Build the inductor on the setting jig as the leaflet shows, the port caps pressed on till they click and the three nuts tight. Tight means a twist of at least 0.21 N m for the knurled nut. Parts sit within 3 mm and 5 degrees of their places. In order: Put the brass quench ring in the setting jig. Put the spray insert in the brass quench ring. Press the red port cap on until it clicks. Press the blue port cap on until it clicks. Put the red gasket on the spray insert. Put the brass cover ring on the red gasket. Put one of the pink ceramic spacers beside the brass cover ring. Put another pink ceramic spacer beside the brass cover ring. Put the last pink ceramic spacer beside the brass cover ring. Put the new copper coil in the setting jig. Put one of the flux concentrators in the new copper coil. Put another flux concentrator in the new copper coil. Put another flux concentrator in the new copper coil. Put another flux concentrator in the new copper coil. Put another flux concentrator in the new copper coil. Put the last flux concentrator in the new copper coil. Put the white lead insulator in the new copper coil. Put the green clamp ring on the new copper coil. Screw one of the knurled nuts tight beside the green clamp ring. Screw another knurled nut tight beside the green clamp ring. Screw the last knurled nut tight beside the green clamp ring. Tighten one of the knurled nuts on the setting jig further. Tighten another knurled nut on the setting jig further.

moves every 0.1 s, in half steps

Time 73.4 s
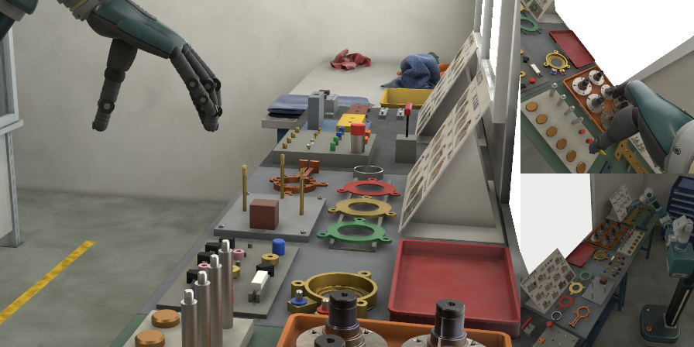C515 R473547478500600500599500516096t515488623i521606624m504606625r487607622l472604602e399562464

R497498503
B502503496
B508511487
R497498503 B517522474
B527533461
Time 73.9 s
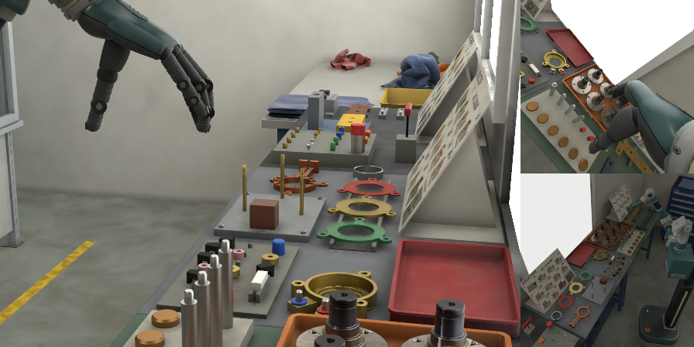C515 R470547478500600501599500511096t515488623i521606624m504606625r487607622l472604602e397562467

B535542450
B540548442
B542551438
B542550438
B540548441
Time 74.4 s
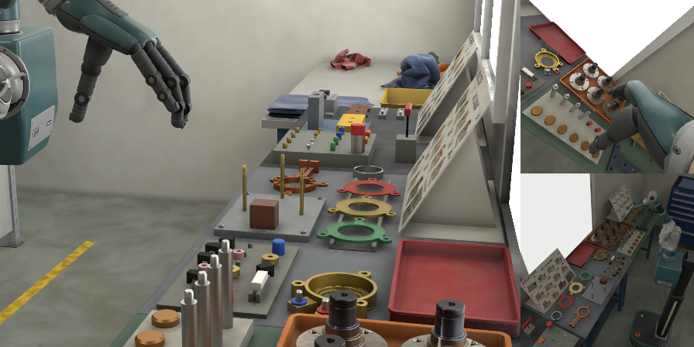C515 R464547485500600500600500493096t515488623i521606624m504606625r487607622l472604602e390562488

B536543447
B530536456
B522527467
B513516480
hold
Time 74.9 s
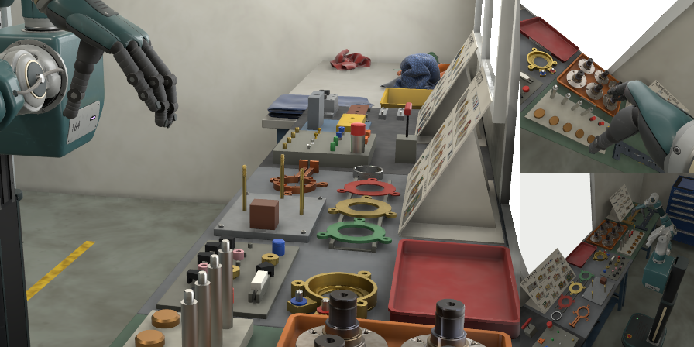C515 R461547489500600500598500479096t515488623i521606624m504606625r487607622l472604602e387563503

hold
hold
hold
hold
hold
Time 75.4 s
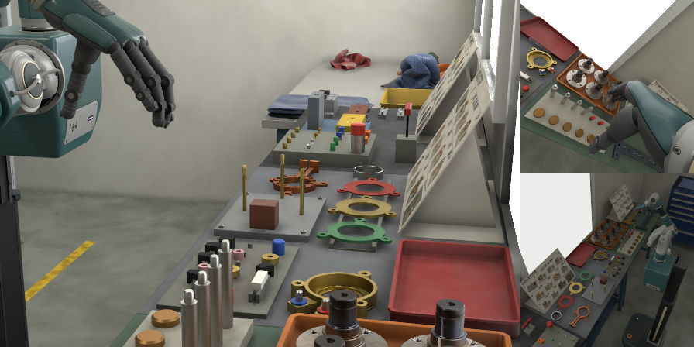C515 R460547488500600500598500479096t515488623i521606624m504606625r487607622l472604602e387562502

hold
hold
hold
hold
Ri501500500m501500500r500484501l500495502
Ri502500500r500456492l502471507
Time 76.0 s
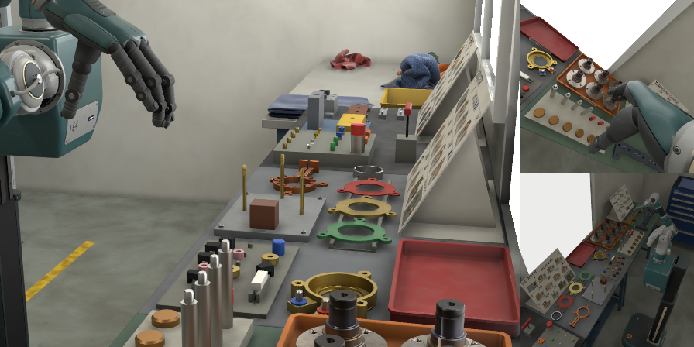C515 R460547489500600501598500479096t515488623i521606624m504606625r487602622l472603603e387562503

Ri502500500m502500500r502439465l506443491
Rr503454448l507443463
Rl504469455
Rr501497482l500494469
Rl500500490
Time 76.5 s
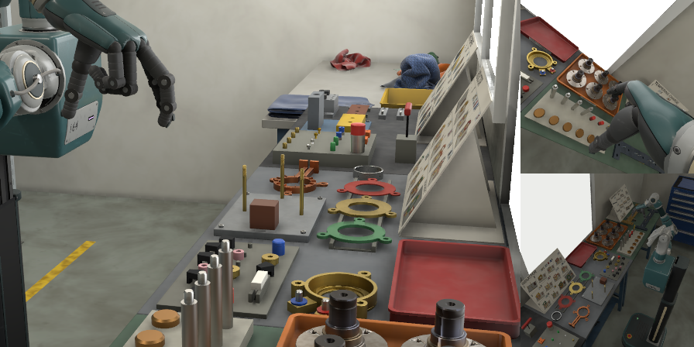C515 R460547489500600501598500479096t515488623i523606624m506606625r490539570l478539564e387562503

Rr500501496l501501496
R499500504
R500504506500498500500r500500498l501500498
R503510505502494501500r500500499l500500499
R508516507503490503500
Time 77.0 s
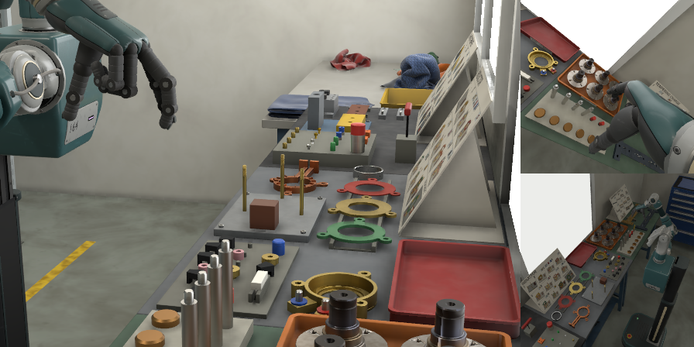C515 R461548489500600501598500480096t515488623i523606624m506606625r490540567l479539560e387563503

R512524510505484504500e510520501
R514530515506480502500e516526500
R520536517507478501500e518526500
R524542521509474502500e521524500
R529544528509468502500e526528501
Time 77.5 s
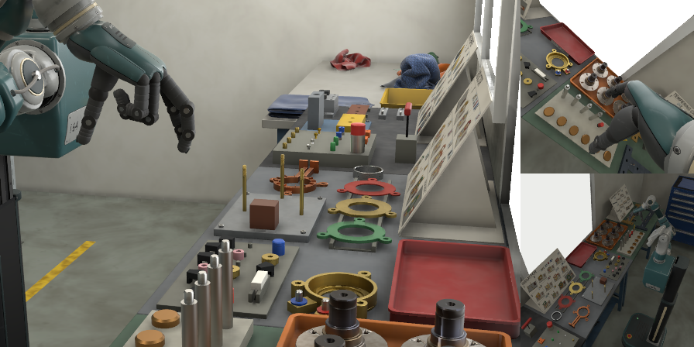C515 R465557492497600506600504498096t515488623i523606624m506606625r490540566l479539559e390567503

R535546536509464502500e533530502
R540548542510462501500e537530503
R545546549510458498500e541530504
R550546556510452498500e546528505
R555542565510450495500e553526506
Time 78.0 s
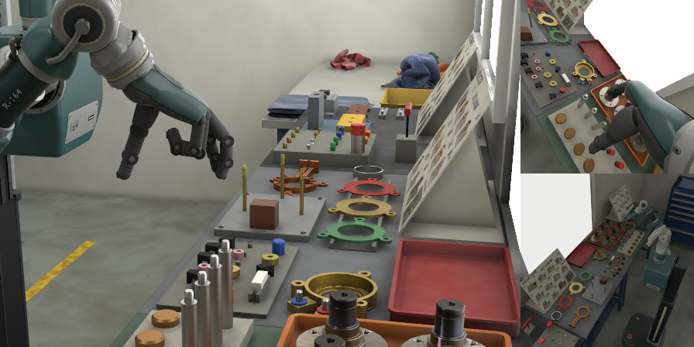C515 R476569503493599512594503533096t515488623i523606624m506606625r490540566l479539560e399574503

R558540574510448495500e557520507
R557534581508446494500e559514508
R558528586509444492500e563508509
R558522592508442491500e566504512
R557518596506442490500e570494513
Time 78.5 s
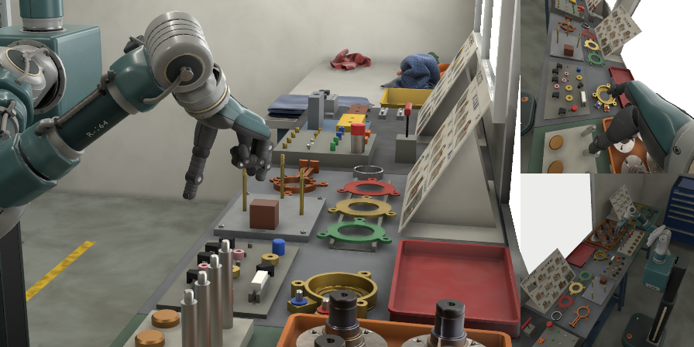C515 R491578523491598515568495573096t515488623i523606624m506606625r490540566l479539560e416577506

R553512598505442488500e569486515
R547508599505444488500e568480516
R542502599505444488500e568476519
R537500598502446489500e568470522
R532498591501450490500e563464522
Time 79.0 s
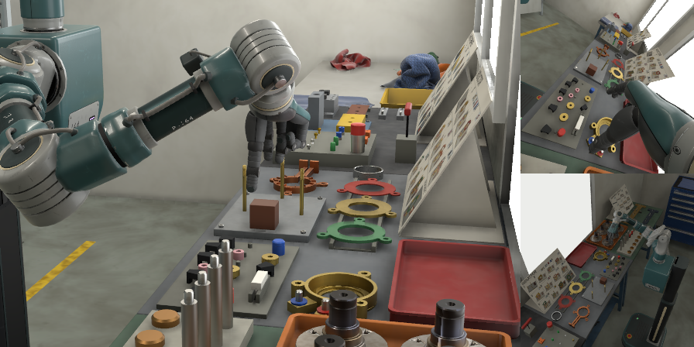C515 R503580544492599515528488595096t515488623i523606624m506606625r490540566l479539560e433572510

R528496584498454490500e556456521
R523494578498456490500e556452524
R517494572497458492500e552452526
R513494564495462493500e544450525
R511494554495468493500e539450523
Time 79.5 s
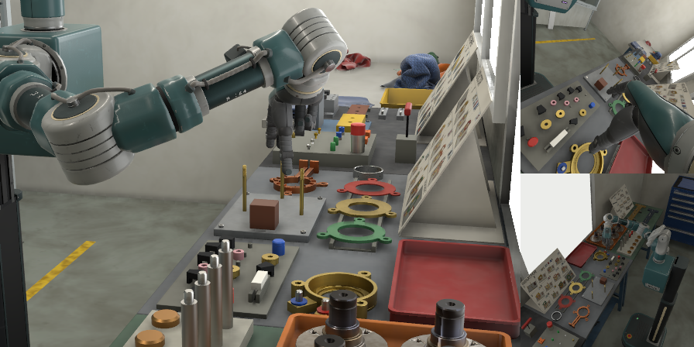C515 R510579565495599509484490598096t515488623i523606624m506606625r490540566l479539560e447560516

R511494546495472493500
R509494539494474495500
R507496532494476495500
R505494525494480495500
R503494521494484498500e501422511
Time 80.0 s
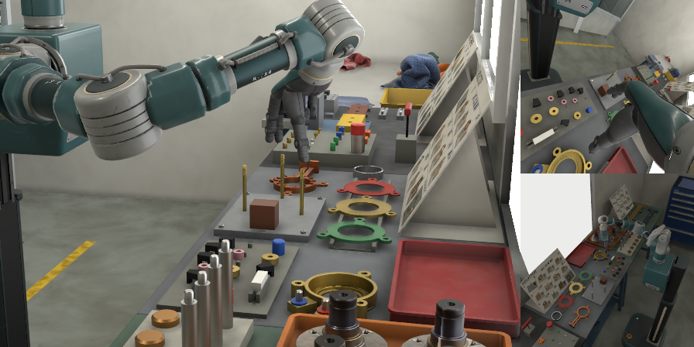C515 R513578574498600504463496593096t515488623i523606624m506606625r490540566l479539560e455555523

R501496517494488498500e498414509
R502492510495492496500e498434509
R501496508497494497500e503474508
R500498506498496499500e503488505
R499498504
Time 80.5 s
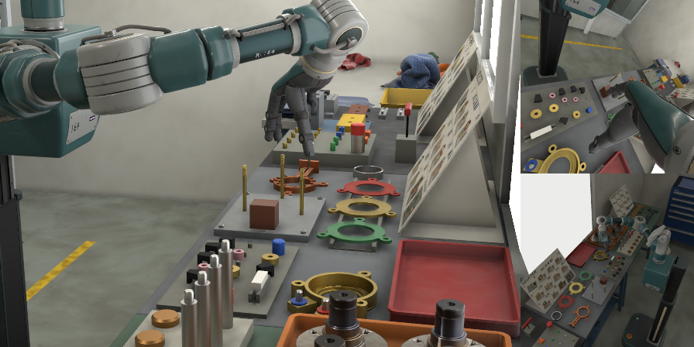C515 R514577576500600500455500590096t515488623i523606624m506606625r490540566l479539560e455542525

hold
hold
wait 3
R496498505
hold
hold
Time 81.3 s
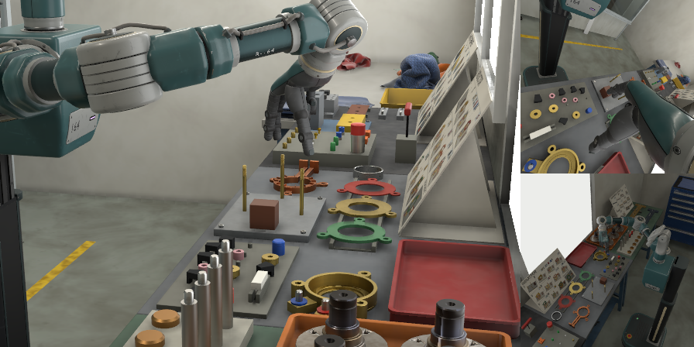C515 R513577577500600500455500589096t515488623i523606624m506606625r490540566l479539560e455542524

hold
R502516491
R508534478
R517556462
R522568453
R524578447
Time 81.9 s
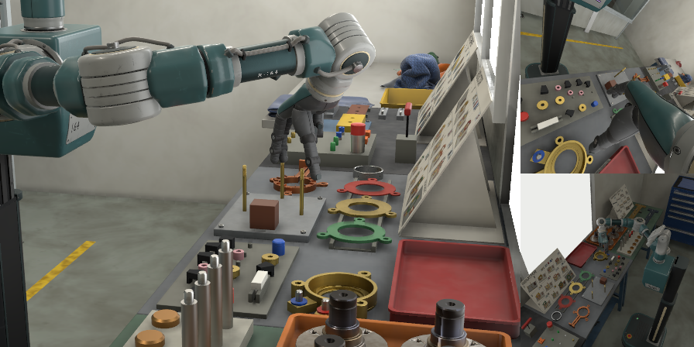C515 R516587570500600500455500589096t515488623i523606624m506606625r490540566l479539560e455547524

R523580446e504530501
R523580446
R524580444
R524580444
R523578449
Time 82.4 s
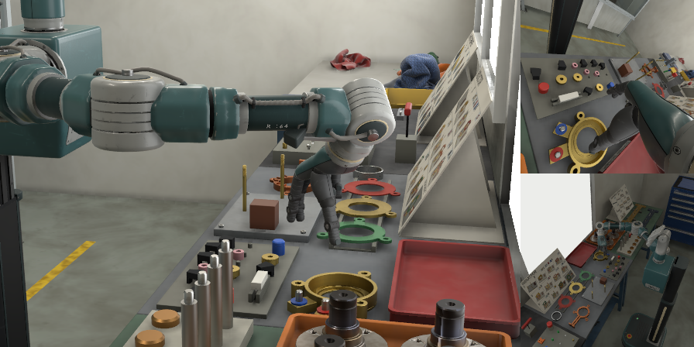C515 R523607555500600500455500589096t515488623i523606624m506606625r490540566l479539560e458556525

R517568462
R511554475
R503530490
Re503500505
hold
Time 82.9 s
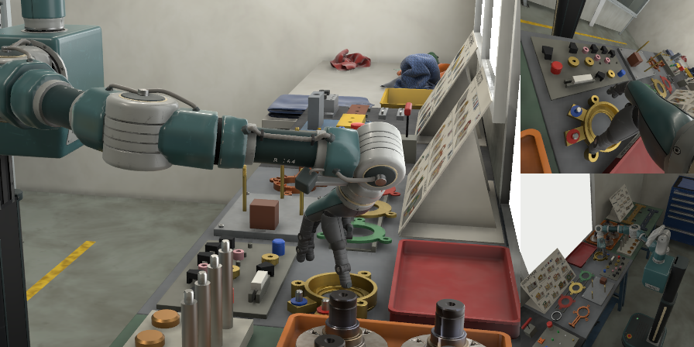C515 R526619549500600500455500589096t515488623i523606624m506606625r490540566l479539560e460561528

hold
R499498502
R499498502500502500500
hold
hold
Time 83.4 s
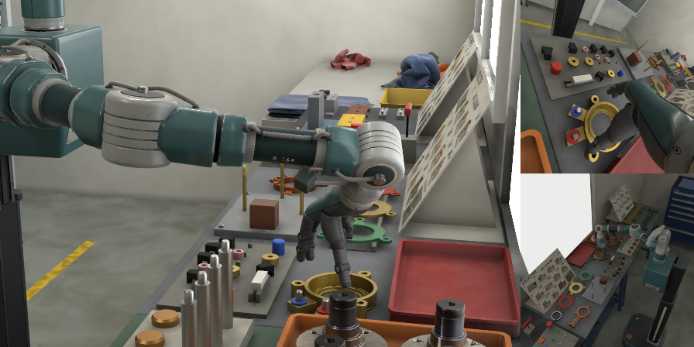C515 R526619548500600500456500590096t515488623i523606624m506606625r490540566l479539560e460561528

R497516500500500497500
R497532500500502497500
R497542500
R499538502
R499536504
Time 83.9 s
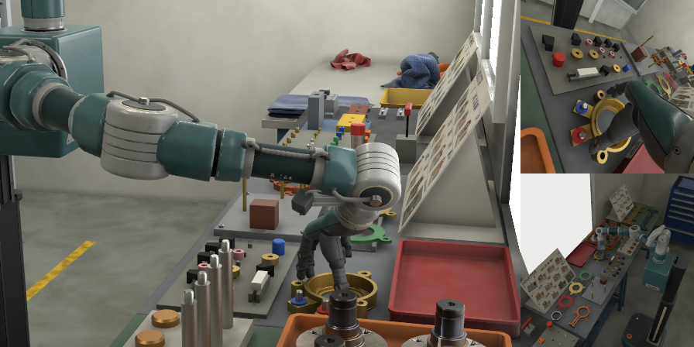C515 R526627548501600500457500590096t515488623i523606624m506607625r490540566l479539560e460565528

R497534503
R497520503
R497508500
hold
R497500503t500505501i500492501m500495500
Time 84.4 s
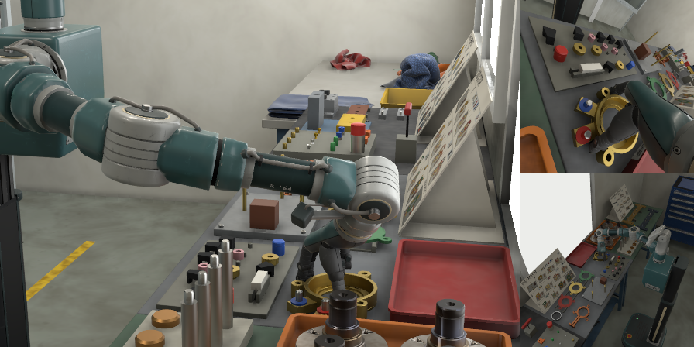C515 R526631548501600500457500590096t515488623i523605624m506607625r490540566l479539560e461567529

hold
Rt500504501i500493500m500494500
Ri501495500m500499501
Ri501495500
Rt500504501i500499501m500498501
Rt500521503i499491501m500488501r500500498l500500499
Rt501540501i499481501m500479500r500500497l500500497
Rt503553497i499474500m499471499r500500497l501500497
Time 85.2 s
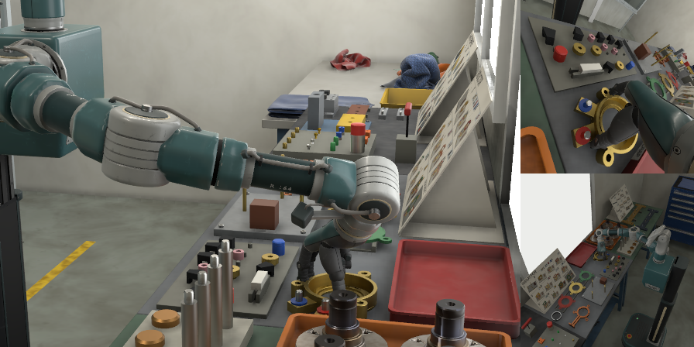C515 R526631548501600501457500590089t515495625i523594626m507604625r490540565l479539558e461567529

Rr500500497
Rr500500497l501501498
Rr500500497l500500498
Rt503549496r500500497l500500498
Rr500500497l500500498
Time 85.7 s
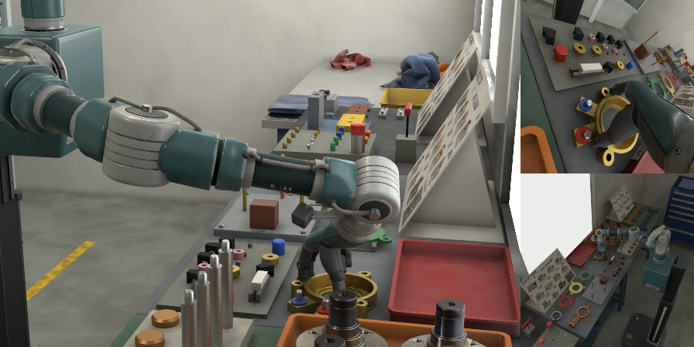C515 R526631548501600501457500590087t515496625i523594626m507604625r490540560l479540554e461567529

hold
Ri498474499r500501498l500501498
R497498503
R497496503
R499494504t504549497r499501499l500501499
R499490504
R499486504
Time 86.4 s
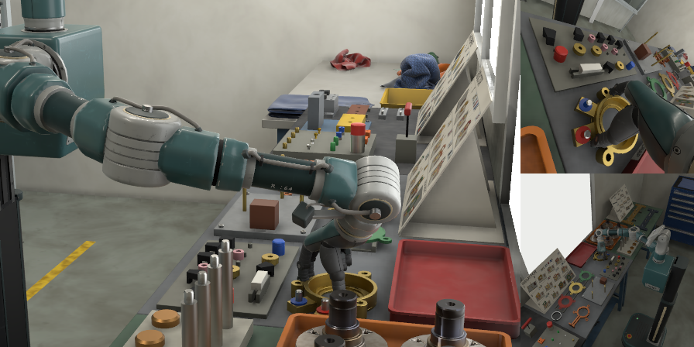C515 R526631548501600500456500590087t515496625i523594625m506603625r490541557l478542551e461567529

R497482503t503549496r500502499
R499480502
R499480502
R497482503
R497484503
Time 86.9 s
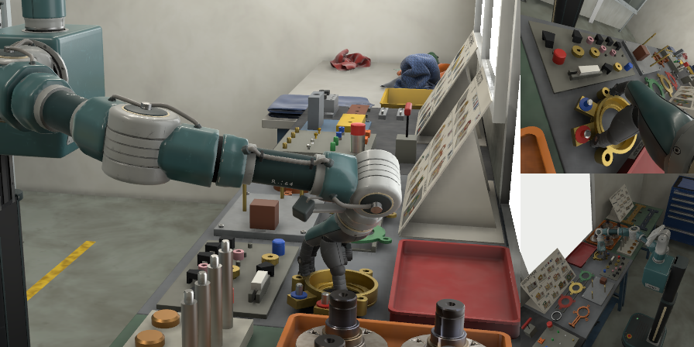C515 R526629548501600500457500590087t516496625i523594625m506603625r490543556l478542551e460566528

Re505488504
R497484503
hold
Rt500549496i500474499
hold
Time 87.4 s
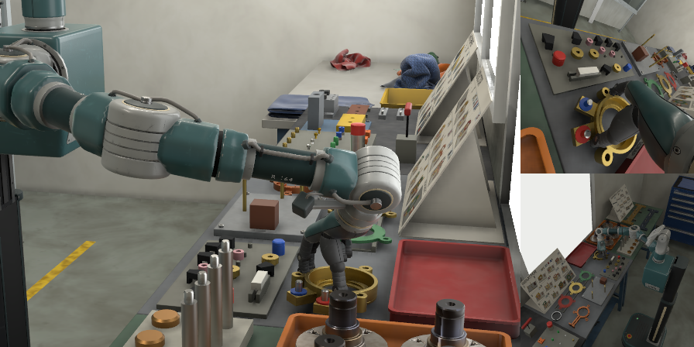C515 R526627548501600500457500590087t516496625i523594625m506603625r490543556l478542551e460564528

R497486503
R496476505500500497500
R495468515500504497500
R492466530501512498500
R490470552501520498500
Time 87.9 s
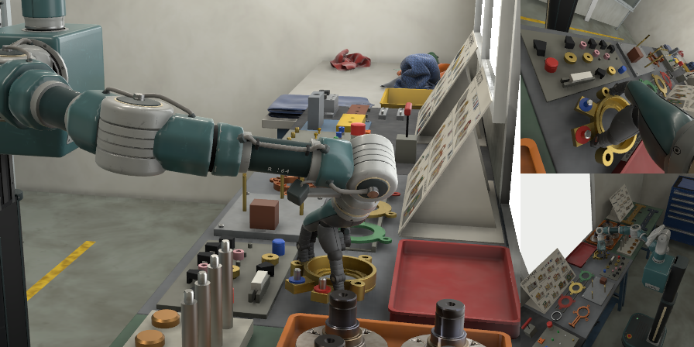C515 R525623552501600501462500592087t515496625i523594625m507603625r490543556l478542551e459563526

R487470568501526498500
R484470584500530497500
R483468593500536497500e480488480
R481468599501538498500e485482484
R479466601501540498500e491480489
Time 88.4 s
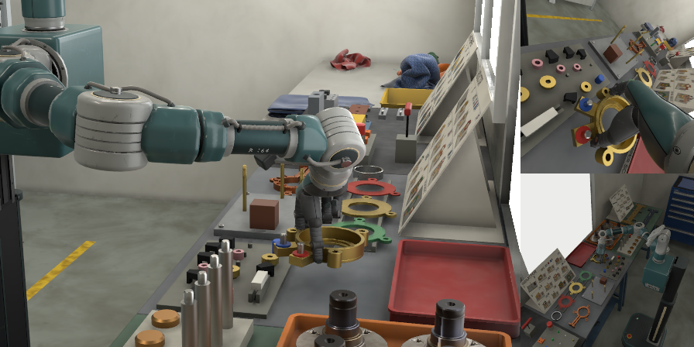C515 R522618573502600500490500599087t515496625i524594625m507603625r490543556l478542551e453560520

R479466601501540498500e494478492
R482464601503540497500e498474499
R482466601503538497500e506472505
R481468602500538497500e512470510
R481466602500540497500e520460520
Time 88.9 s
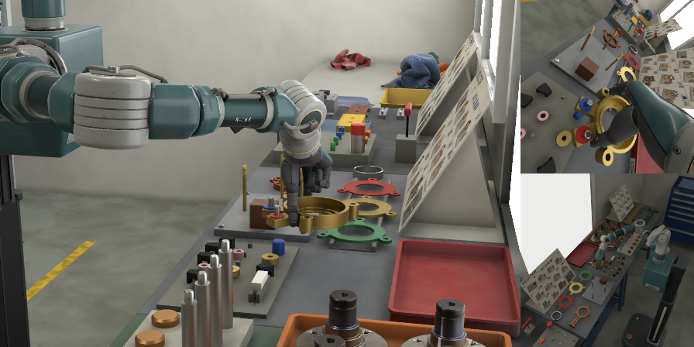C515 R518611598503600500524500597087t515496625i524594625m507603625r490543556l478542551e453553520

R481466602500540497500e525450526
R482466601501540498500e531442537
R482466601501540498500e536432550
R482466601500540497500e540428564
R482468601500540497500e541434572
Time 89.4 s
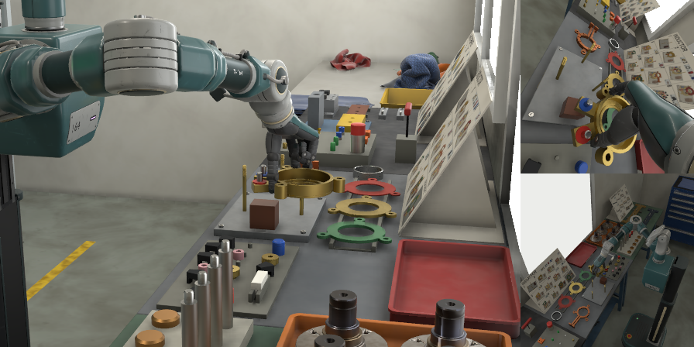C515 R514604623503600499555499584087t515496625i524594625m507603625r490543556l478542551e461538531

R482466601500540497500e541444578
R482466601500540500500e544454587
R482466601498540499500e541460596
R482468601498540499500e538464604
R482470595500538497500e532470607
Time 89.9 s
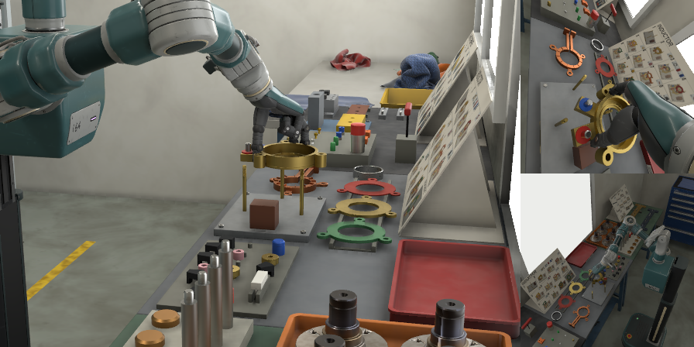C515 R510598648503600498580499560087t515496625i524594625m507603625r490543556l478542551e471526554

R484470589500536497500e525472603
R487480573500530497500e518480592
R489496556500522500500e514494573
R493512533500514500500e511504549
R495520515e508512528
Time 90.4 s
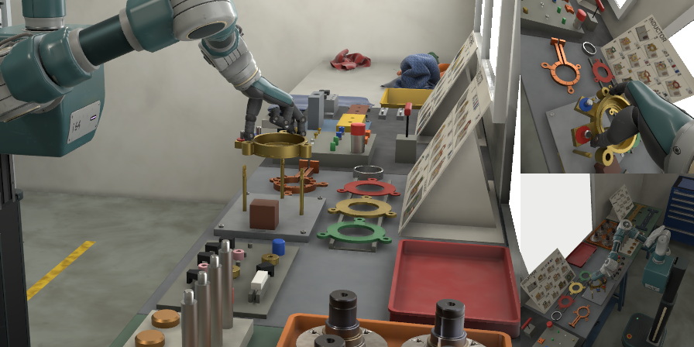C515 R507598663504600498591498542087t515496625i524594625m507603625r490543556l478542551e476523574

R496516505498502499500e505510512
Re503506505
hold
hold
hold
Rt502548497
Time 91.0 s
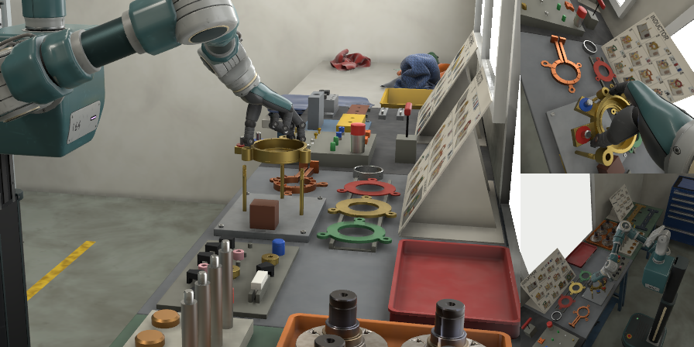C515 R507600664504600497591498542087t515496625i524594625m507603625r490543556l478542551e477525576

R497494500499500502500
R496498499
R493504499496502502500
R491508498496504502500
R493510499
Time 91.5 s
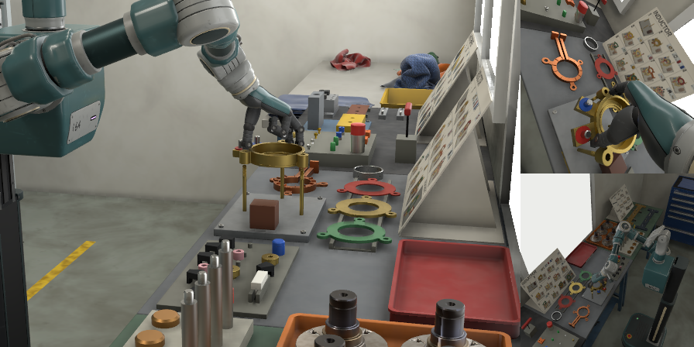C515 R506602663502600496591500541087t516496625i524593625m507603625r490543556l478542551e478525576

R496508499
R497508500e502504504
R497510500
R497516500
R497518500e511534496
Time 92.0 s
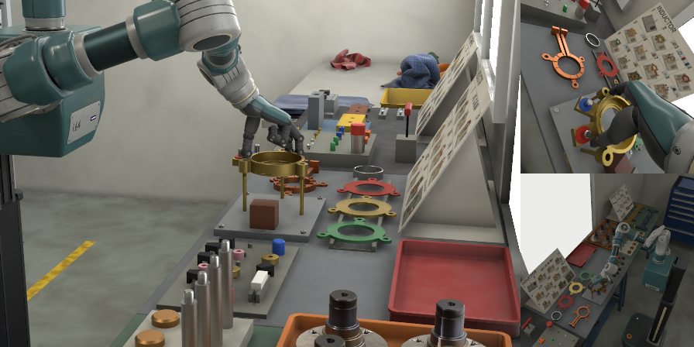C515 R506607663502600496591500541087t516496625i524593625m507603625r490543556l478542551e479528577

R497520500e514544493
R497514500e510532495
R497504500e503510500
hold
hold
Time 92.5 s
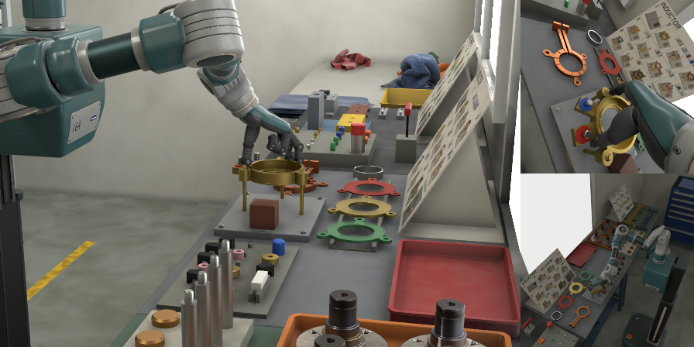C515 R506611663502600496591500541087t516496625i524593625m507603625r490543556l478542551e481534576

hold
hold
hold
R498492499
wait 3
R497500497
R497508497
R497522497502500501500
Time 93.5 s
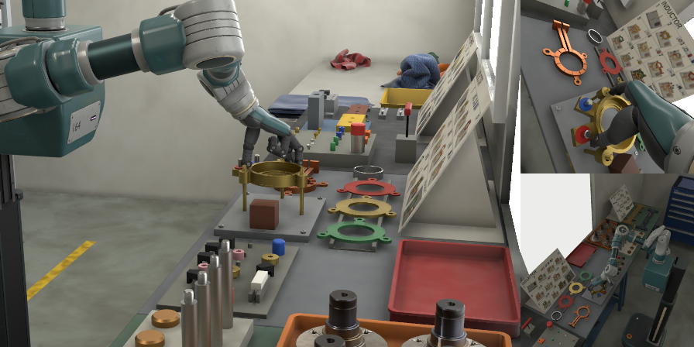C515 R506612663502600496591500541087t516496625i524594625m507603625r490543556l478542551e481535576

R498532499
R498540499503502503500e507530501
R496542499e507532501
R496540499502500501500e506530500
R497532497503500500500e504526498
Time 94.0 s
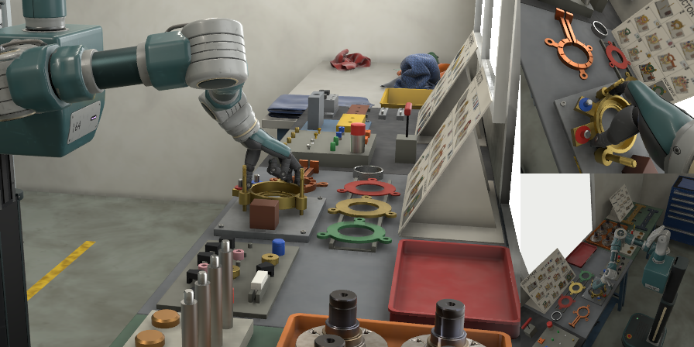C515 R506624663500600498591500540087t516496625i524594625m507603625r490543556l478542551e482543576

R498524499
R498516499
R497508500e502522494
Re501516496
hold
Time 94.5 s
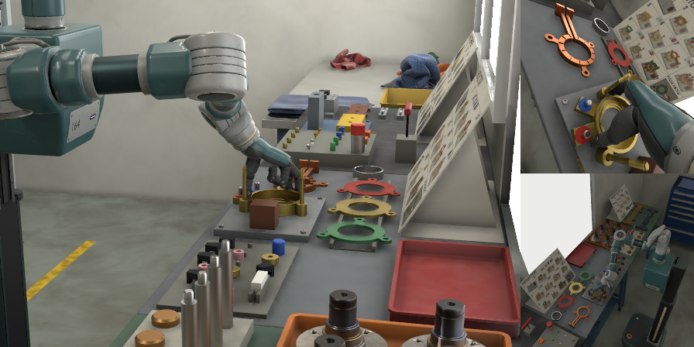C515 R506627663501600499592499540087t515496625i524593625m507603625r490543556l478542551e483548576

hold
hold
R496508499t500524502i500487501m499485501
Rt501500500i500499500m500500501
Rt500499500i500501500m500501500
Rt500499500i500501500m500501500
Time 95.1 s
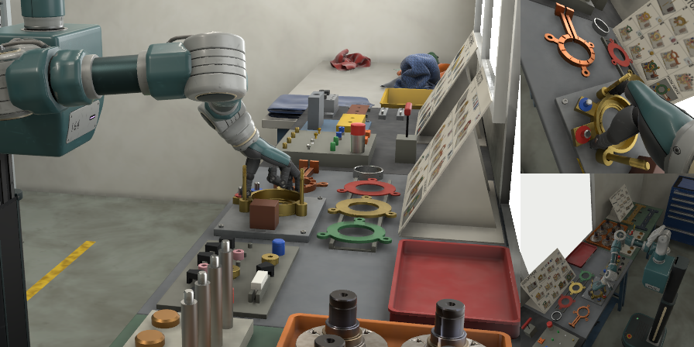C515 R506627663501600499592499540091t515494624i524595625m507605625r490543556l478542551e483548576

R497506500t500499500i500501500
Rt500499500i500502500
Rt500496499i500508500m499500501r500499504l500499501
Rt500495499i500509499l501498505
Ri500506498r500497504l500499504
Rt500499500i500502499r500499505l500499503
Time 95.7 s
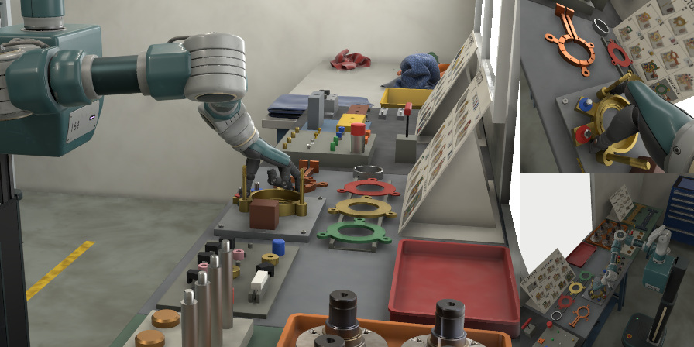C515 R506627663502600500592498540096t515488623i523605625m507606625r490540561l478540555e483548575

R497494500m499500500r500499505l500500502
R497474500r500500504e497476495
R497444500m499500500l501500502e494460492
R497416500m499500500r500500501e489444488
R497404500i500502499r500500501l500500502e486440485
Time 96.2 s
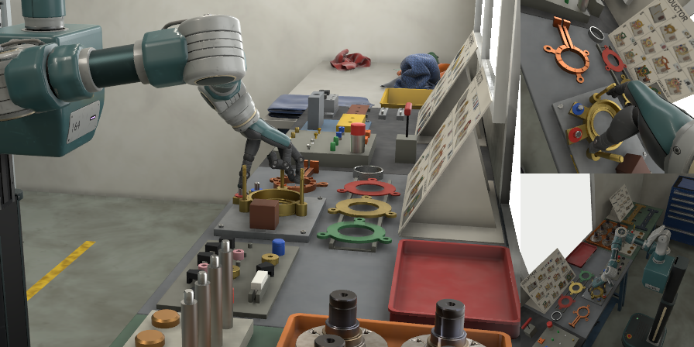C515 R506615663501600499592499540096t515488623i523603625m506607625r490540566l479540558e482541574

R499400502m501500500e484440488
R499412502i500502499m501500500e484448488
R499430502m501499500l501499501
R499456502
Rm500499500
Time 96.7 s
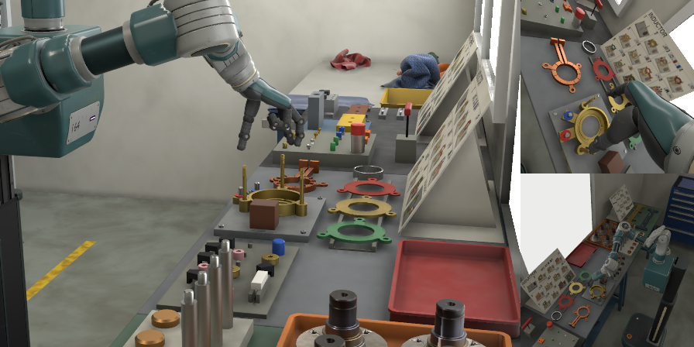C515 R506597663501600499592499540096t515488623i523601626m507606625r490540566l479539560e478530572

R500496500
R499500502
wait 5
R497500503
hold
hold
R499500502
hold
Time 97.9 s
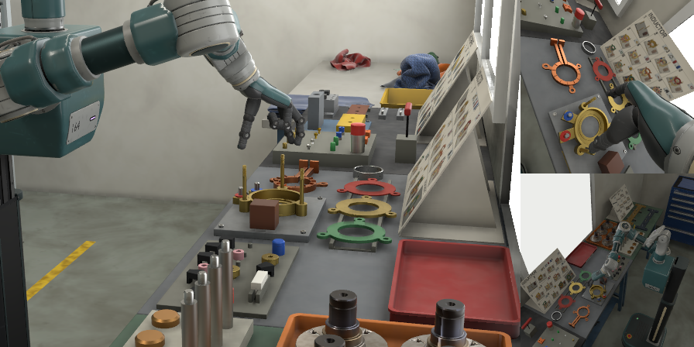C515 R506597663501600499592500540096t515488623i523601626m507606625r490540566l479539560e478530572

B499505500
B498515500
B496527499
B494538499
B492548499
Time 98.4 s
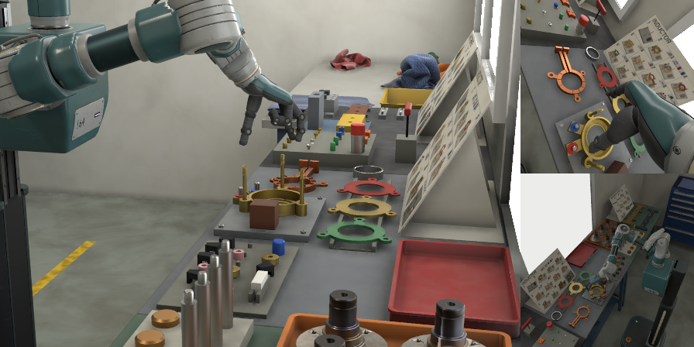C515 R507597674501600499592500540096t515488623i523601626m507606625r490540566l479539560e479530582

B492555499
B491561499
B491564499
B490566499
B490564499
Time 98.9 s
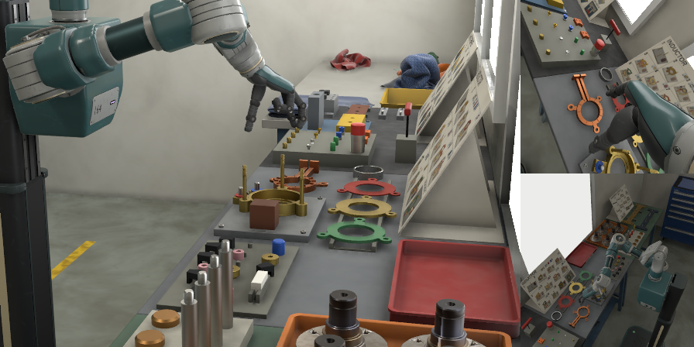C515 R509597706501600499592500540096t515488623i523601626m507606625r490540566l479539560e480530612

B491562499
B492557498
B493551498
B493542499
B495533500
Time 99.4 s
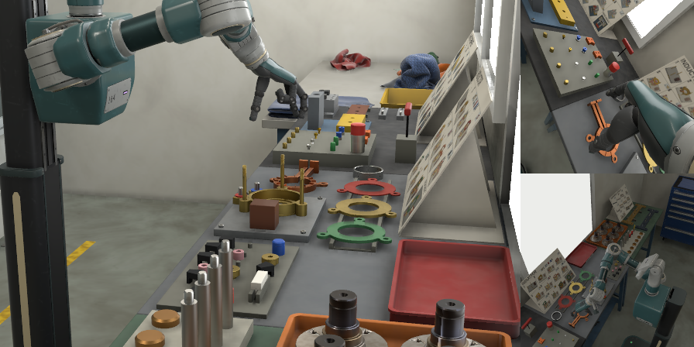C515 R511597732501600499592500539096t515488623i523601626m507606625r490540566l479539560e482530639

B497522500
B499511499
hold
hold
hold
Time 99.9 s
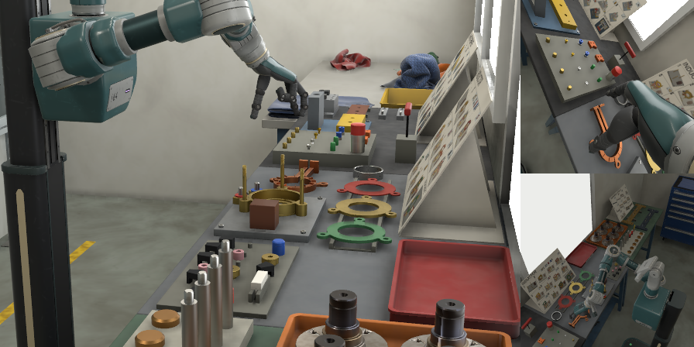C515 R511597735501600499592500539096t515488623i523601626m507606625r490540566l479539560e482530645

hold
hold
hold
hold
hold
R521508497t500508501i501499499m500496500
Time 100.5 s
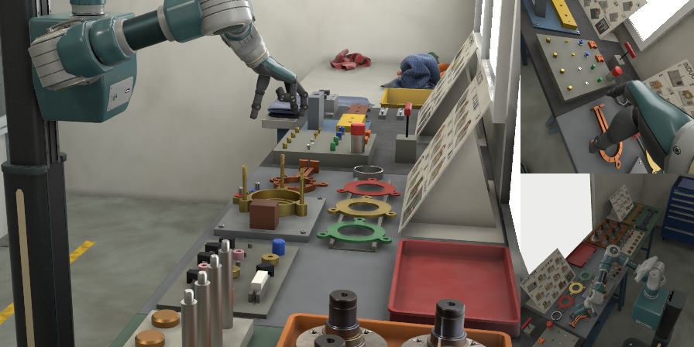C515 R511597735501600499592500539096t515488623i523601626m507606625r490540566l479539560e482530645

R545518494500502500500t500509501i501499500m500495500
R574532487500506500500m500495500
R591540483500506500500m500495500e510534501
R601542481500506500500m500496500
R602542482501506498500i500504498m500497500
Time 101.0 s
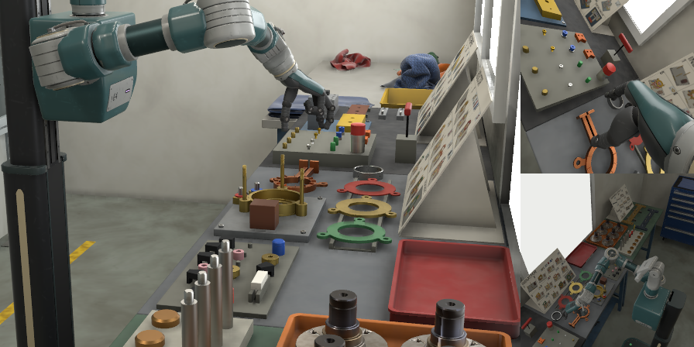C515 R530605732500600499593500536084t515497624i524595627m506598625r490540566l479539560e485537645

R602542482501506498500t500505501i500506498
R603542481501506498500t500514501i500502499m500495500r500500498l500501498
R605540482501506498500t500499500i500504498m500499500r499500500l500501500e512568523
R600542485i500504498m500501500r500500501e511590528
R581544488500504497500r500500501l500500501
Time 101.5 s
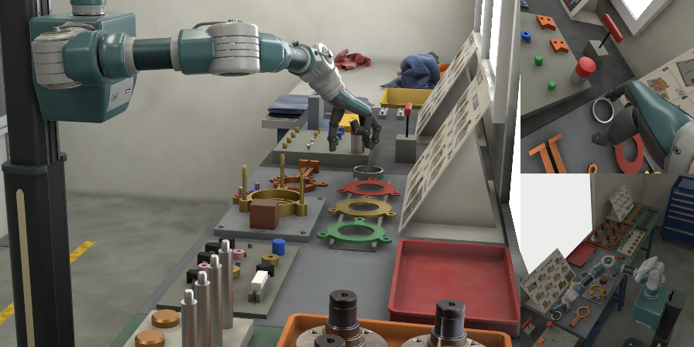C515 R556616727500600500595500531080t515500625i523595627m506595625r490540566l479540559e488553650

R556542490500504497500i501504498e500586524
R528524495i501504498
Ri501504498
Rt500510501i500504499m500495500r500500499l500500499
Rt500521501i500499500m500490500r500500497l500500497
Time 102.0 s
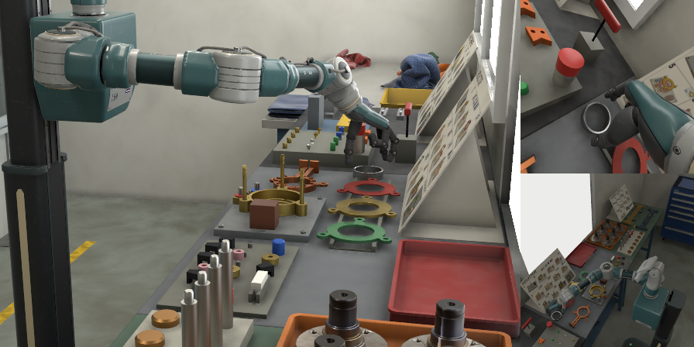C515 R564622725500600500595500530081t515500625i524595627m506595625r490540566l479539559e488564654

Rt501530499i499492501m500485499
Rt500490499i501504498m500505500r500500501l500500501
Ri501509497
R500498500i501511496
hold
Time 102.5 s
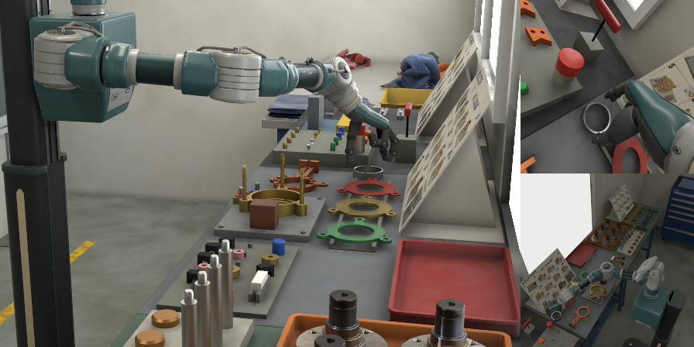C515 R564622725501600500595499530081t515500625i524596627m506595625r490540566l478539559e488564654

Ri500503498
Ri500500499
Ri500498500
hold
R496506502
R496518502e497530503
R496530505499500502500e495540509
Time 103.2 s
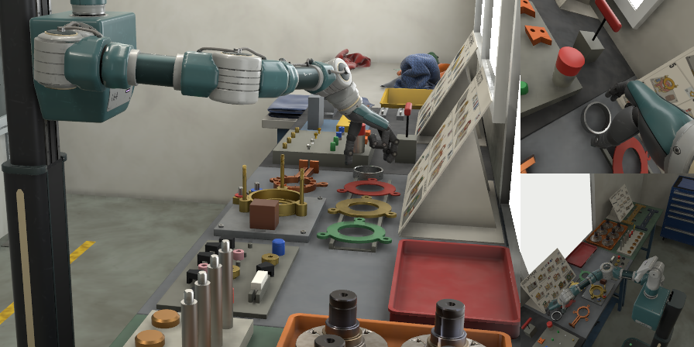C515 R564623725501600500595499530084t515497624i524596625m506596625r490540566l478540559e488566654

R497532503
R497522503
R497512500
hold
hold
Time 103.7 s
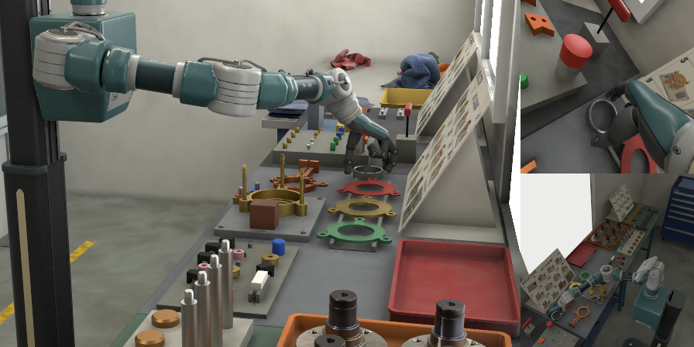C515 R564628726500600499595500530084t515497624i524596625m506596625r490540566l478540559e487570655

Rt500505500i500494500m500495500
hold
Rt500504500i500494500m500495500
Rt500504500i500494500m500495500
Rt500504500i500494500m500495500
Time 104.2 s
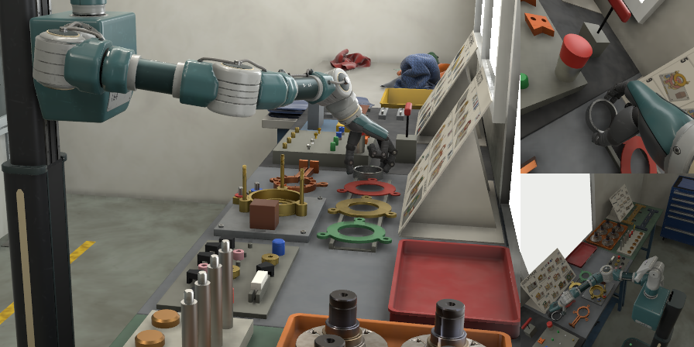C515 R564628726500600499595500530069t515504625i524587625m506589625r490540566l478540559e487570655

Rt500504500i500494500m500495500
Rt500504500i500500501m500495500
Rt500499500i500501500m500495500
Rt500504500i500497500m500499500
Rt500511500i499493499m500496499r500500498l501500498
Rt500519500i499491500m500493499r500500497
Rt500519499i499491500m500492499r500500497l501500497
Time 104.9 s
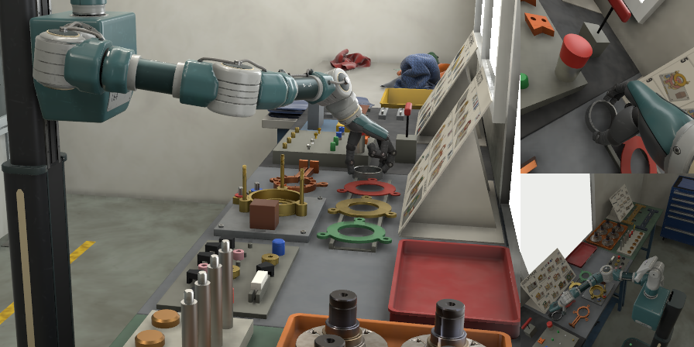C515 R564628726500600499595500530063t515506625i524585625m506585625r490540564l479540557e487570655

Rt501519499i499490500m500491499r500500497
Rr500500497l500500498
Rr500500497l500500498
Rr500500497l500501498
hold
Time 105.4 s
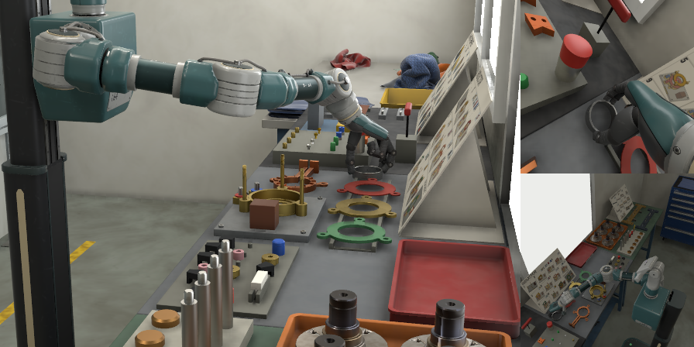C515 R564628726500600499595500530063t515507625i524584626m506585625r490540560l479540554e487570655

R496494499r500501497l500501498
R491478492
R483458480
R463450455r500501499l500501498
R444452431
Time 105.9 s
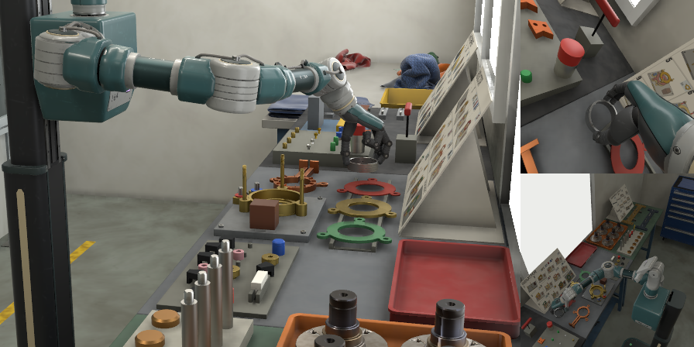C515 R559621720500600499595500530063t515507625i524584626m506585625r490541557l478542551e487567648

R433456416502500501500e476476390
R433456416r499501499e471470396
R431456417
R431458417
R431458417
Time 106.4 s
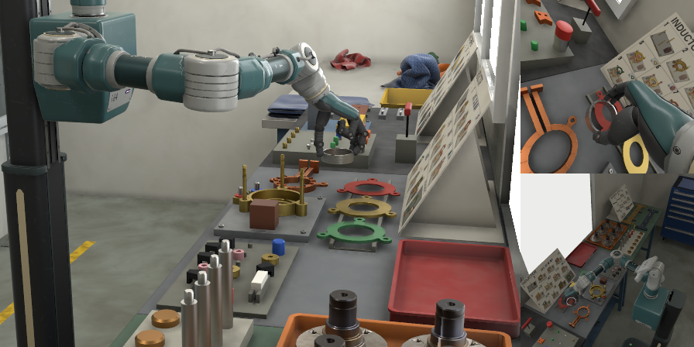C515 R542610698501600500596499530063t515507625i524584626m506585625r490542556l478542551e478561621

R433458419
R433458419500500503500
R433458419
R433458419
R433456419e422474428
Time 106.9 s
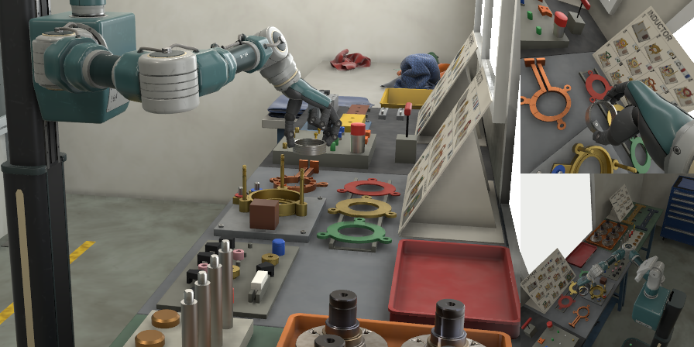C515 R526600677500600501596500529063t515507625i524584626m506585625r490542556l478542551e463557599

R431460417e415474433
R433468419500500503500e409482435
R436500424
R444532433
R461574456
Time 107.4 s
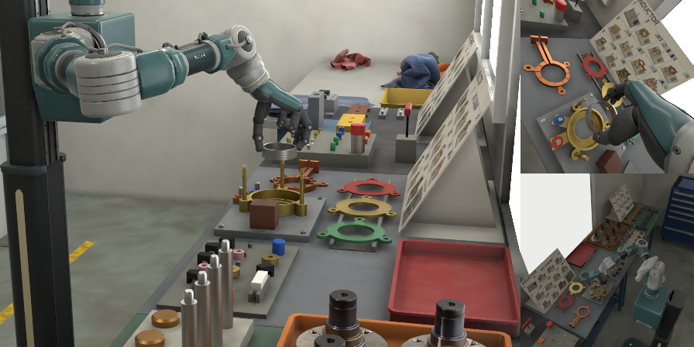C515 R510600658499600501596500529063t515507625i524584626m506585625r490542556l478542551e440555584

R480592480
R494590498
R497568503
R499536502
R496512502
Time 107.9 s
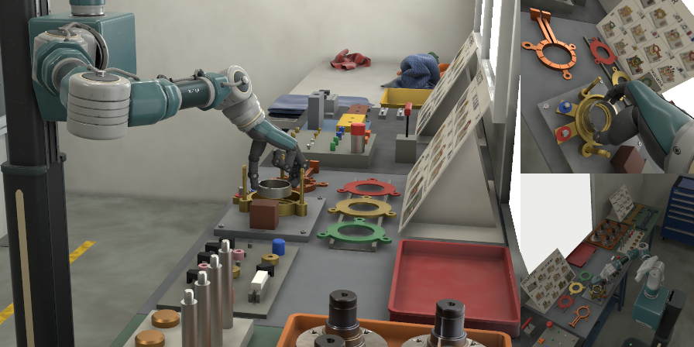C515 R509617656499600500596501530063t515507625i524584626m506585625r490542556l478542551e436564582

hold
hold
R500498503
R502504501
R503514503e502502501
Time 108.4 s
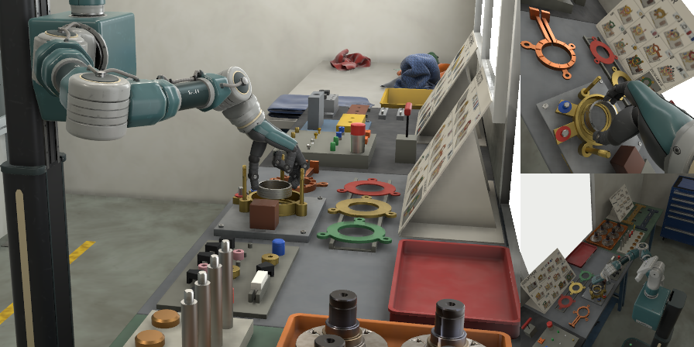C515 R509618656499600500596501529063t515507625i524584626m506585625r490542556l478542551e436564582

R503520503e502504501
R503518503e500506500
R502516501e498504499
R499514502
R499510502
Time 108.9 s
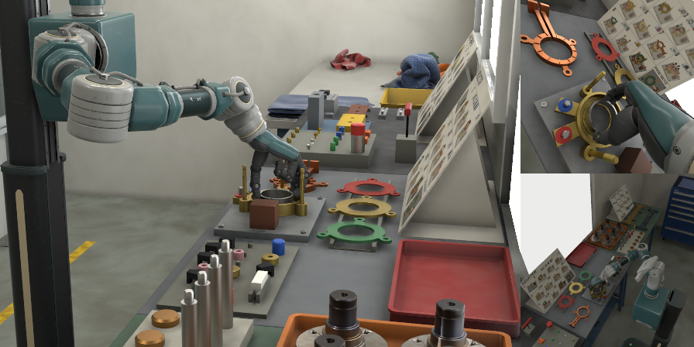C515 R510622656499600500596501529063t515507625i524584626m506585625r490542556l478542551e437565583

hold
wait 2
R497500503t501509500i500495500m500495500
Rt500499500i500499500m500499500
Ri500501500m500501500
Rt500499500i500502500m500502500
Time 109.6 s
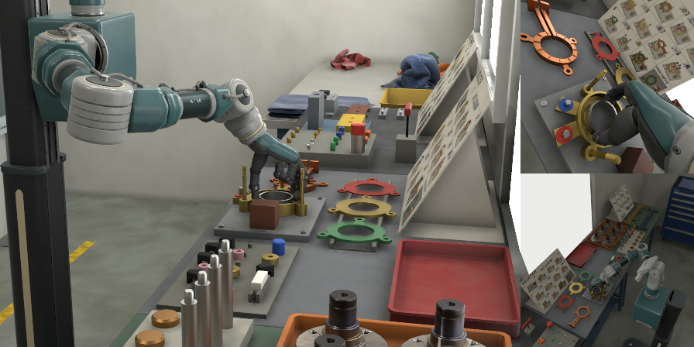C515 R510623656499600500596501529066t515504625i524585626m506586626r490542556l478542551e437566583

Rt500499500i500503500m500503500
Rt500498500i500503500m500503500
Rt500496500i500503500m500504500
Rm500505500
Rt500495500i500502500
Rt500494500m500505500
R500484503i500503500m500505500
R500454503t500493499m500506500
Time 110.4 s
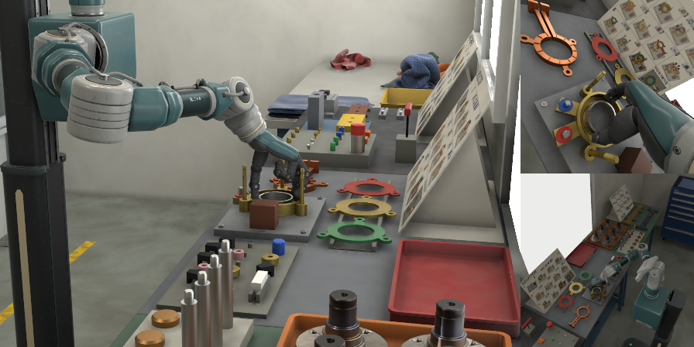C515 R510621656499600500596501529074t515501625i524590626m506591626r490542556l478542551e437565583

R498420499t500494499
R495396493t500500499m500501500r500498502l500499501
R492396472500506500500t500504500i500496500m500494500r500498510l501497509
R487414441500516500500t500510500i500491500m500488500
R483448412500526500500t500512500i500490500m500488500e426478476
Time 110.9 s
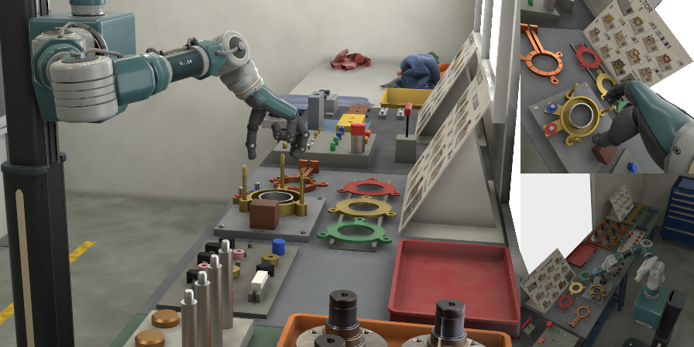C515 R508598648499600501597500523065t515505625i524585626m506585626r490540565l479539559e432557580

R479484395500530500500t500511500i500490500m500488500e413492475
R477510388500532500500t500511500i500489500m500488500e409502480
R477522385499532502500t500510500i500495500m500494500
R479524387497532500500t500505500i500498500
R477522388498532499500t500503499i500495499m500496499
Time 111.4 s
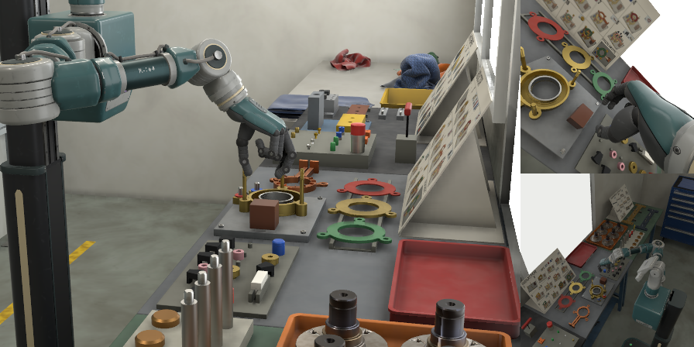C515 R503602619499600501600501495040t515519624i524574626m506573626r490540566l479539559e410557576

R477522388498532499500t500501500i500497500m500498500
R476522387500532500500t500501500i500498500m500499500
R479522387499530502500t500508499i499496499m500497499r500500499l500500499
R477522385497530500500t500502500i500500499m500501500r501500500l501500500
R477522388497532500500t500501500i500501500m500501500l500500501
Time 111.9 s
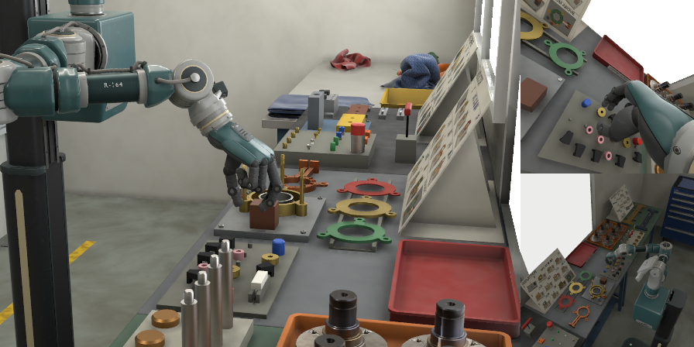C515 R497607589500600501595500468032t515523624i523570625m506570625r490540566l479539559e394557576

R476522387498532499500r500500501l500500501
R477522388498532499500
R477522385498532499500
R477522388500532500500
R477522385499532502500
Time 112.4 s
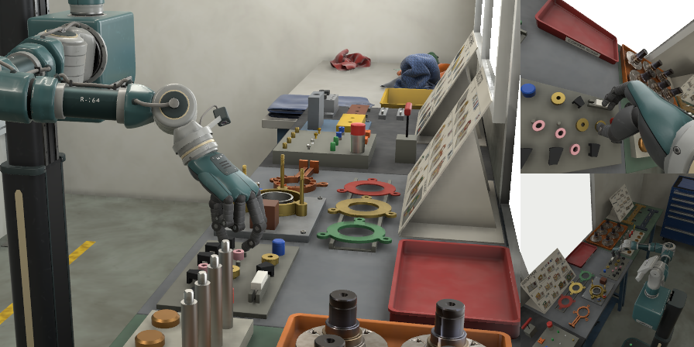C515 R491613560500600501582501443034t515523624i524571625m506571625r490540566l479539560e388557577

R479524398497528500500
R484528420497522500500
R489526451498514499500
R494514479
hold
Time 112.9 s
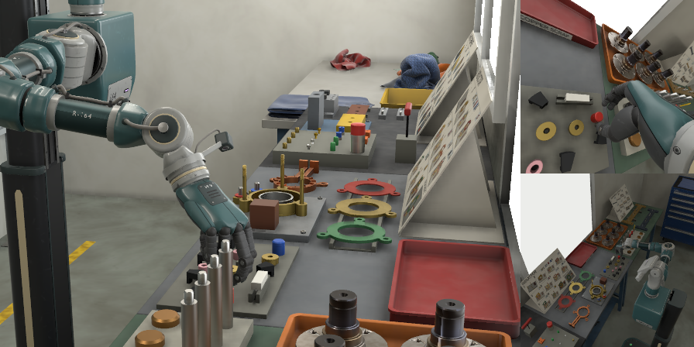C515 R488619544500600500574500432034t515523624i524571625m506571625r490540566l479539560e389558577

R499496504
hold
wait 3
R500496506
hold
hold
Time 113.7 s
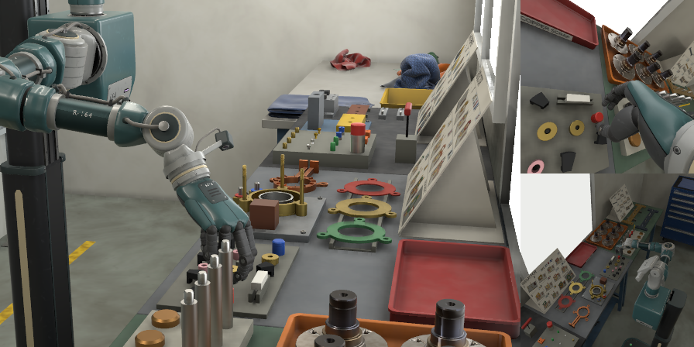C515 R489619545500600500574500432034t515523624i524571625m506571625r490540566l479539560e389557577

hold
R497516500499500502500
R497532500
R497538500499502502500
R497532500
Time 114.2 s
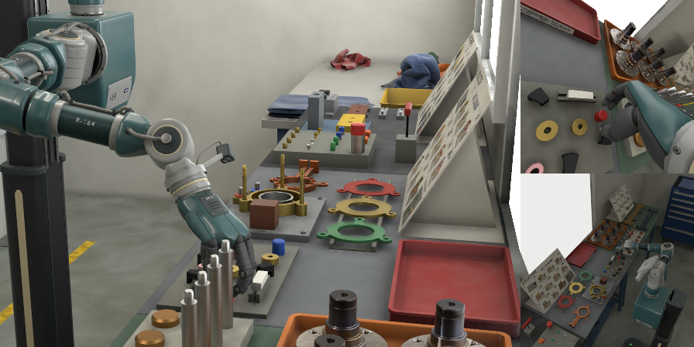C515 R488624544499600499573500432034t515523624i524571625m506571625r490540566l479539560e390558576

R499520502
hold
hold
Rt500502500i500497500m500497500
Rt500504500i500495500m500495500
Rt500504500i500495500m500495500
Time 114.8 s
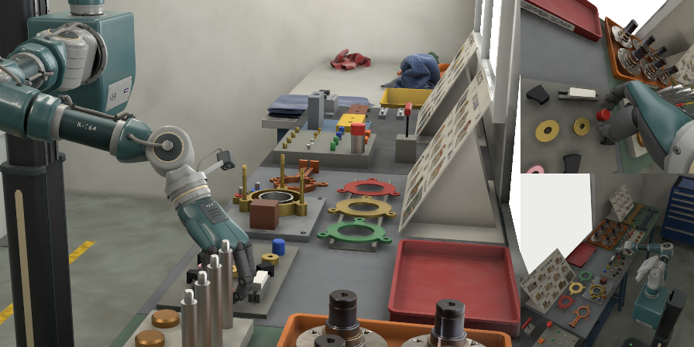C515 R488626544499600499573500432029t515524624i524568625m506569625r490540566l479539560e391558576

Rt500504500i500495500m500495500
Rt500503500i500495500m500495500
Rt500503500i500495500m500495500
Rt500503500i500495500m500495500
Rt500504500i500495500m500495500
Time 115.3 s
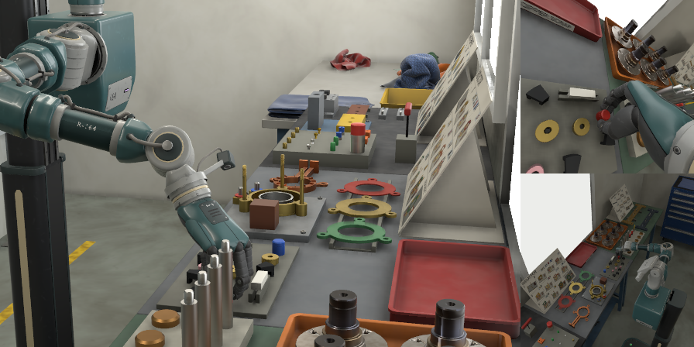C515 R488626544499600499573500432018t515529624i524561626m506561626r490540566l479539560e391558576

Rt500501500i500499500m500499500
Rt501510497i499496498m500496497r500500498l500500498
Rt502520493i498492496m499492495r500500497l501500497
Rt502525490i498488495m499489494r500500497
Rt502523491m499489495r500500497l501501497
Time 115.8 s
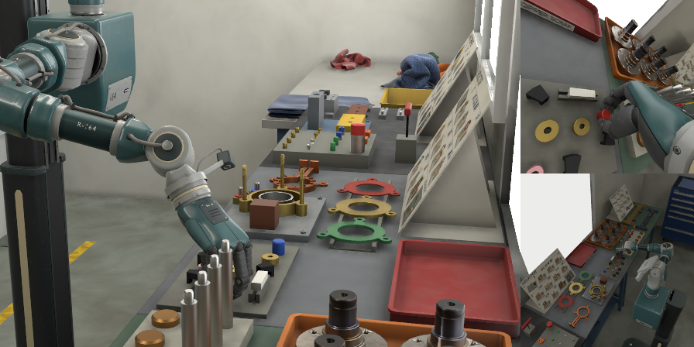C515 R488626544499600499573500432013t516532623i524560625m506560625r490540564l479539557e391558576

Ri498488496m500488495r500500497
Rt501521492r500500497l501500498
Rr500500497l500500498
hold
Rt501522492r500501497l500500498
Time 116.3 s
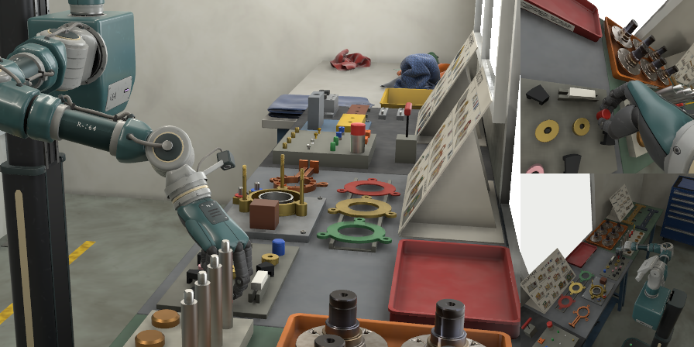C515 R488626544499600499573500432013t516532623i524559625m507560625r490540559l479540554e391558576

R498486509500496500500
R499466523500492500500l500501498
R500454550498482499500
R499456587500470500500r500501499
R500462608501460498500
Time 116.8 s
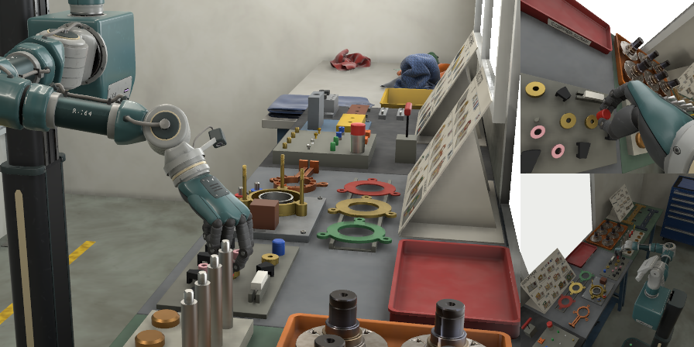C515 R489618556500600499583500444013t516532623i524559625m507560625r490541557l478541551e387557577

R500464616501456498500r499501499l500501499
R500466616501456498500
R501466619501456498500
R501466619503456500500
R500466616502456501500
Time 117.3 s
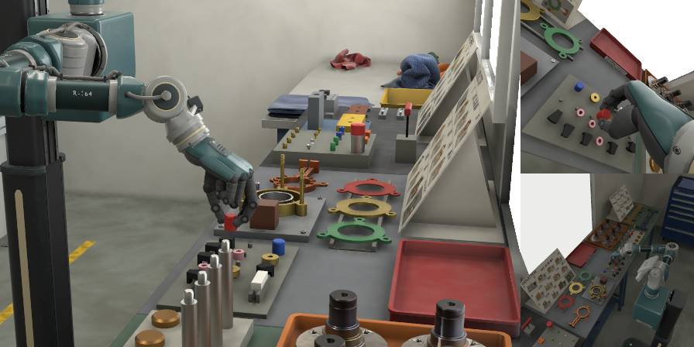C515 R489610585501600499598499479013t516532623i524559625m507560625r490542556l478542551e383556578

R502466618500456500500
R502466618501456498500
R500466616503456500500
R500466616503456500500
R500466616503456500500
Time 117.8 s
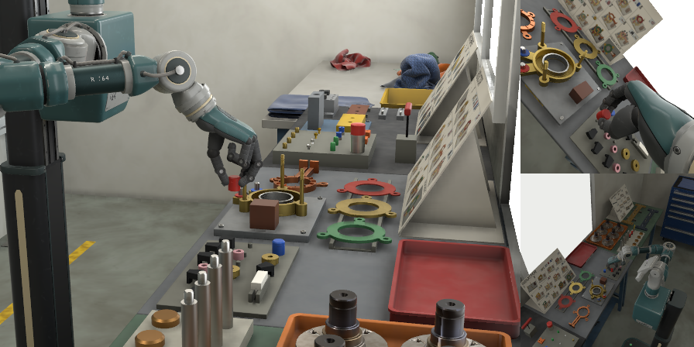C515 R490602614502600500598498517013t516532623i524559625m507560625r490542556l478542551e389557577

R500466616503456500500
R500466616503456500500e563502494
R500466616500456500500e573500494
R500466616500456500500
R502470618503456500500e590500503
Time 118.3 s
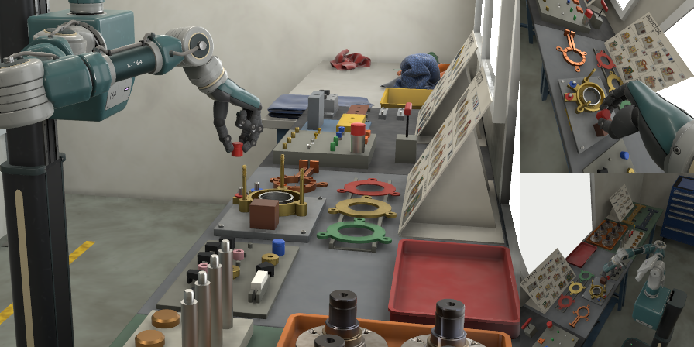C515 R491593643501600501585498553013t516532623i524559625m507560625r490542556l478542551e407558575

R502488615503456500500e590500509
R501518606503458500500
R499556584502468501500
R497588550502484501500
R496598523
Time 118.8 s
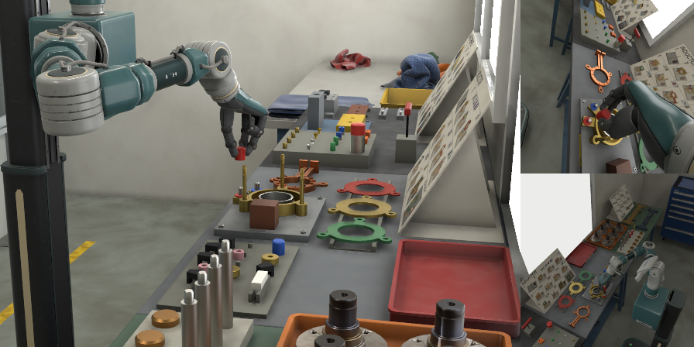C515 R491605663500600503568498573013t516532623i524559625m507560625r490542556l478542551e426561579

R496586507501500498500
R497556503
R499526502
hold
hold
hold
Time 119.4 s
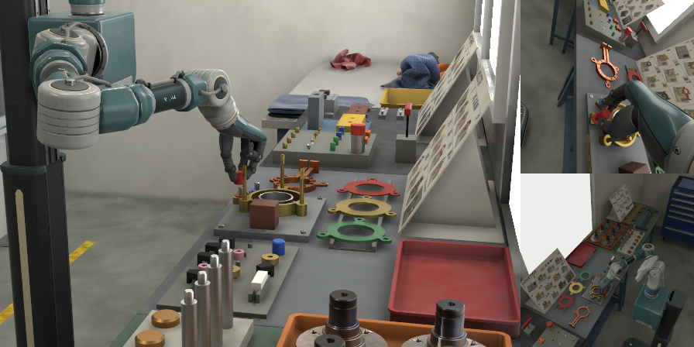C515 R491615663500600503568498573013t516532623i524559625m507560625r490542556l478542551e425567579

R500506503498500499500
R503514503
R503518503500500497500
R500514503
R497514503
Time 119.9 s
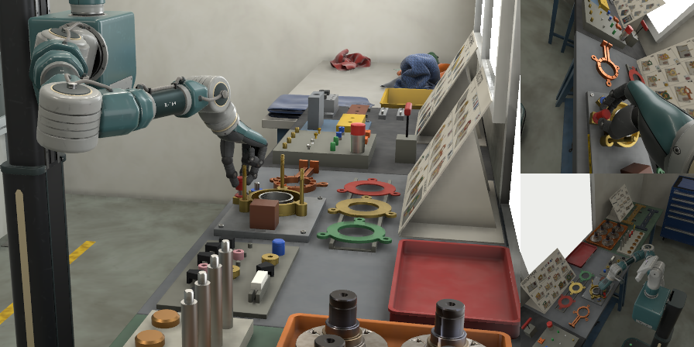C515 R492618663502600503568497573013t516532623i524559625m507560625r490542556l478542551e425568579

R497514503
R499514502
R499514502
R499514502
R497514503
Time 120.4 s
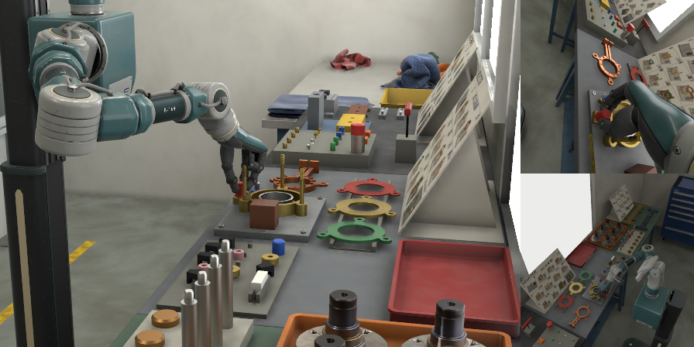C515 R492621663502600503568496573012t516532623i524559625m507560625r490542556l478542551e425569579

R497514503499500502500
R497510503
R497506503
R497504503e500494500
R497500503
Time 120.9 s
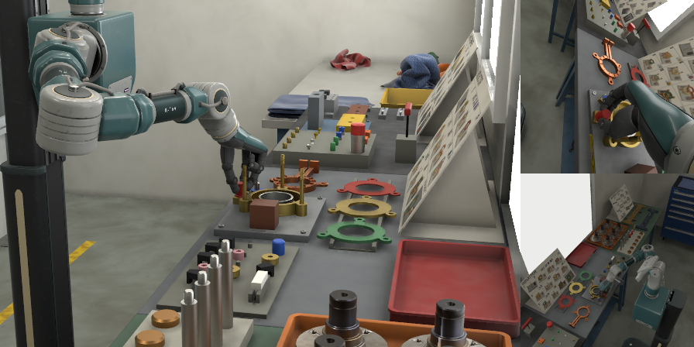C515 R492621664502600503568497573012t515532623i524559625m507560625r490542556l478542551e426569579

R497498503
R497496503
R497494503
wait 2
Rt501511497i499494498m499494497r500501500
Rt500501500i500499500m500499500r500500499
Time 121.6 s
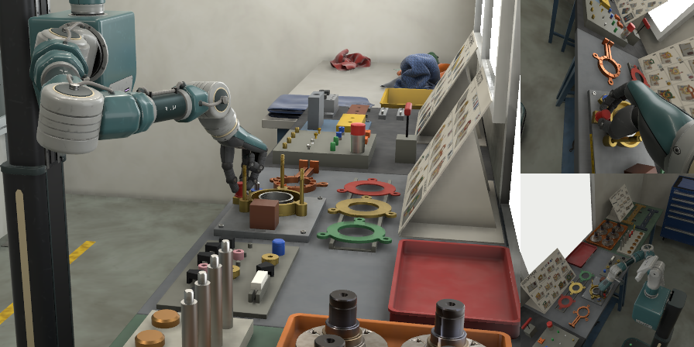C515 R492621664501600503568497573014t516531624i524559625m506560625r490542556l478542551e426568579

Rt500499500i500501500m500501500r500499500
Rt500499500i500502500m500502500r500499500
R499498502t500499499i500502499m500502499
Rt500498500i500503500m500502500r500501500
Rt500494500i500507500m500507500r500500503l501498502
Rt500495500r500499503l501498505
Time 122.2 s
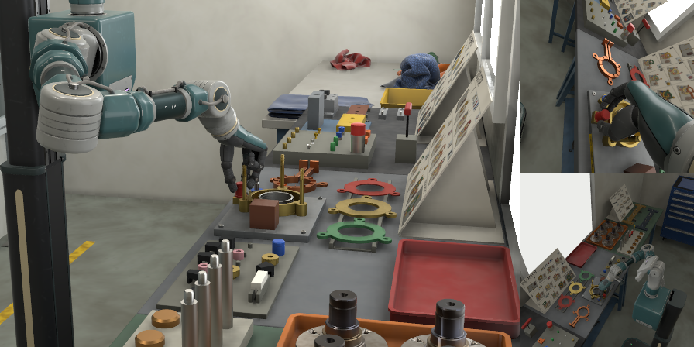C515 R492620663501600503568497573026t515526624i524566625m506567625r490541558l478540552e426568579

Rt500497500m500504500r500499507l500499504
Ri499502500l500499503
R497486503r500500503l500500502
R497462503r500500502
R501434493t500498500i500502500m500502500r500500502l501500502
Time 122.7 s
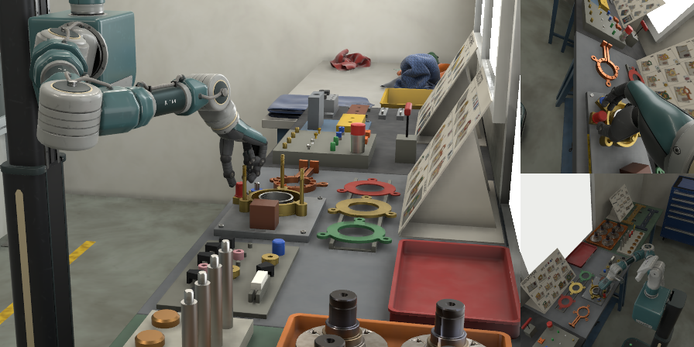C515 R492615663502600503568497573030t515524624i523569625m506569625r490540564l478539557e426567579

R504414480r500500502
R512422455500504500500r500500502l500500502
R519448429499512502500l500500502
R524480407499518502500t500500501
R527502402497518500500
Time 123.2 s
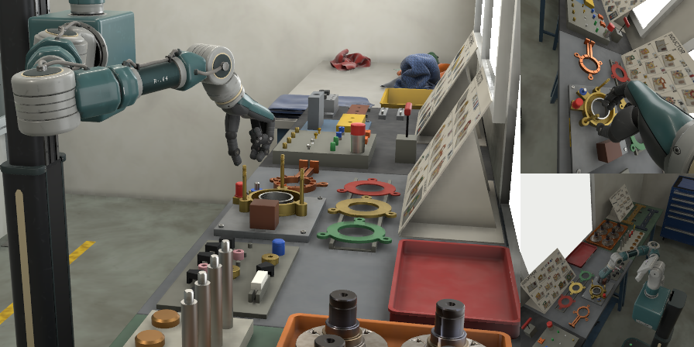C515 R496602647501600502574498567034t515522624i524571625m507571625r490540566l478539559e418561577

R528516400497516500500
R527522402497514500500
R527522402497516500500
R525520400497516500500
R525520400497516500500
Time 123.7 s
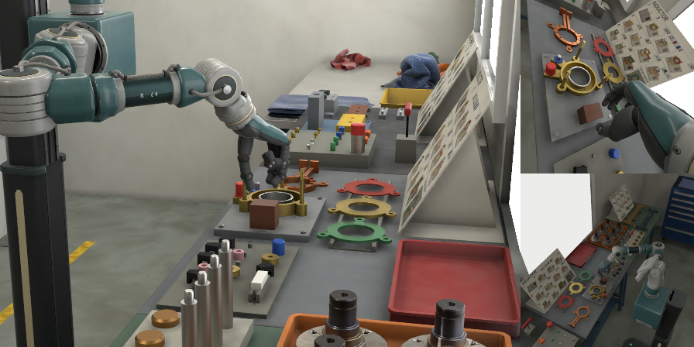C515 R503607621501600500582499557034t515522625i524571625m507571625r490540566l478539560e408561576

R528520400497516500500
R527522402497516500500
R525524403497516500500e498498499
R520534422497512500500e503498500
R513544451
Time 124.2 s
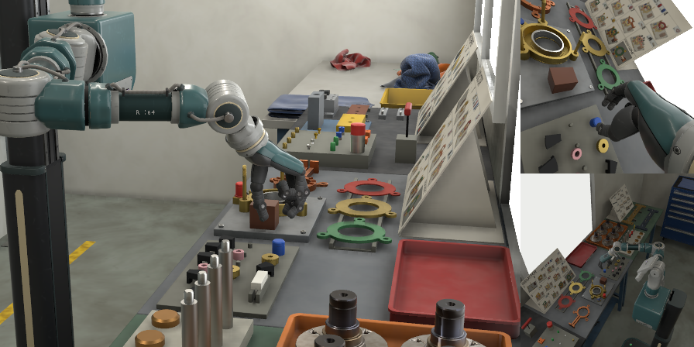C515 R509615597500600499589500546034t515522625i524571625m506571625r490540566l478539560e407561576

R506540481498502499500
R501522496
hold
hold
hold
R497514503
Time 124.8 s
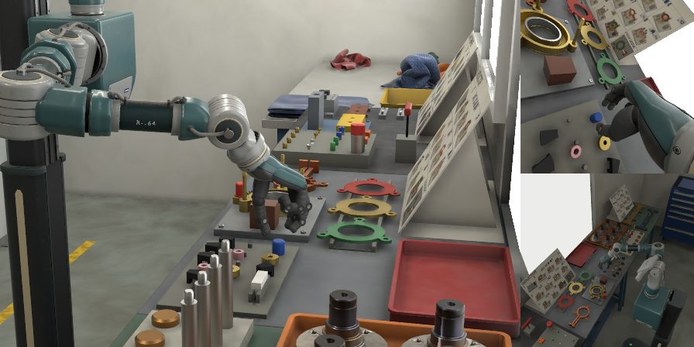C515 R509619596501600499589500546034t515522625i524571625m506571625r490540566l478539560e408562576

R496528502
R496536502502502501500
R497532503
R499520504500500500500
hold
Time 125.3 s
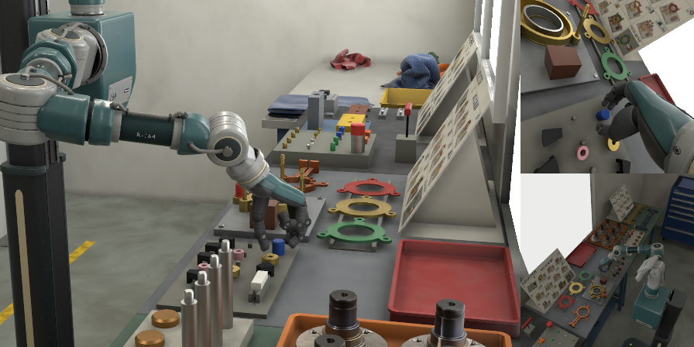C515 R509626596500600499589500545034t515522625i524571625m506571625r490540566l478539560e409564576

hold
Rt500504500i500498500m500497500
Rt500506500i500496500m500495500
Rt500506500i500496500m500495500
Rt500506500i500496500m500495500
Rt500505500i500496500m500495500
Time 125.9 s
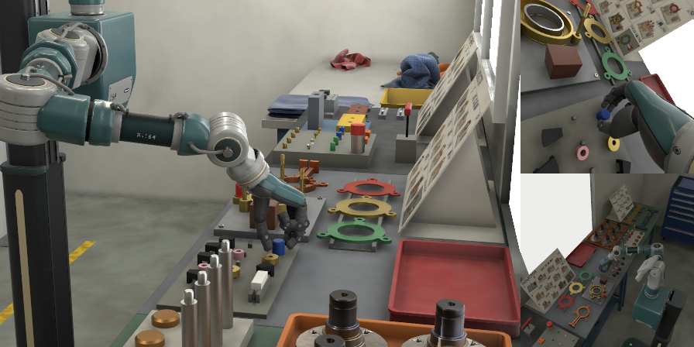C515 R509626596500600499589500546022t515529625i524566625m506565625r490540566l478539560e409564576

Rt500505500i500496500m500495500
Ri500496500m500497500
Rt500500499i500496500m500500499
Rt500507498i500498500m500496499
Rt501517495i499495498m499492497r500500498l501500498
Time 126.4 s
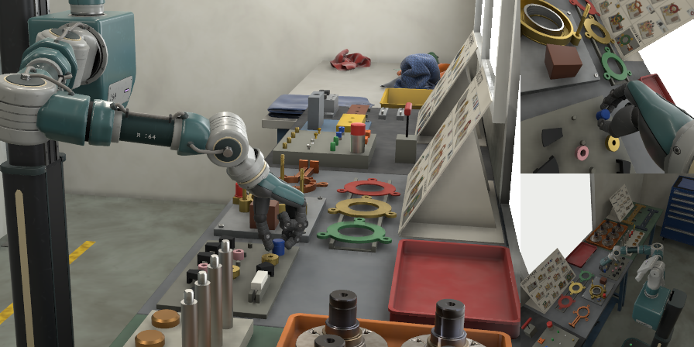C515 R509626596500600499589500546017t515530625i524562626m507563625r490540566l478539560e409564576

Rt502522493i499493497m499490496r500500497
Rt502520493i499492497r500500497l501500497
Rt501518494m500490496r500500497
Rr500500497l501500498
Rr500500497l500500498
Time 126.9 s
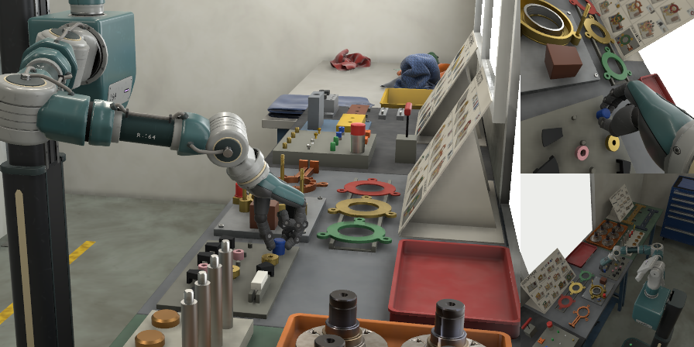C515 R509626596500600499589500546013t516534624i524562625m506562626r490540562l479539556e409564576

hold
Rr500500497l500500498
hold
R499484504r500501497l500501498
R498456506
R496432523
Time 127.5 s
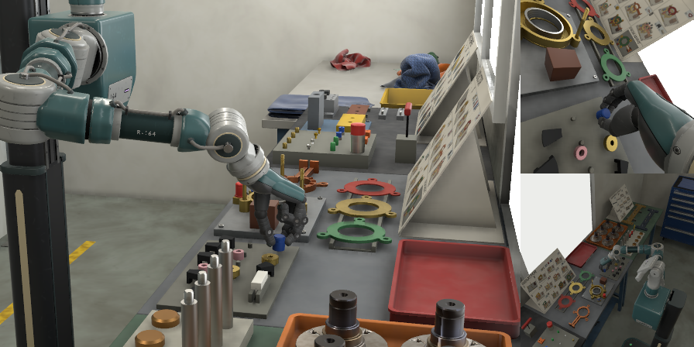C515 R509623596500600499589500546013t516534624i524562625m506562626r490541557l479540552e408563576

R491422553i498491497r500501499l500501499
R487430586
R485448606500500497500t501519493m500489495r499501499l500501499
R483466618t502521492i498490497m500488495r499501499
R482474619500500497500t502524491i498488496m499487494r500502499
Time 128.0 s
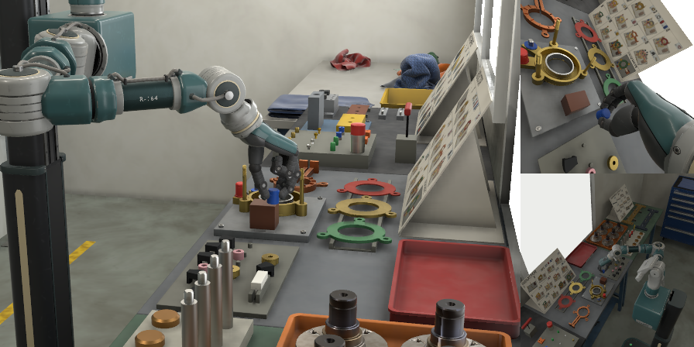C515 R507609613502600499589499546013t516534624i524562625m507562626r490542556l478541551e409561576

R482474619t502525490m499486494e533496502
R482474619501500498500i497488496e541496504
R482472619501500498500e556494509
R482472619
R482476619500500497500
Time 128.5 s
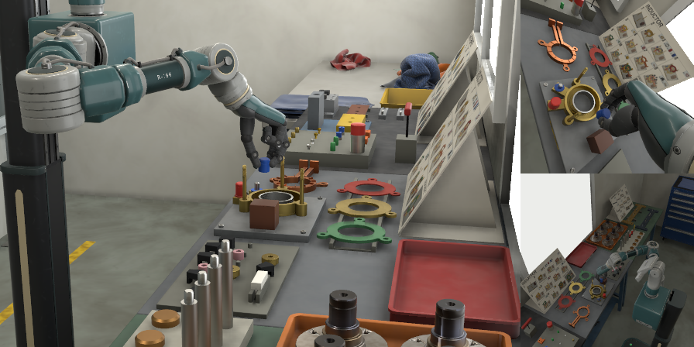C515 R503602646503600499589497545013t516534624i523562625m506562625r490543556l478542551e421560577

R481480621
R483506612
R486542596501500498500
R488570569
R492574538
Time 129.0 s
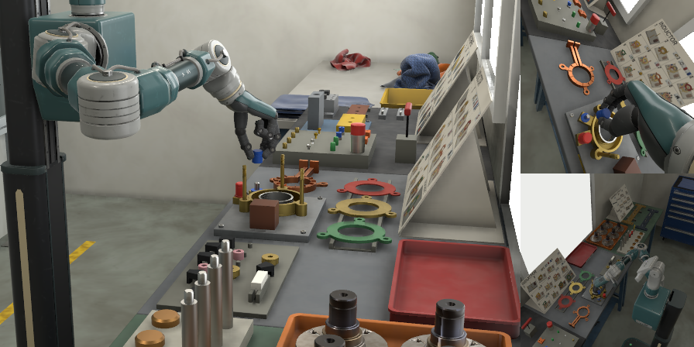C515 R499607671505600499589496545013t516534624i523562625m506562625r490543556l478542551e441565585

R495556515
R497528503
hold
hold
hold
R499506502494500498500
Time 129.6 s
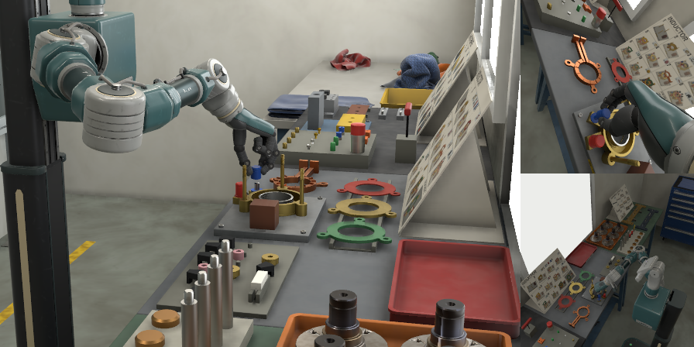C515 R499614673505600499589496545013t516534624i523562625m506562625r490543556l478542551e442570586

R500512503488500495500
R500516503e509500505
R499516504
R499514502
R497516503
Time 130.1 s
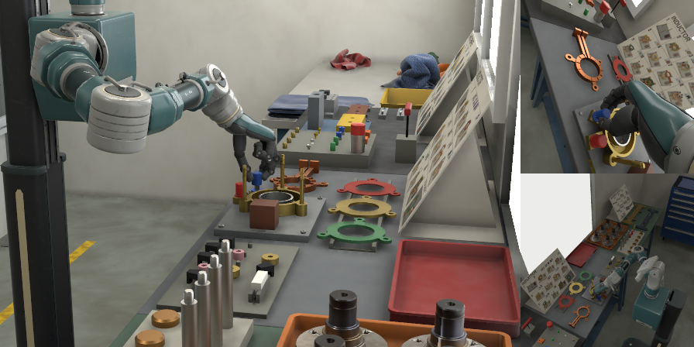C515 R499618672507600494589496545013t516534624i523562625m506562625r490543556l478542551e444570587

R499516502
R499516502
R499514502
R497514503
R499514502t501524491
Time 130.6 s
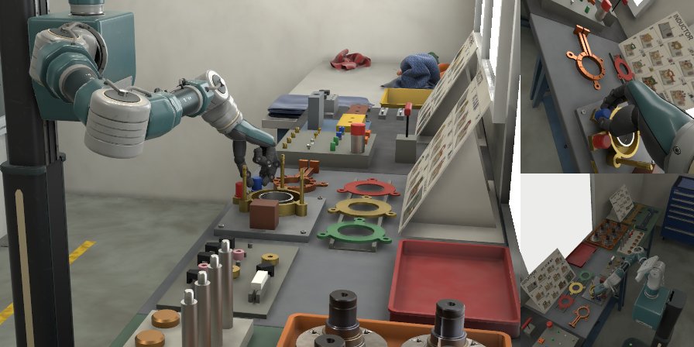C515 R499621672508600494589496545013t516534624i523562625m506562625r490543556l478542551e443572587

hold
R499508502
R499504502
R499502502
R499498502
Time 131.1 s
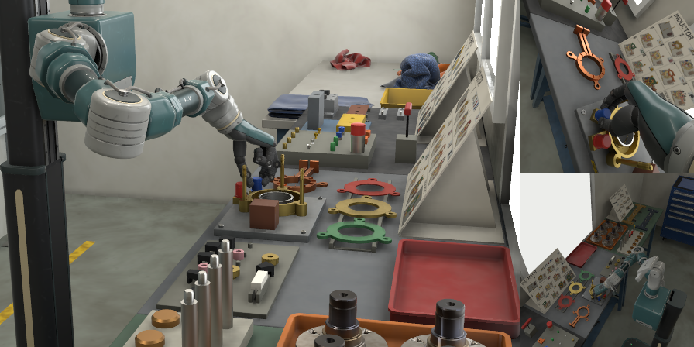C515 R499621672507600494589496545013t515534624i523561625m506562625r490543556l478542551e443572587

R497496503
R497496503
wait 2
Rt500513496i499494498m500493497
Rt500499500i500499500m500499500
Ri500501500m500501500
Rt500499500i500501500m500501500
Rt500499500i500502500m500502500
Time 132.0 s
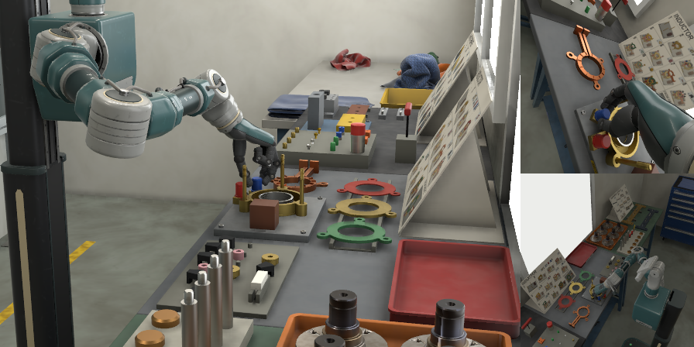C515 R499620672507600494589496545018t515531625i524564625m507564626r490543556l478542551e443572587

R499498502t500498500i500502500m500502500
Rt500492500i500507500m500506499r500498504l500499503
Rt500493500i500506500
Rt500496500i500503500m500503500r500498507l501498506
Ri500499500r500500504
R499484502i500499500r500500503l500500503
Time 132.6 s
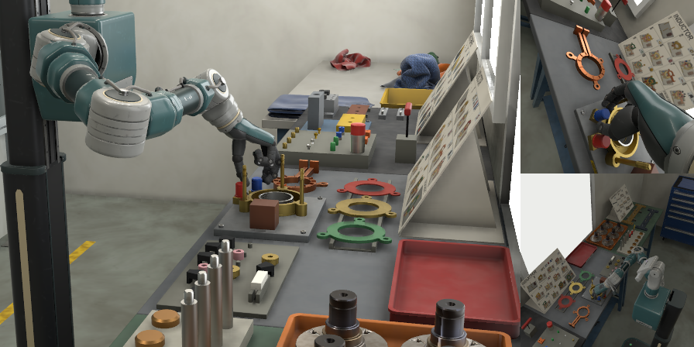C515 R499620672507600494589496546031t515524625i524570625m507570626r490541562l479539557e443572587

R499456502r500500502l500500502
R500426503
R505402504r500500502
R526406509500494500500t500496500i500504500m500504500l501500501e520446507
R559430514500480503500r500499501
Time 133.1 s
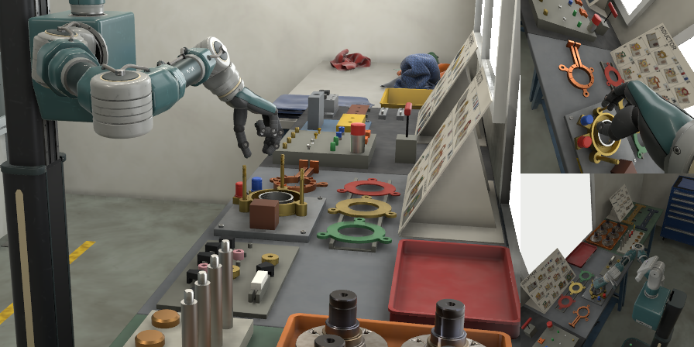C515 R501602673507600494588496547032t515524625i524570625m507571626r490541565l479539559e446563587

R587472519502468504500l500500501
R599512519502464504500
R601540521502464504500
R600552522500464503500
R600554522502464501500
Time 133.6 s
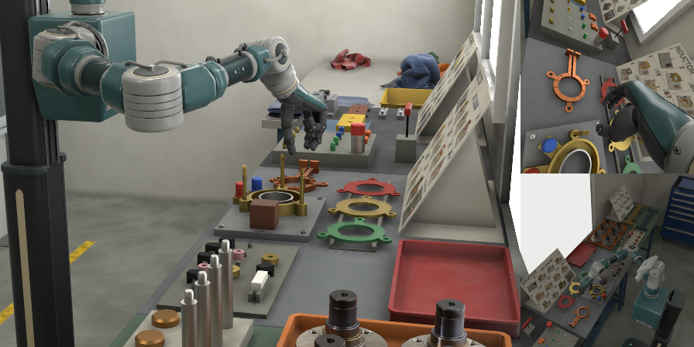C515 R525604677504600497571499570038t515521625i524573625m507574626r490540566l478539560e458564596

R600554522502466501500
R601554521500466503500
R602554522500466503500
R591554520500468503500
R565552516499476502500
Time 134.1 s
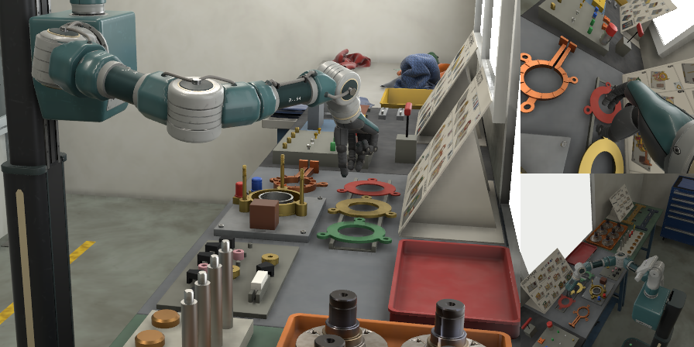C515 R551618682501600499547500588038t515521625i524573625m507574626r490540566l478539560e473572615

R538540511498486499500
R515520505
R502504501500498497500
hold
R497500503500500500500
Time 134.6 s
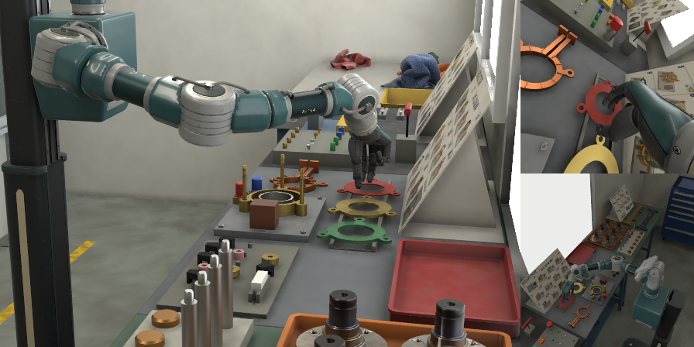C515 R556623683502600499541500591038t515521625i524573625m507574626r490540566l478539560e476575621

hold
hold
R499512502e505498504
R499526502502500501500
R500532500
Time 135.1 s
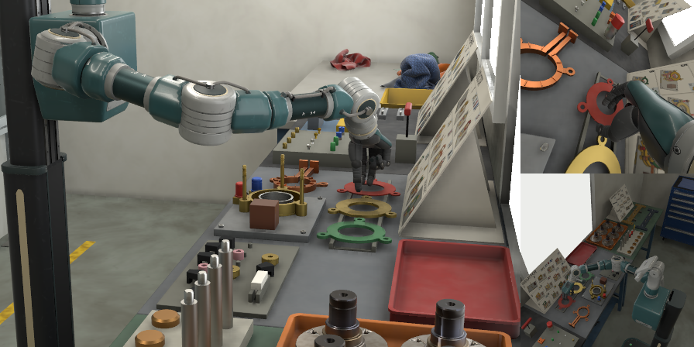C515 R556626683501600499541500591038t515521625i524573625m507574626r490540566l478539560e477575621

R499530502
R497518503
hold
hold
Rt500505500i500497500m500496500
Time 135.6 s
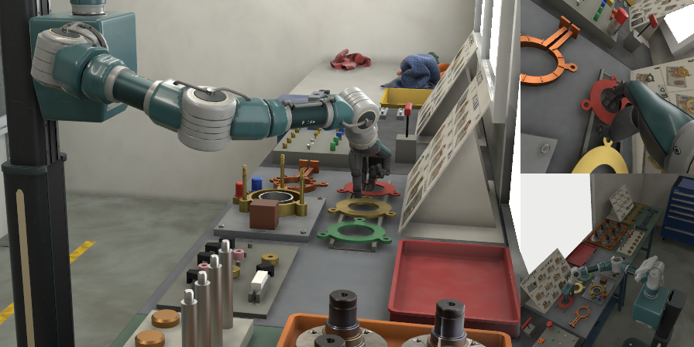C515 R556630683500600500541500591038t515521625i524573625m507574626r490540566l478539560e476577622

Rt500507500i500495500m500494500
Rt500507500i500495500m500494500
Rt500506500i500495500m500494500
Rt500506500i500495500m500494500
Rt500501500i500499500m500494500
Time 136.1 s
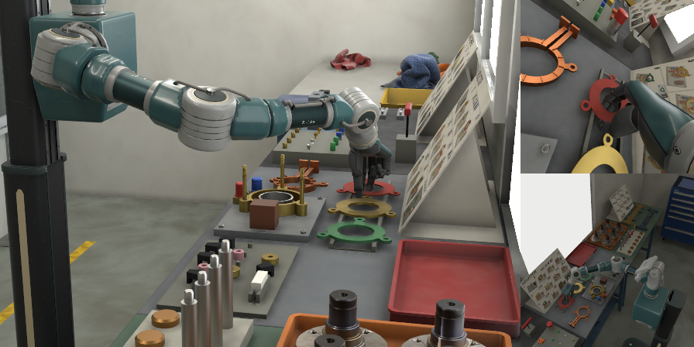C515 R556630683500600500541500591022t515529625i524567626m507564626r490540566l478539560e476577622

Rt500502499i500498499m500498499
Rt501507498i500497499m500498498l500500499
Rt501513497i499495499m499497498r500500498l500500497
Rt501515496i499494499m499494498r500500497l501500497
Rt501513497
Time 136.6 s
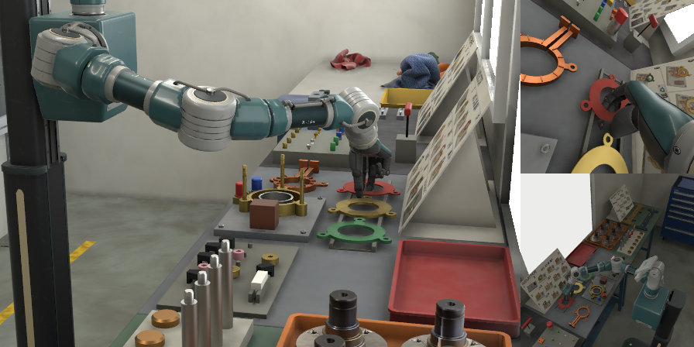C515 R556630683500600500541500591020t515530625i523566626m506564626r491540563l479539557e476577622

Rr500500497l501501498
Rr500500497l501501498
Rl500500498
Rt501512496r500500497l500500498
hold
Rr499501497l500501498
hold
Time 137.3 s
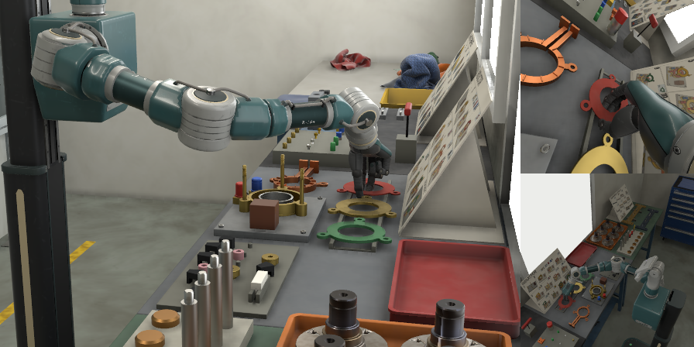C515 R556630683500600500541500591020t515530624i523566626m506564626r490540558l479541553e476577622

hold
Rt501512497r500501499l500501499
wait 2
R497480500r500501499l500500499
R496456499
R482434490
R464430477
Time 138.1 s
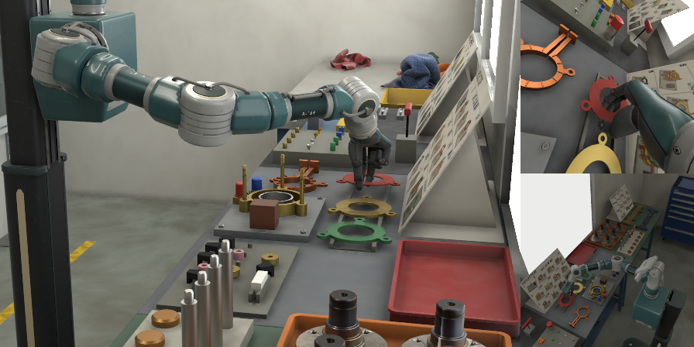C515 R555623682501600500541500591020t515530624i523566626m506564626r490542556l478542551e476574619

R440436459500502500500
R419450447503502500500e444478415
R410458439503502500500
R409460437503502500500
R410460442503502500500
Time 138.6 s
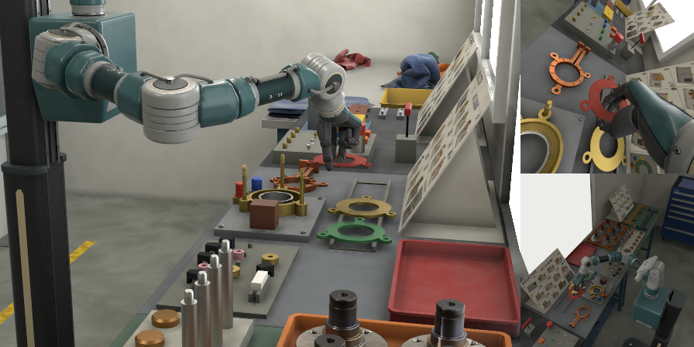C515 R536609669502600501543498590020t515530624i523566626m506564626r490542556l478542551e461569599

R410460442504502501500
R410460439504504501500
R410460439
R409460440503502500500
R415466443503502500500e403478456
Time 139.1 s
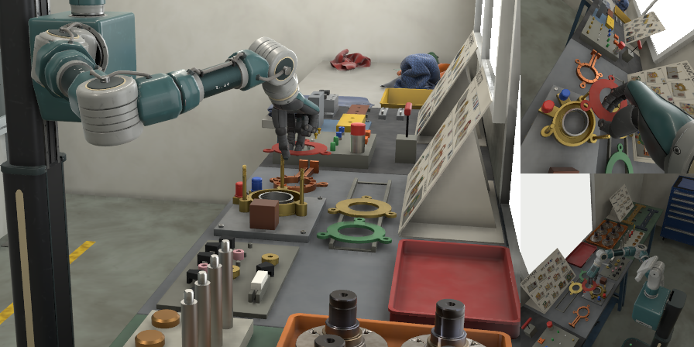C515 R516600655503600503545496589020t515530624i523566626m506564626r490542556l478542551e438566583

R433496455
R458522472
R481526489
R494510498
hold
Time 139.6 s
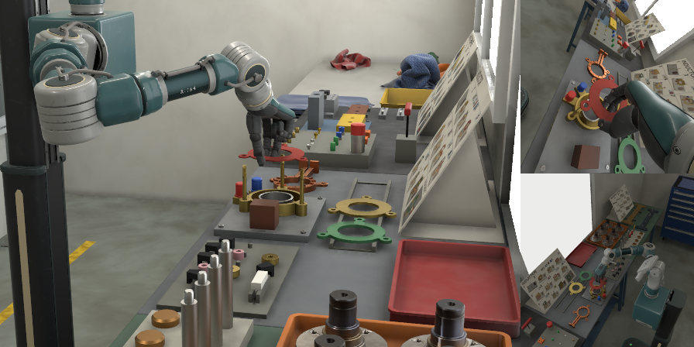C515 R504601646503600505546495589020t515530624i523566626m506564626r490542556l478542551e426565579

hold
hold
R499512504
R500524506500500503500
R500526506
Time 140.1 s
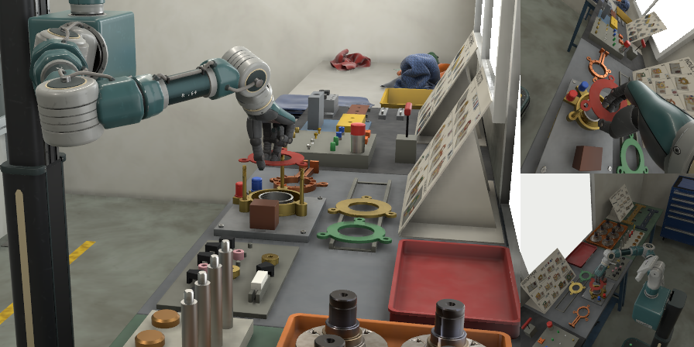C515 R504604647502600505546495589020t515530624i523566626m506564626r490542556l478542551e426565579

R499520504
R497516503
R497520503
R499530502
R499540502
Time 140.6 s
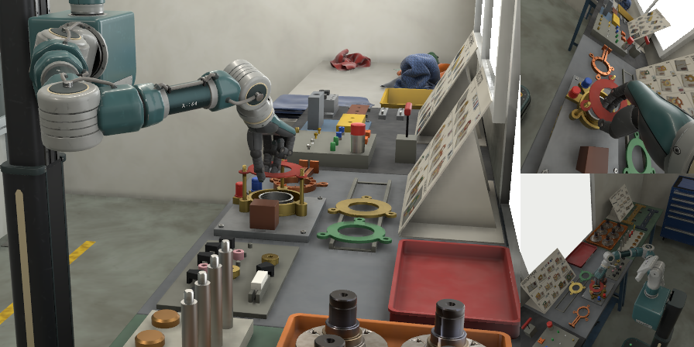C515 R504611647501600504546495589020t515530624i523566626m506564626r490542556l478542551e426567579

R500528503
hold
hold
hold
R497524503
R499546502
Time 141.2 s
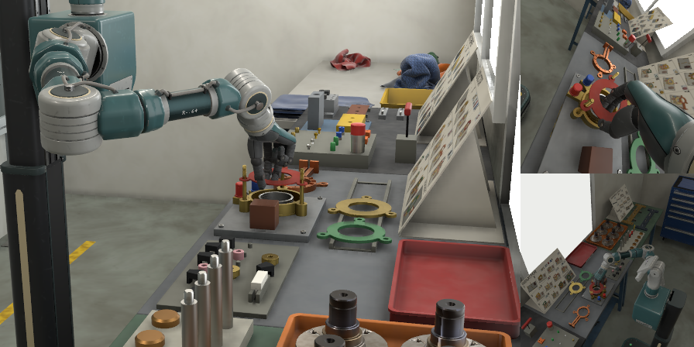C515 R504614647502600504546495589020t515530624i523566626m506564626r490542556l478542551e426569579

R499552502t500511497i500493498m500493497r500501500
R499538502
R497522503
hold
hold
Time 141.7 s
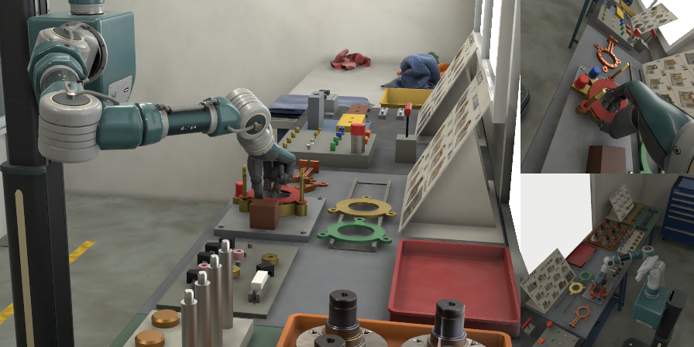C515 R504622646502600504546495589019t514530624i524565625m506563625r490543556l478542551e426572580

Rt501509498i499496499m500496498
R497504503500500500500t500503500i500499500m500499500
Rt500499500i500501500m500501500
Rt500499500i500501500m500501500
Rt500499500i500502500m500502500
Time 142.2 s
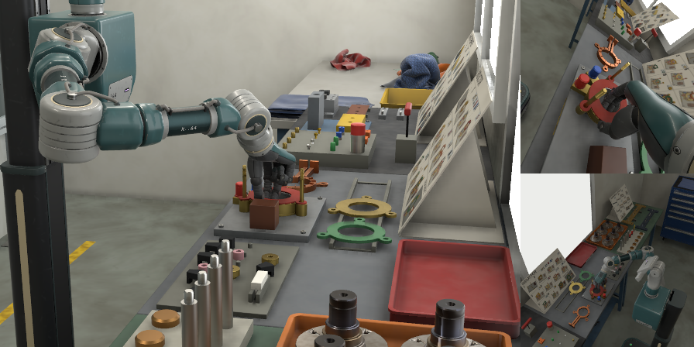C515 R504623646502600504546496589024t514527625i524567625m507565625r490543556l478542551e426572580

Rt500499500i500502500m500502500
Rt500495500i500505500m500506500r500499501l500499501
Rt501495499i500503500r500499502
Rt501497500r500498506l501498505
Rr500499504l501499504
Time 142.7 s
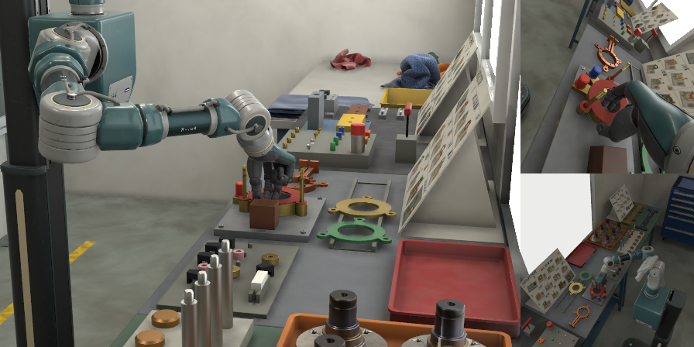C515 R504623647502600504546495589034t515522624i524571626m507571625r490541560l478540554e425572580

R497496503r500497504
R497478503r500498503l500500502
R500454503r500499503
R500430503l500500502e501474496
R499418502e505466497
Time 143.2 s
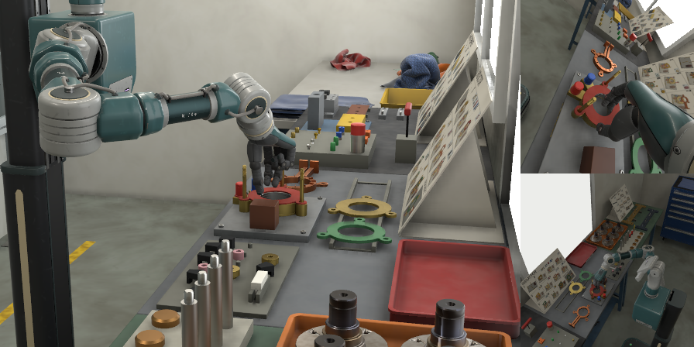C515 R504613647502600504546495589034t515522625i524571626m507571625r490539564l478540557e426569579

R499424502r500501501l500500502
R499442502r500501501
R499466504r500501501
Rl501500501
hold
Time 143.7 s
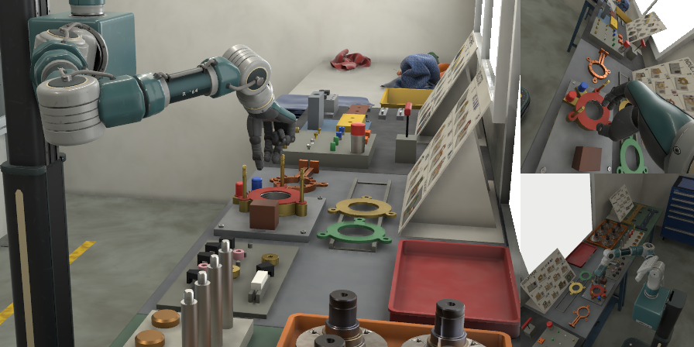C515 R504603647502600505546495589034t515522625i524571626m507571625r490540566l479539559e427565579

R499500502
hold
Rt500499500i500502500
Rt500492501i500510502m499505501r499500504l500499501
Rt500480501i499523502m499517502r499501525l501497513
Rt500471499i497526499m498525501r496527551l499509538
Rt501474497i497522496m498525499r497556549l493541546
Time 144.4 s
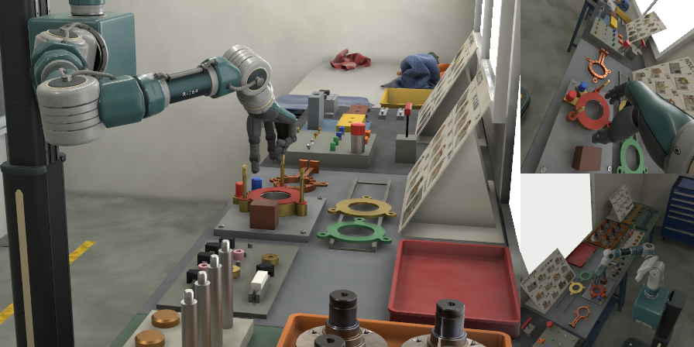C515 R504603647502600505546495589082t515498625i522597627m505592627r488553609l479541589e427565579

Ri498513497m498519498r498556527l491562528
Rt500494498r501538505l495550505
Rm500504499r501518498l499526493
Rl500510495
Rl500506497
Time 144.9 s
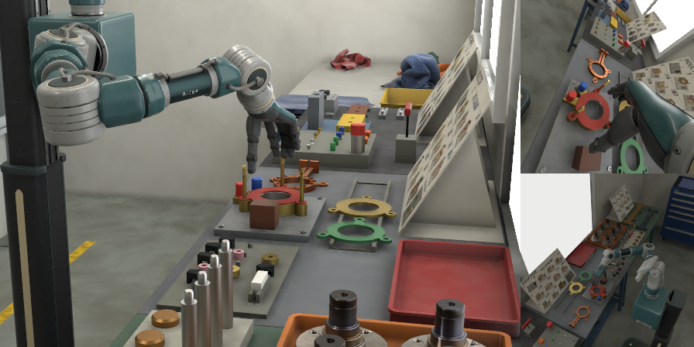C515 R504603647502600505546495589096t515488623i521606624m504606625r488606622l472602604e427565579

hold
hold
hold
R521508503499498502500t500504501i500496501m500499500r500499500l500499500
R549520505497496503500t500512501i500489501m500493500r500494500l500495503
R579532507499494504500t500517501i500485501m500488500r500488500l500492504
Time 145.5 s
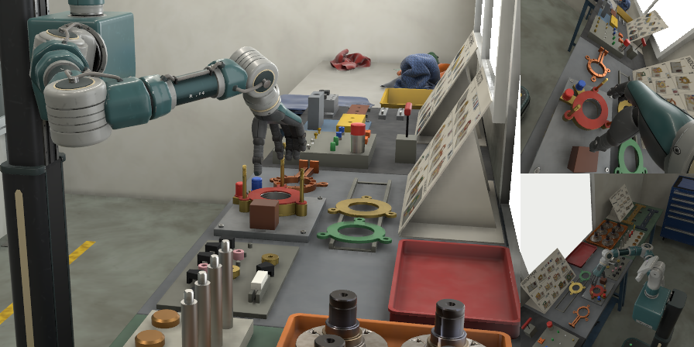C515 R507604646501600504545496589096t515490623i521603625m504605625r488605622l472603603e431566581

R595538506499494504500t500514501i500488500m500488500r500488500
R604542505498494506500t500513500i500488500m500488500r500489500l500493503
R605542506498494506500t500513500i500488500m500488500r500488500l500493503
R605542506498492506500t500511500i500488500m500488500r500488500l501489502e596514569
R603542506498492506500t500503500i500495500m500488500r500488500l501486501e594510578
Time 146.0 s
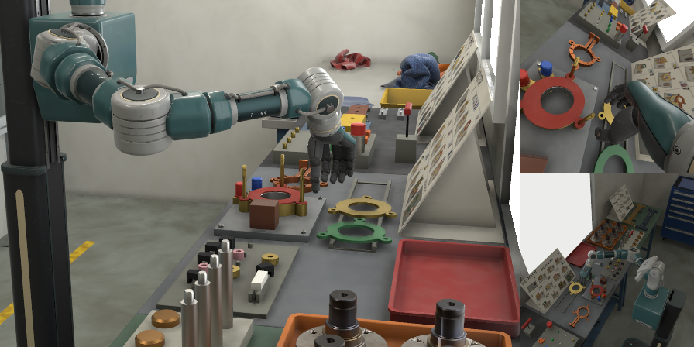C515 R534615647494600503539499592051t515515624i521579625m504583625r488584622l472589609e454572594

R583542505497494503500t500502500i500496500m500495500r500495500l500489500e576510571
R557540504t500498500i500499500m500499500r500496500l500496500e554512554
R528524501498498499500t500503500i500497500m500501500l500498500
Rt500501500i500499500m500498500l500499500
R499498502498500499500t500502500i500499500m500499500
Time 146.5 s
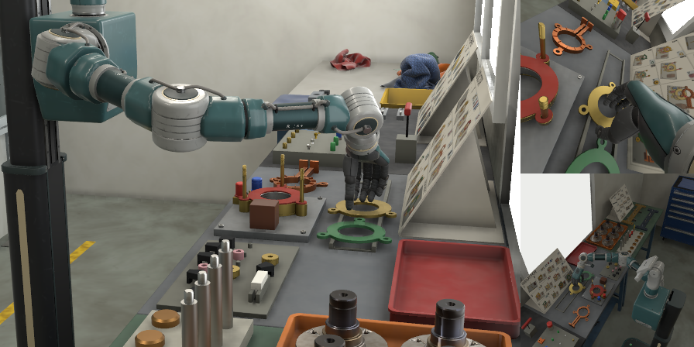C515 R547623648492600502536501593044t515517624i521575625m504578625r488576622l473578609e466573605

Rt501506499i500497499m500497499
Rt500501500i500501500m500499500
hold
hold
R499514502
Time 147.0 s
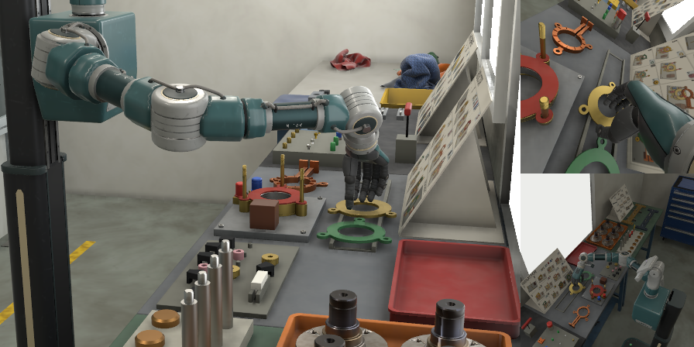C515 R547623648492600502536501593042t515519624i521575625m504576625r488576622l472578609e466573605

R499528502501500498500
R500534503
R499528502
R497516503
R497506503
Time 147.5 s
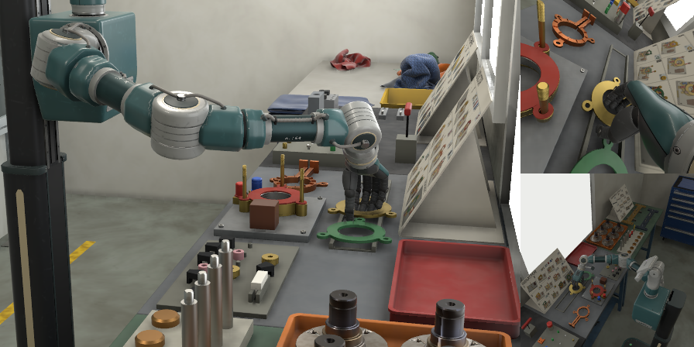C515 R547630648493600503536500593042t515519624i521575625m504576625r488576622l472578609e466577606

hold
Rt500502500i500497500m500497500r500497500l500497500
Rt500505500i500495500m500495500r500495500l500495500
Ri500495500m500495500r500495500l500495500
Rt500504500i500495500m500495500r500495500l500495500
Rt500504500i500495500m500495500r500495500l500495500
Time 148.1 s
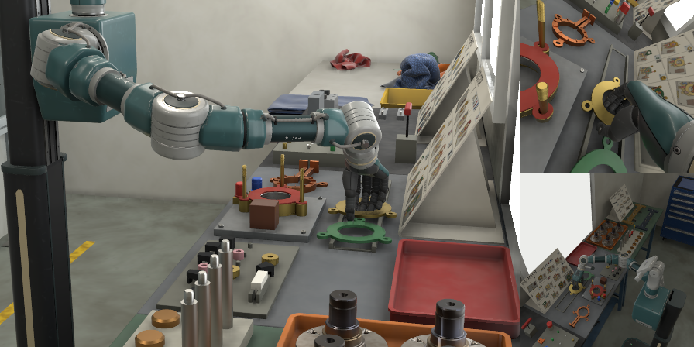C515 R548630648493600503536500593032t515523624i521570625m504570625r488570622l472572609e466577606

Rt500504500i500495500m500495500r500495500l500495500
Rt500504500i500495500m500495500r500494500l500495500
Rt500499500i501500500m500495500r500500499l500495500
Rm500495500r500501499l500495500
Rm500495500l500495500
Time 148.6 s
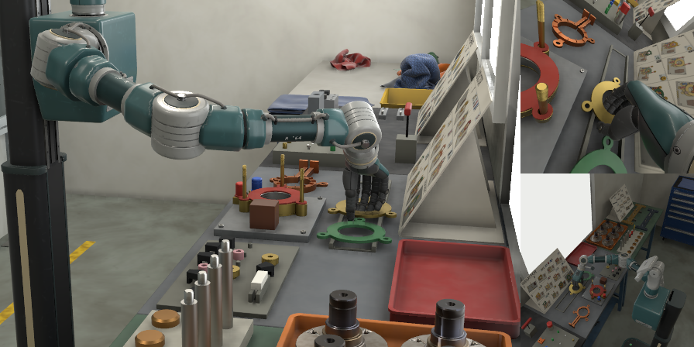C515 R548630648493600503536500593025t515525625i521567626m504562625r488567621l472564609e466577606

Rm500495500l500495500
Rt500507499i499496499m500499499l500498500
Rt502521494i499489497m500496497r500498500
Rt503532489i499483495m500493496r500497499
Rt503534486i500482494m500490496r500496499
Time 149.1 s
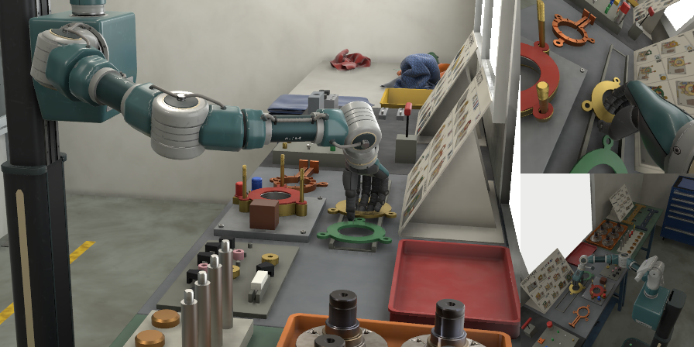C515 R548630647493600503536500593019t516528624i521565625m504560625r488567621l472560609e466577606

Ri500482494m500489496r500495499l500498500
Ri500481493r500496499
Rm501489495
Rr500495499
hold
R497498503
R497494503
R497490503
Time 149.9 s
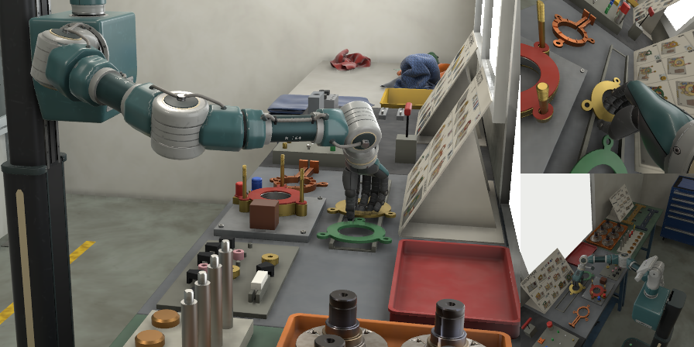C515 R547629648493600502536500593019t516529624i522565625m504560625r488566621l472558609e466577606

R499486502
R499482502
R499478502
R497476503
R497478503
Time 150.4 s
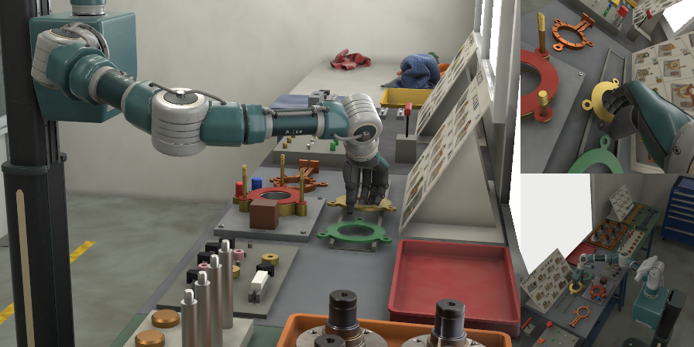C515 R547626648492600502536501593018t516529624i522565625m504560625r488567622l472558609e466575606

R499482502t500532486r500494498
R499488502
hold
hold
hold
R497480503
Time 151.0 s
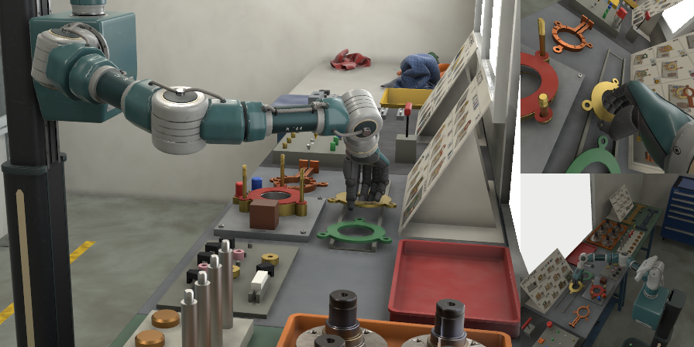C515 R547624647492600502536501593019t516529624i522565625m504560625r488567622l472558609e466575605

R497462503
R490438502
R477428502e489468480
R455420501503500497500e470468461
R431426501e448474447
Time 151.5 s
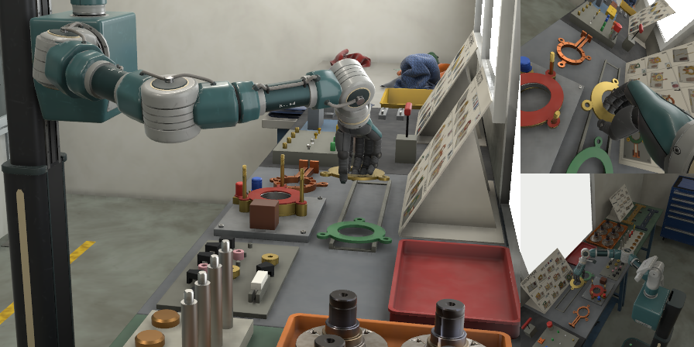C515 R542609648494600503536500593019t516529624i522565625m504560625r488567622l472558609e463568601

R407442501505500497500e432488439
R395462502e423492439
R390476503506500500500
R390480503504500498500
R398482502505498497500
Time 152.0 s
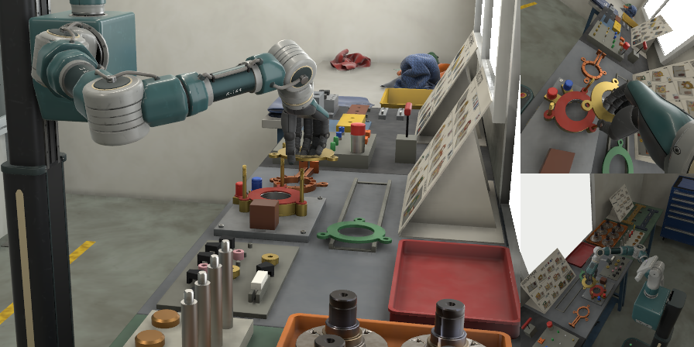C515 R518601647496600505537497593019t516529624i522565625m504560625r488567622l472558609e443566586

R411486503
R436496503506500500500
R461510503
R480510501
Rt500532487m501490496
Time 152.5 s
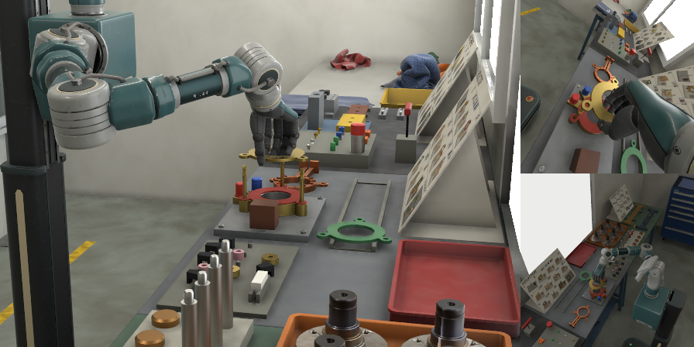C515 R504601647496600508536494593019t516529624i522565625m504560625r488567622l472558609e430567580

hold
hold
R499506502
R497516500500498497500
R497518500
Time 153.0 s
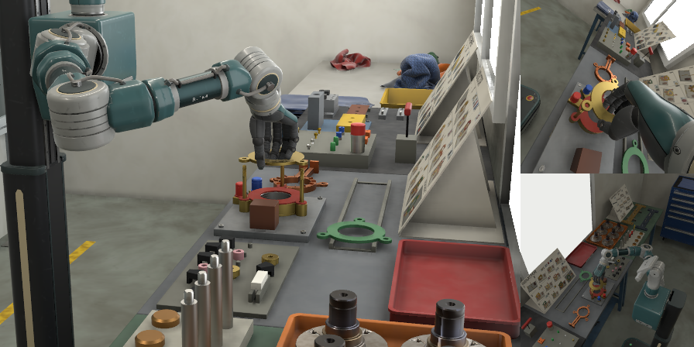C515 R504604647497600507535494593019t516529624i522565625m505560626r488567622l472558609e430567580

R497514503
R499510504
R497512503
R499516502
R497522503e494500498
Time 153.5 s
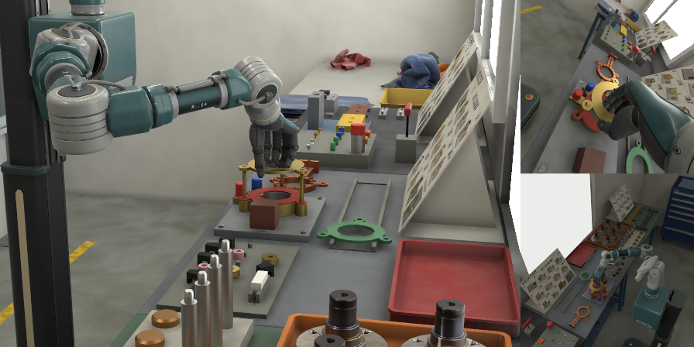C515 R504608647497600507535494593019t516529624i522565625m505560626r488567622l472558609e429569580

R497524503
R499524502
R499516502
hold
hold
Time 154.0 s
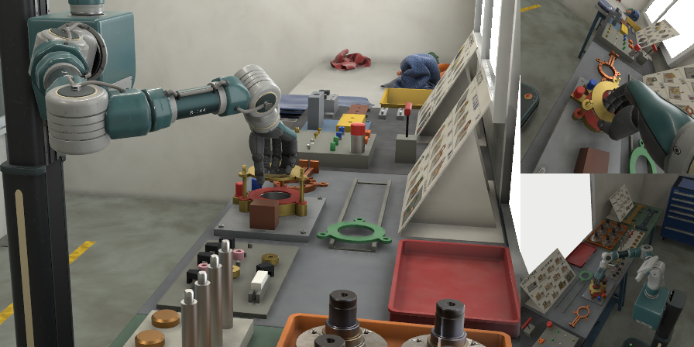C515 R504611647498600508535494593019t516529624i522565625m505560626r488566621l472558609e429569580

R499502502
R499496502
R500494500
hold
R500494500
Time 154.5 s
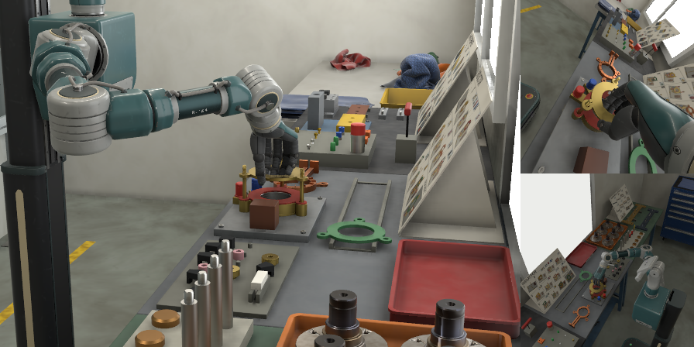C515 R504611647497600507535494593019t516529624i522565625m505560626r488567622l472558609e429569580

R499496502
R499504502t499532487r500493497
R497510503
R497508503
R497502503
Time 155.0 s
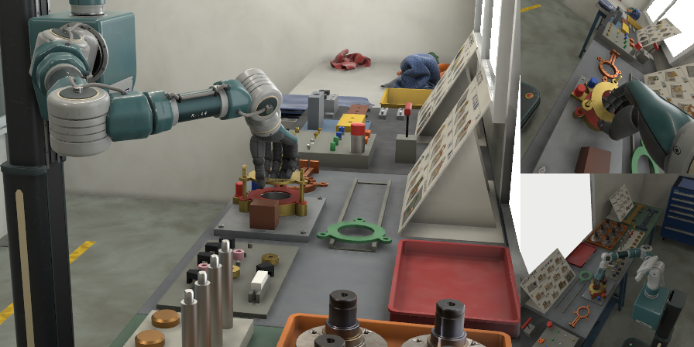C515 R504613647497600507535494593019t515529624i522565625m505560626r488566621l472558609e429570580

hold
hold
R499508502
R499518502
R499530502
R499534502
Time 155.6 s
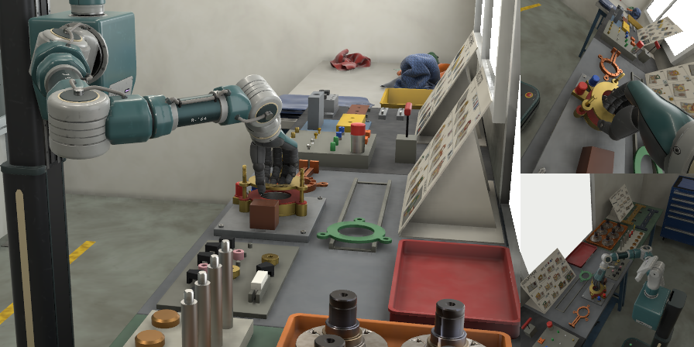C515 R504617647497600507535494593019t515529624i522565625m505560626r488566621l472558609e429571580

R499532502
R499522502
R499510502
hold
hold
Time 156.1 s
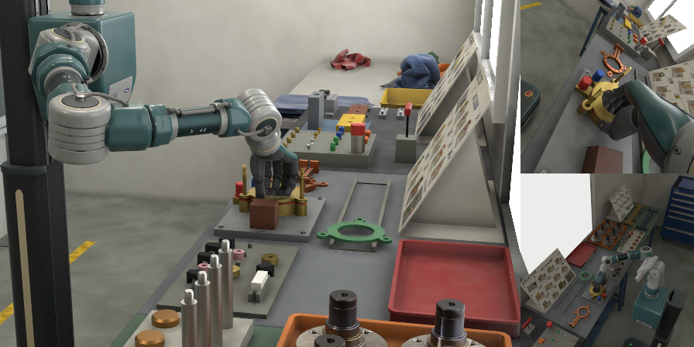C515 R504622647497600507535494593019t515529624i522565625m505560626r488566621l472558609e429573581

R499502502500500500500t499517495i499490497m500495498r500497499
Rt500501500i500499500m500499500r500500501
Rt500499500i500501500m500501500r500501500l500501500
Rt500499500i501501500m500502500r500501500l500502500
Rt500498500i500502500m500502500r500502499l500503500
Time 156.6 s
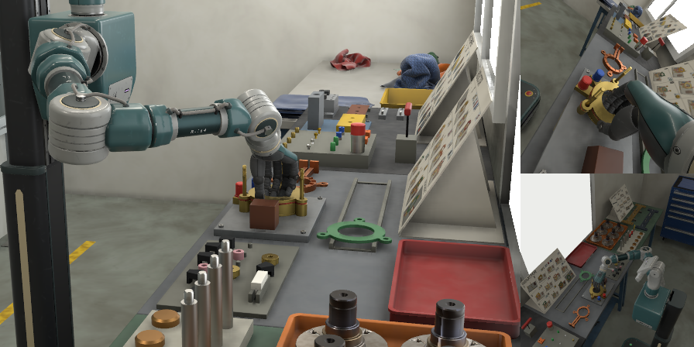C515 R504622647497600507535494593023t516527624i521567626m505562626r488568621l472559609e429573581

Rt500498500i500502500m500502500r500503500l500504500
Rt500493500i500507500m500510500r500508500l500509500
Rt500495500i500507499m500509499r499509500l500510500
Rt500497500i500504500r499505500l500510500
Ri500499500m499502500r499499500
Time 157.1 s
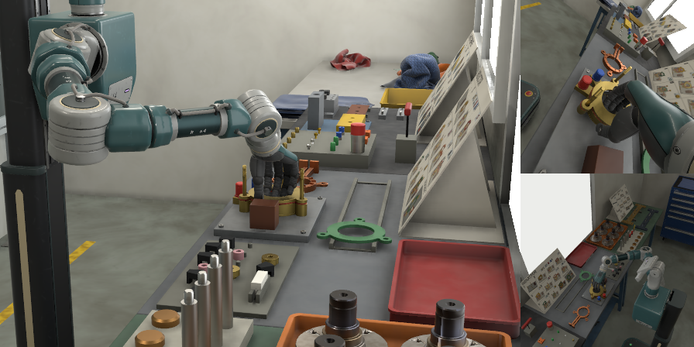C515 R504622647497600507535494593037t515521624i522575625m505572625r488577621l472571609e429573581

R497486503t500501500r500496500
R497466503r500496500
R500442503
R500424503
R499420502e507468498
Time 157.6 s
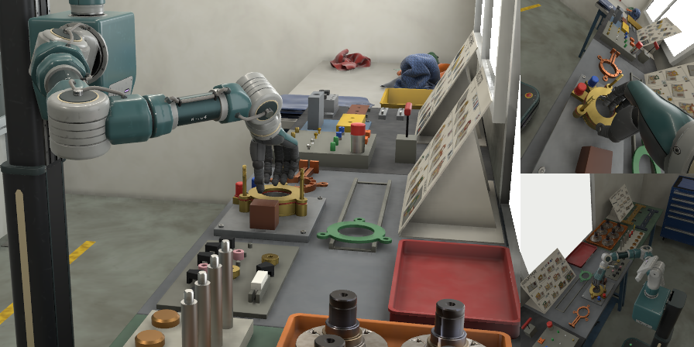C515 R504612647497600507535494593036t516522624i522573625m504572626r487573621l472574609e429570580

R497434503
R497456503
R497480503
hold
hold
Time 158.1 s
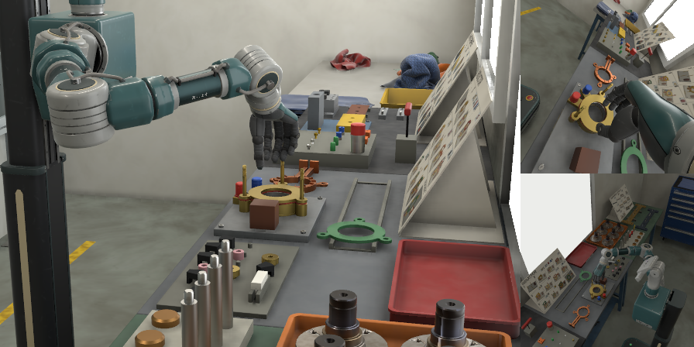C515 R504602647497600508535494593036t516522624i522573625m504572626r487573621l472574609e430566580

hold
Rt499496501i500504501m500502500r500499500
Rt499486502i501515502m501510501r501488495l501494499
Rt500475500i502526500m501522501r501474478l504479490
Rt500472498i502526498m502528500r502471459l507465469
Rt500480497m502523498r503483456l504474459
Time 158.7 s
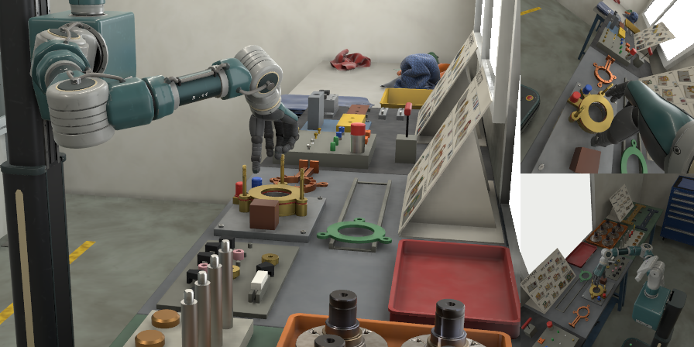C515 R504603647497600508535494593092t515493625i524602625m505599627r490542588l478542587e430566580

Rt500490498i500507498r502495470l502489465
Ri500502499r500500487l500499484
Rm500501500r500500495l501500494
R497500500498502499500t500503501i500499500m500496500l501501497
R496502489498514499500t500508501i500494500m500491500
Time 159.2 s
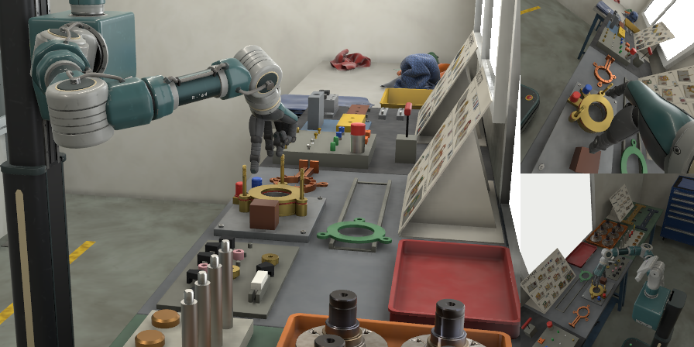C515 R504603647497600507536494593096t515489624i523600626m506604625r490540566l479539560e430566580

R492506475497528500500t500511501i500492499m500488500
R488512456497546500500t500512500i501493499m500487500
R486518443498558499500t500512500i501492499m500487500
R482520435498568499500t500512500i500488500m500488500
R482520432497570500500t500514500i500488500m500488500
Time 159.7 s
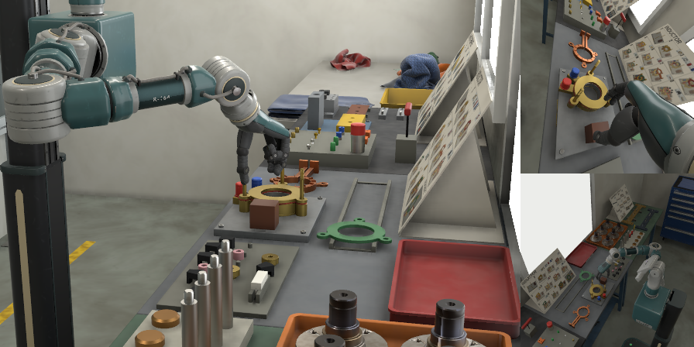C515 R501607633500600506574496567059t515509624i524584625m506583625r490540566l479539560e414564576

R484520433496570499500t500512500i500488500m500488500
R485520432496570499500t500510500i500488500m500488500
R484520433497572500500t500509500i500488500m500489500
R485518432497572500500t500509500i500495500m500495500
R484518433496572502500t500503500i500496500m500497500
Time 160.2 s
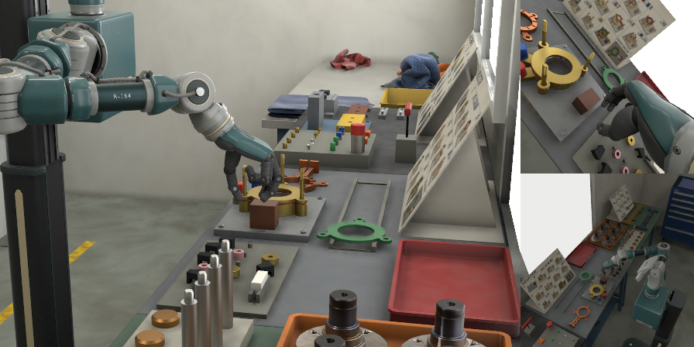C515 R497612615503600502599497511028t515525624i524568625m506568625r490540566l479539560e398560576

R485520432497572503500t500503500
R485520432497572503500t501506498i499495499m500496499l500500499
R485522432497570503500t500502500i500499500m500499500
R485520432496570502500t501507498i500496499m500497499
R484522433497570503500t500498501i500502501m500501501
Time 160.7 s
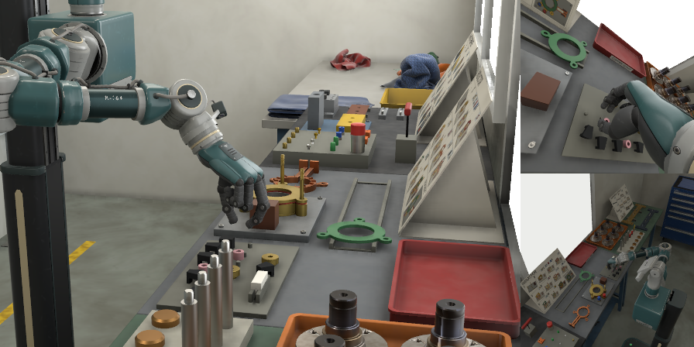C515 R493617597502600499587498452018t516531623i524564625m506565625r490540566l479539559e395560576

R487524447497556503500
R493528465499538502500i500502500
R496520483499520502500m500501500
hold
hold
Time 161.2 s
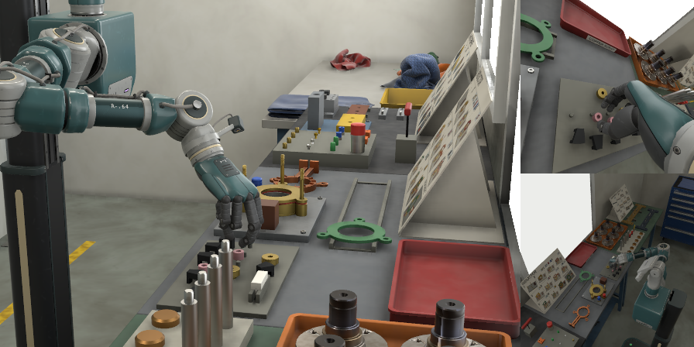C515 R492622590500600499573499432024t515527625i524566625m506566625r490540566l479539559e397561576

hold
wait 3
R499512504
R499526504502500501500
R497534503
R499530502
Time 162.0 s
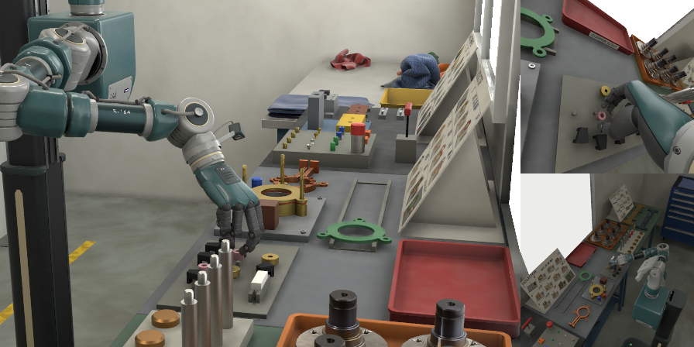C515 R492626590499600499573500432024t515527625i524566625m506567625r490540566l479539559e398562576

R497518503
hold
hold
Rt500504500i500499500m500497500
Rt500506500i500496500m500495500
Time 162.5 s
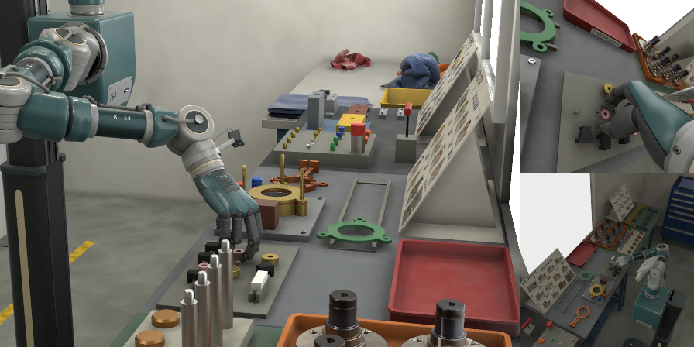C515 R492628590499600499573500432021t515529625i524565625m506565625r490540566l479539559e398563576

Rm500495500
Rt500505500i500496500m500495500
Rt500505500i500496500m500495500
Rt499500500m500499500
Rt500502499i500499500m500498499
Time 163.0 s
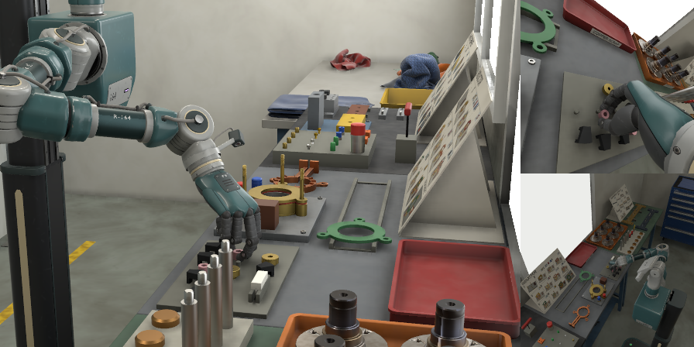C515 R492628590500600499573500432014t515532625i524560625m506561626r490540566l479539559e398563576

Rt500507498m500496498
Rt501512497i499498499m500494498r500500497l500500498
Rt501514496i499495498m500493497
Rr500500497l501500497
Rr500500497
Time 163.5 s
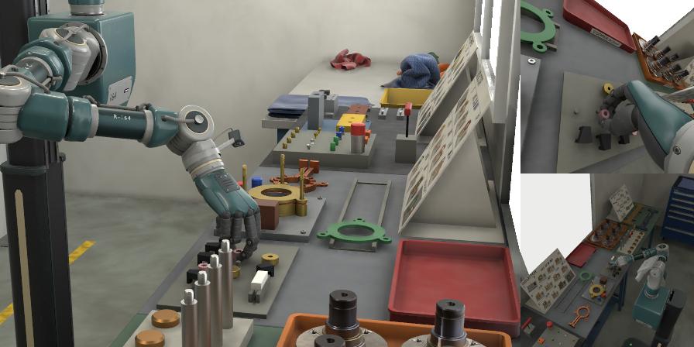C515 R492628590499600499573500432011t515535625i524560625m507560626r490540562l479539556e398563576

Rr500500497l501501498
Rm499493497r500500497l500500498
hold
Rr500501497l500500498
R500486503
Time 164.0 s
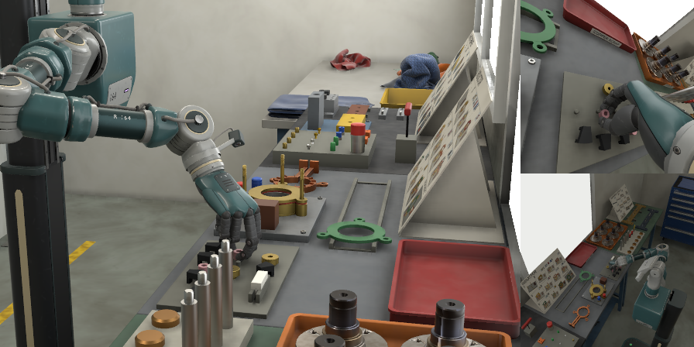C515 R492628590499600499573500432010t515535624i524560625m506560626r491541558l479540553e398563576

R500464503
R505444522r499501498l500501499
R511440554e528496498
R521448586
R525460606r500502499l500501499
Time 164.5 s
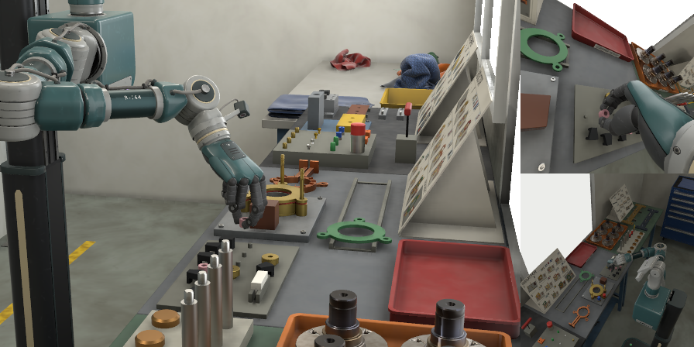C515 R495616602500600499573500432010t515535624i524560625m506560626r490542556l478541552e403563576

R524470613499500502500
R524472613
R525474612e610514523
R527472613498500499500
R527472613
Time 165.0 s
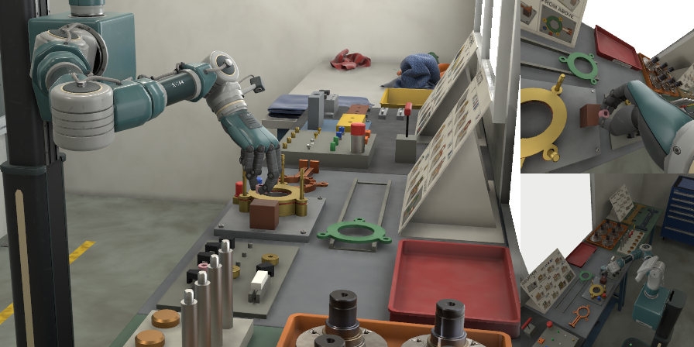C515 R502609630500600498573499432010t515535624i524560625m506560626r490543556l478541551e431567580

R526472614
R524474613e611484558
R524474613e609446567
R524472613e600428570
R524472613
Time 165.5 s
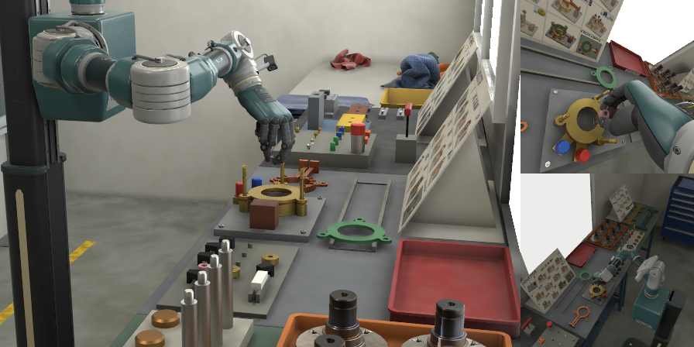C515 R509603658500600498573499432010t515535624i524560625m506560626r490543556l478541551e460561597

R523480602498498499500
R517496581
R511504552500500500500
R503504524
hold
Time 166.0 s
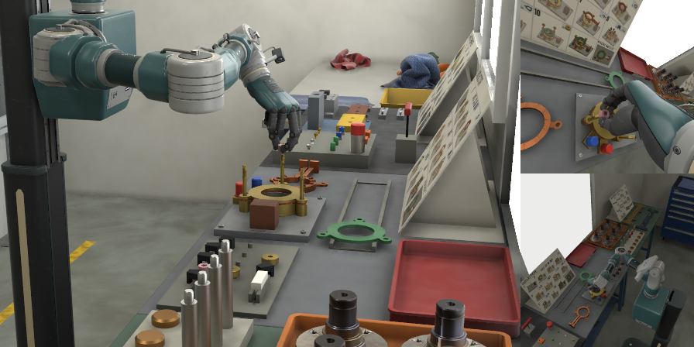C515 R512602673500600498574498432010t515535624i524560625m506560626r490543556l478541551e473559611

hold
hold
R499508502498500499500
R499514502e498492496
R497520500e498486499
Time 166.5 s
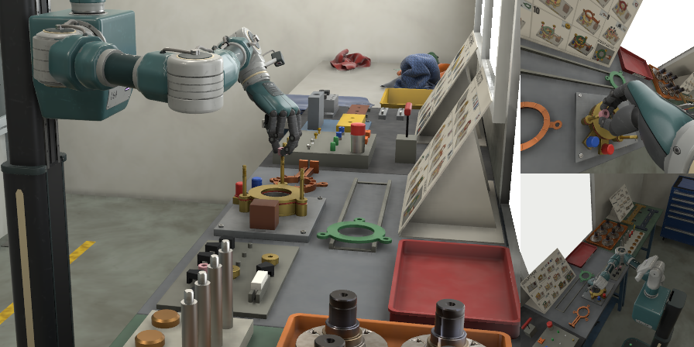C515 R513604672501600497574498432010t515535624i524560625m506560626r490543556l478541551e473559611

R499518502e503486497
R499528502e498490496
R499536502e500488500
R499528502e500492500
hold
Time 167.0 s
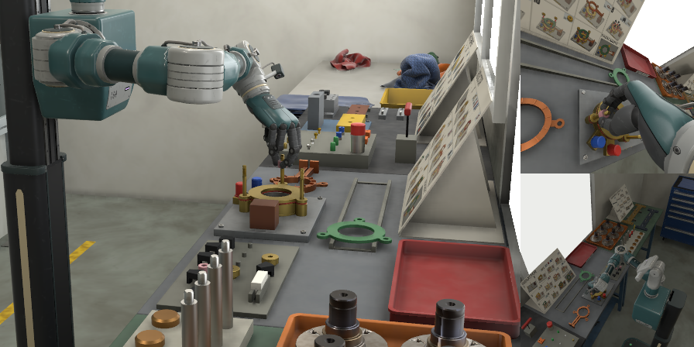C515 R512610672501600497574498432010t515535624i524560625m506559625r490543556l478541551e473556611

hold
hold
R499520502e500496500
R499540502e503496505
R499544502e503500505
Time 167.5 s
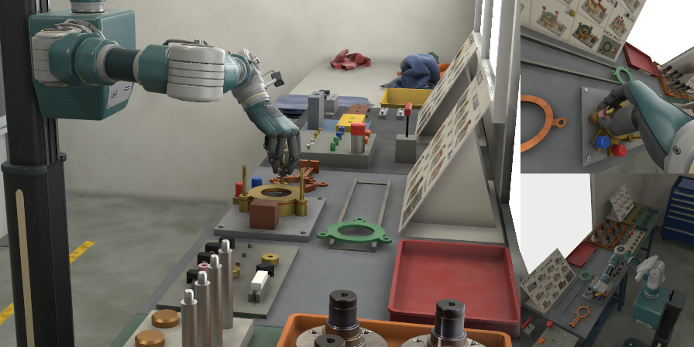C515 R513615672500600497574498432010t515535624i524560625m506559625r490543556l478541551e473556612

R499534502
hold
R499506502
Rt502512496i499494498m500495498
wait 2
Rt501506498i499497499m500497499
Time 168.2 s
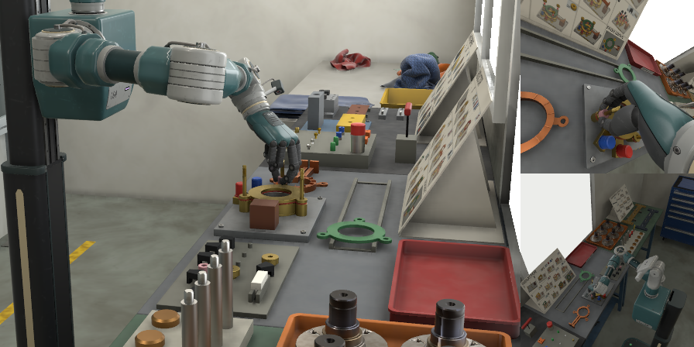C515 R513619672501600497574498432010t516535624i524560625m506559625r490543556l478541551e473557612

Rt499500500i499500500m499500500
Rt500499500i500501500m500501500
Rt500499500i500502500m500502500
R496500502t500498500i500503500m500503500
Rt500498500i500503500m500503500
Rt500497500i500503500m500503500
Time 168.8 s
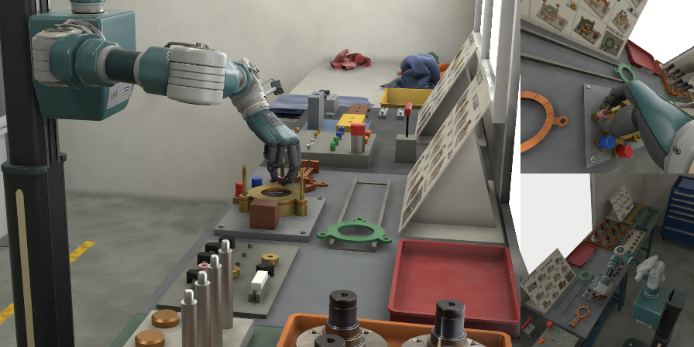C515 R512619672501600497574498432017t515531625i524564625m506562625r490543556l478541551e473557612

Rt500497500i500501500m500503500
Ri500499500r500499501l500500501
Ri500499500r500499502
R499484502r500497503l501499504
R498456499i500501500r500498505l500499503e497456500
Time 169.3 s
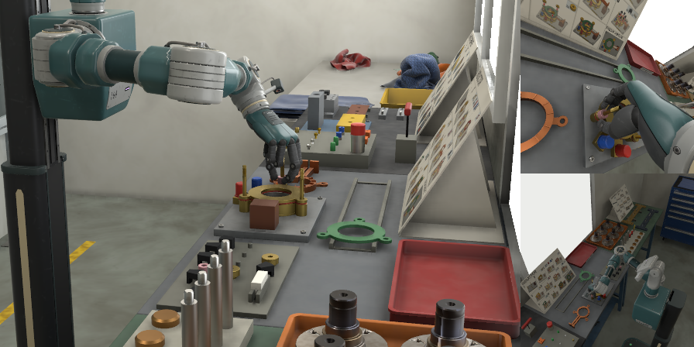C515 R512617672501600497574498432021t515529625i524564625m506565625r490541558l478541554e473556612

R493444478500486500500t500499500i500502501m500501500l501498505e474438469
R484456444500462500500l500500503e430444422
R473480411500442503500i500501500r500500502l500500502
R469496395502430501500r500500502l500500502
R466504392502426501500r500500502l501499502
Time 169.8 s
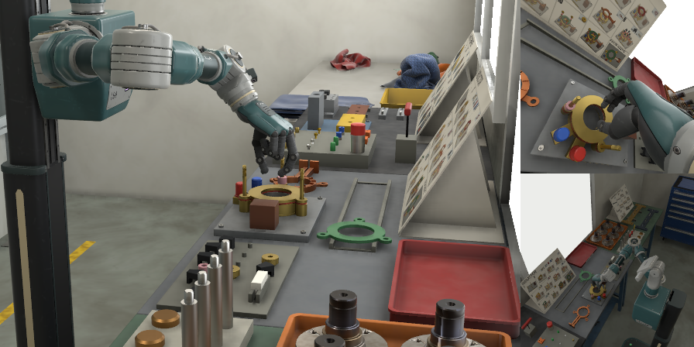C515 R508610653501600498595499468023t515528625i524566625m506566625r490540563l478540558e453547592

R466508392502426501500r500500502l501500501e310518402
R470506397500428500500r500500502l501500501e322516434
R473506406500434500500r500500502e345512459
R475508413500438500500e374514478
R478506415501442498500
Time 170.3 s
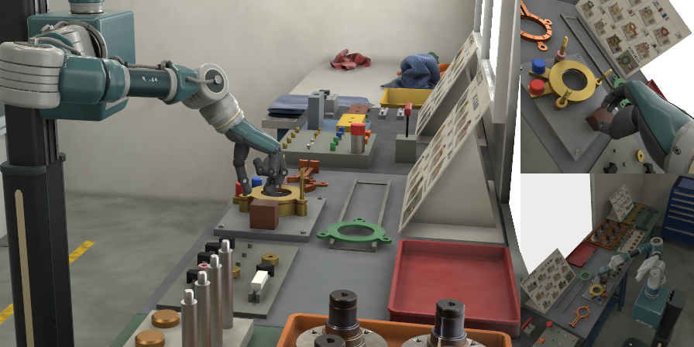C515 R500612629501600498597500526023t515528625i524566625m506566625r490540566l479539560e412551576

R478504415500444500500
R477506417500444500500
R478506418500444500500
R477506417500442500500
R475506410499436502500
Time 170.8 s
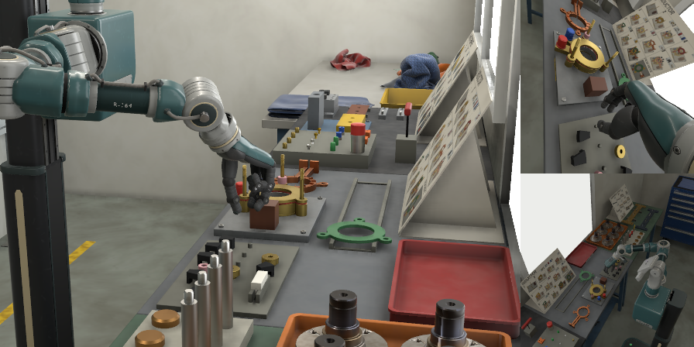C515 R494614606501600499574500568023t515528625i524566625m506566625r490540566l479539560e399554576

R470506400499430502500
R469508395500426500500
R471512396500424500500e551490502
R478524421500440500500
R485538453497464500500
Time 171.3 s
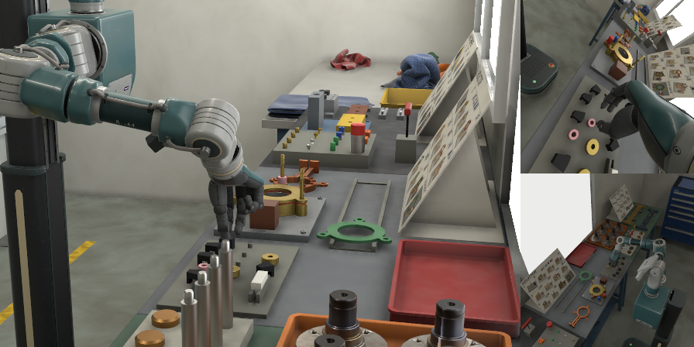C515 R488618582502600500526499597023t515528625i524566625m506566625r490540566l479539560e406554575

R489538482497484503500
R494518495
hold
R500500503498500499500
hold
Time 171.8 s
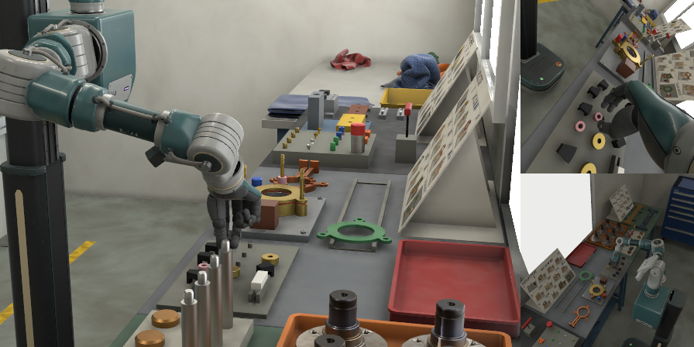C515 R487622581502600499522500598023t515528625i524566625m506566625r490540566l479539560e409554576

R497498503
R497502503
R497514503
R500528503
R500532503
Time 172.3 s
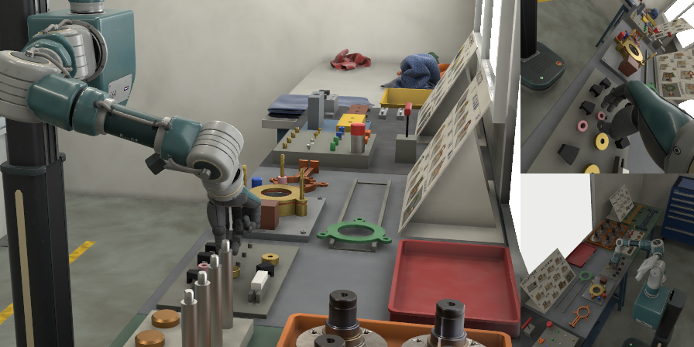C515 R487626581502600499522500598023t515528625i524566625m506566625r490540566l479539560e409555576

R500526503
R497514503
hold
Rt500502500i500499500m501499500
Rt500506500i500495500m501495500
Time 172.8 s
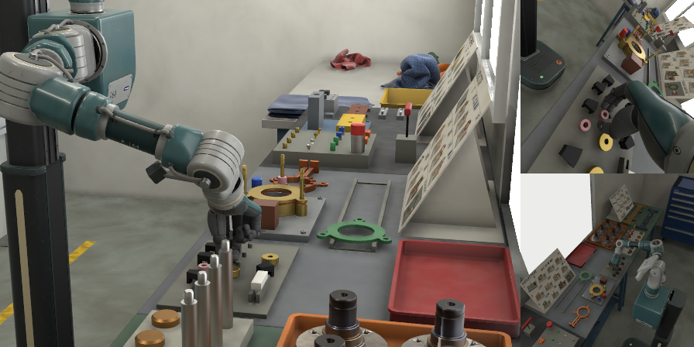C515 R487629581502600499522500598022t515528625i524565625m506566625r490540566l479539560e410556576

Rm500495500
Rt500506500i500495500m500495500
Rt500505500i500495500m500495500
Rt500501500i500499500m500495500
Rt500503499i500499499m500499499
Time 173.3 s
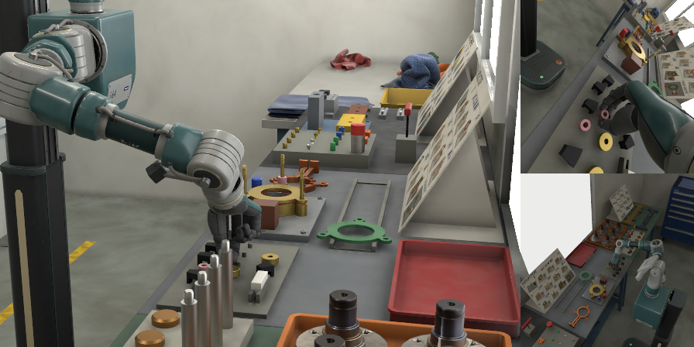C515 R487628581502600499522500598013t515532625i524560626m507559626r490540566l479539560e410556576

Rt501508498i499497499m500498499r500500499l500500499
Rt501513497i499495499m499496498r500500497l500500497
Rt501514495i499493498m499494497
Rt501513496r500500497l501500497
Ri498492497m500493497r500500497
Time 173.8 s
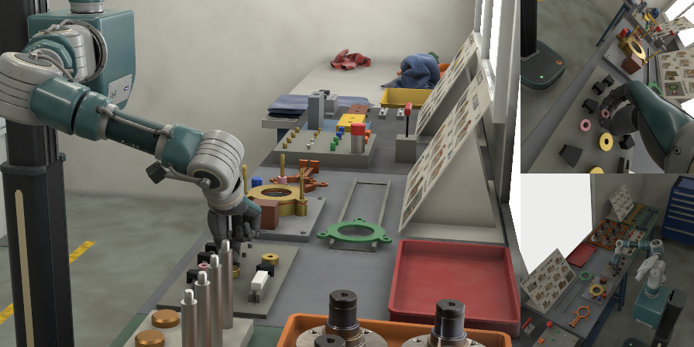C515 R487629581502600499522500598010t515535624i524560625m506559625r490540562l479540556e410556576

Ri498493498r500500497l501500498
Rr500500497l500500498
hold
Rm500494498r500501497l500500498
R499492502
R499474504
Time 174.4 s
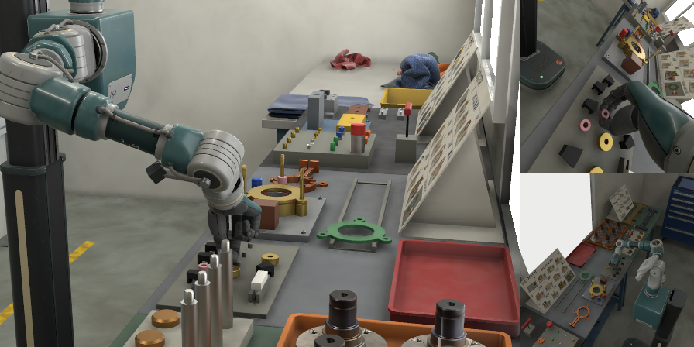C515 R487628581502600499522500598010t515535625i524560626m506559626r491541558l479540553e410556576

R500456518r499501499l500501499
R501450554
R505456586
R507460606r500501499l500501499e496488502
R507462609e502486501
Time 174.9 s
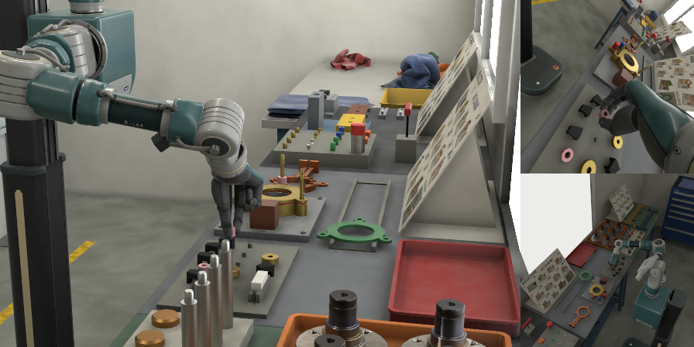C515 R488619592502600499522501598010t515534625i524560626m506559626r490541557l478541552e407554575

R507462609
R507464609502500501500
R507462609
R508464607
R508464607e533480505
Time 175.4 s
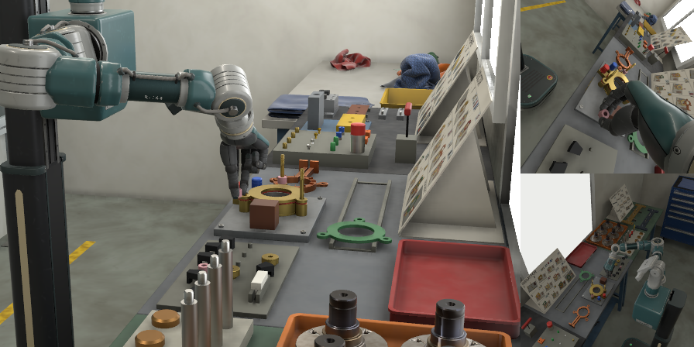C515 R491609622501600499522501598010t515534625i524560626m506559626r490542556l478541551e412551576

R507464609
R507462609
R505468602
R503484582503500500500
R503498558e528486508
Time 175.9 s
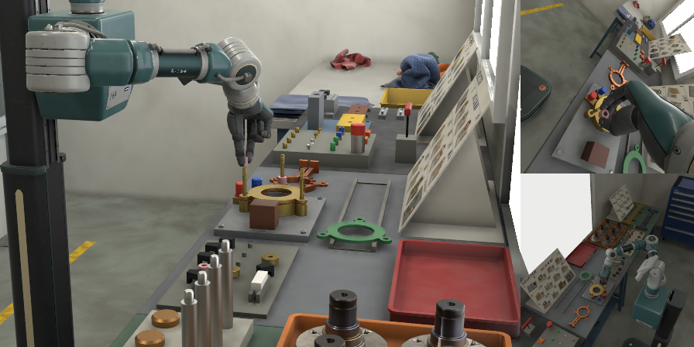C515 R493601647501600500522500598010t515534625i524560626m506559626r490542556l478541551e424546578

R501502530e515492505
hold
hold
hold
R499508502501500498500
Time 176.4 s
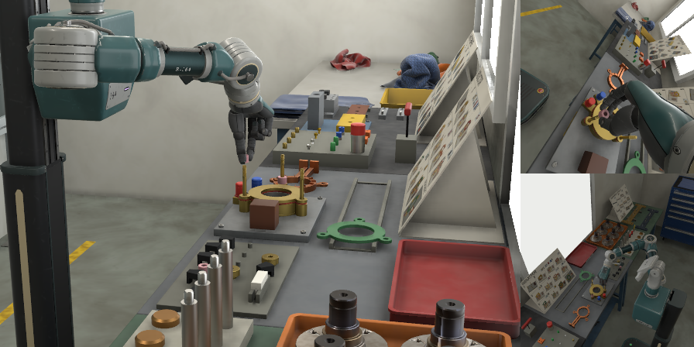C515 R494602650501600501522499598010t515534625i524560626m506559626r490542556l478541551e426544579

R502516501503500500500
R499520502
R500520503
R497528503
R497536503
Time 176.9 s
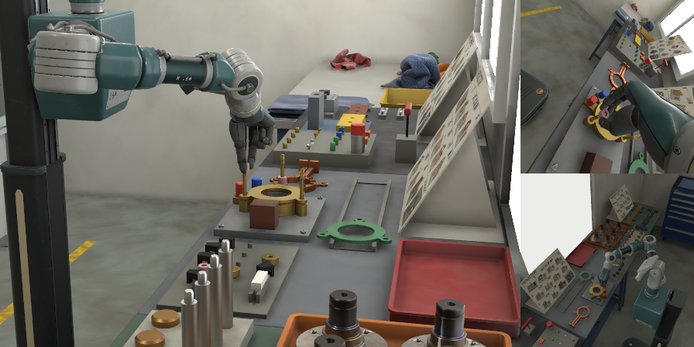C515 R494607650501600502522498598010t515534625i524560626m506559626r490542556l478541551e426547579

R497528503
hold
hold
hold
R499520502
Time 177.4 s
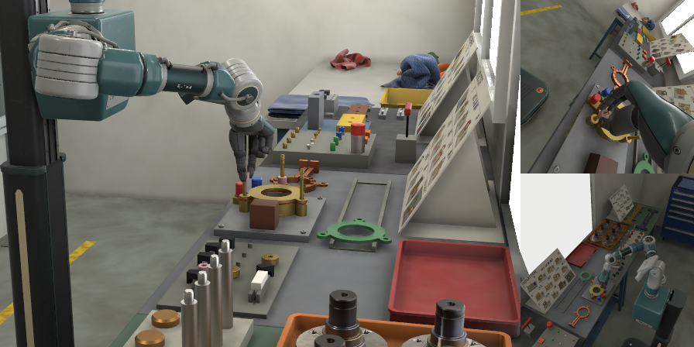C515 R494611651501600502522498598010t515534625i524560626m506559626r490542556l478541551e427548579

R499540502
R499546502
R499532502e503506500
R497518503
hold
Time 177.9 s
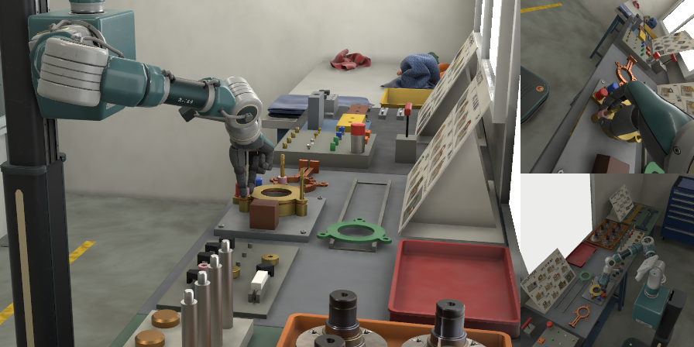C515 R494619650501600502522498598010t515534625i524560626m506559625r490542556l478541551e428550579

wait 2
Rt501506499i499496499m500497499
Rt499500500i500499500m500499500
Rt500499500i500501500m500501500
Rt500499500i500502500m500502500
Rt500499500i500503500m500503500
Rt500498500i500503500m500504500
Rt500495499i500505499m500507500r500500503l500499501
Rt500496499i500502499m500507500r500499504l501498505
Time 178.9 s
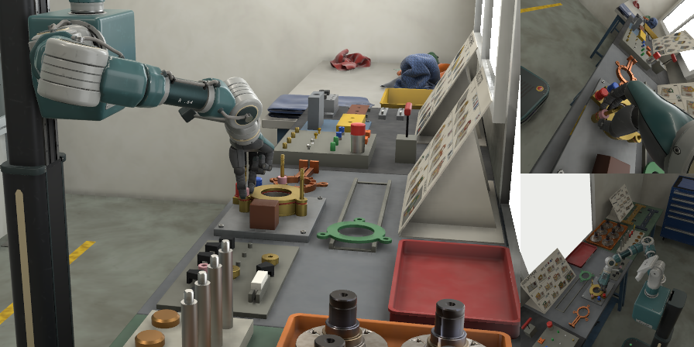C515 R494619650501600502522498598018t514530625i524564625m506562625r490542557l478541551e428550579

Rt501498500i500501500m500506501r500498507l500499504
Rm500504501
R499484502r500500504l500500502
R499458502m500502501r500500502
R499428502m500499500r500500502
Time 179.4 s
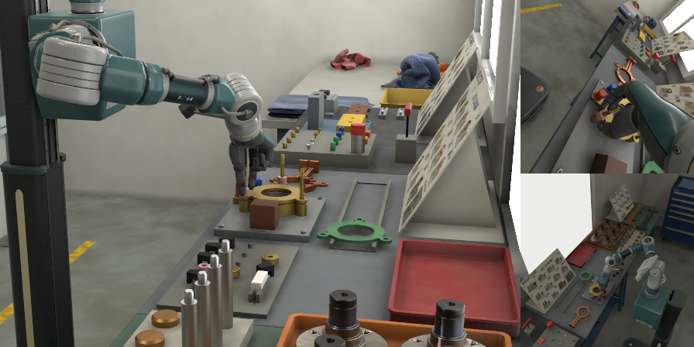C515 R494616650501600502522498598024t515528625i524565625m506569626r490540564l478540557e427549579

R498404499m500497500l500500502e483472498
R494402479500506500500t500499500i500501500m500498500r500500501e466474494
R489418451500518500500e441484489
R483454422499532502500l501500501
R479494405499540502500
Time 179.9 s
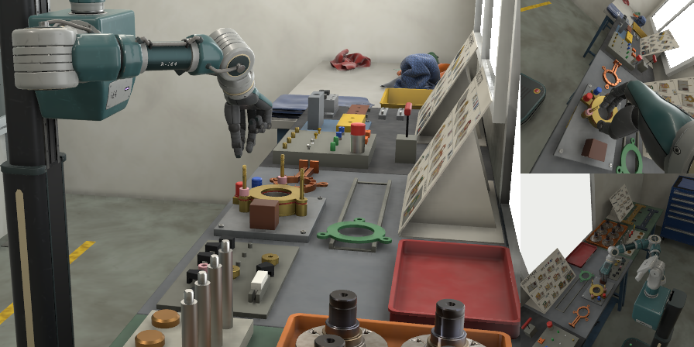C515 R492596641502600502533498594024t515527625i524566625m506566626r490540566l478540559e416545577

R478522400497542500500
R480536401497542500500l500499501
R480538401497542500500
R480538401497540500500
R477538401497540500500
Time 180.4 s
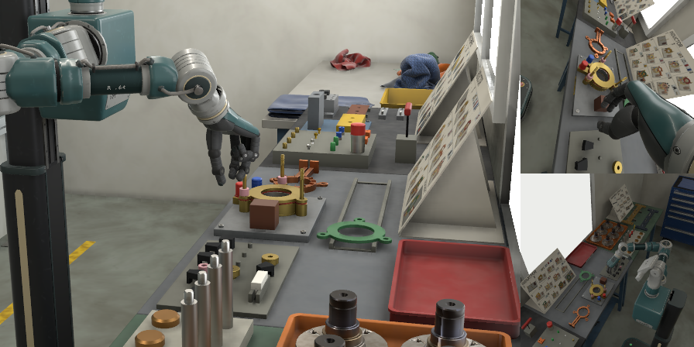C515 R487604615502600500565499576024t515527625i524566625m506566626r490540566l479539560e394555576

R478538400499540502500
R478538400500540500500
R480538401498540499500
R480538401497540500500
R478538400497540500500e468518512
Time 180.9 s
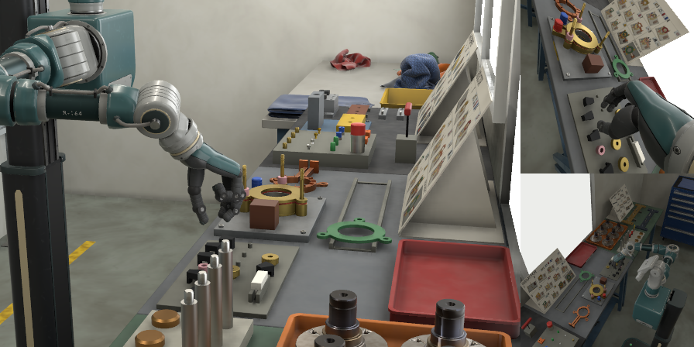C515 R481614589501600500587499549024t515527625i524566625m506566626r490540566l479539560e380559579

R481538412497536500500
R485538434497528500500
R491532461499518502500
R496516483
hold
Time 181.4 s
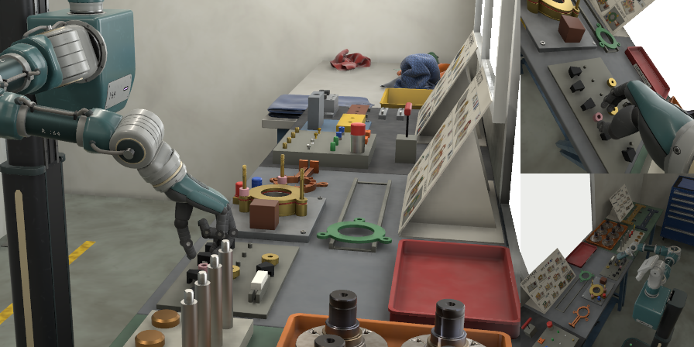C515 R478622573500600499596500529024t515527625i524566625m506566626r490540566l479539560e377561580

hold
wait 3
R500496506
hold
R500498503
hold
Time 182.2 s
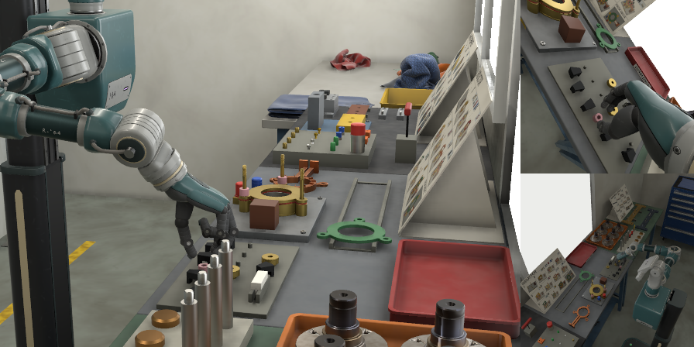C515 R478622574500600499595500530024t515527625i524566625m506566626r490540566l479539560e377561580

hold
R497512503
R497526500
R497534500
R499530502
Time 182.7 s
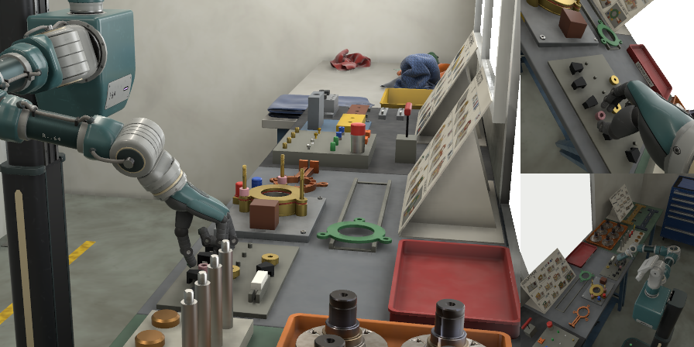C515 R478626573500600499596500530024t515527625i524566625m506566626r490540566l479539560e378561579

R497518503
hold
hold
Rt500504500i500497500m500497500
Rt500506500i500495500m500494500
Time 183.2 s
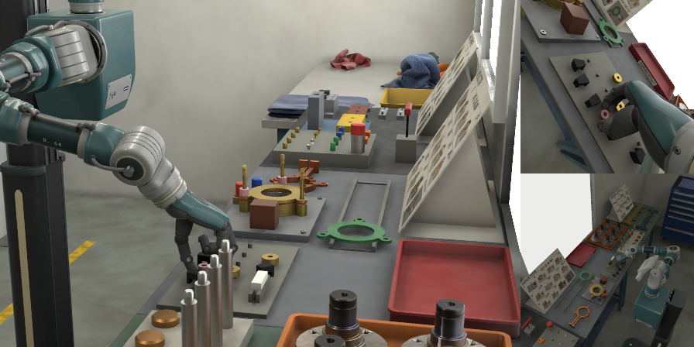C515 R478629573500600499595500530023t515528625i524566626m506566626r490540566l479539560e378560579

Rt500506500i500495500
Rt500506500i500494500m500494500
Rt500506500i500494500m500494500
Rt500502499i500499499m500494499
Rt500506498i499498499m500498499
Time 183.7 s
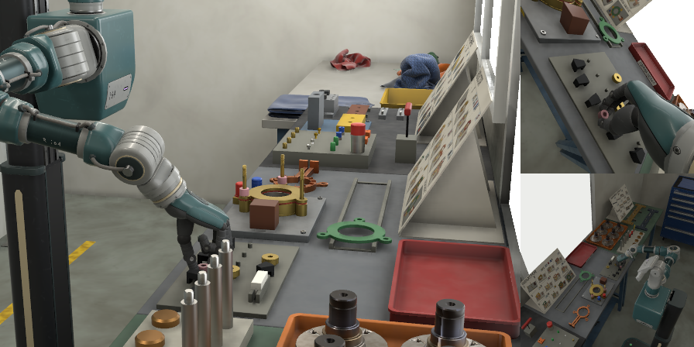C515 R478628573500600499596500530012t515532626i524559626m506558626r490540566l479539560e378560579

Rt501511497i499496499m500497498r500500498l500501498
Rt501515495i499494498m500496497r500500497l501500497
Ri499493498m500495497r500500497l501501497
Rt501513496r500500497l501501497
Rr500500497
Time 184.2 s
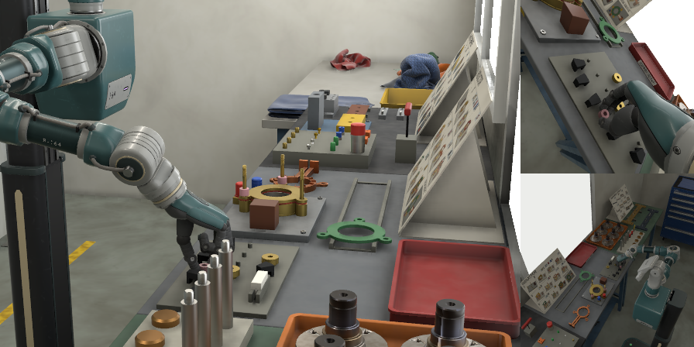C515 R478629573500600499595500530010t515534624i524559626m507559625r490540562l479540556e378560579

Rr500500497l500500498
Rr500500497l500500498
hold
Rr500501498l500501498
R499486504
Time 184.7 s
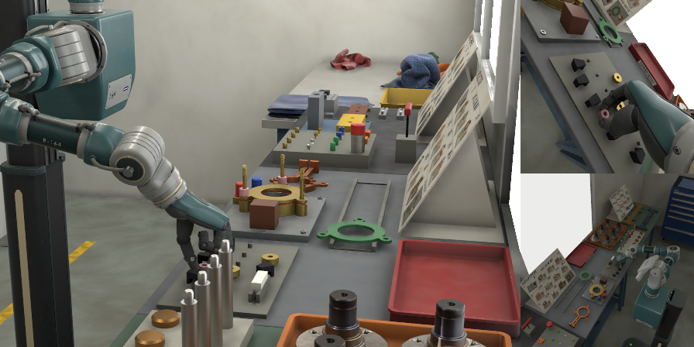C515 R478629573500600499595500530010t515534624i524559626m507558625r490541558l479541553e378560579

R499464504
R510446519r499501498l500501498
R528440548501500498500
R544446575
R551458591t502513496r500502499
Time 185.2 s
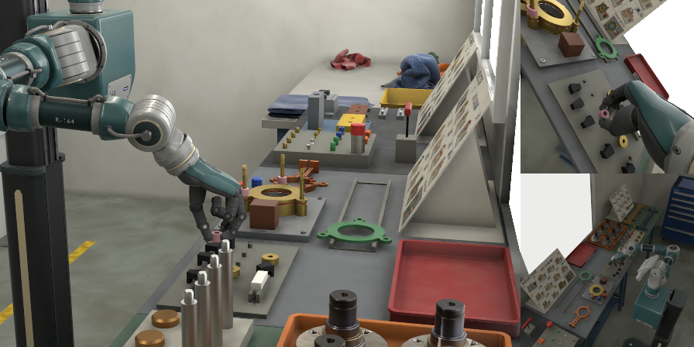C515 R484616583501600499596500530010t515534624i525559626m507559625r490542556l478542551e380559579

R554470597
R557472599
R557472599501500498500
R554472599
R554472597e579472497
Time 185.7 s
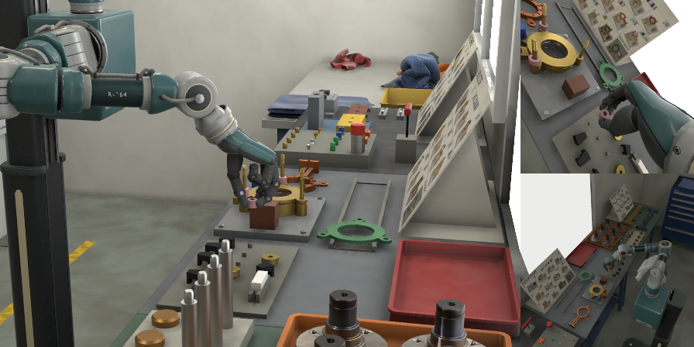C515 R499610608501600500596499530010t515534624i525559626m507559625r490543555l478542551e396555576

R556472598501500498500e587462501
R557472599e593462506
R554472599t503512496i498493497
R556472598
R556472598501500498500
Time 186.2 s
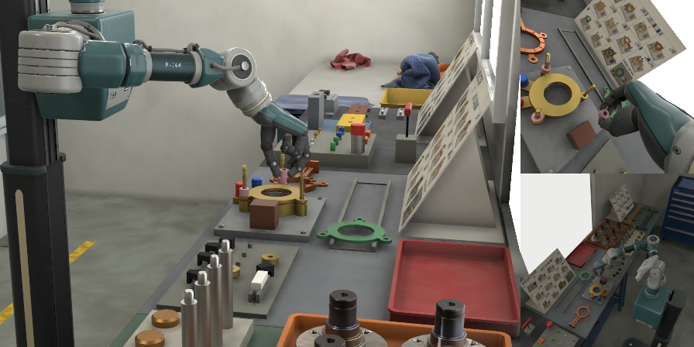C515 R514603632501600500596499530010t516534624i524559625m507558625r490543555l478542551e420546578

R549480587
R538494572e570482526
R523502546e541486517
R510502522
hold
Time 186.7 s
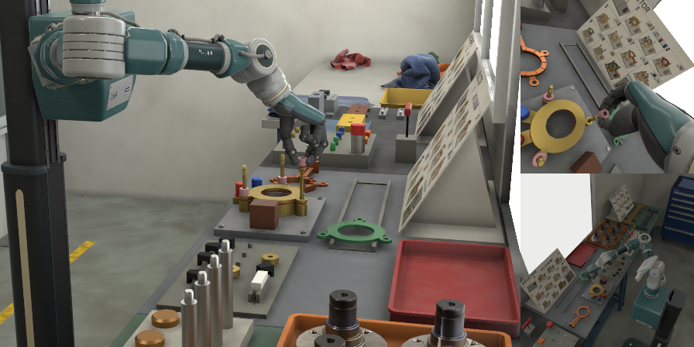C515 R522601645502600501595498530010t516534624i524560625m507558625r490543555l478542551e436541583

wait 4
R497500503
hold
R499500502
R499500502
hold
hold
R497506503
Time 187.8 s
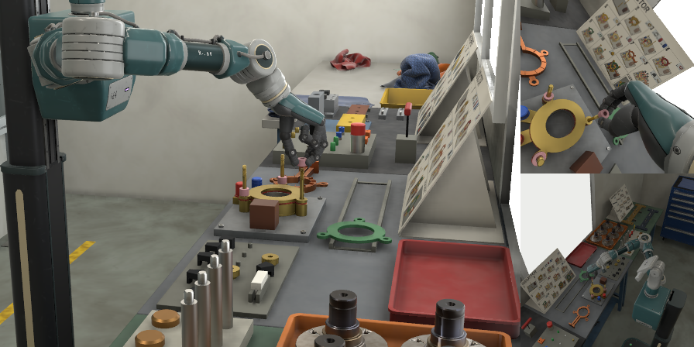C515 R522602644502600501595498530010t516534624i524560625m507558625r490543555l478542551e435541583

R497514503
R497520503
R500520503t501512497
R500530503
R499536502498500499500
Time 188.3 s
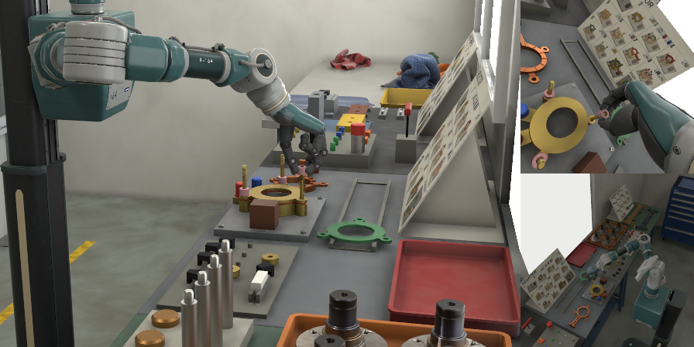C515 R522607644502600501595498530010t516534625i524559625m507558625r490543555l478542551e436544583

R497526503
R497510503
hold
hold
hold
R499520502
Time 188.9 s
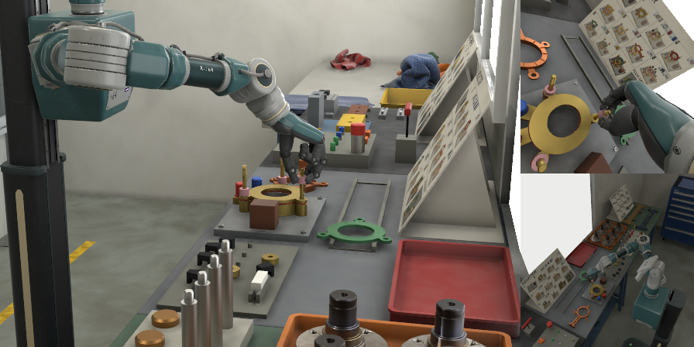C515 R522610644502600500595498530010t515534625i524559625m507558625r490543555l478542551e437545583

R497540503
R497544503
R499532502
R499516502
R497506503
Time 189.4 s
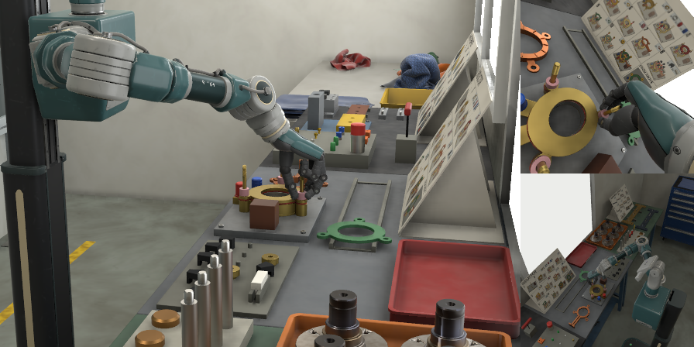C515 R522619644502600500595498530010t515534625i524559625m507558625r490543555l478542551e438549583

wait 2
Rt501506498i499496499m499497499
Rt501500500i500499500m500499500
Rt500499500i500501500m500501500
Rt500499500i500502500m501502500
Rt500498500i500502500m500503500
Rt500497500i500503500m500503500
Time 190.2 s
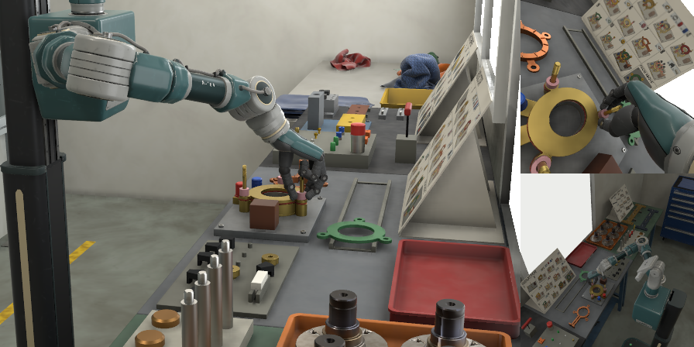C515 R522619644502600500595498530015t515532625i524562626m507560625r490543555l478542551e438549583

Rt500496500i500505500m500506500r500498504l500499503
Ri500504500m500504500r500499503
Ri499501500r500498506l501498506
Rl500499503
R499490502e502490501
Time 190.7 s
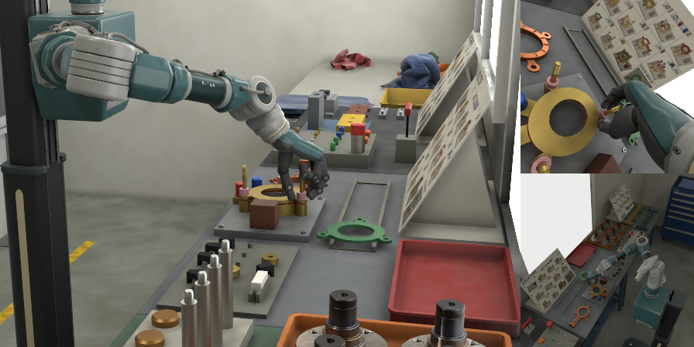C515 R522619644502600500595498530023t515528625i524566625m507565625r490541562l478540556e438549583

R499472502r500500502l500500502
R500452503r500500502
R497436503r500500502
R499432504r500500502l501500501
R497442503r500500502l501500501
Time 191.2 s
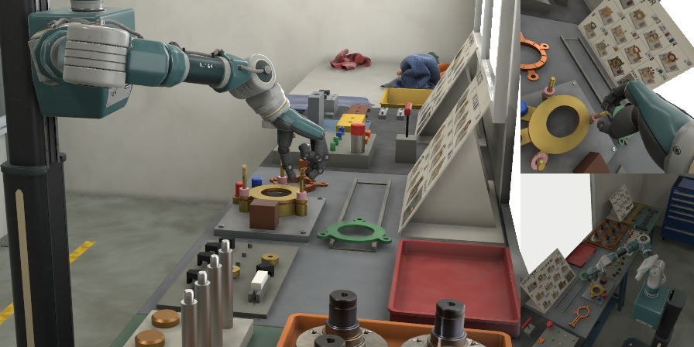C515 R522607644503600500595497530023t515528625i523565625m507565625r490540565l478540558e436544583

R499462502
R499482502l500499501
hold
hold
hold
Rt500496501i500506502m500502501r500500501
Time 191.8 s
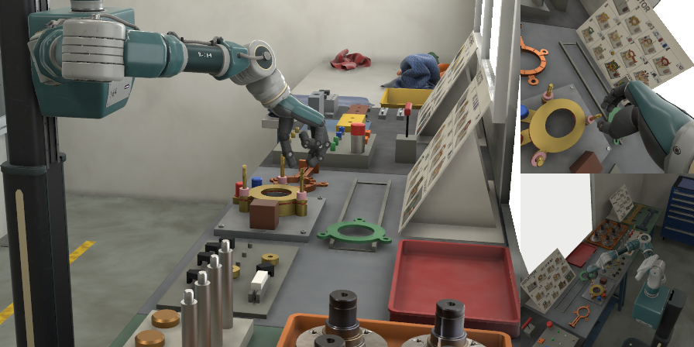C515 R522602644502600500595498530023t515528625i523566626m507566625r490540566l478539559e436542583

Rt499484502i500519503m499513502r500498512l501499504
Rt500471501i499528501m499523503r498508537l501501526
Rt500467497i498532496m498534499r497539553l497524546
Rt501476496m498524499r495564540l492560538
Rt500488497m498517497r498549516l492561514
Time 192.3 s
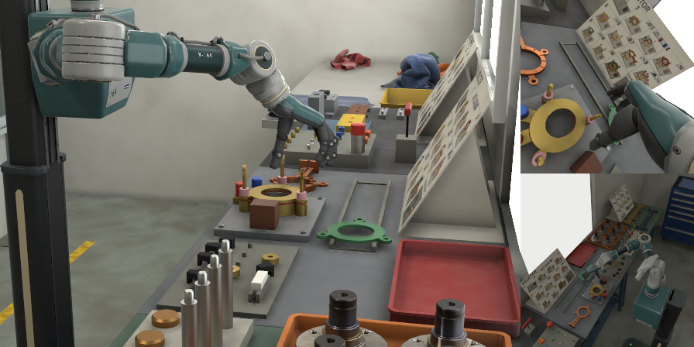C515 R522602644502600500595498530096t515490624i522604624m504601627r486588624l473580611e436542583

Rr501524500l496535497
Rr502512498l500513494
R499498504500498500500t500503501i499493502m500498500r501501499l501496502
R500502516498488499500t500509501i499487501m500491500r500492499l501491504
R501506530498474499500t500511501i500485501m500488500
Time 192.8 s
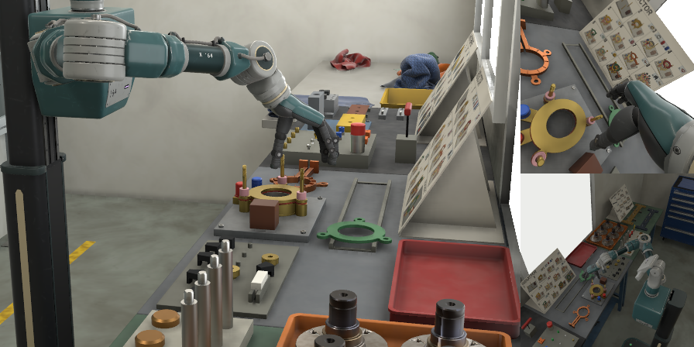C515 R522603646503600500594498535088t515495625i521595626m504600625r487596622l472593608e436542583

R500510550496454499500t500512500i500489500m500488500r500489500l500491502
R501512564495440496500t500511500i500489500m500488500r500488500l500489501
R501516575495430496500t500512500i500488500m500488500r500488500l500488500
R501520575497428495500t500512500i500489500m500488500r500488500l500496500
R500518577497426495500t500511500i500495500m500488500r500495500l500495500e553520530
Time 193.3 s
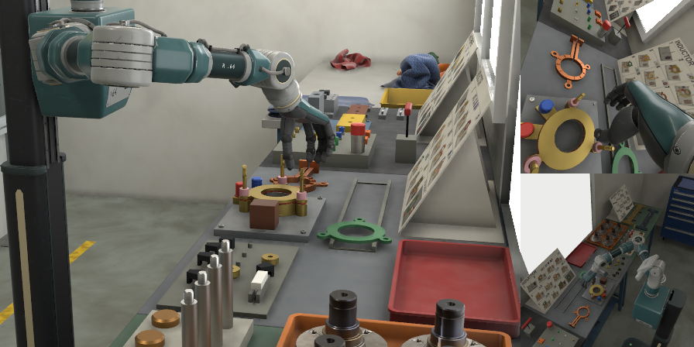C515 R523607662506600498562498579051t515513624i521577626m504581625r487579622l472580609e446545587

R500518577498426493500t500509500i500496500m500495500r500495500l500497500
R500516577498426493500t500503500m500495500r500496500
R501516575499426492500t500499500i500499500m500499500r500497500
R501518575501426493500t500503499i500497499m500497499e562540551
R501518575501426493500t500502500i500499500m500499500
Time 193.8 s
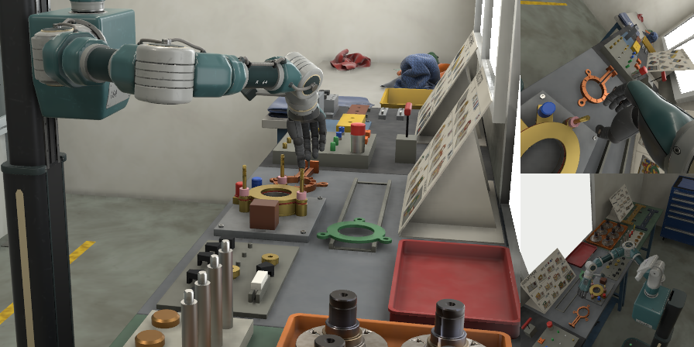C515 R523611681511599503502497600039t515519624i521573625m504574625r487575622l472577609e461554598

R501518575501426493500t500503500i500498500m500499500
R500520574501426493500t500500501i500501500
R503518574504426493500e559528582
R503516574505428494500t500499500i500501500
R503516574505428494500
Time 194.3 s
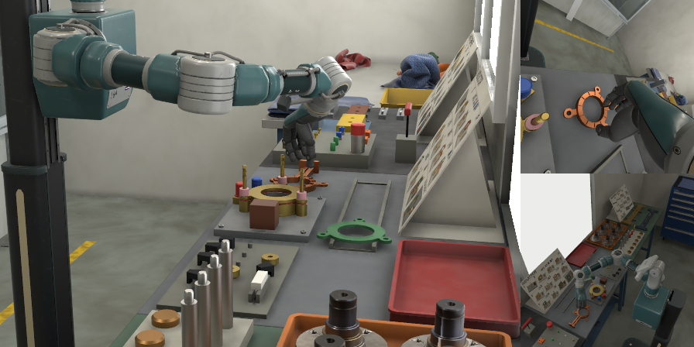C515 R524616700511598514441496581039t515520625i521574625m504574625r487575622l472577609e477562618

R501518575505426494500
R504520575504426495500e543512624
R504518572504430495500
R503522561504444495500
R500528543503460497500
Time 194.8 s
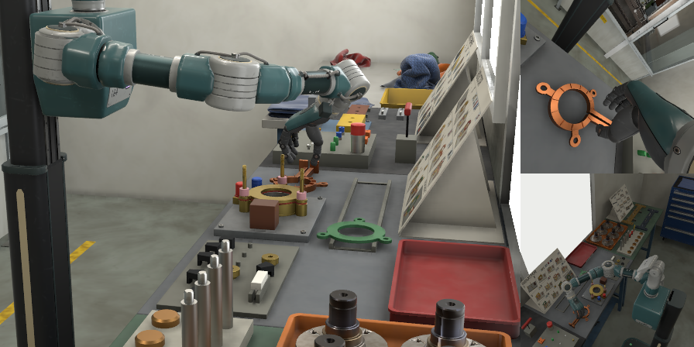C515 R525621717504597523407496536039t515519625i521574625m504574625r487575622l472577609e487566647

R501520520501478498500
hold
R497500500
hold
hold
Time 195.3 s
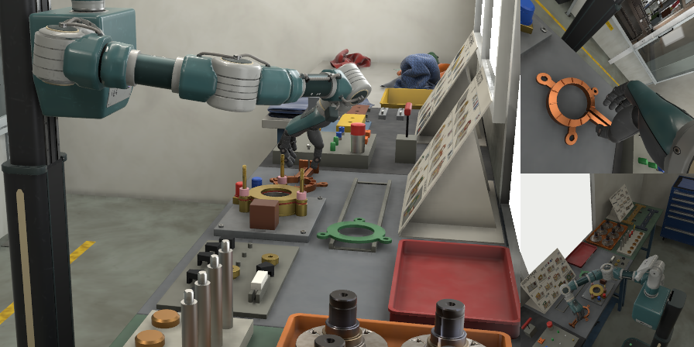C515 R525623718503597523404496529039t515519625i521574625m504574625r487575622l472577609e487567653

R498514499499502502500
R497528497
R497538497497502500500
R497532500
R499520502
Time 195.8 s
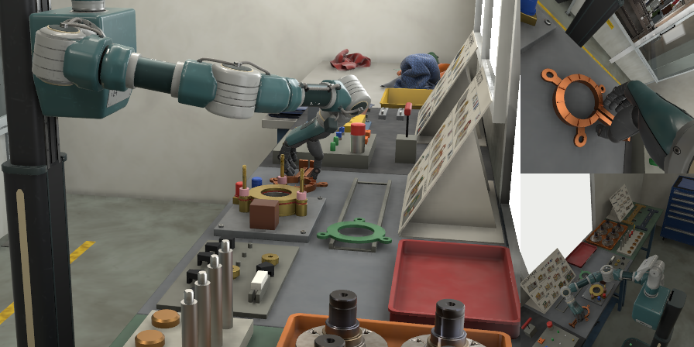C515 R525630718503597522405496531039t515519625i521574625m504574625r487575622l472577609e487571654

hold
hold
R497500500t500503500i500498500m500497500r500497500l500497500
Rt500505500i500496500m500495500r500494500l500495500
Ri500496500m500495500l500495500
Rt500505500i500496500m500495500r500494500l500495500
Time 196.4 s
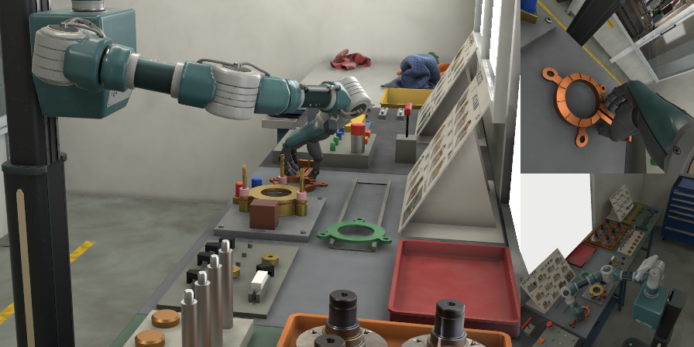C515 R525630718503598522405496531032t515523624i521570625m504569625r487570622l472572609e487571654

Rt500505500i500496500m500495500r500494500l500495500
Rt500505500i500496500m500495500r500494500l500495500
Rt500505500i500496500m500501500r500494500l500495500
Rt500505500i500495500r500494500l500495500
Rt501506498i500497499m500496499r500498500
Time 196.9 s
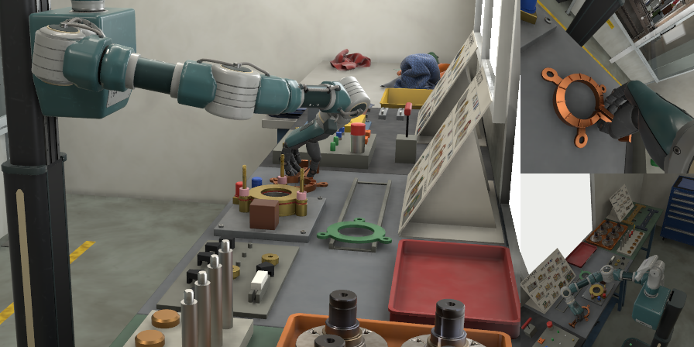C515 R525630718503597522405496530023t515529625i521566626m504568626r487562622l472564609e487571654

Rt502519494i500491497m500492498r501497499
Rt504531487i499485494m501490497
Rt504533485i499483494m501490496r501495498
Rt504533485i499482494m501489496r500494498l500499500
Rm500489496
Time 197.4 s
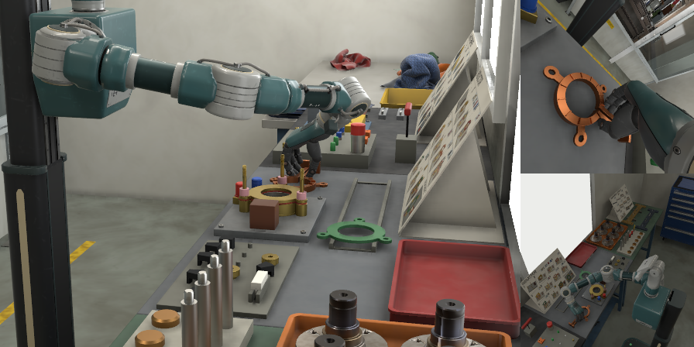C515 R525630718503597522405496530019t516531624i520565625m504565625r487561622l472562609e487571654

Rt503532486
hold
hold
R497498500
R497494500
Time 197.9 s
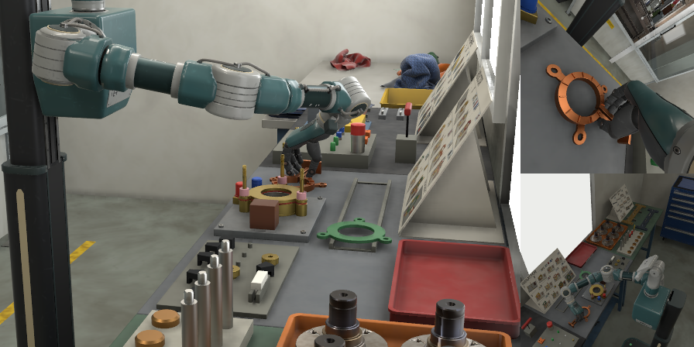C515 R525630718503597522405496531019t516531624i520565625m504565625r487560622l472561609e487571654

R499490502
R497484503
R497476503
R497474500t500532486i500480493
R497470500
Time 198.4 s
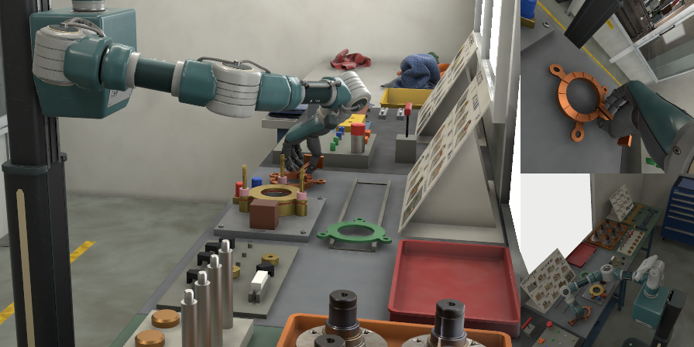C515 R525628718503597522405496531019t518531624i520566626m504564625r487559621l472561609e487570653

R497472500
R497478500
R497486500
R497490500t498532486r501497499
hold
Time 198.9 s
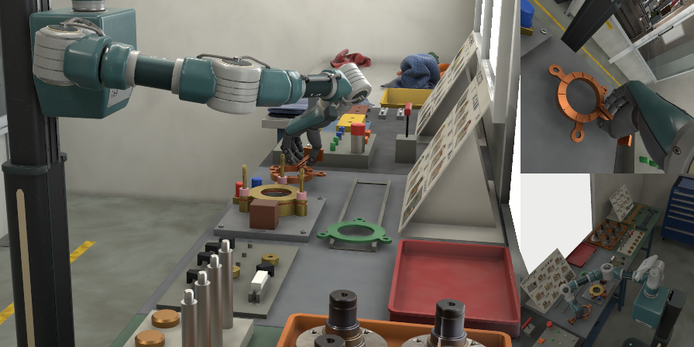C515 R525623718503597522405496531019t517531624i520566625m504564625r487559621l472561609e487568652

hold
hold
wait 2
R494496500
Rt497532486
hold
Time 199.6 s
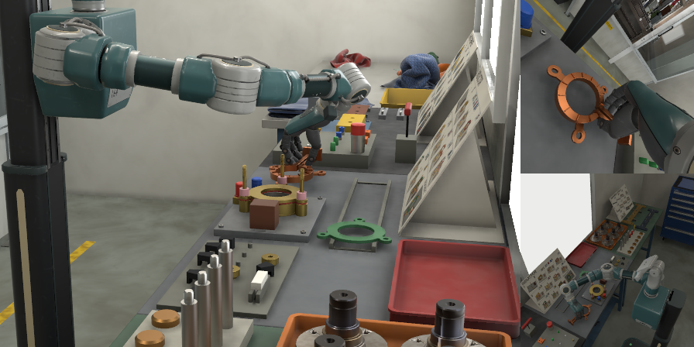C515 R525623718503597522405496531019t516531624i520566625m504565625r487560621l472561609e487568652

hold
R498482499
R497464497
R497440492
R495428485500502500500
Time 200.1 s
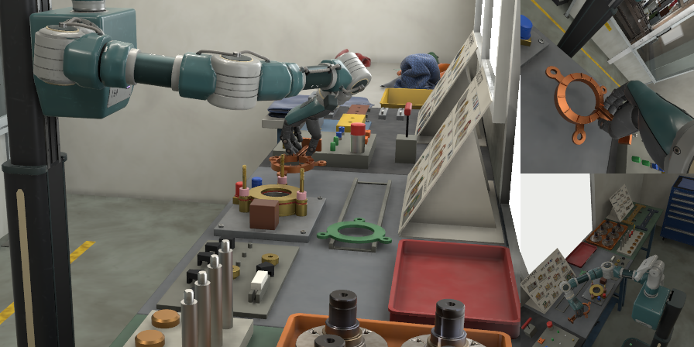C515 R525615717503597522405496531019t515531624i520565625m504565626r487560622l472561609e487565650

R491430477500512500500
R488446471499522502500
R489462470499532502500
R491474474499538502500
R490480475499540502500e482494435
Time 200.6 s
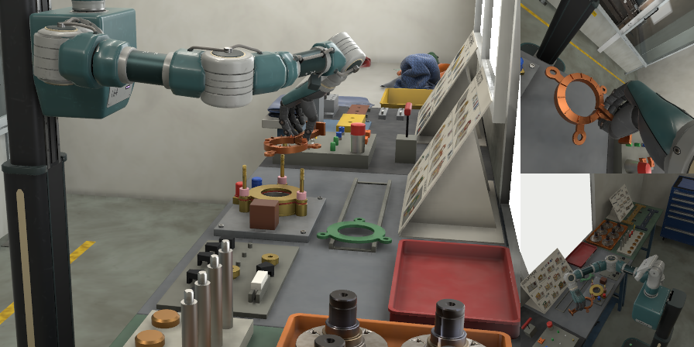C515 R523605710508598520415496553019t515531624i520565625m504565626r487560622l472561609e485561636

R490482475499540502500e480492438
R489484472500540500500e477494438
R489484472500540500500t497531486e469490434
R486490470499542502500e468494439
R488488468499542502500e467490440
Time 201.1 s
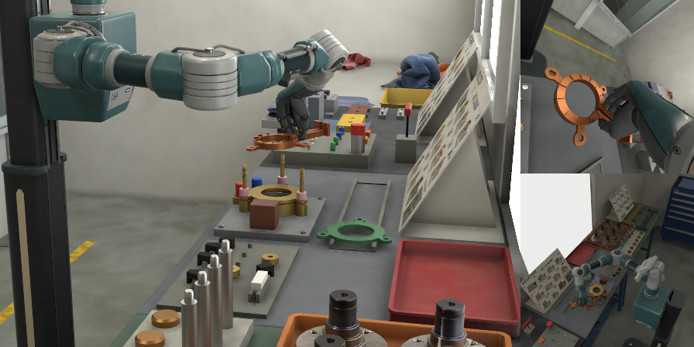C515 R521602702514598516439496579019t514531624i520565625m504565626r487561622l472561609e478560620

R489488467500540500500e463488439
R487494465499540502500e463492442
R489488467500540503500e462488446
R488490468502540501500
R488492468500540500500
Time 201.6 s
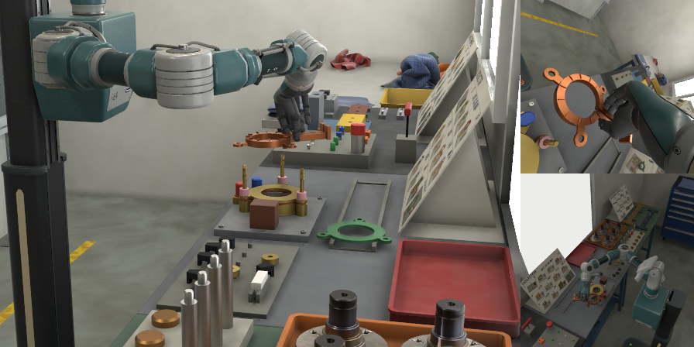C515 R519601693519598511470495595019t514531624i520565625m504565626r487561622l472561609e468556605

R489492467499540502500
R489490467499540502500
R489490467500540500500
R488490468500540500500e456476462
R489492467500542503500e458476466
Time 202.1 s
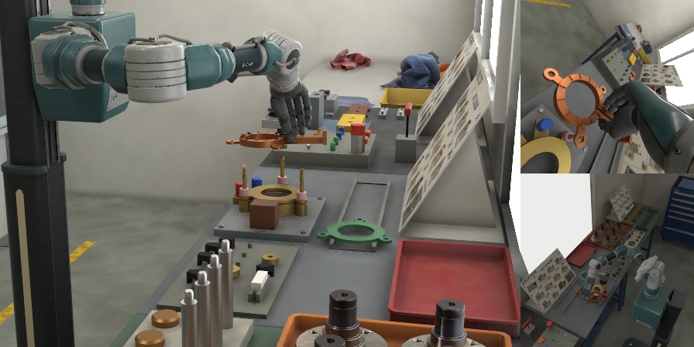C515 R516599683521598504506495600019t514531624i520565625m504565626r487561622l472561609e458552595

R489490467500542503500e459476470
R489490467499540502500e461478475
R489490467500540500500e463480479
R490490468500540500500e464482480
R490490468502542501500
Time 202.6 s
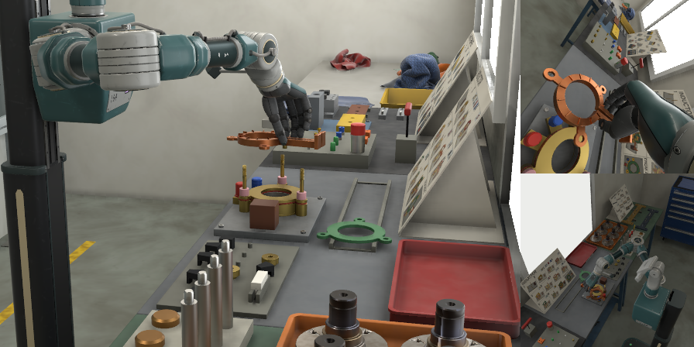C515 R514598674520598497540495591019t514531624i520565625m504565626r487561622l472561609e448547589

R489490470502542501500
R489492467499542502500
R489490467499540502500
R489490467500540500500
R490490468500540500500t500531486m501489495
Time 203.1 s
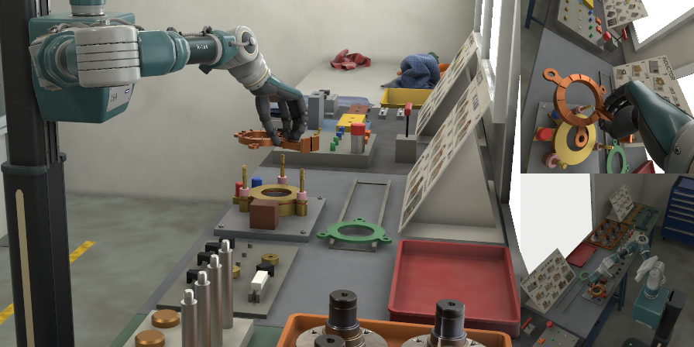C515 R512596665518598490570494571019t514531624i520565625m504565626r487561622l472561609e440545585

R490492468500542500500
R490490468502542501500
R490490468502540501500
R490490468500540500500
R489490467500540500500e487492497
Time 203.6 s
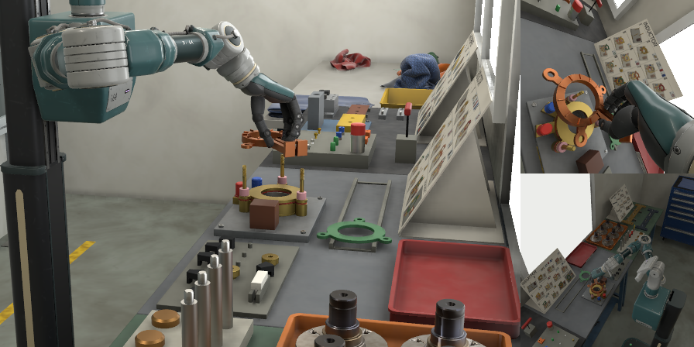C515 R510595655513598486591494542019t514531624i520565625m504565626r487561622l472561609e436545583

R489490467500540500500e490490499
R490490468500540500500e491492498
R490492468499542502500e497498497
R490492468500542500500e497494500
R491494471500540500500
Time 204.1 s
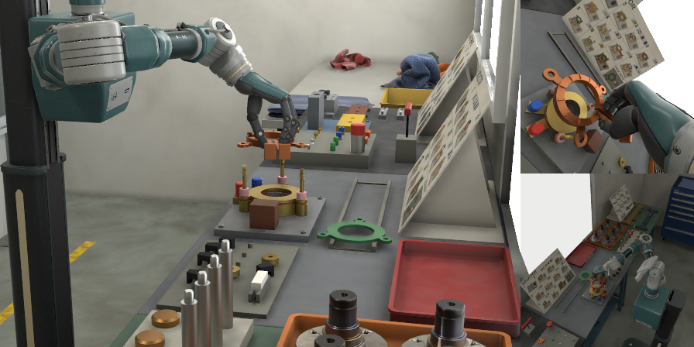C515 R507594646507598483600494507019t514531624i520565625m504565626r487561622l472561609e435543583

R492500475500536500500
R494508482500530500500
R495520488500518500500
R495528493
R495520496
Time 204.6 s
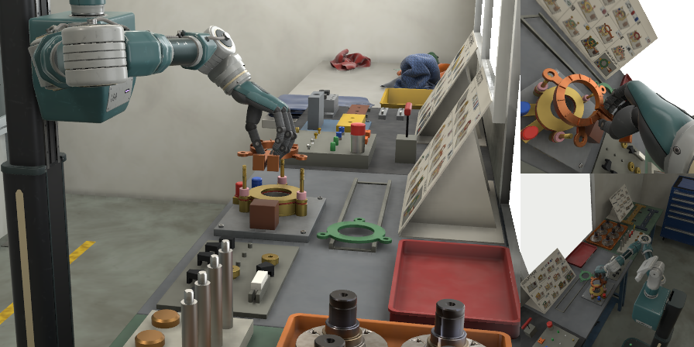C515 R506599642504598482599494489019t514531624i520565625m504565626r487561622l472561609e436544583

hold
hold
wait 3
R500494506t501531487
hold
hold
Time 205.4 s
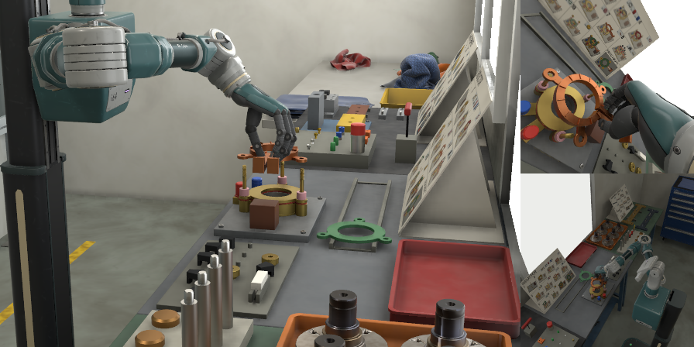C515 R506599642504598482599494489019t514531624i520565625m504565625r487561622l472561609e436545583

R499496502
hold
hold
R499502504501504498500
R498506506500508497500
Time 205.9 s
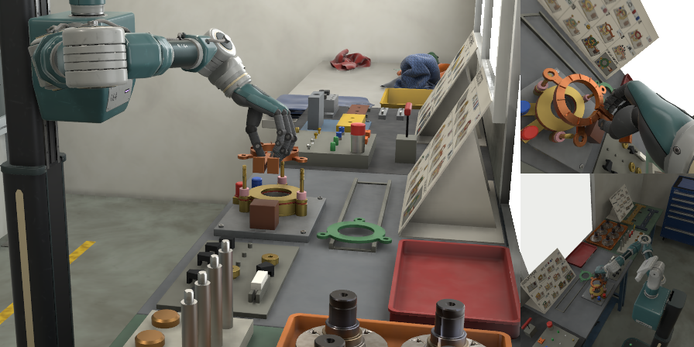C515 R507599642504598482599494489019t514531624i520565625m504565625r487561622l472561609e436545583

R498510506500510497500
R496510505500510497500
R497506503
R497500503
R499496504500502500500
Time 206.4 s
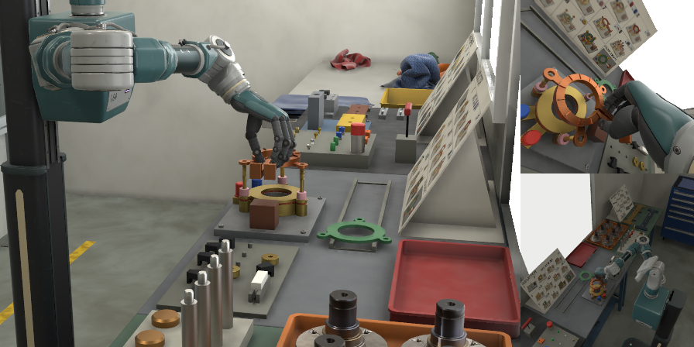C515 R506602642504598481598492483019t514531624i520565625m504565625r487561622l472561609e438546584

R499496504
hold
hold
R497500503
R499506504
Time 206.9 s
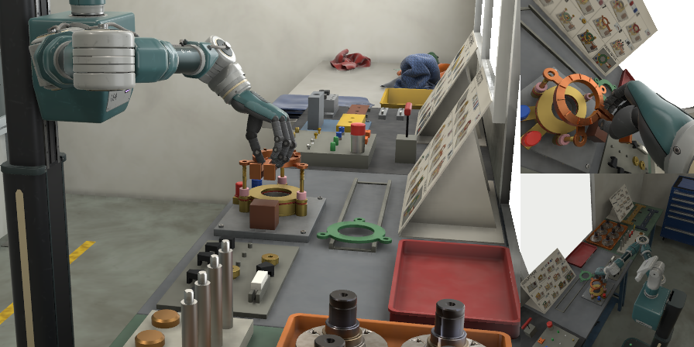C515 R506602642504598481598492482019t514531624i520565625m504565625r487561622l472561609e439546584

R498510506
R499508504
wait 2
R497496503
hold
R497498503
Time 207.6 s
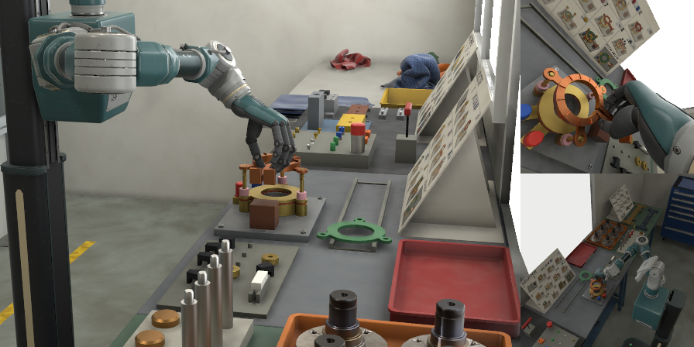C515 R506604642504598481598492482019t514531624i520565625m504565625r487561622l472561609e440547584

R497506503
R497516503
R497524503e502506501
R499524502
R499514502
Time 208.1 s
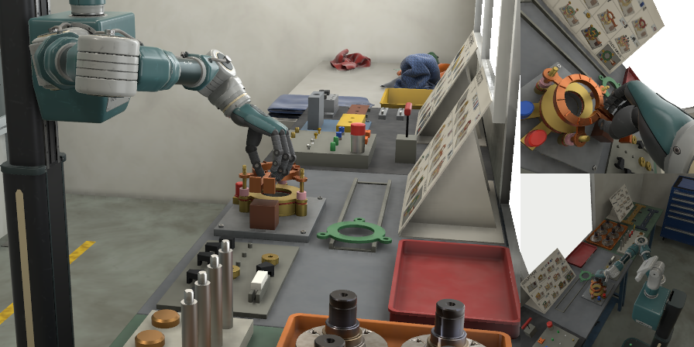C515 R506609642504598481598492482019t514531624i520565625m504565625r487561622l472561609e440549584

hold
hold
hold
R499504504
R499514504
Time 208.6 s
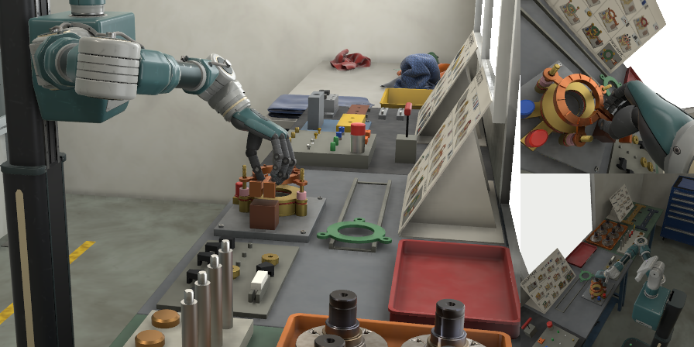C515 R506611642504598481598492482019t514531624i520565625m504565625r487561622l472561609e441549584

R499520504
R499516502
R497508503
hold
R497498503
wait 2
R499502502t500516495i500490497m500494498r500498499
Rt500499500i500499500m500499500r500499500
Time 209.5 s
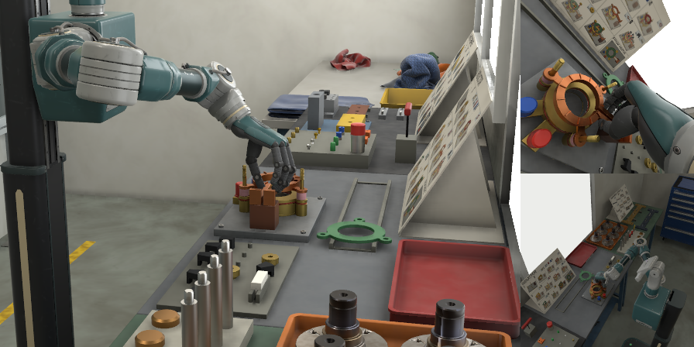C515 R506615642504598481598492482019t514531624i520565625m504565625r487561622l472561609e441551584

Ri500501500m500501500r500501500l500501500
Rt500499500i500502500m500502500r500502500l500502500
Rt500499500i500502500m500502500r500504500l500503500
Rt500498500i500503500m500503500r500504500l500504500
Rt500493500i500506500m500505500r500511500l500510500
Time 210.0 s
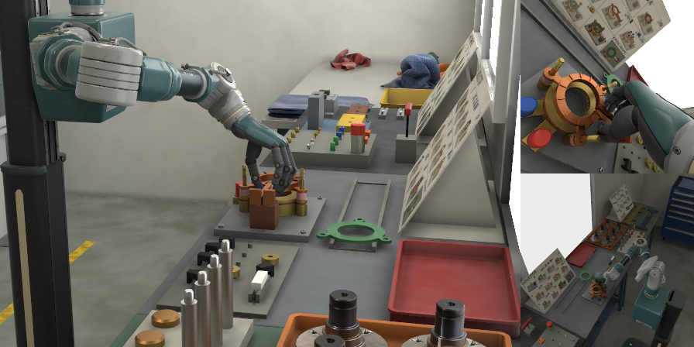C515 R506615642504598481598492482026t515527624i521568626m504568626r487564621l472565609e441552584

Rt500495500i500503500m500503500r500508500
R497498503
hold
R497484503
R500462503l501500500
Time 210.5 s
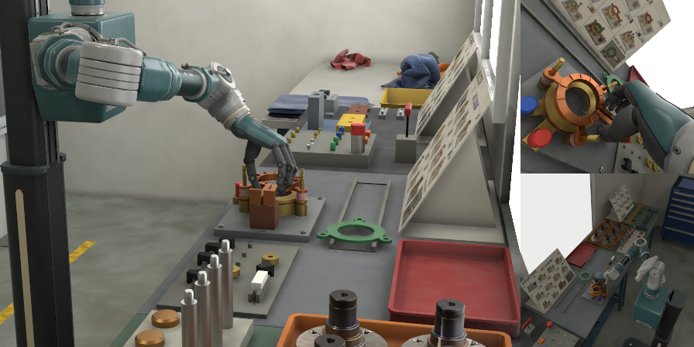C515 R506614642504598481598493482033t515522624i521571626m504571626r487572621l472573609e441551584

R500442503
R499436502e487470497
R497450503t500501500e492472501
hold
hold
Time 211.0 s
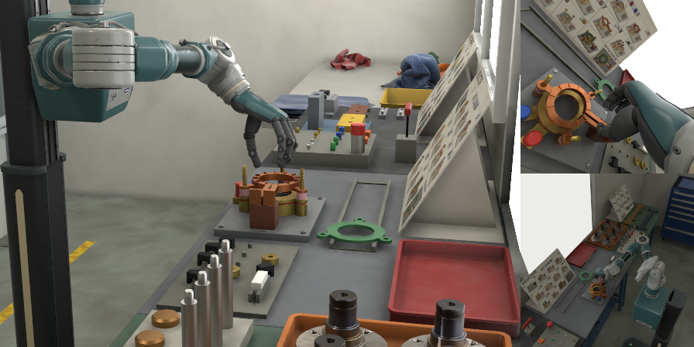C515 R506602642504598481598492482033t515523624i521571626m504571626r487572621l473573609e439545584

hold
R499498502
hold
Rt500496501i500505501m500496497r500498500
Rt500486502i498516502m501483486r501488495l501495499
Rt500474501i496527500m501476470r501474478l504479490
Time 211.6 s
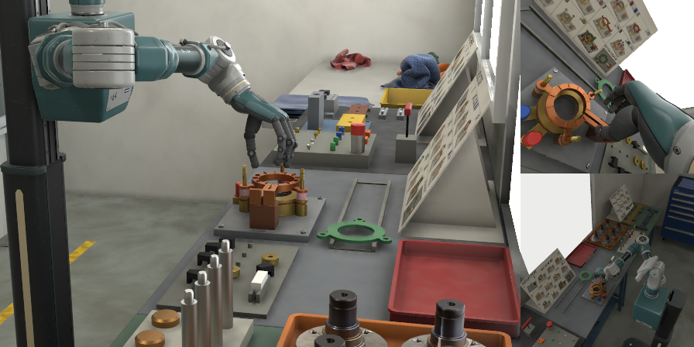C515 R506602642504598481598492482042t515514626i519583628m505558616r488563618l473569608e439545584

Rt500471498i495527497m502480457r502472458l507466469
Rt501479497i497517496m501490469r503484456l505474457
Rm501498482r501497473l503490467
Rm500500493r500500488l500500483
Rr500500495l500500496
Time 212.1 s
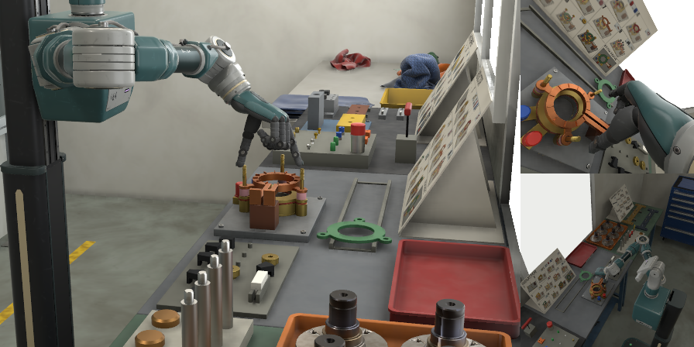C515 R506602642504598481598492482070t516488623i516603625m506543575r490541568l479538562e439545584

R497500500t499502501i499497501r500499497l500501497
R489504482t499508502i499492501l500501498
R479510460502502501500t500511501i500488500
R467516434503502503500t500513501i500490500
R458520417506502502500i500491499
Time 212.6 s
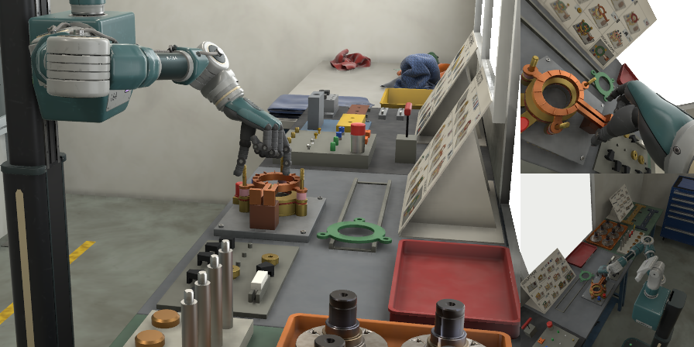C515 R502605633503598483598494481050t515502626i515590626m506543574r490540566l478539560e430548580

R453524404506502502500i500488500
R452524403506502502500t500503498i500488500
R454524403504502501500t500507499i500488500
R456524404504502501500t500510500i500495500
R454524403506502502500t500511500i500495500
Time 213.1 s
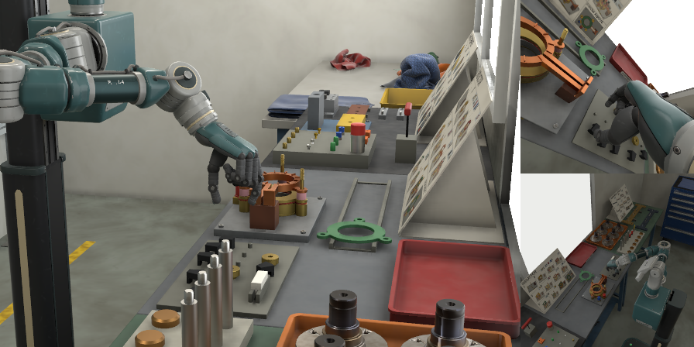C515 R490611607501599488598497479032t515512625i515574625m506543574r490540566l478539560e397556576

R454524403506502502500t500511500
R453524401506502502500t500505500i500499500
R453524407504502501500t501506499i501489498m500500499r500500499l500500499e418520525
R462528425504502501500t500501500i500498500m500500501r500500499e441520520
R475530449t500505499i500496499m500500501e465512513
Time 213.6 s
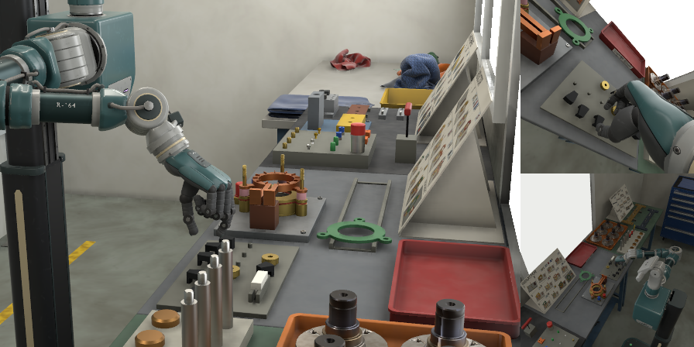C515 R479618585499600493597499477019t515521624i516568625m506543574r490540565l478539559e375561580

R488520474t501517496i501487496m500500498r500501498l501500498
R495508493t500501500i499503500m500501500r500500501l501500500
hold
hold
R499498502l500500501
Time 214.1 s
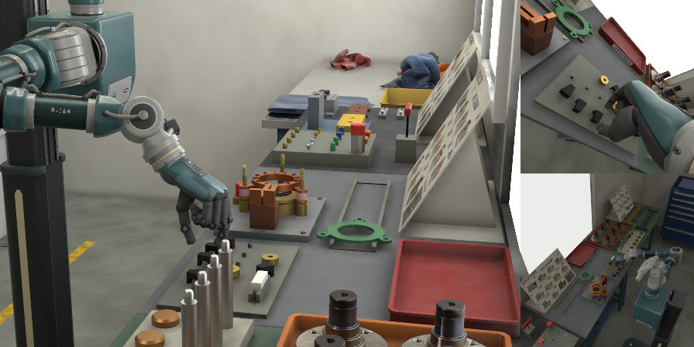C515 R478620583499600492597499477019t515523624i515571625m506544574r490540566l479539560e374561581

hold
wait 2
R499514502
R499528502
R499536502
R500530503
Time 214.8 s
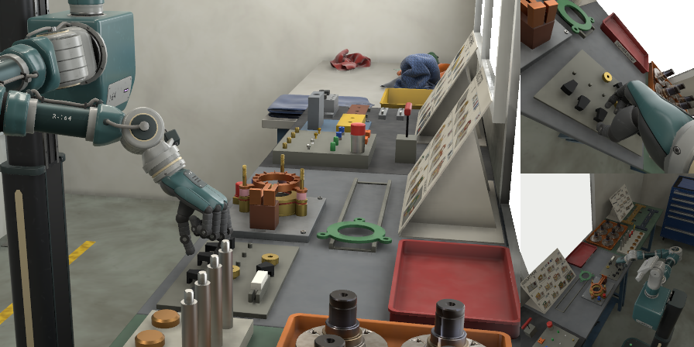C515 R478626582499600492597500477020t515523624i515571625m506544574r490540566l479539560e374561581

R500518503
hold
hold
Rt500503500i500499500
Rt500505500i500497500
hold
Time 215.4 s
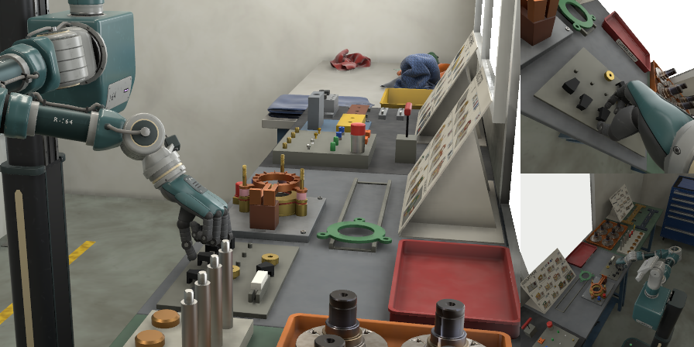C515 R478627582499600492597500477016t515526624i515569625m506544574r490540566l479539560e375560580

Rt500504500i500496500
Rt500503500i500496500
Rt500503500i500496500
Rt500504500i500496500
Rt500502499i500497499r500500499
Rt500507498i501493498m500499498r500500497l500500498
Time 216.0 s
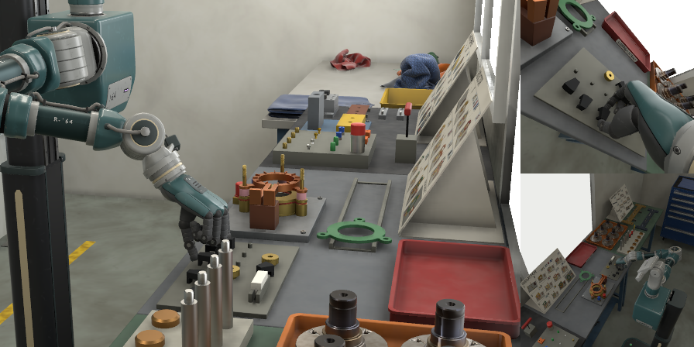C515 R478627582499600492597499477011t515529624i515566625m506544574r490540566l479539560e375560580

Rt501510497i502490497m500500497
Rm500500497r500500497l501500497
Rt501511497m500500497r500500497
Rm500500497r500500497l501501497
Rm500500497r500500497
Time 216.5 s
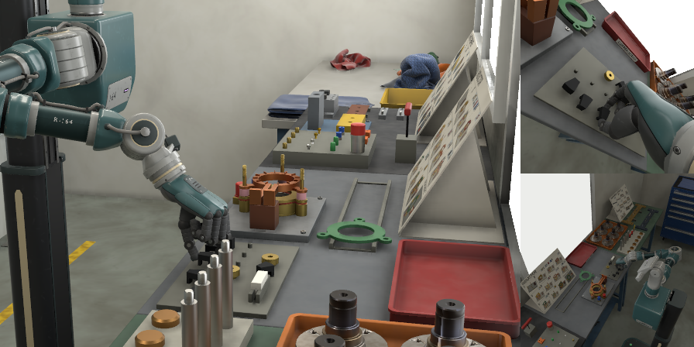C515 R478627582499600492597500477009t515530624i516565625m506544570r490540561l479539556e375560580

Rt501510498m500500497r500500497l500500498
Rm500500497r500501497l500500498
R499484504
R499456504m500500497l500501498
R500424506m500500497r499501498
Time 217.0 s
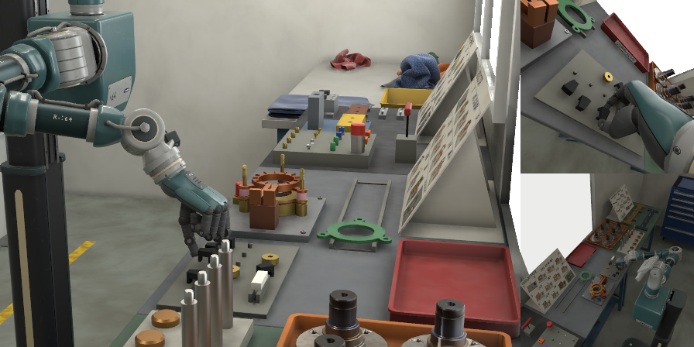C515 R478624582499600492597499477009t515530624i516565625m506544565r491541558l479540553e374561581

R504400511
R512398532499492502500
R526412559499480502500i501490497m500501499r500502499l500501499
R538442585500468500500
R546472600502462501500
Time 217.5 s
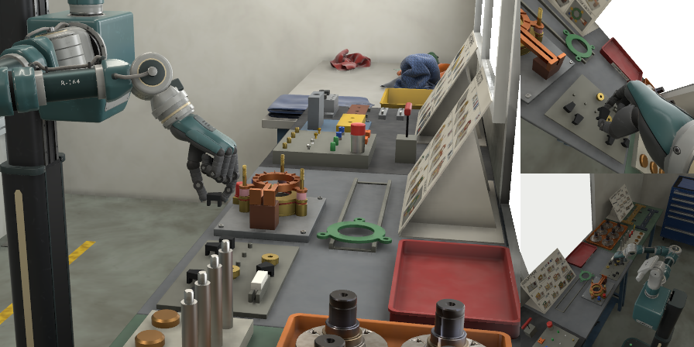C515 R482603590499600492599500486010t515530624i516565625m506545563r490542556l478541551e379559579

R549496608502460501500
R551504610501462498500
R548506610501462498500
R547506609501462498500
R547506609501462498500
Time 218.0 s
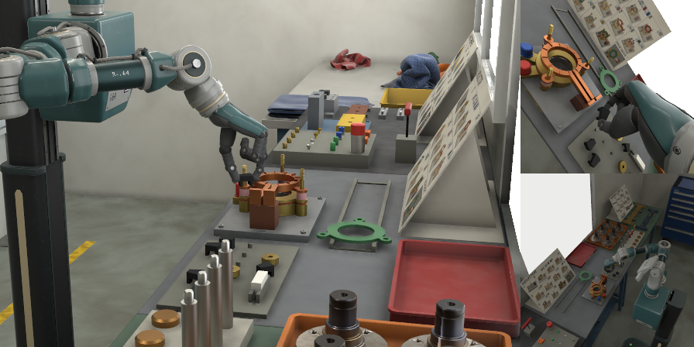C515 R496603620502600493597500523010t515530624i516565625m506545562r490543556l478542551e401555575

R548506610501464498500e600472507
R548506610500462500500e603466512
R549504608500462500500t502510497i501491498
R547506609503462500500
R548506607503464500500
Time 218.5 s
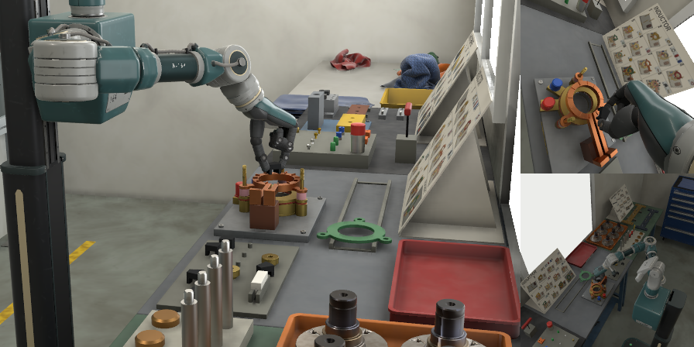C515 R508604644504600494586500551010t516530624i516565625m506545562r490543556l478542551e428549579

R543510597501466498500
R533518578501474498500
R519520551501484498500
R507512522501492498500
hold
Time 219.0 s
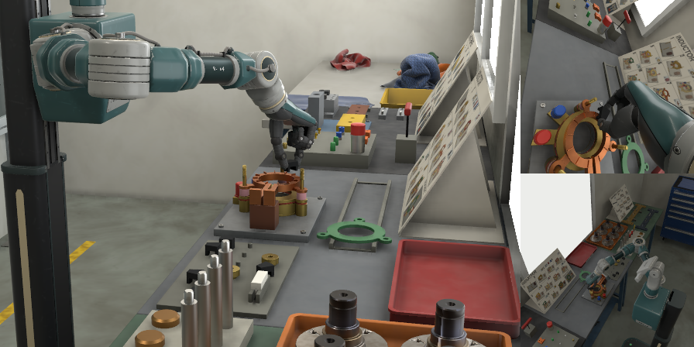C515 R517608664505600496572499569009t516531624i516566625m506545562r490543556l478542551e445550586

hold
hold
R499502502500496500500
R500506500500492500500e497498497
R498508499500492500500
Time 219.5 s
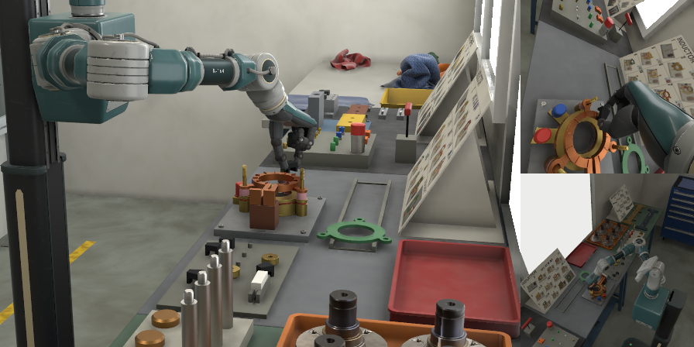C515 R517609663505600496570499571009t516531624i516566625m506545562r490543556l478542551e444550586

R497508500
R496510502
R497510503
hold
hold
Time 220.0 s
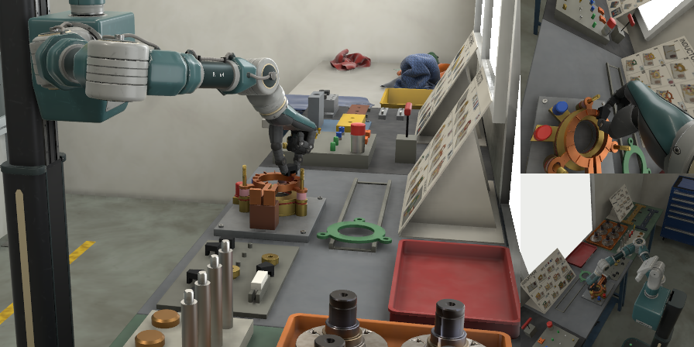C515 R517610663506600497569498573010t516530624i516565625m506545562r490543556l478542551e444550586

hold
R499506504
R499508504
R499508504499500502500
R497510503
R497510503499500504500
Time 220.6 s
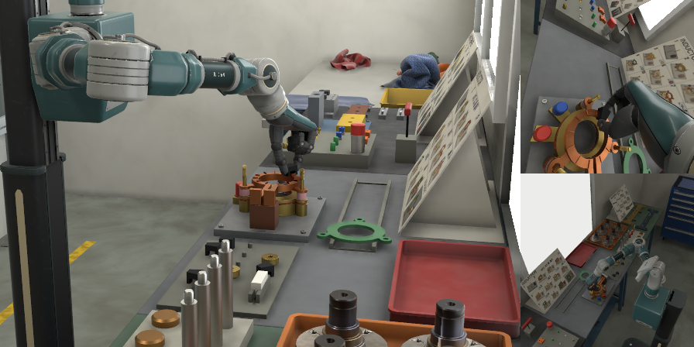C515 R517611663506600497569498573010t516530624i516564625m506545562r490543556l478542551e445551586

R497512503
R499516504
R497520503
hold
hold
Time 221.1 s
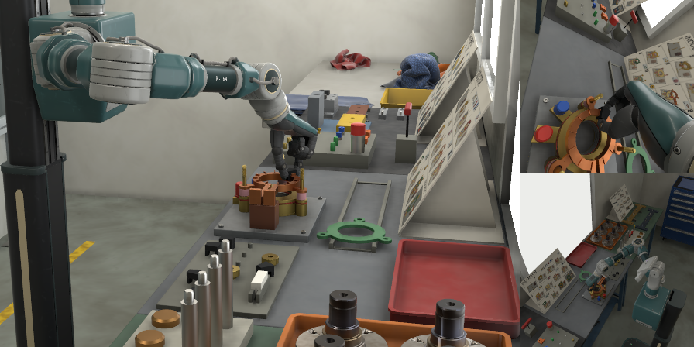C515 R517613663504600496569500573010t516530624i516565625m506545562r490543556l478542551e445551587

Rt500508498i501493498
Rt500502499i500497499
Rt500499500i500501500
Rt500498500i500501500
Rt500498500i500502500
Rt500497500i500502500
Ri500502500
Rt500497500m500499503r500499502l500499501
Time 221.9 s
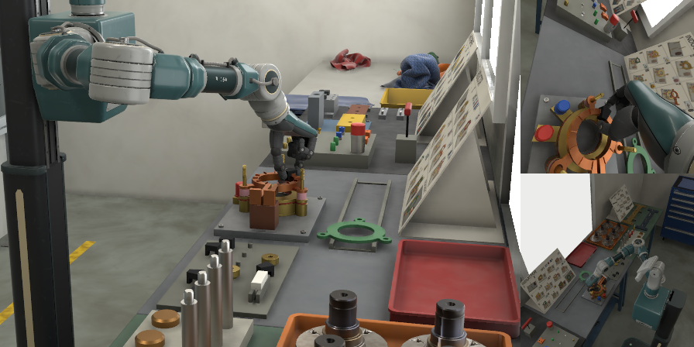C515 R517614663504600496569500573015t516527624i515568625m506545562r490543556l478542551e445552587

R499494504i500501500m500499506r500497503l501497503
R499470502i500501500r500498506l501498505
R498444496t500498500i500502500m500500506r500499504l500499503
R495434469m500500502l500500502
R490442438497502500500m500500502r500500502l500500502
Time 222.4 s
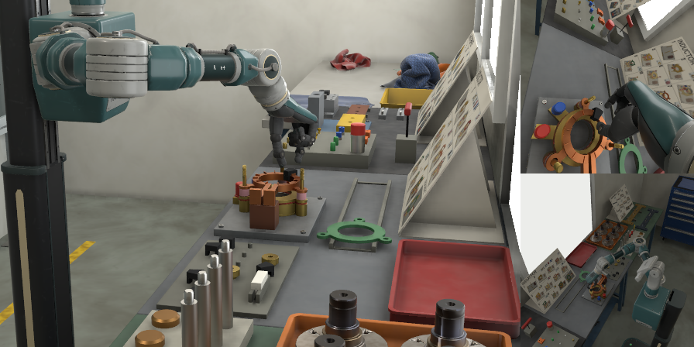C515 R517605661504600496569500573019t516524624i515571625m506544570r490541561l478539555e443549585

R485472410497504500500m500500502e434498470
R482502398500506500500r500500502l501500502e422510468
R482522392500506500500m500500502r500500502e426520473
R485524392500506500500m500500502r500500502l500500502e426526476
R485524392498506499500m500500502r500500502l500500502e433520482
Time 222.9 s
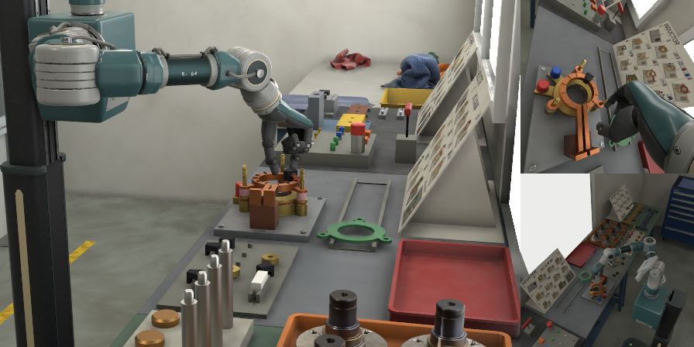C515 R513604635504600496572500569019t516523624i515571625m506543573r490540564l479539558e424551578

R485524392498506499500e438518486
R482524392498506499500e443514490
R482522392499506502500
R482522392499506502500
R483524393498506499500
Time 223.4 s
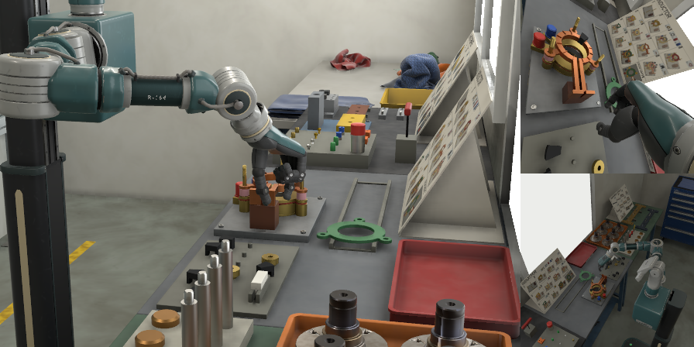C515 R508610607504600495576500565019t516523624i515571625m506543574r490540566l479539560e411555576

R485524392498506499500
R483522391498506499500
R483522391498506499500
R484524396498506499500
R486528415
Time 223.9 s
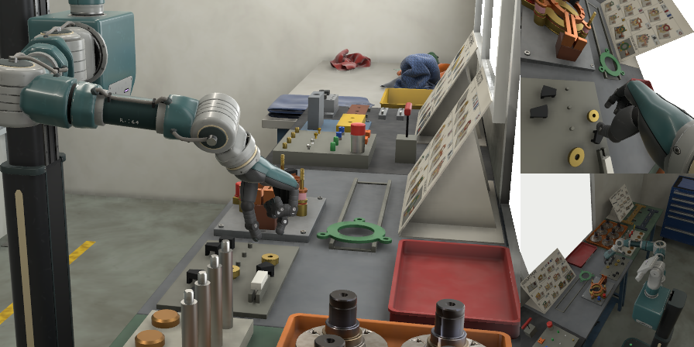C515 R504617579505600494579499562019t516523624i515571625m506543574r490540566l479539560e405558575

R488530440497504500500
R494520471
R497506492
R499498502500500500500
hold
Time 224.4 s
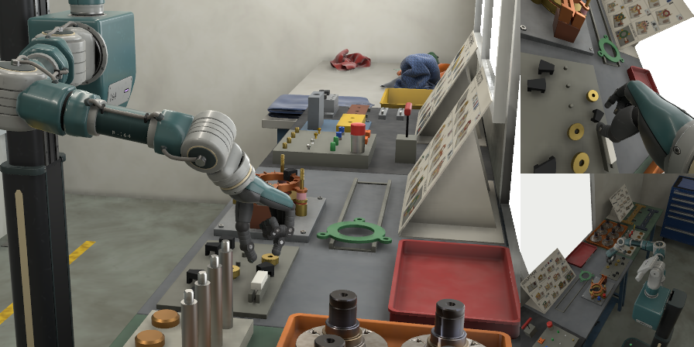C515 R503621570505600493580500560019t516523624i515571625m506543574r490540566l479539560e405558575

R500498503
hold
R499504504
R499516504
R499526504498498499500e508500499
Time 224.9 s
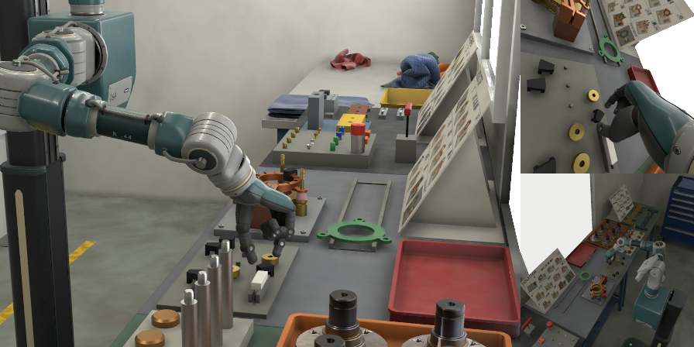C515 R503622570505600494580500560019t516523624i515571625m506543574r490540566l479539560e406559575

R499530504e508500499
R497520503
R497510503
hold
hold
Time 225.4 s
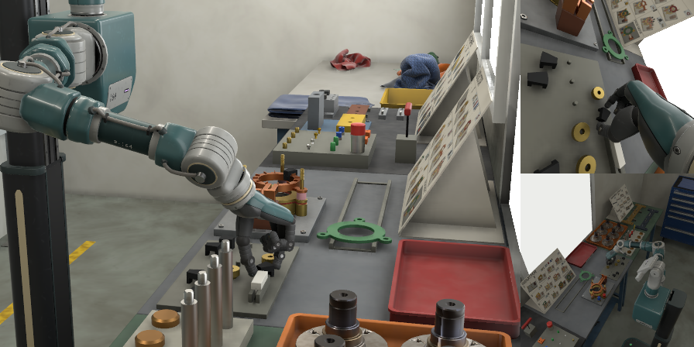C515 R503627570505600493579500561019t516523624i515571625m506543574r490540566l479539560e407559575

Rt500503501i500496500
hold
Rt500504500i500496500
Rt499505500i499496500
Rt499505500i499496500
Ri500495500
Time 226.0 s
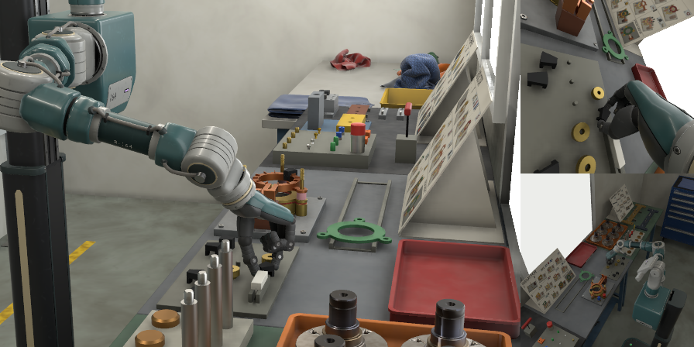C515 R503627570505600493579500561011t515528625i515566626m506543574r490540566l479539560e407559575

Rt500502499i500498499
Rt501506498i501494498m500500499r500500499l500500499
Rt501510497i502490497m500500497r500500497l501500497
Rt501511497i502489497
Rm500500497r500500497l501501497
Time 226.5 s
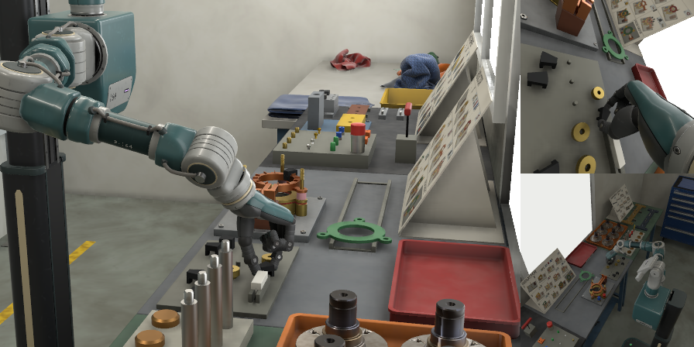C515 R503627570505600493579500561010t515529624i515564625m506544572r490540564l479539558e407559575

Rm500500497r500500497l501500497
Rm500500497l500500498
Rm500500497r500500497l500500498
hold
R497494503m500500497r500501497l500501498
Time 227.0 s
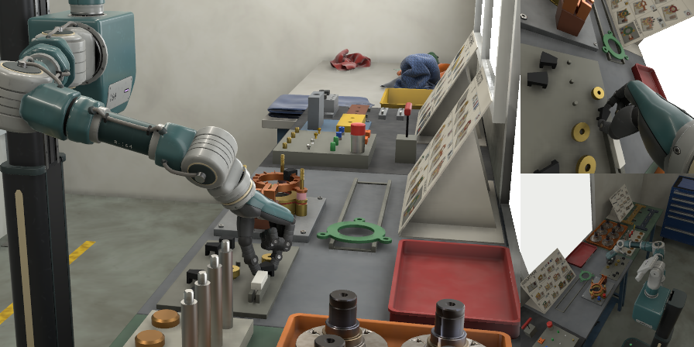C515 R503627570505600493579500561009t515530624i516564625m507544567r490540559l479540554e407559575

R498472506
R500450516500498500500m500500497l500501498
R501440548500486500500m500501498r499501499
R502444581500472500500
R502454602500462500500
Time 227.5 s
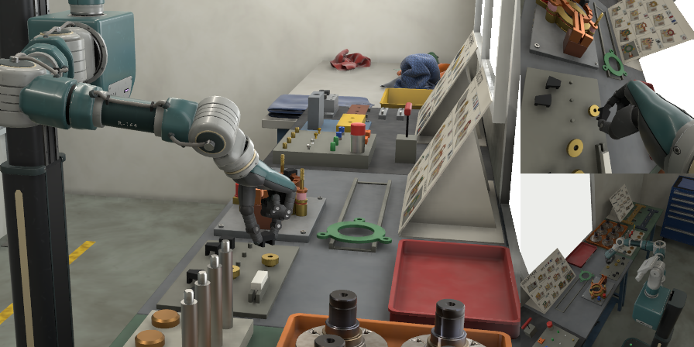C515 R504616581506600494571500570010t515530624i516564625m507545563r490542557l478541551e405557575

R502460608500460500500m500501499r500501499l500501499
R503464610502460501500e527490502
R501464612502462501500e533488505
R501466612502462501500e536488504
R500468611500462500500e543492505
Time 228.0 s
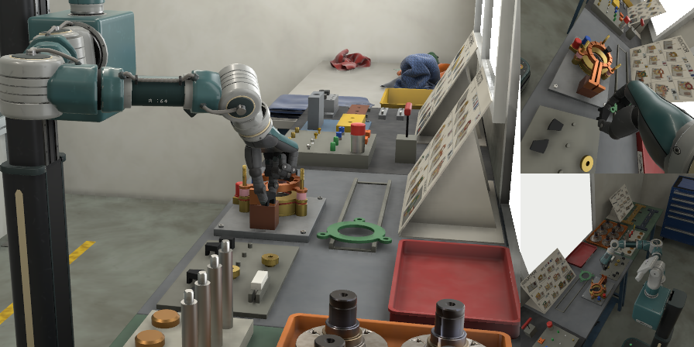C515 R505607609508600496543500590010t515530624i516564625m507546562r490543556l478542551e413555576

R501464609500462500500e549488508
R501464609500462500500e555488510
R503464610502460501500e562488514
R501466612502460501500e567488518
R503466610502462501500e568482522
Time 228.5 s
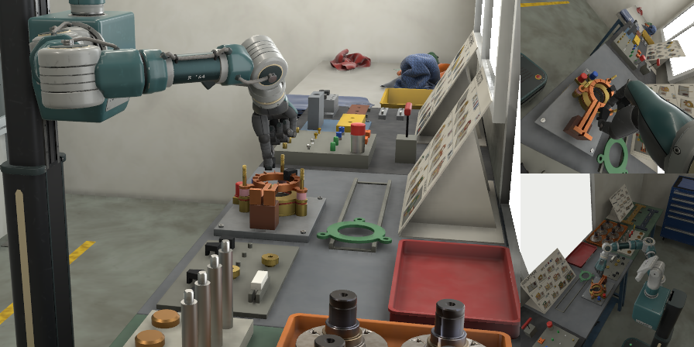C515 R506598636508600499510500599010t515530624i516564625m507546562r490543556l478542551e427552579

R501468609500462500500t502510497
R503472610500458500500
R501486609500458500500
R502522596503466500500e574508540
R500556577503476500500e555518531
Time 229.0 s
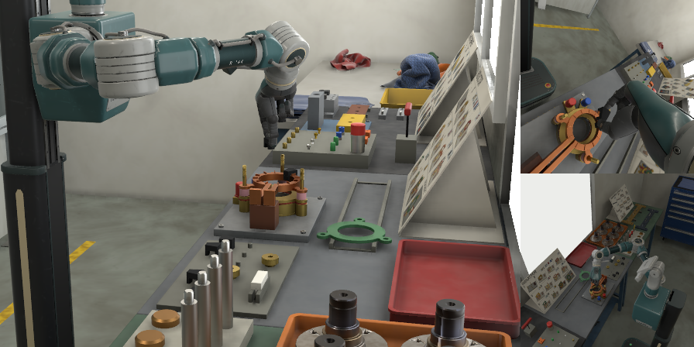C515 R507597662508600502478500597010t516530624i516564625m507546562r490543556l478542551e447549588

R498570546500486500500
R497562519
R498538506
hold
hold
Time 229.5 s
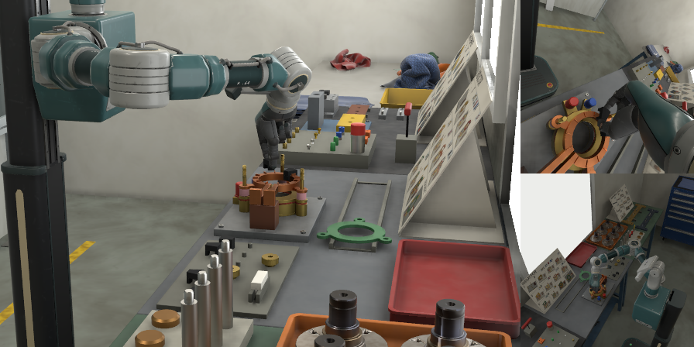C515 R507608666508600502474500596010t516530624i516564625m507546562r490543556l478542551e452554591

hold
R499506502501498498500
R497516500503496500500
R497520500
R497516503
hold
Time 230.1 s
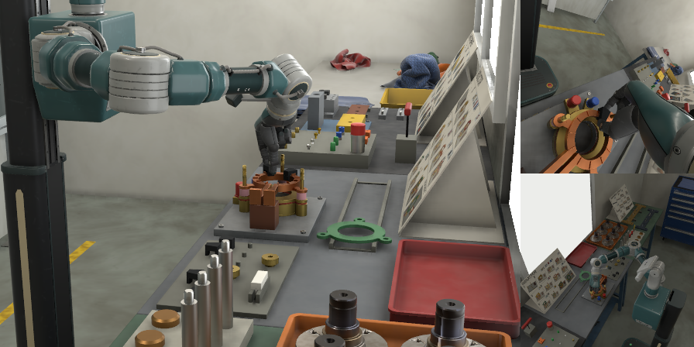C515 R507611666507600504472499596010t516530624i516564625m507546562r490543556l478542551e452556590

hold
hold
R499504502
R499508502
R499508502
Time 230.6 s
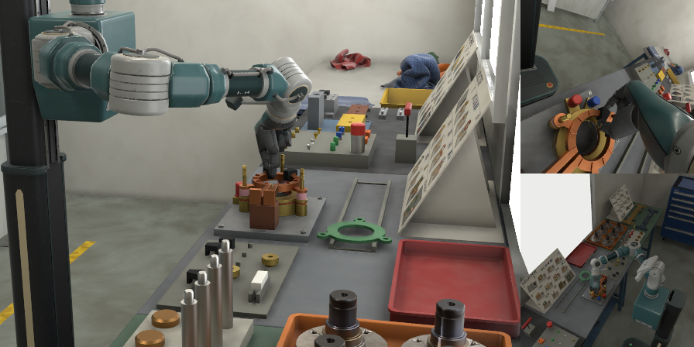C515 R507613666508600504472499596010t516530624i516564625m507546562r490543556l478542551e452557591

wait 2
Rt501508498i501492498
Rt500503499i500497499
Rt500499500i500501500
Rt500499500i500501500
Rt500498500i500502500
Rt500498500i500502500
Rt500497500i500503500
Rt500497500m500499503r500499502l500499502
R499494502m500499506r500499504l500499503
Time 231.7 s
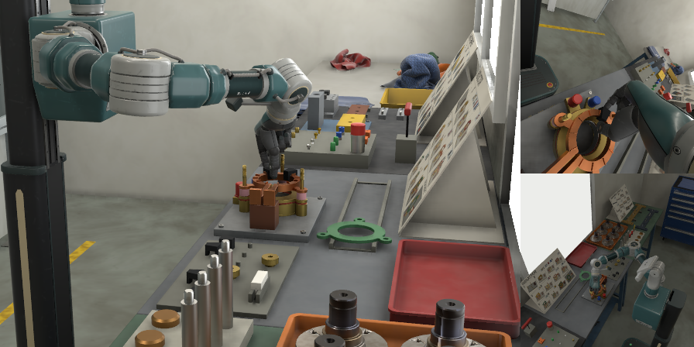C515 R507613666508600503472499596017t516525624i515569625m507545564r490542557l478541552e452557591

R497470500i500501500r500497505l501498506
R495446493500504500500t500498500i500501500m500500506r500499506l500499504e490474494
R486448470498526499500m500500505l500500502e455472472
R477466444498552499500m500500502r500501503l500500502e413476451
R469488423500570500500m499500502r500500502
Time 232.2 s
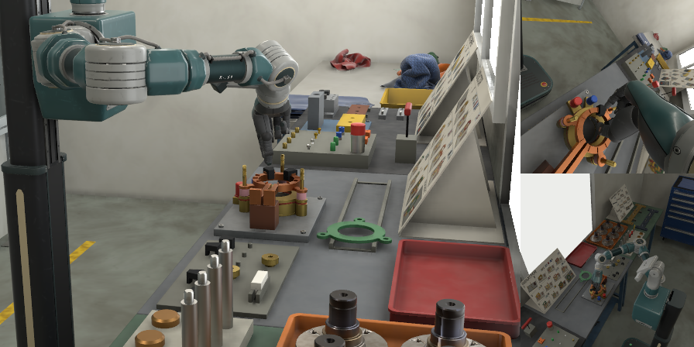C515 R504604658509600501495499600019t515523624i515571625m507544572r490541564l478540557e443552585

R465500415500576500500r500500502
R466504413500578500500m500500502l501500501
R466508413500576500500l501500501
R466508413500576500500m500500501e378506479
R468508412499578502500l500499501
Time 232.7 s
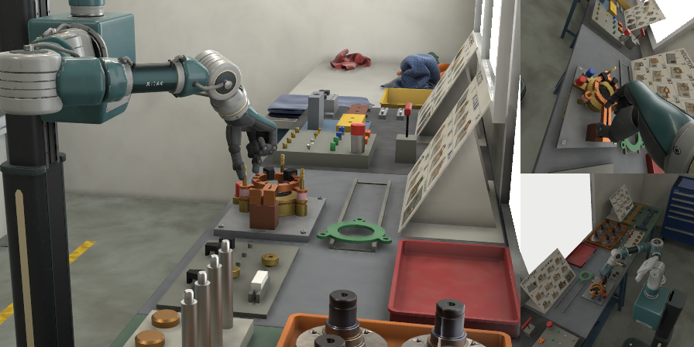C515 R496605637508600497553499585019t515523624i515571625m506544573r490541566l479540559e412553576

R466508413497578500500
R466508413497578500500
R468506412500576500500
R468506412500578500500
R468508412499578502500
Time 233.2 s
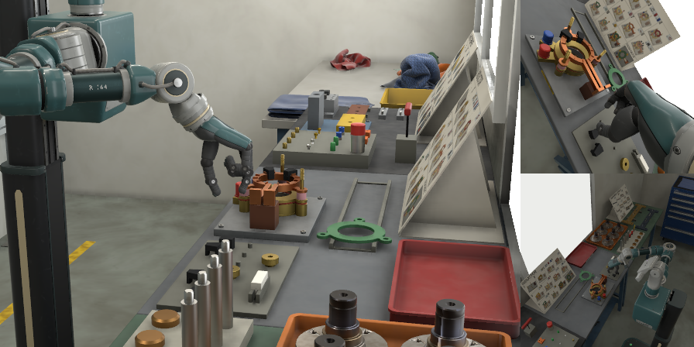C515 R487608611503600492597499526019t515523624i515571625m506544574r490541566l478539559e388557577

R468510414499576502500
R471524423499570502500
R477540435497562500500
R484556460499538502500
R493558481499516502500
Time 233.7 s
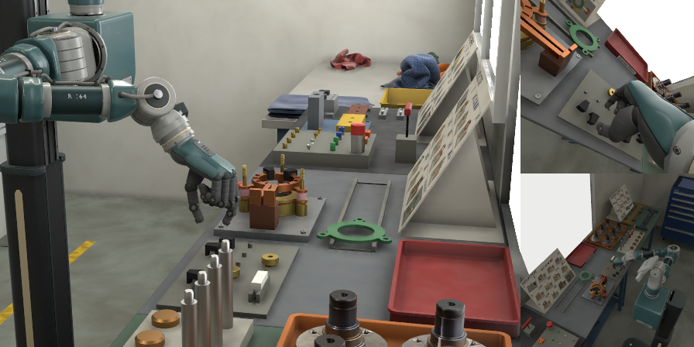C515 R481617595498600492597500477019t515523624i515571625m506544574r490541566l478539559e379559579

R497540495
hold
hold
hold
R497514503500498500500
R497528503501496498500
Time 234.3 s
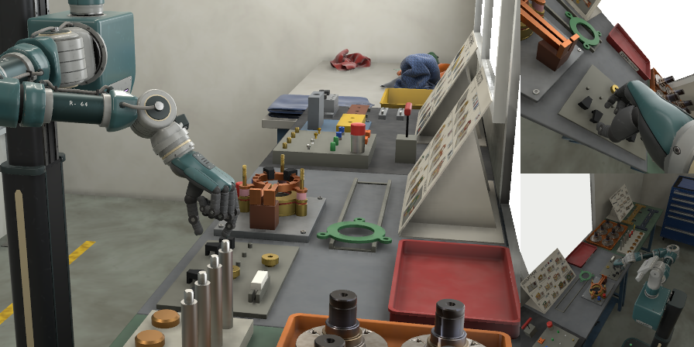C515 R481621594498600492597500477019t515523624i515571625m506544574r490541566l478539559e380559579

R497536503
R497530503
R499518504
hold
hold
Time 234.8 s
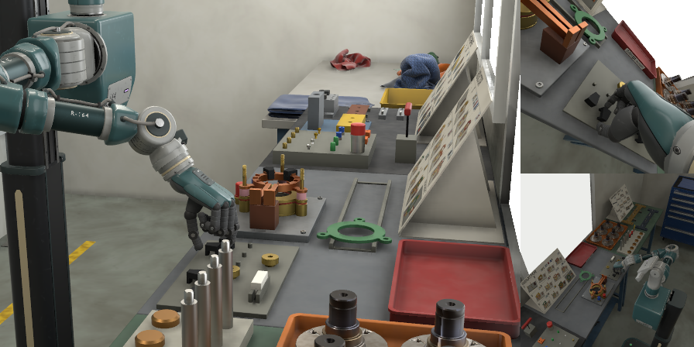C515 R481627595499600492598500478019t515523624i515571625m506544574r490541566l478539559e381559578

R499498502t500501500i500498500
Rt500503500i500496500
hold
Rt499503501i499496500
Rt500503501i500496500
Rt500503500i500495500
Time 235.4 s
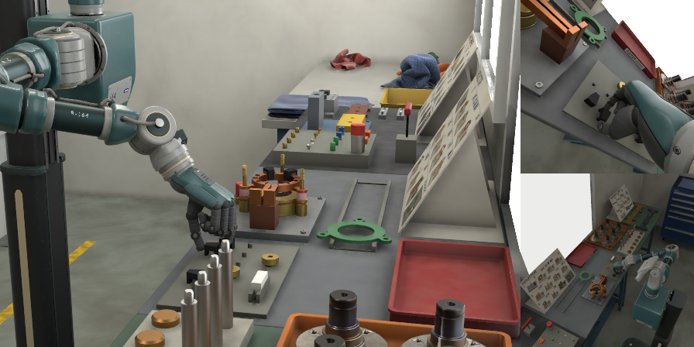C515 R481627594499600492598500478013t515527625i515565625m506544574r490541566l478539559e381559578

Rt500505500i500495500
Rt500503499i500498499
Rt500507498i501494498m500500499r500500499l501501499
Rt501511497i502490497m500500497r500500497l501500497
Rt501512497i502489497l501500497
Rm500500497r500500497l501500497
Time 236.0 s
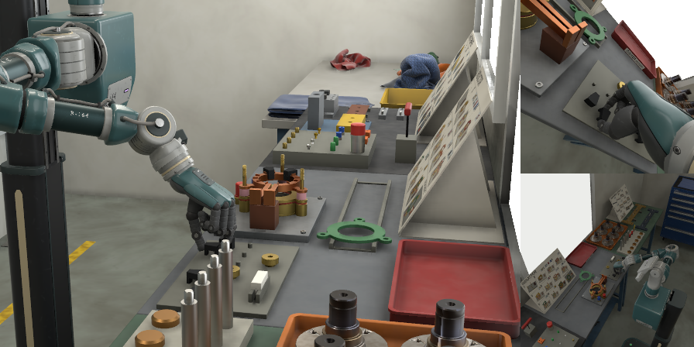C515 R481627594499600492598500478010t515529624i516564625m506544571r490540564l479539557e381559578

Ri501489497m500500497r500500497l501500498
Rm500500497l500500498
Rm500500497r500500497l500500498
hold
R500486503m500500497r500501497l500501498
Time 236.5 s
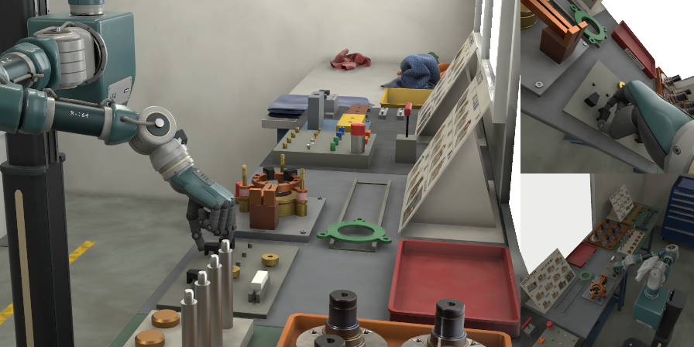C515 R481627594499600492598500478010t515529624i515564625m506544567r490540560l479539554e381559578

R499460504
R504432511m500500497r500501498l500501498
R513412525
R529414546
R542430568m500501499r499501499l500501499
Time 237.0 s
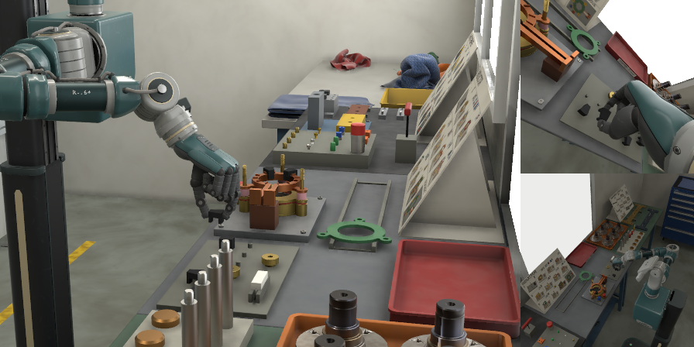C515 R483611599499600492598499478010t515529624i515564625m506544563r490541557l479540551e383558578

R553452582
R558468592500502500500
R560478593
R558482595e621462506
R558482595
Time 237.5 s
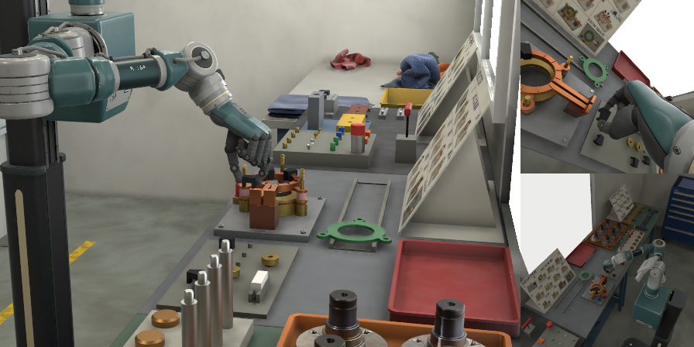C515 R498603621499600493597500478011t515529624i515564625m506545563r490542556l478541551e411553576

R558480595498502499500
R557484596
R558482595e614476542
R557492594501500498500e606480549
R555510589e598492552
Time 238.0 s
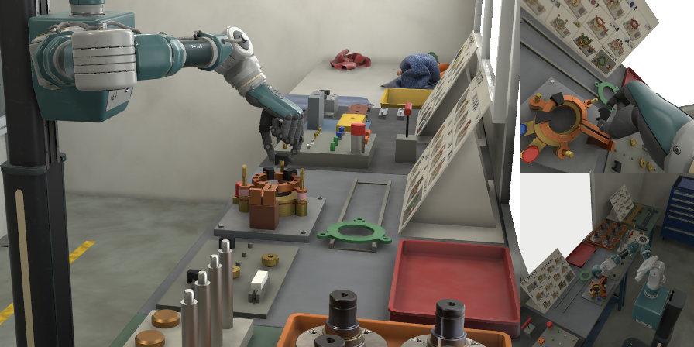C515 R512599642499600492597499477011t515529624i515564625m506545563r490542556l478541551e442545586

R542532571501502498500e576508544
R523548541e546520529
R505544515
R499524504
hold
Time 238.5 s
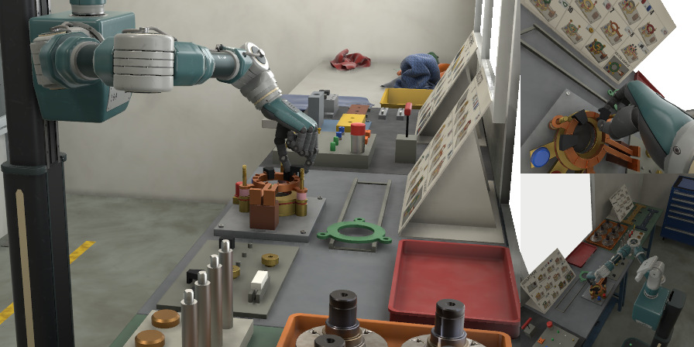C515 R520608654499600493597499476011t515529624i515564625m506545563r490542556l478541551e453548592

hold
hold
R499508502500498500500
R500514500502496501500
R500518500
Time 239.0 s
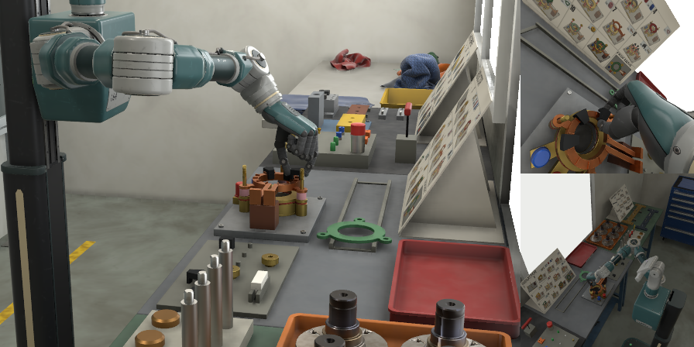C515 R520610654499600494597499477011t515529624i515564625m506545563r490542556l478541551e453549592

R500514503
hold
hold
hold
R499504502
R499508502
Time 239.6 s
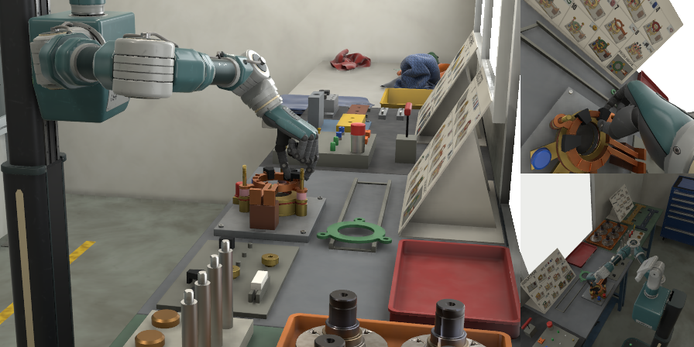C515 R520612654499600494597499477011t515529624i515564625m506545563r490542556l478541551e453551592

R499508502
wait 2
Rt501506499i501494499
Rt500499500i500499500
Ri500501500
Rt500499500i500502500
Rt500498500i500502500
R497500503t500497500i500503500
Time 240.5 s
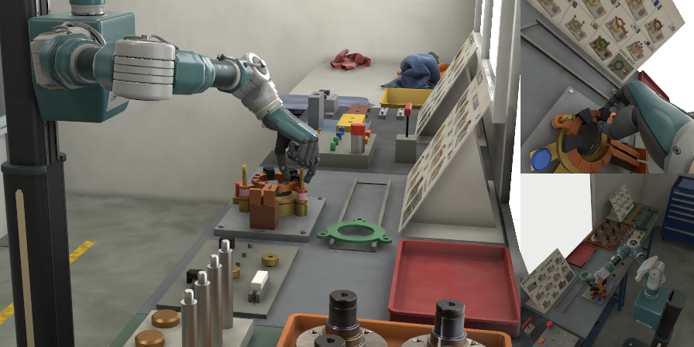C515 R520613654499600494597499477015t515526624i515566626m506545563r490542556l478541551e454551592

Rt500496500i500503500
Rt500498500i500503500m500499505r500498503l500499501
Rm500499506r500498506l501498505
Rm500500506r500500505l500499504
R499484502i500501500m500501504r500500503l501499506
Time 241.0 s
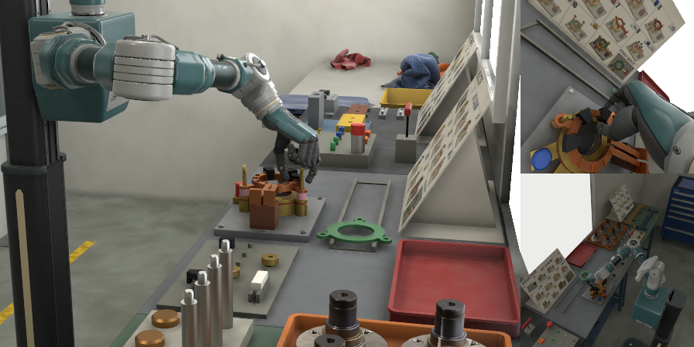C515 R520613654499600494597500477019t515523624i515570626m506544569r490541562l478540555e454551592

R499458502m500500502r500500502
R490438487t500499500m500500502r500500502l501499504
R479432463498502499500m500500502r500500502l500500502e454468474
R467452434r500500502e429478460
R458482417499504502500m500500502r500500502
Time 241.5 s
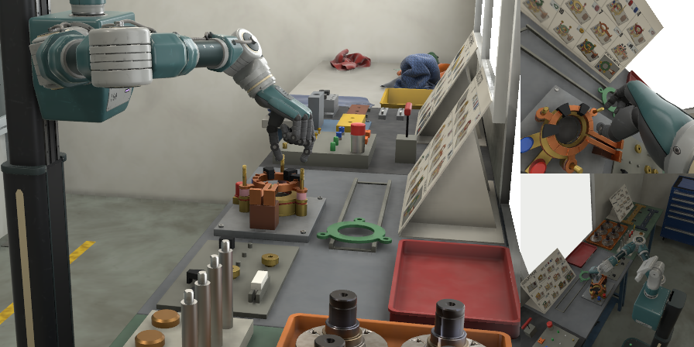C515 R516600645500600493597499476020t515523624i515571626m506545572r490540565l478539560e445545587

R452510406
R450522405500504500500m500499501
R452522406500504500500m500499501
R450520407
R450520407499502502500
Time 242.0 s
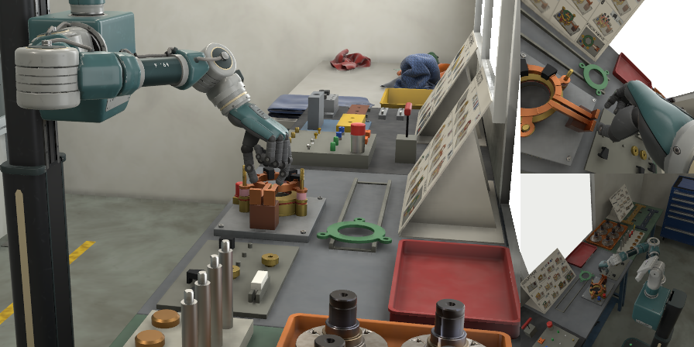C515 R503605620499600493596500474019t515523624i515571626m507543574r490541566l478539560e419552577

R450520405499504502500
R453520404
R453520404498504499500
R452520406498504499500
R452520406
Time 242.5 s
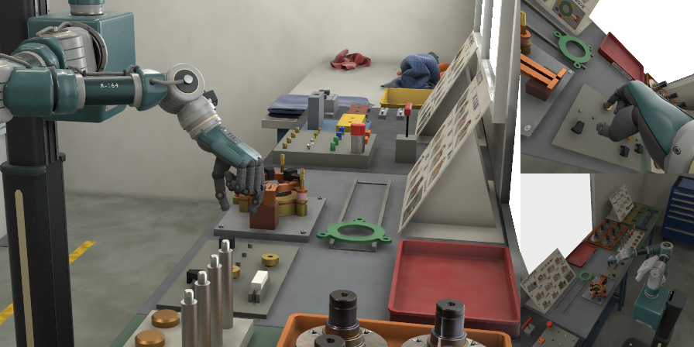C515 R492610597498600493596499471019t515523624i515571626m507543574r490541566l478539560e393557576

R452520406500504500500
R452520406e426514518
R450520405499504502500e435516521
R450520405499504502500e445516518
R458522417498504499500
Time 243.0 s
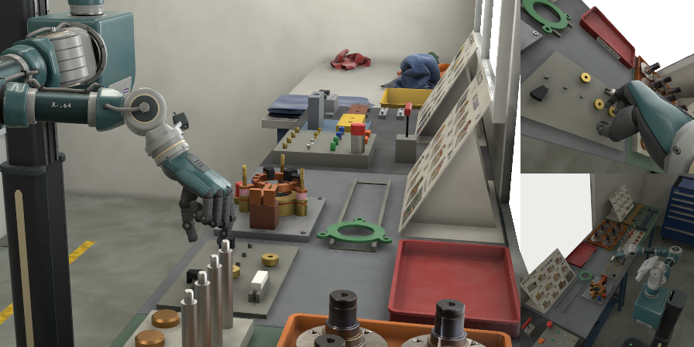C515 R479616570497600493595500468019t515523624i515571626m507543574r490541566l478539560e375560580

R468528436
R480524462
R490512484
hold
hold
R500514503
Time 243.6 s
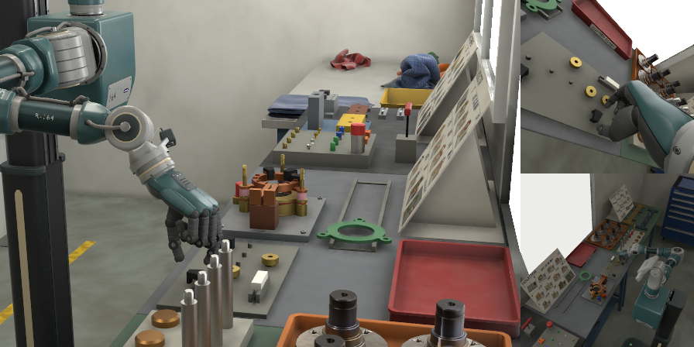C515 R475620563498600492594499467019t515523624i515571626m507543574r490541566l478539560e371561582

R500528503499500502500
R499536502
R499530504
R497518503
hold
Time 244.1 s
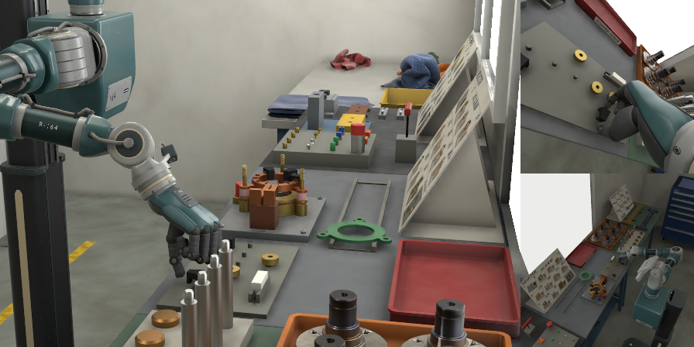C515 R475627563497600492594500467019t515523624i515571626m507543574r490541566l478539560e373560581

hold
Rt500503500i499496500
Rt500505500i500494500
Rt500505500i500494500
Rt500505500i500493500
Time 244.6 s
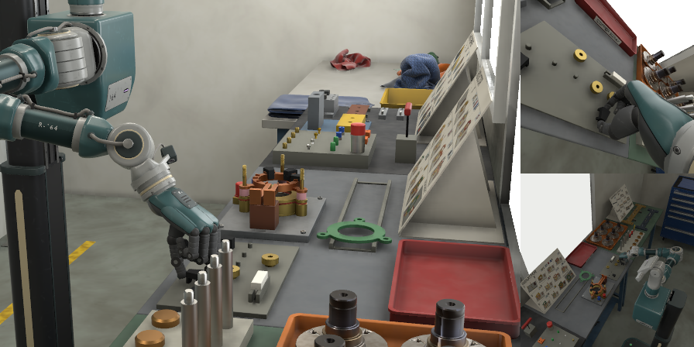C515 R475627563497600492594500467012t515527624i515565626m507543574r490541566l478539560e373560581

Rt500504500i500493500
Rt500502500i500496499
Rt500506498i501493497m500500499r500500499l501500499
Rt501511497i502490496m500500497r500500497l501500497
Rt501513496i502489496
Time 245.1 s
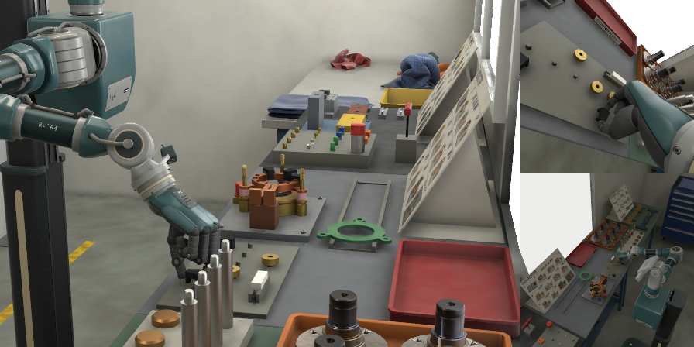C515 R475627563497600492594500467010t515528624i515563625m507544572r490540564l479539558e373560581

Rm500500497r500500497l501500497
Rm500500497r500500497l501500497
Rm500500497
Rm500500497r500500497l500500498
hold
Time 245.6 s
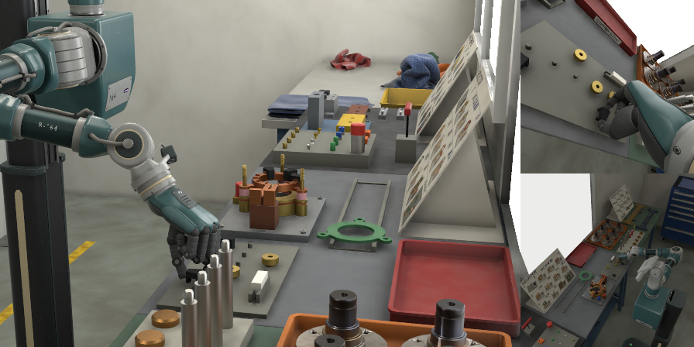C515 R475627563497600492594500467010t515529624i516563625m507544568r490540560l479539554e373560581

R500486506i501488497m500500497r500501497l500501498
R502460510
R512444529500506500500i502488497m500500497r500501498l500501498
R524444561500520500500
R538456588500530500500
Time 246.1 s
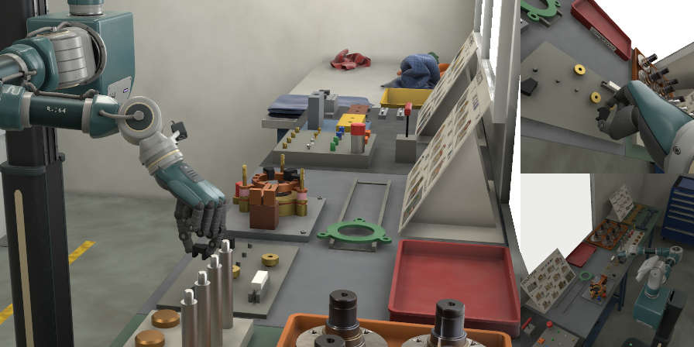C515 R478618571497600492591500459010t515529624i515563626m507544564r490541557l479540551e374560581

R545464602500536500500m500501499r500501499l500501499
R546470603500536500500
R546472603500536500500
R543472603502534501500
R545472604502534501500e632470497
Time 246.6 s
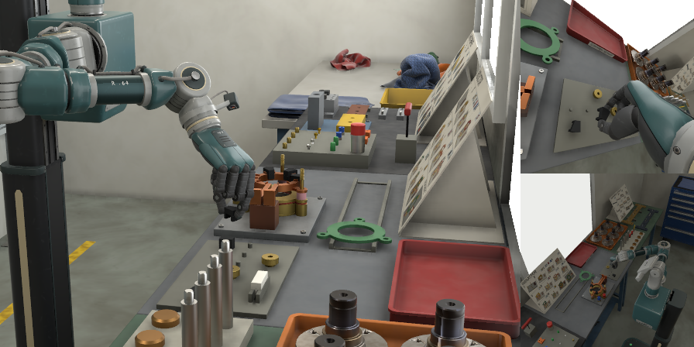C515 R490610596495600494575500433010t515529624i515563626m507545563r490542556l478541551e398556576

R543472603500534500500
R543470603499536502500
R542472605500536500500
R545472604500536500500
R543472603500534500500e635470561
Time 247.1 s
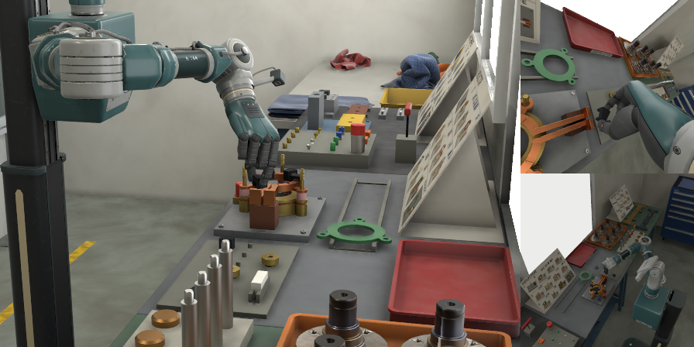C515 R502603622494600496551500414010t515529624i515563626m507545563r490542556l478541551e435549582

R545472604502534501500e625450573
R545482602502534501500e613434586
R542498599500536500500e601432594
R531522577500530500500e579448589
R518542547e547480553
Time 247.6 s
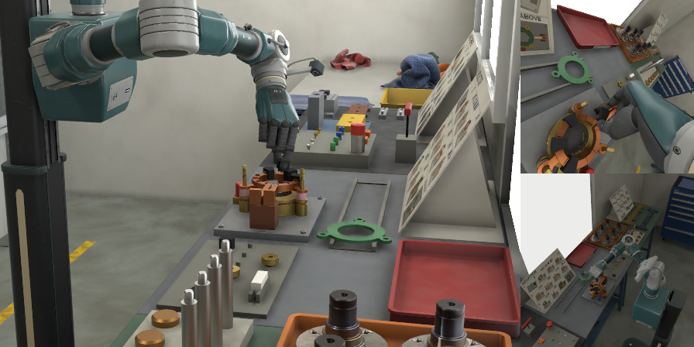C515 R512604645492600498525500403010t515529624i515563626m507545563r490542556l478541551e463535604

R506544518e521506521
hold
R499506502
Rt502511497r499501500
hold
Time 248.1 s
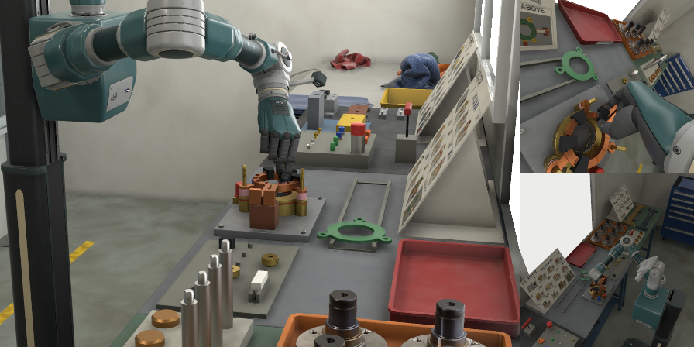C515 R512608646492600499525501403010t515529624i515563626m507545563r490542556l478541551e465535606

R497500503498500499500
R497506503496500499500
R498512506493500496500
R498516506494500498500
R499516504
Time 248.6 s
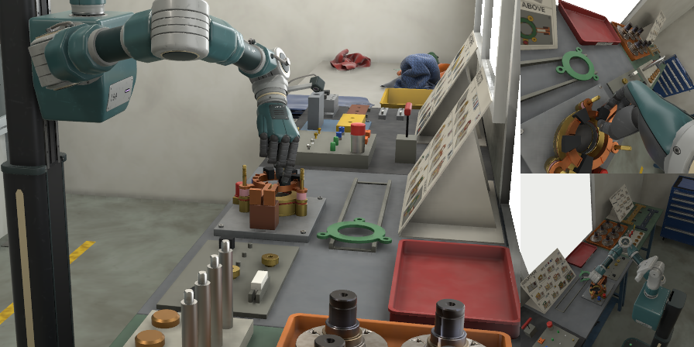C515 R512611646494600495525497403010t516529624i516563626m507545563r490543556l478541551e467536608

hold
hold
hold
R497508500502498501500
R497508500503498500500
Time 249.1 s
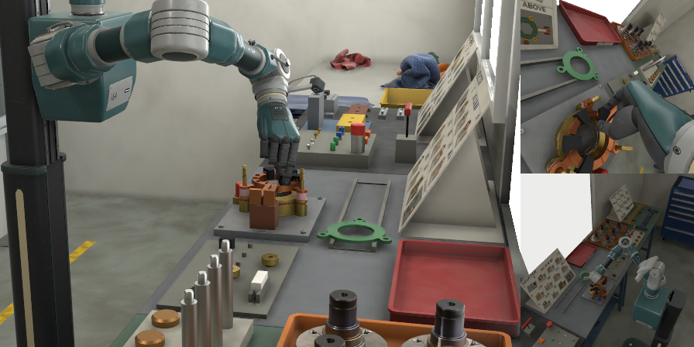C515 R513611646494600495525497403011t515528624i516562625m507545563r490543556l478541551e467537608

R496510499504498498500
R497510500504498498500
R497510500504498501500
R497512500504498501500
R497512500503498500500
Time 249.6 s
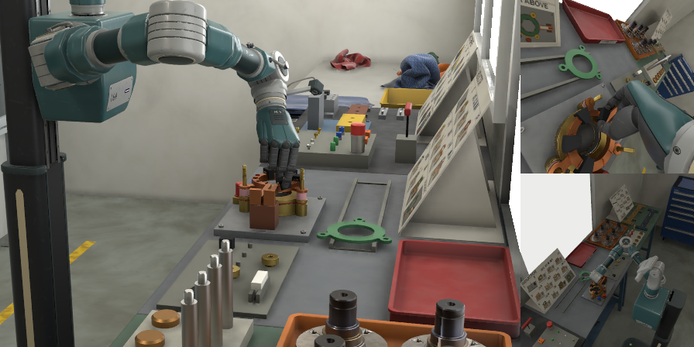C515 R512613646495600499527501404011t515528624i516562625m507545563r490543556l478541551e466538606

R496508502501498498500
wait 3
Rt501506499i501494499
Rt501500500i500499500
Rt500499500i500501500
Rt500498500i500501500
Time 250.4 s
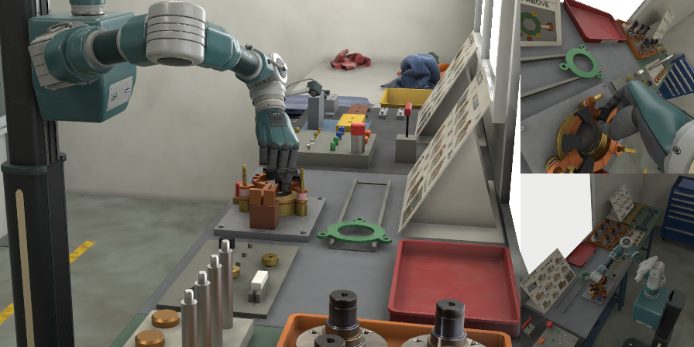C515 R512614646495600499528501404013t516526624i516564626m507545563r490543556l478541551e466538605

Rt500498500i500502500
Rt500498500i500503500
Rt500496500i500506499m500498503r500499502l500499503
Rt500498500m500498507r500498506
Rm500498507r500499505l501498506
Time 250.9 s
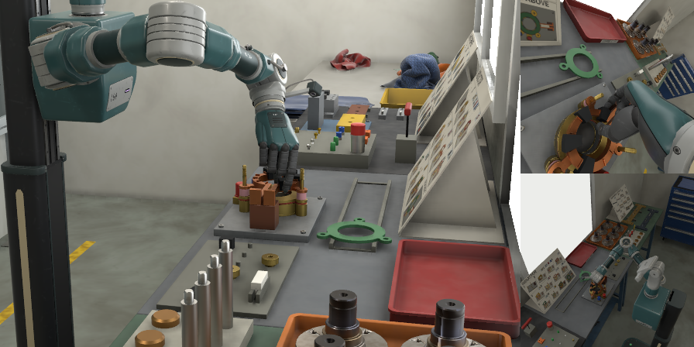C515 R512614646495600499528501404018t515523624i516570625m507543568r490541560l478540553e466538605

Rm499500506l501499504
R499484502m499501504r500500502l500500502
R498458499m500501503r500500502l500500502
R490446478500496500500r500500502
R476460442500488500500r500500502e438478447
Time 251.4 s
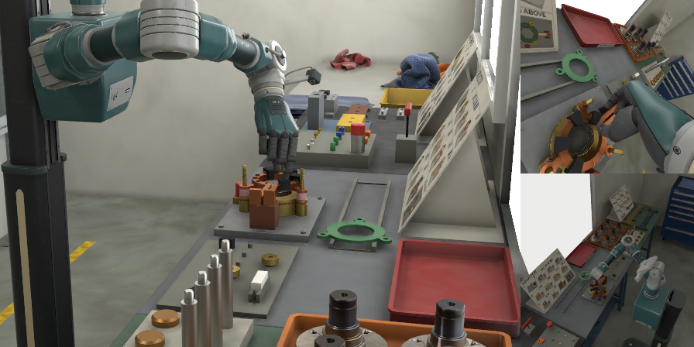C515 R511607643495600499530501405019t515523624i516571625m507543574r490541564l478539558e463536603

R466482410500480500500m500500501r500500502l501500502e412492427
R462500396500478500500e397506420
R461508395499478502500r500499501e392518426
R462510396499478502500
R462512396499478502500
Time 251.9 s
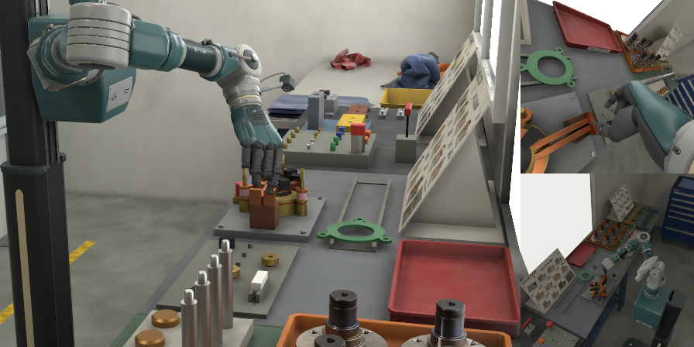C515 R502607616495600498547501412019t515523624i516571625m507543574r490540566l479539560e437537585

R462512396500478500500
R461512395498478499500
R462510396498478499500
R462510396497478500500
R464510395497478500500
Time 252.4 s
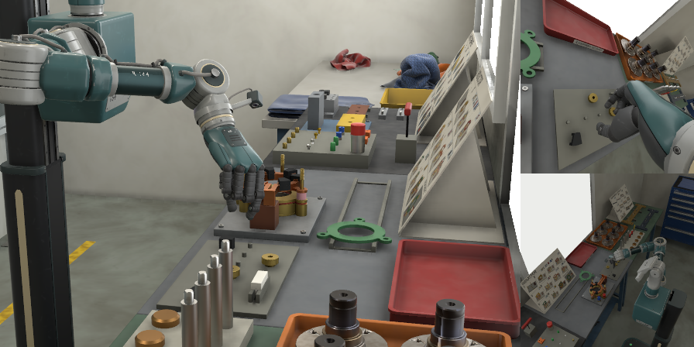C515 R492610589495600497564501423019t515523624i516571625m507543574r490540566l479539560e406549576

R462510394497478500500
R462510394498478499500
R461510395498478499500
R461510395497478500500
R462512394497478500500
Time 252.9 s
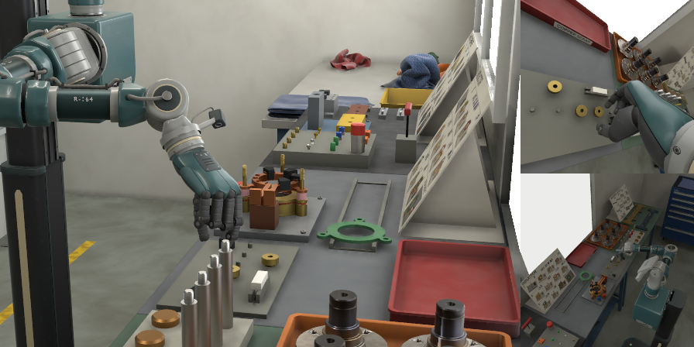C515 R483613561495600494577500436019t515523624i516571625m507543574r490540566l479539560e384560578

R464514395497478500500
R468524412498480499500
R477540444498488499500
R488540474498494499500
R497522495
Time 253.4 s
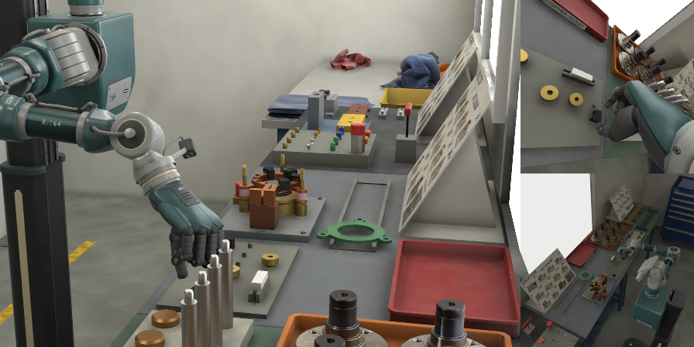C515 R477621545496600493584500446019t515523624i516571625m507543574r490540566l479539560e378563579

hold
hold
hold
R499510504
R499522504500502503500
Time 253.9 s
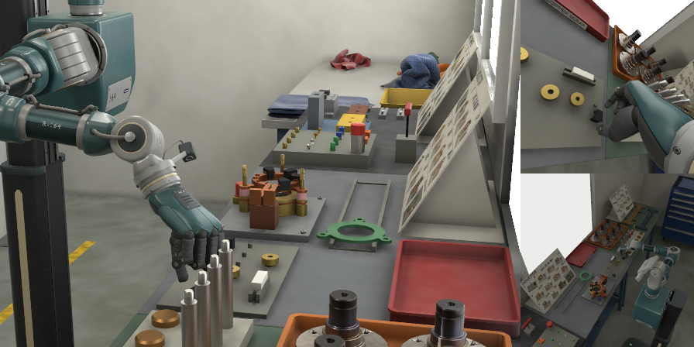C515 R477623545496600493584499446019t515523624i516571625m507543574r490540566l479539560e378563579

R499528504
R500524503
R499514502
hold
R499498504
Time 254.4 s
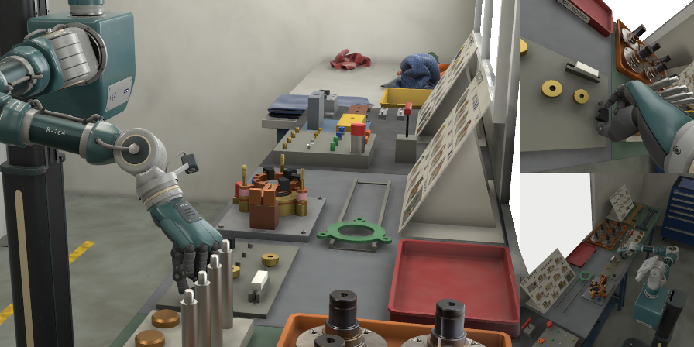C515 R477627545495600493584501445019t515523624i516571625m507543574r490540566l479539560e380562579

Rt500502500i500499500
Rt500504500i500497500
hold
Rt499504500i499497500
Ri499497500
Rt500503500i500497500
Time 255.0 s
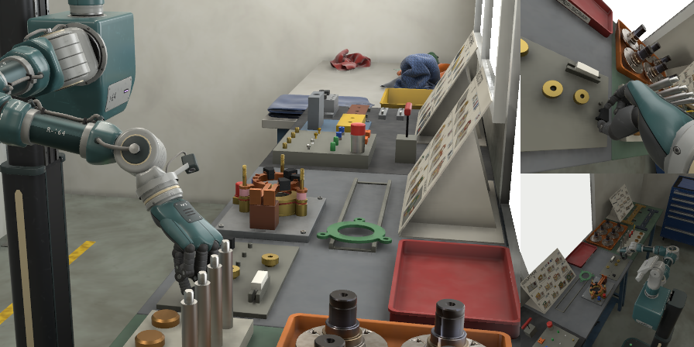C515 R477627545495600493584501445013t515528624i515568625m507543574r490540566l479539560e380562579

Rt500503500i500496500
Rt500499500i500501500
Rt501503499i501496499m500500499l500500499
Rt501508498i501492498m500500497r500500497l500500497
Rt501511497i501489497
Rm500500497r500500497l501500497
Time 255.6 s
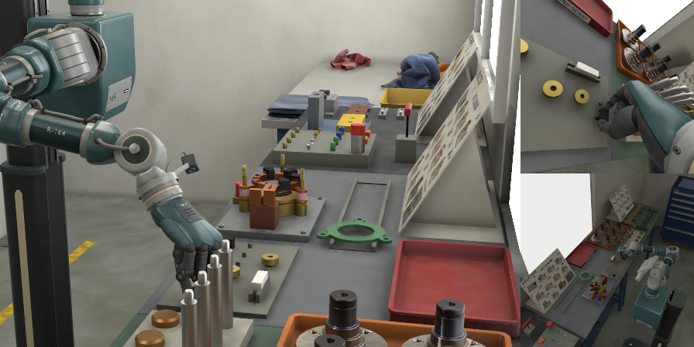C515 R477627545495600493584501445009t515530624i515565625m507543572r490540563l479539557e380562579

Rm500500497r500500497l501501498
Rm500500497l501501498
Rm500500497r500500497l500500498
Rm500500497l500500498
R501488508500498500500m500500497r500501497l500500498
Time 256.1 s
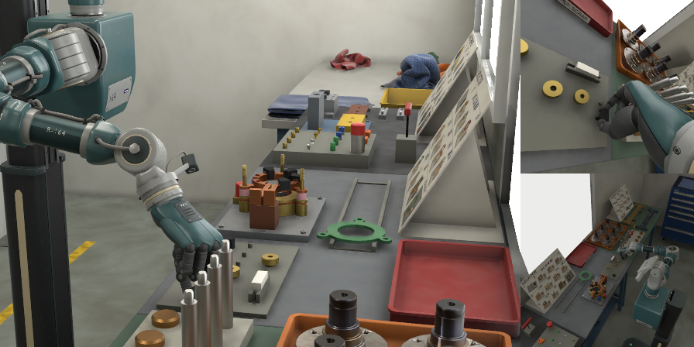C515 R477627545495600493584501445009t515530624i515565625m507543567r490540559l479540554e380562579

R501468520500494500500
R508456546498484499500m500500497r500501498l500501498
R516458580501472498500
R524468605501464498500e495508503
R525472612500462500500m500502499r500501499l500501499
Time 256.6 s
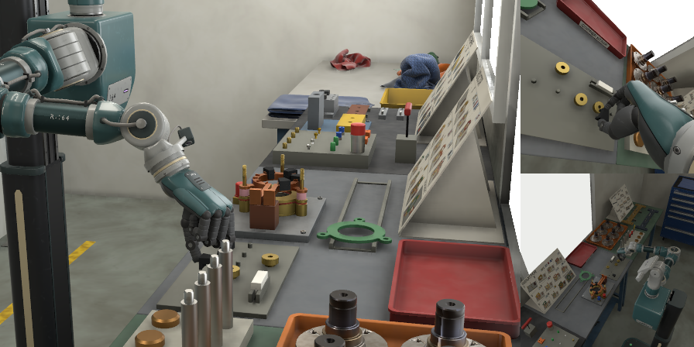C515 R481618562497600493593500464009t515530624i515565625m507544563r490541557l478541551e378563580

R525472612500462500500
R523472612502462501500
R523472612502462501500
R524470613501462498500
R525470612501460498500
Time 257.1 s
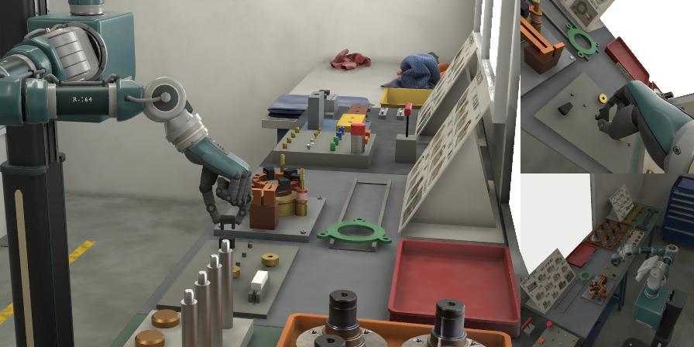C515 R488611589500600492600500496010t515530624i515565625m507545563r490542556l478542551e382560578

R524472610501460498500
R524472610502462501500
R523472612502462501500
R524470613500462500500
R523472612501462498500
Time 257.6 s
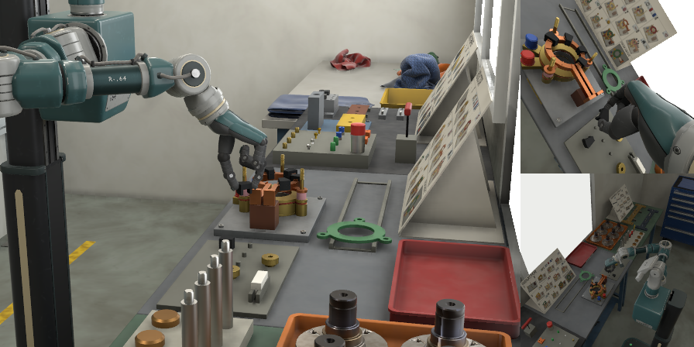C515 R494605614502600492596500527010t515530624i515565625m507545563r490542556l478542551e396555576

R523472612501462498500t499509498r499501500e572456502
R524472610503462500500e575450504
R524480607500460500500e582456509
R522500606502460501500
R516522585502468501500
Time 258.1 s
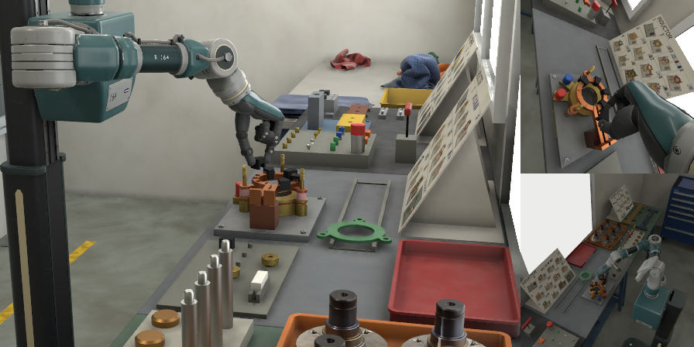C515 R502601644504600494580500560010t514530624i515565625m507545563r489543556l478542551e418544578

R511542552501484498500
R503544521
R498526506501500498500
hold
hold
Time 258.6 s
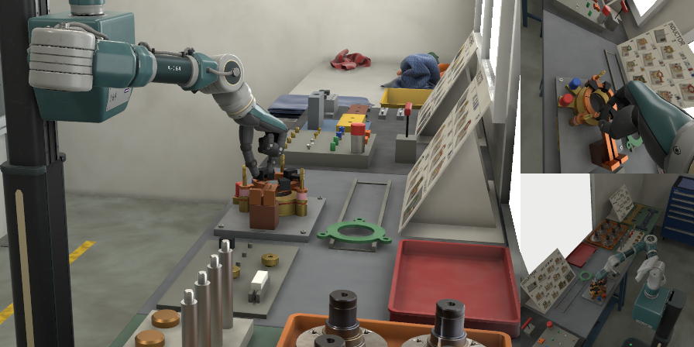C515 R502608648505600495577500563010t514530624i515565625m507545563r489543556l478542551e424545579

hold
R500504503499504502500t502510498
R500510503500508503500
R500512503500508503500
R497510503
R497510503
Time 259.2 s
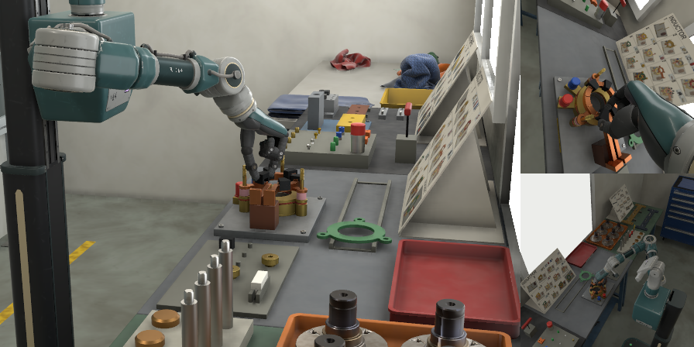C515 R503610648503600495580501560010t515530624i515565625m507545563r489543556l478542551e425546579

R497510503
hold
hold
hold
hold
R497498503497498500500
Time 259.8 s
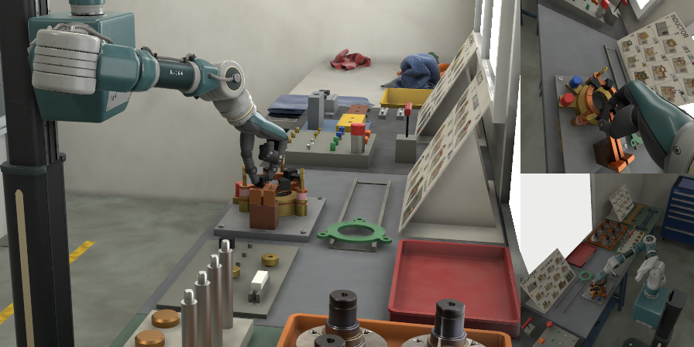C515 R503611648503600495580501560010t515530624i515565625m507545563r489543556l478542551e426546579

R499500502497494500500
R500504503498494499500
R499508502498496499500
Rt500510497
hold
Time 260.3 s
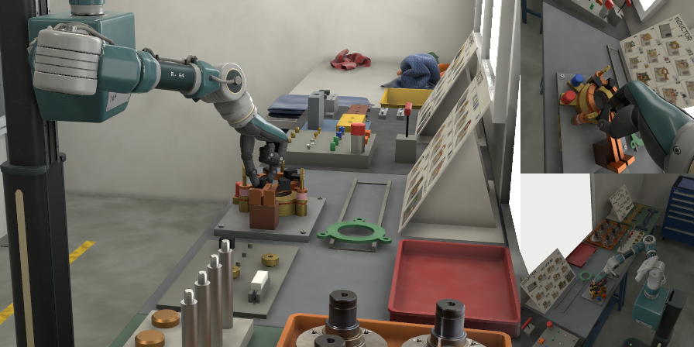C515 R503613648504600493578502563010t515530624i515565625m507545563r489543556l478542551e426546579

hold
Rt500505499i501495499
Rt501500500i500499500
Rt500499500i500501500
Rt500498500i500502500
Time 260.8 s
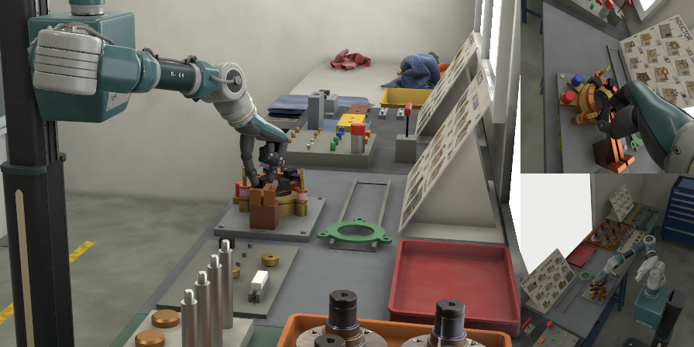C515 R503613648504600493578502563013t515528624i515567625m507545563r489543556l478542551e426546579

Rt500498500i500502500
Rt500498500i500503500
Rt500496500m500499503r500499502l500499501
Ri500501500m500499506r500499504l501497503
Rl500499504
Rm499500506r500499506l501499503
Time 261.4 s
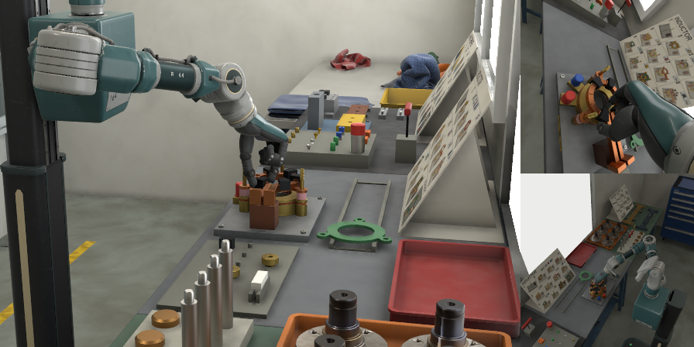C515 R503613648504600493578502563018t515524624i515570625m507544568r490542560l478540554e426546579

R499486502m499500502l500501504e496488502
R499462502i500501500m500500502r500499505l501499504
R493448486500510500500t500499500m500500502r500500502l501499504
R483456459500530500500r500500502
R472478428500550500500m500500502
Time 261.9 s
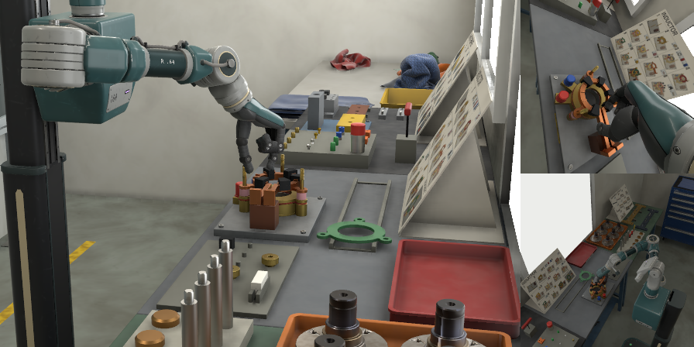C515 R501604642503600493585501552019t515523624i515571625m506544572r490541566l479539559e421544578

R466498410498562499500m500500502
R466510405498566499500
R466514405498568499500
R466514405498568499500m500500501
R466516402497568500500
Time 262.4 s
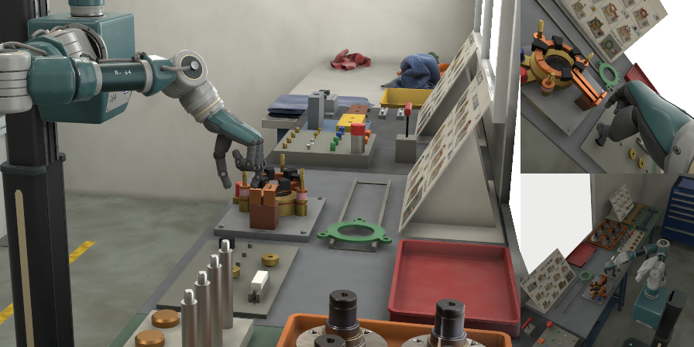C515 R492607618500600493600500497019t515523624i515571625m506544574r490541566l479539560e400553576

R469526410497562500500
R473542424497556500500
R479556448497540500500
R489560472
R495546490
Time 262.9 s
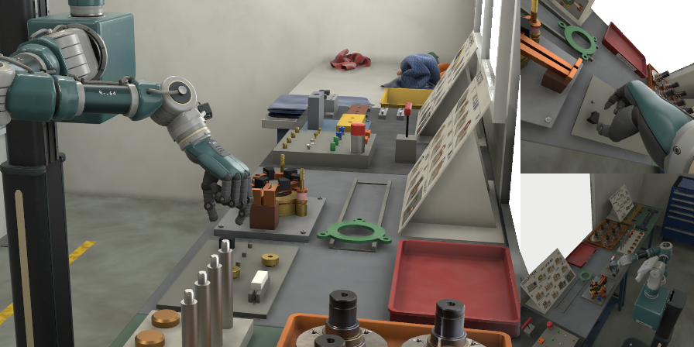C515 R487619603497600492593500463019t515523624i515571625m506544574r490541566l479539560e393557576

R497522500
hold
hold
hold
R500514503
R500530503501502498500
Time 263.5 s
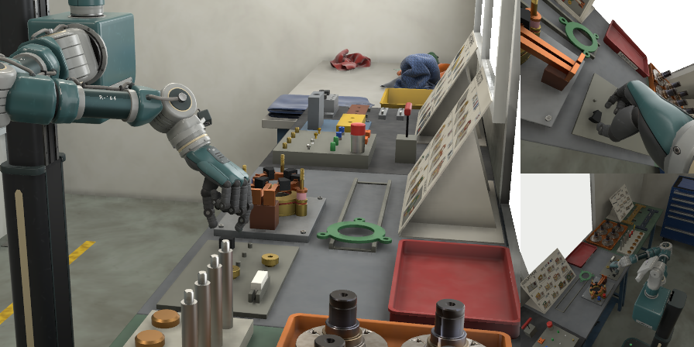C515 R487621603497600492593500463019t515523624i515571625m506544574r490541566l479539560e393558576

R499536502
R499530502
R499518502
R500506503
hold
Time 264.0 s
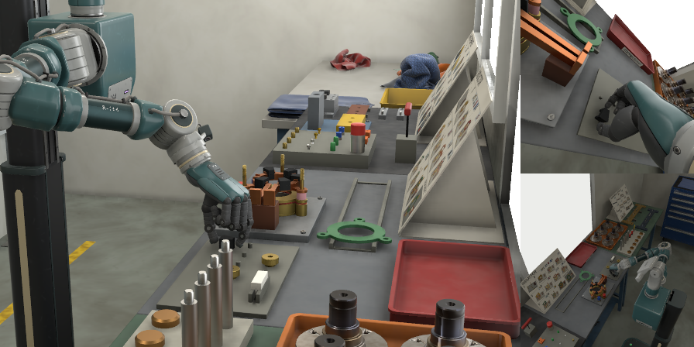C515 R487627603497600492593500463019t515523624i515571625m506544574r490541566l479539560e395558576

Rt500503500i500498500
Rt500505500i500496500
Ri500496500
Rt500504500i500496500
Rt500504500i500496500
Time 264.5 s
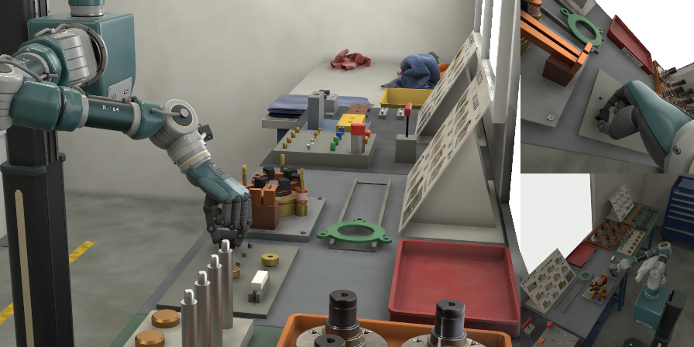C515 R487627603497600492593500463011t515529624i515566625m506544574r490541566l479539560e395558576

Rt500504500i500496500
Rt500501500i500499500
Rt501505499i501495499m500500499r500500499l500500499
Rt501509497i501491497m500500497r500500497l501500497
Rt501511497i501489497
Rm500500497r500500497l501501497
Rt501511497i502489497m500500497r500500497l501500497
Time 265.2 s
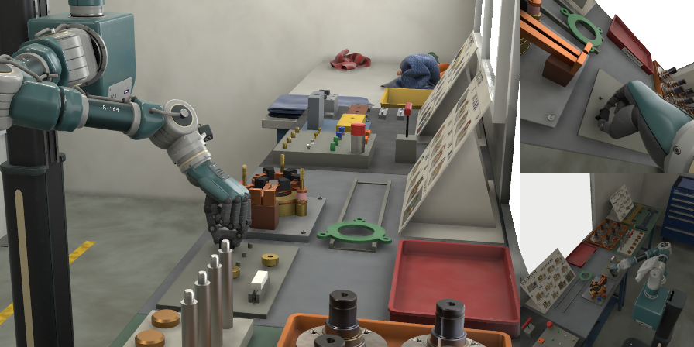C515 R487627603497600492593500463009t515530624i515565625m507544571r490540564l479539557e395558576

Rm500500497l500500498
Rm500500497r500500497l500500498
hold
Rm500500497r500501497l500501498
R497484503
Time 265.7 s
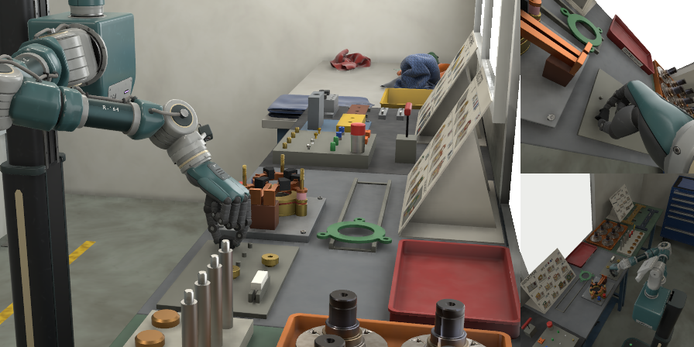C515 R487627603497600492593500463009t515530624i516565625m507544566r490541559l478540553e395558576

R499460504m500500497r500501498l500501498
R503434518498498499500
R507418541500496500500m500501498r500501498l500501499
R512420566500494500500e538474499
R518434587500494500500e565462498
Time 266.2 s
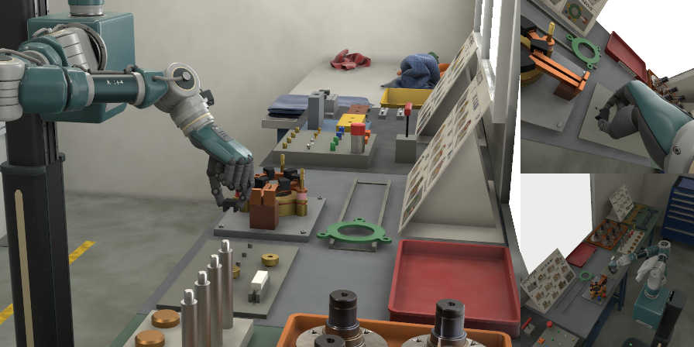C515 R489610612498600493594499465010t515530624i516565625m507545563r490542556l478541551e397555576

R522446598500494500500
R522454603500492500500
R521454605500492500500
R521454605500492500500
R521456605500492500500e603446536
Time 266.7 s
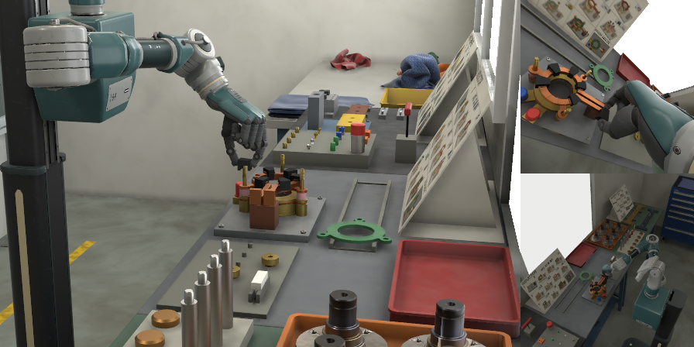C515 R495599637499600492596499471010t515530624i516565625m507545563r490542556l478541551e422544579

R522462606500490500500e601444545
R520490599500492500500
R516530585500494500500
R512560560502496501500
R505566534
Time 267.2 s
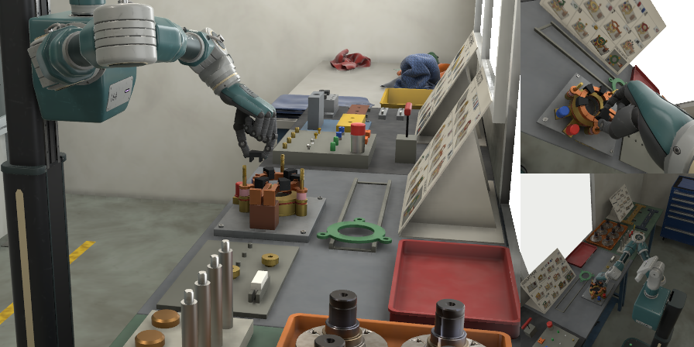C515 R500603658498600492597500477010t515530624i516565625m507545563r490542556l478541551e447537590

R500550513501498498500
R497524503
hold
hold
R497500503
hold
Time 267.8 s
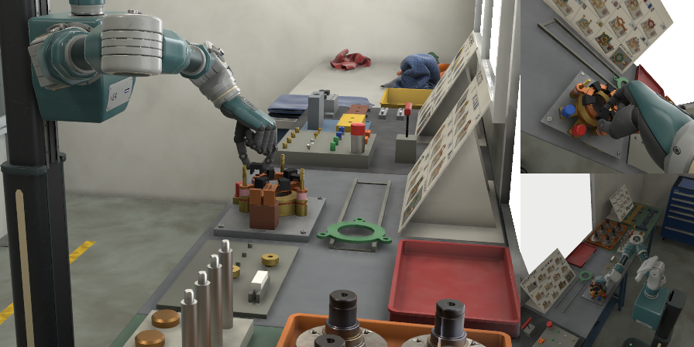C515 R500608658499600493597499477010t515530624i516565625m507545563r490542556l478541551e449541591

R497508503497502500500
R497514503
R499518504e509502508
R497514503e502498501
Re500502500
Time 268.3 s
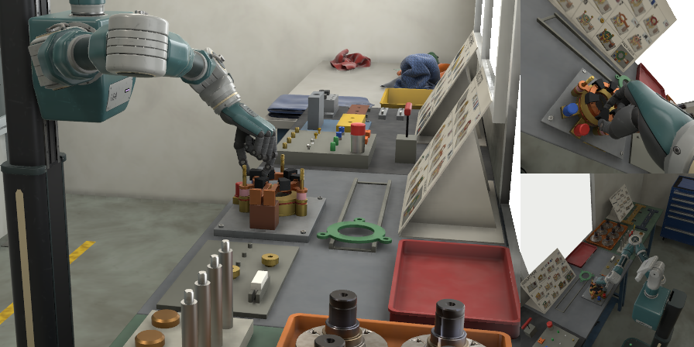C515 R500611658499600491597499477010t515530624i516565625m507545563r490542556l478541551e451542592

R497502503
hold
hold
hold
R499504502
R499506502
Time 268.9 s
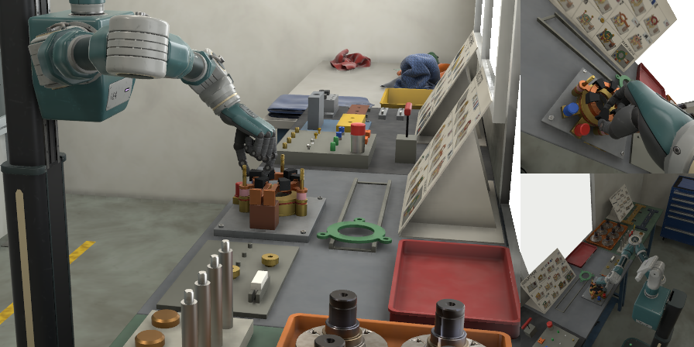C515 R499612658499600492597499477010t515530624i516565625m507545563r490542556l478541551e452542592

R499506502
hold
R497500503
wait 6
R499502502t501505499i501494499
Rt500499500i500499500
Ri500501500
Rt500499500i500502500
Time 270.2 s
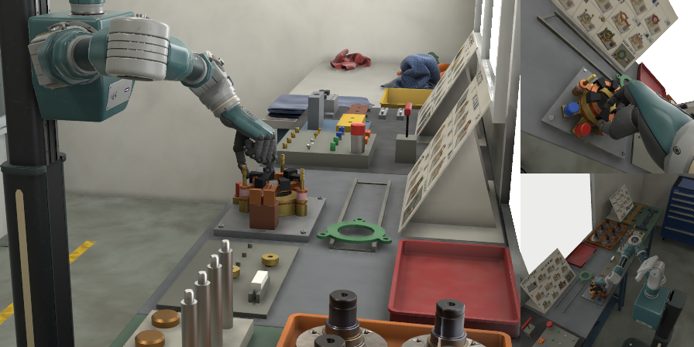C515 R499613658499600492597499477012t515529624i516566625m507545563r490542556l478541551e452543592

R497500503t500498500i500502500
Rt500497500i500503500
Rt500497500
Rt500497500m500499503r500499502l500499501
Rm500499507r500499504l500499503
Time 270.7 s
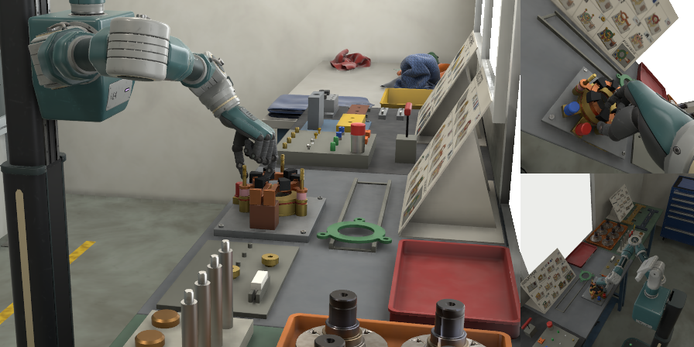C515 R499613658499600492597499477017t515525624i516570625m507544565r490541557l478541552e452543592

Rt500498500m500498507l501498504
R499488502m500500506r500499506l501499505
R499468502m500500504
R499450502497500500500r500500504l500500503
R497446503m499500502r500500502
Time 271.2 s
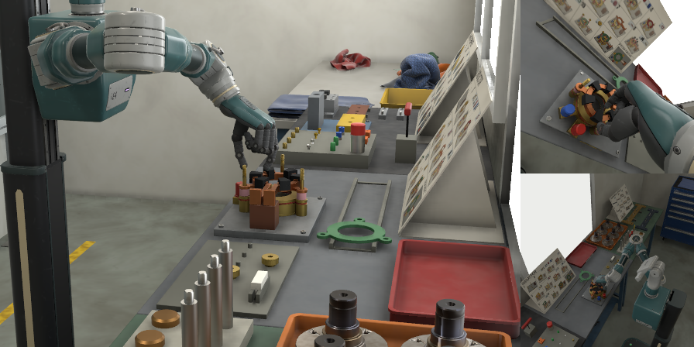C515 R499606658499600491597499477018t515523624i516570625m507543573r490540565l478539558e450540591

R499458504r500500502l500500502
hold
R499494502
Ri499500500
hold
Ri499501500
Rt500496501i500506501m500500505
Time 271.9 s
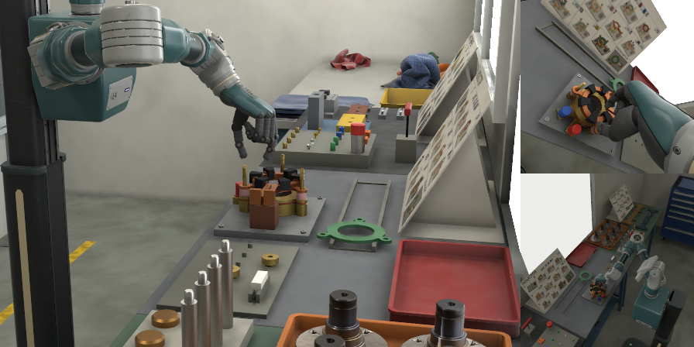C515 R499602658499600491597499477018t515523624i515570626m506543574r490540566l478539559e449538591

Rt500486502i502516502m499504521
Rt500474501i505525501m499526543
Rt501471498i504526498m500549543
Rt501479497i505518497m501556526
Ri505509497m501535506
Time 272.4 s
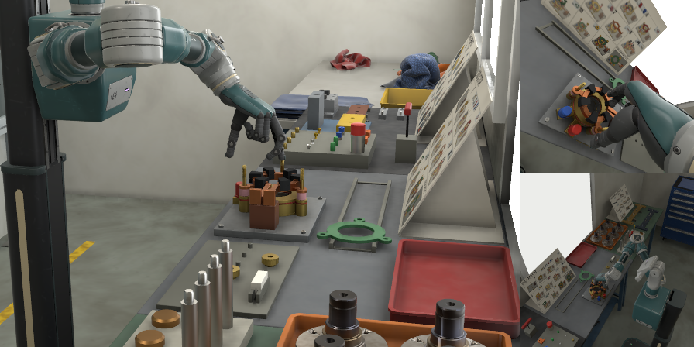C515 R499602658499600491597499477089t515492624i520602625m505589625r490540566l478539559e449538591

Rm501518500
hold
R498500499t500502500i500493501m500495500
R500502482t500507501i500487501m500488500e475502483
R500506460503500500500t500512501i500484501m500488500e451510468
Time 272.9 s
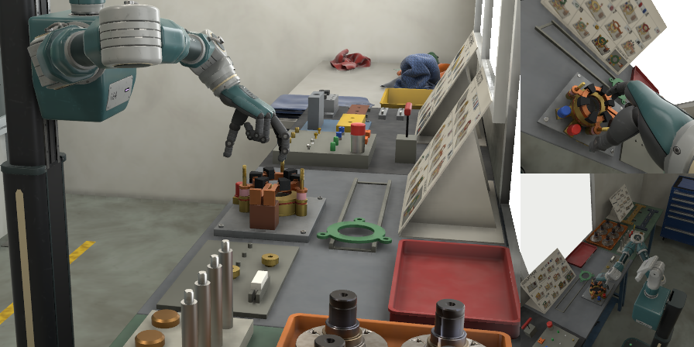C515 R499603657499600490597499477092t516491624i524598625m506599625r490540566l478539559e448538591

R499508428t499515500i500486500m500488500e418522451
R498512404t499513500i500487500m500488500e395532441
R500514389501500498500t500512500i500487500m500488500e381540445
R501514388t500514500i500488500m500488500e385536459
R501514388503500500500t500512500i500488500m500488500
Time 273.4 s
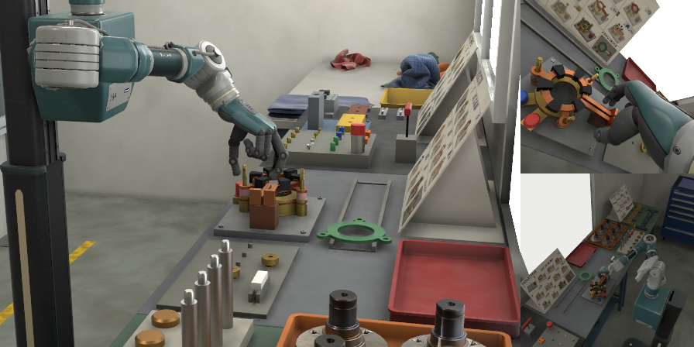C515 R500606633499600493597499477050t515513624i524576625m506580625r490540566l478539559e423545579

R501512388t500511500i500495500m500488500
R501514388503500500500t500509500i500495500m500495500
R501514388t500502500m500495500
R503514386501500498500t500503500
R501514385t500501500m500499500
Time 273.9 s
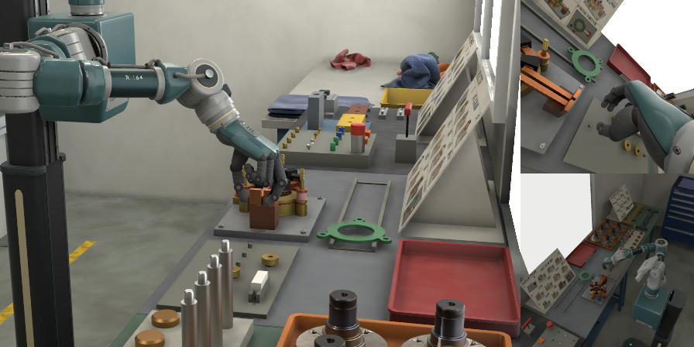C515 R500610604499600495597500477029t515524624i524567625m506567625r490540566l478539559e402553575

R500514387501500498500t501506499i500497500m500498499r500500499l501500499
R500512387501498498500t501500500i500501500m501500500r499500500l501500500
R501512388501498498500t500503500i500499500m500498500r500500499
R503512386501500498500t499500500i500501500m500500501r500500501
R503514386501500498500
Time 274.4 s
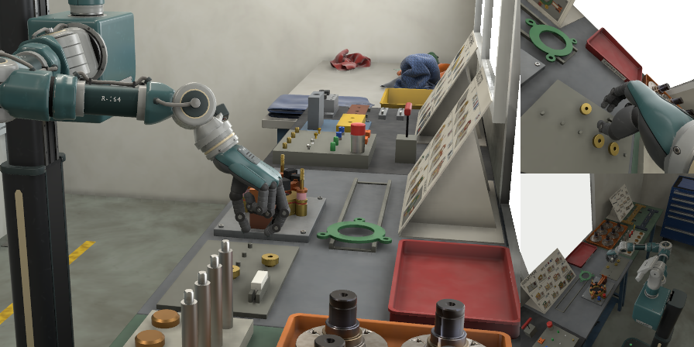C515 R500613574500600497598500478024t515527624i524566625m506566625r490540566l479539559e395556576

R500516389501500498500t500499500m500501500
R500520411501500498500
R499522436e516494500
R499516467e513494500
Re504496501
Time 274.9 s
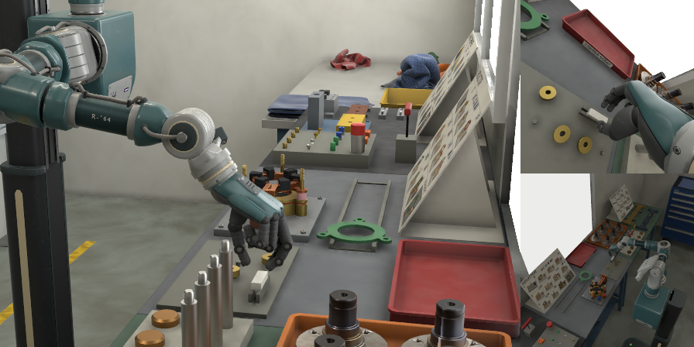C515 R501618554500600499598500478025t515527624i524567625m506567625r490540566l479539559e397556576

hold
hold
hold
R499498502
hold
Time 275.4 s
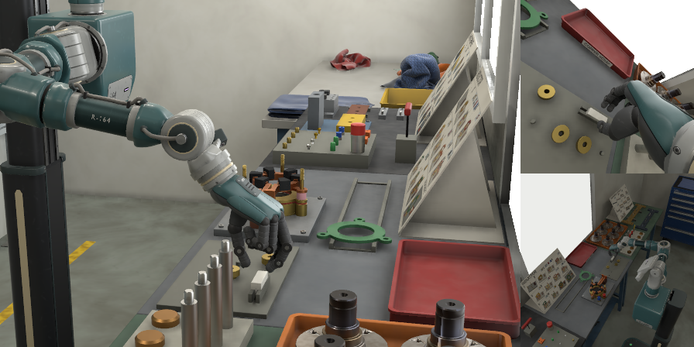C515 R501619553500600498598499478025t515527624i524567625m506567625r490540566l479539559e397556576

R500506503
R500520506502500501500
R500528506
R499528504
R497522503
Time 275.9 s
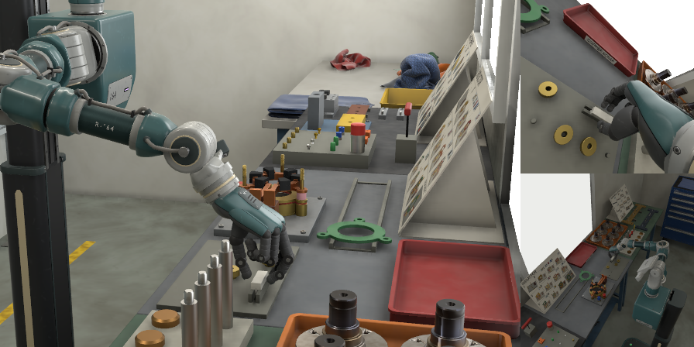C515 R501624554499600499598500478025t515527624i524567625m506567625r490540566l479539559e399556575

hold
hold
hold
Rt500504500i500495500m500495500
hold
Rt500504500i500495500m500495500
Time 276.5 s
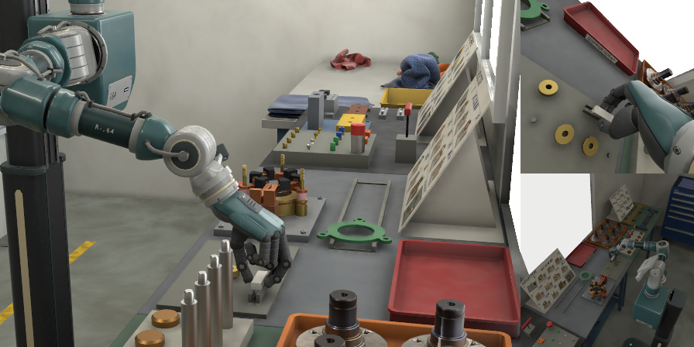C515 R501625554500600499598500478017t515530624i524562625m506563625r490540566l479539559e399556575

Rt500503500i500495500m500495500
Rt500503500i500495500m500495500
Rt500503500i500499500m500499500
Rt500502499i499498499m500498499r500500499
Rt500507498i499496499m500496498r500500497l500500498
Rt501510497i499494498m499494497
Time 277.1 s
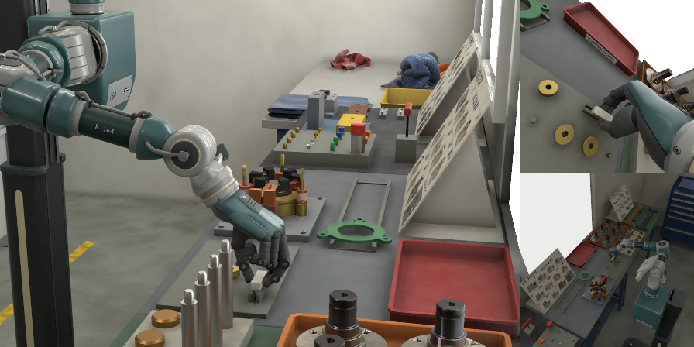C515 R501625554500600499598500478013t515532624i524560626m507560626r490540565l479539559e399556575

Rr500500497l501500497
Rt501510497i499494498m500494497r500500497
Rm500494498r500500497l501500498
Rr500500497l500500498
Ri499494498r500500497l500500498
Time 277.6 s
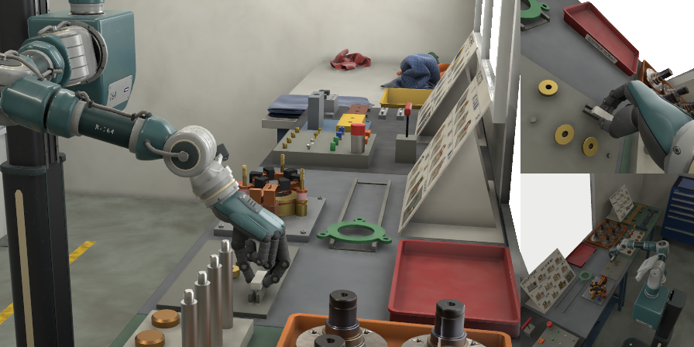C515 R501625554500600499598500478012t515533624i524559625m506559625r490540561l479539555e399556575

hold
Rr500501497l500501498
hold
R497486503
R497466503r499501499l500501499
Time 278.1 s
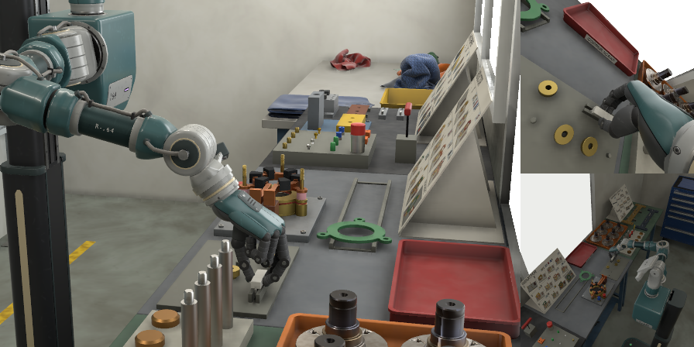C515 R501624554500600499598500478012t515533624i524559625m506559626r490541557l479540552e399556575

R499450526
R502450565
R505456599r500502499l500501499
R504462615
R505466617
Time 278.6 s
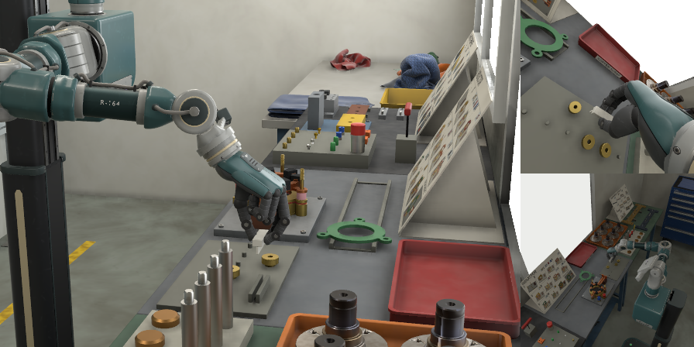C515 R502613573500600499598500478012t515532624i524559625m506559625r490543556l478542551e396556576

R503466619
R503466619
R505466617
R506468619500500500500e540474503
R505468617e548466502
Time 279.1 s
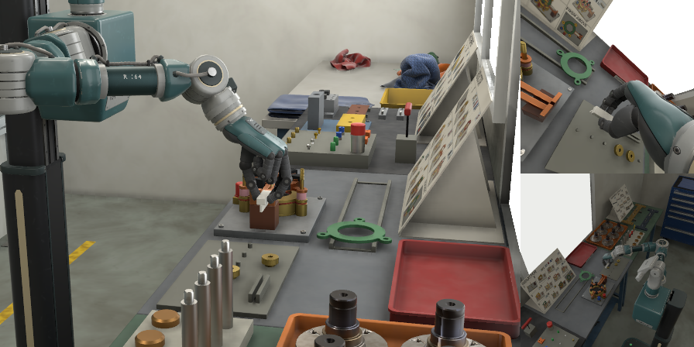C515 R504605602500600498597500478012t515532624i524559625m506559625r490543556l478542551e402553575

R505464617
R502468618
R503476616
R504490615500502500500
R503516595e574474519
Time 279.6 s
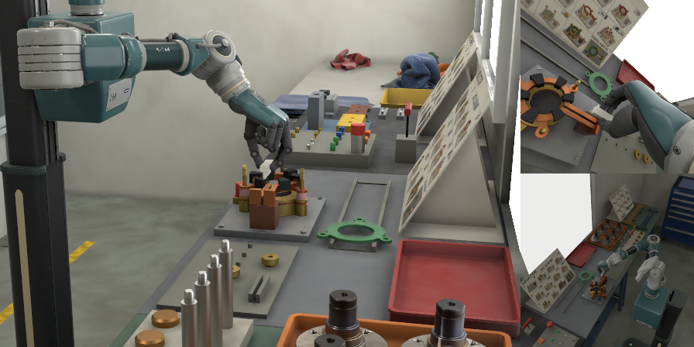C515 R505599631500600498597499477012t515532624i524559625m506559625r490543556l478542551e420545578

R502542559
R498546524
hold
R497506503
hold
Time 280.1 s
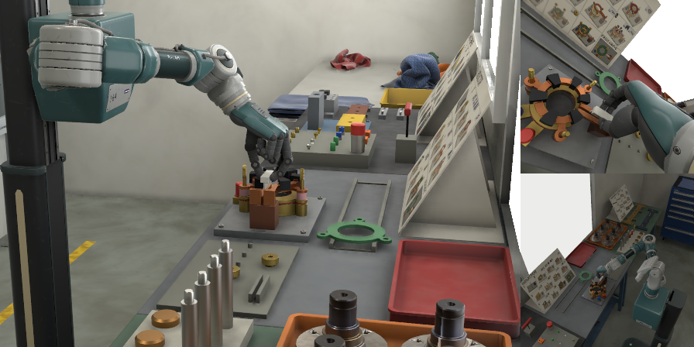C515 R505606636500600499597499477012t515532624i524559625m506559625r490543556l478542551e427544580

hold
hold
hold
R500506500500498500500
R500512500500496500500
R500516500
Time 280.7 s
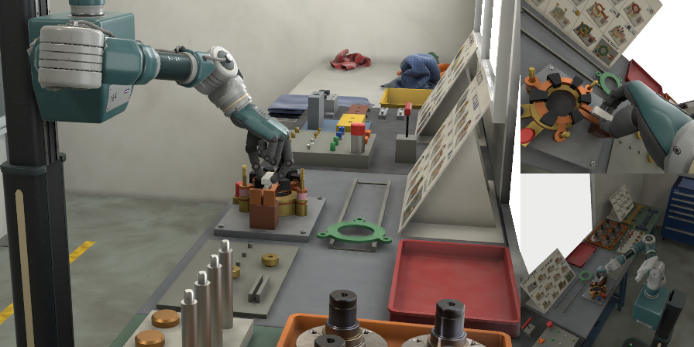C515 R506608636500600499598500478012t515532624i524559625m506559625r490543556l478542551e427545580

R499514502
R500514503
R499514504500500500500
hold
R499504502
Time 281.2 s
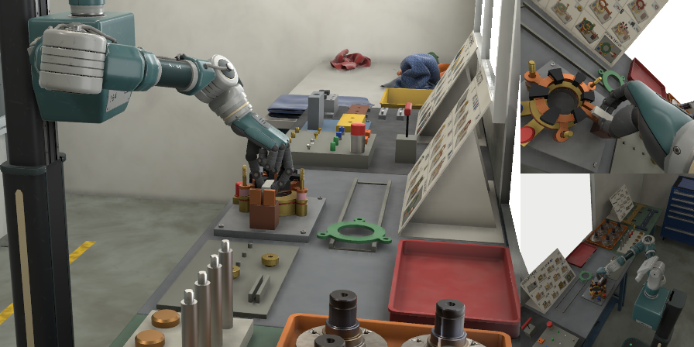C515 R506611636500600499598500478012t515532624i524559625m506559625r490543556l478542551e428546580

hold
hold
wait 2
Rt500508498i499496499m500496498
Rt500503499i500499499m500499499
Rt500499500i500501500m500501500
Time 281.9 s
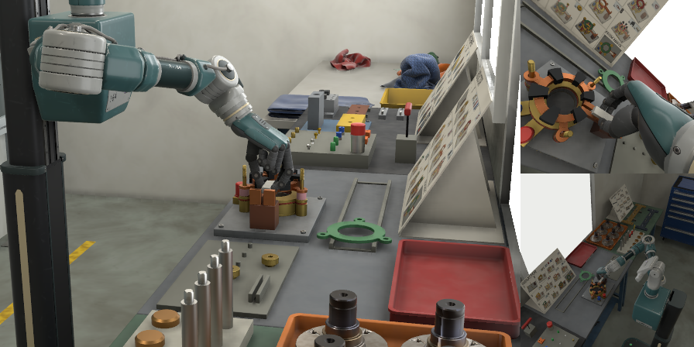C515 R506612635500600499598500478012t515532624i524559625m506559625r490543556l478542551e428546580

Rt500499500i500501500m500501500
Rt500498500i500502500m500502500
Rt500498500i500502500m500502500
hold
Ri500503500m500503500r500499501l500499501
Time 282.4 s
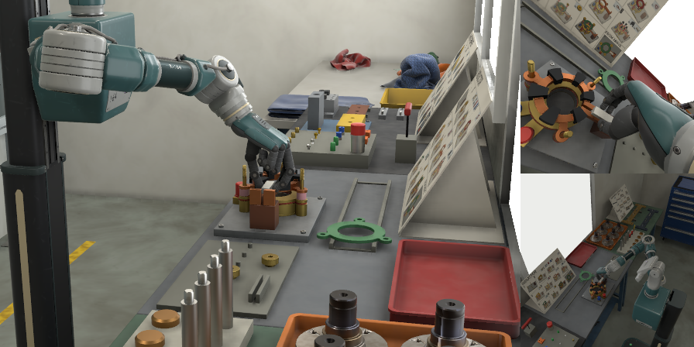C515 R506612635500600499598500478018t515529624i524562625m506562625r490543556l478542551e428546580

R499494504t500501500r500500503
R502468501r500499504l501498505
R511448499500498500500t500498500i500503500m500503500r500497504l501499503
R545462491500486497500t500494500i500506500m500506500r500498505l501499506
R581494483498474493500r500500504e520496507
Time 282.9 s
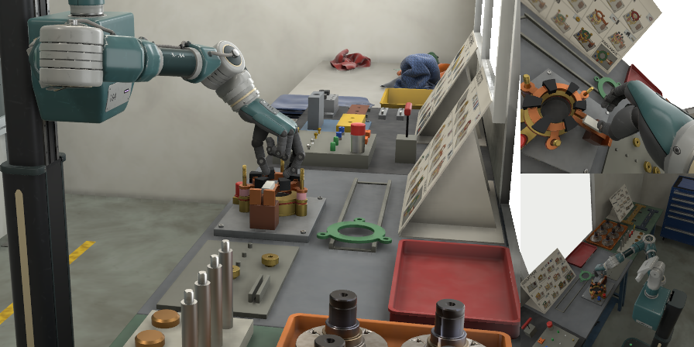C515 R512604634501600499599499484028t515526624i524568625m506568625r490540563l479540557e428544580

R605524476499468492500r500501503l500499504e532502509
R609536475501466490500r500500502
R607540473501466490500
R606540472500468487500r500499501
R607540473502468489500r500500501
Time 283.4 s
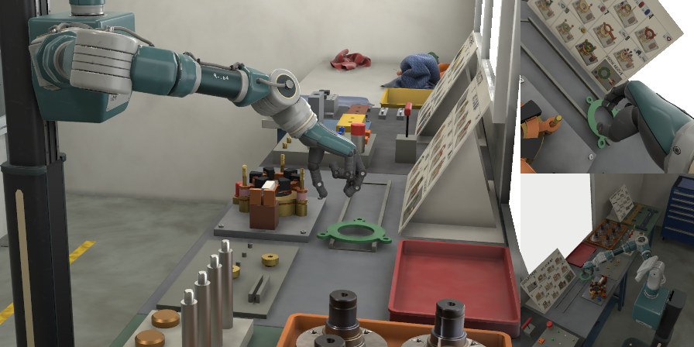C515 R537612628508600500599492510032t515524624i524570625m506570625r490540565l478539560e439547584

R603542475502468489500e565522532
R586540479501474490500e556530530
R561540484501482493500e543540524
R531526492501490496500e525532514
R510510498
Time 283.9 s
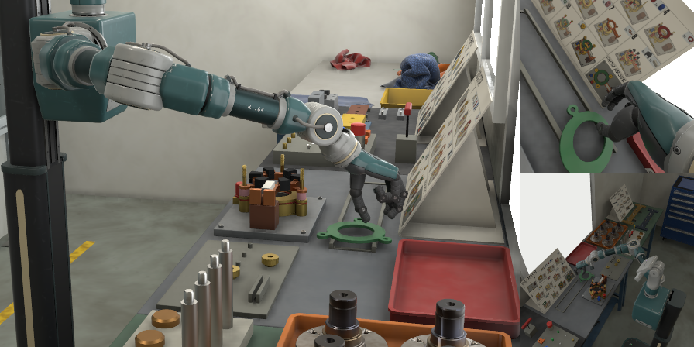C515 R556622623513599504595486530032t515523624i524570625m506570625r490540566l478539560e451554590

hold
hold
hold
R497514503
R496526505500500497500
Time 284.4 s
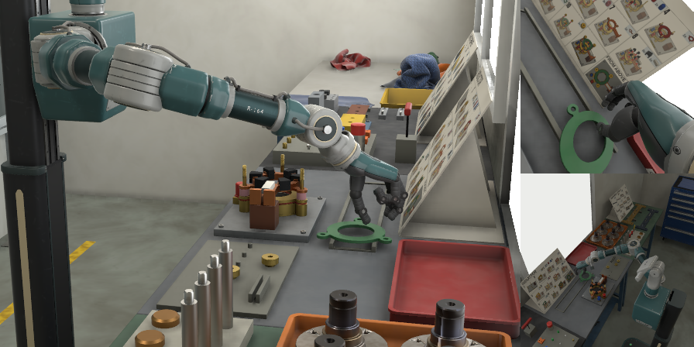C515 R556624623514599503594486530032t515523624i524570625m506570625r490540566l478539560e451554590

R496532505
R496528505
R497516503
hold
hold
Rt500502500i500498500m500497500
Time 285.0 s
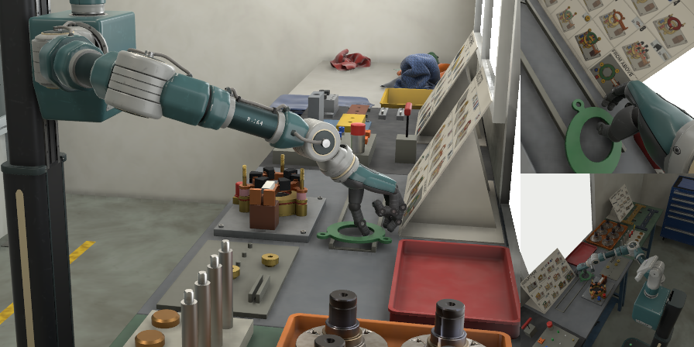C515 R556628623515599504594485530032t515523624i524570625m506570625r490540566l478539560e452557591

Rt500504500i500495500m500495500
Rm500495500
Rt500504500i500495500m500495500
Rt500503500i500495500m500495500
Rt500503500i500495500m500495500
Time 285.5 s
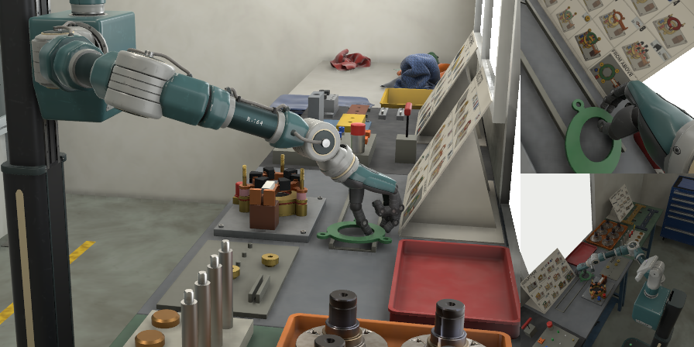C515 R556628623515599504594485530019t515529624i524563625m506563626r490540566l478539560e452557591

Rt500503500i500495500m500494500
Rt500504500i500495500m500494500
Rt500499500i500495500m500499499
Rt500504499i499498499m500497498
Rt501512497i499496498m499495497r500500498l501501498
Rt502518495i498494497m499492497r500500497
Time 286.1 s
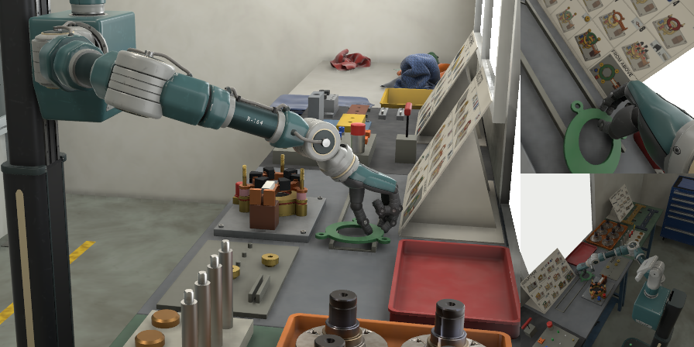C515 R556628623515599504594485530014t515530624i524559625m506559625r490540566l479539559e452557591

R497500503i498493497r500500497l501500497
Rt501517495i498491497m500491496r500500497l501500497
Rr500500497
Rr500500497l500500498
Rr500500497l500500498
hold
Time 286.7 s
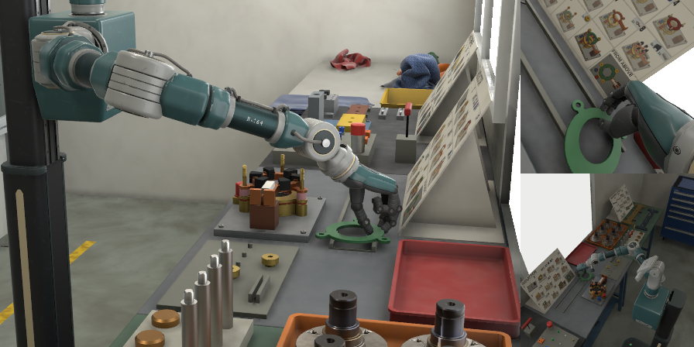C515 R556628623515599504594485530012t515531624i523559625m507558625r490540560l479540555e452557591

R497488503r500501497l500501498
R497466503
R495436506e491468495
R488410514t501517494i499492497r499501499l500501499
R472398529
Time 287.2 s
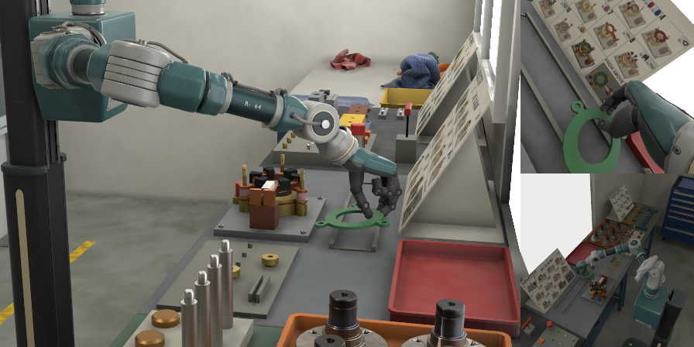C515 R555618624515599504594485530012t515531624i523558625m507558625r490541557l479541552e450551589

R454406547499500502500
R436426566i499493498m499492497r500501499l500501499
R425448578
R420462584e475474492
R417468587500498503500e477474493
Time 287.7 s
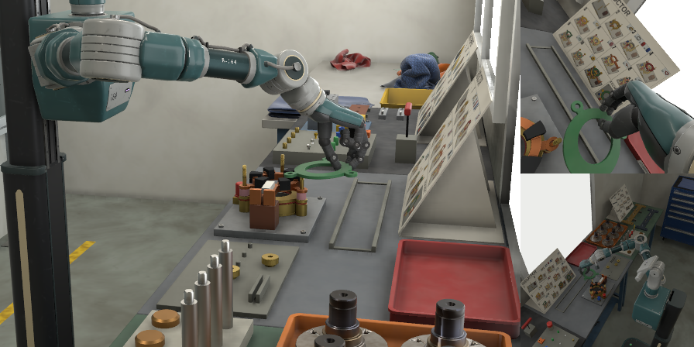C515 R540601639515599503594485529012t515531624i524558625m506558625r490542556l478542551e442542586

R416470589e484478497
R416472586e489484498
R429488573e499490502
R449516554
R471532531500498503500
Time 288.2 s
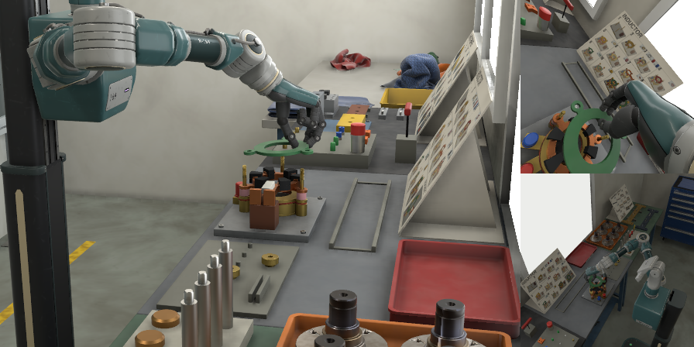C515 R522597658514599503594485530012t515531624i524558625m506558625r490542556l478542551e440538586

R487522512
hold
hold
hold
R500508503498502506500
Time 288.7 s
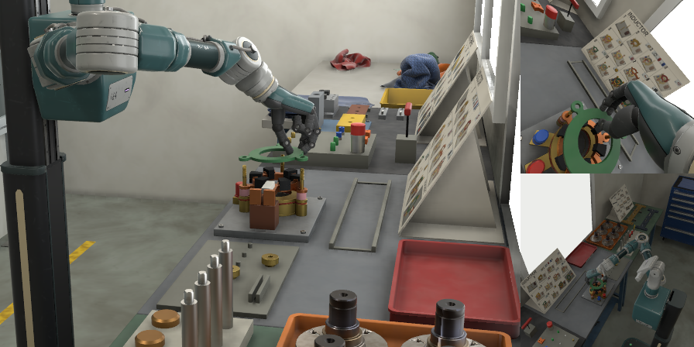C515 R520600659513599504594486531012t515531624i524558625m506558625r490542556l478542551e440540586

R502518504497502510500
R502522504498502509500
R500518503499502504500
R499514502
R497512503
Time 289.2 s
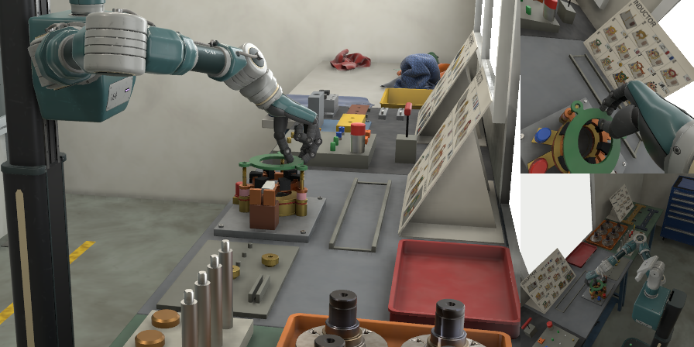C515 R520605659508600502595492529012t515531624i524558625m506558625r490542556l478542551e443540587

R499514504
R499518504
R500520503
R499520502
R497512503
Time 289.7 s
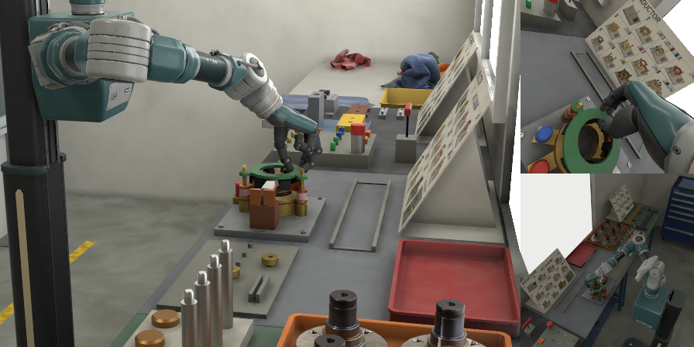C515 R521609660508600502595492529012t515531624i524558625m506558625r490542556l478542551e445543587

R497504503
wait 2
Rt501509498i499496499m500496499
Rt501500500i500499500m500499500
Rt500499500i500501500m500501500
Rt500499500i500502500m500502500
Rt500499500i500503500m500503500
Rt500498500i500503500m500503500
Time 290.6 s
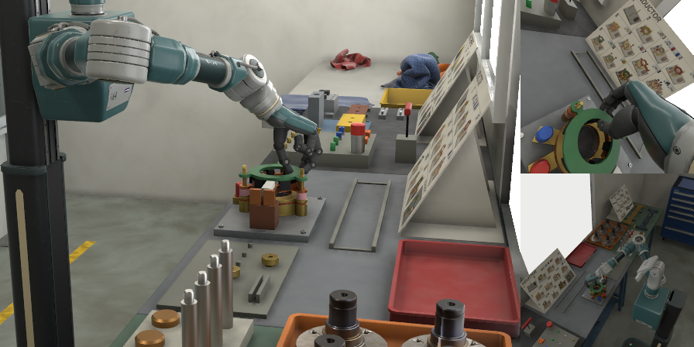C515 R520610660508600502595492529017t515528625i524560626m506560626r490542556l478542551e445543587

Rt500494500i500508500m500508500r500500503l501498502
Rt500496500r500499504l500499502
Rt500499500r500498507l500499504
Rl500499503
R499484502r500500504l501498504
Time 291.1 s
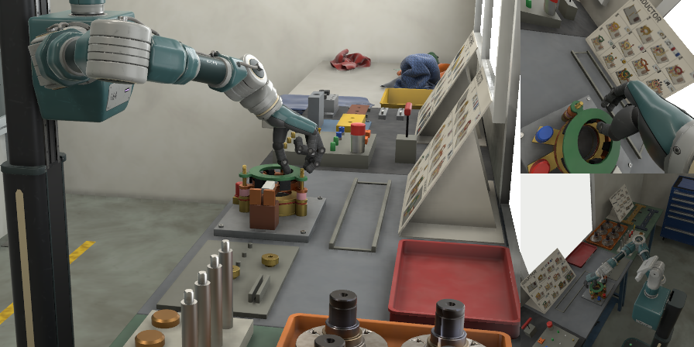C515 R521610660508600502595492529028t515525625i524568626m506568626r490540563l478540555e445543587

R497456500r500500502l501499503e490472502
R492436482t500496500i500504500m500505500r500500502l501499504
R482436453t500495500i500505500r500500502l500500502
R471462423499500502500
R464494403499500504500l500500501
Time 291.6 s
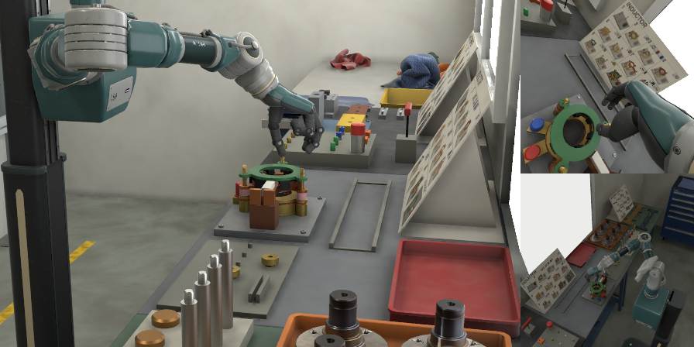C515 R518598651508600502595492529037t515521625i524573626m506573626r490541566l478539559e434539583

R462520396
R464528395
R464530398497500503500e409532477
R462528396
R465526396497500503500
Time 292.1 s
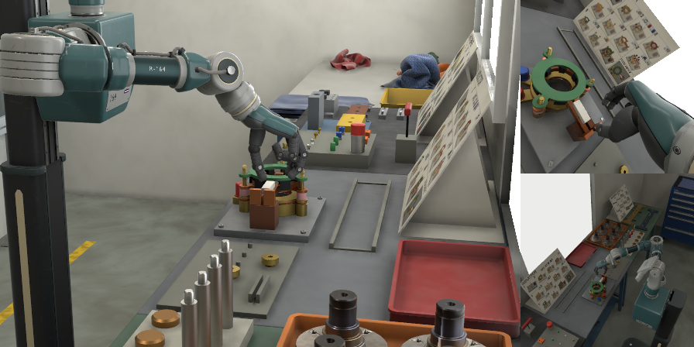C515 R508604624505600501595495529038t515520625i524573626m506573626r490541566l479539560e411548576

R464528395
R464528395497500503500
R464528395
R464526395497500503500
R464528395499500504500
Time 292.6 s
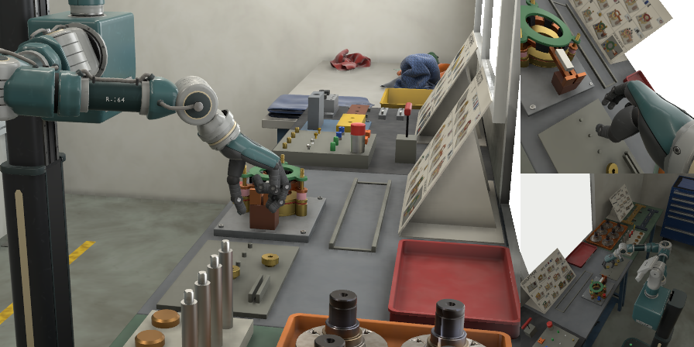C515 R499612596503600500596497529038t515520625i524573626m506573626r490541566l479539560e394556576

R464528395
R464526395497500503500
R465528406
R472532428
R482530456499500502500
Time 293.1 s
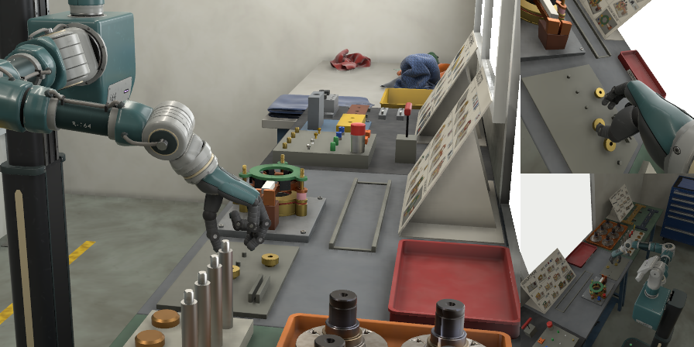C515 R490619572501600499596499529038t515520625i524573626m506573626r490541566l479539560e388559577

R493516481
hold
hold
hold
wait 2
R499496504
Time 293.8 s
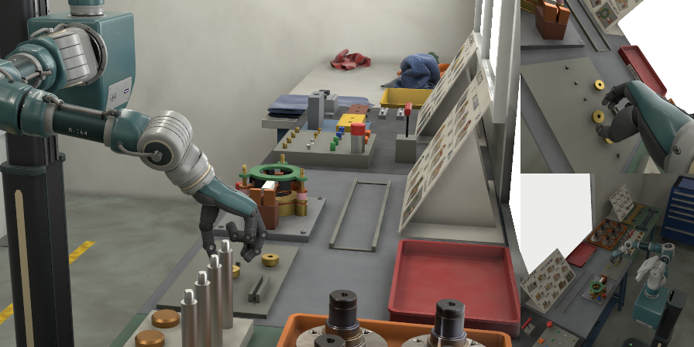C515 R489622569500600499596500529038t515520625i524573626m506573626r490541566l479539560e389558577

hold
hold
hold
R499512502
R499526502
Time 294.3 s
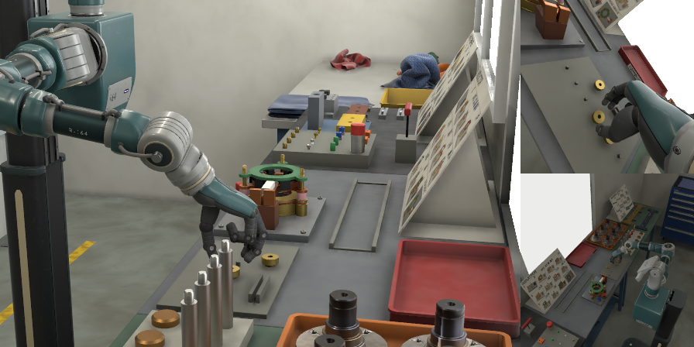C515 R489623569500600499596500529038t515520625i524573626m506573626r490541566l479539560e389558577

R499534502
R497528503
R497516503
R497506503
hold
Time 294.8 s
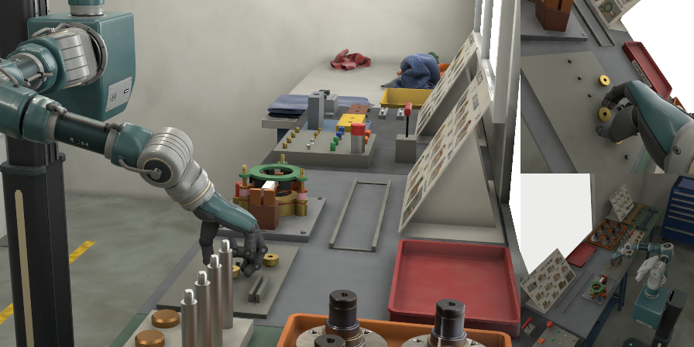C515 R489628569500600499596500529038t515520625i524573626m506573626r490541566l479539560e390558576

Rt500504500i500496500m500496500
Rt500506500i500494500m500494500
Rt500506500i500494500m500494500
Rt500505500i500494500m500494500
Rt500505500i500494500m500494500
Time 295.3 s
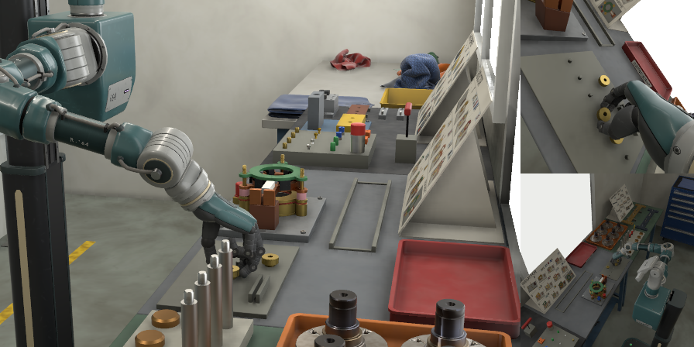C515 R489628569500600499596500529024t515527625i524566626m506566626r490541566l479539560e390558576

Rt500502500i499493500m500494500
Rt500505499i499497499m500497499l500500499
Rt501512497i499495498m500495497r500500497l500501498
Rt502518495i499492497m500493496l501500497
Rt501518494m500492496r500500497l501501497
Rt501518494i498490497m499490496r500500497
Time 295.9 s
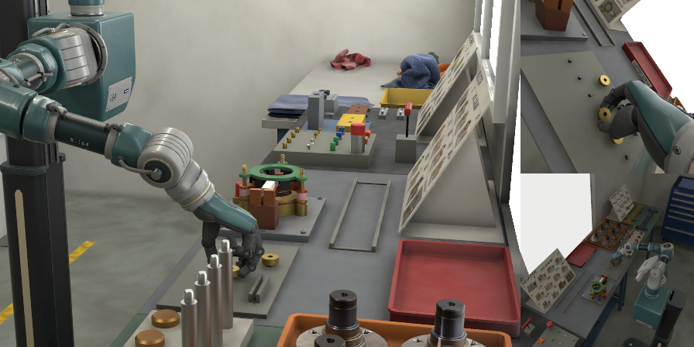C515 R489628569500600499596500529020t515529624i525564626m506564626r490541563l479539557e390558576

Rr500500497l501500498
Rr500500497l500500498
Rr500500497l500500498
hold
Rr500501497l500501498
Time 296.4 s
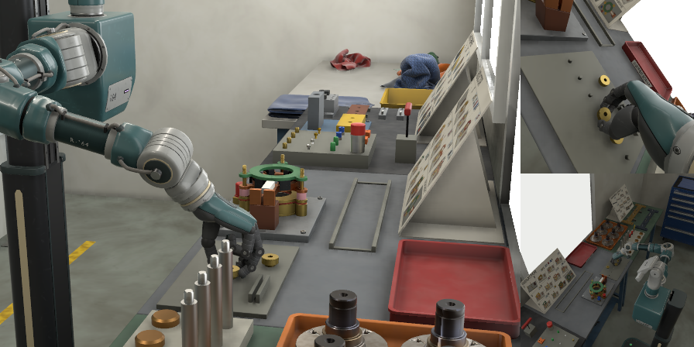C515 R489628569500600499596500529020t515529624i524564626m505564626r490541559l479540554e390558576

R499484504
R500460506
R505442525500494500500r500501499l500501499
R510436559500482500500
R518444589500474500500
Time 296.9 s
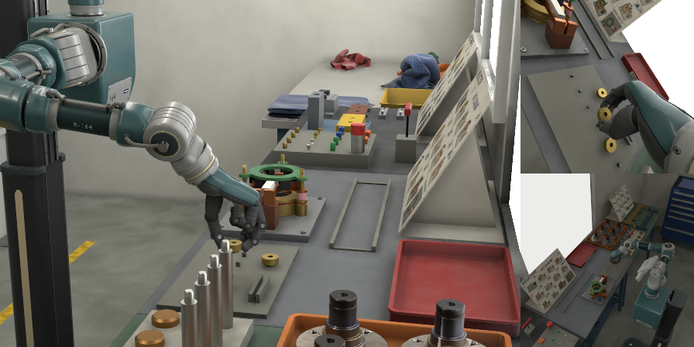C515 R491617576500600499593500537020t515529624i524564626m505564625r490542557l478542551e389558577

R522456609500470500500r499501499l500500499
R524464616501468498500e535484496
R523466617501466498500
R523466615503466500500
R523468615502466501500
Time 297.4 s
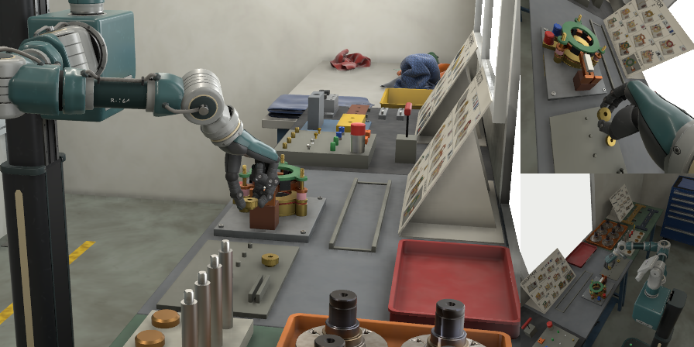C515 R498609604501600500579499561020t515529624i524564626m505564625r490543556l478542551e398555576

R524468616500466500500e564464502
R523468617500466500500e570458505
R523464615501468498500e573456510
R522468616503468500500
R523468615503466500500
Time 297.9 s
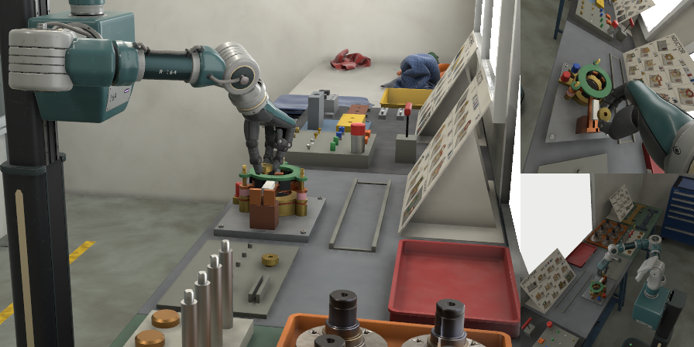C515 R504601633501600500558499582020t515529624i524564626m505564625r490543556l478542551e417545577

R524468616502466501500
R524468616500466500500e589466532
R524468616501468498500e592470540
R523474615501468498500e593480545
R521490613502466501500e593490551
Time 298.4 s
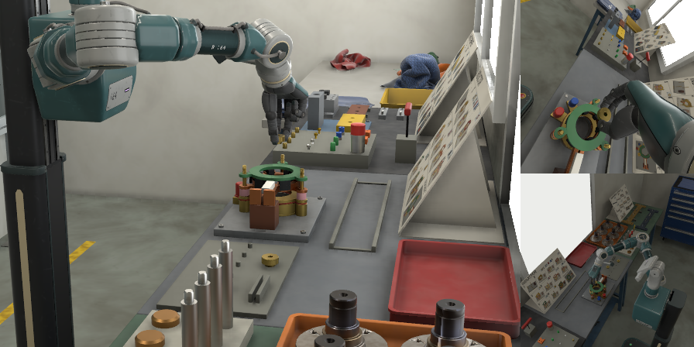C515 R511594662501600501532499595020t515529624i524564626m505564625r490543556l478542551e440538586

R518516592502472501500e577502545
R510542556501484498500e547514528
R502546523
R499526504501500498500
R499506502
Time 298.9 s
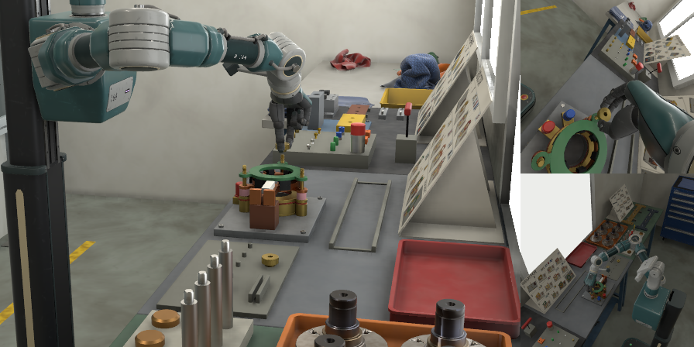C515 R513601672500600502522498598020t515529624i524564626m505564625r490543556l478542551e452539593

hold
hold
R499506502
R499514502
R499516502
R499516502
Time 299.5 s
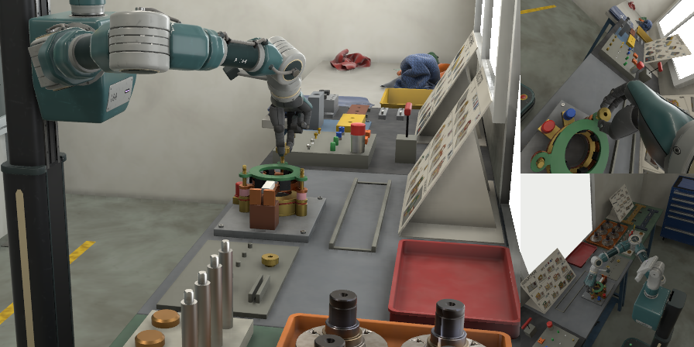C515 R513603672501600502522498598020t515529624i524564626m505564625r490543556l478542551e452541593

R499516502t501517495i498489496
R499516502
R499510502
R499504502500500500500
hold
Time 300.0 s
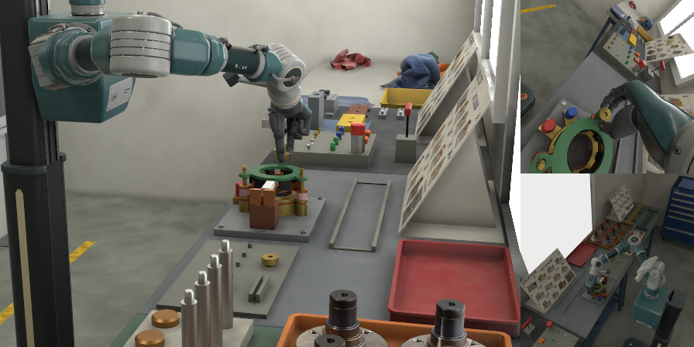C515 R513606672501600502522498598020t515529624i524564625m505564625r490543556l478542551e453542593

hold
R499502502500524500500
R499502502500548500500e481462497
R496500502500558500500
R497500503500558500500
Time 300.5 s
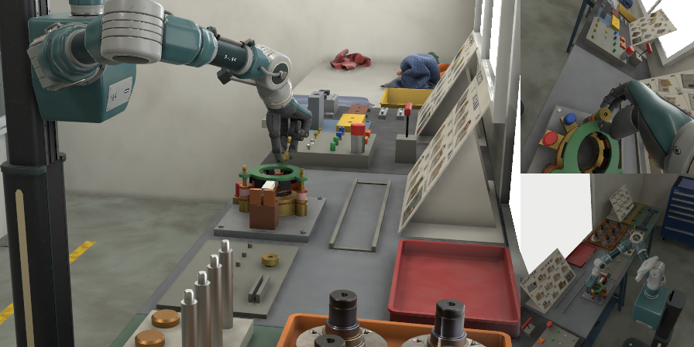C515 R513606672501600502550498587020t514529624i524564625m505563625r490543556l478542551e450536592

R499500502500558500500e491418526
R499500502498556499500e497420531
R497500503497554500500e500460518
R497502503500548500500t502513497i498492498m501494498e501510496
R499500502500532500500t501504499i499497499m500498499
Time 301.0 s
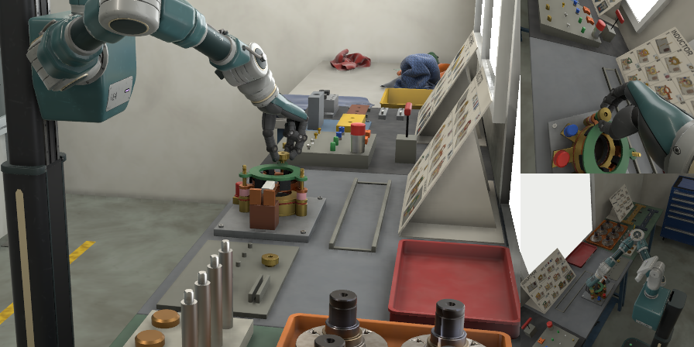C515 R513606672502600501583498556020t514529624i524564625m506564625r490543556l478542551e449524597

R499500502500514500500t501500500i500501500m500501500
Rt500499500i500501500
Rt500498500i500502500m500502500
Rt500498500i500502500m500502500
Rt500495500i500506500m500507500r500499501l500499501
Rt501493500i499508500m500508500r500499502
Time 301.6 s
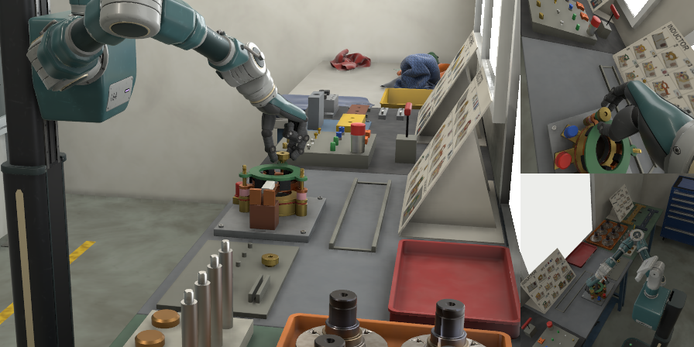C515 R513606672501600501584498554028t514525624i525568625m505568626r490542556l478541551e449525596

Rr500498506l500499504
Rm501503500r500499504l501499503
Rl501499506
Rr501498503
R499500504i500499500l501499504
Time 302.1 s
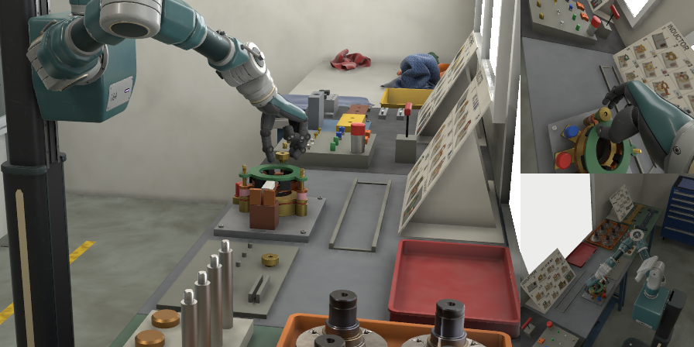C515 R513606672501600501584498554040t515519624i524575625m506574626r490539563l478539558e449525596

R511498512497500500500r500499503l501500502e513514503
R521498521e525522508
R517498523497500500500e523516510
R504498520r500501501
R502498523t501506500r500501501
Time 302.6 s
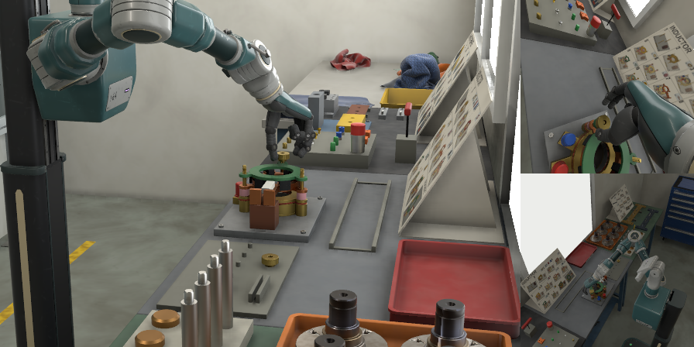C515 R516606675501600499584500554047t513512624i524574625m506574626r490540565l479539559e453527598

R503500527t503509500r500501501
R512500526t503511500
R520500520t503514499
R526500509t500516499
R528500498t497514498
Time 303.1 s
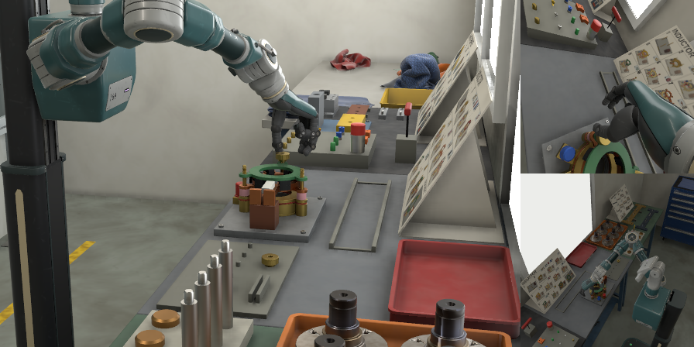C515 R520606680501600500584500554037t521522624i524574625m506574626r490540566l479539559e457528602

R522498487t494509498
R515498479t493503499
R502500476t495499500
R495500478t496495501
R484500481t497492501
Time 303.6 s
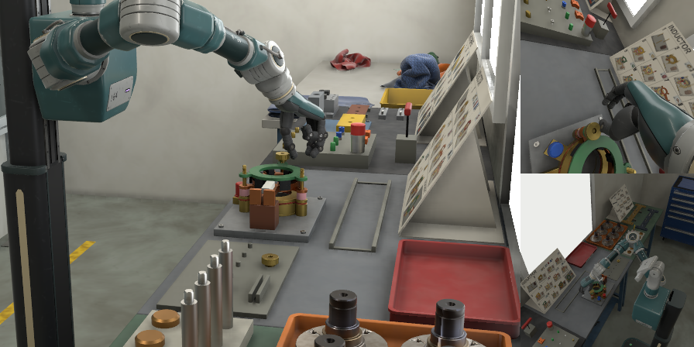C515 R522606675501600500584499554029t513530623i524574625m506574626r490540566l479539559e456528600

R479500487t499490502
R473502498t501488502
R471502506t503487502e491494495
R473502516t506488502
R476500524t509491501
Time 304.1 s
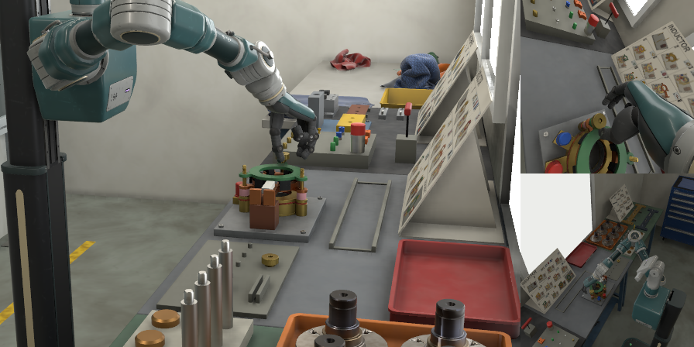C515 R517606674501600499584499554045t509515624i524574625m506574626r490540566l479539559e453528597

R487500531t510496501
R500500531t509502500
R512500526t506506500
R518500518t502507500
R521500510t500509500
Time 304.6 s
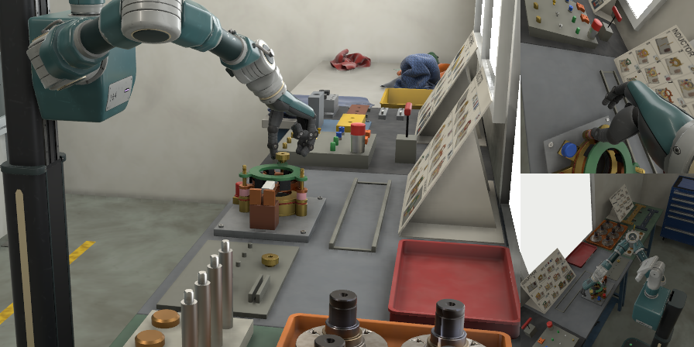C515 R518606680501600499584500554048t521511625i524574625m506574626r490540566l479539559e457528601

R524498502t498511499
R523498491t495511499
R520500483t493509499
R509502474t491504500
R498502472t489499500
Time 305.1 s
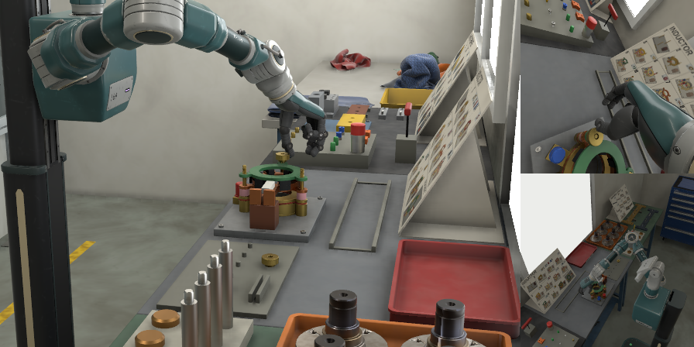C515 R523606677501600500584499554030t520529623i524574625m506574626r490540566l479539559e457528601

R487502475t489494500
R477502483t491490501e482496487
R472502492t496488501e484496488
R472502502t500487502
R475502510t503489502
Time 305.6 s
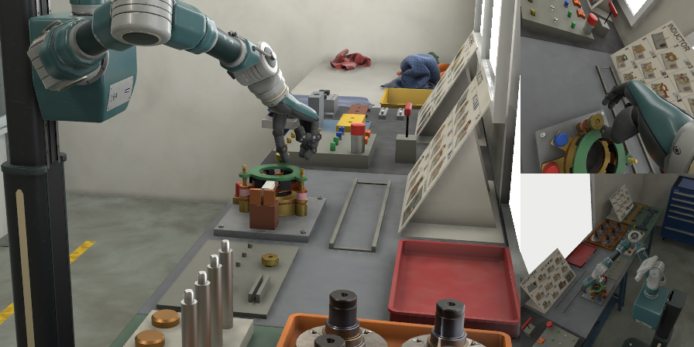C515 R518606673501600499584499554039t507520623i524574625m506574626r490540566l479539559e453528597

R480500514t506492502
Rt508495501
Rt509499500
Rt508502500
Rt506505500
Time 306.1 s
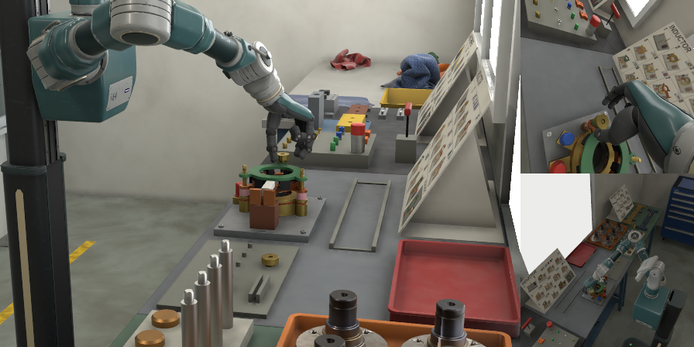C515 R516606674501600499584499554047t515512625i524574625m506574626r490540566l479539559e453528597

Rt504507500
R498500506t503508500
R495500512t502509499
R496500520t501509499
R502500525t501510499
R509500526t501511499
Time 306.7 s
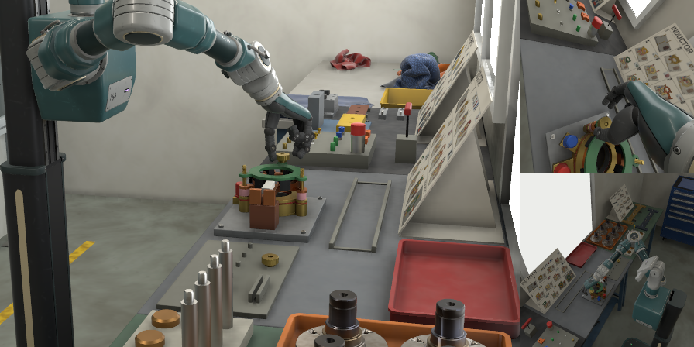C515 R516607677501600500584499554046t517513625i524574625m506574626r490540566l479539559e454528599

R519500521t500512499
R524498512t498513499
R527498502
R523498491t495507499
R517500483t493502499
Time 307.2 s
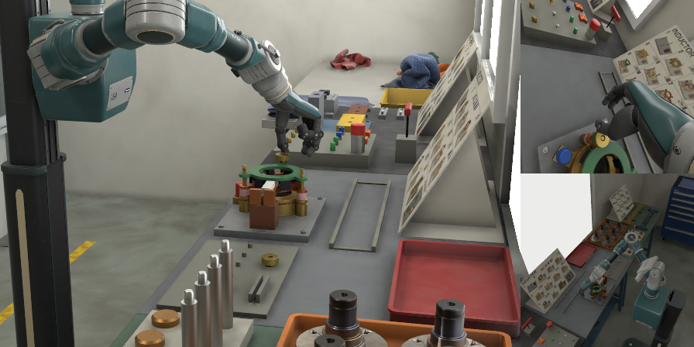C515 R521607680501600500584499554031t519528624i524574625m506574626r490540566l479539559e458528602

R510500479t494498500e492498493
R500500479t495495501
R491502479t496492501
R483502480t497490501
R476502488t499487501
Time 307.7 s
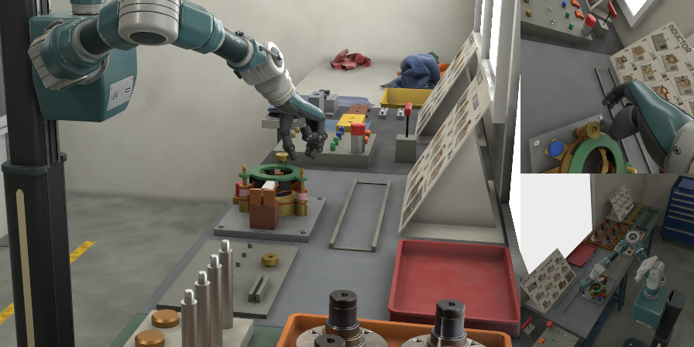C515 R522606675501600500584499554029t512530623i524574625m506574626r490540566l479539559e455528599

R471502497t501486502
R472502508t504487502
R474500518t506490501
R482500527t508495501
R491500529t508499501
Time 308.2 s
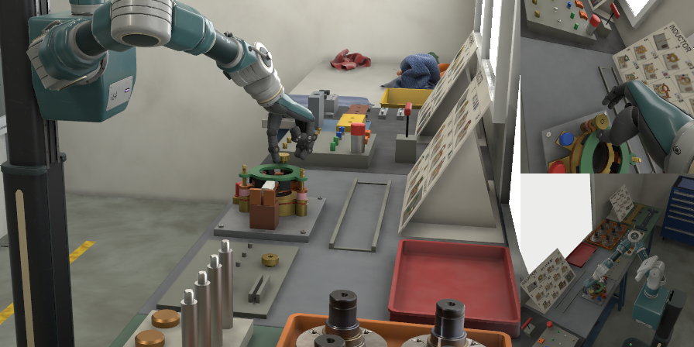C515 R516607675501600500584499554049t511511624i524574625m506574626r490540566l479539559e453529597

R502500528t507504501
R512500523t504506500e519492521
R518500518t502510500e517494520
R523498510t500512499
R525498498t498513499
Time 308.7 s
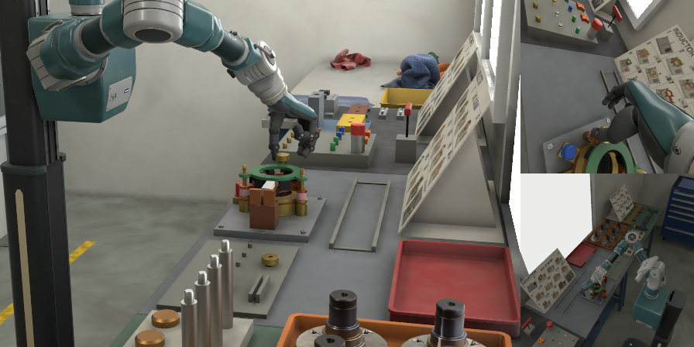C515 R519607680501600499584500554047t522512625i524574625m506574626r490540566l479539559e458528602

R523500488t495512499
R517500480t492508499
R507502474t490503499
R499502473t490498500
R491502479t491494501
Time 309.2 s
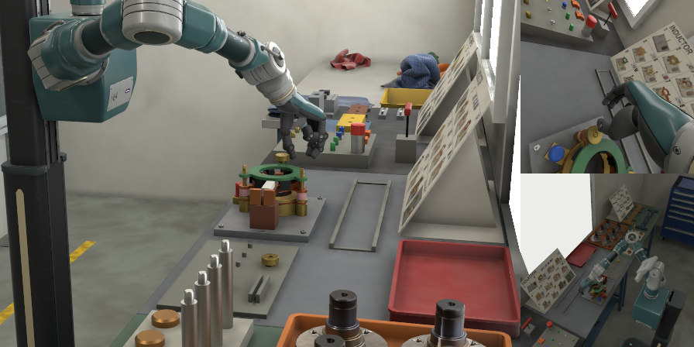C515 R523607676501600500584499554029t516530622i524574625m506574626r490540566l479539559e456528600

R496502483t494490501
R509502487t497489501
R503502484t500489501
R476498482t503496501
R449498488t504500501e467494477
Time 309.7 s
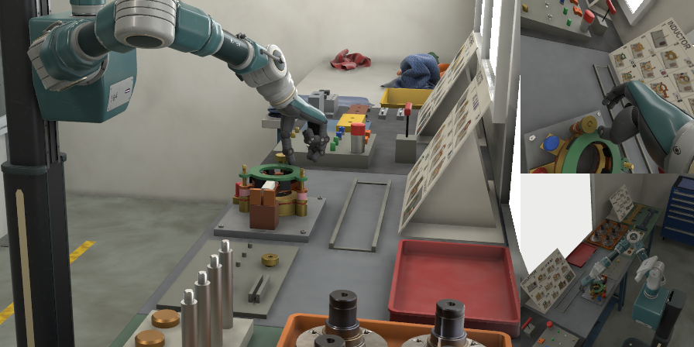C515 R522607671501600500584499554041t511518624i524574625m506574626r490540566l479539559e453529597

R441498504
R454500516t502501500
R477500515
hold
hold
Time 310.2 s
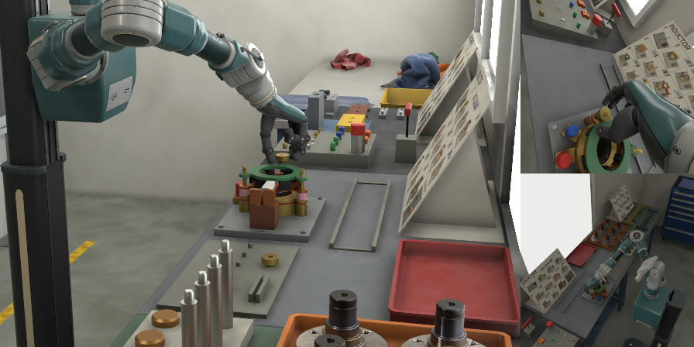C515 R513607672501600500584499554040t515519624i524574625m506574626r490540566l479539559e450529595

hold
R497472500
R497448492t500501500m500499500
R488448458i500499500
R480474422499498502500
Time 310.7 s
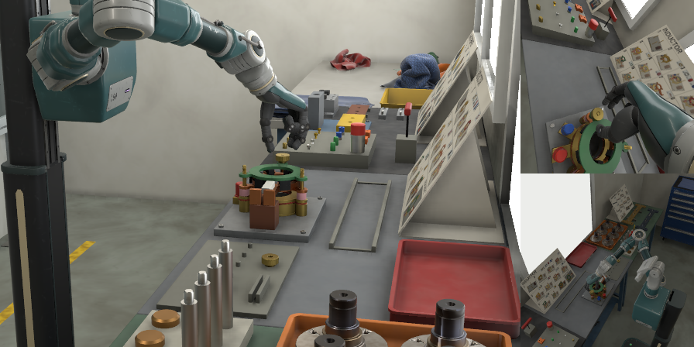C515 R512600669501600499584499554039t515520624i524574625m506574626r490540566l479539559e444526593

R475498397e412548437
R473512393500498500500
R473518393500498500500
R475516394
R475516394499496502500
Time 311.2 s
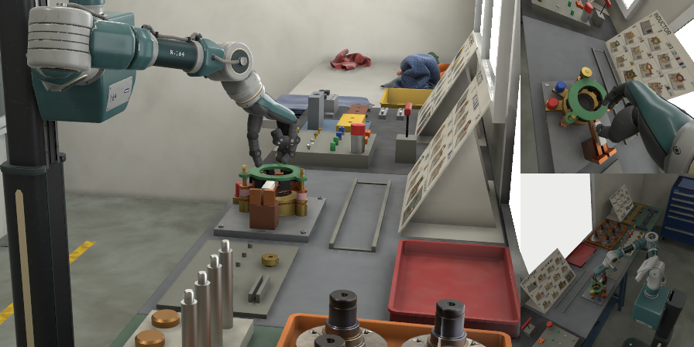C515 R506602641501600500583499555038t515520624i523573625m506573626r490540566l479539559e421539579

R475516391
R475516391
R475516391498498499500
R475518391
R475518391499496502500
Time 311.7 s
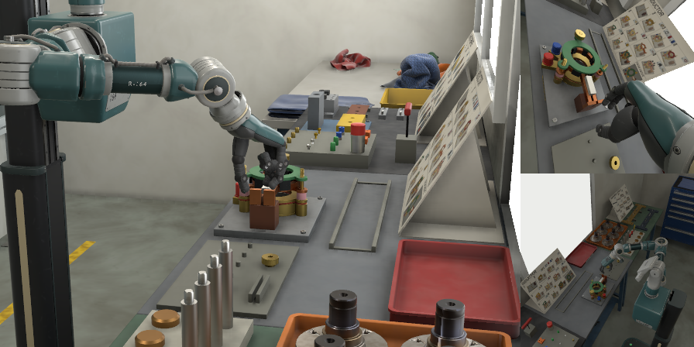C515 R500606616501600499582499557038t515520624i523573625m506573626r490540566l479539559e403551576

R475516391
R475516391
R475516391498498499500
R475516391
R475516391497498500500
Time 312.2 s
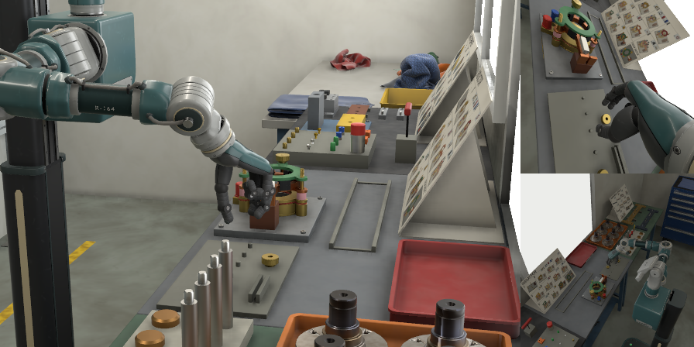C515 R494610588501600499581500559038t515520624i523573625m506573626r490540566l479539559e394555576

R475516391499498502500
R475518391499496502500
R477522398
R482536426
R488546458
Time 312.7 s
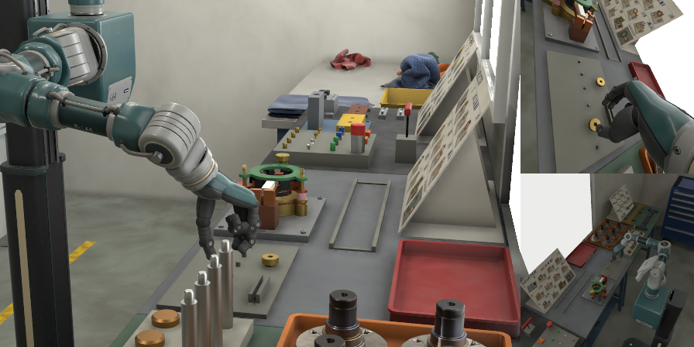C515 R487617559500600499580500560038t515520624i523573625m506573626r490540566l479539559e397556576

R493534486
R498512499
hold
hold
R497514503
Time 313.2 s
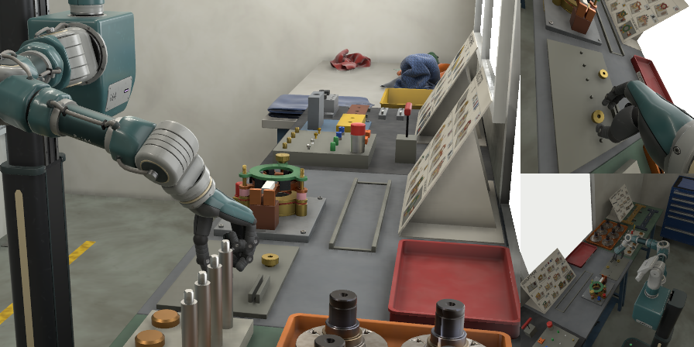C515 R487622557500600499580501560038t515520624i523573625m506573626r490540566l479539559e398556576

R500528503500500497500
R499536504
R499530504
R497518503
hold
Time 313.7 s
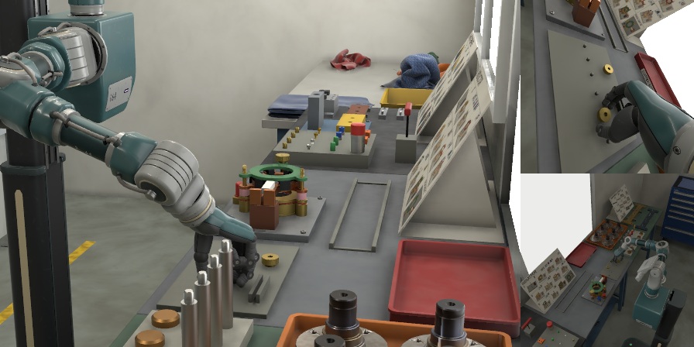C515 R487629557501600499580500560038t515520624i524573625m506573626r490540566l479539559e400557575

hold
Rt500503500i500497500m500497500
Rt500505500i500495500m500495500
Ri500495500m500494500
Rt500505500i500495500m500494500
Rt500505500i500495500m500494500
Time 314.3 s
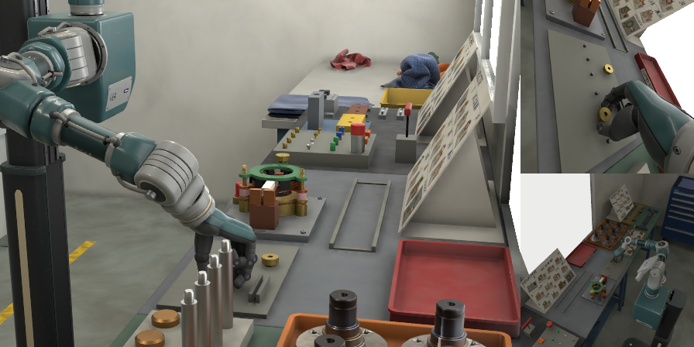C515 R487629557501600499580500560029t515524624i524568625m506568626r490540566l479539559e400557575

Rt500505500i500495500m500494500
Rt500505500i500494500m500494500
Rt500504499i500498499m500498499
Rt501511497i499496498m500496497r500500498l500500498
Rt502517495i499493498m499494497r500500497
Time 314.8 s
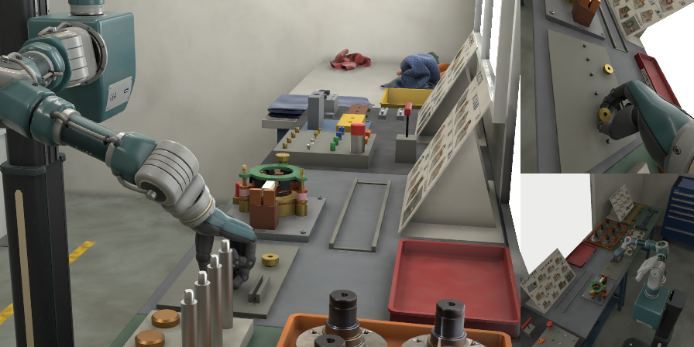C515 R487629557501600499580500560022t515527625i524564625m506562625r490540565l479539559e400557575

Rt502518495i499492498m499493497r500500497l501500497
Rt501518495i499491497m500492497r500500497
Rm500492497r500500497l501500498
Rr500500497l500500498
Rr500500497l500500498
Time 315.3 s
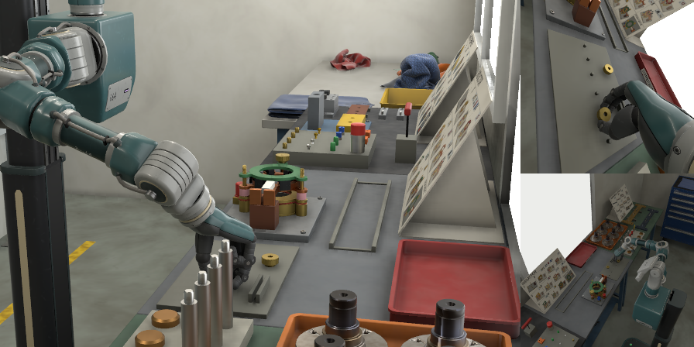C515 R487629557501600499580500560020t515528624i524564625m506562625r490540560l479539555e400557575

hold
R499486504t502517495r500501498l500501498
R499466507
R509452529500494500500
R523454565500486500500r499501499l500501498
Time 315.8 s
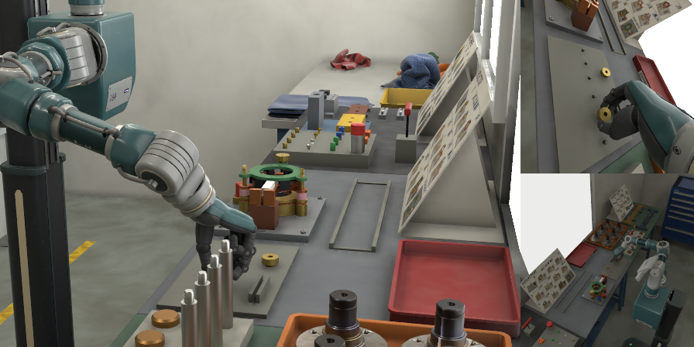C515 R488624558501600499579500561020t515528624i524564625m506562625r491541558l479540553e398556576

R534464592500478500500e521488500
R538468604500476500500e527484502
R539470605500476500500i498491498r500501499
R539470605500478500500
R538470604502478501500
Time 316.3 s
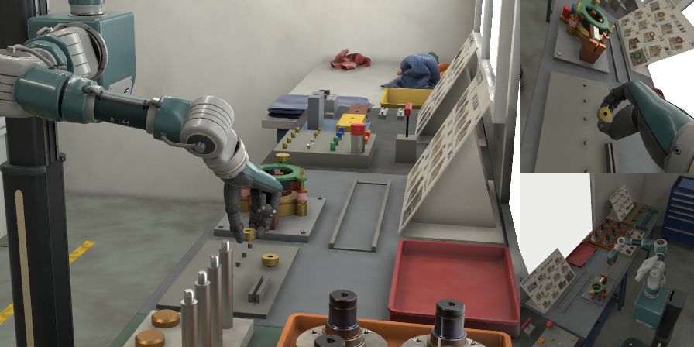C515 R498616583501600499565500576020t515528624i524564626m506562625r490542556l478541551e405553575

R536472605502476501500
R536470605503476500500e553478506
R538472606501476498500e563476509
R538470604500478500500e563476512
R538472604500478500500e568478516
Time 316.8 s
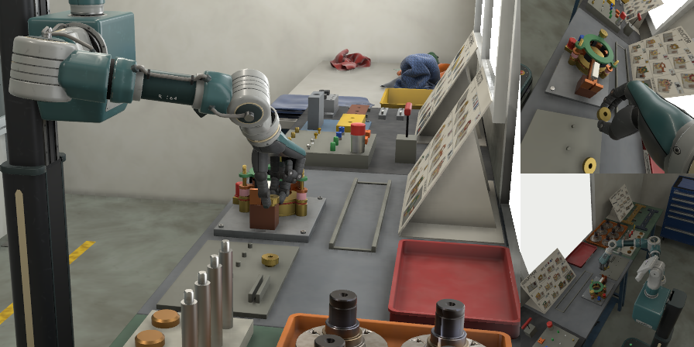C515 R508609609501600499549500587020t515528624i523564626m506562625r490542556l478541551e419548577

R539470602500478500500
R538470604501476498500
R539470605502476501500
R538470604502476501500e578480535
R533480594500480500500e574482537
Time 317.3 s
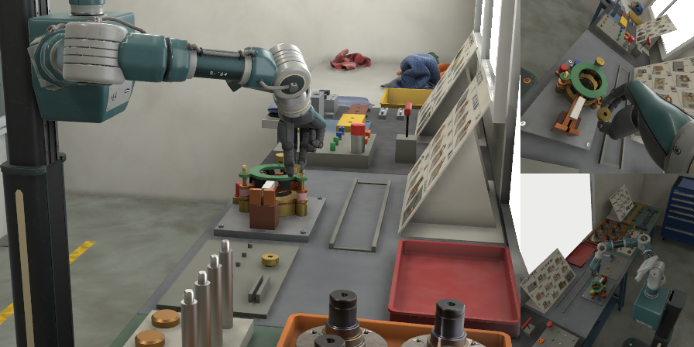C515 R518602634500600500530500596020t515528624i523564626m506562625r490542556l478541551e438543584

R526494575501484498500e558492531
R516504548501490498500e536500520
hold
R500498506
hold
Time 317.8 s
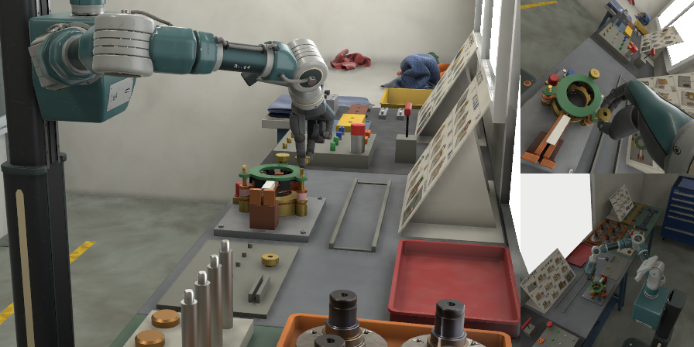C515 R522601645500600500522499598020t515528624i523564626m506562625r490542556l478541551e446541589

R497498503
hold
R499506502502500501500
R499512502
R499516502
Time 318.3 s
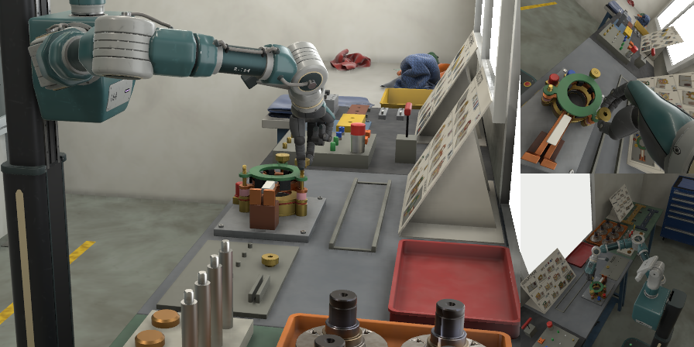C515 R522603645500600501522499598020t515528624i523564626m506562625r490542556l478541551e446542589

R497514503
R497516503t500517495i499490497r500501499
R497516503
hold
hold
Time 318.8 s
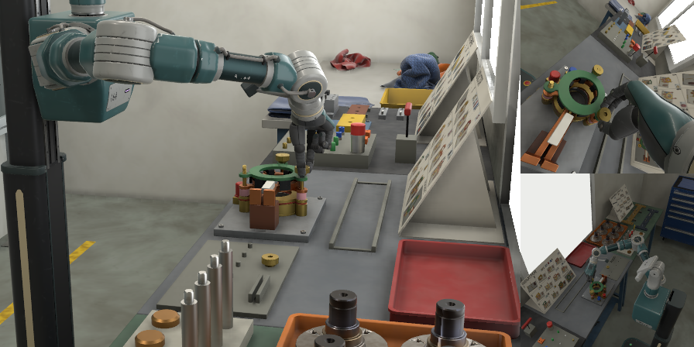C515 R522606645500600501522499598019t514528624i524563626m506562625r490543556l478541551e447544589

R497500503
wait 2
R497500503500524500500
R499500502500548500500e468482485
R497500500500570500500t503517495
R497500500497578500500
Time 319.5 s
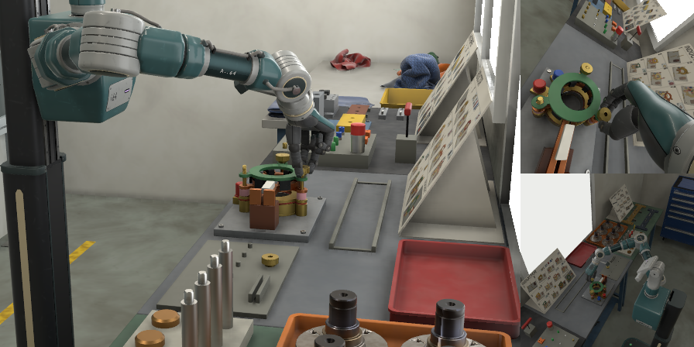C515 R522606645500600501554499584019t513528624i524563625m506562625r490543556l478541551e442540587

R497500500500578500500
R497500503500570500500m500493497e480470499
R497500503500550500500t501508498i499496499m500497499
Rt500499500i500501500m499500500
Rm500501500e500508497
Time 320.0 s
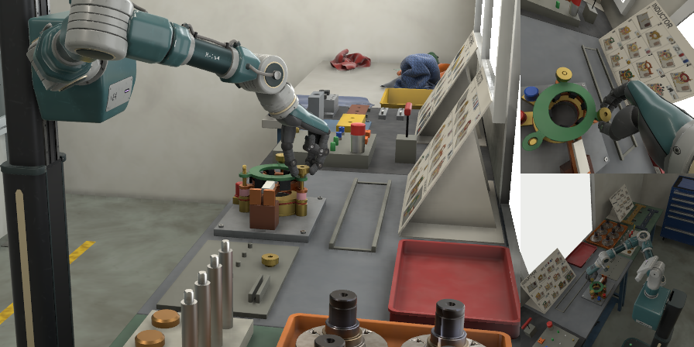C515 R522606645501600501584499554022t513527624i524564626m506563626r490543556l478541551e438533586

Rt500499500i500502500m500501500
Rt501499500i500502500m500502500
Rt501497500i500503500m500503500
Rt501492500i500509500m500510500r500499502l501498502
Rt501493500r500498506l500498505
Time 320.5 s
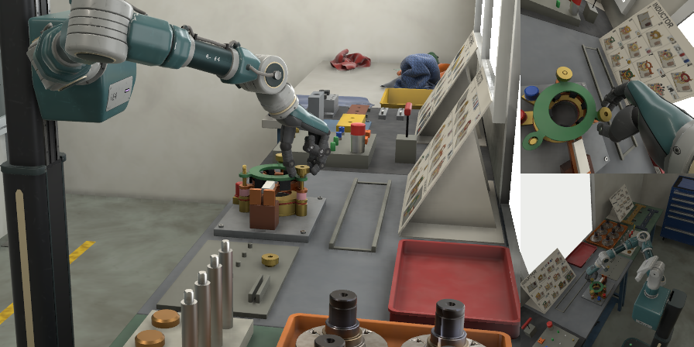C515 R522607645500600501584499554035t514521624i524571626m506571626r490542557l479540552e438534586

Rt501496500r500499504l500499504
Rr500499507l500500503
hold
Rr500499504l500500502
R505498510498502499500r500500502
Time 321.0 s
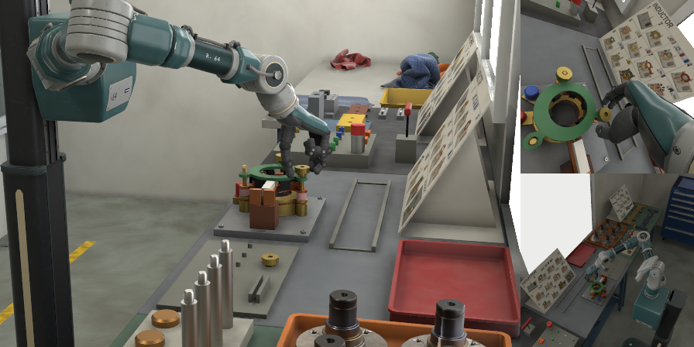C515 R522607645500600501584499554041t515519624i524575626m506574626r490540565l478539557e438534586

R517496520496502499500l500500502e522506508
R519494524e523506510
R507498522l501500502e516508506
R500496521t502506500
R502498525t502510500
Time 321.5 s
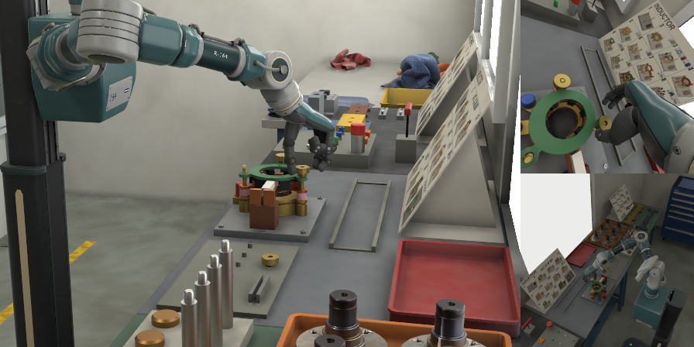C515 R524606649500600499585500553048t513511625i524575626m506574626r490540566l479539559e442535588

R511498528t503511500
R517498523t502513499
R524500512t500515499
R526500501t498514499
R523500491t496509499
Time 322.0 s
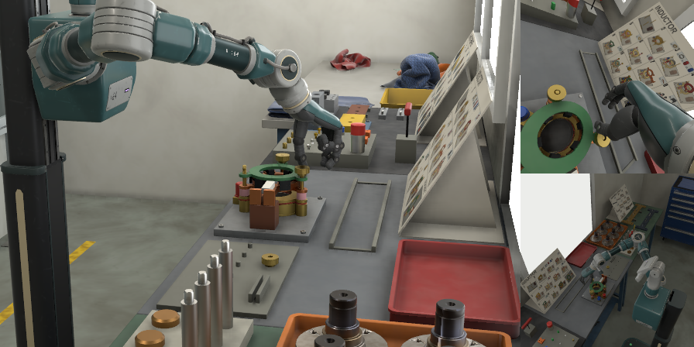C515 R529606653501600499585500553034t520526624i524575626m506574626r490540566l479539559e447534591

R517500483t494503499
R507500480t495499499
R498498477t496496500
R490500478t497492501
R480500483t499490501e481500489
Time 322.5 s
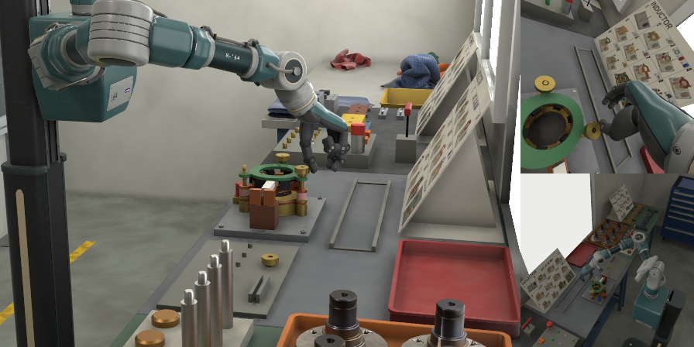C515 R531606647501600499585499553030t513530622i524575626m506574626r490540566l479539559e445536589

R474502491t500488502
R469502500t502486502
R470502511t504486502
R475500523t508489502
R485500529t509494501
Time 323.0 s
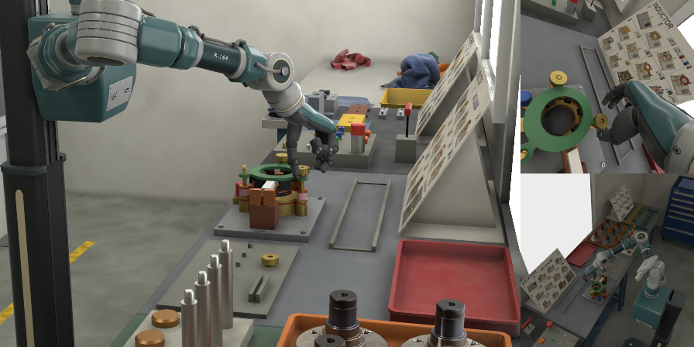C515 R525606647501600499584500554048t511512625i524575626m506574626r490540566l479539559e441535587

R497500531t509500501
R506500529t506504500
R515500523t503506500
R521498513t500508499
R523498504t498508499
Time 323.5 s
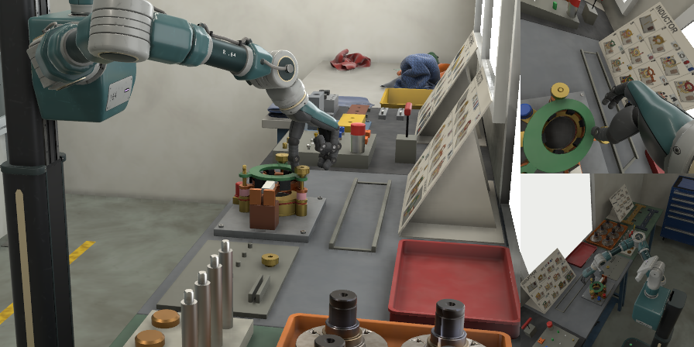C515 R528606653500600499585500553046t522513625i524575626m506574626r490540566l479539559e446535590

R521498494t495509499
R520498486t493508499
R512500476t491505500e497504497
R502502473t489501500
R489504472t490496501
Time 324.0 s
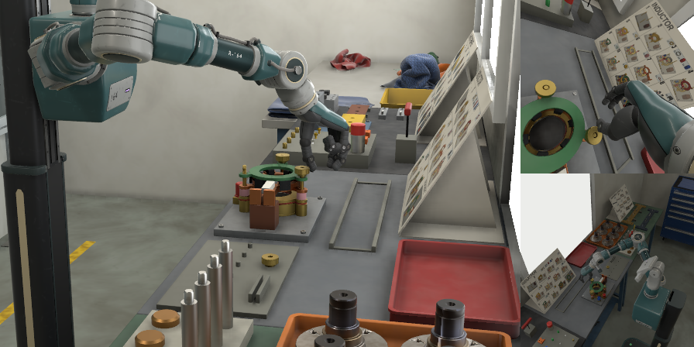C515 R531606649501600499585500553031t516529623i524575626m506574626r490540566l479539559e446535590

R481504479t491492501
R474504488t495489501
R470502498t499487501
R471500506t503488501
R478500513t505491501
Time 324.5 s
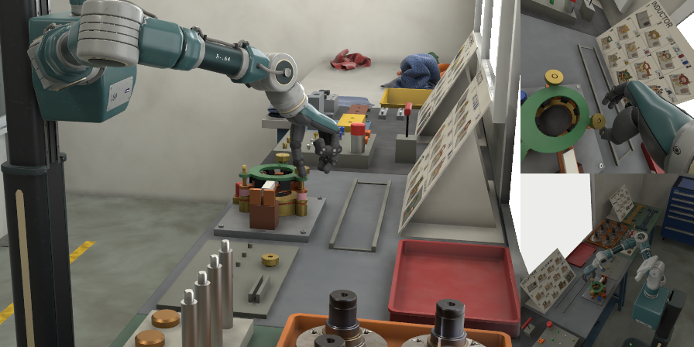C515 R526606646501600499585500553043t507517624i524575626m506574626r490540566l479539559e441536587

R485500514t507495501
Rt508499501
Rt509502501
Rt508504501
Rt507506500
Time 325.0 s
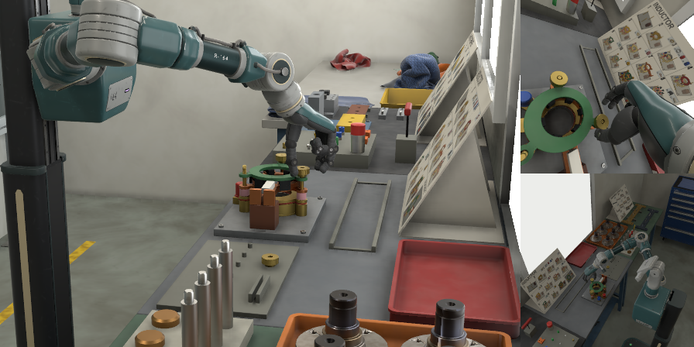C515 R525606647501600499584500554048t515512625i524575626m506574626r490540566l479539559e441536587

Rt505508500
Rt504509500
Rt503510500
Rt503511499
Rt503511499
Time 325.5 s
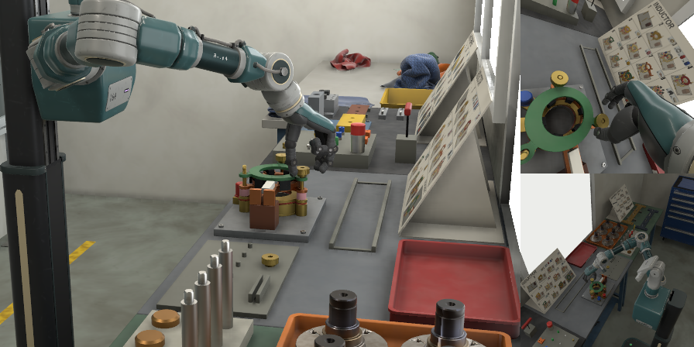C515 R525606647501600499584500554046t516514625i524575626m506574626r490540566l479539559e441536587

R497500510t502512498
R497500516t502513498
R499498523t502514498
R503498527
R512498526t500515498
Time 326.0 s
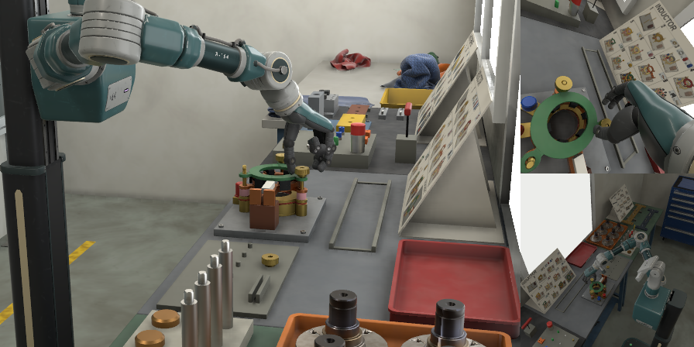C515 R525607651500600499584500554042t520518624i524575626m506574626r490540566l479539559e443535588

R519498521e520492514
R522498511t496510498
R521498503t495505499
R516500493t497495501
R513498488t498491502
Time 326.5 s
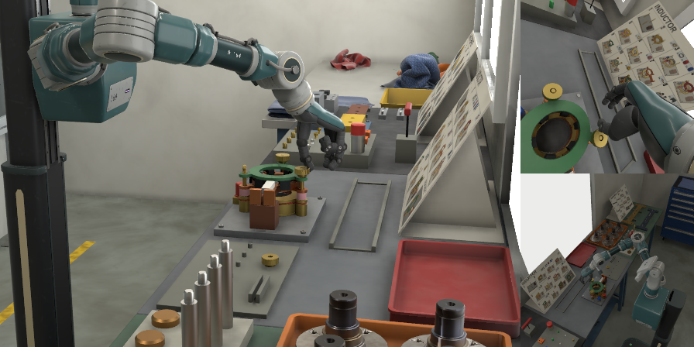C515 R530606652501600499584500554031t517529623i524575626m506574626r490540566l479539559e447535591

R508500481t498489502
R501502477t498488502
R488502477t497488501
R479504479t497486501
R472504487t498483501
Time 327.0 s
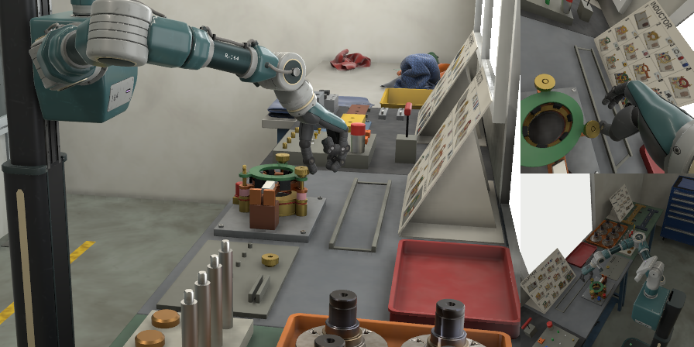C515 R531606647501600499584499554032t512528623i524575626m506574626r490540566l479539559e444536589

R469504497t502482502
R470502511t505485501
R476500519t506493501
R486500522t503503500e503488505
R493500523t501509500e509488508
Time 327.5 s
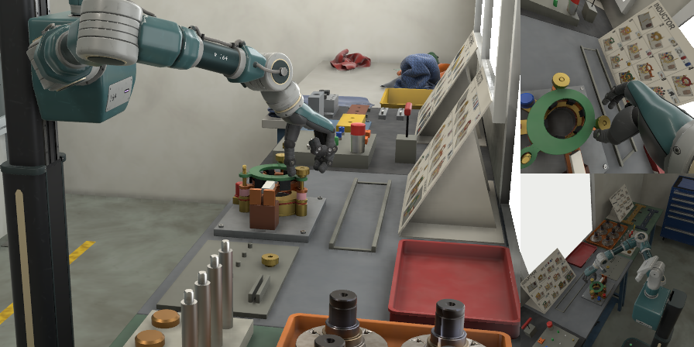C515 R525607648501600499585500553049t515511625i524575626m506574626r490540566l479539559e441535587

R502500525t500509500
R510500525t500510499
R518498518t500511499
R525498511t499513499
R526498501498498499500t497514499
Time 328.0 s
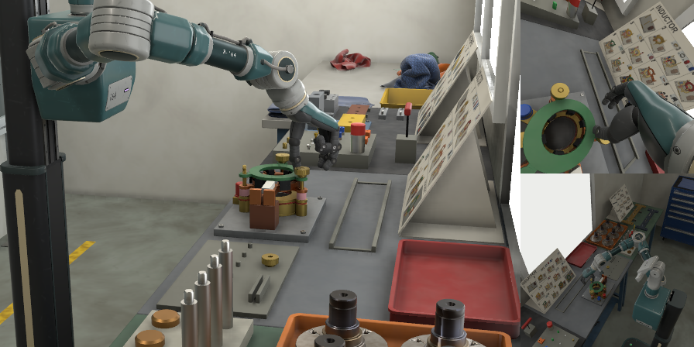C515 R528607653500600499585500553043t520517625i524575626m506574626r490540566l479539559e446534590

R525500490t494511499
R517500480t492507499
R507502474t492501499
R495500475t494497500
R489500480t497494500
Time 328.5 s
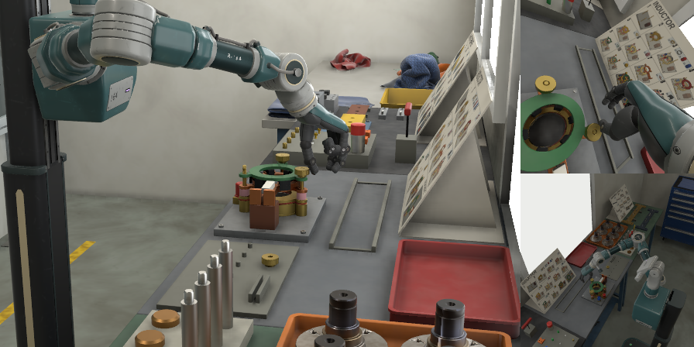C515 R531607648501600499584500554029t512530623i524575626m506574626r490540566l479539559e446536590

R480500486t499491501
R475500492t501488502
R472500502t503487502
R471502512t505487502
R476500522t508490501e497494500
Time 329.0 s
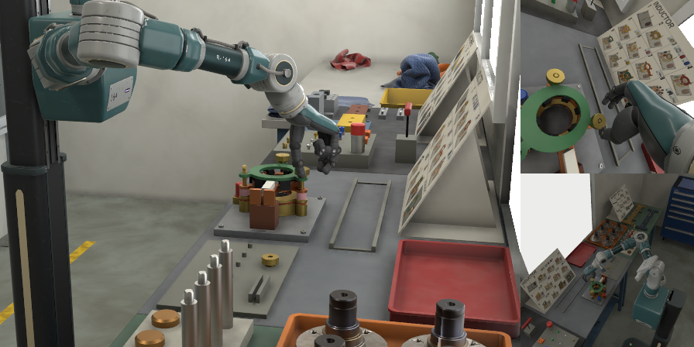C515 R526607646501600499584500554044t508515624i524575626m506574626r490540566l479539559e442536587

R482500527t510496501e503490505
R492498528t509501500
R500500524t507505500
R494500516t503505500
R479500509t500507500
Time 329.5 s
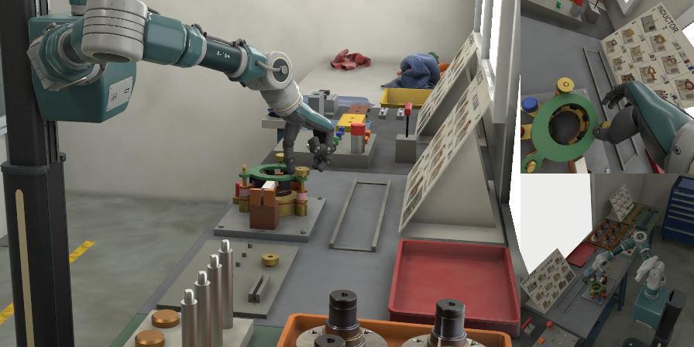C515 R525607651501600499584500554046t519514625i524575626m506574626r490540566l479539559e443534589

R474498499t498506500
R482498487t497503500
R494500476t497501500
R500500469
R502498476
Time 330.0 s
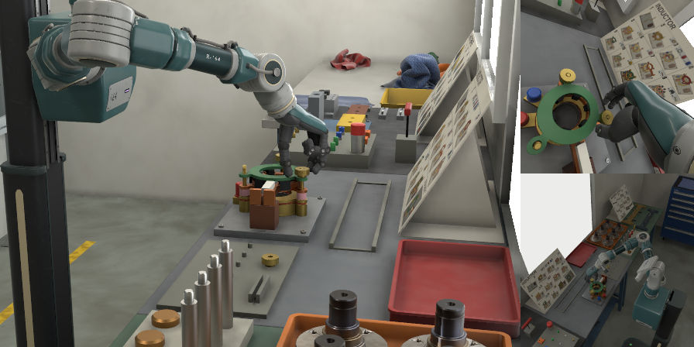C515 R522607646501600499584500554041t516519625i524575626m506574626r490540566l479539559e438536586

R499498489
hold
hold
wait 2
R514500512
R526500519
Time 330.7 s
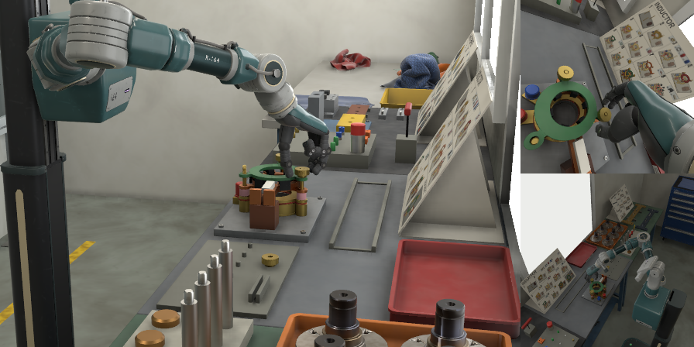C515 R522607645501600499584500554041t515519625i524575626m506574626r490540566l479539559e438536586

R520500523e525492514
R504498520e512492508
R499498520501500498500t500508500e508494507
R502500525t502510499
R509500526t502512499
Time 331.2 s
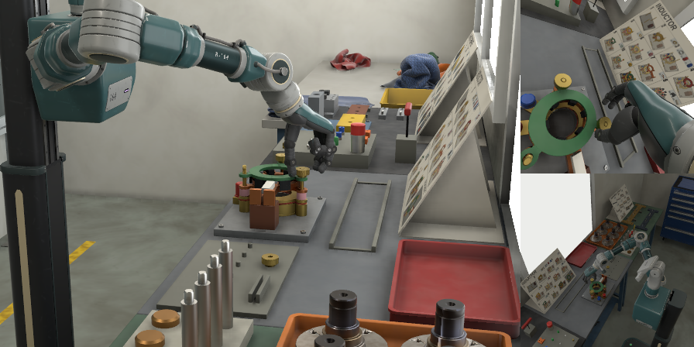C515 R525607649500600499584500554049t514511625i524575626m506574626r490540566l479539559e443535588

R517500523t502514499
R522498514t500515499
R525498505t497515498
R522498493t495510498
R517500486500500500500t494504499
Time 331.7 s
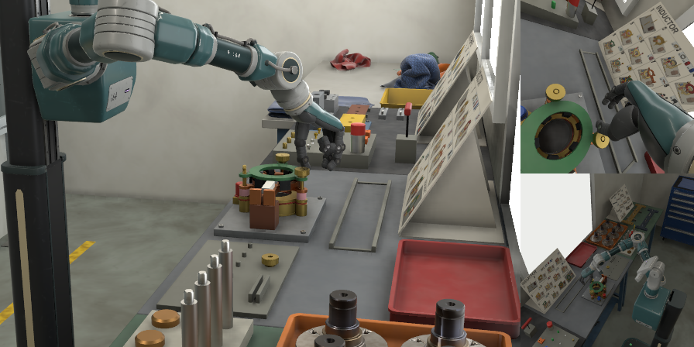C515 R530607652501600499584500554032t517527623i524575626m506574626r490540566l479539559e447535591

R509500484t497497501
R502498483t497494501
R496500480t497491501
R490500481t498490501
R486502485t499488502
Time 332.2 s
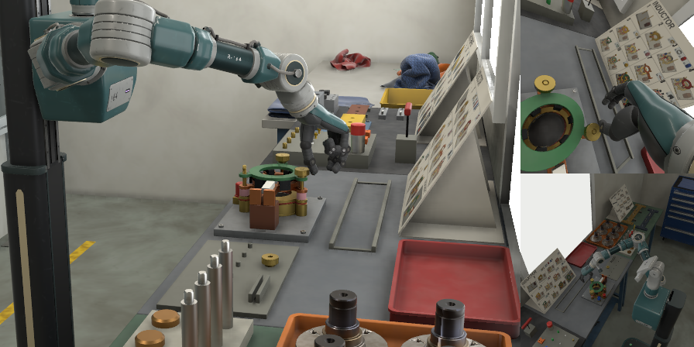C515 R531607647501600499584500554031t513529623i524575626m506574626r490540566l479539559e445536589

R485502490t501486502
R495502488t503486502
R502500483t504489501
R488500487t504493500e484498491
R464500496t501502500
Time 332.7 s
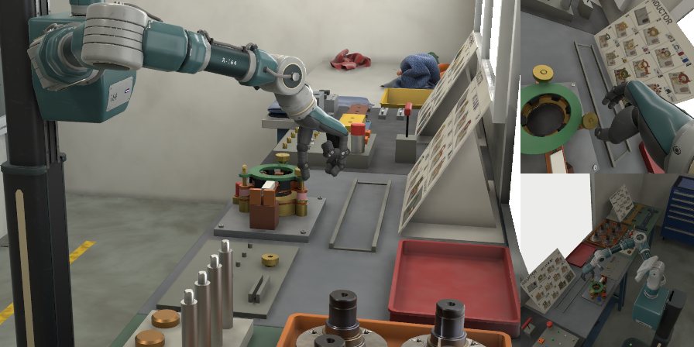C515 R530607643501600499584500554046t515513625i524575626m506574626r490540566l479539559e442537588

R451498508t500506500
R457498516
R474498515
hold
hold
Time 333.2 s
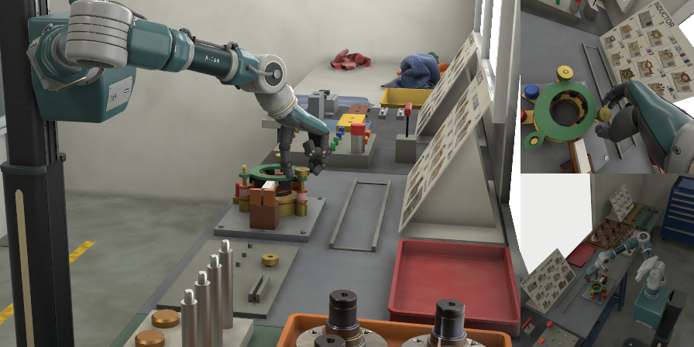C515 R522607645501600499584500554041t515518625i524575626m506574626r490540566l479539559e438536585

hold
R499474502
R495452496t500503499i500498499m500499499
R489456467t500502500i500498500m500499500
R479482435500498500500t500501500e447514476
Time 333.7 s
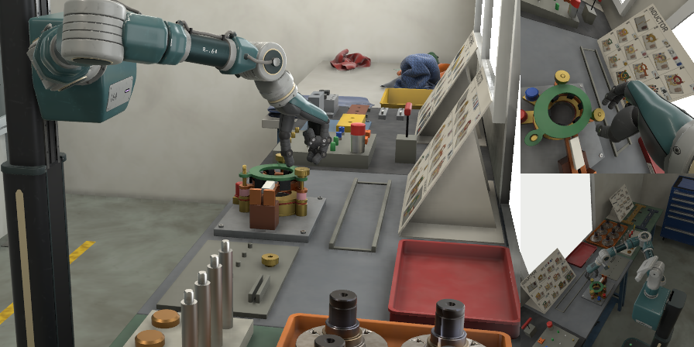C515 R521601643501600499584500554038t515520624i524573625m506574625r490540566l479539559e434536584

R476508411500496500500
R474524407500496500500
R476534405500496500500
R474534407500496500500
R474532407e454530487
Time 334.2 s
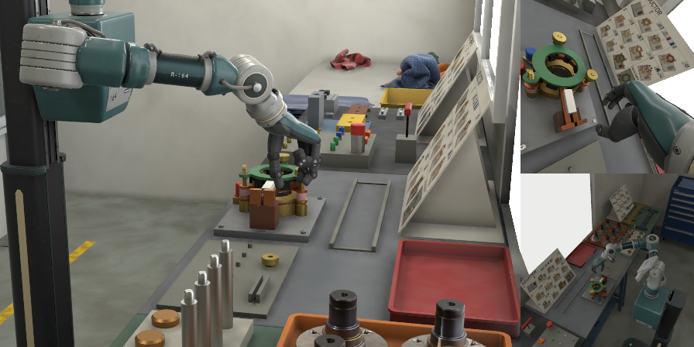C515 R515606619501600500582499557038t515520625i524573626m506574626r490540566l479539559e420545578

R473532406499496502500e461524490
R474532404e467524493
R474534404498496499500e468524494
R474534407498496499500
R475532410
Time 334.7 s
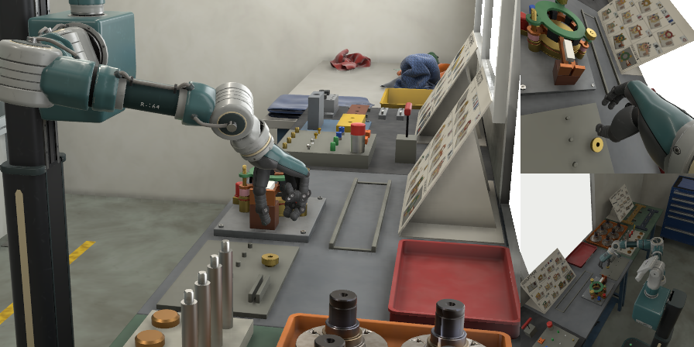C515 R509615594501600499580499559038t515520625i524573626m506574626r490540566l479539559e411551576

R479534429499498502500
R486532451500498500500
R493522478
hold
hold
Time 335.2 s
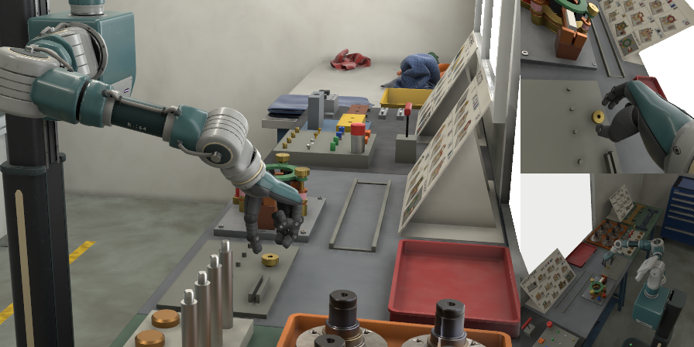C515 R506621582501600500580500560038t515520625i524573626m506574626r490540566l479539559e409553576

R497498503
hold
R497506503
R499520504497500500500
R499530504
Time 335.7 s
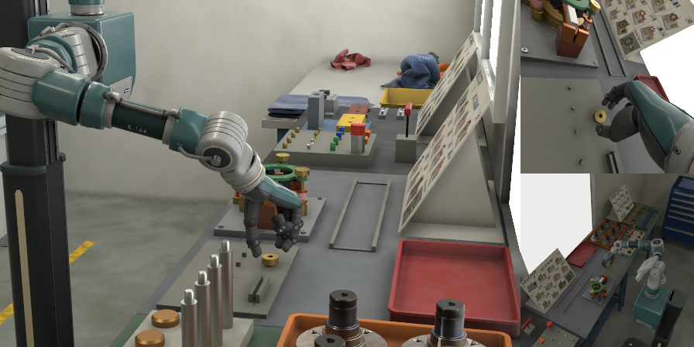C515 R506624582501600498580500560038t515520625i524573626m506574626r490540566l479539559e410554576

R497530503
R497522503
hold
hold
R499498502
Rt500506500i500494500m500494500
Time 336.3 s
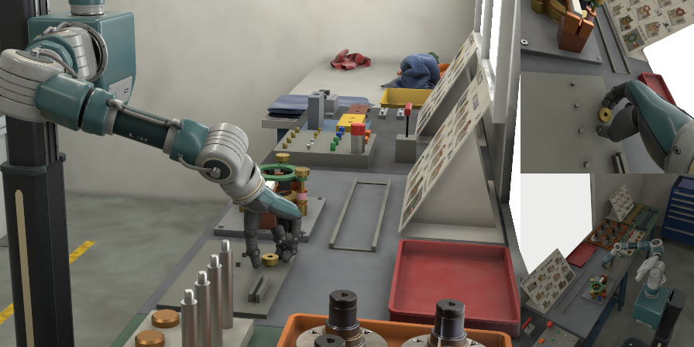C515 R505628582501600498580501560038t515520625i524573626m506574626r490540566l479539559e411555576

hold
Rt500506500i500494500m500494500
Rt500505500i500494500m500494500
Rt500505500i500494500m500494500
Rt500501499i499498499m500499499
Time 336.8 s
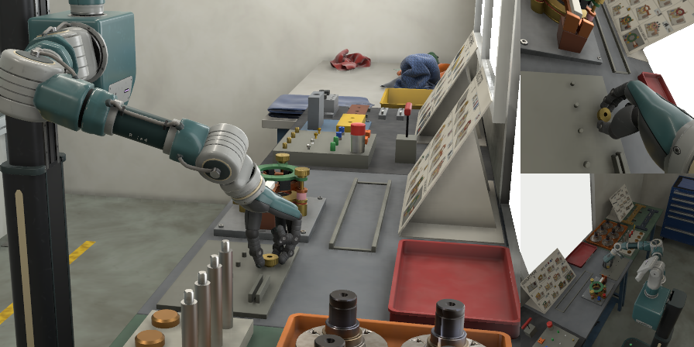C515 R506628582501600498580500560023t515527625i524565626m506565626r490540566l479539559e411555576

Rt500508497i499496498m500497498r500500499
Rt501515496i499494498m500495497r500500497l500500497
Rt502519495i499491498m500492497
Rr500500497
Rr500500497l501501498
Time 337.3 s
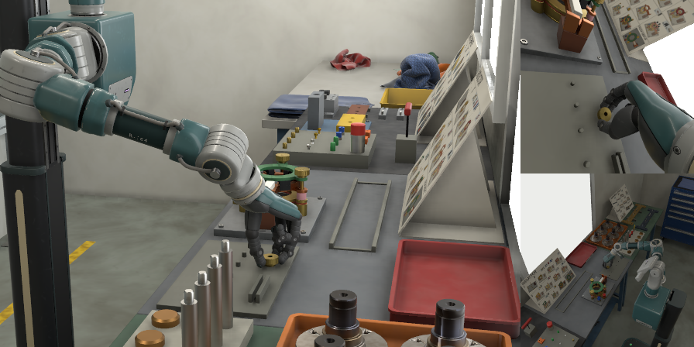C515 R505628582501600498580501560020t515529624i525564626m506565625r490540563l479540557e411555576

Ri498491497r500500497l501501498
Rr500500497l500501498
hold
Rr500501497l500500498
R499494504
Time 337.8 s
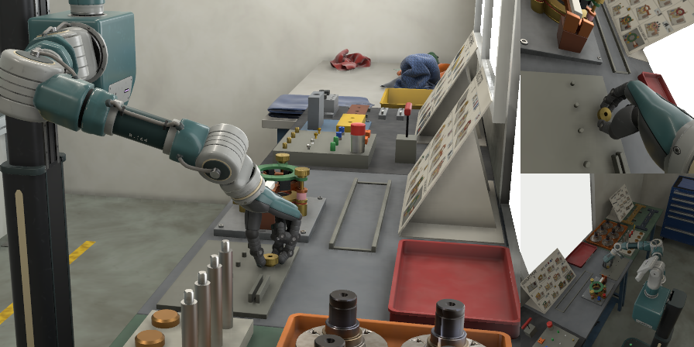C515 R505628582501600498580501560020t515529624i524564625m506565625r490541559l479541554e411555576

R499476504l500501498
R499456507500496500500r499501498
R495442525500482500500e496482502
R491442547500466500500
R487450570500452500500
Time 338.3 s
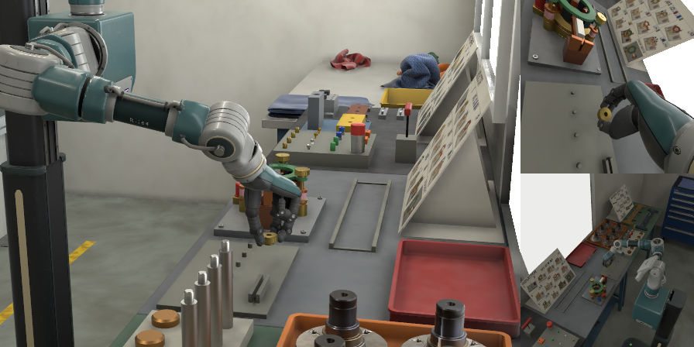C515 R505618587501600498572500569020t515529624i524564625m506565625r490542556l478542552e410552576

R485462582502442501500
R483468588502438501500
R483470588502436501500
R481470589502436501500e547482509
R484468589502436501500
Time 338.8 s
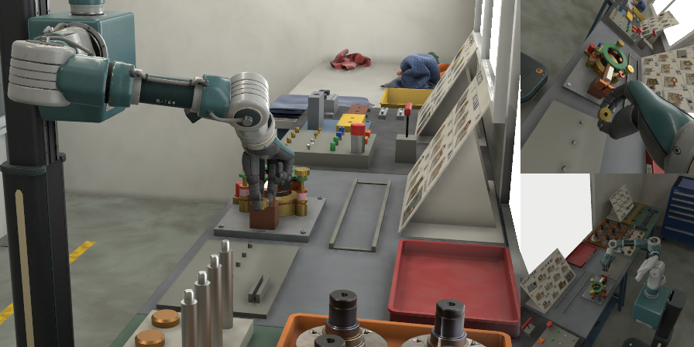C515 R501610608501600500527500596020t515529624i524564625m506565625r490542556l478542552e418549577

R484468589500436503500
R483470588500436503500
R483470588502436501500
R483468588502438501500e561478524
R484468589500438503500e569476530
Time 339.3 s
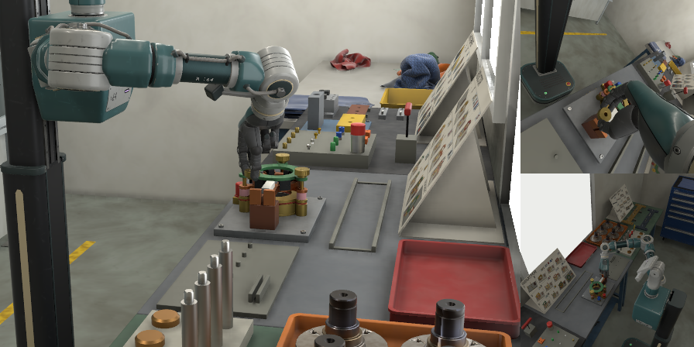C515 R497602630500600500472500596020t515529624i524564625m506565625r490542556l478542552e432545581

R484468589499438502500e572476536
R484476586500436500500e570480539
R483482578502440501500
R487506558502458501500
R493526536500478500500
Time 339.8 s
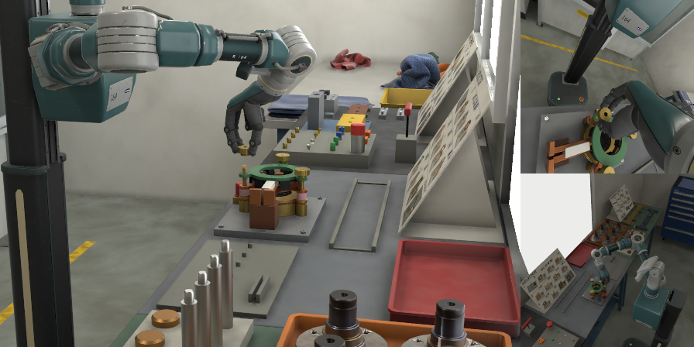C515 R494598649500600500429500570020t515529624i524564625m506565625r490542556l478542552e449540591

R495526515500492500500
hold
hold
hold
R500506503
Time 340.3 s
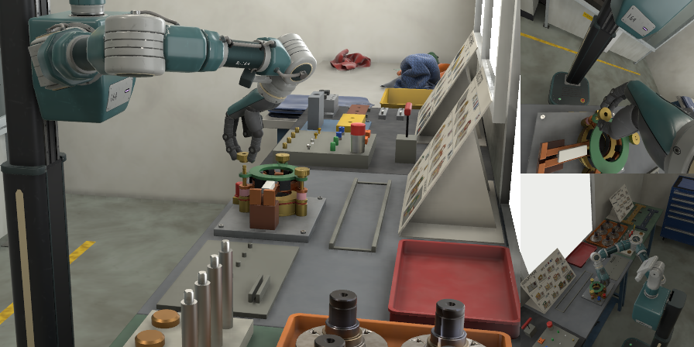C515 R494601651499600500426500568020t515529624i524564625m506565625r490542556l478542552e450542591

R500512503498500499500
R499516502
R497514503
R497516503
R497516503
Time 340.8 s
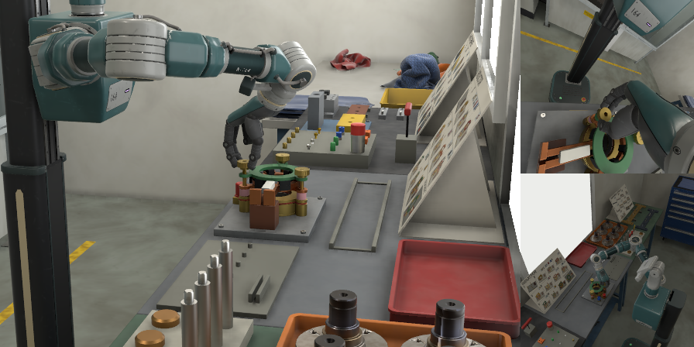C515 R494606651500600499426500567020t515529624i524564625m506565625r490542556l478542552e451543591

R499510502
hold
hold
R499500502498524499500e479494487
R499500502498552499500
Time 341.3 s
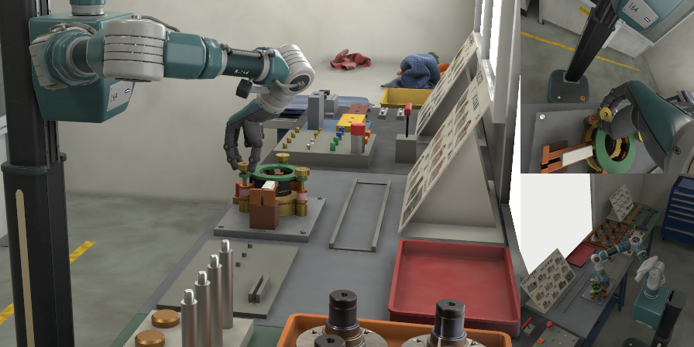C515 R494606651500600499433501575020t515529624i524564625m506565625r490542556l478542552e450543591

R497500500500578500500
R497502500500590500500e430504461
R497500503500584500500
R497500503500568500500t502512497i499493498m500494498r500501500
R497502503501540498500t501504499i499498499m500498499
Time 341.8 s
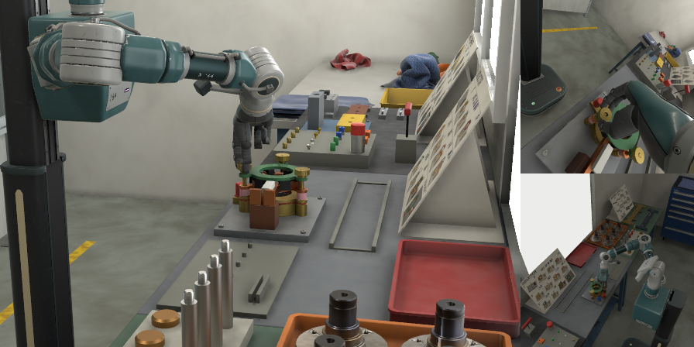C515 R494606651499600499493500600020t514529624i525564625m506565625r490542556l478542552e435544583

Rt501500500i500501500m500501500r500499500
R499500502500504500500t501499500i500502500m500501500r500499500
Rt501498500i500502500m500502500
Rt500498500i500502500m500502500
R497500503t500495500i500506500m500505500r500500501l500499501
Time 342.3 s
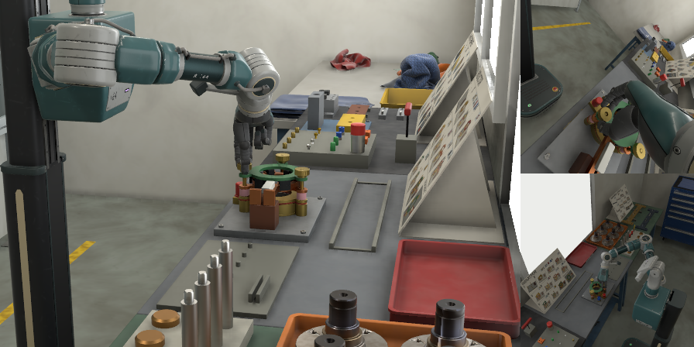C515 R494606651499600500496500600027t514526624i525568625m506568625r490541556l478542552e433544582

Rt500493500i499508500m500507500r500499502l501498503
Ri499506500m500505500r500499506l500499502
Rr500499504l501499505
Rr500500503
Rt501499500r500500502l500499504
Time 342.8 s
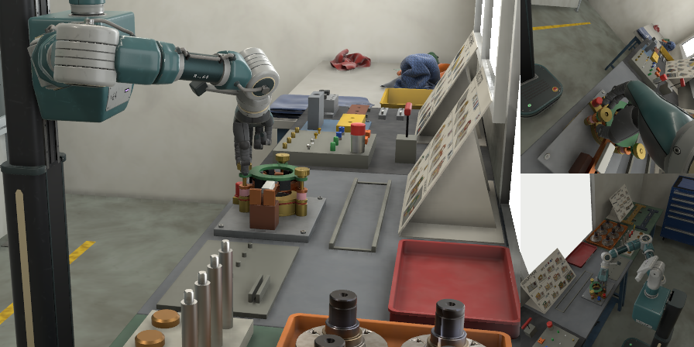C515 R494607651499600500496500600039t514520624i524575625m506574625r490540562l479539557e433544582

R499498504r500500502l500500502
R497498519500500497500r500500502l500500502e505490504
R495496533500498494500r500500502
R489498528498492496500r500500502
R481498516500484500500
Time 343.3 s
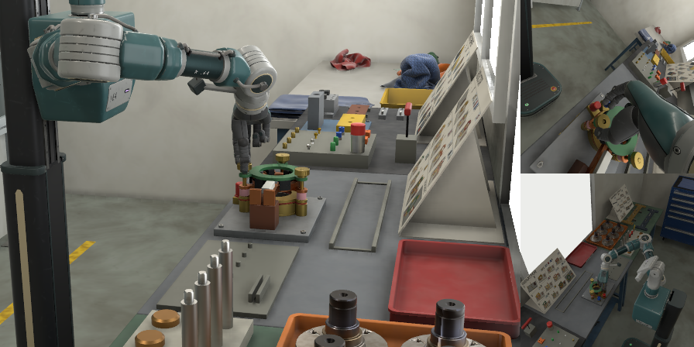C515 R493606654502600499494501600046t515514625i524575625m506574625r490540565l478539560e434542583

R475498513500474500500t500506500
R473498519500468500500t501508500
R476500524500464500500t502511499
R485500527502464501500t501514499
R496500526502464501500t498516498e538496520
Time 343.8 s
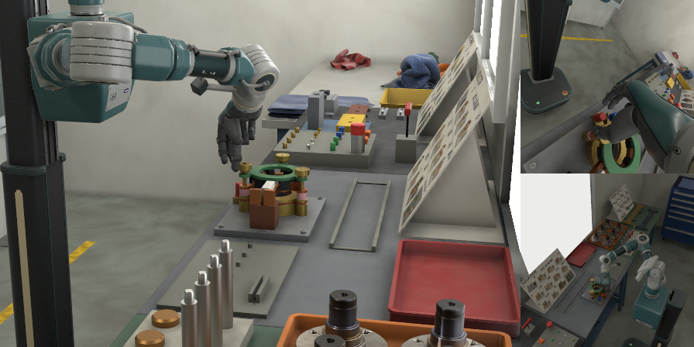C515 R488606658501600500466500594041t521518625i524575625m506574625r490540566l478539560e439543584

R506500521500464500500t495512498
R514500512500464500500t492507499
R517500502500464500500t492501500
R516500490500464500500t495497501
R512500484500464500500t497494501
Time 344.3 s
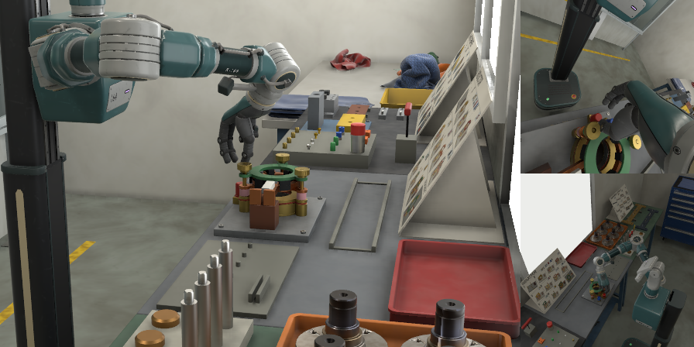C515 R491606660502600501439500579028t512531623i524575625m506574625r490540566l478539560e449543590

R505500475500464500500t499490501
R499502470499464502500t501488502e512498508
R489502467499464502500t503487502
R481500467497466500500t508488502
R471500475500466500500t511493501
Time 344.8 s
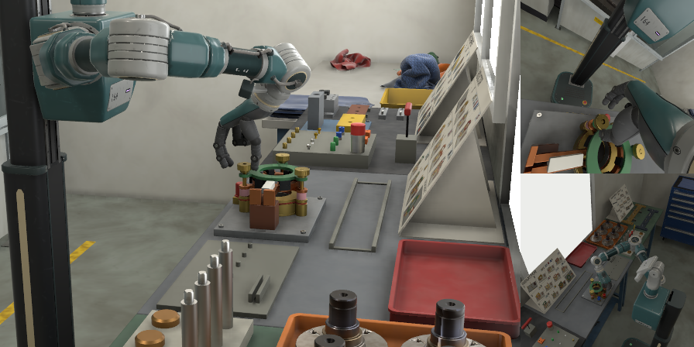C515 R490606653502600501417501556047t508513624i524575625m506574625r490540566l478539560e451543592

R468500485500466500500t512499501
R467500498499464502500t510505500
R471500506497464500500t506508500e512492510
R478500513499464502500t502511500
R486498517499466502500t498512500
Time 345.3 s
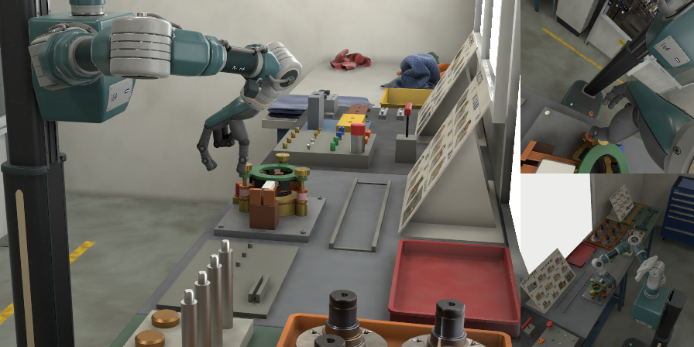C515 R484607652501600501404501529046t525514625i524575625m506574625r490540566l478539560e453542593

R496500520500464500500t495511499
R506500521500464500500t490508499
R517502517500464500500t488502500
R525502508500464500500t488495501e532494530
R528502495500462500500t490489502
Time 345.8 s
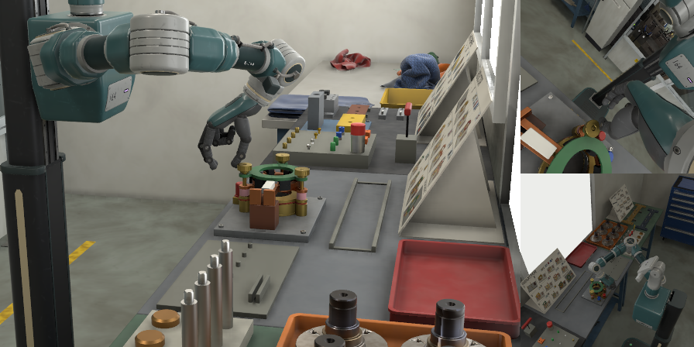C515 R486606655500600501400500499026t514533622i524575625m506574625r490540566l478539560e460542599

R526502482500464500500t494485502
R520502477498470499500t498484502
R511502481498478499500t503486501
R503500487498488499500t507491501
Rt508496501
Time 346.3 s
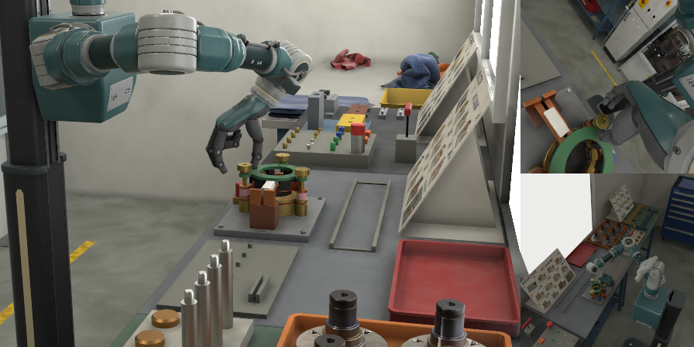C515 R490607650501600501402501479047t511512624i524575625m506574625r490540566l478539560e462542601

Rt507501501
Rt505504500
Rt504506500
Rt503507500
Rt503508500
R497498495t502509499
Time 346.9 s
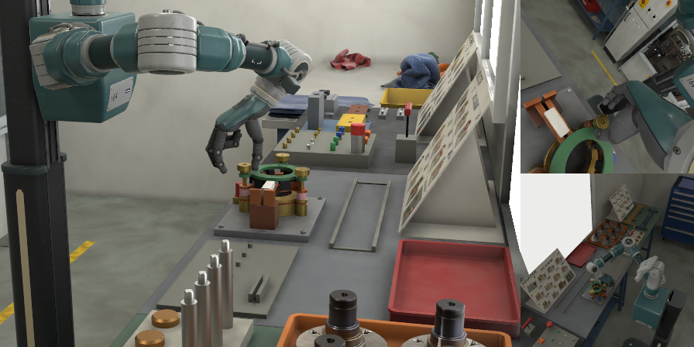C515 R490607650501600501402501479046t515513625i524575625m506574625r490540566l478539560e462542601

R496498489t502510499
R490500484t502511499
R483500483t503512499
R475500486t502513499
R471498494t500514498
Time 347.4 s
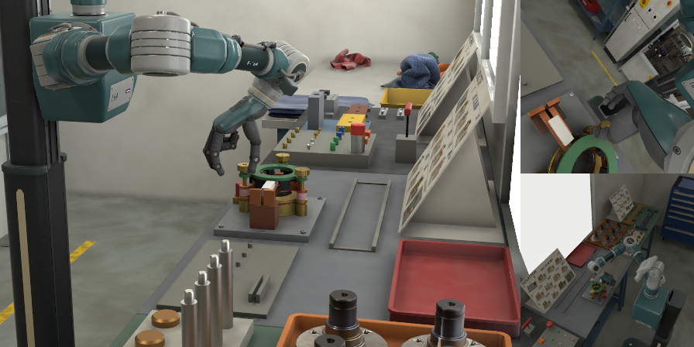C515 R488607646501600501402501479044t520515625i524575625m506574625r490540566l478539560e459542598

R471498506t497513498
R477498517t495508499e497496497
R485500524t495501500e505496504
R493500526t496497501e509498508
R502502525t496494501e514502512
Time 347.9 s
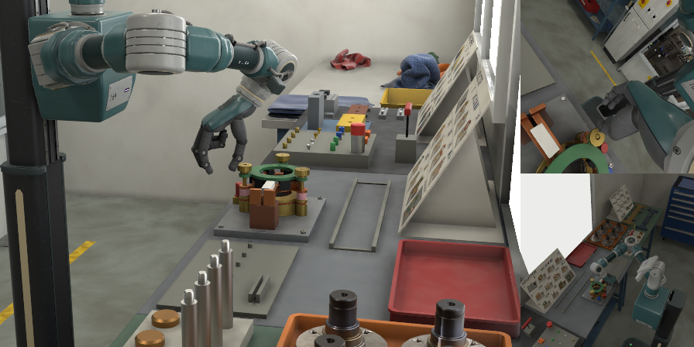C515 R483607649501600501402501479030t516529623i524575625m506574625r490540566l478539560e459542598

R512502523t497493501e518498518
R518500518t497490501e518498518
R525500511t498487501
R527502499t500485502
R523502488t503486502
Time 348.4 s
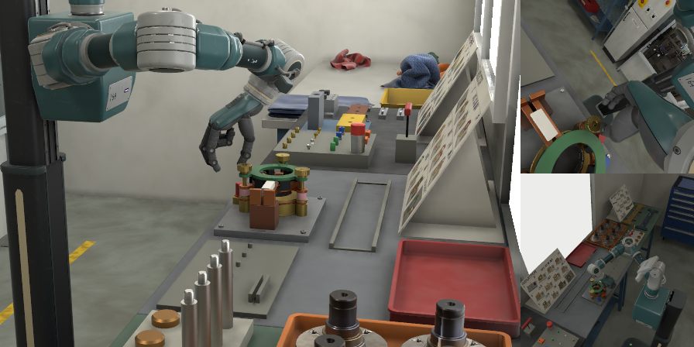C515 R487607653501600501402501479037t509523623i524575625m506574625r490540566l478539560e463541601

R515500479t505489501
R505500475t507495501
R497500476t507499501
R489500480t505504500
R480498486t504506500
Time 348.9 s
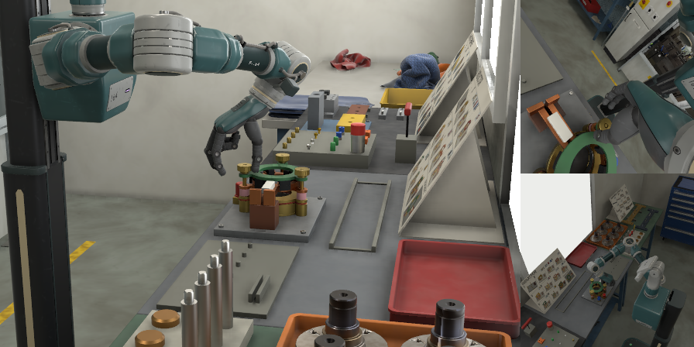C515 R489607648501600501402501479051t516509625i524575625m506574625r490540566l478539560e460542599

R474498493t502509500
R472498505t500510499
R474500515t497512499
R480500523t494512499
R488500529t492509499e511498509
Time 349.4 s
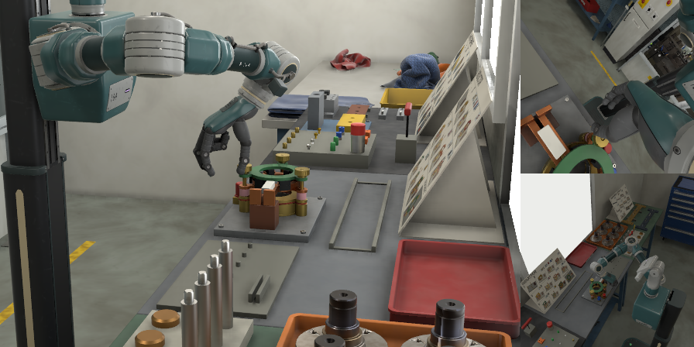C515 R484607647501600501402501480038t524521624i524575625m506574625r490540566l478539560e458542597

R501500533t490504500e518494518
R511500530t489498500
R520502523t490493501
R524502512t493489501
R526502501t497487501
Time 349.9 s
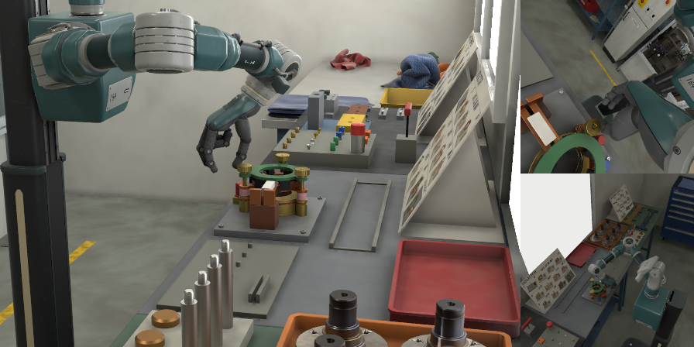C515 R486607653501600501402501479031t509528623i524575625m506574625r490540566l478539560e462542601

R523500491500500500500t501488501
R517500483t504489502
R508500478t507493502
R500500476t509497501
R490500478t510502501
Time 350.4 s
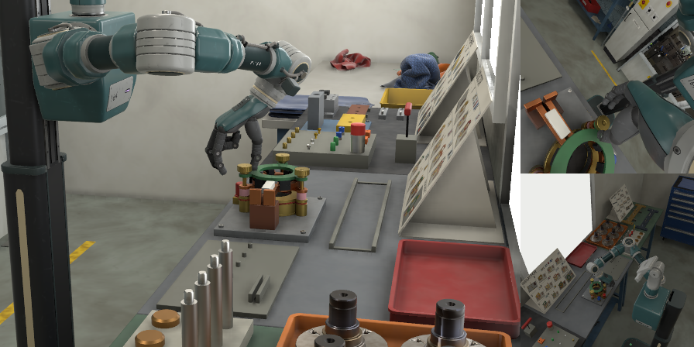C515 R490607649501600501402501479049t509511624i524575625m506574625r490540566l478539560e461542600

R480500483t509506500
R474500491t507509500
R472500502t503512499
R474500512t499514499e494496495
R480498523t496513499e505492507
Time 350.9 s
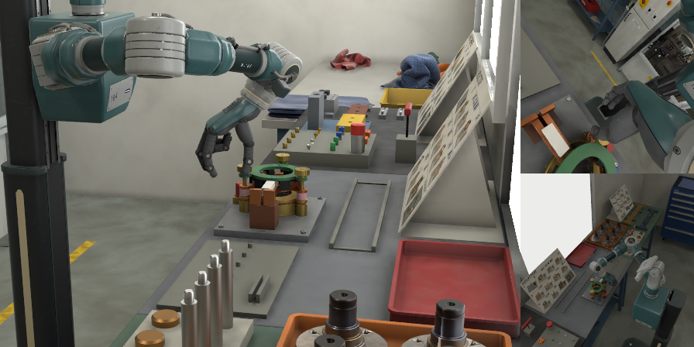C515 R485607646501600501402501480044t523516624i524575625m506574625r490540566l478539560e458542596

R488498529t493510499
R498500533t491504500
R508500531t490498500
R515502523t491494501
R515502516t493490501
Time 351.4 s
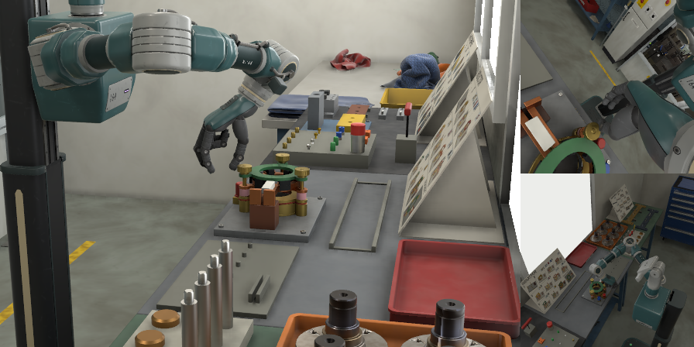C515 R484607652500600501402501479029t515531623i524575625m506574625r490540566l478539560e461542600

R503502518t496488502
R490500523t499487502
R487500518t502492501
R492498509t504499500
hold
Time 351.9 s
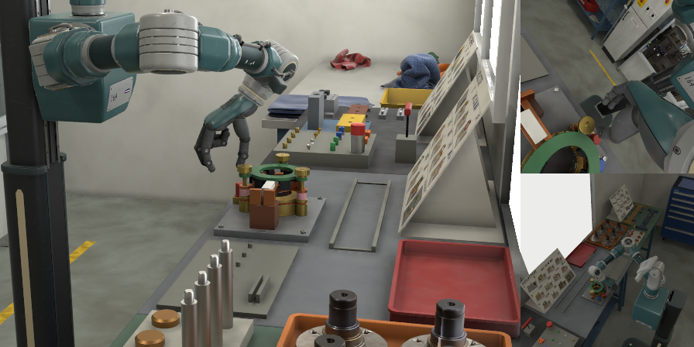C515 R484607656501600501402501479042t513517625i524575625m506574625r490540566l478539560e463542601

hold
Rt501501500
R511500502
R534500500
R549500492e515500516
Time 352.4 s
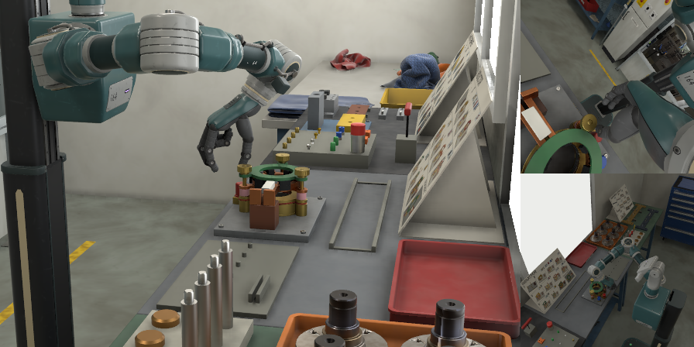C515 R487607656500600501402501479040t515519624i524575625m506574625r490540566l478539560e464542602

R546498477
R531498474
hold
hold
hold
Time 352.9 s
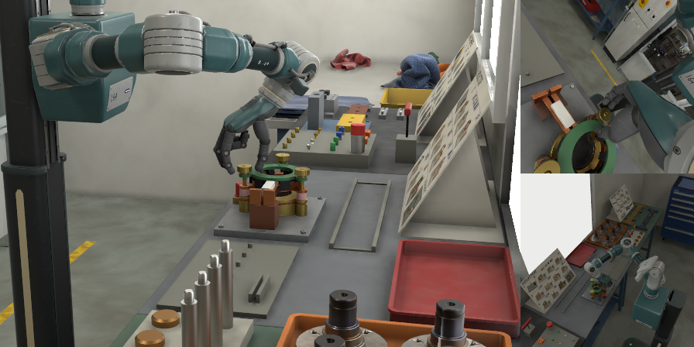C515 R494607651500600501402500479040t515519624i524575625m506574625r490540566l478539560e464542603

hold
Rt500503500i500497500m500497500
Rt500505500i500495500m500495500
Rt500505500i500495500m500495500
Rt500505500i500495500m500495500
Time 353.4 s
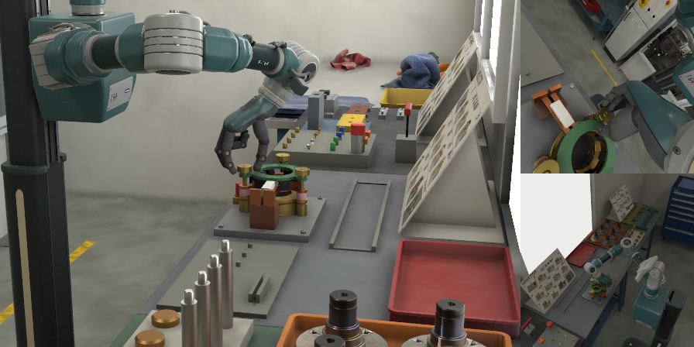C515 R494607651500600501402501479032t515523624i524570625m506570625r490540566l478539560e465542603

Rt500504500i500495500m500495500
Rt500504500i500495500m500495500
Rt500504500i500495500m500495500
Rt500501500i500499500m500499500
Rt502517495i499492498m500492497r500500499l500500499
Rt504534486i498484494m499485492r500500497l501500497
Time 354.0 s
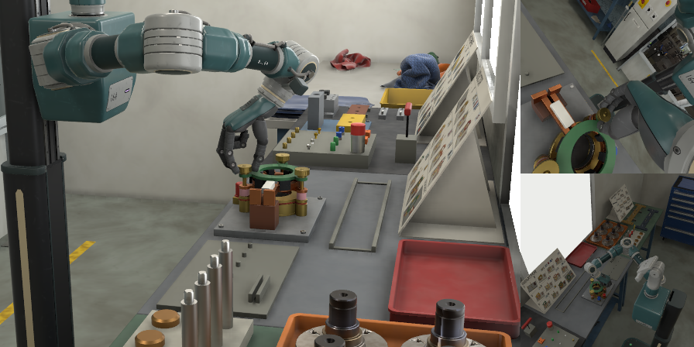C515 R494607651500600501402501479022t515527625i524565626m506564626r490540566l478539560e465542603

Rt505543478i497478491m499479489
Rr500500497l501501497
Rt505542479i496478491m499478490r500500497
Ri495478491l500500498
Rm502481491r500500497l500500498
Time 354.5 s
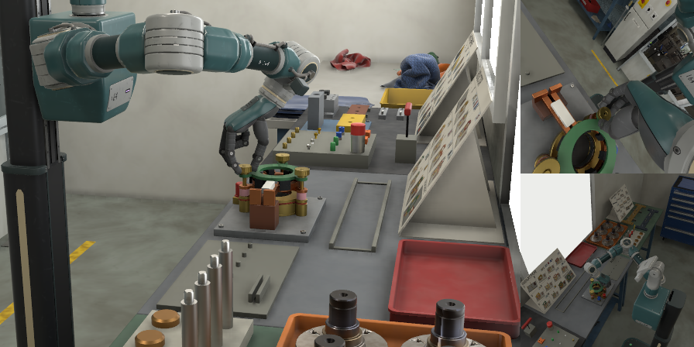C515 R494607651500600501402501479014t515531624i526563625m500557623r490540561l479540555e465542603

Rt506541478i494477490m505487493l500500498
R497498500500514500500m503485492r500501497l500501498
R498498499498538499500
R497498500500568497500l500501498e475506474
R497498500500592497500
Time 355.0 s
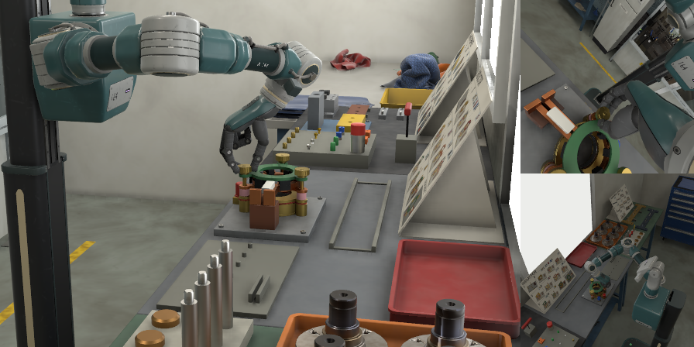C515 R494607652501600501400501503016t516530624i526564625m505560624r490541557l478541552e462543601

R498498499501606498500i494475489r500501499e447504452
R498500499502612501500
R496500499500612500500e423502445
R496500499500612500500r499501499
R494500500500612500500e410502449
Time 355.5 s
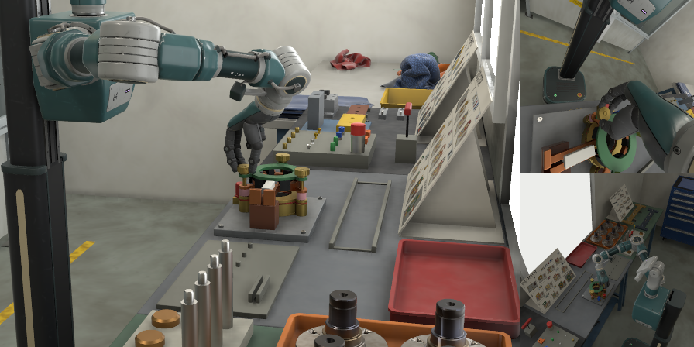C515 R494607651502600499443501582016t513531624i529562625m506561625r490542556l478541551e446544588

R494500500501612498500
R496500502501612498500t510541478m499481490r500501500e405494460
R496500502501610498500
R496500505500602500500
R496498505500590500500t511540479i491476489
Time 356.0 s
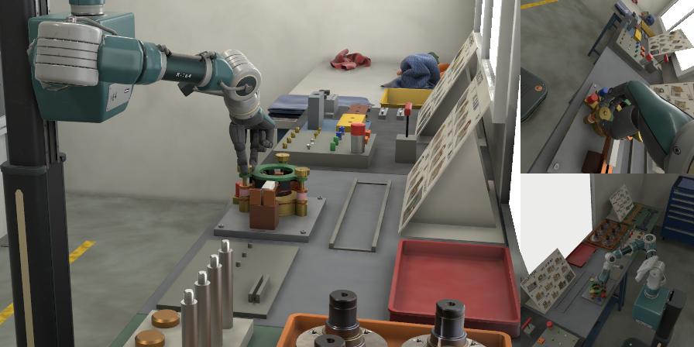C515 R494607650502600499533501594015t512531623i529562625m506562624r490543556l478541551e425543579

R496498505500582500500
R495500506500578500500t512541478i491475488
R495500506498576499500e484512494
R496500507498574499500e497526495
R498500506500578500500i498473488m500482491e511534496
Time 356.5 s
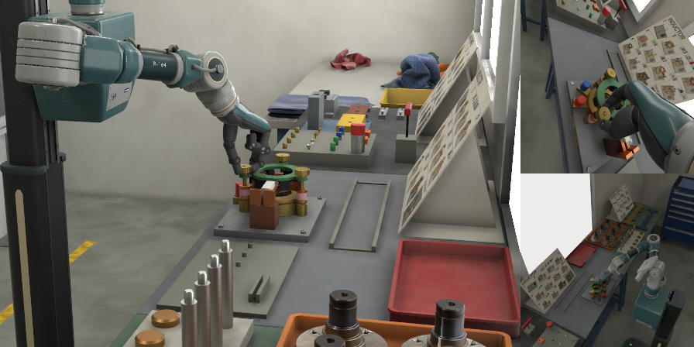C515 R494607650501600498585501553017t514530624i519565625m506560624r490543556l478541551e420544578

R496498507501586498500t511542477i501475490m499483492
R496498507500594497500
R498498509498602499500
R499500510500608500500t509542477
R501498508498612499500e624482559
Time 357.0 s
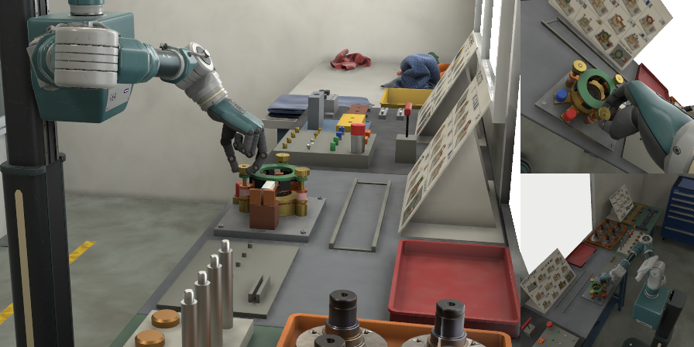C515 R494607650499600499597500475016t512531624i520565625m503560624r490543556l478541551e436544583

R501498508498614499500e622484570
R501500508498612499500e608470577
R499498507498608499500t517540478i499474489m502483491e586442581
R499498504498594499500e560430575
R499498504500574500500e537444558
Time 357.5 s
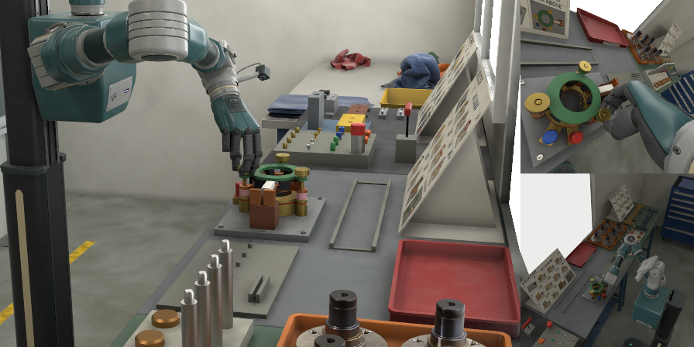C515 R494608651500600499546500411013t505533622i524563625m504560624r490543556l478541551e460534601

R500496506500544500500t522539479i495475488
hold
Rt523538479i493474488
Rt523537479i489474487
Rt522537480i490473487m500486493
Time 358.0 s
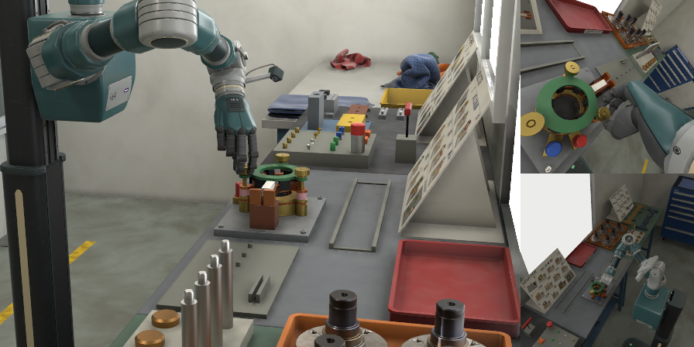C515 R493608651500600499522499402012t506534622i525564625m504558624r490543556l478541551e463531605

Rt512519494i498485495m501493497
Rt500501500i503497499m501500500
Rt500500499i502499500m501501500
Rt500499499i502500499m500501499
Rt501499499i501501499m500501499
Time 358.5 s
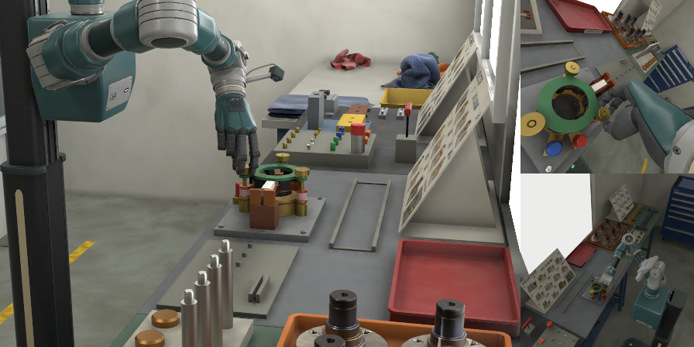C515 R493608651499600499522499402014t505533622i529563625m505560624r490543556l478541551e463531605

Rt501498500i501503499m500502499
Rt506490501i498509500m501510500r500499504l500499503
Rt510487503i498508501m501513501
Rt510489502i496505501m502512501r500497504l501497504
Rt505497501i496501500m501503501r500499505l501499504
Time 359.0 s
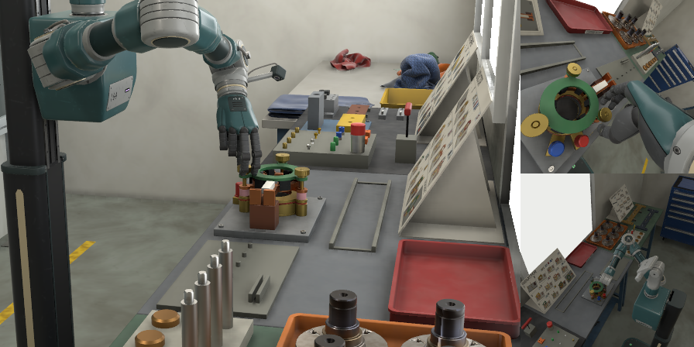C515 R494607652500600499522500402039t514520624i527572625m506575625r490541560l478540555e463531606

R497486503500496500500t501500500i497501500r500499505l501499504
R500466506500490500500i498501500r500501503e484470500
R505460510500466500500r500500502l500500502e471450497
R507474514500434500500t500501500e460462482
R508492515500410500500e453498457
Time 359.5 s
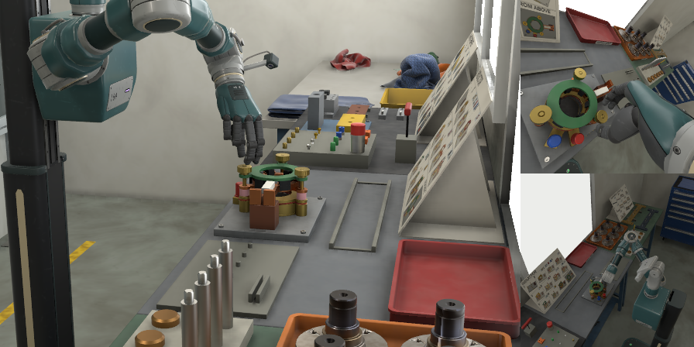C515 R495601653500600500544500410039t515520624i524573625m506574625r490540565l479539559e458523604

R510498516502404501500
R513500516502404501500
R513500519501404498500
R513500519501402498500e425530440
R510498519501402498500e424530448
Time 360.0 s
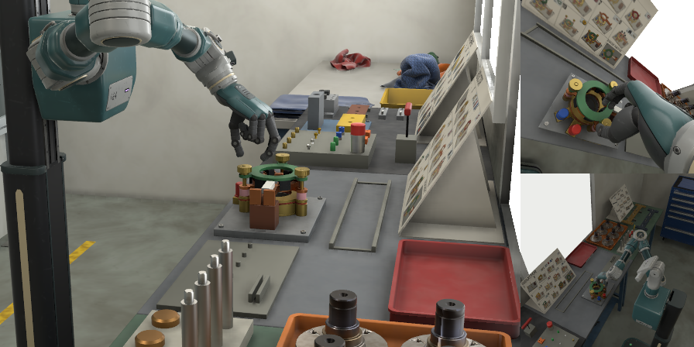C515 R498601657499600499596501473038t515520624i524573625m506574625r490540566l479539559e443529590

R511498518501404498500e431528457
R511498518503406500500e445524469
R513500516502410501500
R513498516503416500500
R511500515503422500500
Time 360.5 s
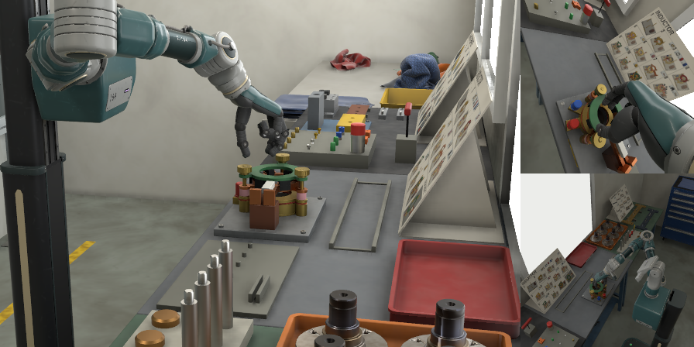C515 R501601660499600498586501550038t515520624i524573625m506574625r490540566l479539559e433533584

R511498515503424500500e509540492
R513498516501424498500e524562494
R511500515500418500500e538568501
R511500515500410500500e552548516
R511500518502404501500e567536529
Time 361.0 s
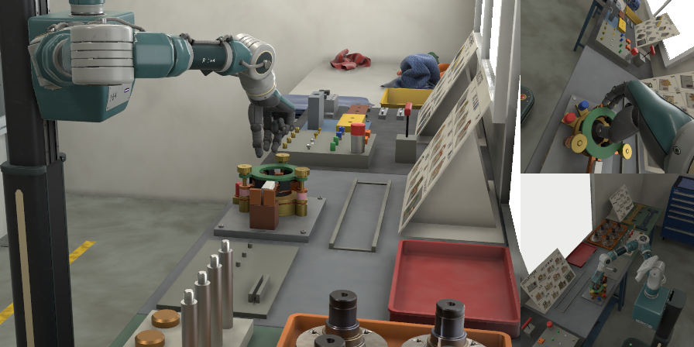C515 R504601663500600498534501594038t515520624i524573625m506574625r490540566l479539559e440545585

R513498519503402500500e577528540
R513498519501402498500e582522549
R513500519500404500500e584516559
R513500519498404499500e582508568
R513498519500404500500e579508573
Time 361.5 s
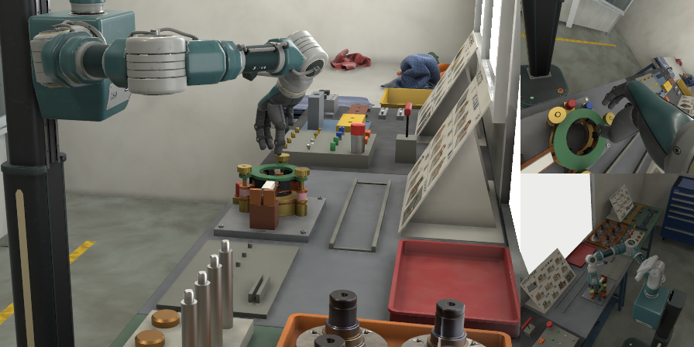C515 R508601667501600500452500588038t515520624i524573625m506574625r490540566l479539559e460549598

R513498516498402499500e573496578
R513498516498402499500e567488581
R513500516498404499500e560488583
R513500516498404499500e550494577
R511506515498414499500e539482571
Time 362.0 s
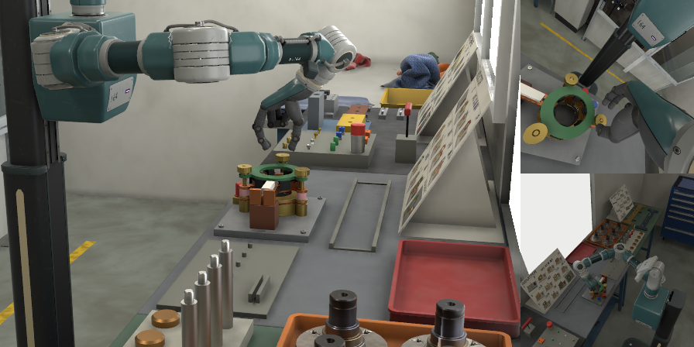C515 R511601671501600501403501522038t515520624i524573625m506574625r490540566l479539559e476548617

R508514512498432499500e527464560
R505514507498456499500e516464543
R502506504498478499500
hold
hold
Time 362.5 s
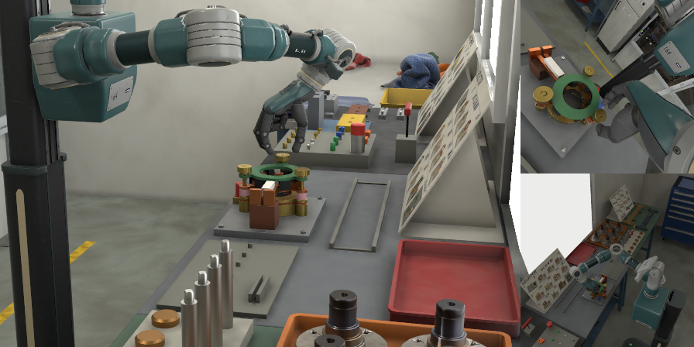C515 R513603673501600501401501487038t515520624i524573625m506574625r490540566l479539559e480542626

hold
R497500503
R497504503
R499512502
R499518502
R497520500
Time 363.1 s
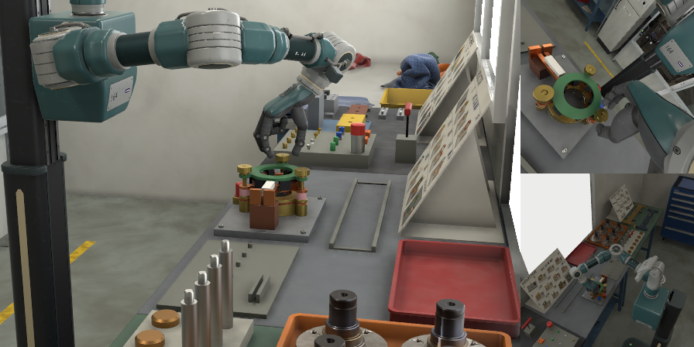C515 R513605673501600501401501487038t515520624i524573625m506574625r490540566l479539559e480543625

R497514500
hold
hold
R499500504t500502500i500498500m500497500
Rt500504500i500496500m500495500
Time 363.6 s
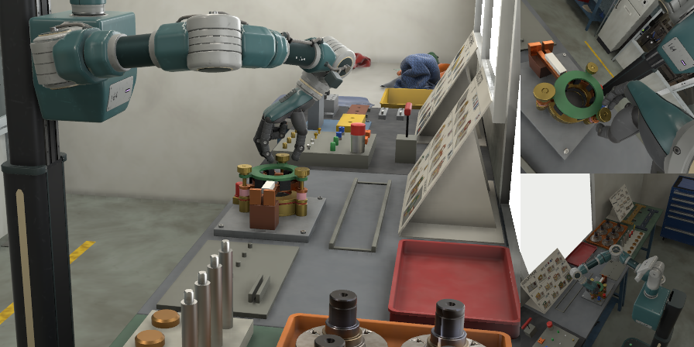C515 R513607673501600501401501487036t515521624i524572625m506572625r490540566l479539559e480545625

Ri500496500m500495500
Rt500503500i500496500m500495500
Rt500503500i500496500m500495500
Rt500503500i500496500m500495500
Rt500503500i500496500m500495500
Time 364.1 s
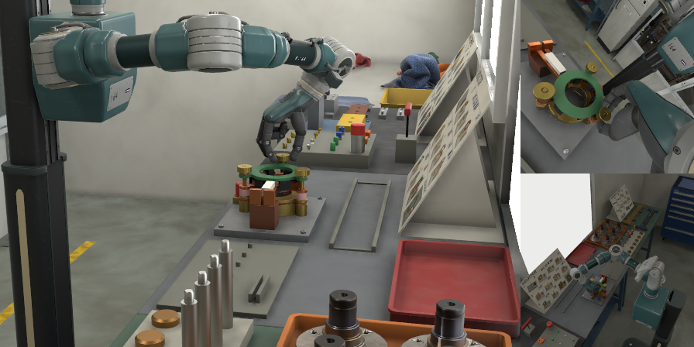C515 R513607673501600501401501487024t515526624i524566625m506565626r490540566l479539559e480545625

Rt500504500i500496500m501500500
Rt500507498i499497499m500496498
Rt502524492i498489496m499488494r500500498l500501498
Rt504538482i497481492m499480490r500500497l501500497
Rt505541480i497479492m499479490r500500497l501501497
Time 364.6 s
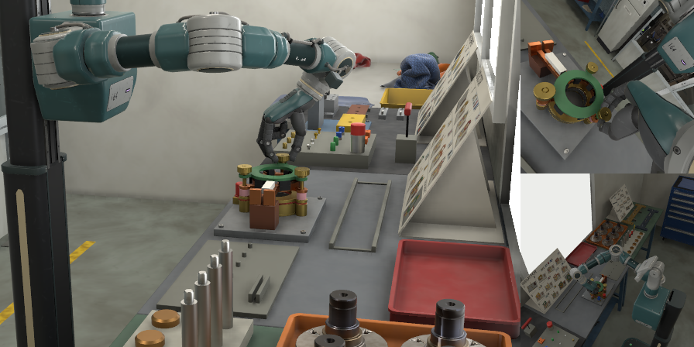C515 R513607673501600501401501487019t516529623i523564625m507564625r490540563l479539557e480545625

Rt503534486i498483494m499482492r500500497l501501498
Rt502528489i498486495m498485493r500500497l501500498
Rr500500497l500500498
Rr500500497l500500498
R497498503
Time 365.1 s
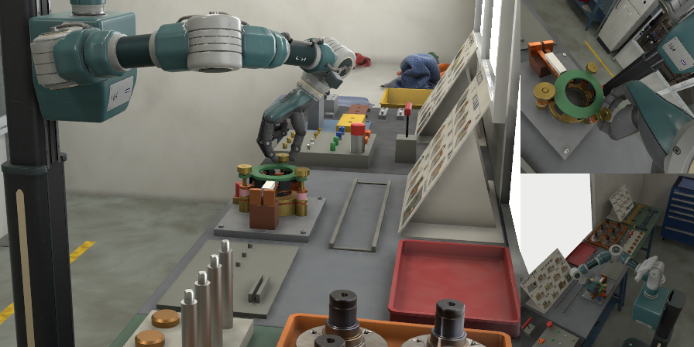C515 R513607672501600501401501487020t516529624i523564625m506563625r490540559l479540554e480545625

Rr500501497l500501498
hold
R497498503500514500500
R497498503500540500500r500501499l500501499
R497498503500570500500t503533486i498484494m500483492l500501499e483506464
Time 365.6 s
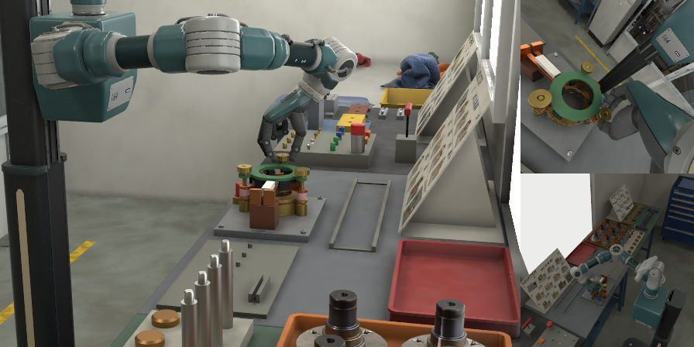C515 R513607672501600501400501505020t516529624i523564625m506563625r490542557l478542552e479545624

R499500502500594500500t502528489i498486496m500485494r499501499e470502446
R499500502500606500500r499501499
R497500500501612498500e449496424
R499500502501612498500t503533486i498485494m499483492r500501500
R499500502501614498500t504537483i497483493m499481491e433486424
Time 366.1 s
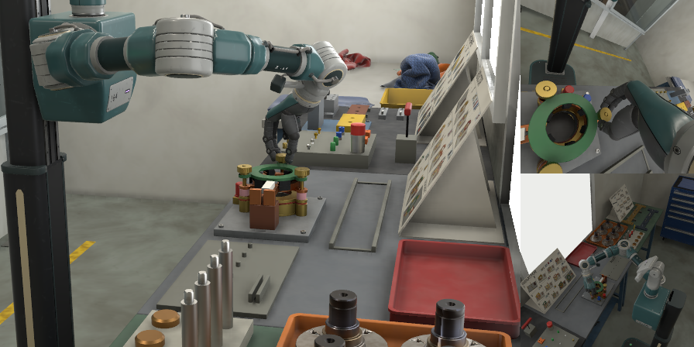C515 R513607672502600500437501577019t515529624i524563625m507564625r490543556l478542551e469544607

R499500502501614498500t505540480i497481492m498479489
R499500502500612497500e430464443
R499500502501606498500
R497498503501598498500t505535484i497482493m503484493e450436481
R499498504501588498500t505533485m504487494
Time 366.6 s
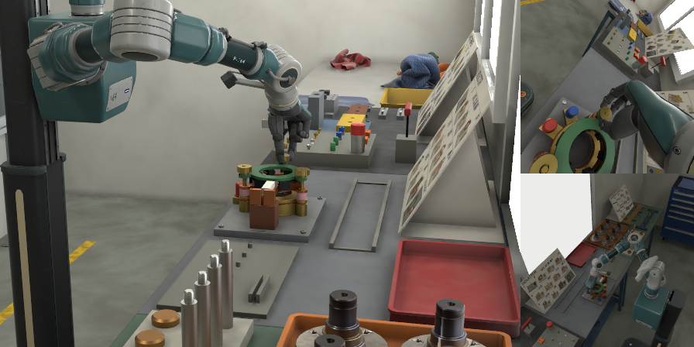C515 R513607672502600499533500595017t514530623i525564625m503561624r490543556l478542551e453535595

R498498506500568500500t506536482i496480492m503484492
R496498505500548500500t507539480i496479491m501482490
R498500506498538499500
R498498506498536499500e503418555
R498498506498534499500e505416568
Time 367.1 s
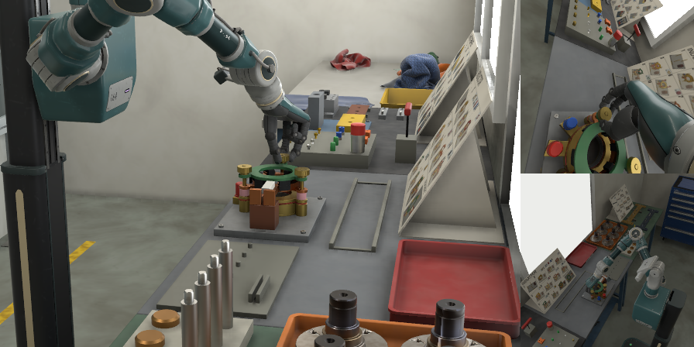C515 R513607672502600499568499574016t512531623i527562624m504561624r490543556l478542551e450515603

R496498505497534500500e504438556
R496500505499536502500e503476524
R496500507499544502500e503524481
R496500507500550500500t511538481e507556458
R498500506498552499500e512566458
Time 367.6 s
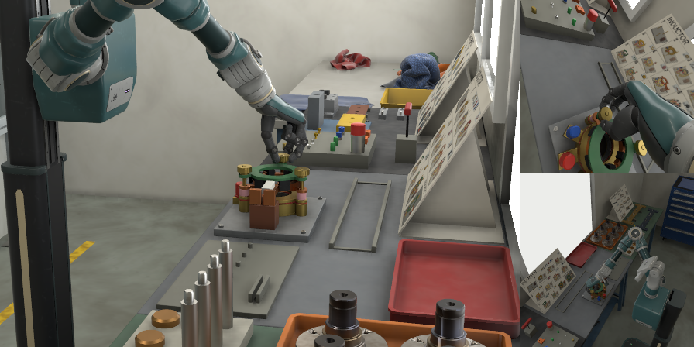C515 R513607672501600499589500545016t510531623i527561624m503562624r490543556l478542551e451513606

R499498507498558499500t513538480m502480490e522558477
R498500509497578500500i493480491
R498500509500600500500
R497500510498610499500t513538480i493479491m496481491e567494576
R495500512497612500500e569490591
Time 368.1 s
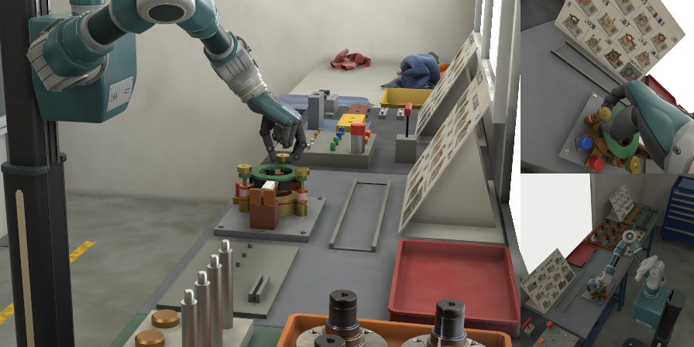C515 R513607672500600500595500470018t510531623i522564625m509563625r490543556l478542551e461519610

R497500510497614500500t515539480i498478491m495480491e565494596
R498500509499614502500e558506586
R499500507499614502500e550514577
R501498508499610502500t516538480i495476490m503486493
R503498508497594500500i494474488m503491495
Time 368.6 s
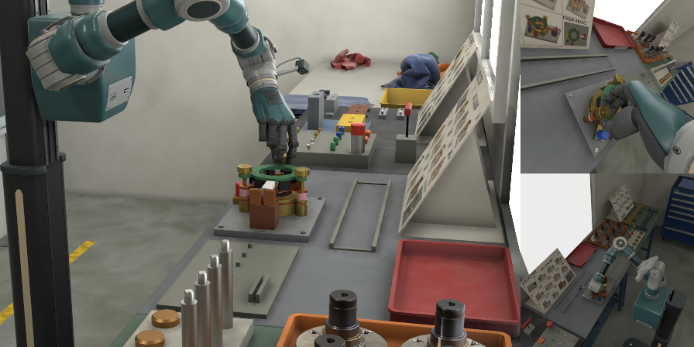C515 R512608673499600500529500404013t512533623i526565625m504556623r490543556l478542551e474520630

R505498507498572499500
R508498507500542500500
Rt508537480i504473490m501494497
Ri504475491m501496497
Rt504536481m501497498
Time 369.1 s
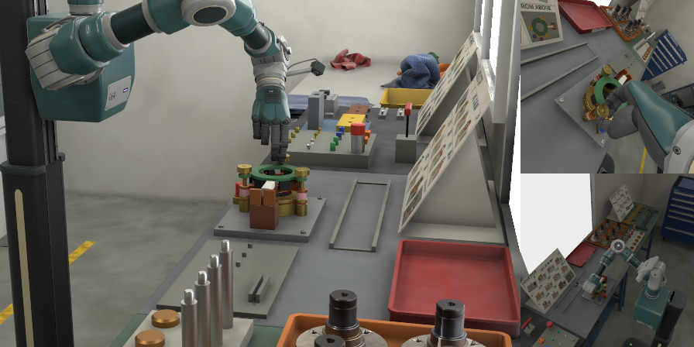C515 R511608673499600500504500400012t521533623i520568625m505552622r490543556l478542551e477523635

Rt503535482i500472489
Rt501518494i501486497m500498499
Rt501500500i501500500m500499500
Rt501499500i501501500m500501500
Rt501499500i500502500m500502500
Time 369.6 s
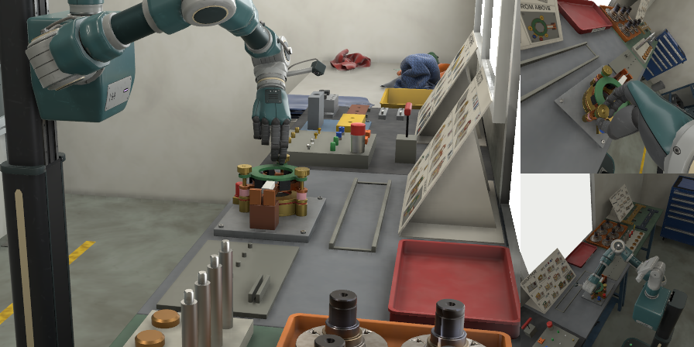C515 R511608673499600500504500400016t520530623i520569625m505553622r490543556l478542551e477523635

Rt501499499i500502500m500503499
Rt501498499i500504500m500504500
Rt498491500i502509500m501516501r500500503l500500502
Rt496492501i502511500m502520502r500499504l501498505
Ri503510500m503521502r500498507l501497504
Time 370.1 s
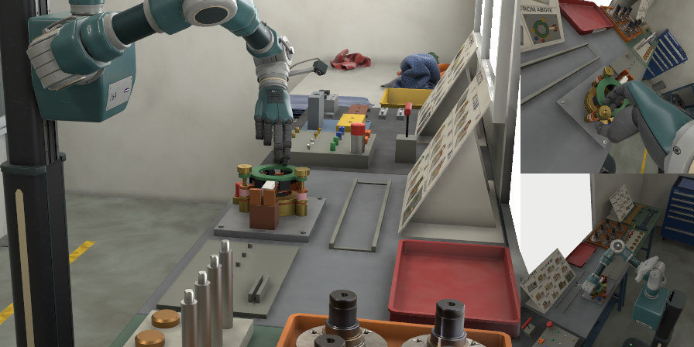C515 R513608673500600500504500400038t518522623i521579625m506571624r490542560l478541554e477523634

Rt497497501i503505500m503513502r500499504l501498504
R494484500500496500500i502500501m500501502r500500503l500500503
R496464499500488500500i502498501m499496501r500500502l500500503
R500460494500466500500t499500500i501496500m499495500r500500502e477470480
R502476489500434500500i500496500e469472463
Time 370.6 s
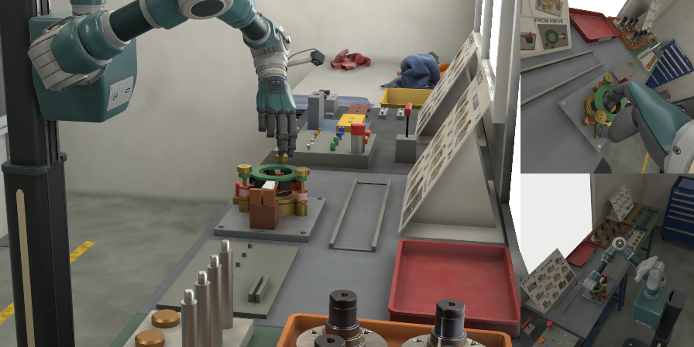C515 R513602672500600500520500402041t515520624i524579626m506574625r490541565l479539559e475520632

R503492484500412500500i499495500r500499501e463482442
R504498483500404500500i499495500r500499501e458492427
R504498483500404500500e450500417
R503500484500404500500e442508411
R503500484500404500500e435516407
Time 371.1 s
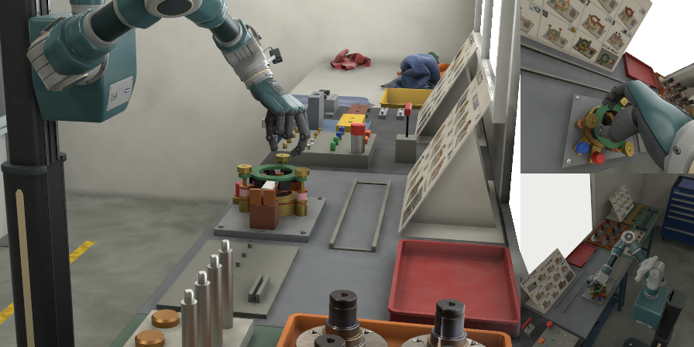C515 R514602667499600500586501449038t515520624i523573626m506574625r490540566l479539559e463518614

R504498483500404500500e429524408
R504498483502402501500e427528413
R504500483502404501500e429530423
R506500484503412500500e440526444
R506500487503422500500e456522459
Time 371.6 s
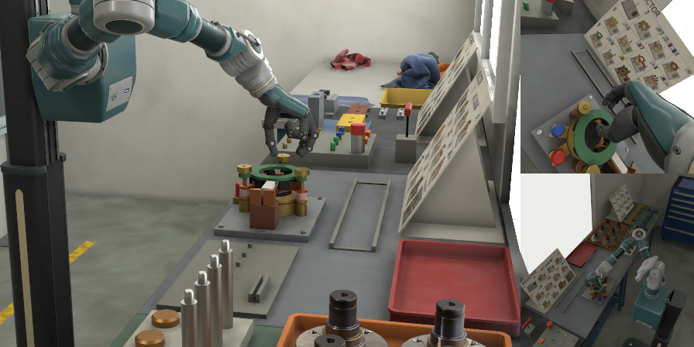C515 R516602662499600499596501527038t515520624i523573626m506574625r490540566l479539559e446523595

R506498487503430500500
R505498488501434498500e481542470
R505498488501434498500e489570467
R505498488500432500500e498588469
R506500487500426500500e508598478
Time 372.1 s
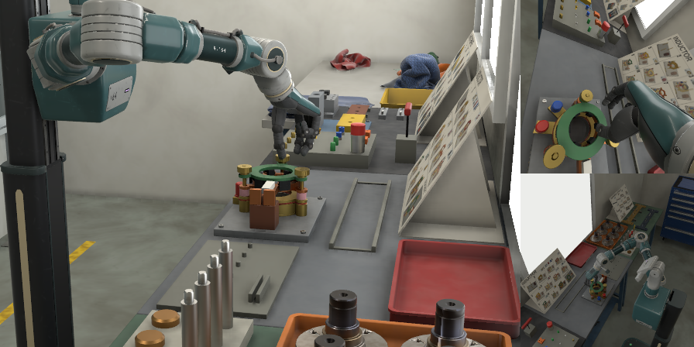C515 R517601659500600499565501576038t515520624i523573626m506574625r490540566l479539559e442536588

R505500485500418500500e524592494
R503500484500410500500e535566509
R504498483501406498500e550542525
R506498484501402498500e557522535
R506500484500402500500
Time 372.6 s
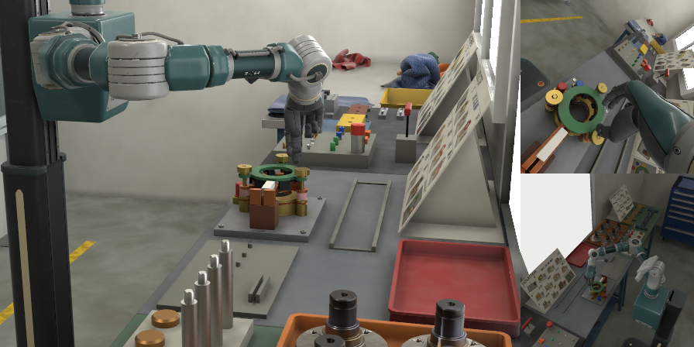C515 R519601654501600500491500600038t515520624i523573626m506574625r490540566l479539559e452551591

R506498484498402499500
R506498481498402499500e567504557
R506500481497402500500e564490563
R506500481497404500500e560484565
R506500484497404500500e553486564
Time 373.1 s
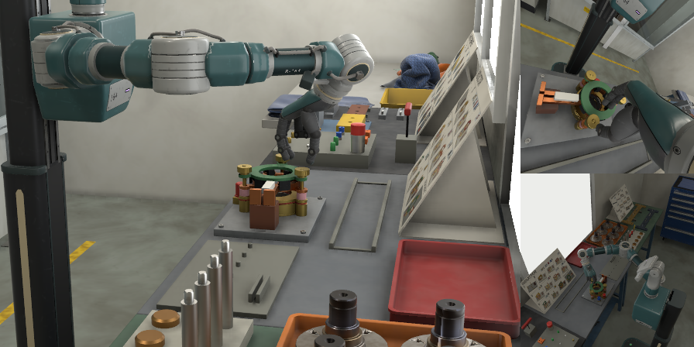C515 R520601649501600502420500560038t515520624i523573626m506574625r490540566l479539559e467551604

R504500483496402499500e547474562
R503504484496414499500e534462553
R505512485496432499500e520470538
R502514489497458500500e516492524
Re506500511
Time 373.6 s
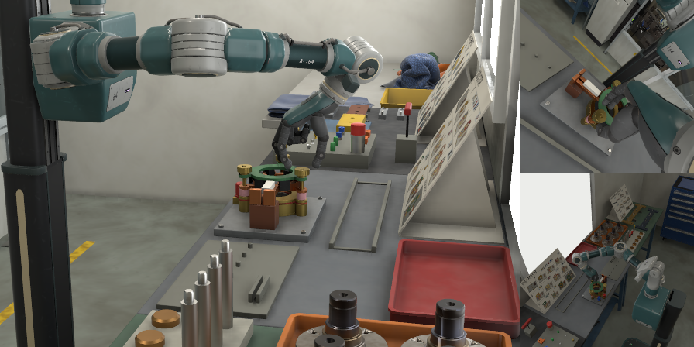C515 R521604645500600502400500506038t515520624i523573626m506574625r490540566l479539559e474545615

R499500502498496499500
R499498504
hold
R499502502
R499514502498500499500
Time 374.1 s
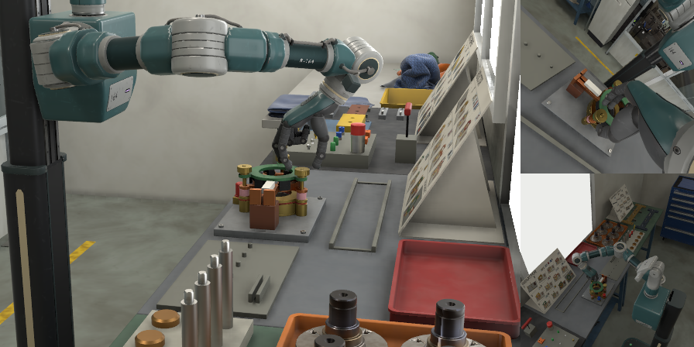C515 R522604645501600501400501505038t515520624i523573626m506574625r490540566l479539559e474545615

R499522504t500502500i500496500m500497500
R499518504498500499500t500504500i500494500m500495500
Ri500494500m500495500
Rt500504500i500494500m500495500
Rt500504500i500499500m500495500
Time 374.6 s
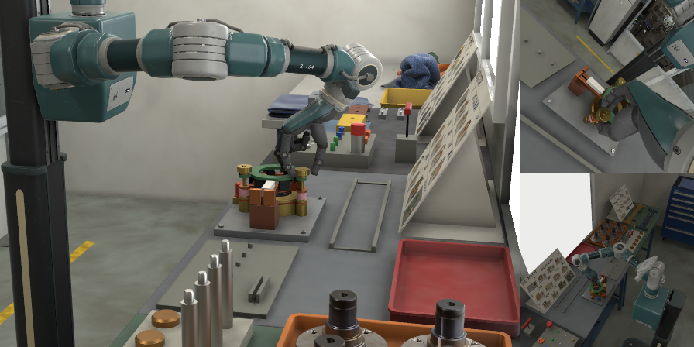C515 R522607645502600500400502505027t515525624i524567626m506567625r490540566l479539559e475547615

Rm500495500
Rt500504500m500495500
Rt500504500m500500499
Rt499500500i500498499m500498499
Rt501517495i499489497m500490496r500500499l500500499
Rt503532487i498481494m499482493r500500497l501500497
Rt503530488i498483495
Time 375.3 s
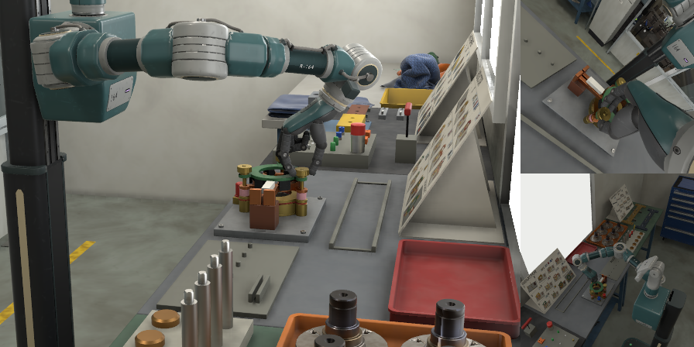C515 R522607645502600500400502505020t515530624i524565625m506564625r490540564l479539558e475547615

Rt503530488r500500497l501501497
Ri497484495r500500497
Rl500500498
Rr500500497l500500498
hold
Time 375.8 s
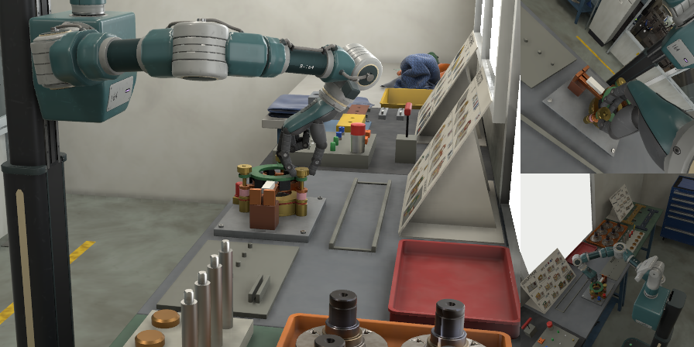C515 R522607645502600500400502505019t515530624i524565625m505563625r490540559l479540554e475547615

Rr500501497l500501498
R497498503500516500500
R497498503500540500500
R499498502500570500500t503532486i497482494m500485493r500501499l500501499e479504472
R497500500501592498500t503530487i497483494m500486494
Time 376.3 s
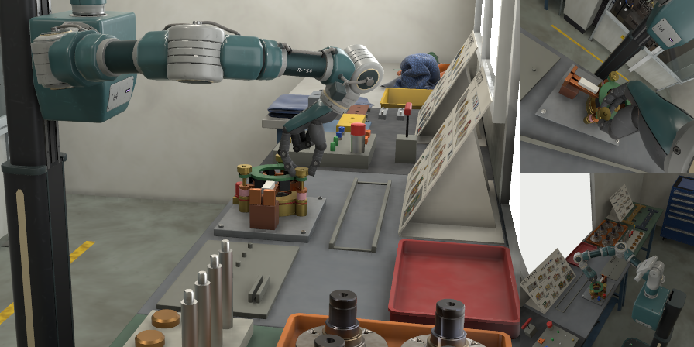C515 R522607645502600499408502538019t515530624i524565625m505562625r490541557l478541552e473548612

R497500500501606498500
R496500502501608498500m501486494r499501499e444506433
R496500502501610498500t504534485i497481493m501484492
R497500503501610498500t506538482i497479492m500481491e424492432
R497500500501610498500t507542478i497477491m499480490
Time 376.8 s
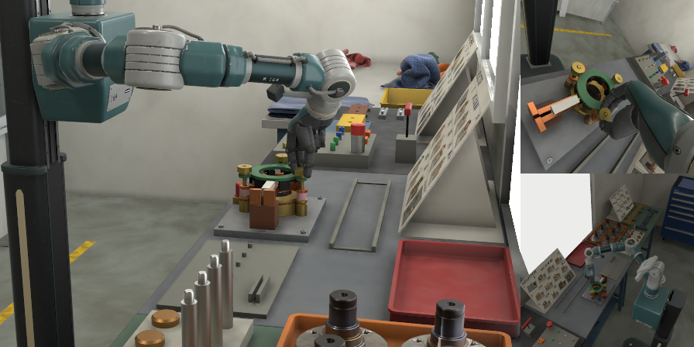C515 R522607645501600499477502597018t512530624i524564625m506563625r490542556l478542551e458548596

R499500502500610497500t509541478e421482445
R499500502500608497500t510541478i495479491m499479489
R499500502500604497500e435464468
R499498504501594498500t511535484i495481493m502483492r500501499l500500499
R502498504501582498500t508528488i497482494m506489495
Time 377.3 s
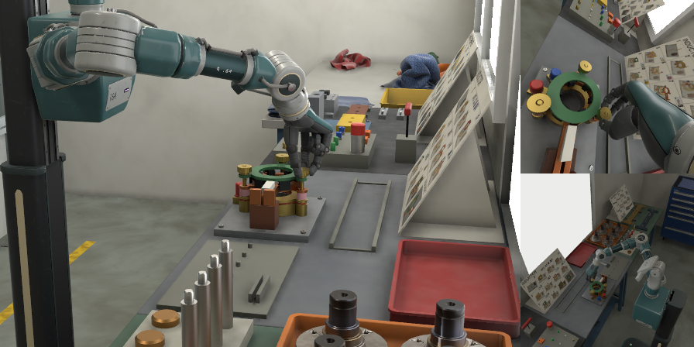C515 R522607644501600498561501580017t514531623i524565625m503560624r490543556l478542551e441540586

R499498504501572498500t507533485i497480492m504487494e479444506
R496500505500568497500t508537482i496477491m501484492
R495500506498564499500t510541478i497476490m500482490e497464510
R496500507499564502500e503502500
R498500506499564502500t514540479i495478491e508528494
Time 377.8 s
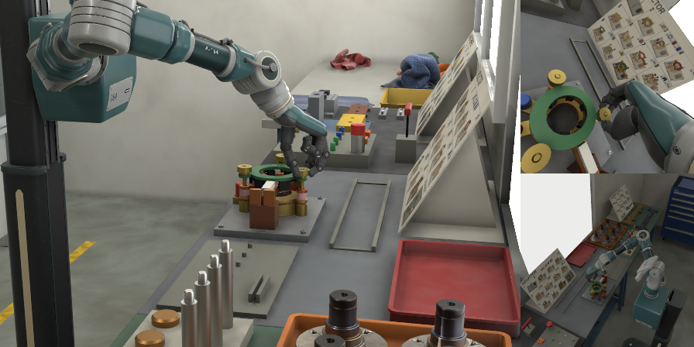C515 R522607645501600498594500534015t507532623i527561625m506562625r490543555l478542550e438531587

R498500506498574499500t516540479m499480490e518544494
R496498505498590499500
R497498503498596499500t519541478
R500498503498584499500
R500498506498560499500i497476489m504486492
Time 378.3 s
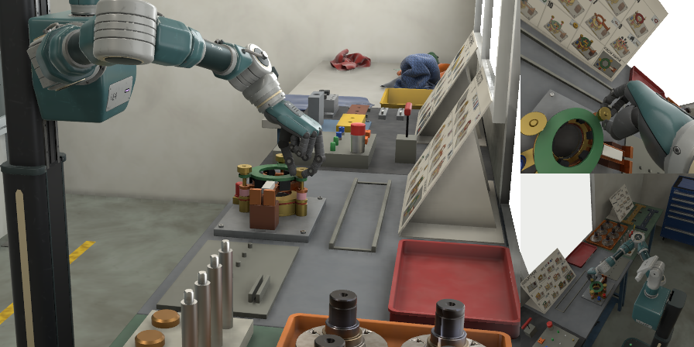C515 R522607645501600499594499466013t507533622i524563625m501557623r490543555l478542550e447536591

hold
R500498506499510502500
Rt519539478i490475488m502486493
hold
Rt515531487i491479491m500490496
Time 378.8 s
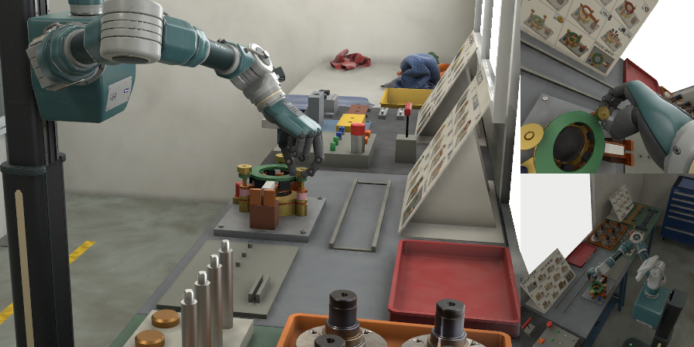C515 R521607644501600498591499458012t510533623i527563625m507557623r490543555l478542550e450535592

Rt505512497i499492498m498496498
Rt499500500i503499500m499500500
Rt500500499i502500499m499501499
Rt501499499i502501499m500502499
Rt502499499i501502499m500502499
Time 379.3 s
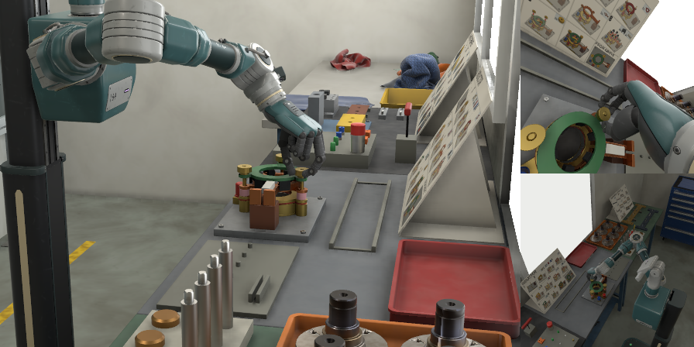C515 R522607645500600498591499458017t507530622i531563624m504560623r490543555l478542550e450535593

Rt503495500i500506500m500506500r500499501l500499501
Rt506490502i498508501m501512502r500499502l500499503
Rt508490502i496507501m501514502r500499505l501497504
Rt505495502i495504501m503509502r500499504l501499505
R498494499t502500500i496501500m502501500r500499506
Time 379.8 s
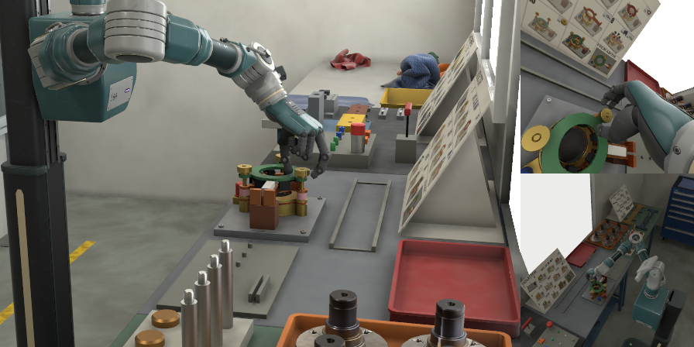C515 R522607646500600498591499459040t515519624i526573625m506575626r490541560l478539555e451535593

R497470500t500502500i497500500r500499505l501500502
R494444498t500498500i498503500m500501500r500499505l500500502
R475426483500496500500t500492500i499509500m500507500r500500502l500500502
R453426462500490500500t500492500i500509500m500508500r500500501e420482461
R432442441502484501500t500494500l501500501e391502446
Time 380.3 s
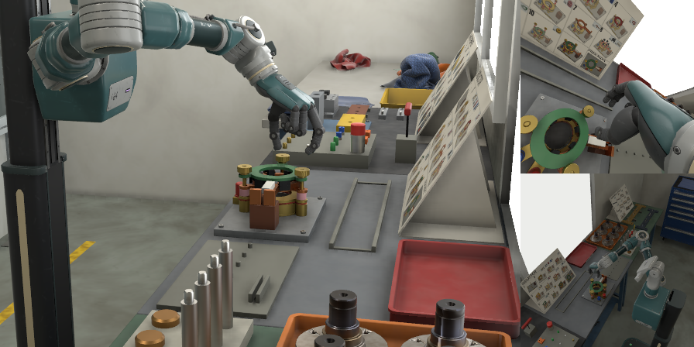C515 R516593640501600499593499462052t515514624i524581625m507581625r490540566l478540558e441531589

R418464432502482501500l501500501e374526442
R412476427502480501500e361546447
R417480431502480501500
R430482443502484501500
R449486459500488500500
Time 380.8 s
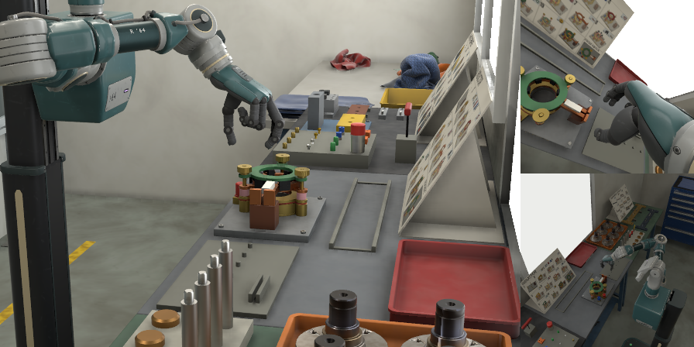C515 R496587623500600500597500477055t515512624i524582625m507582625r490540566l479540559e409542577

R473492479
R490498494499498502500
hold
hold
R497498503
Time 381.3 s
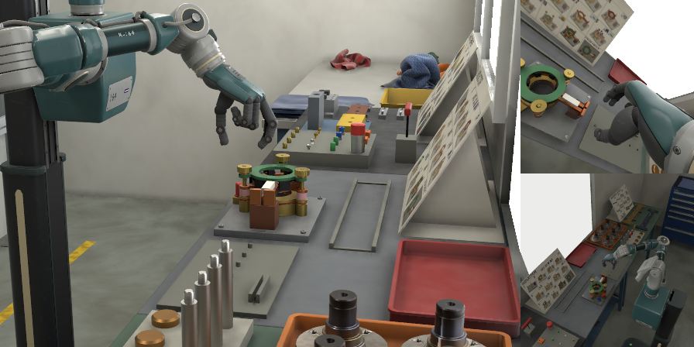C515 R494587621500600500598500479055t515512624i524582625m507582625r490540566l479540559e404545576

hold
hold
hold
R499498502
hold
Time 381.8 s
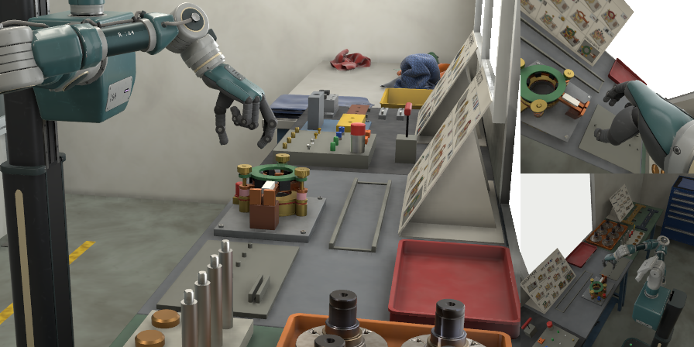C515 R494586621500600500598500479055t515512624i524582625m507582625r490540566l479540559e404545576

hold
hold
hold
hold
hold
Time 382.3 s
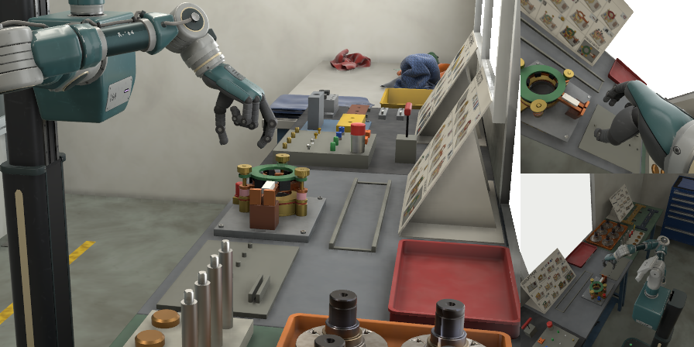C515 R494586621500600500598500479055t515512624i524582625m507582625r490540566l479540559e403545576

done
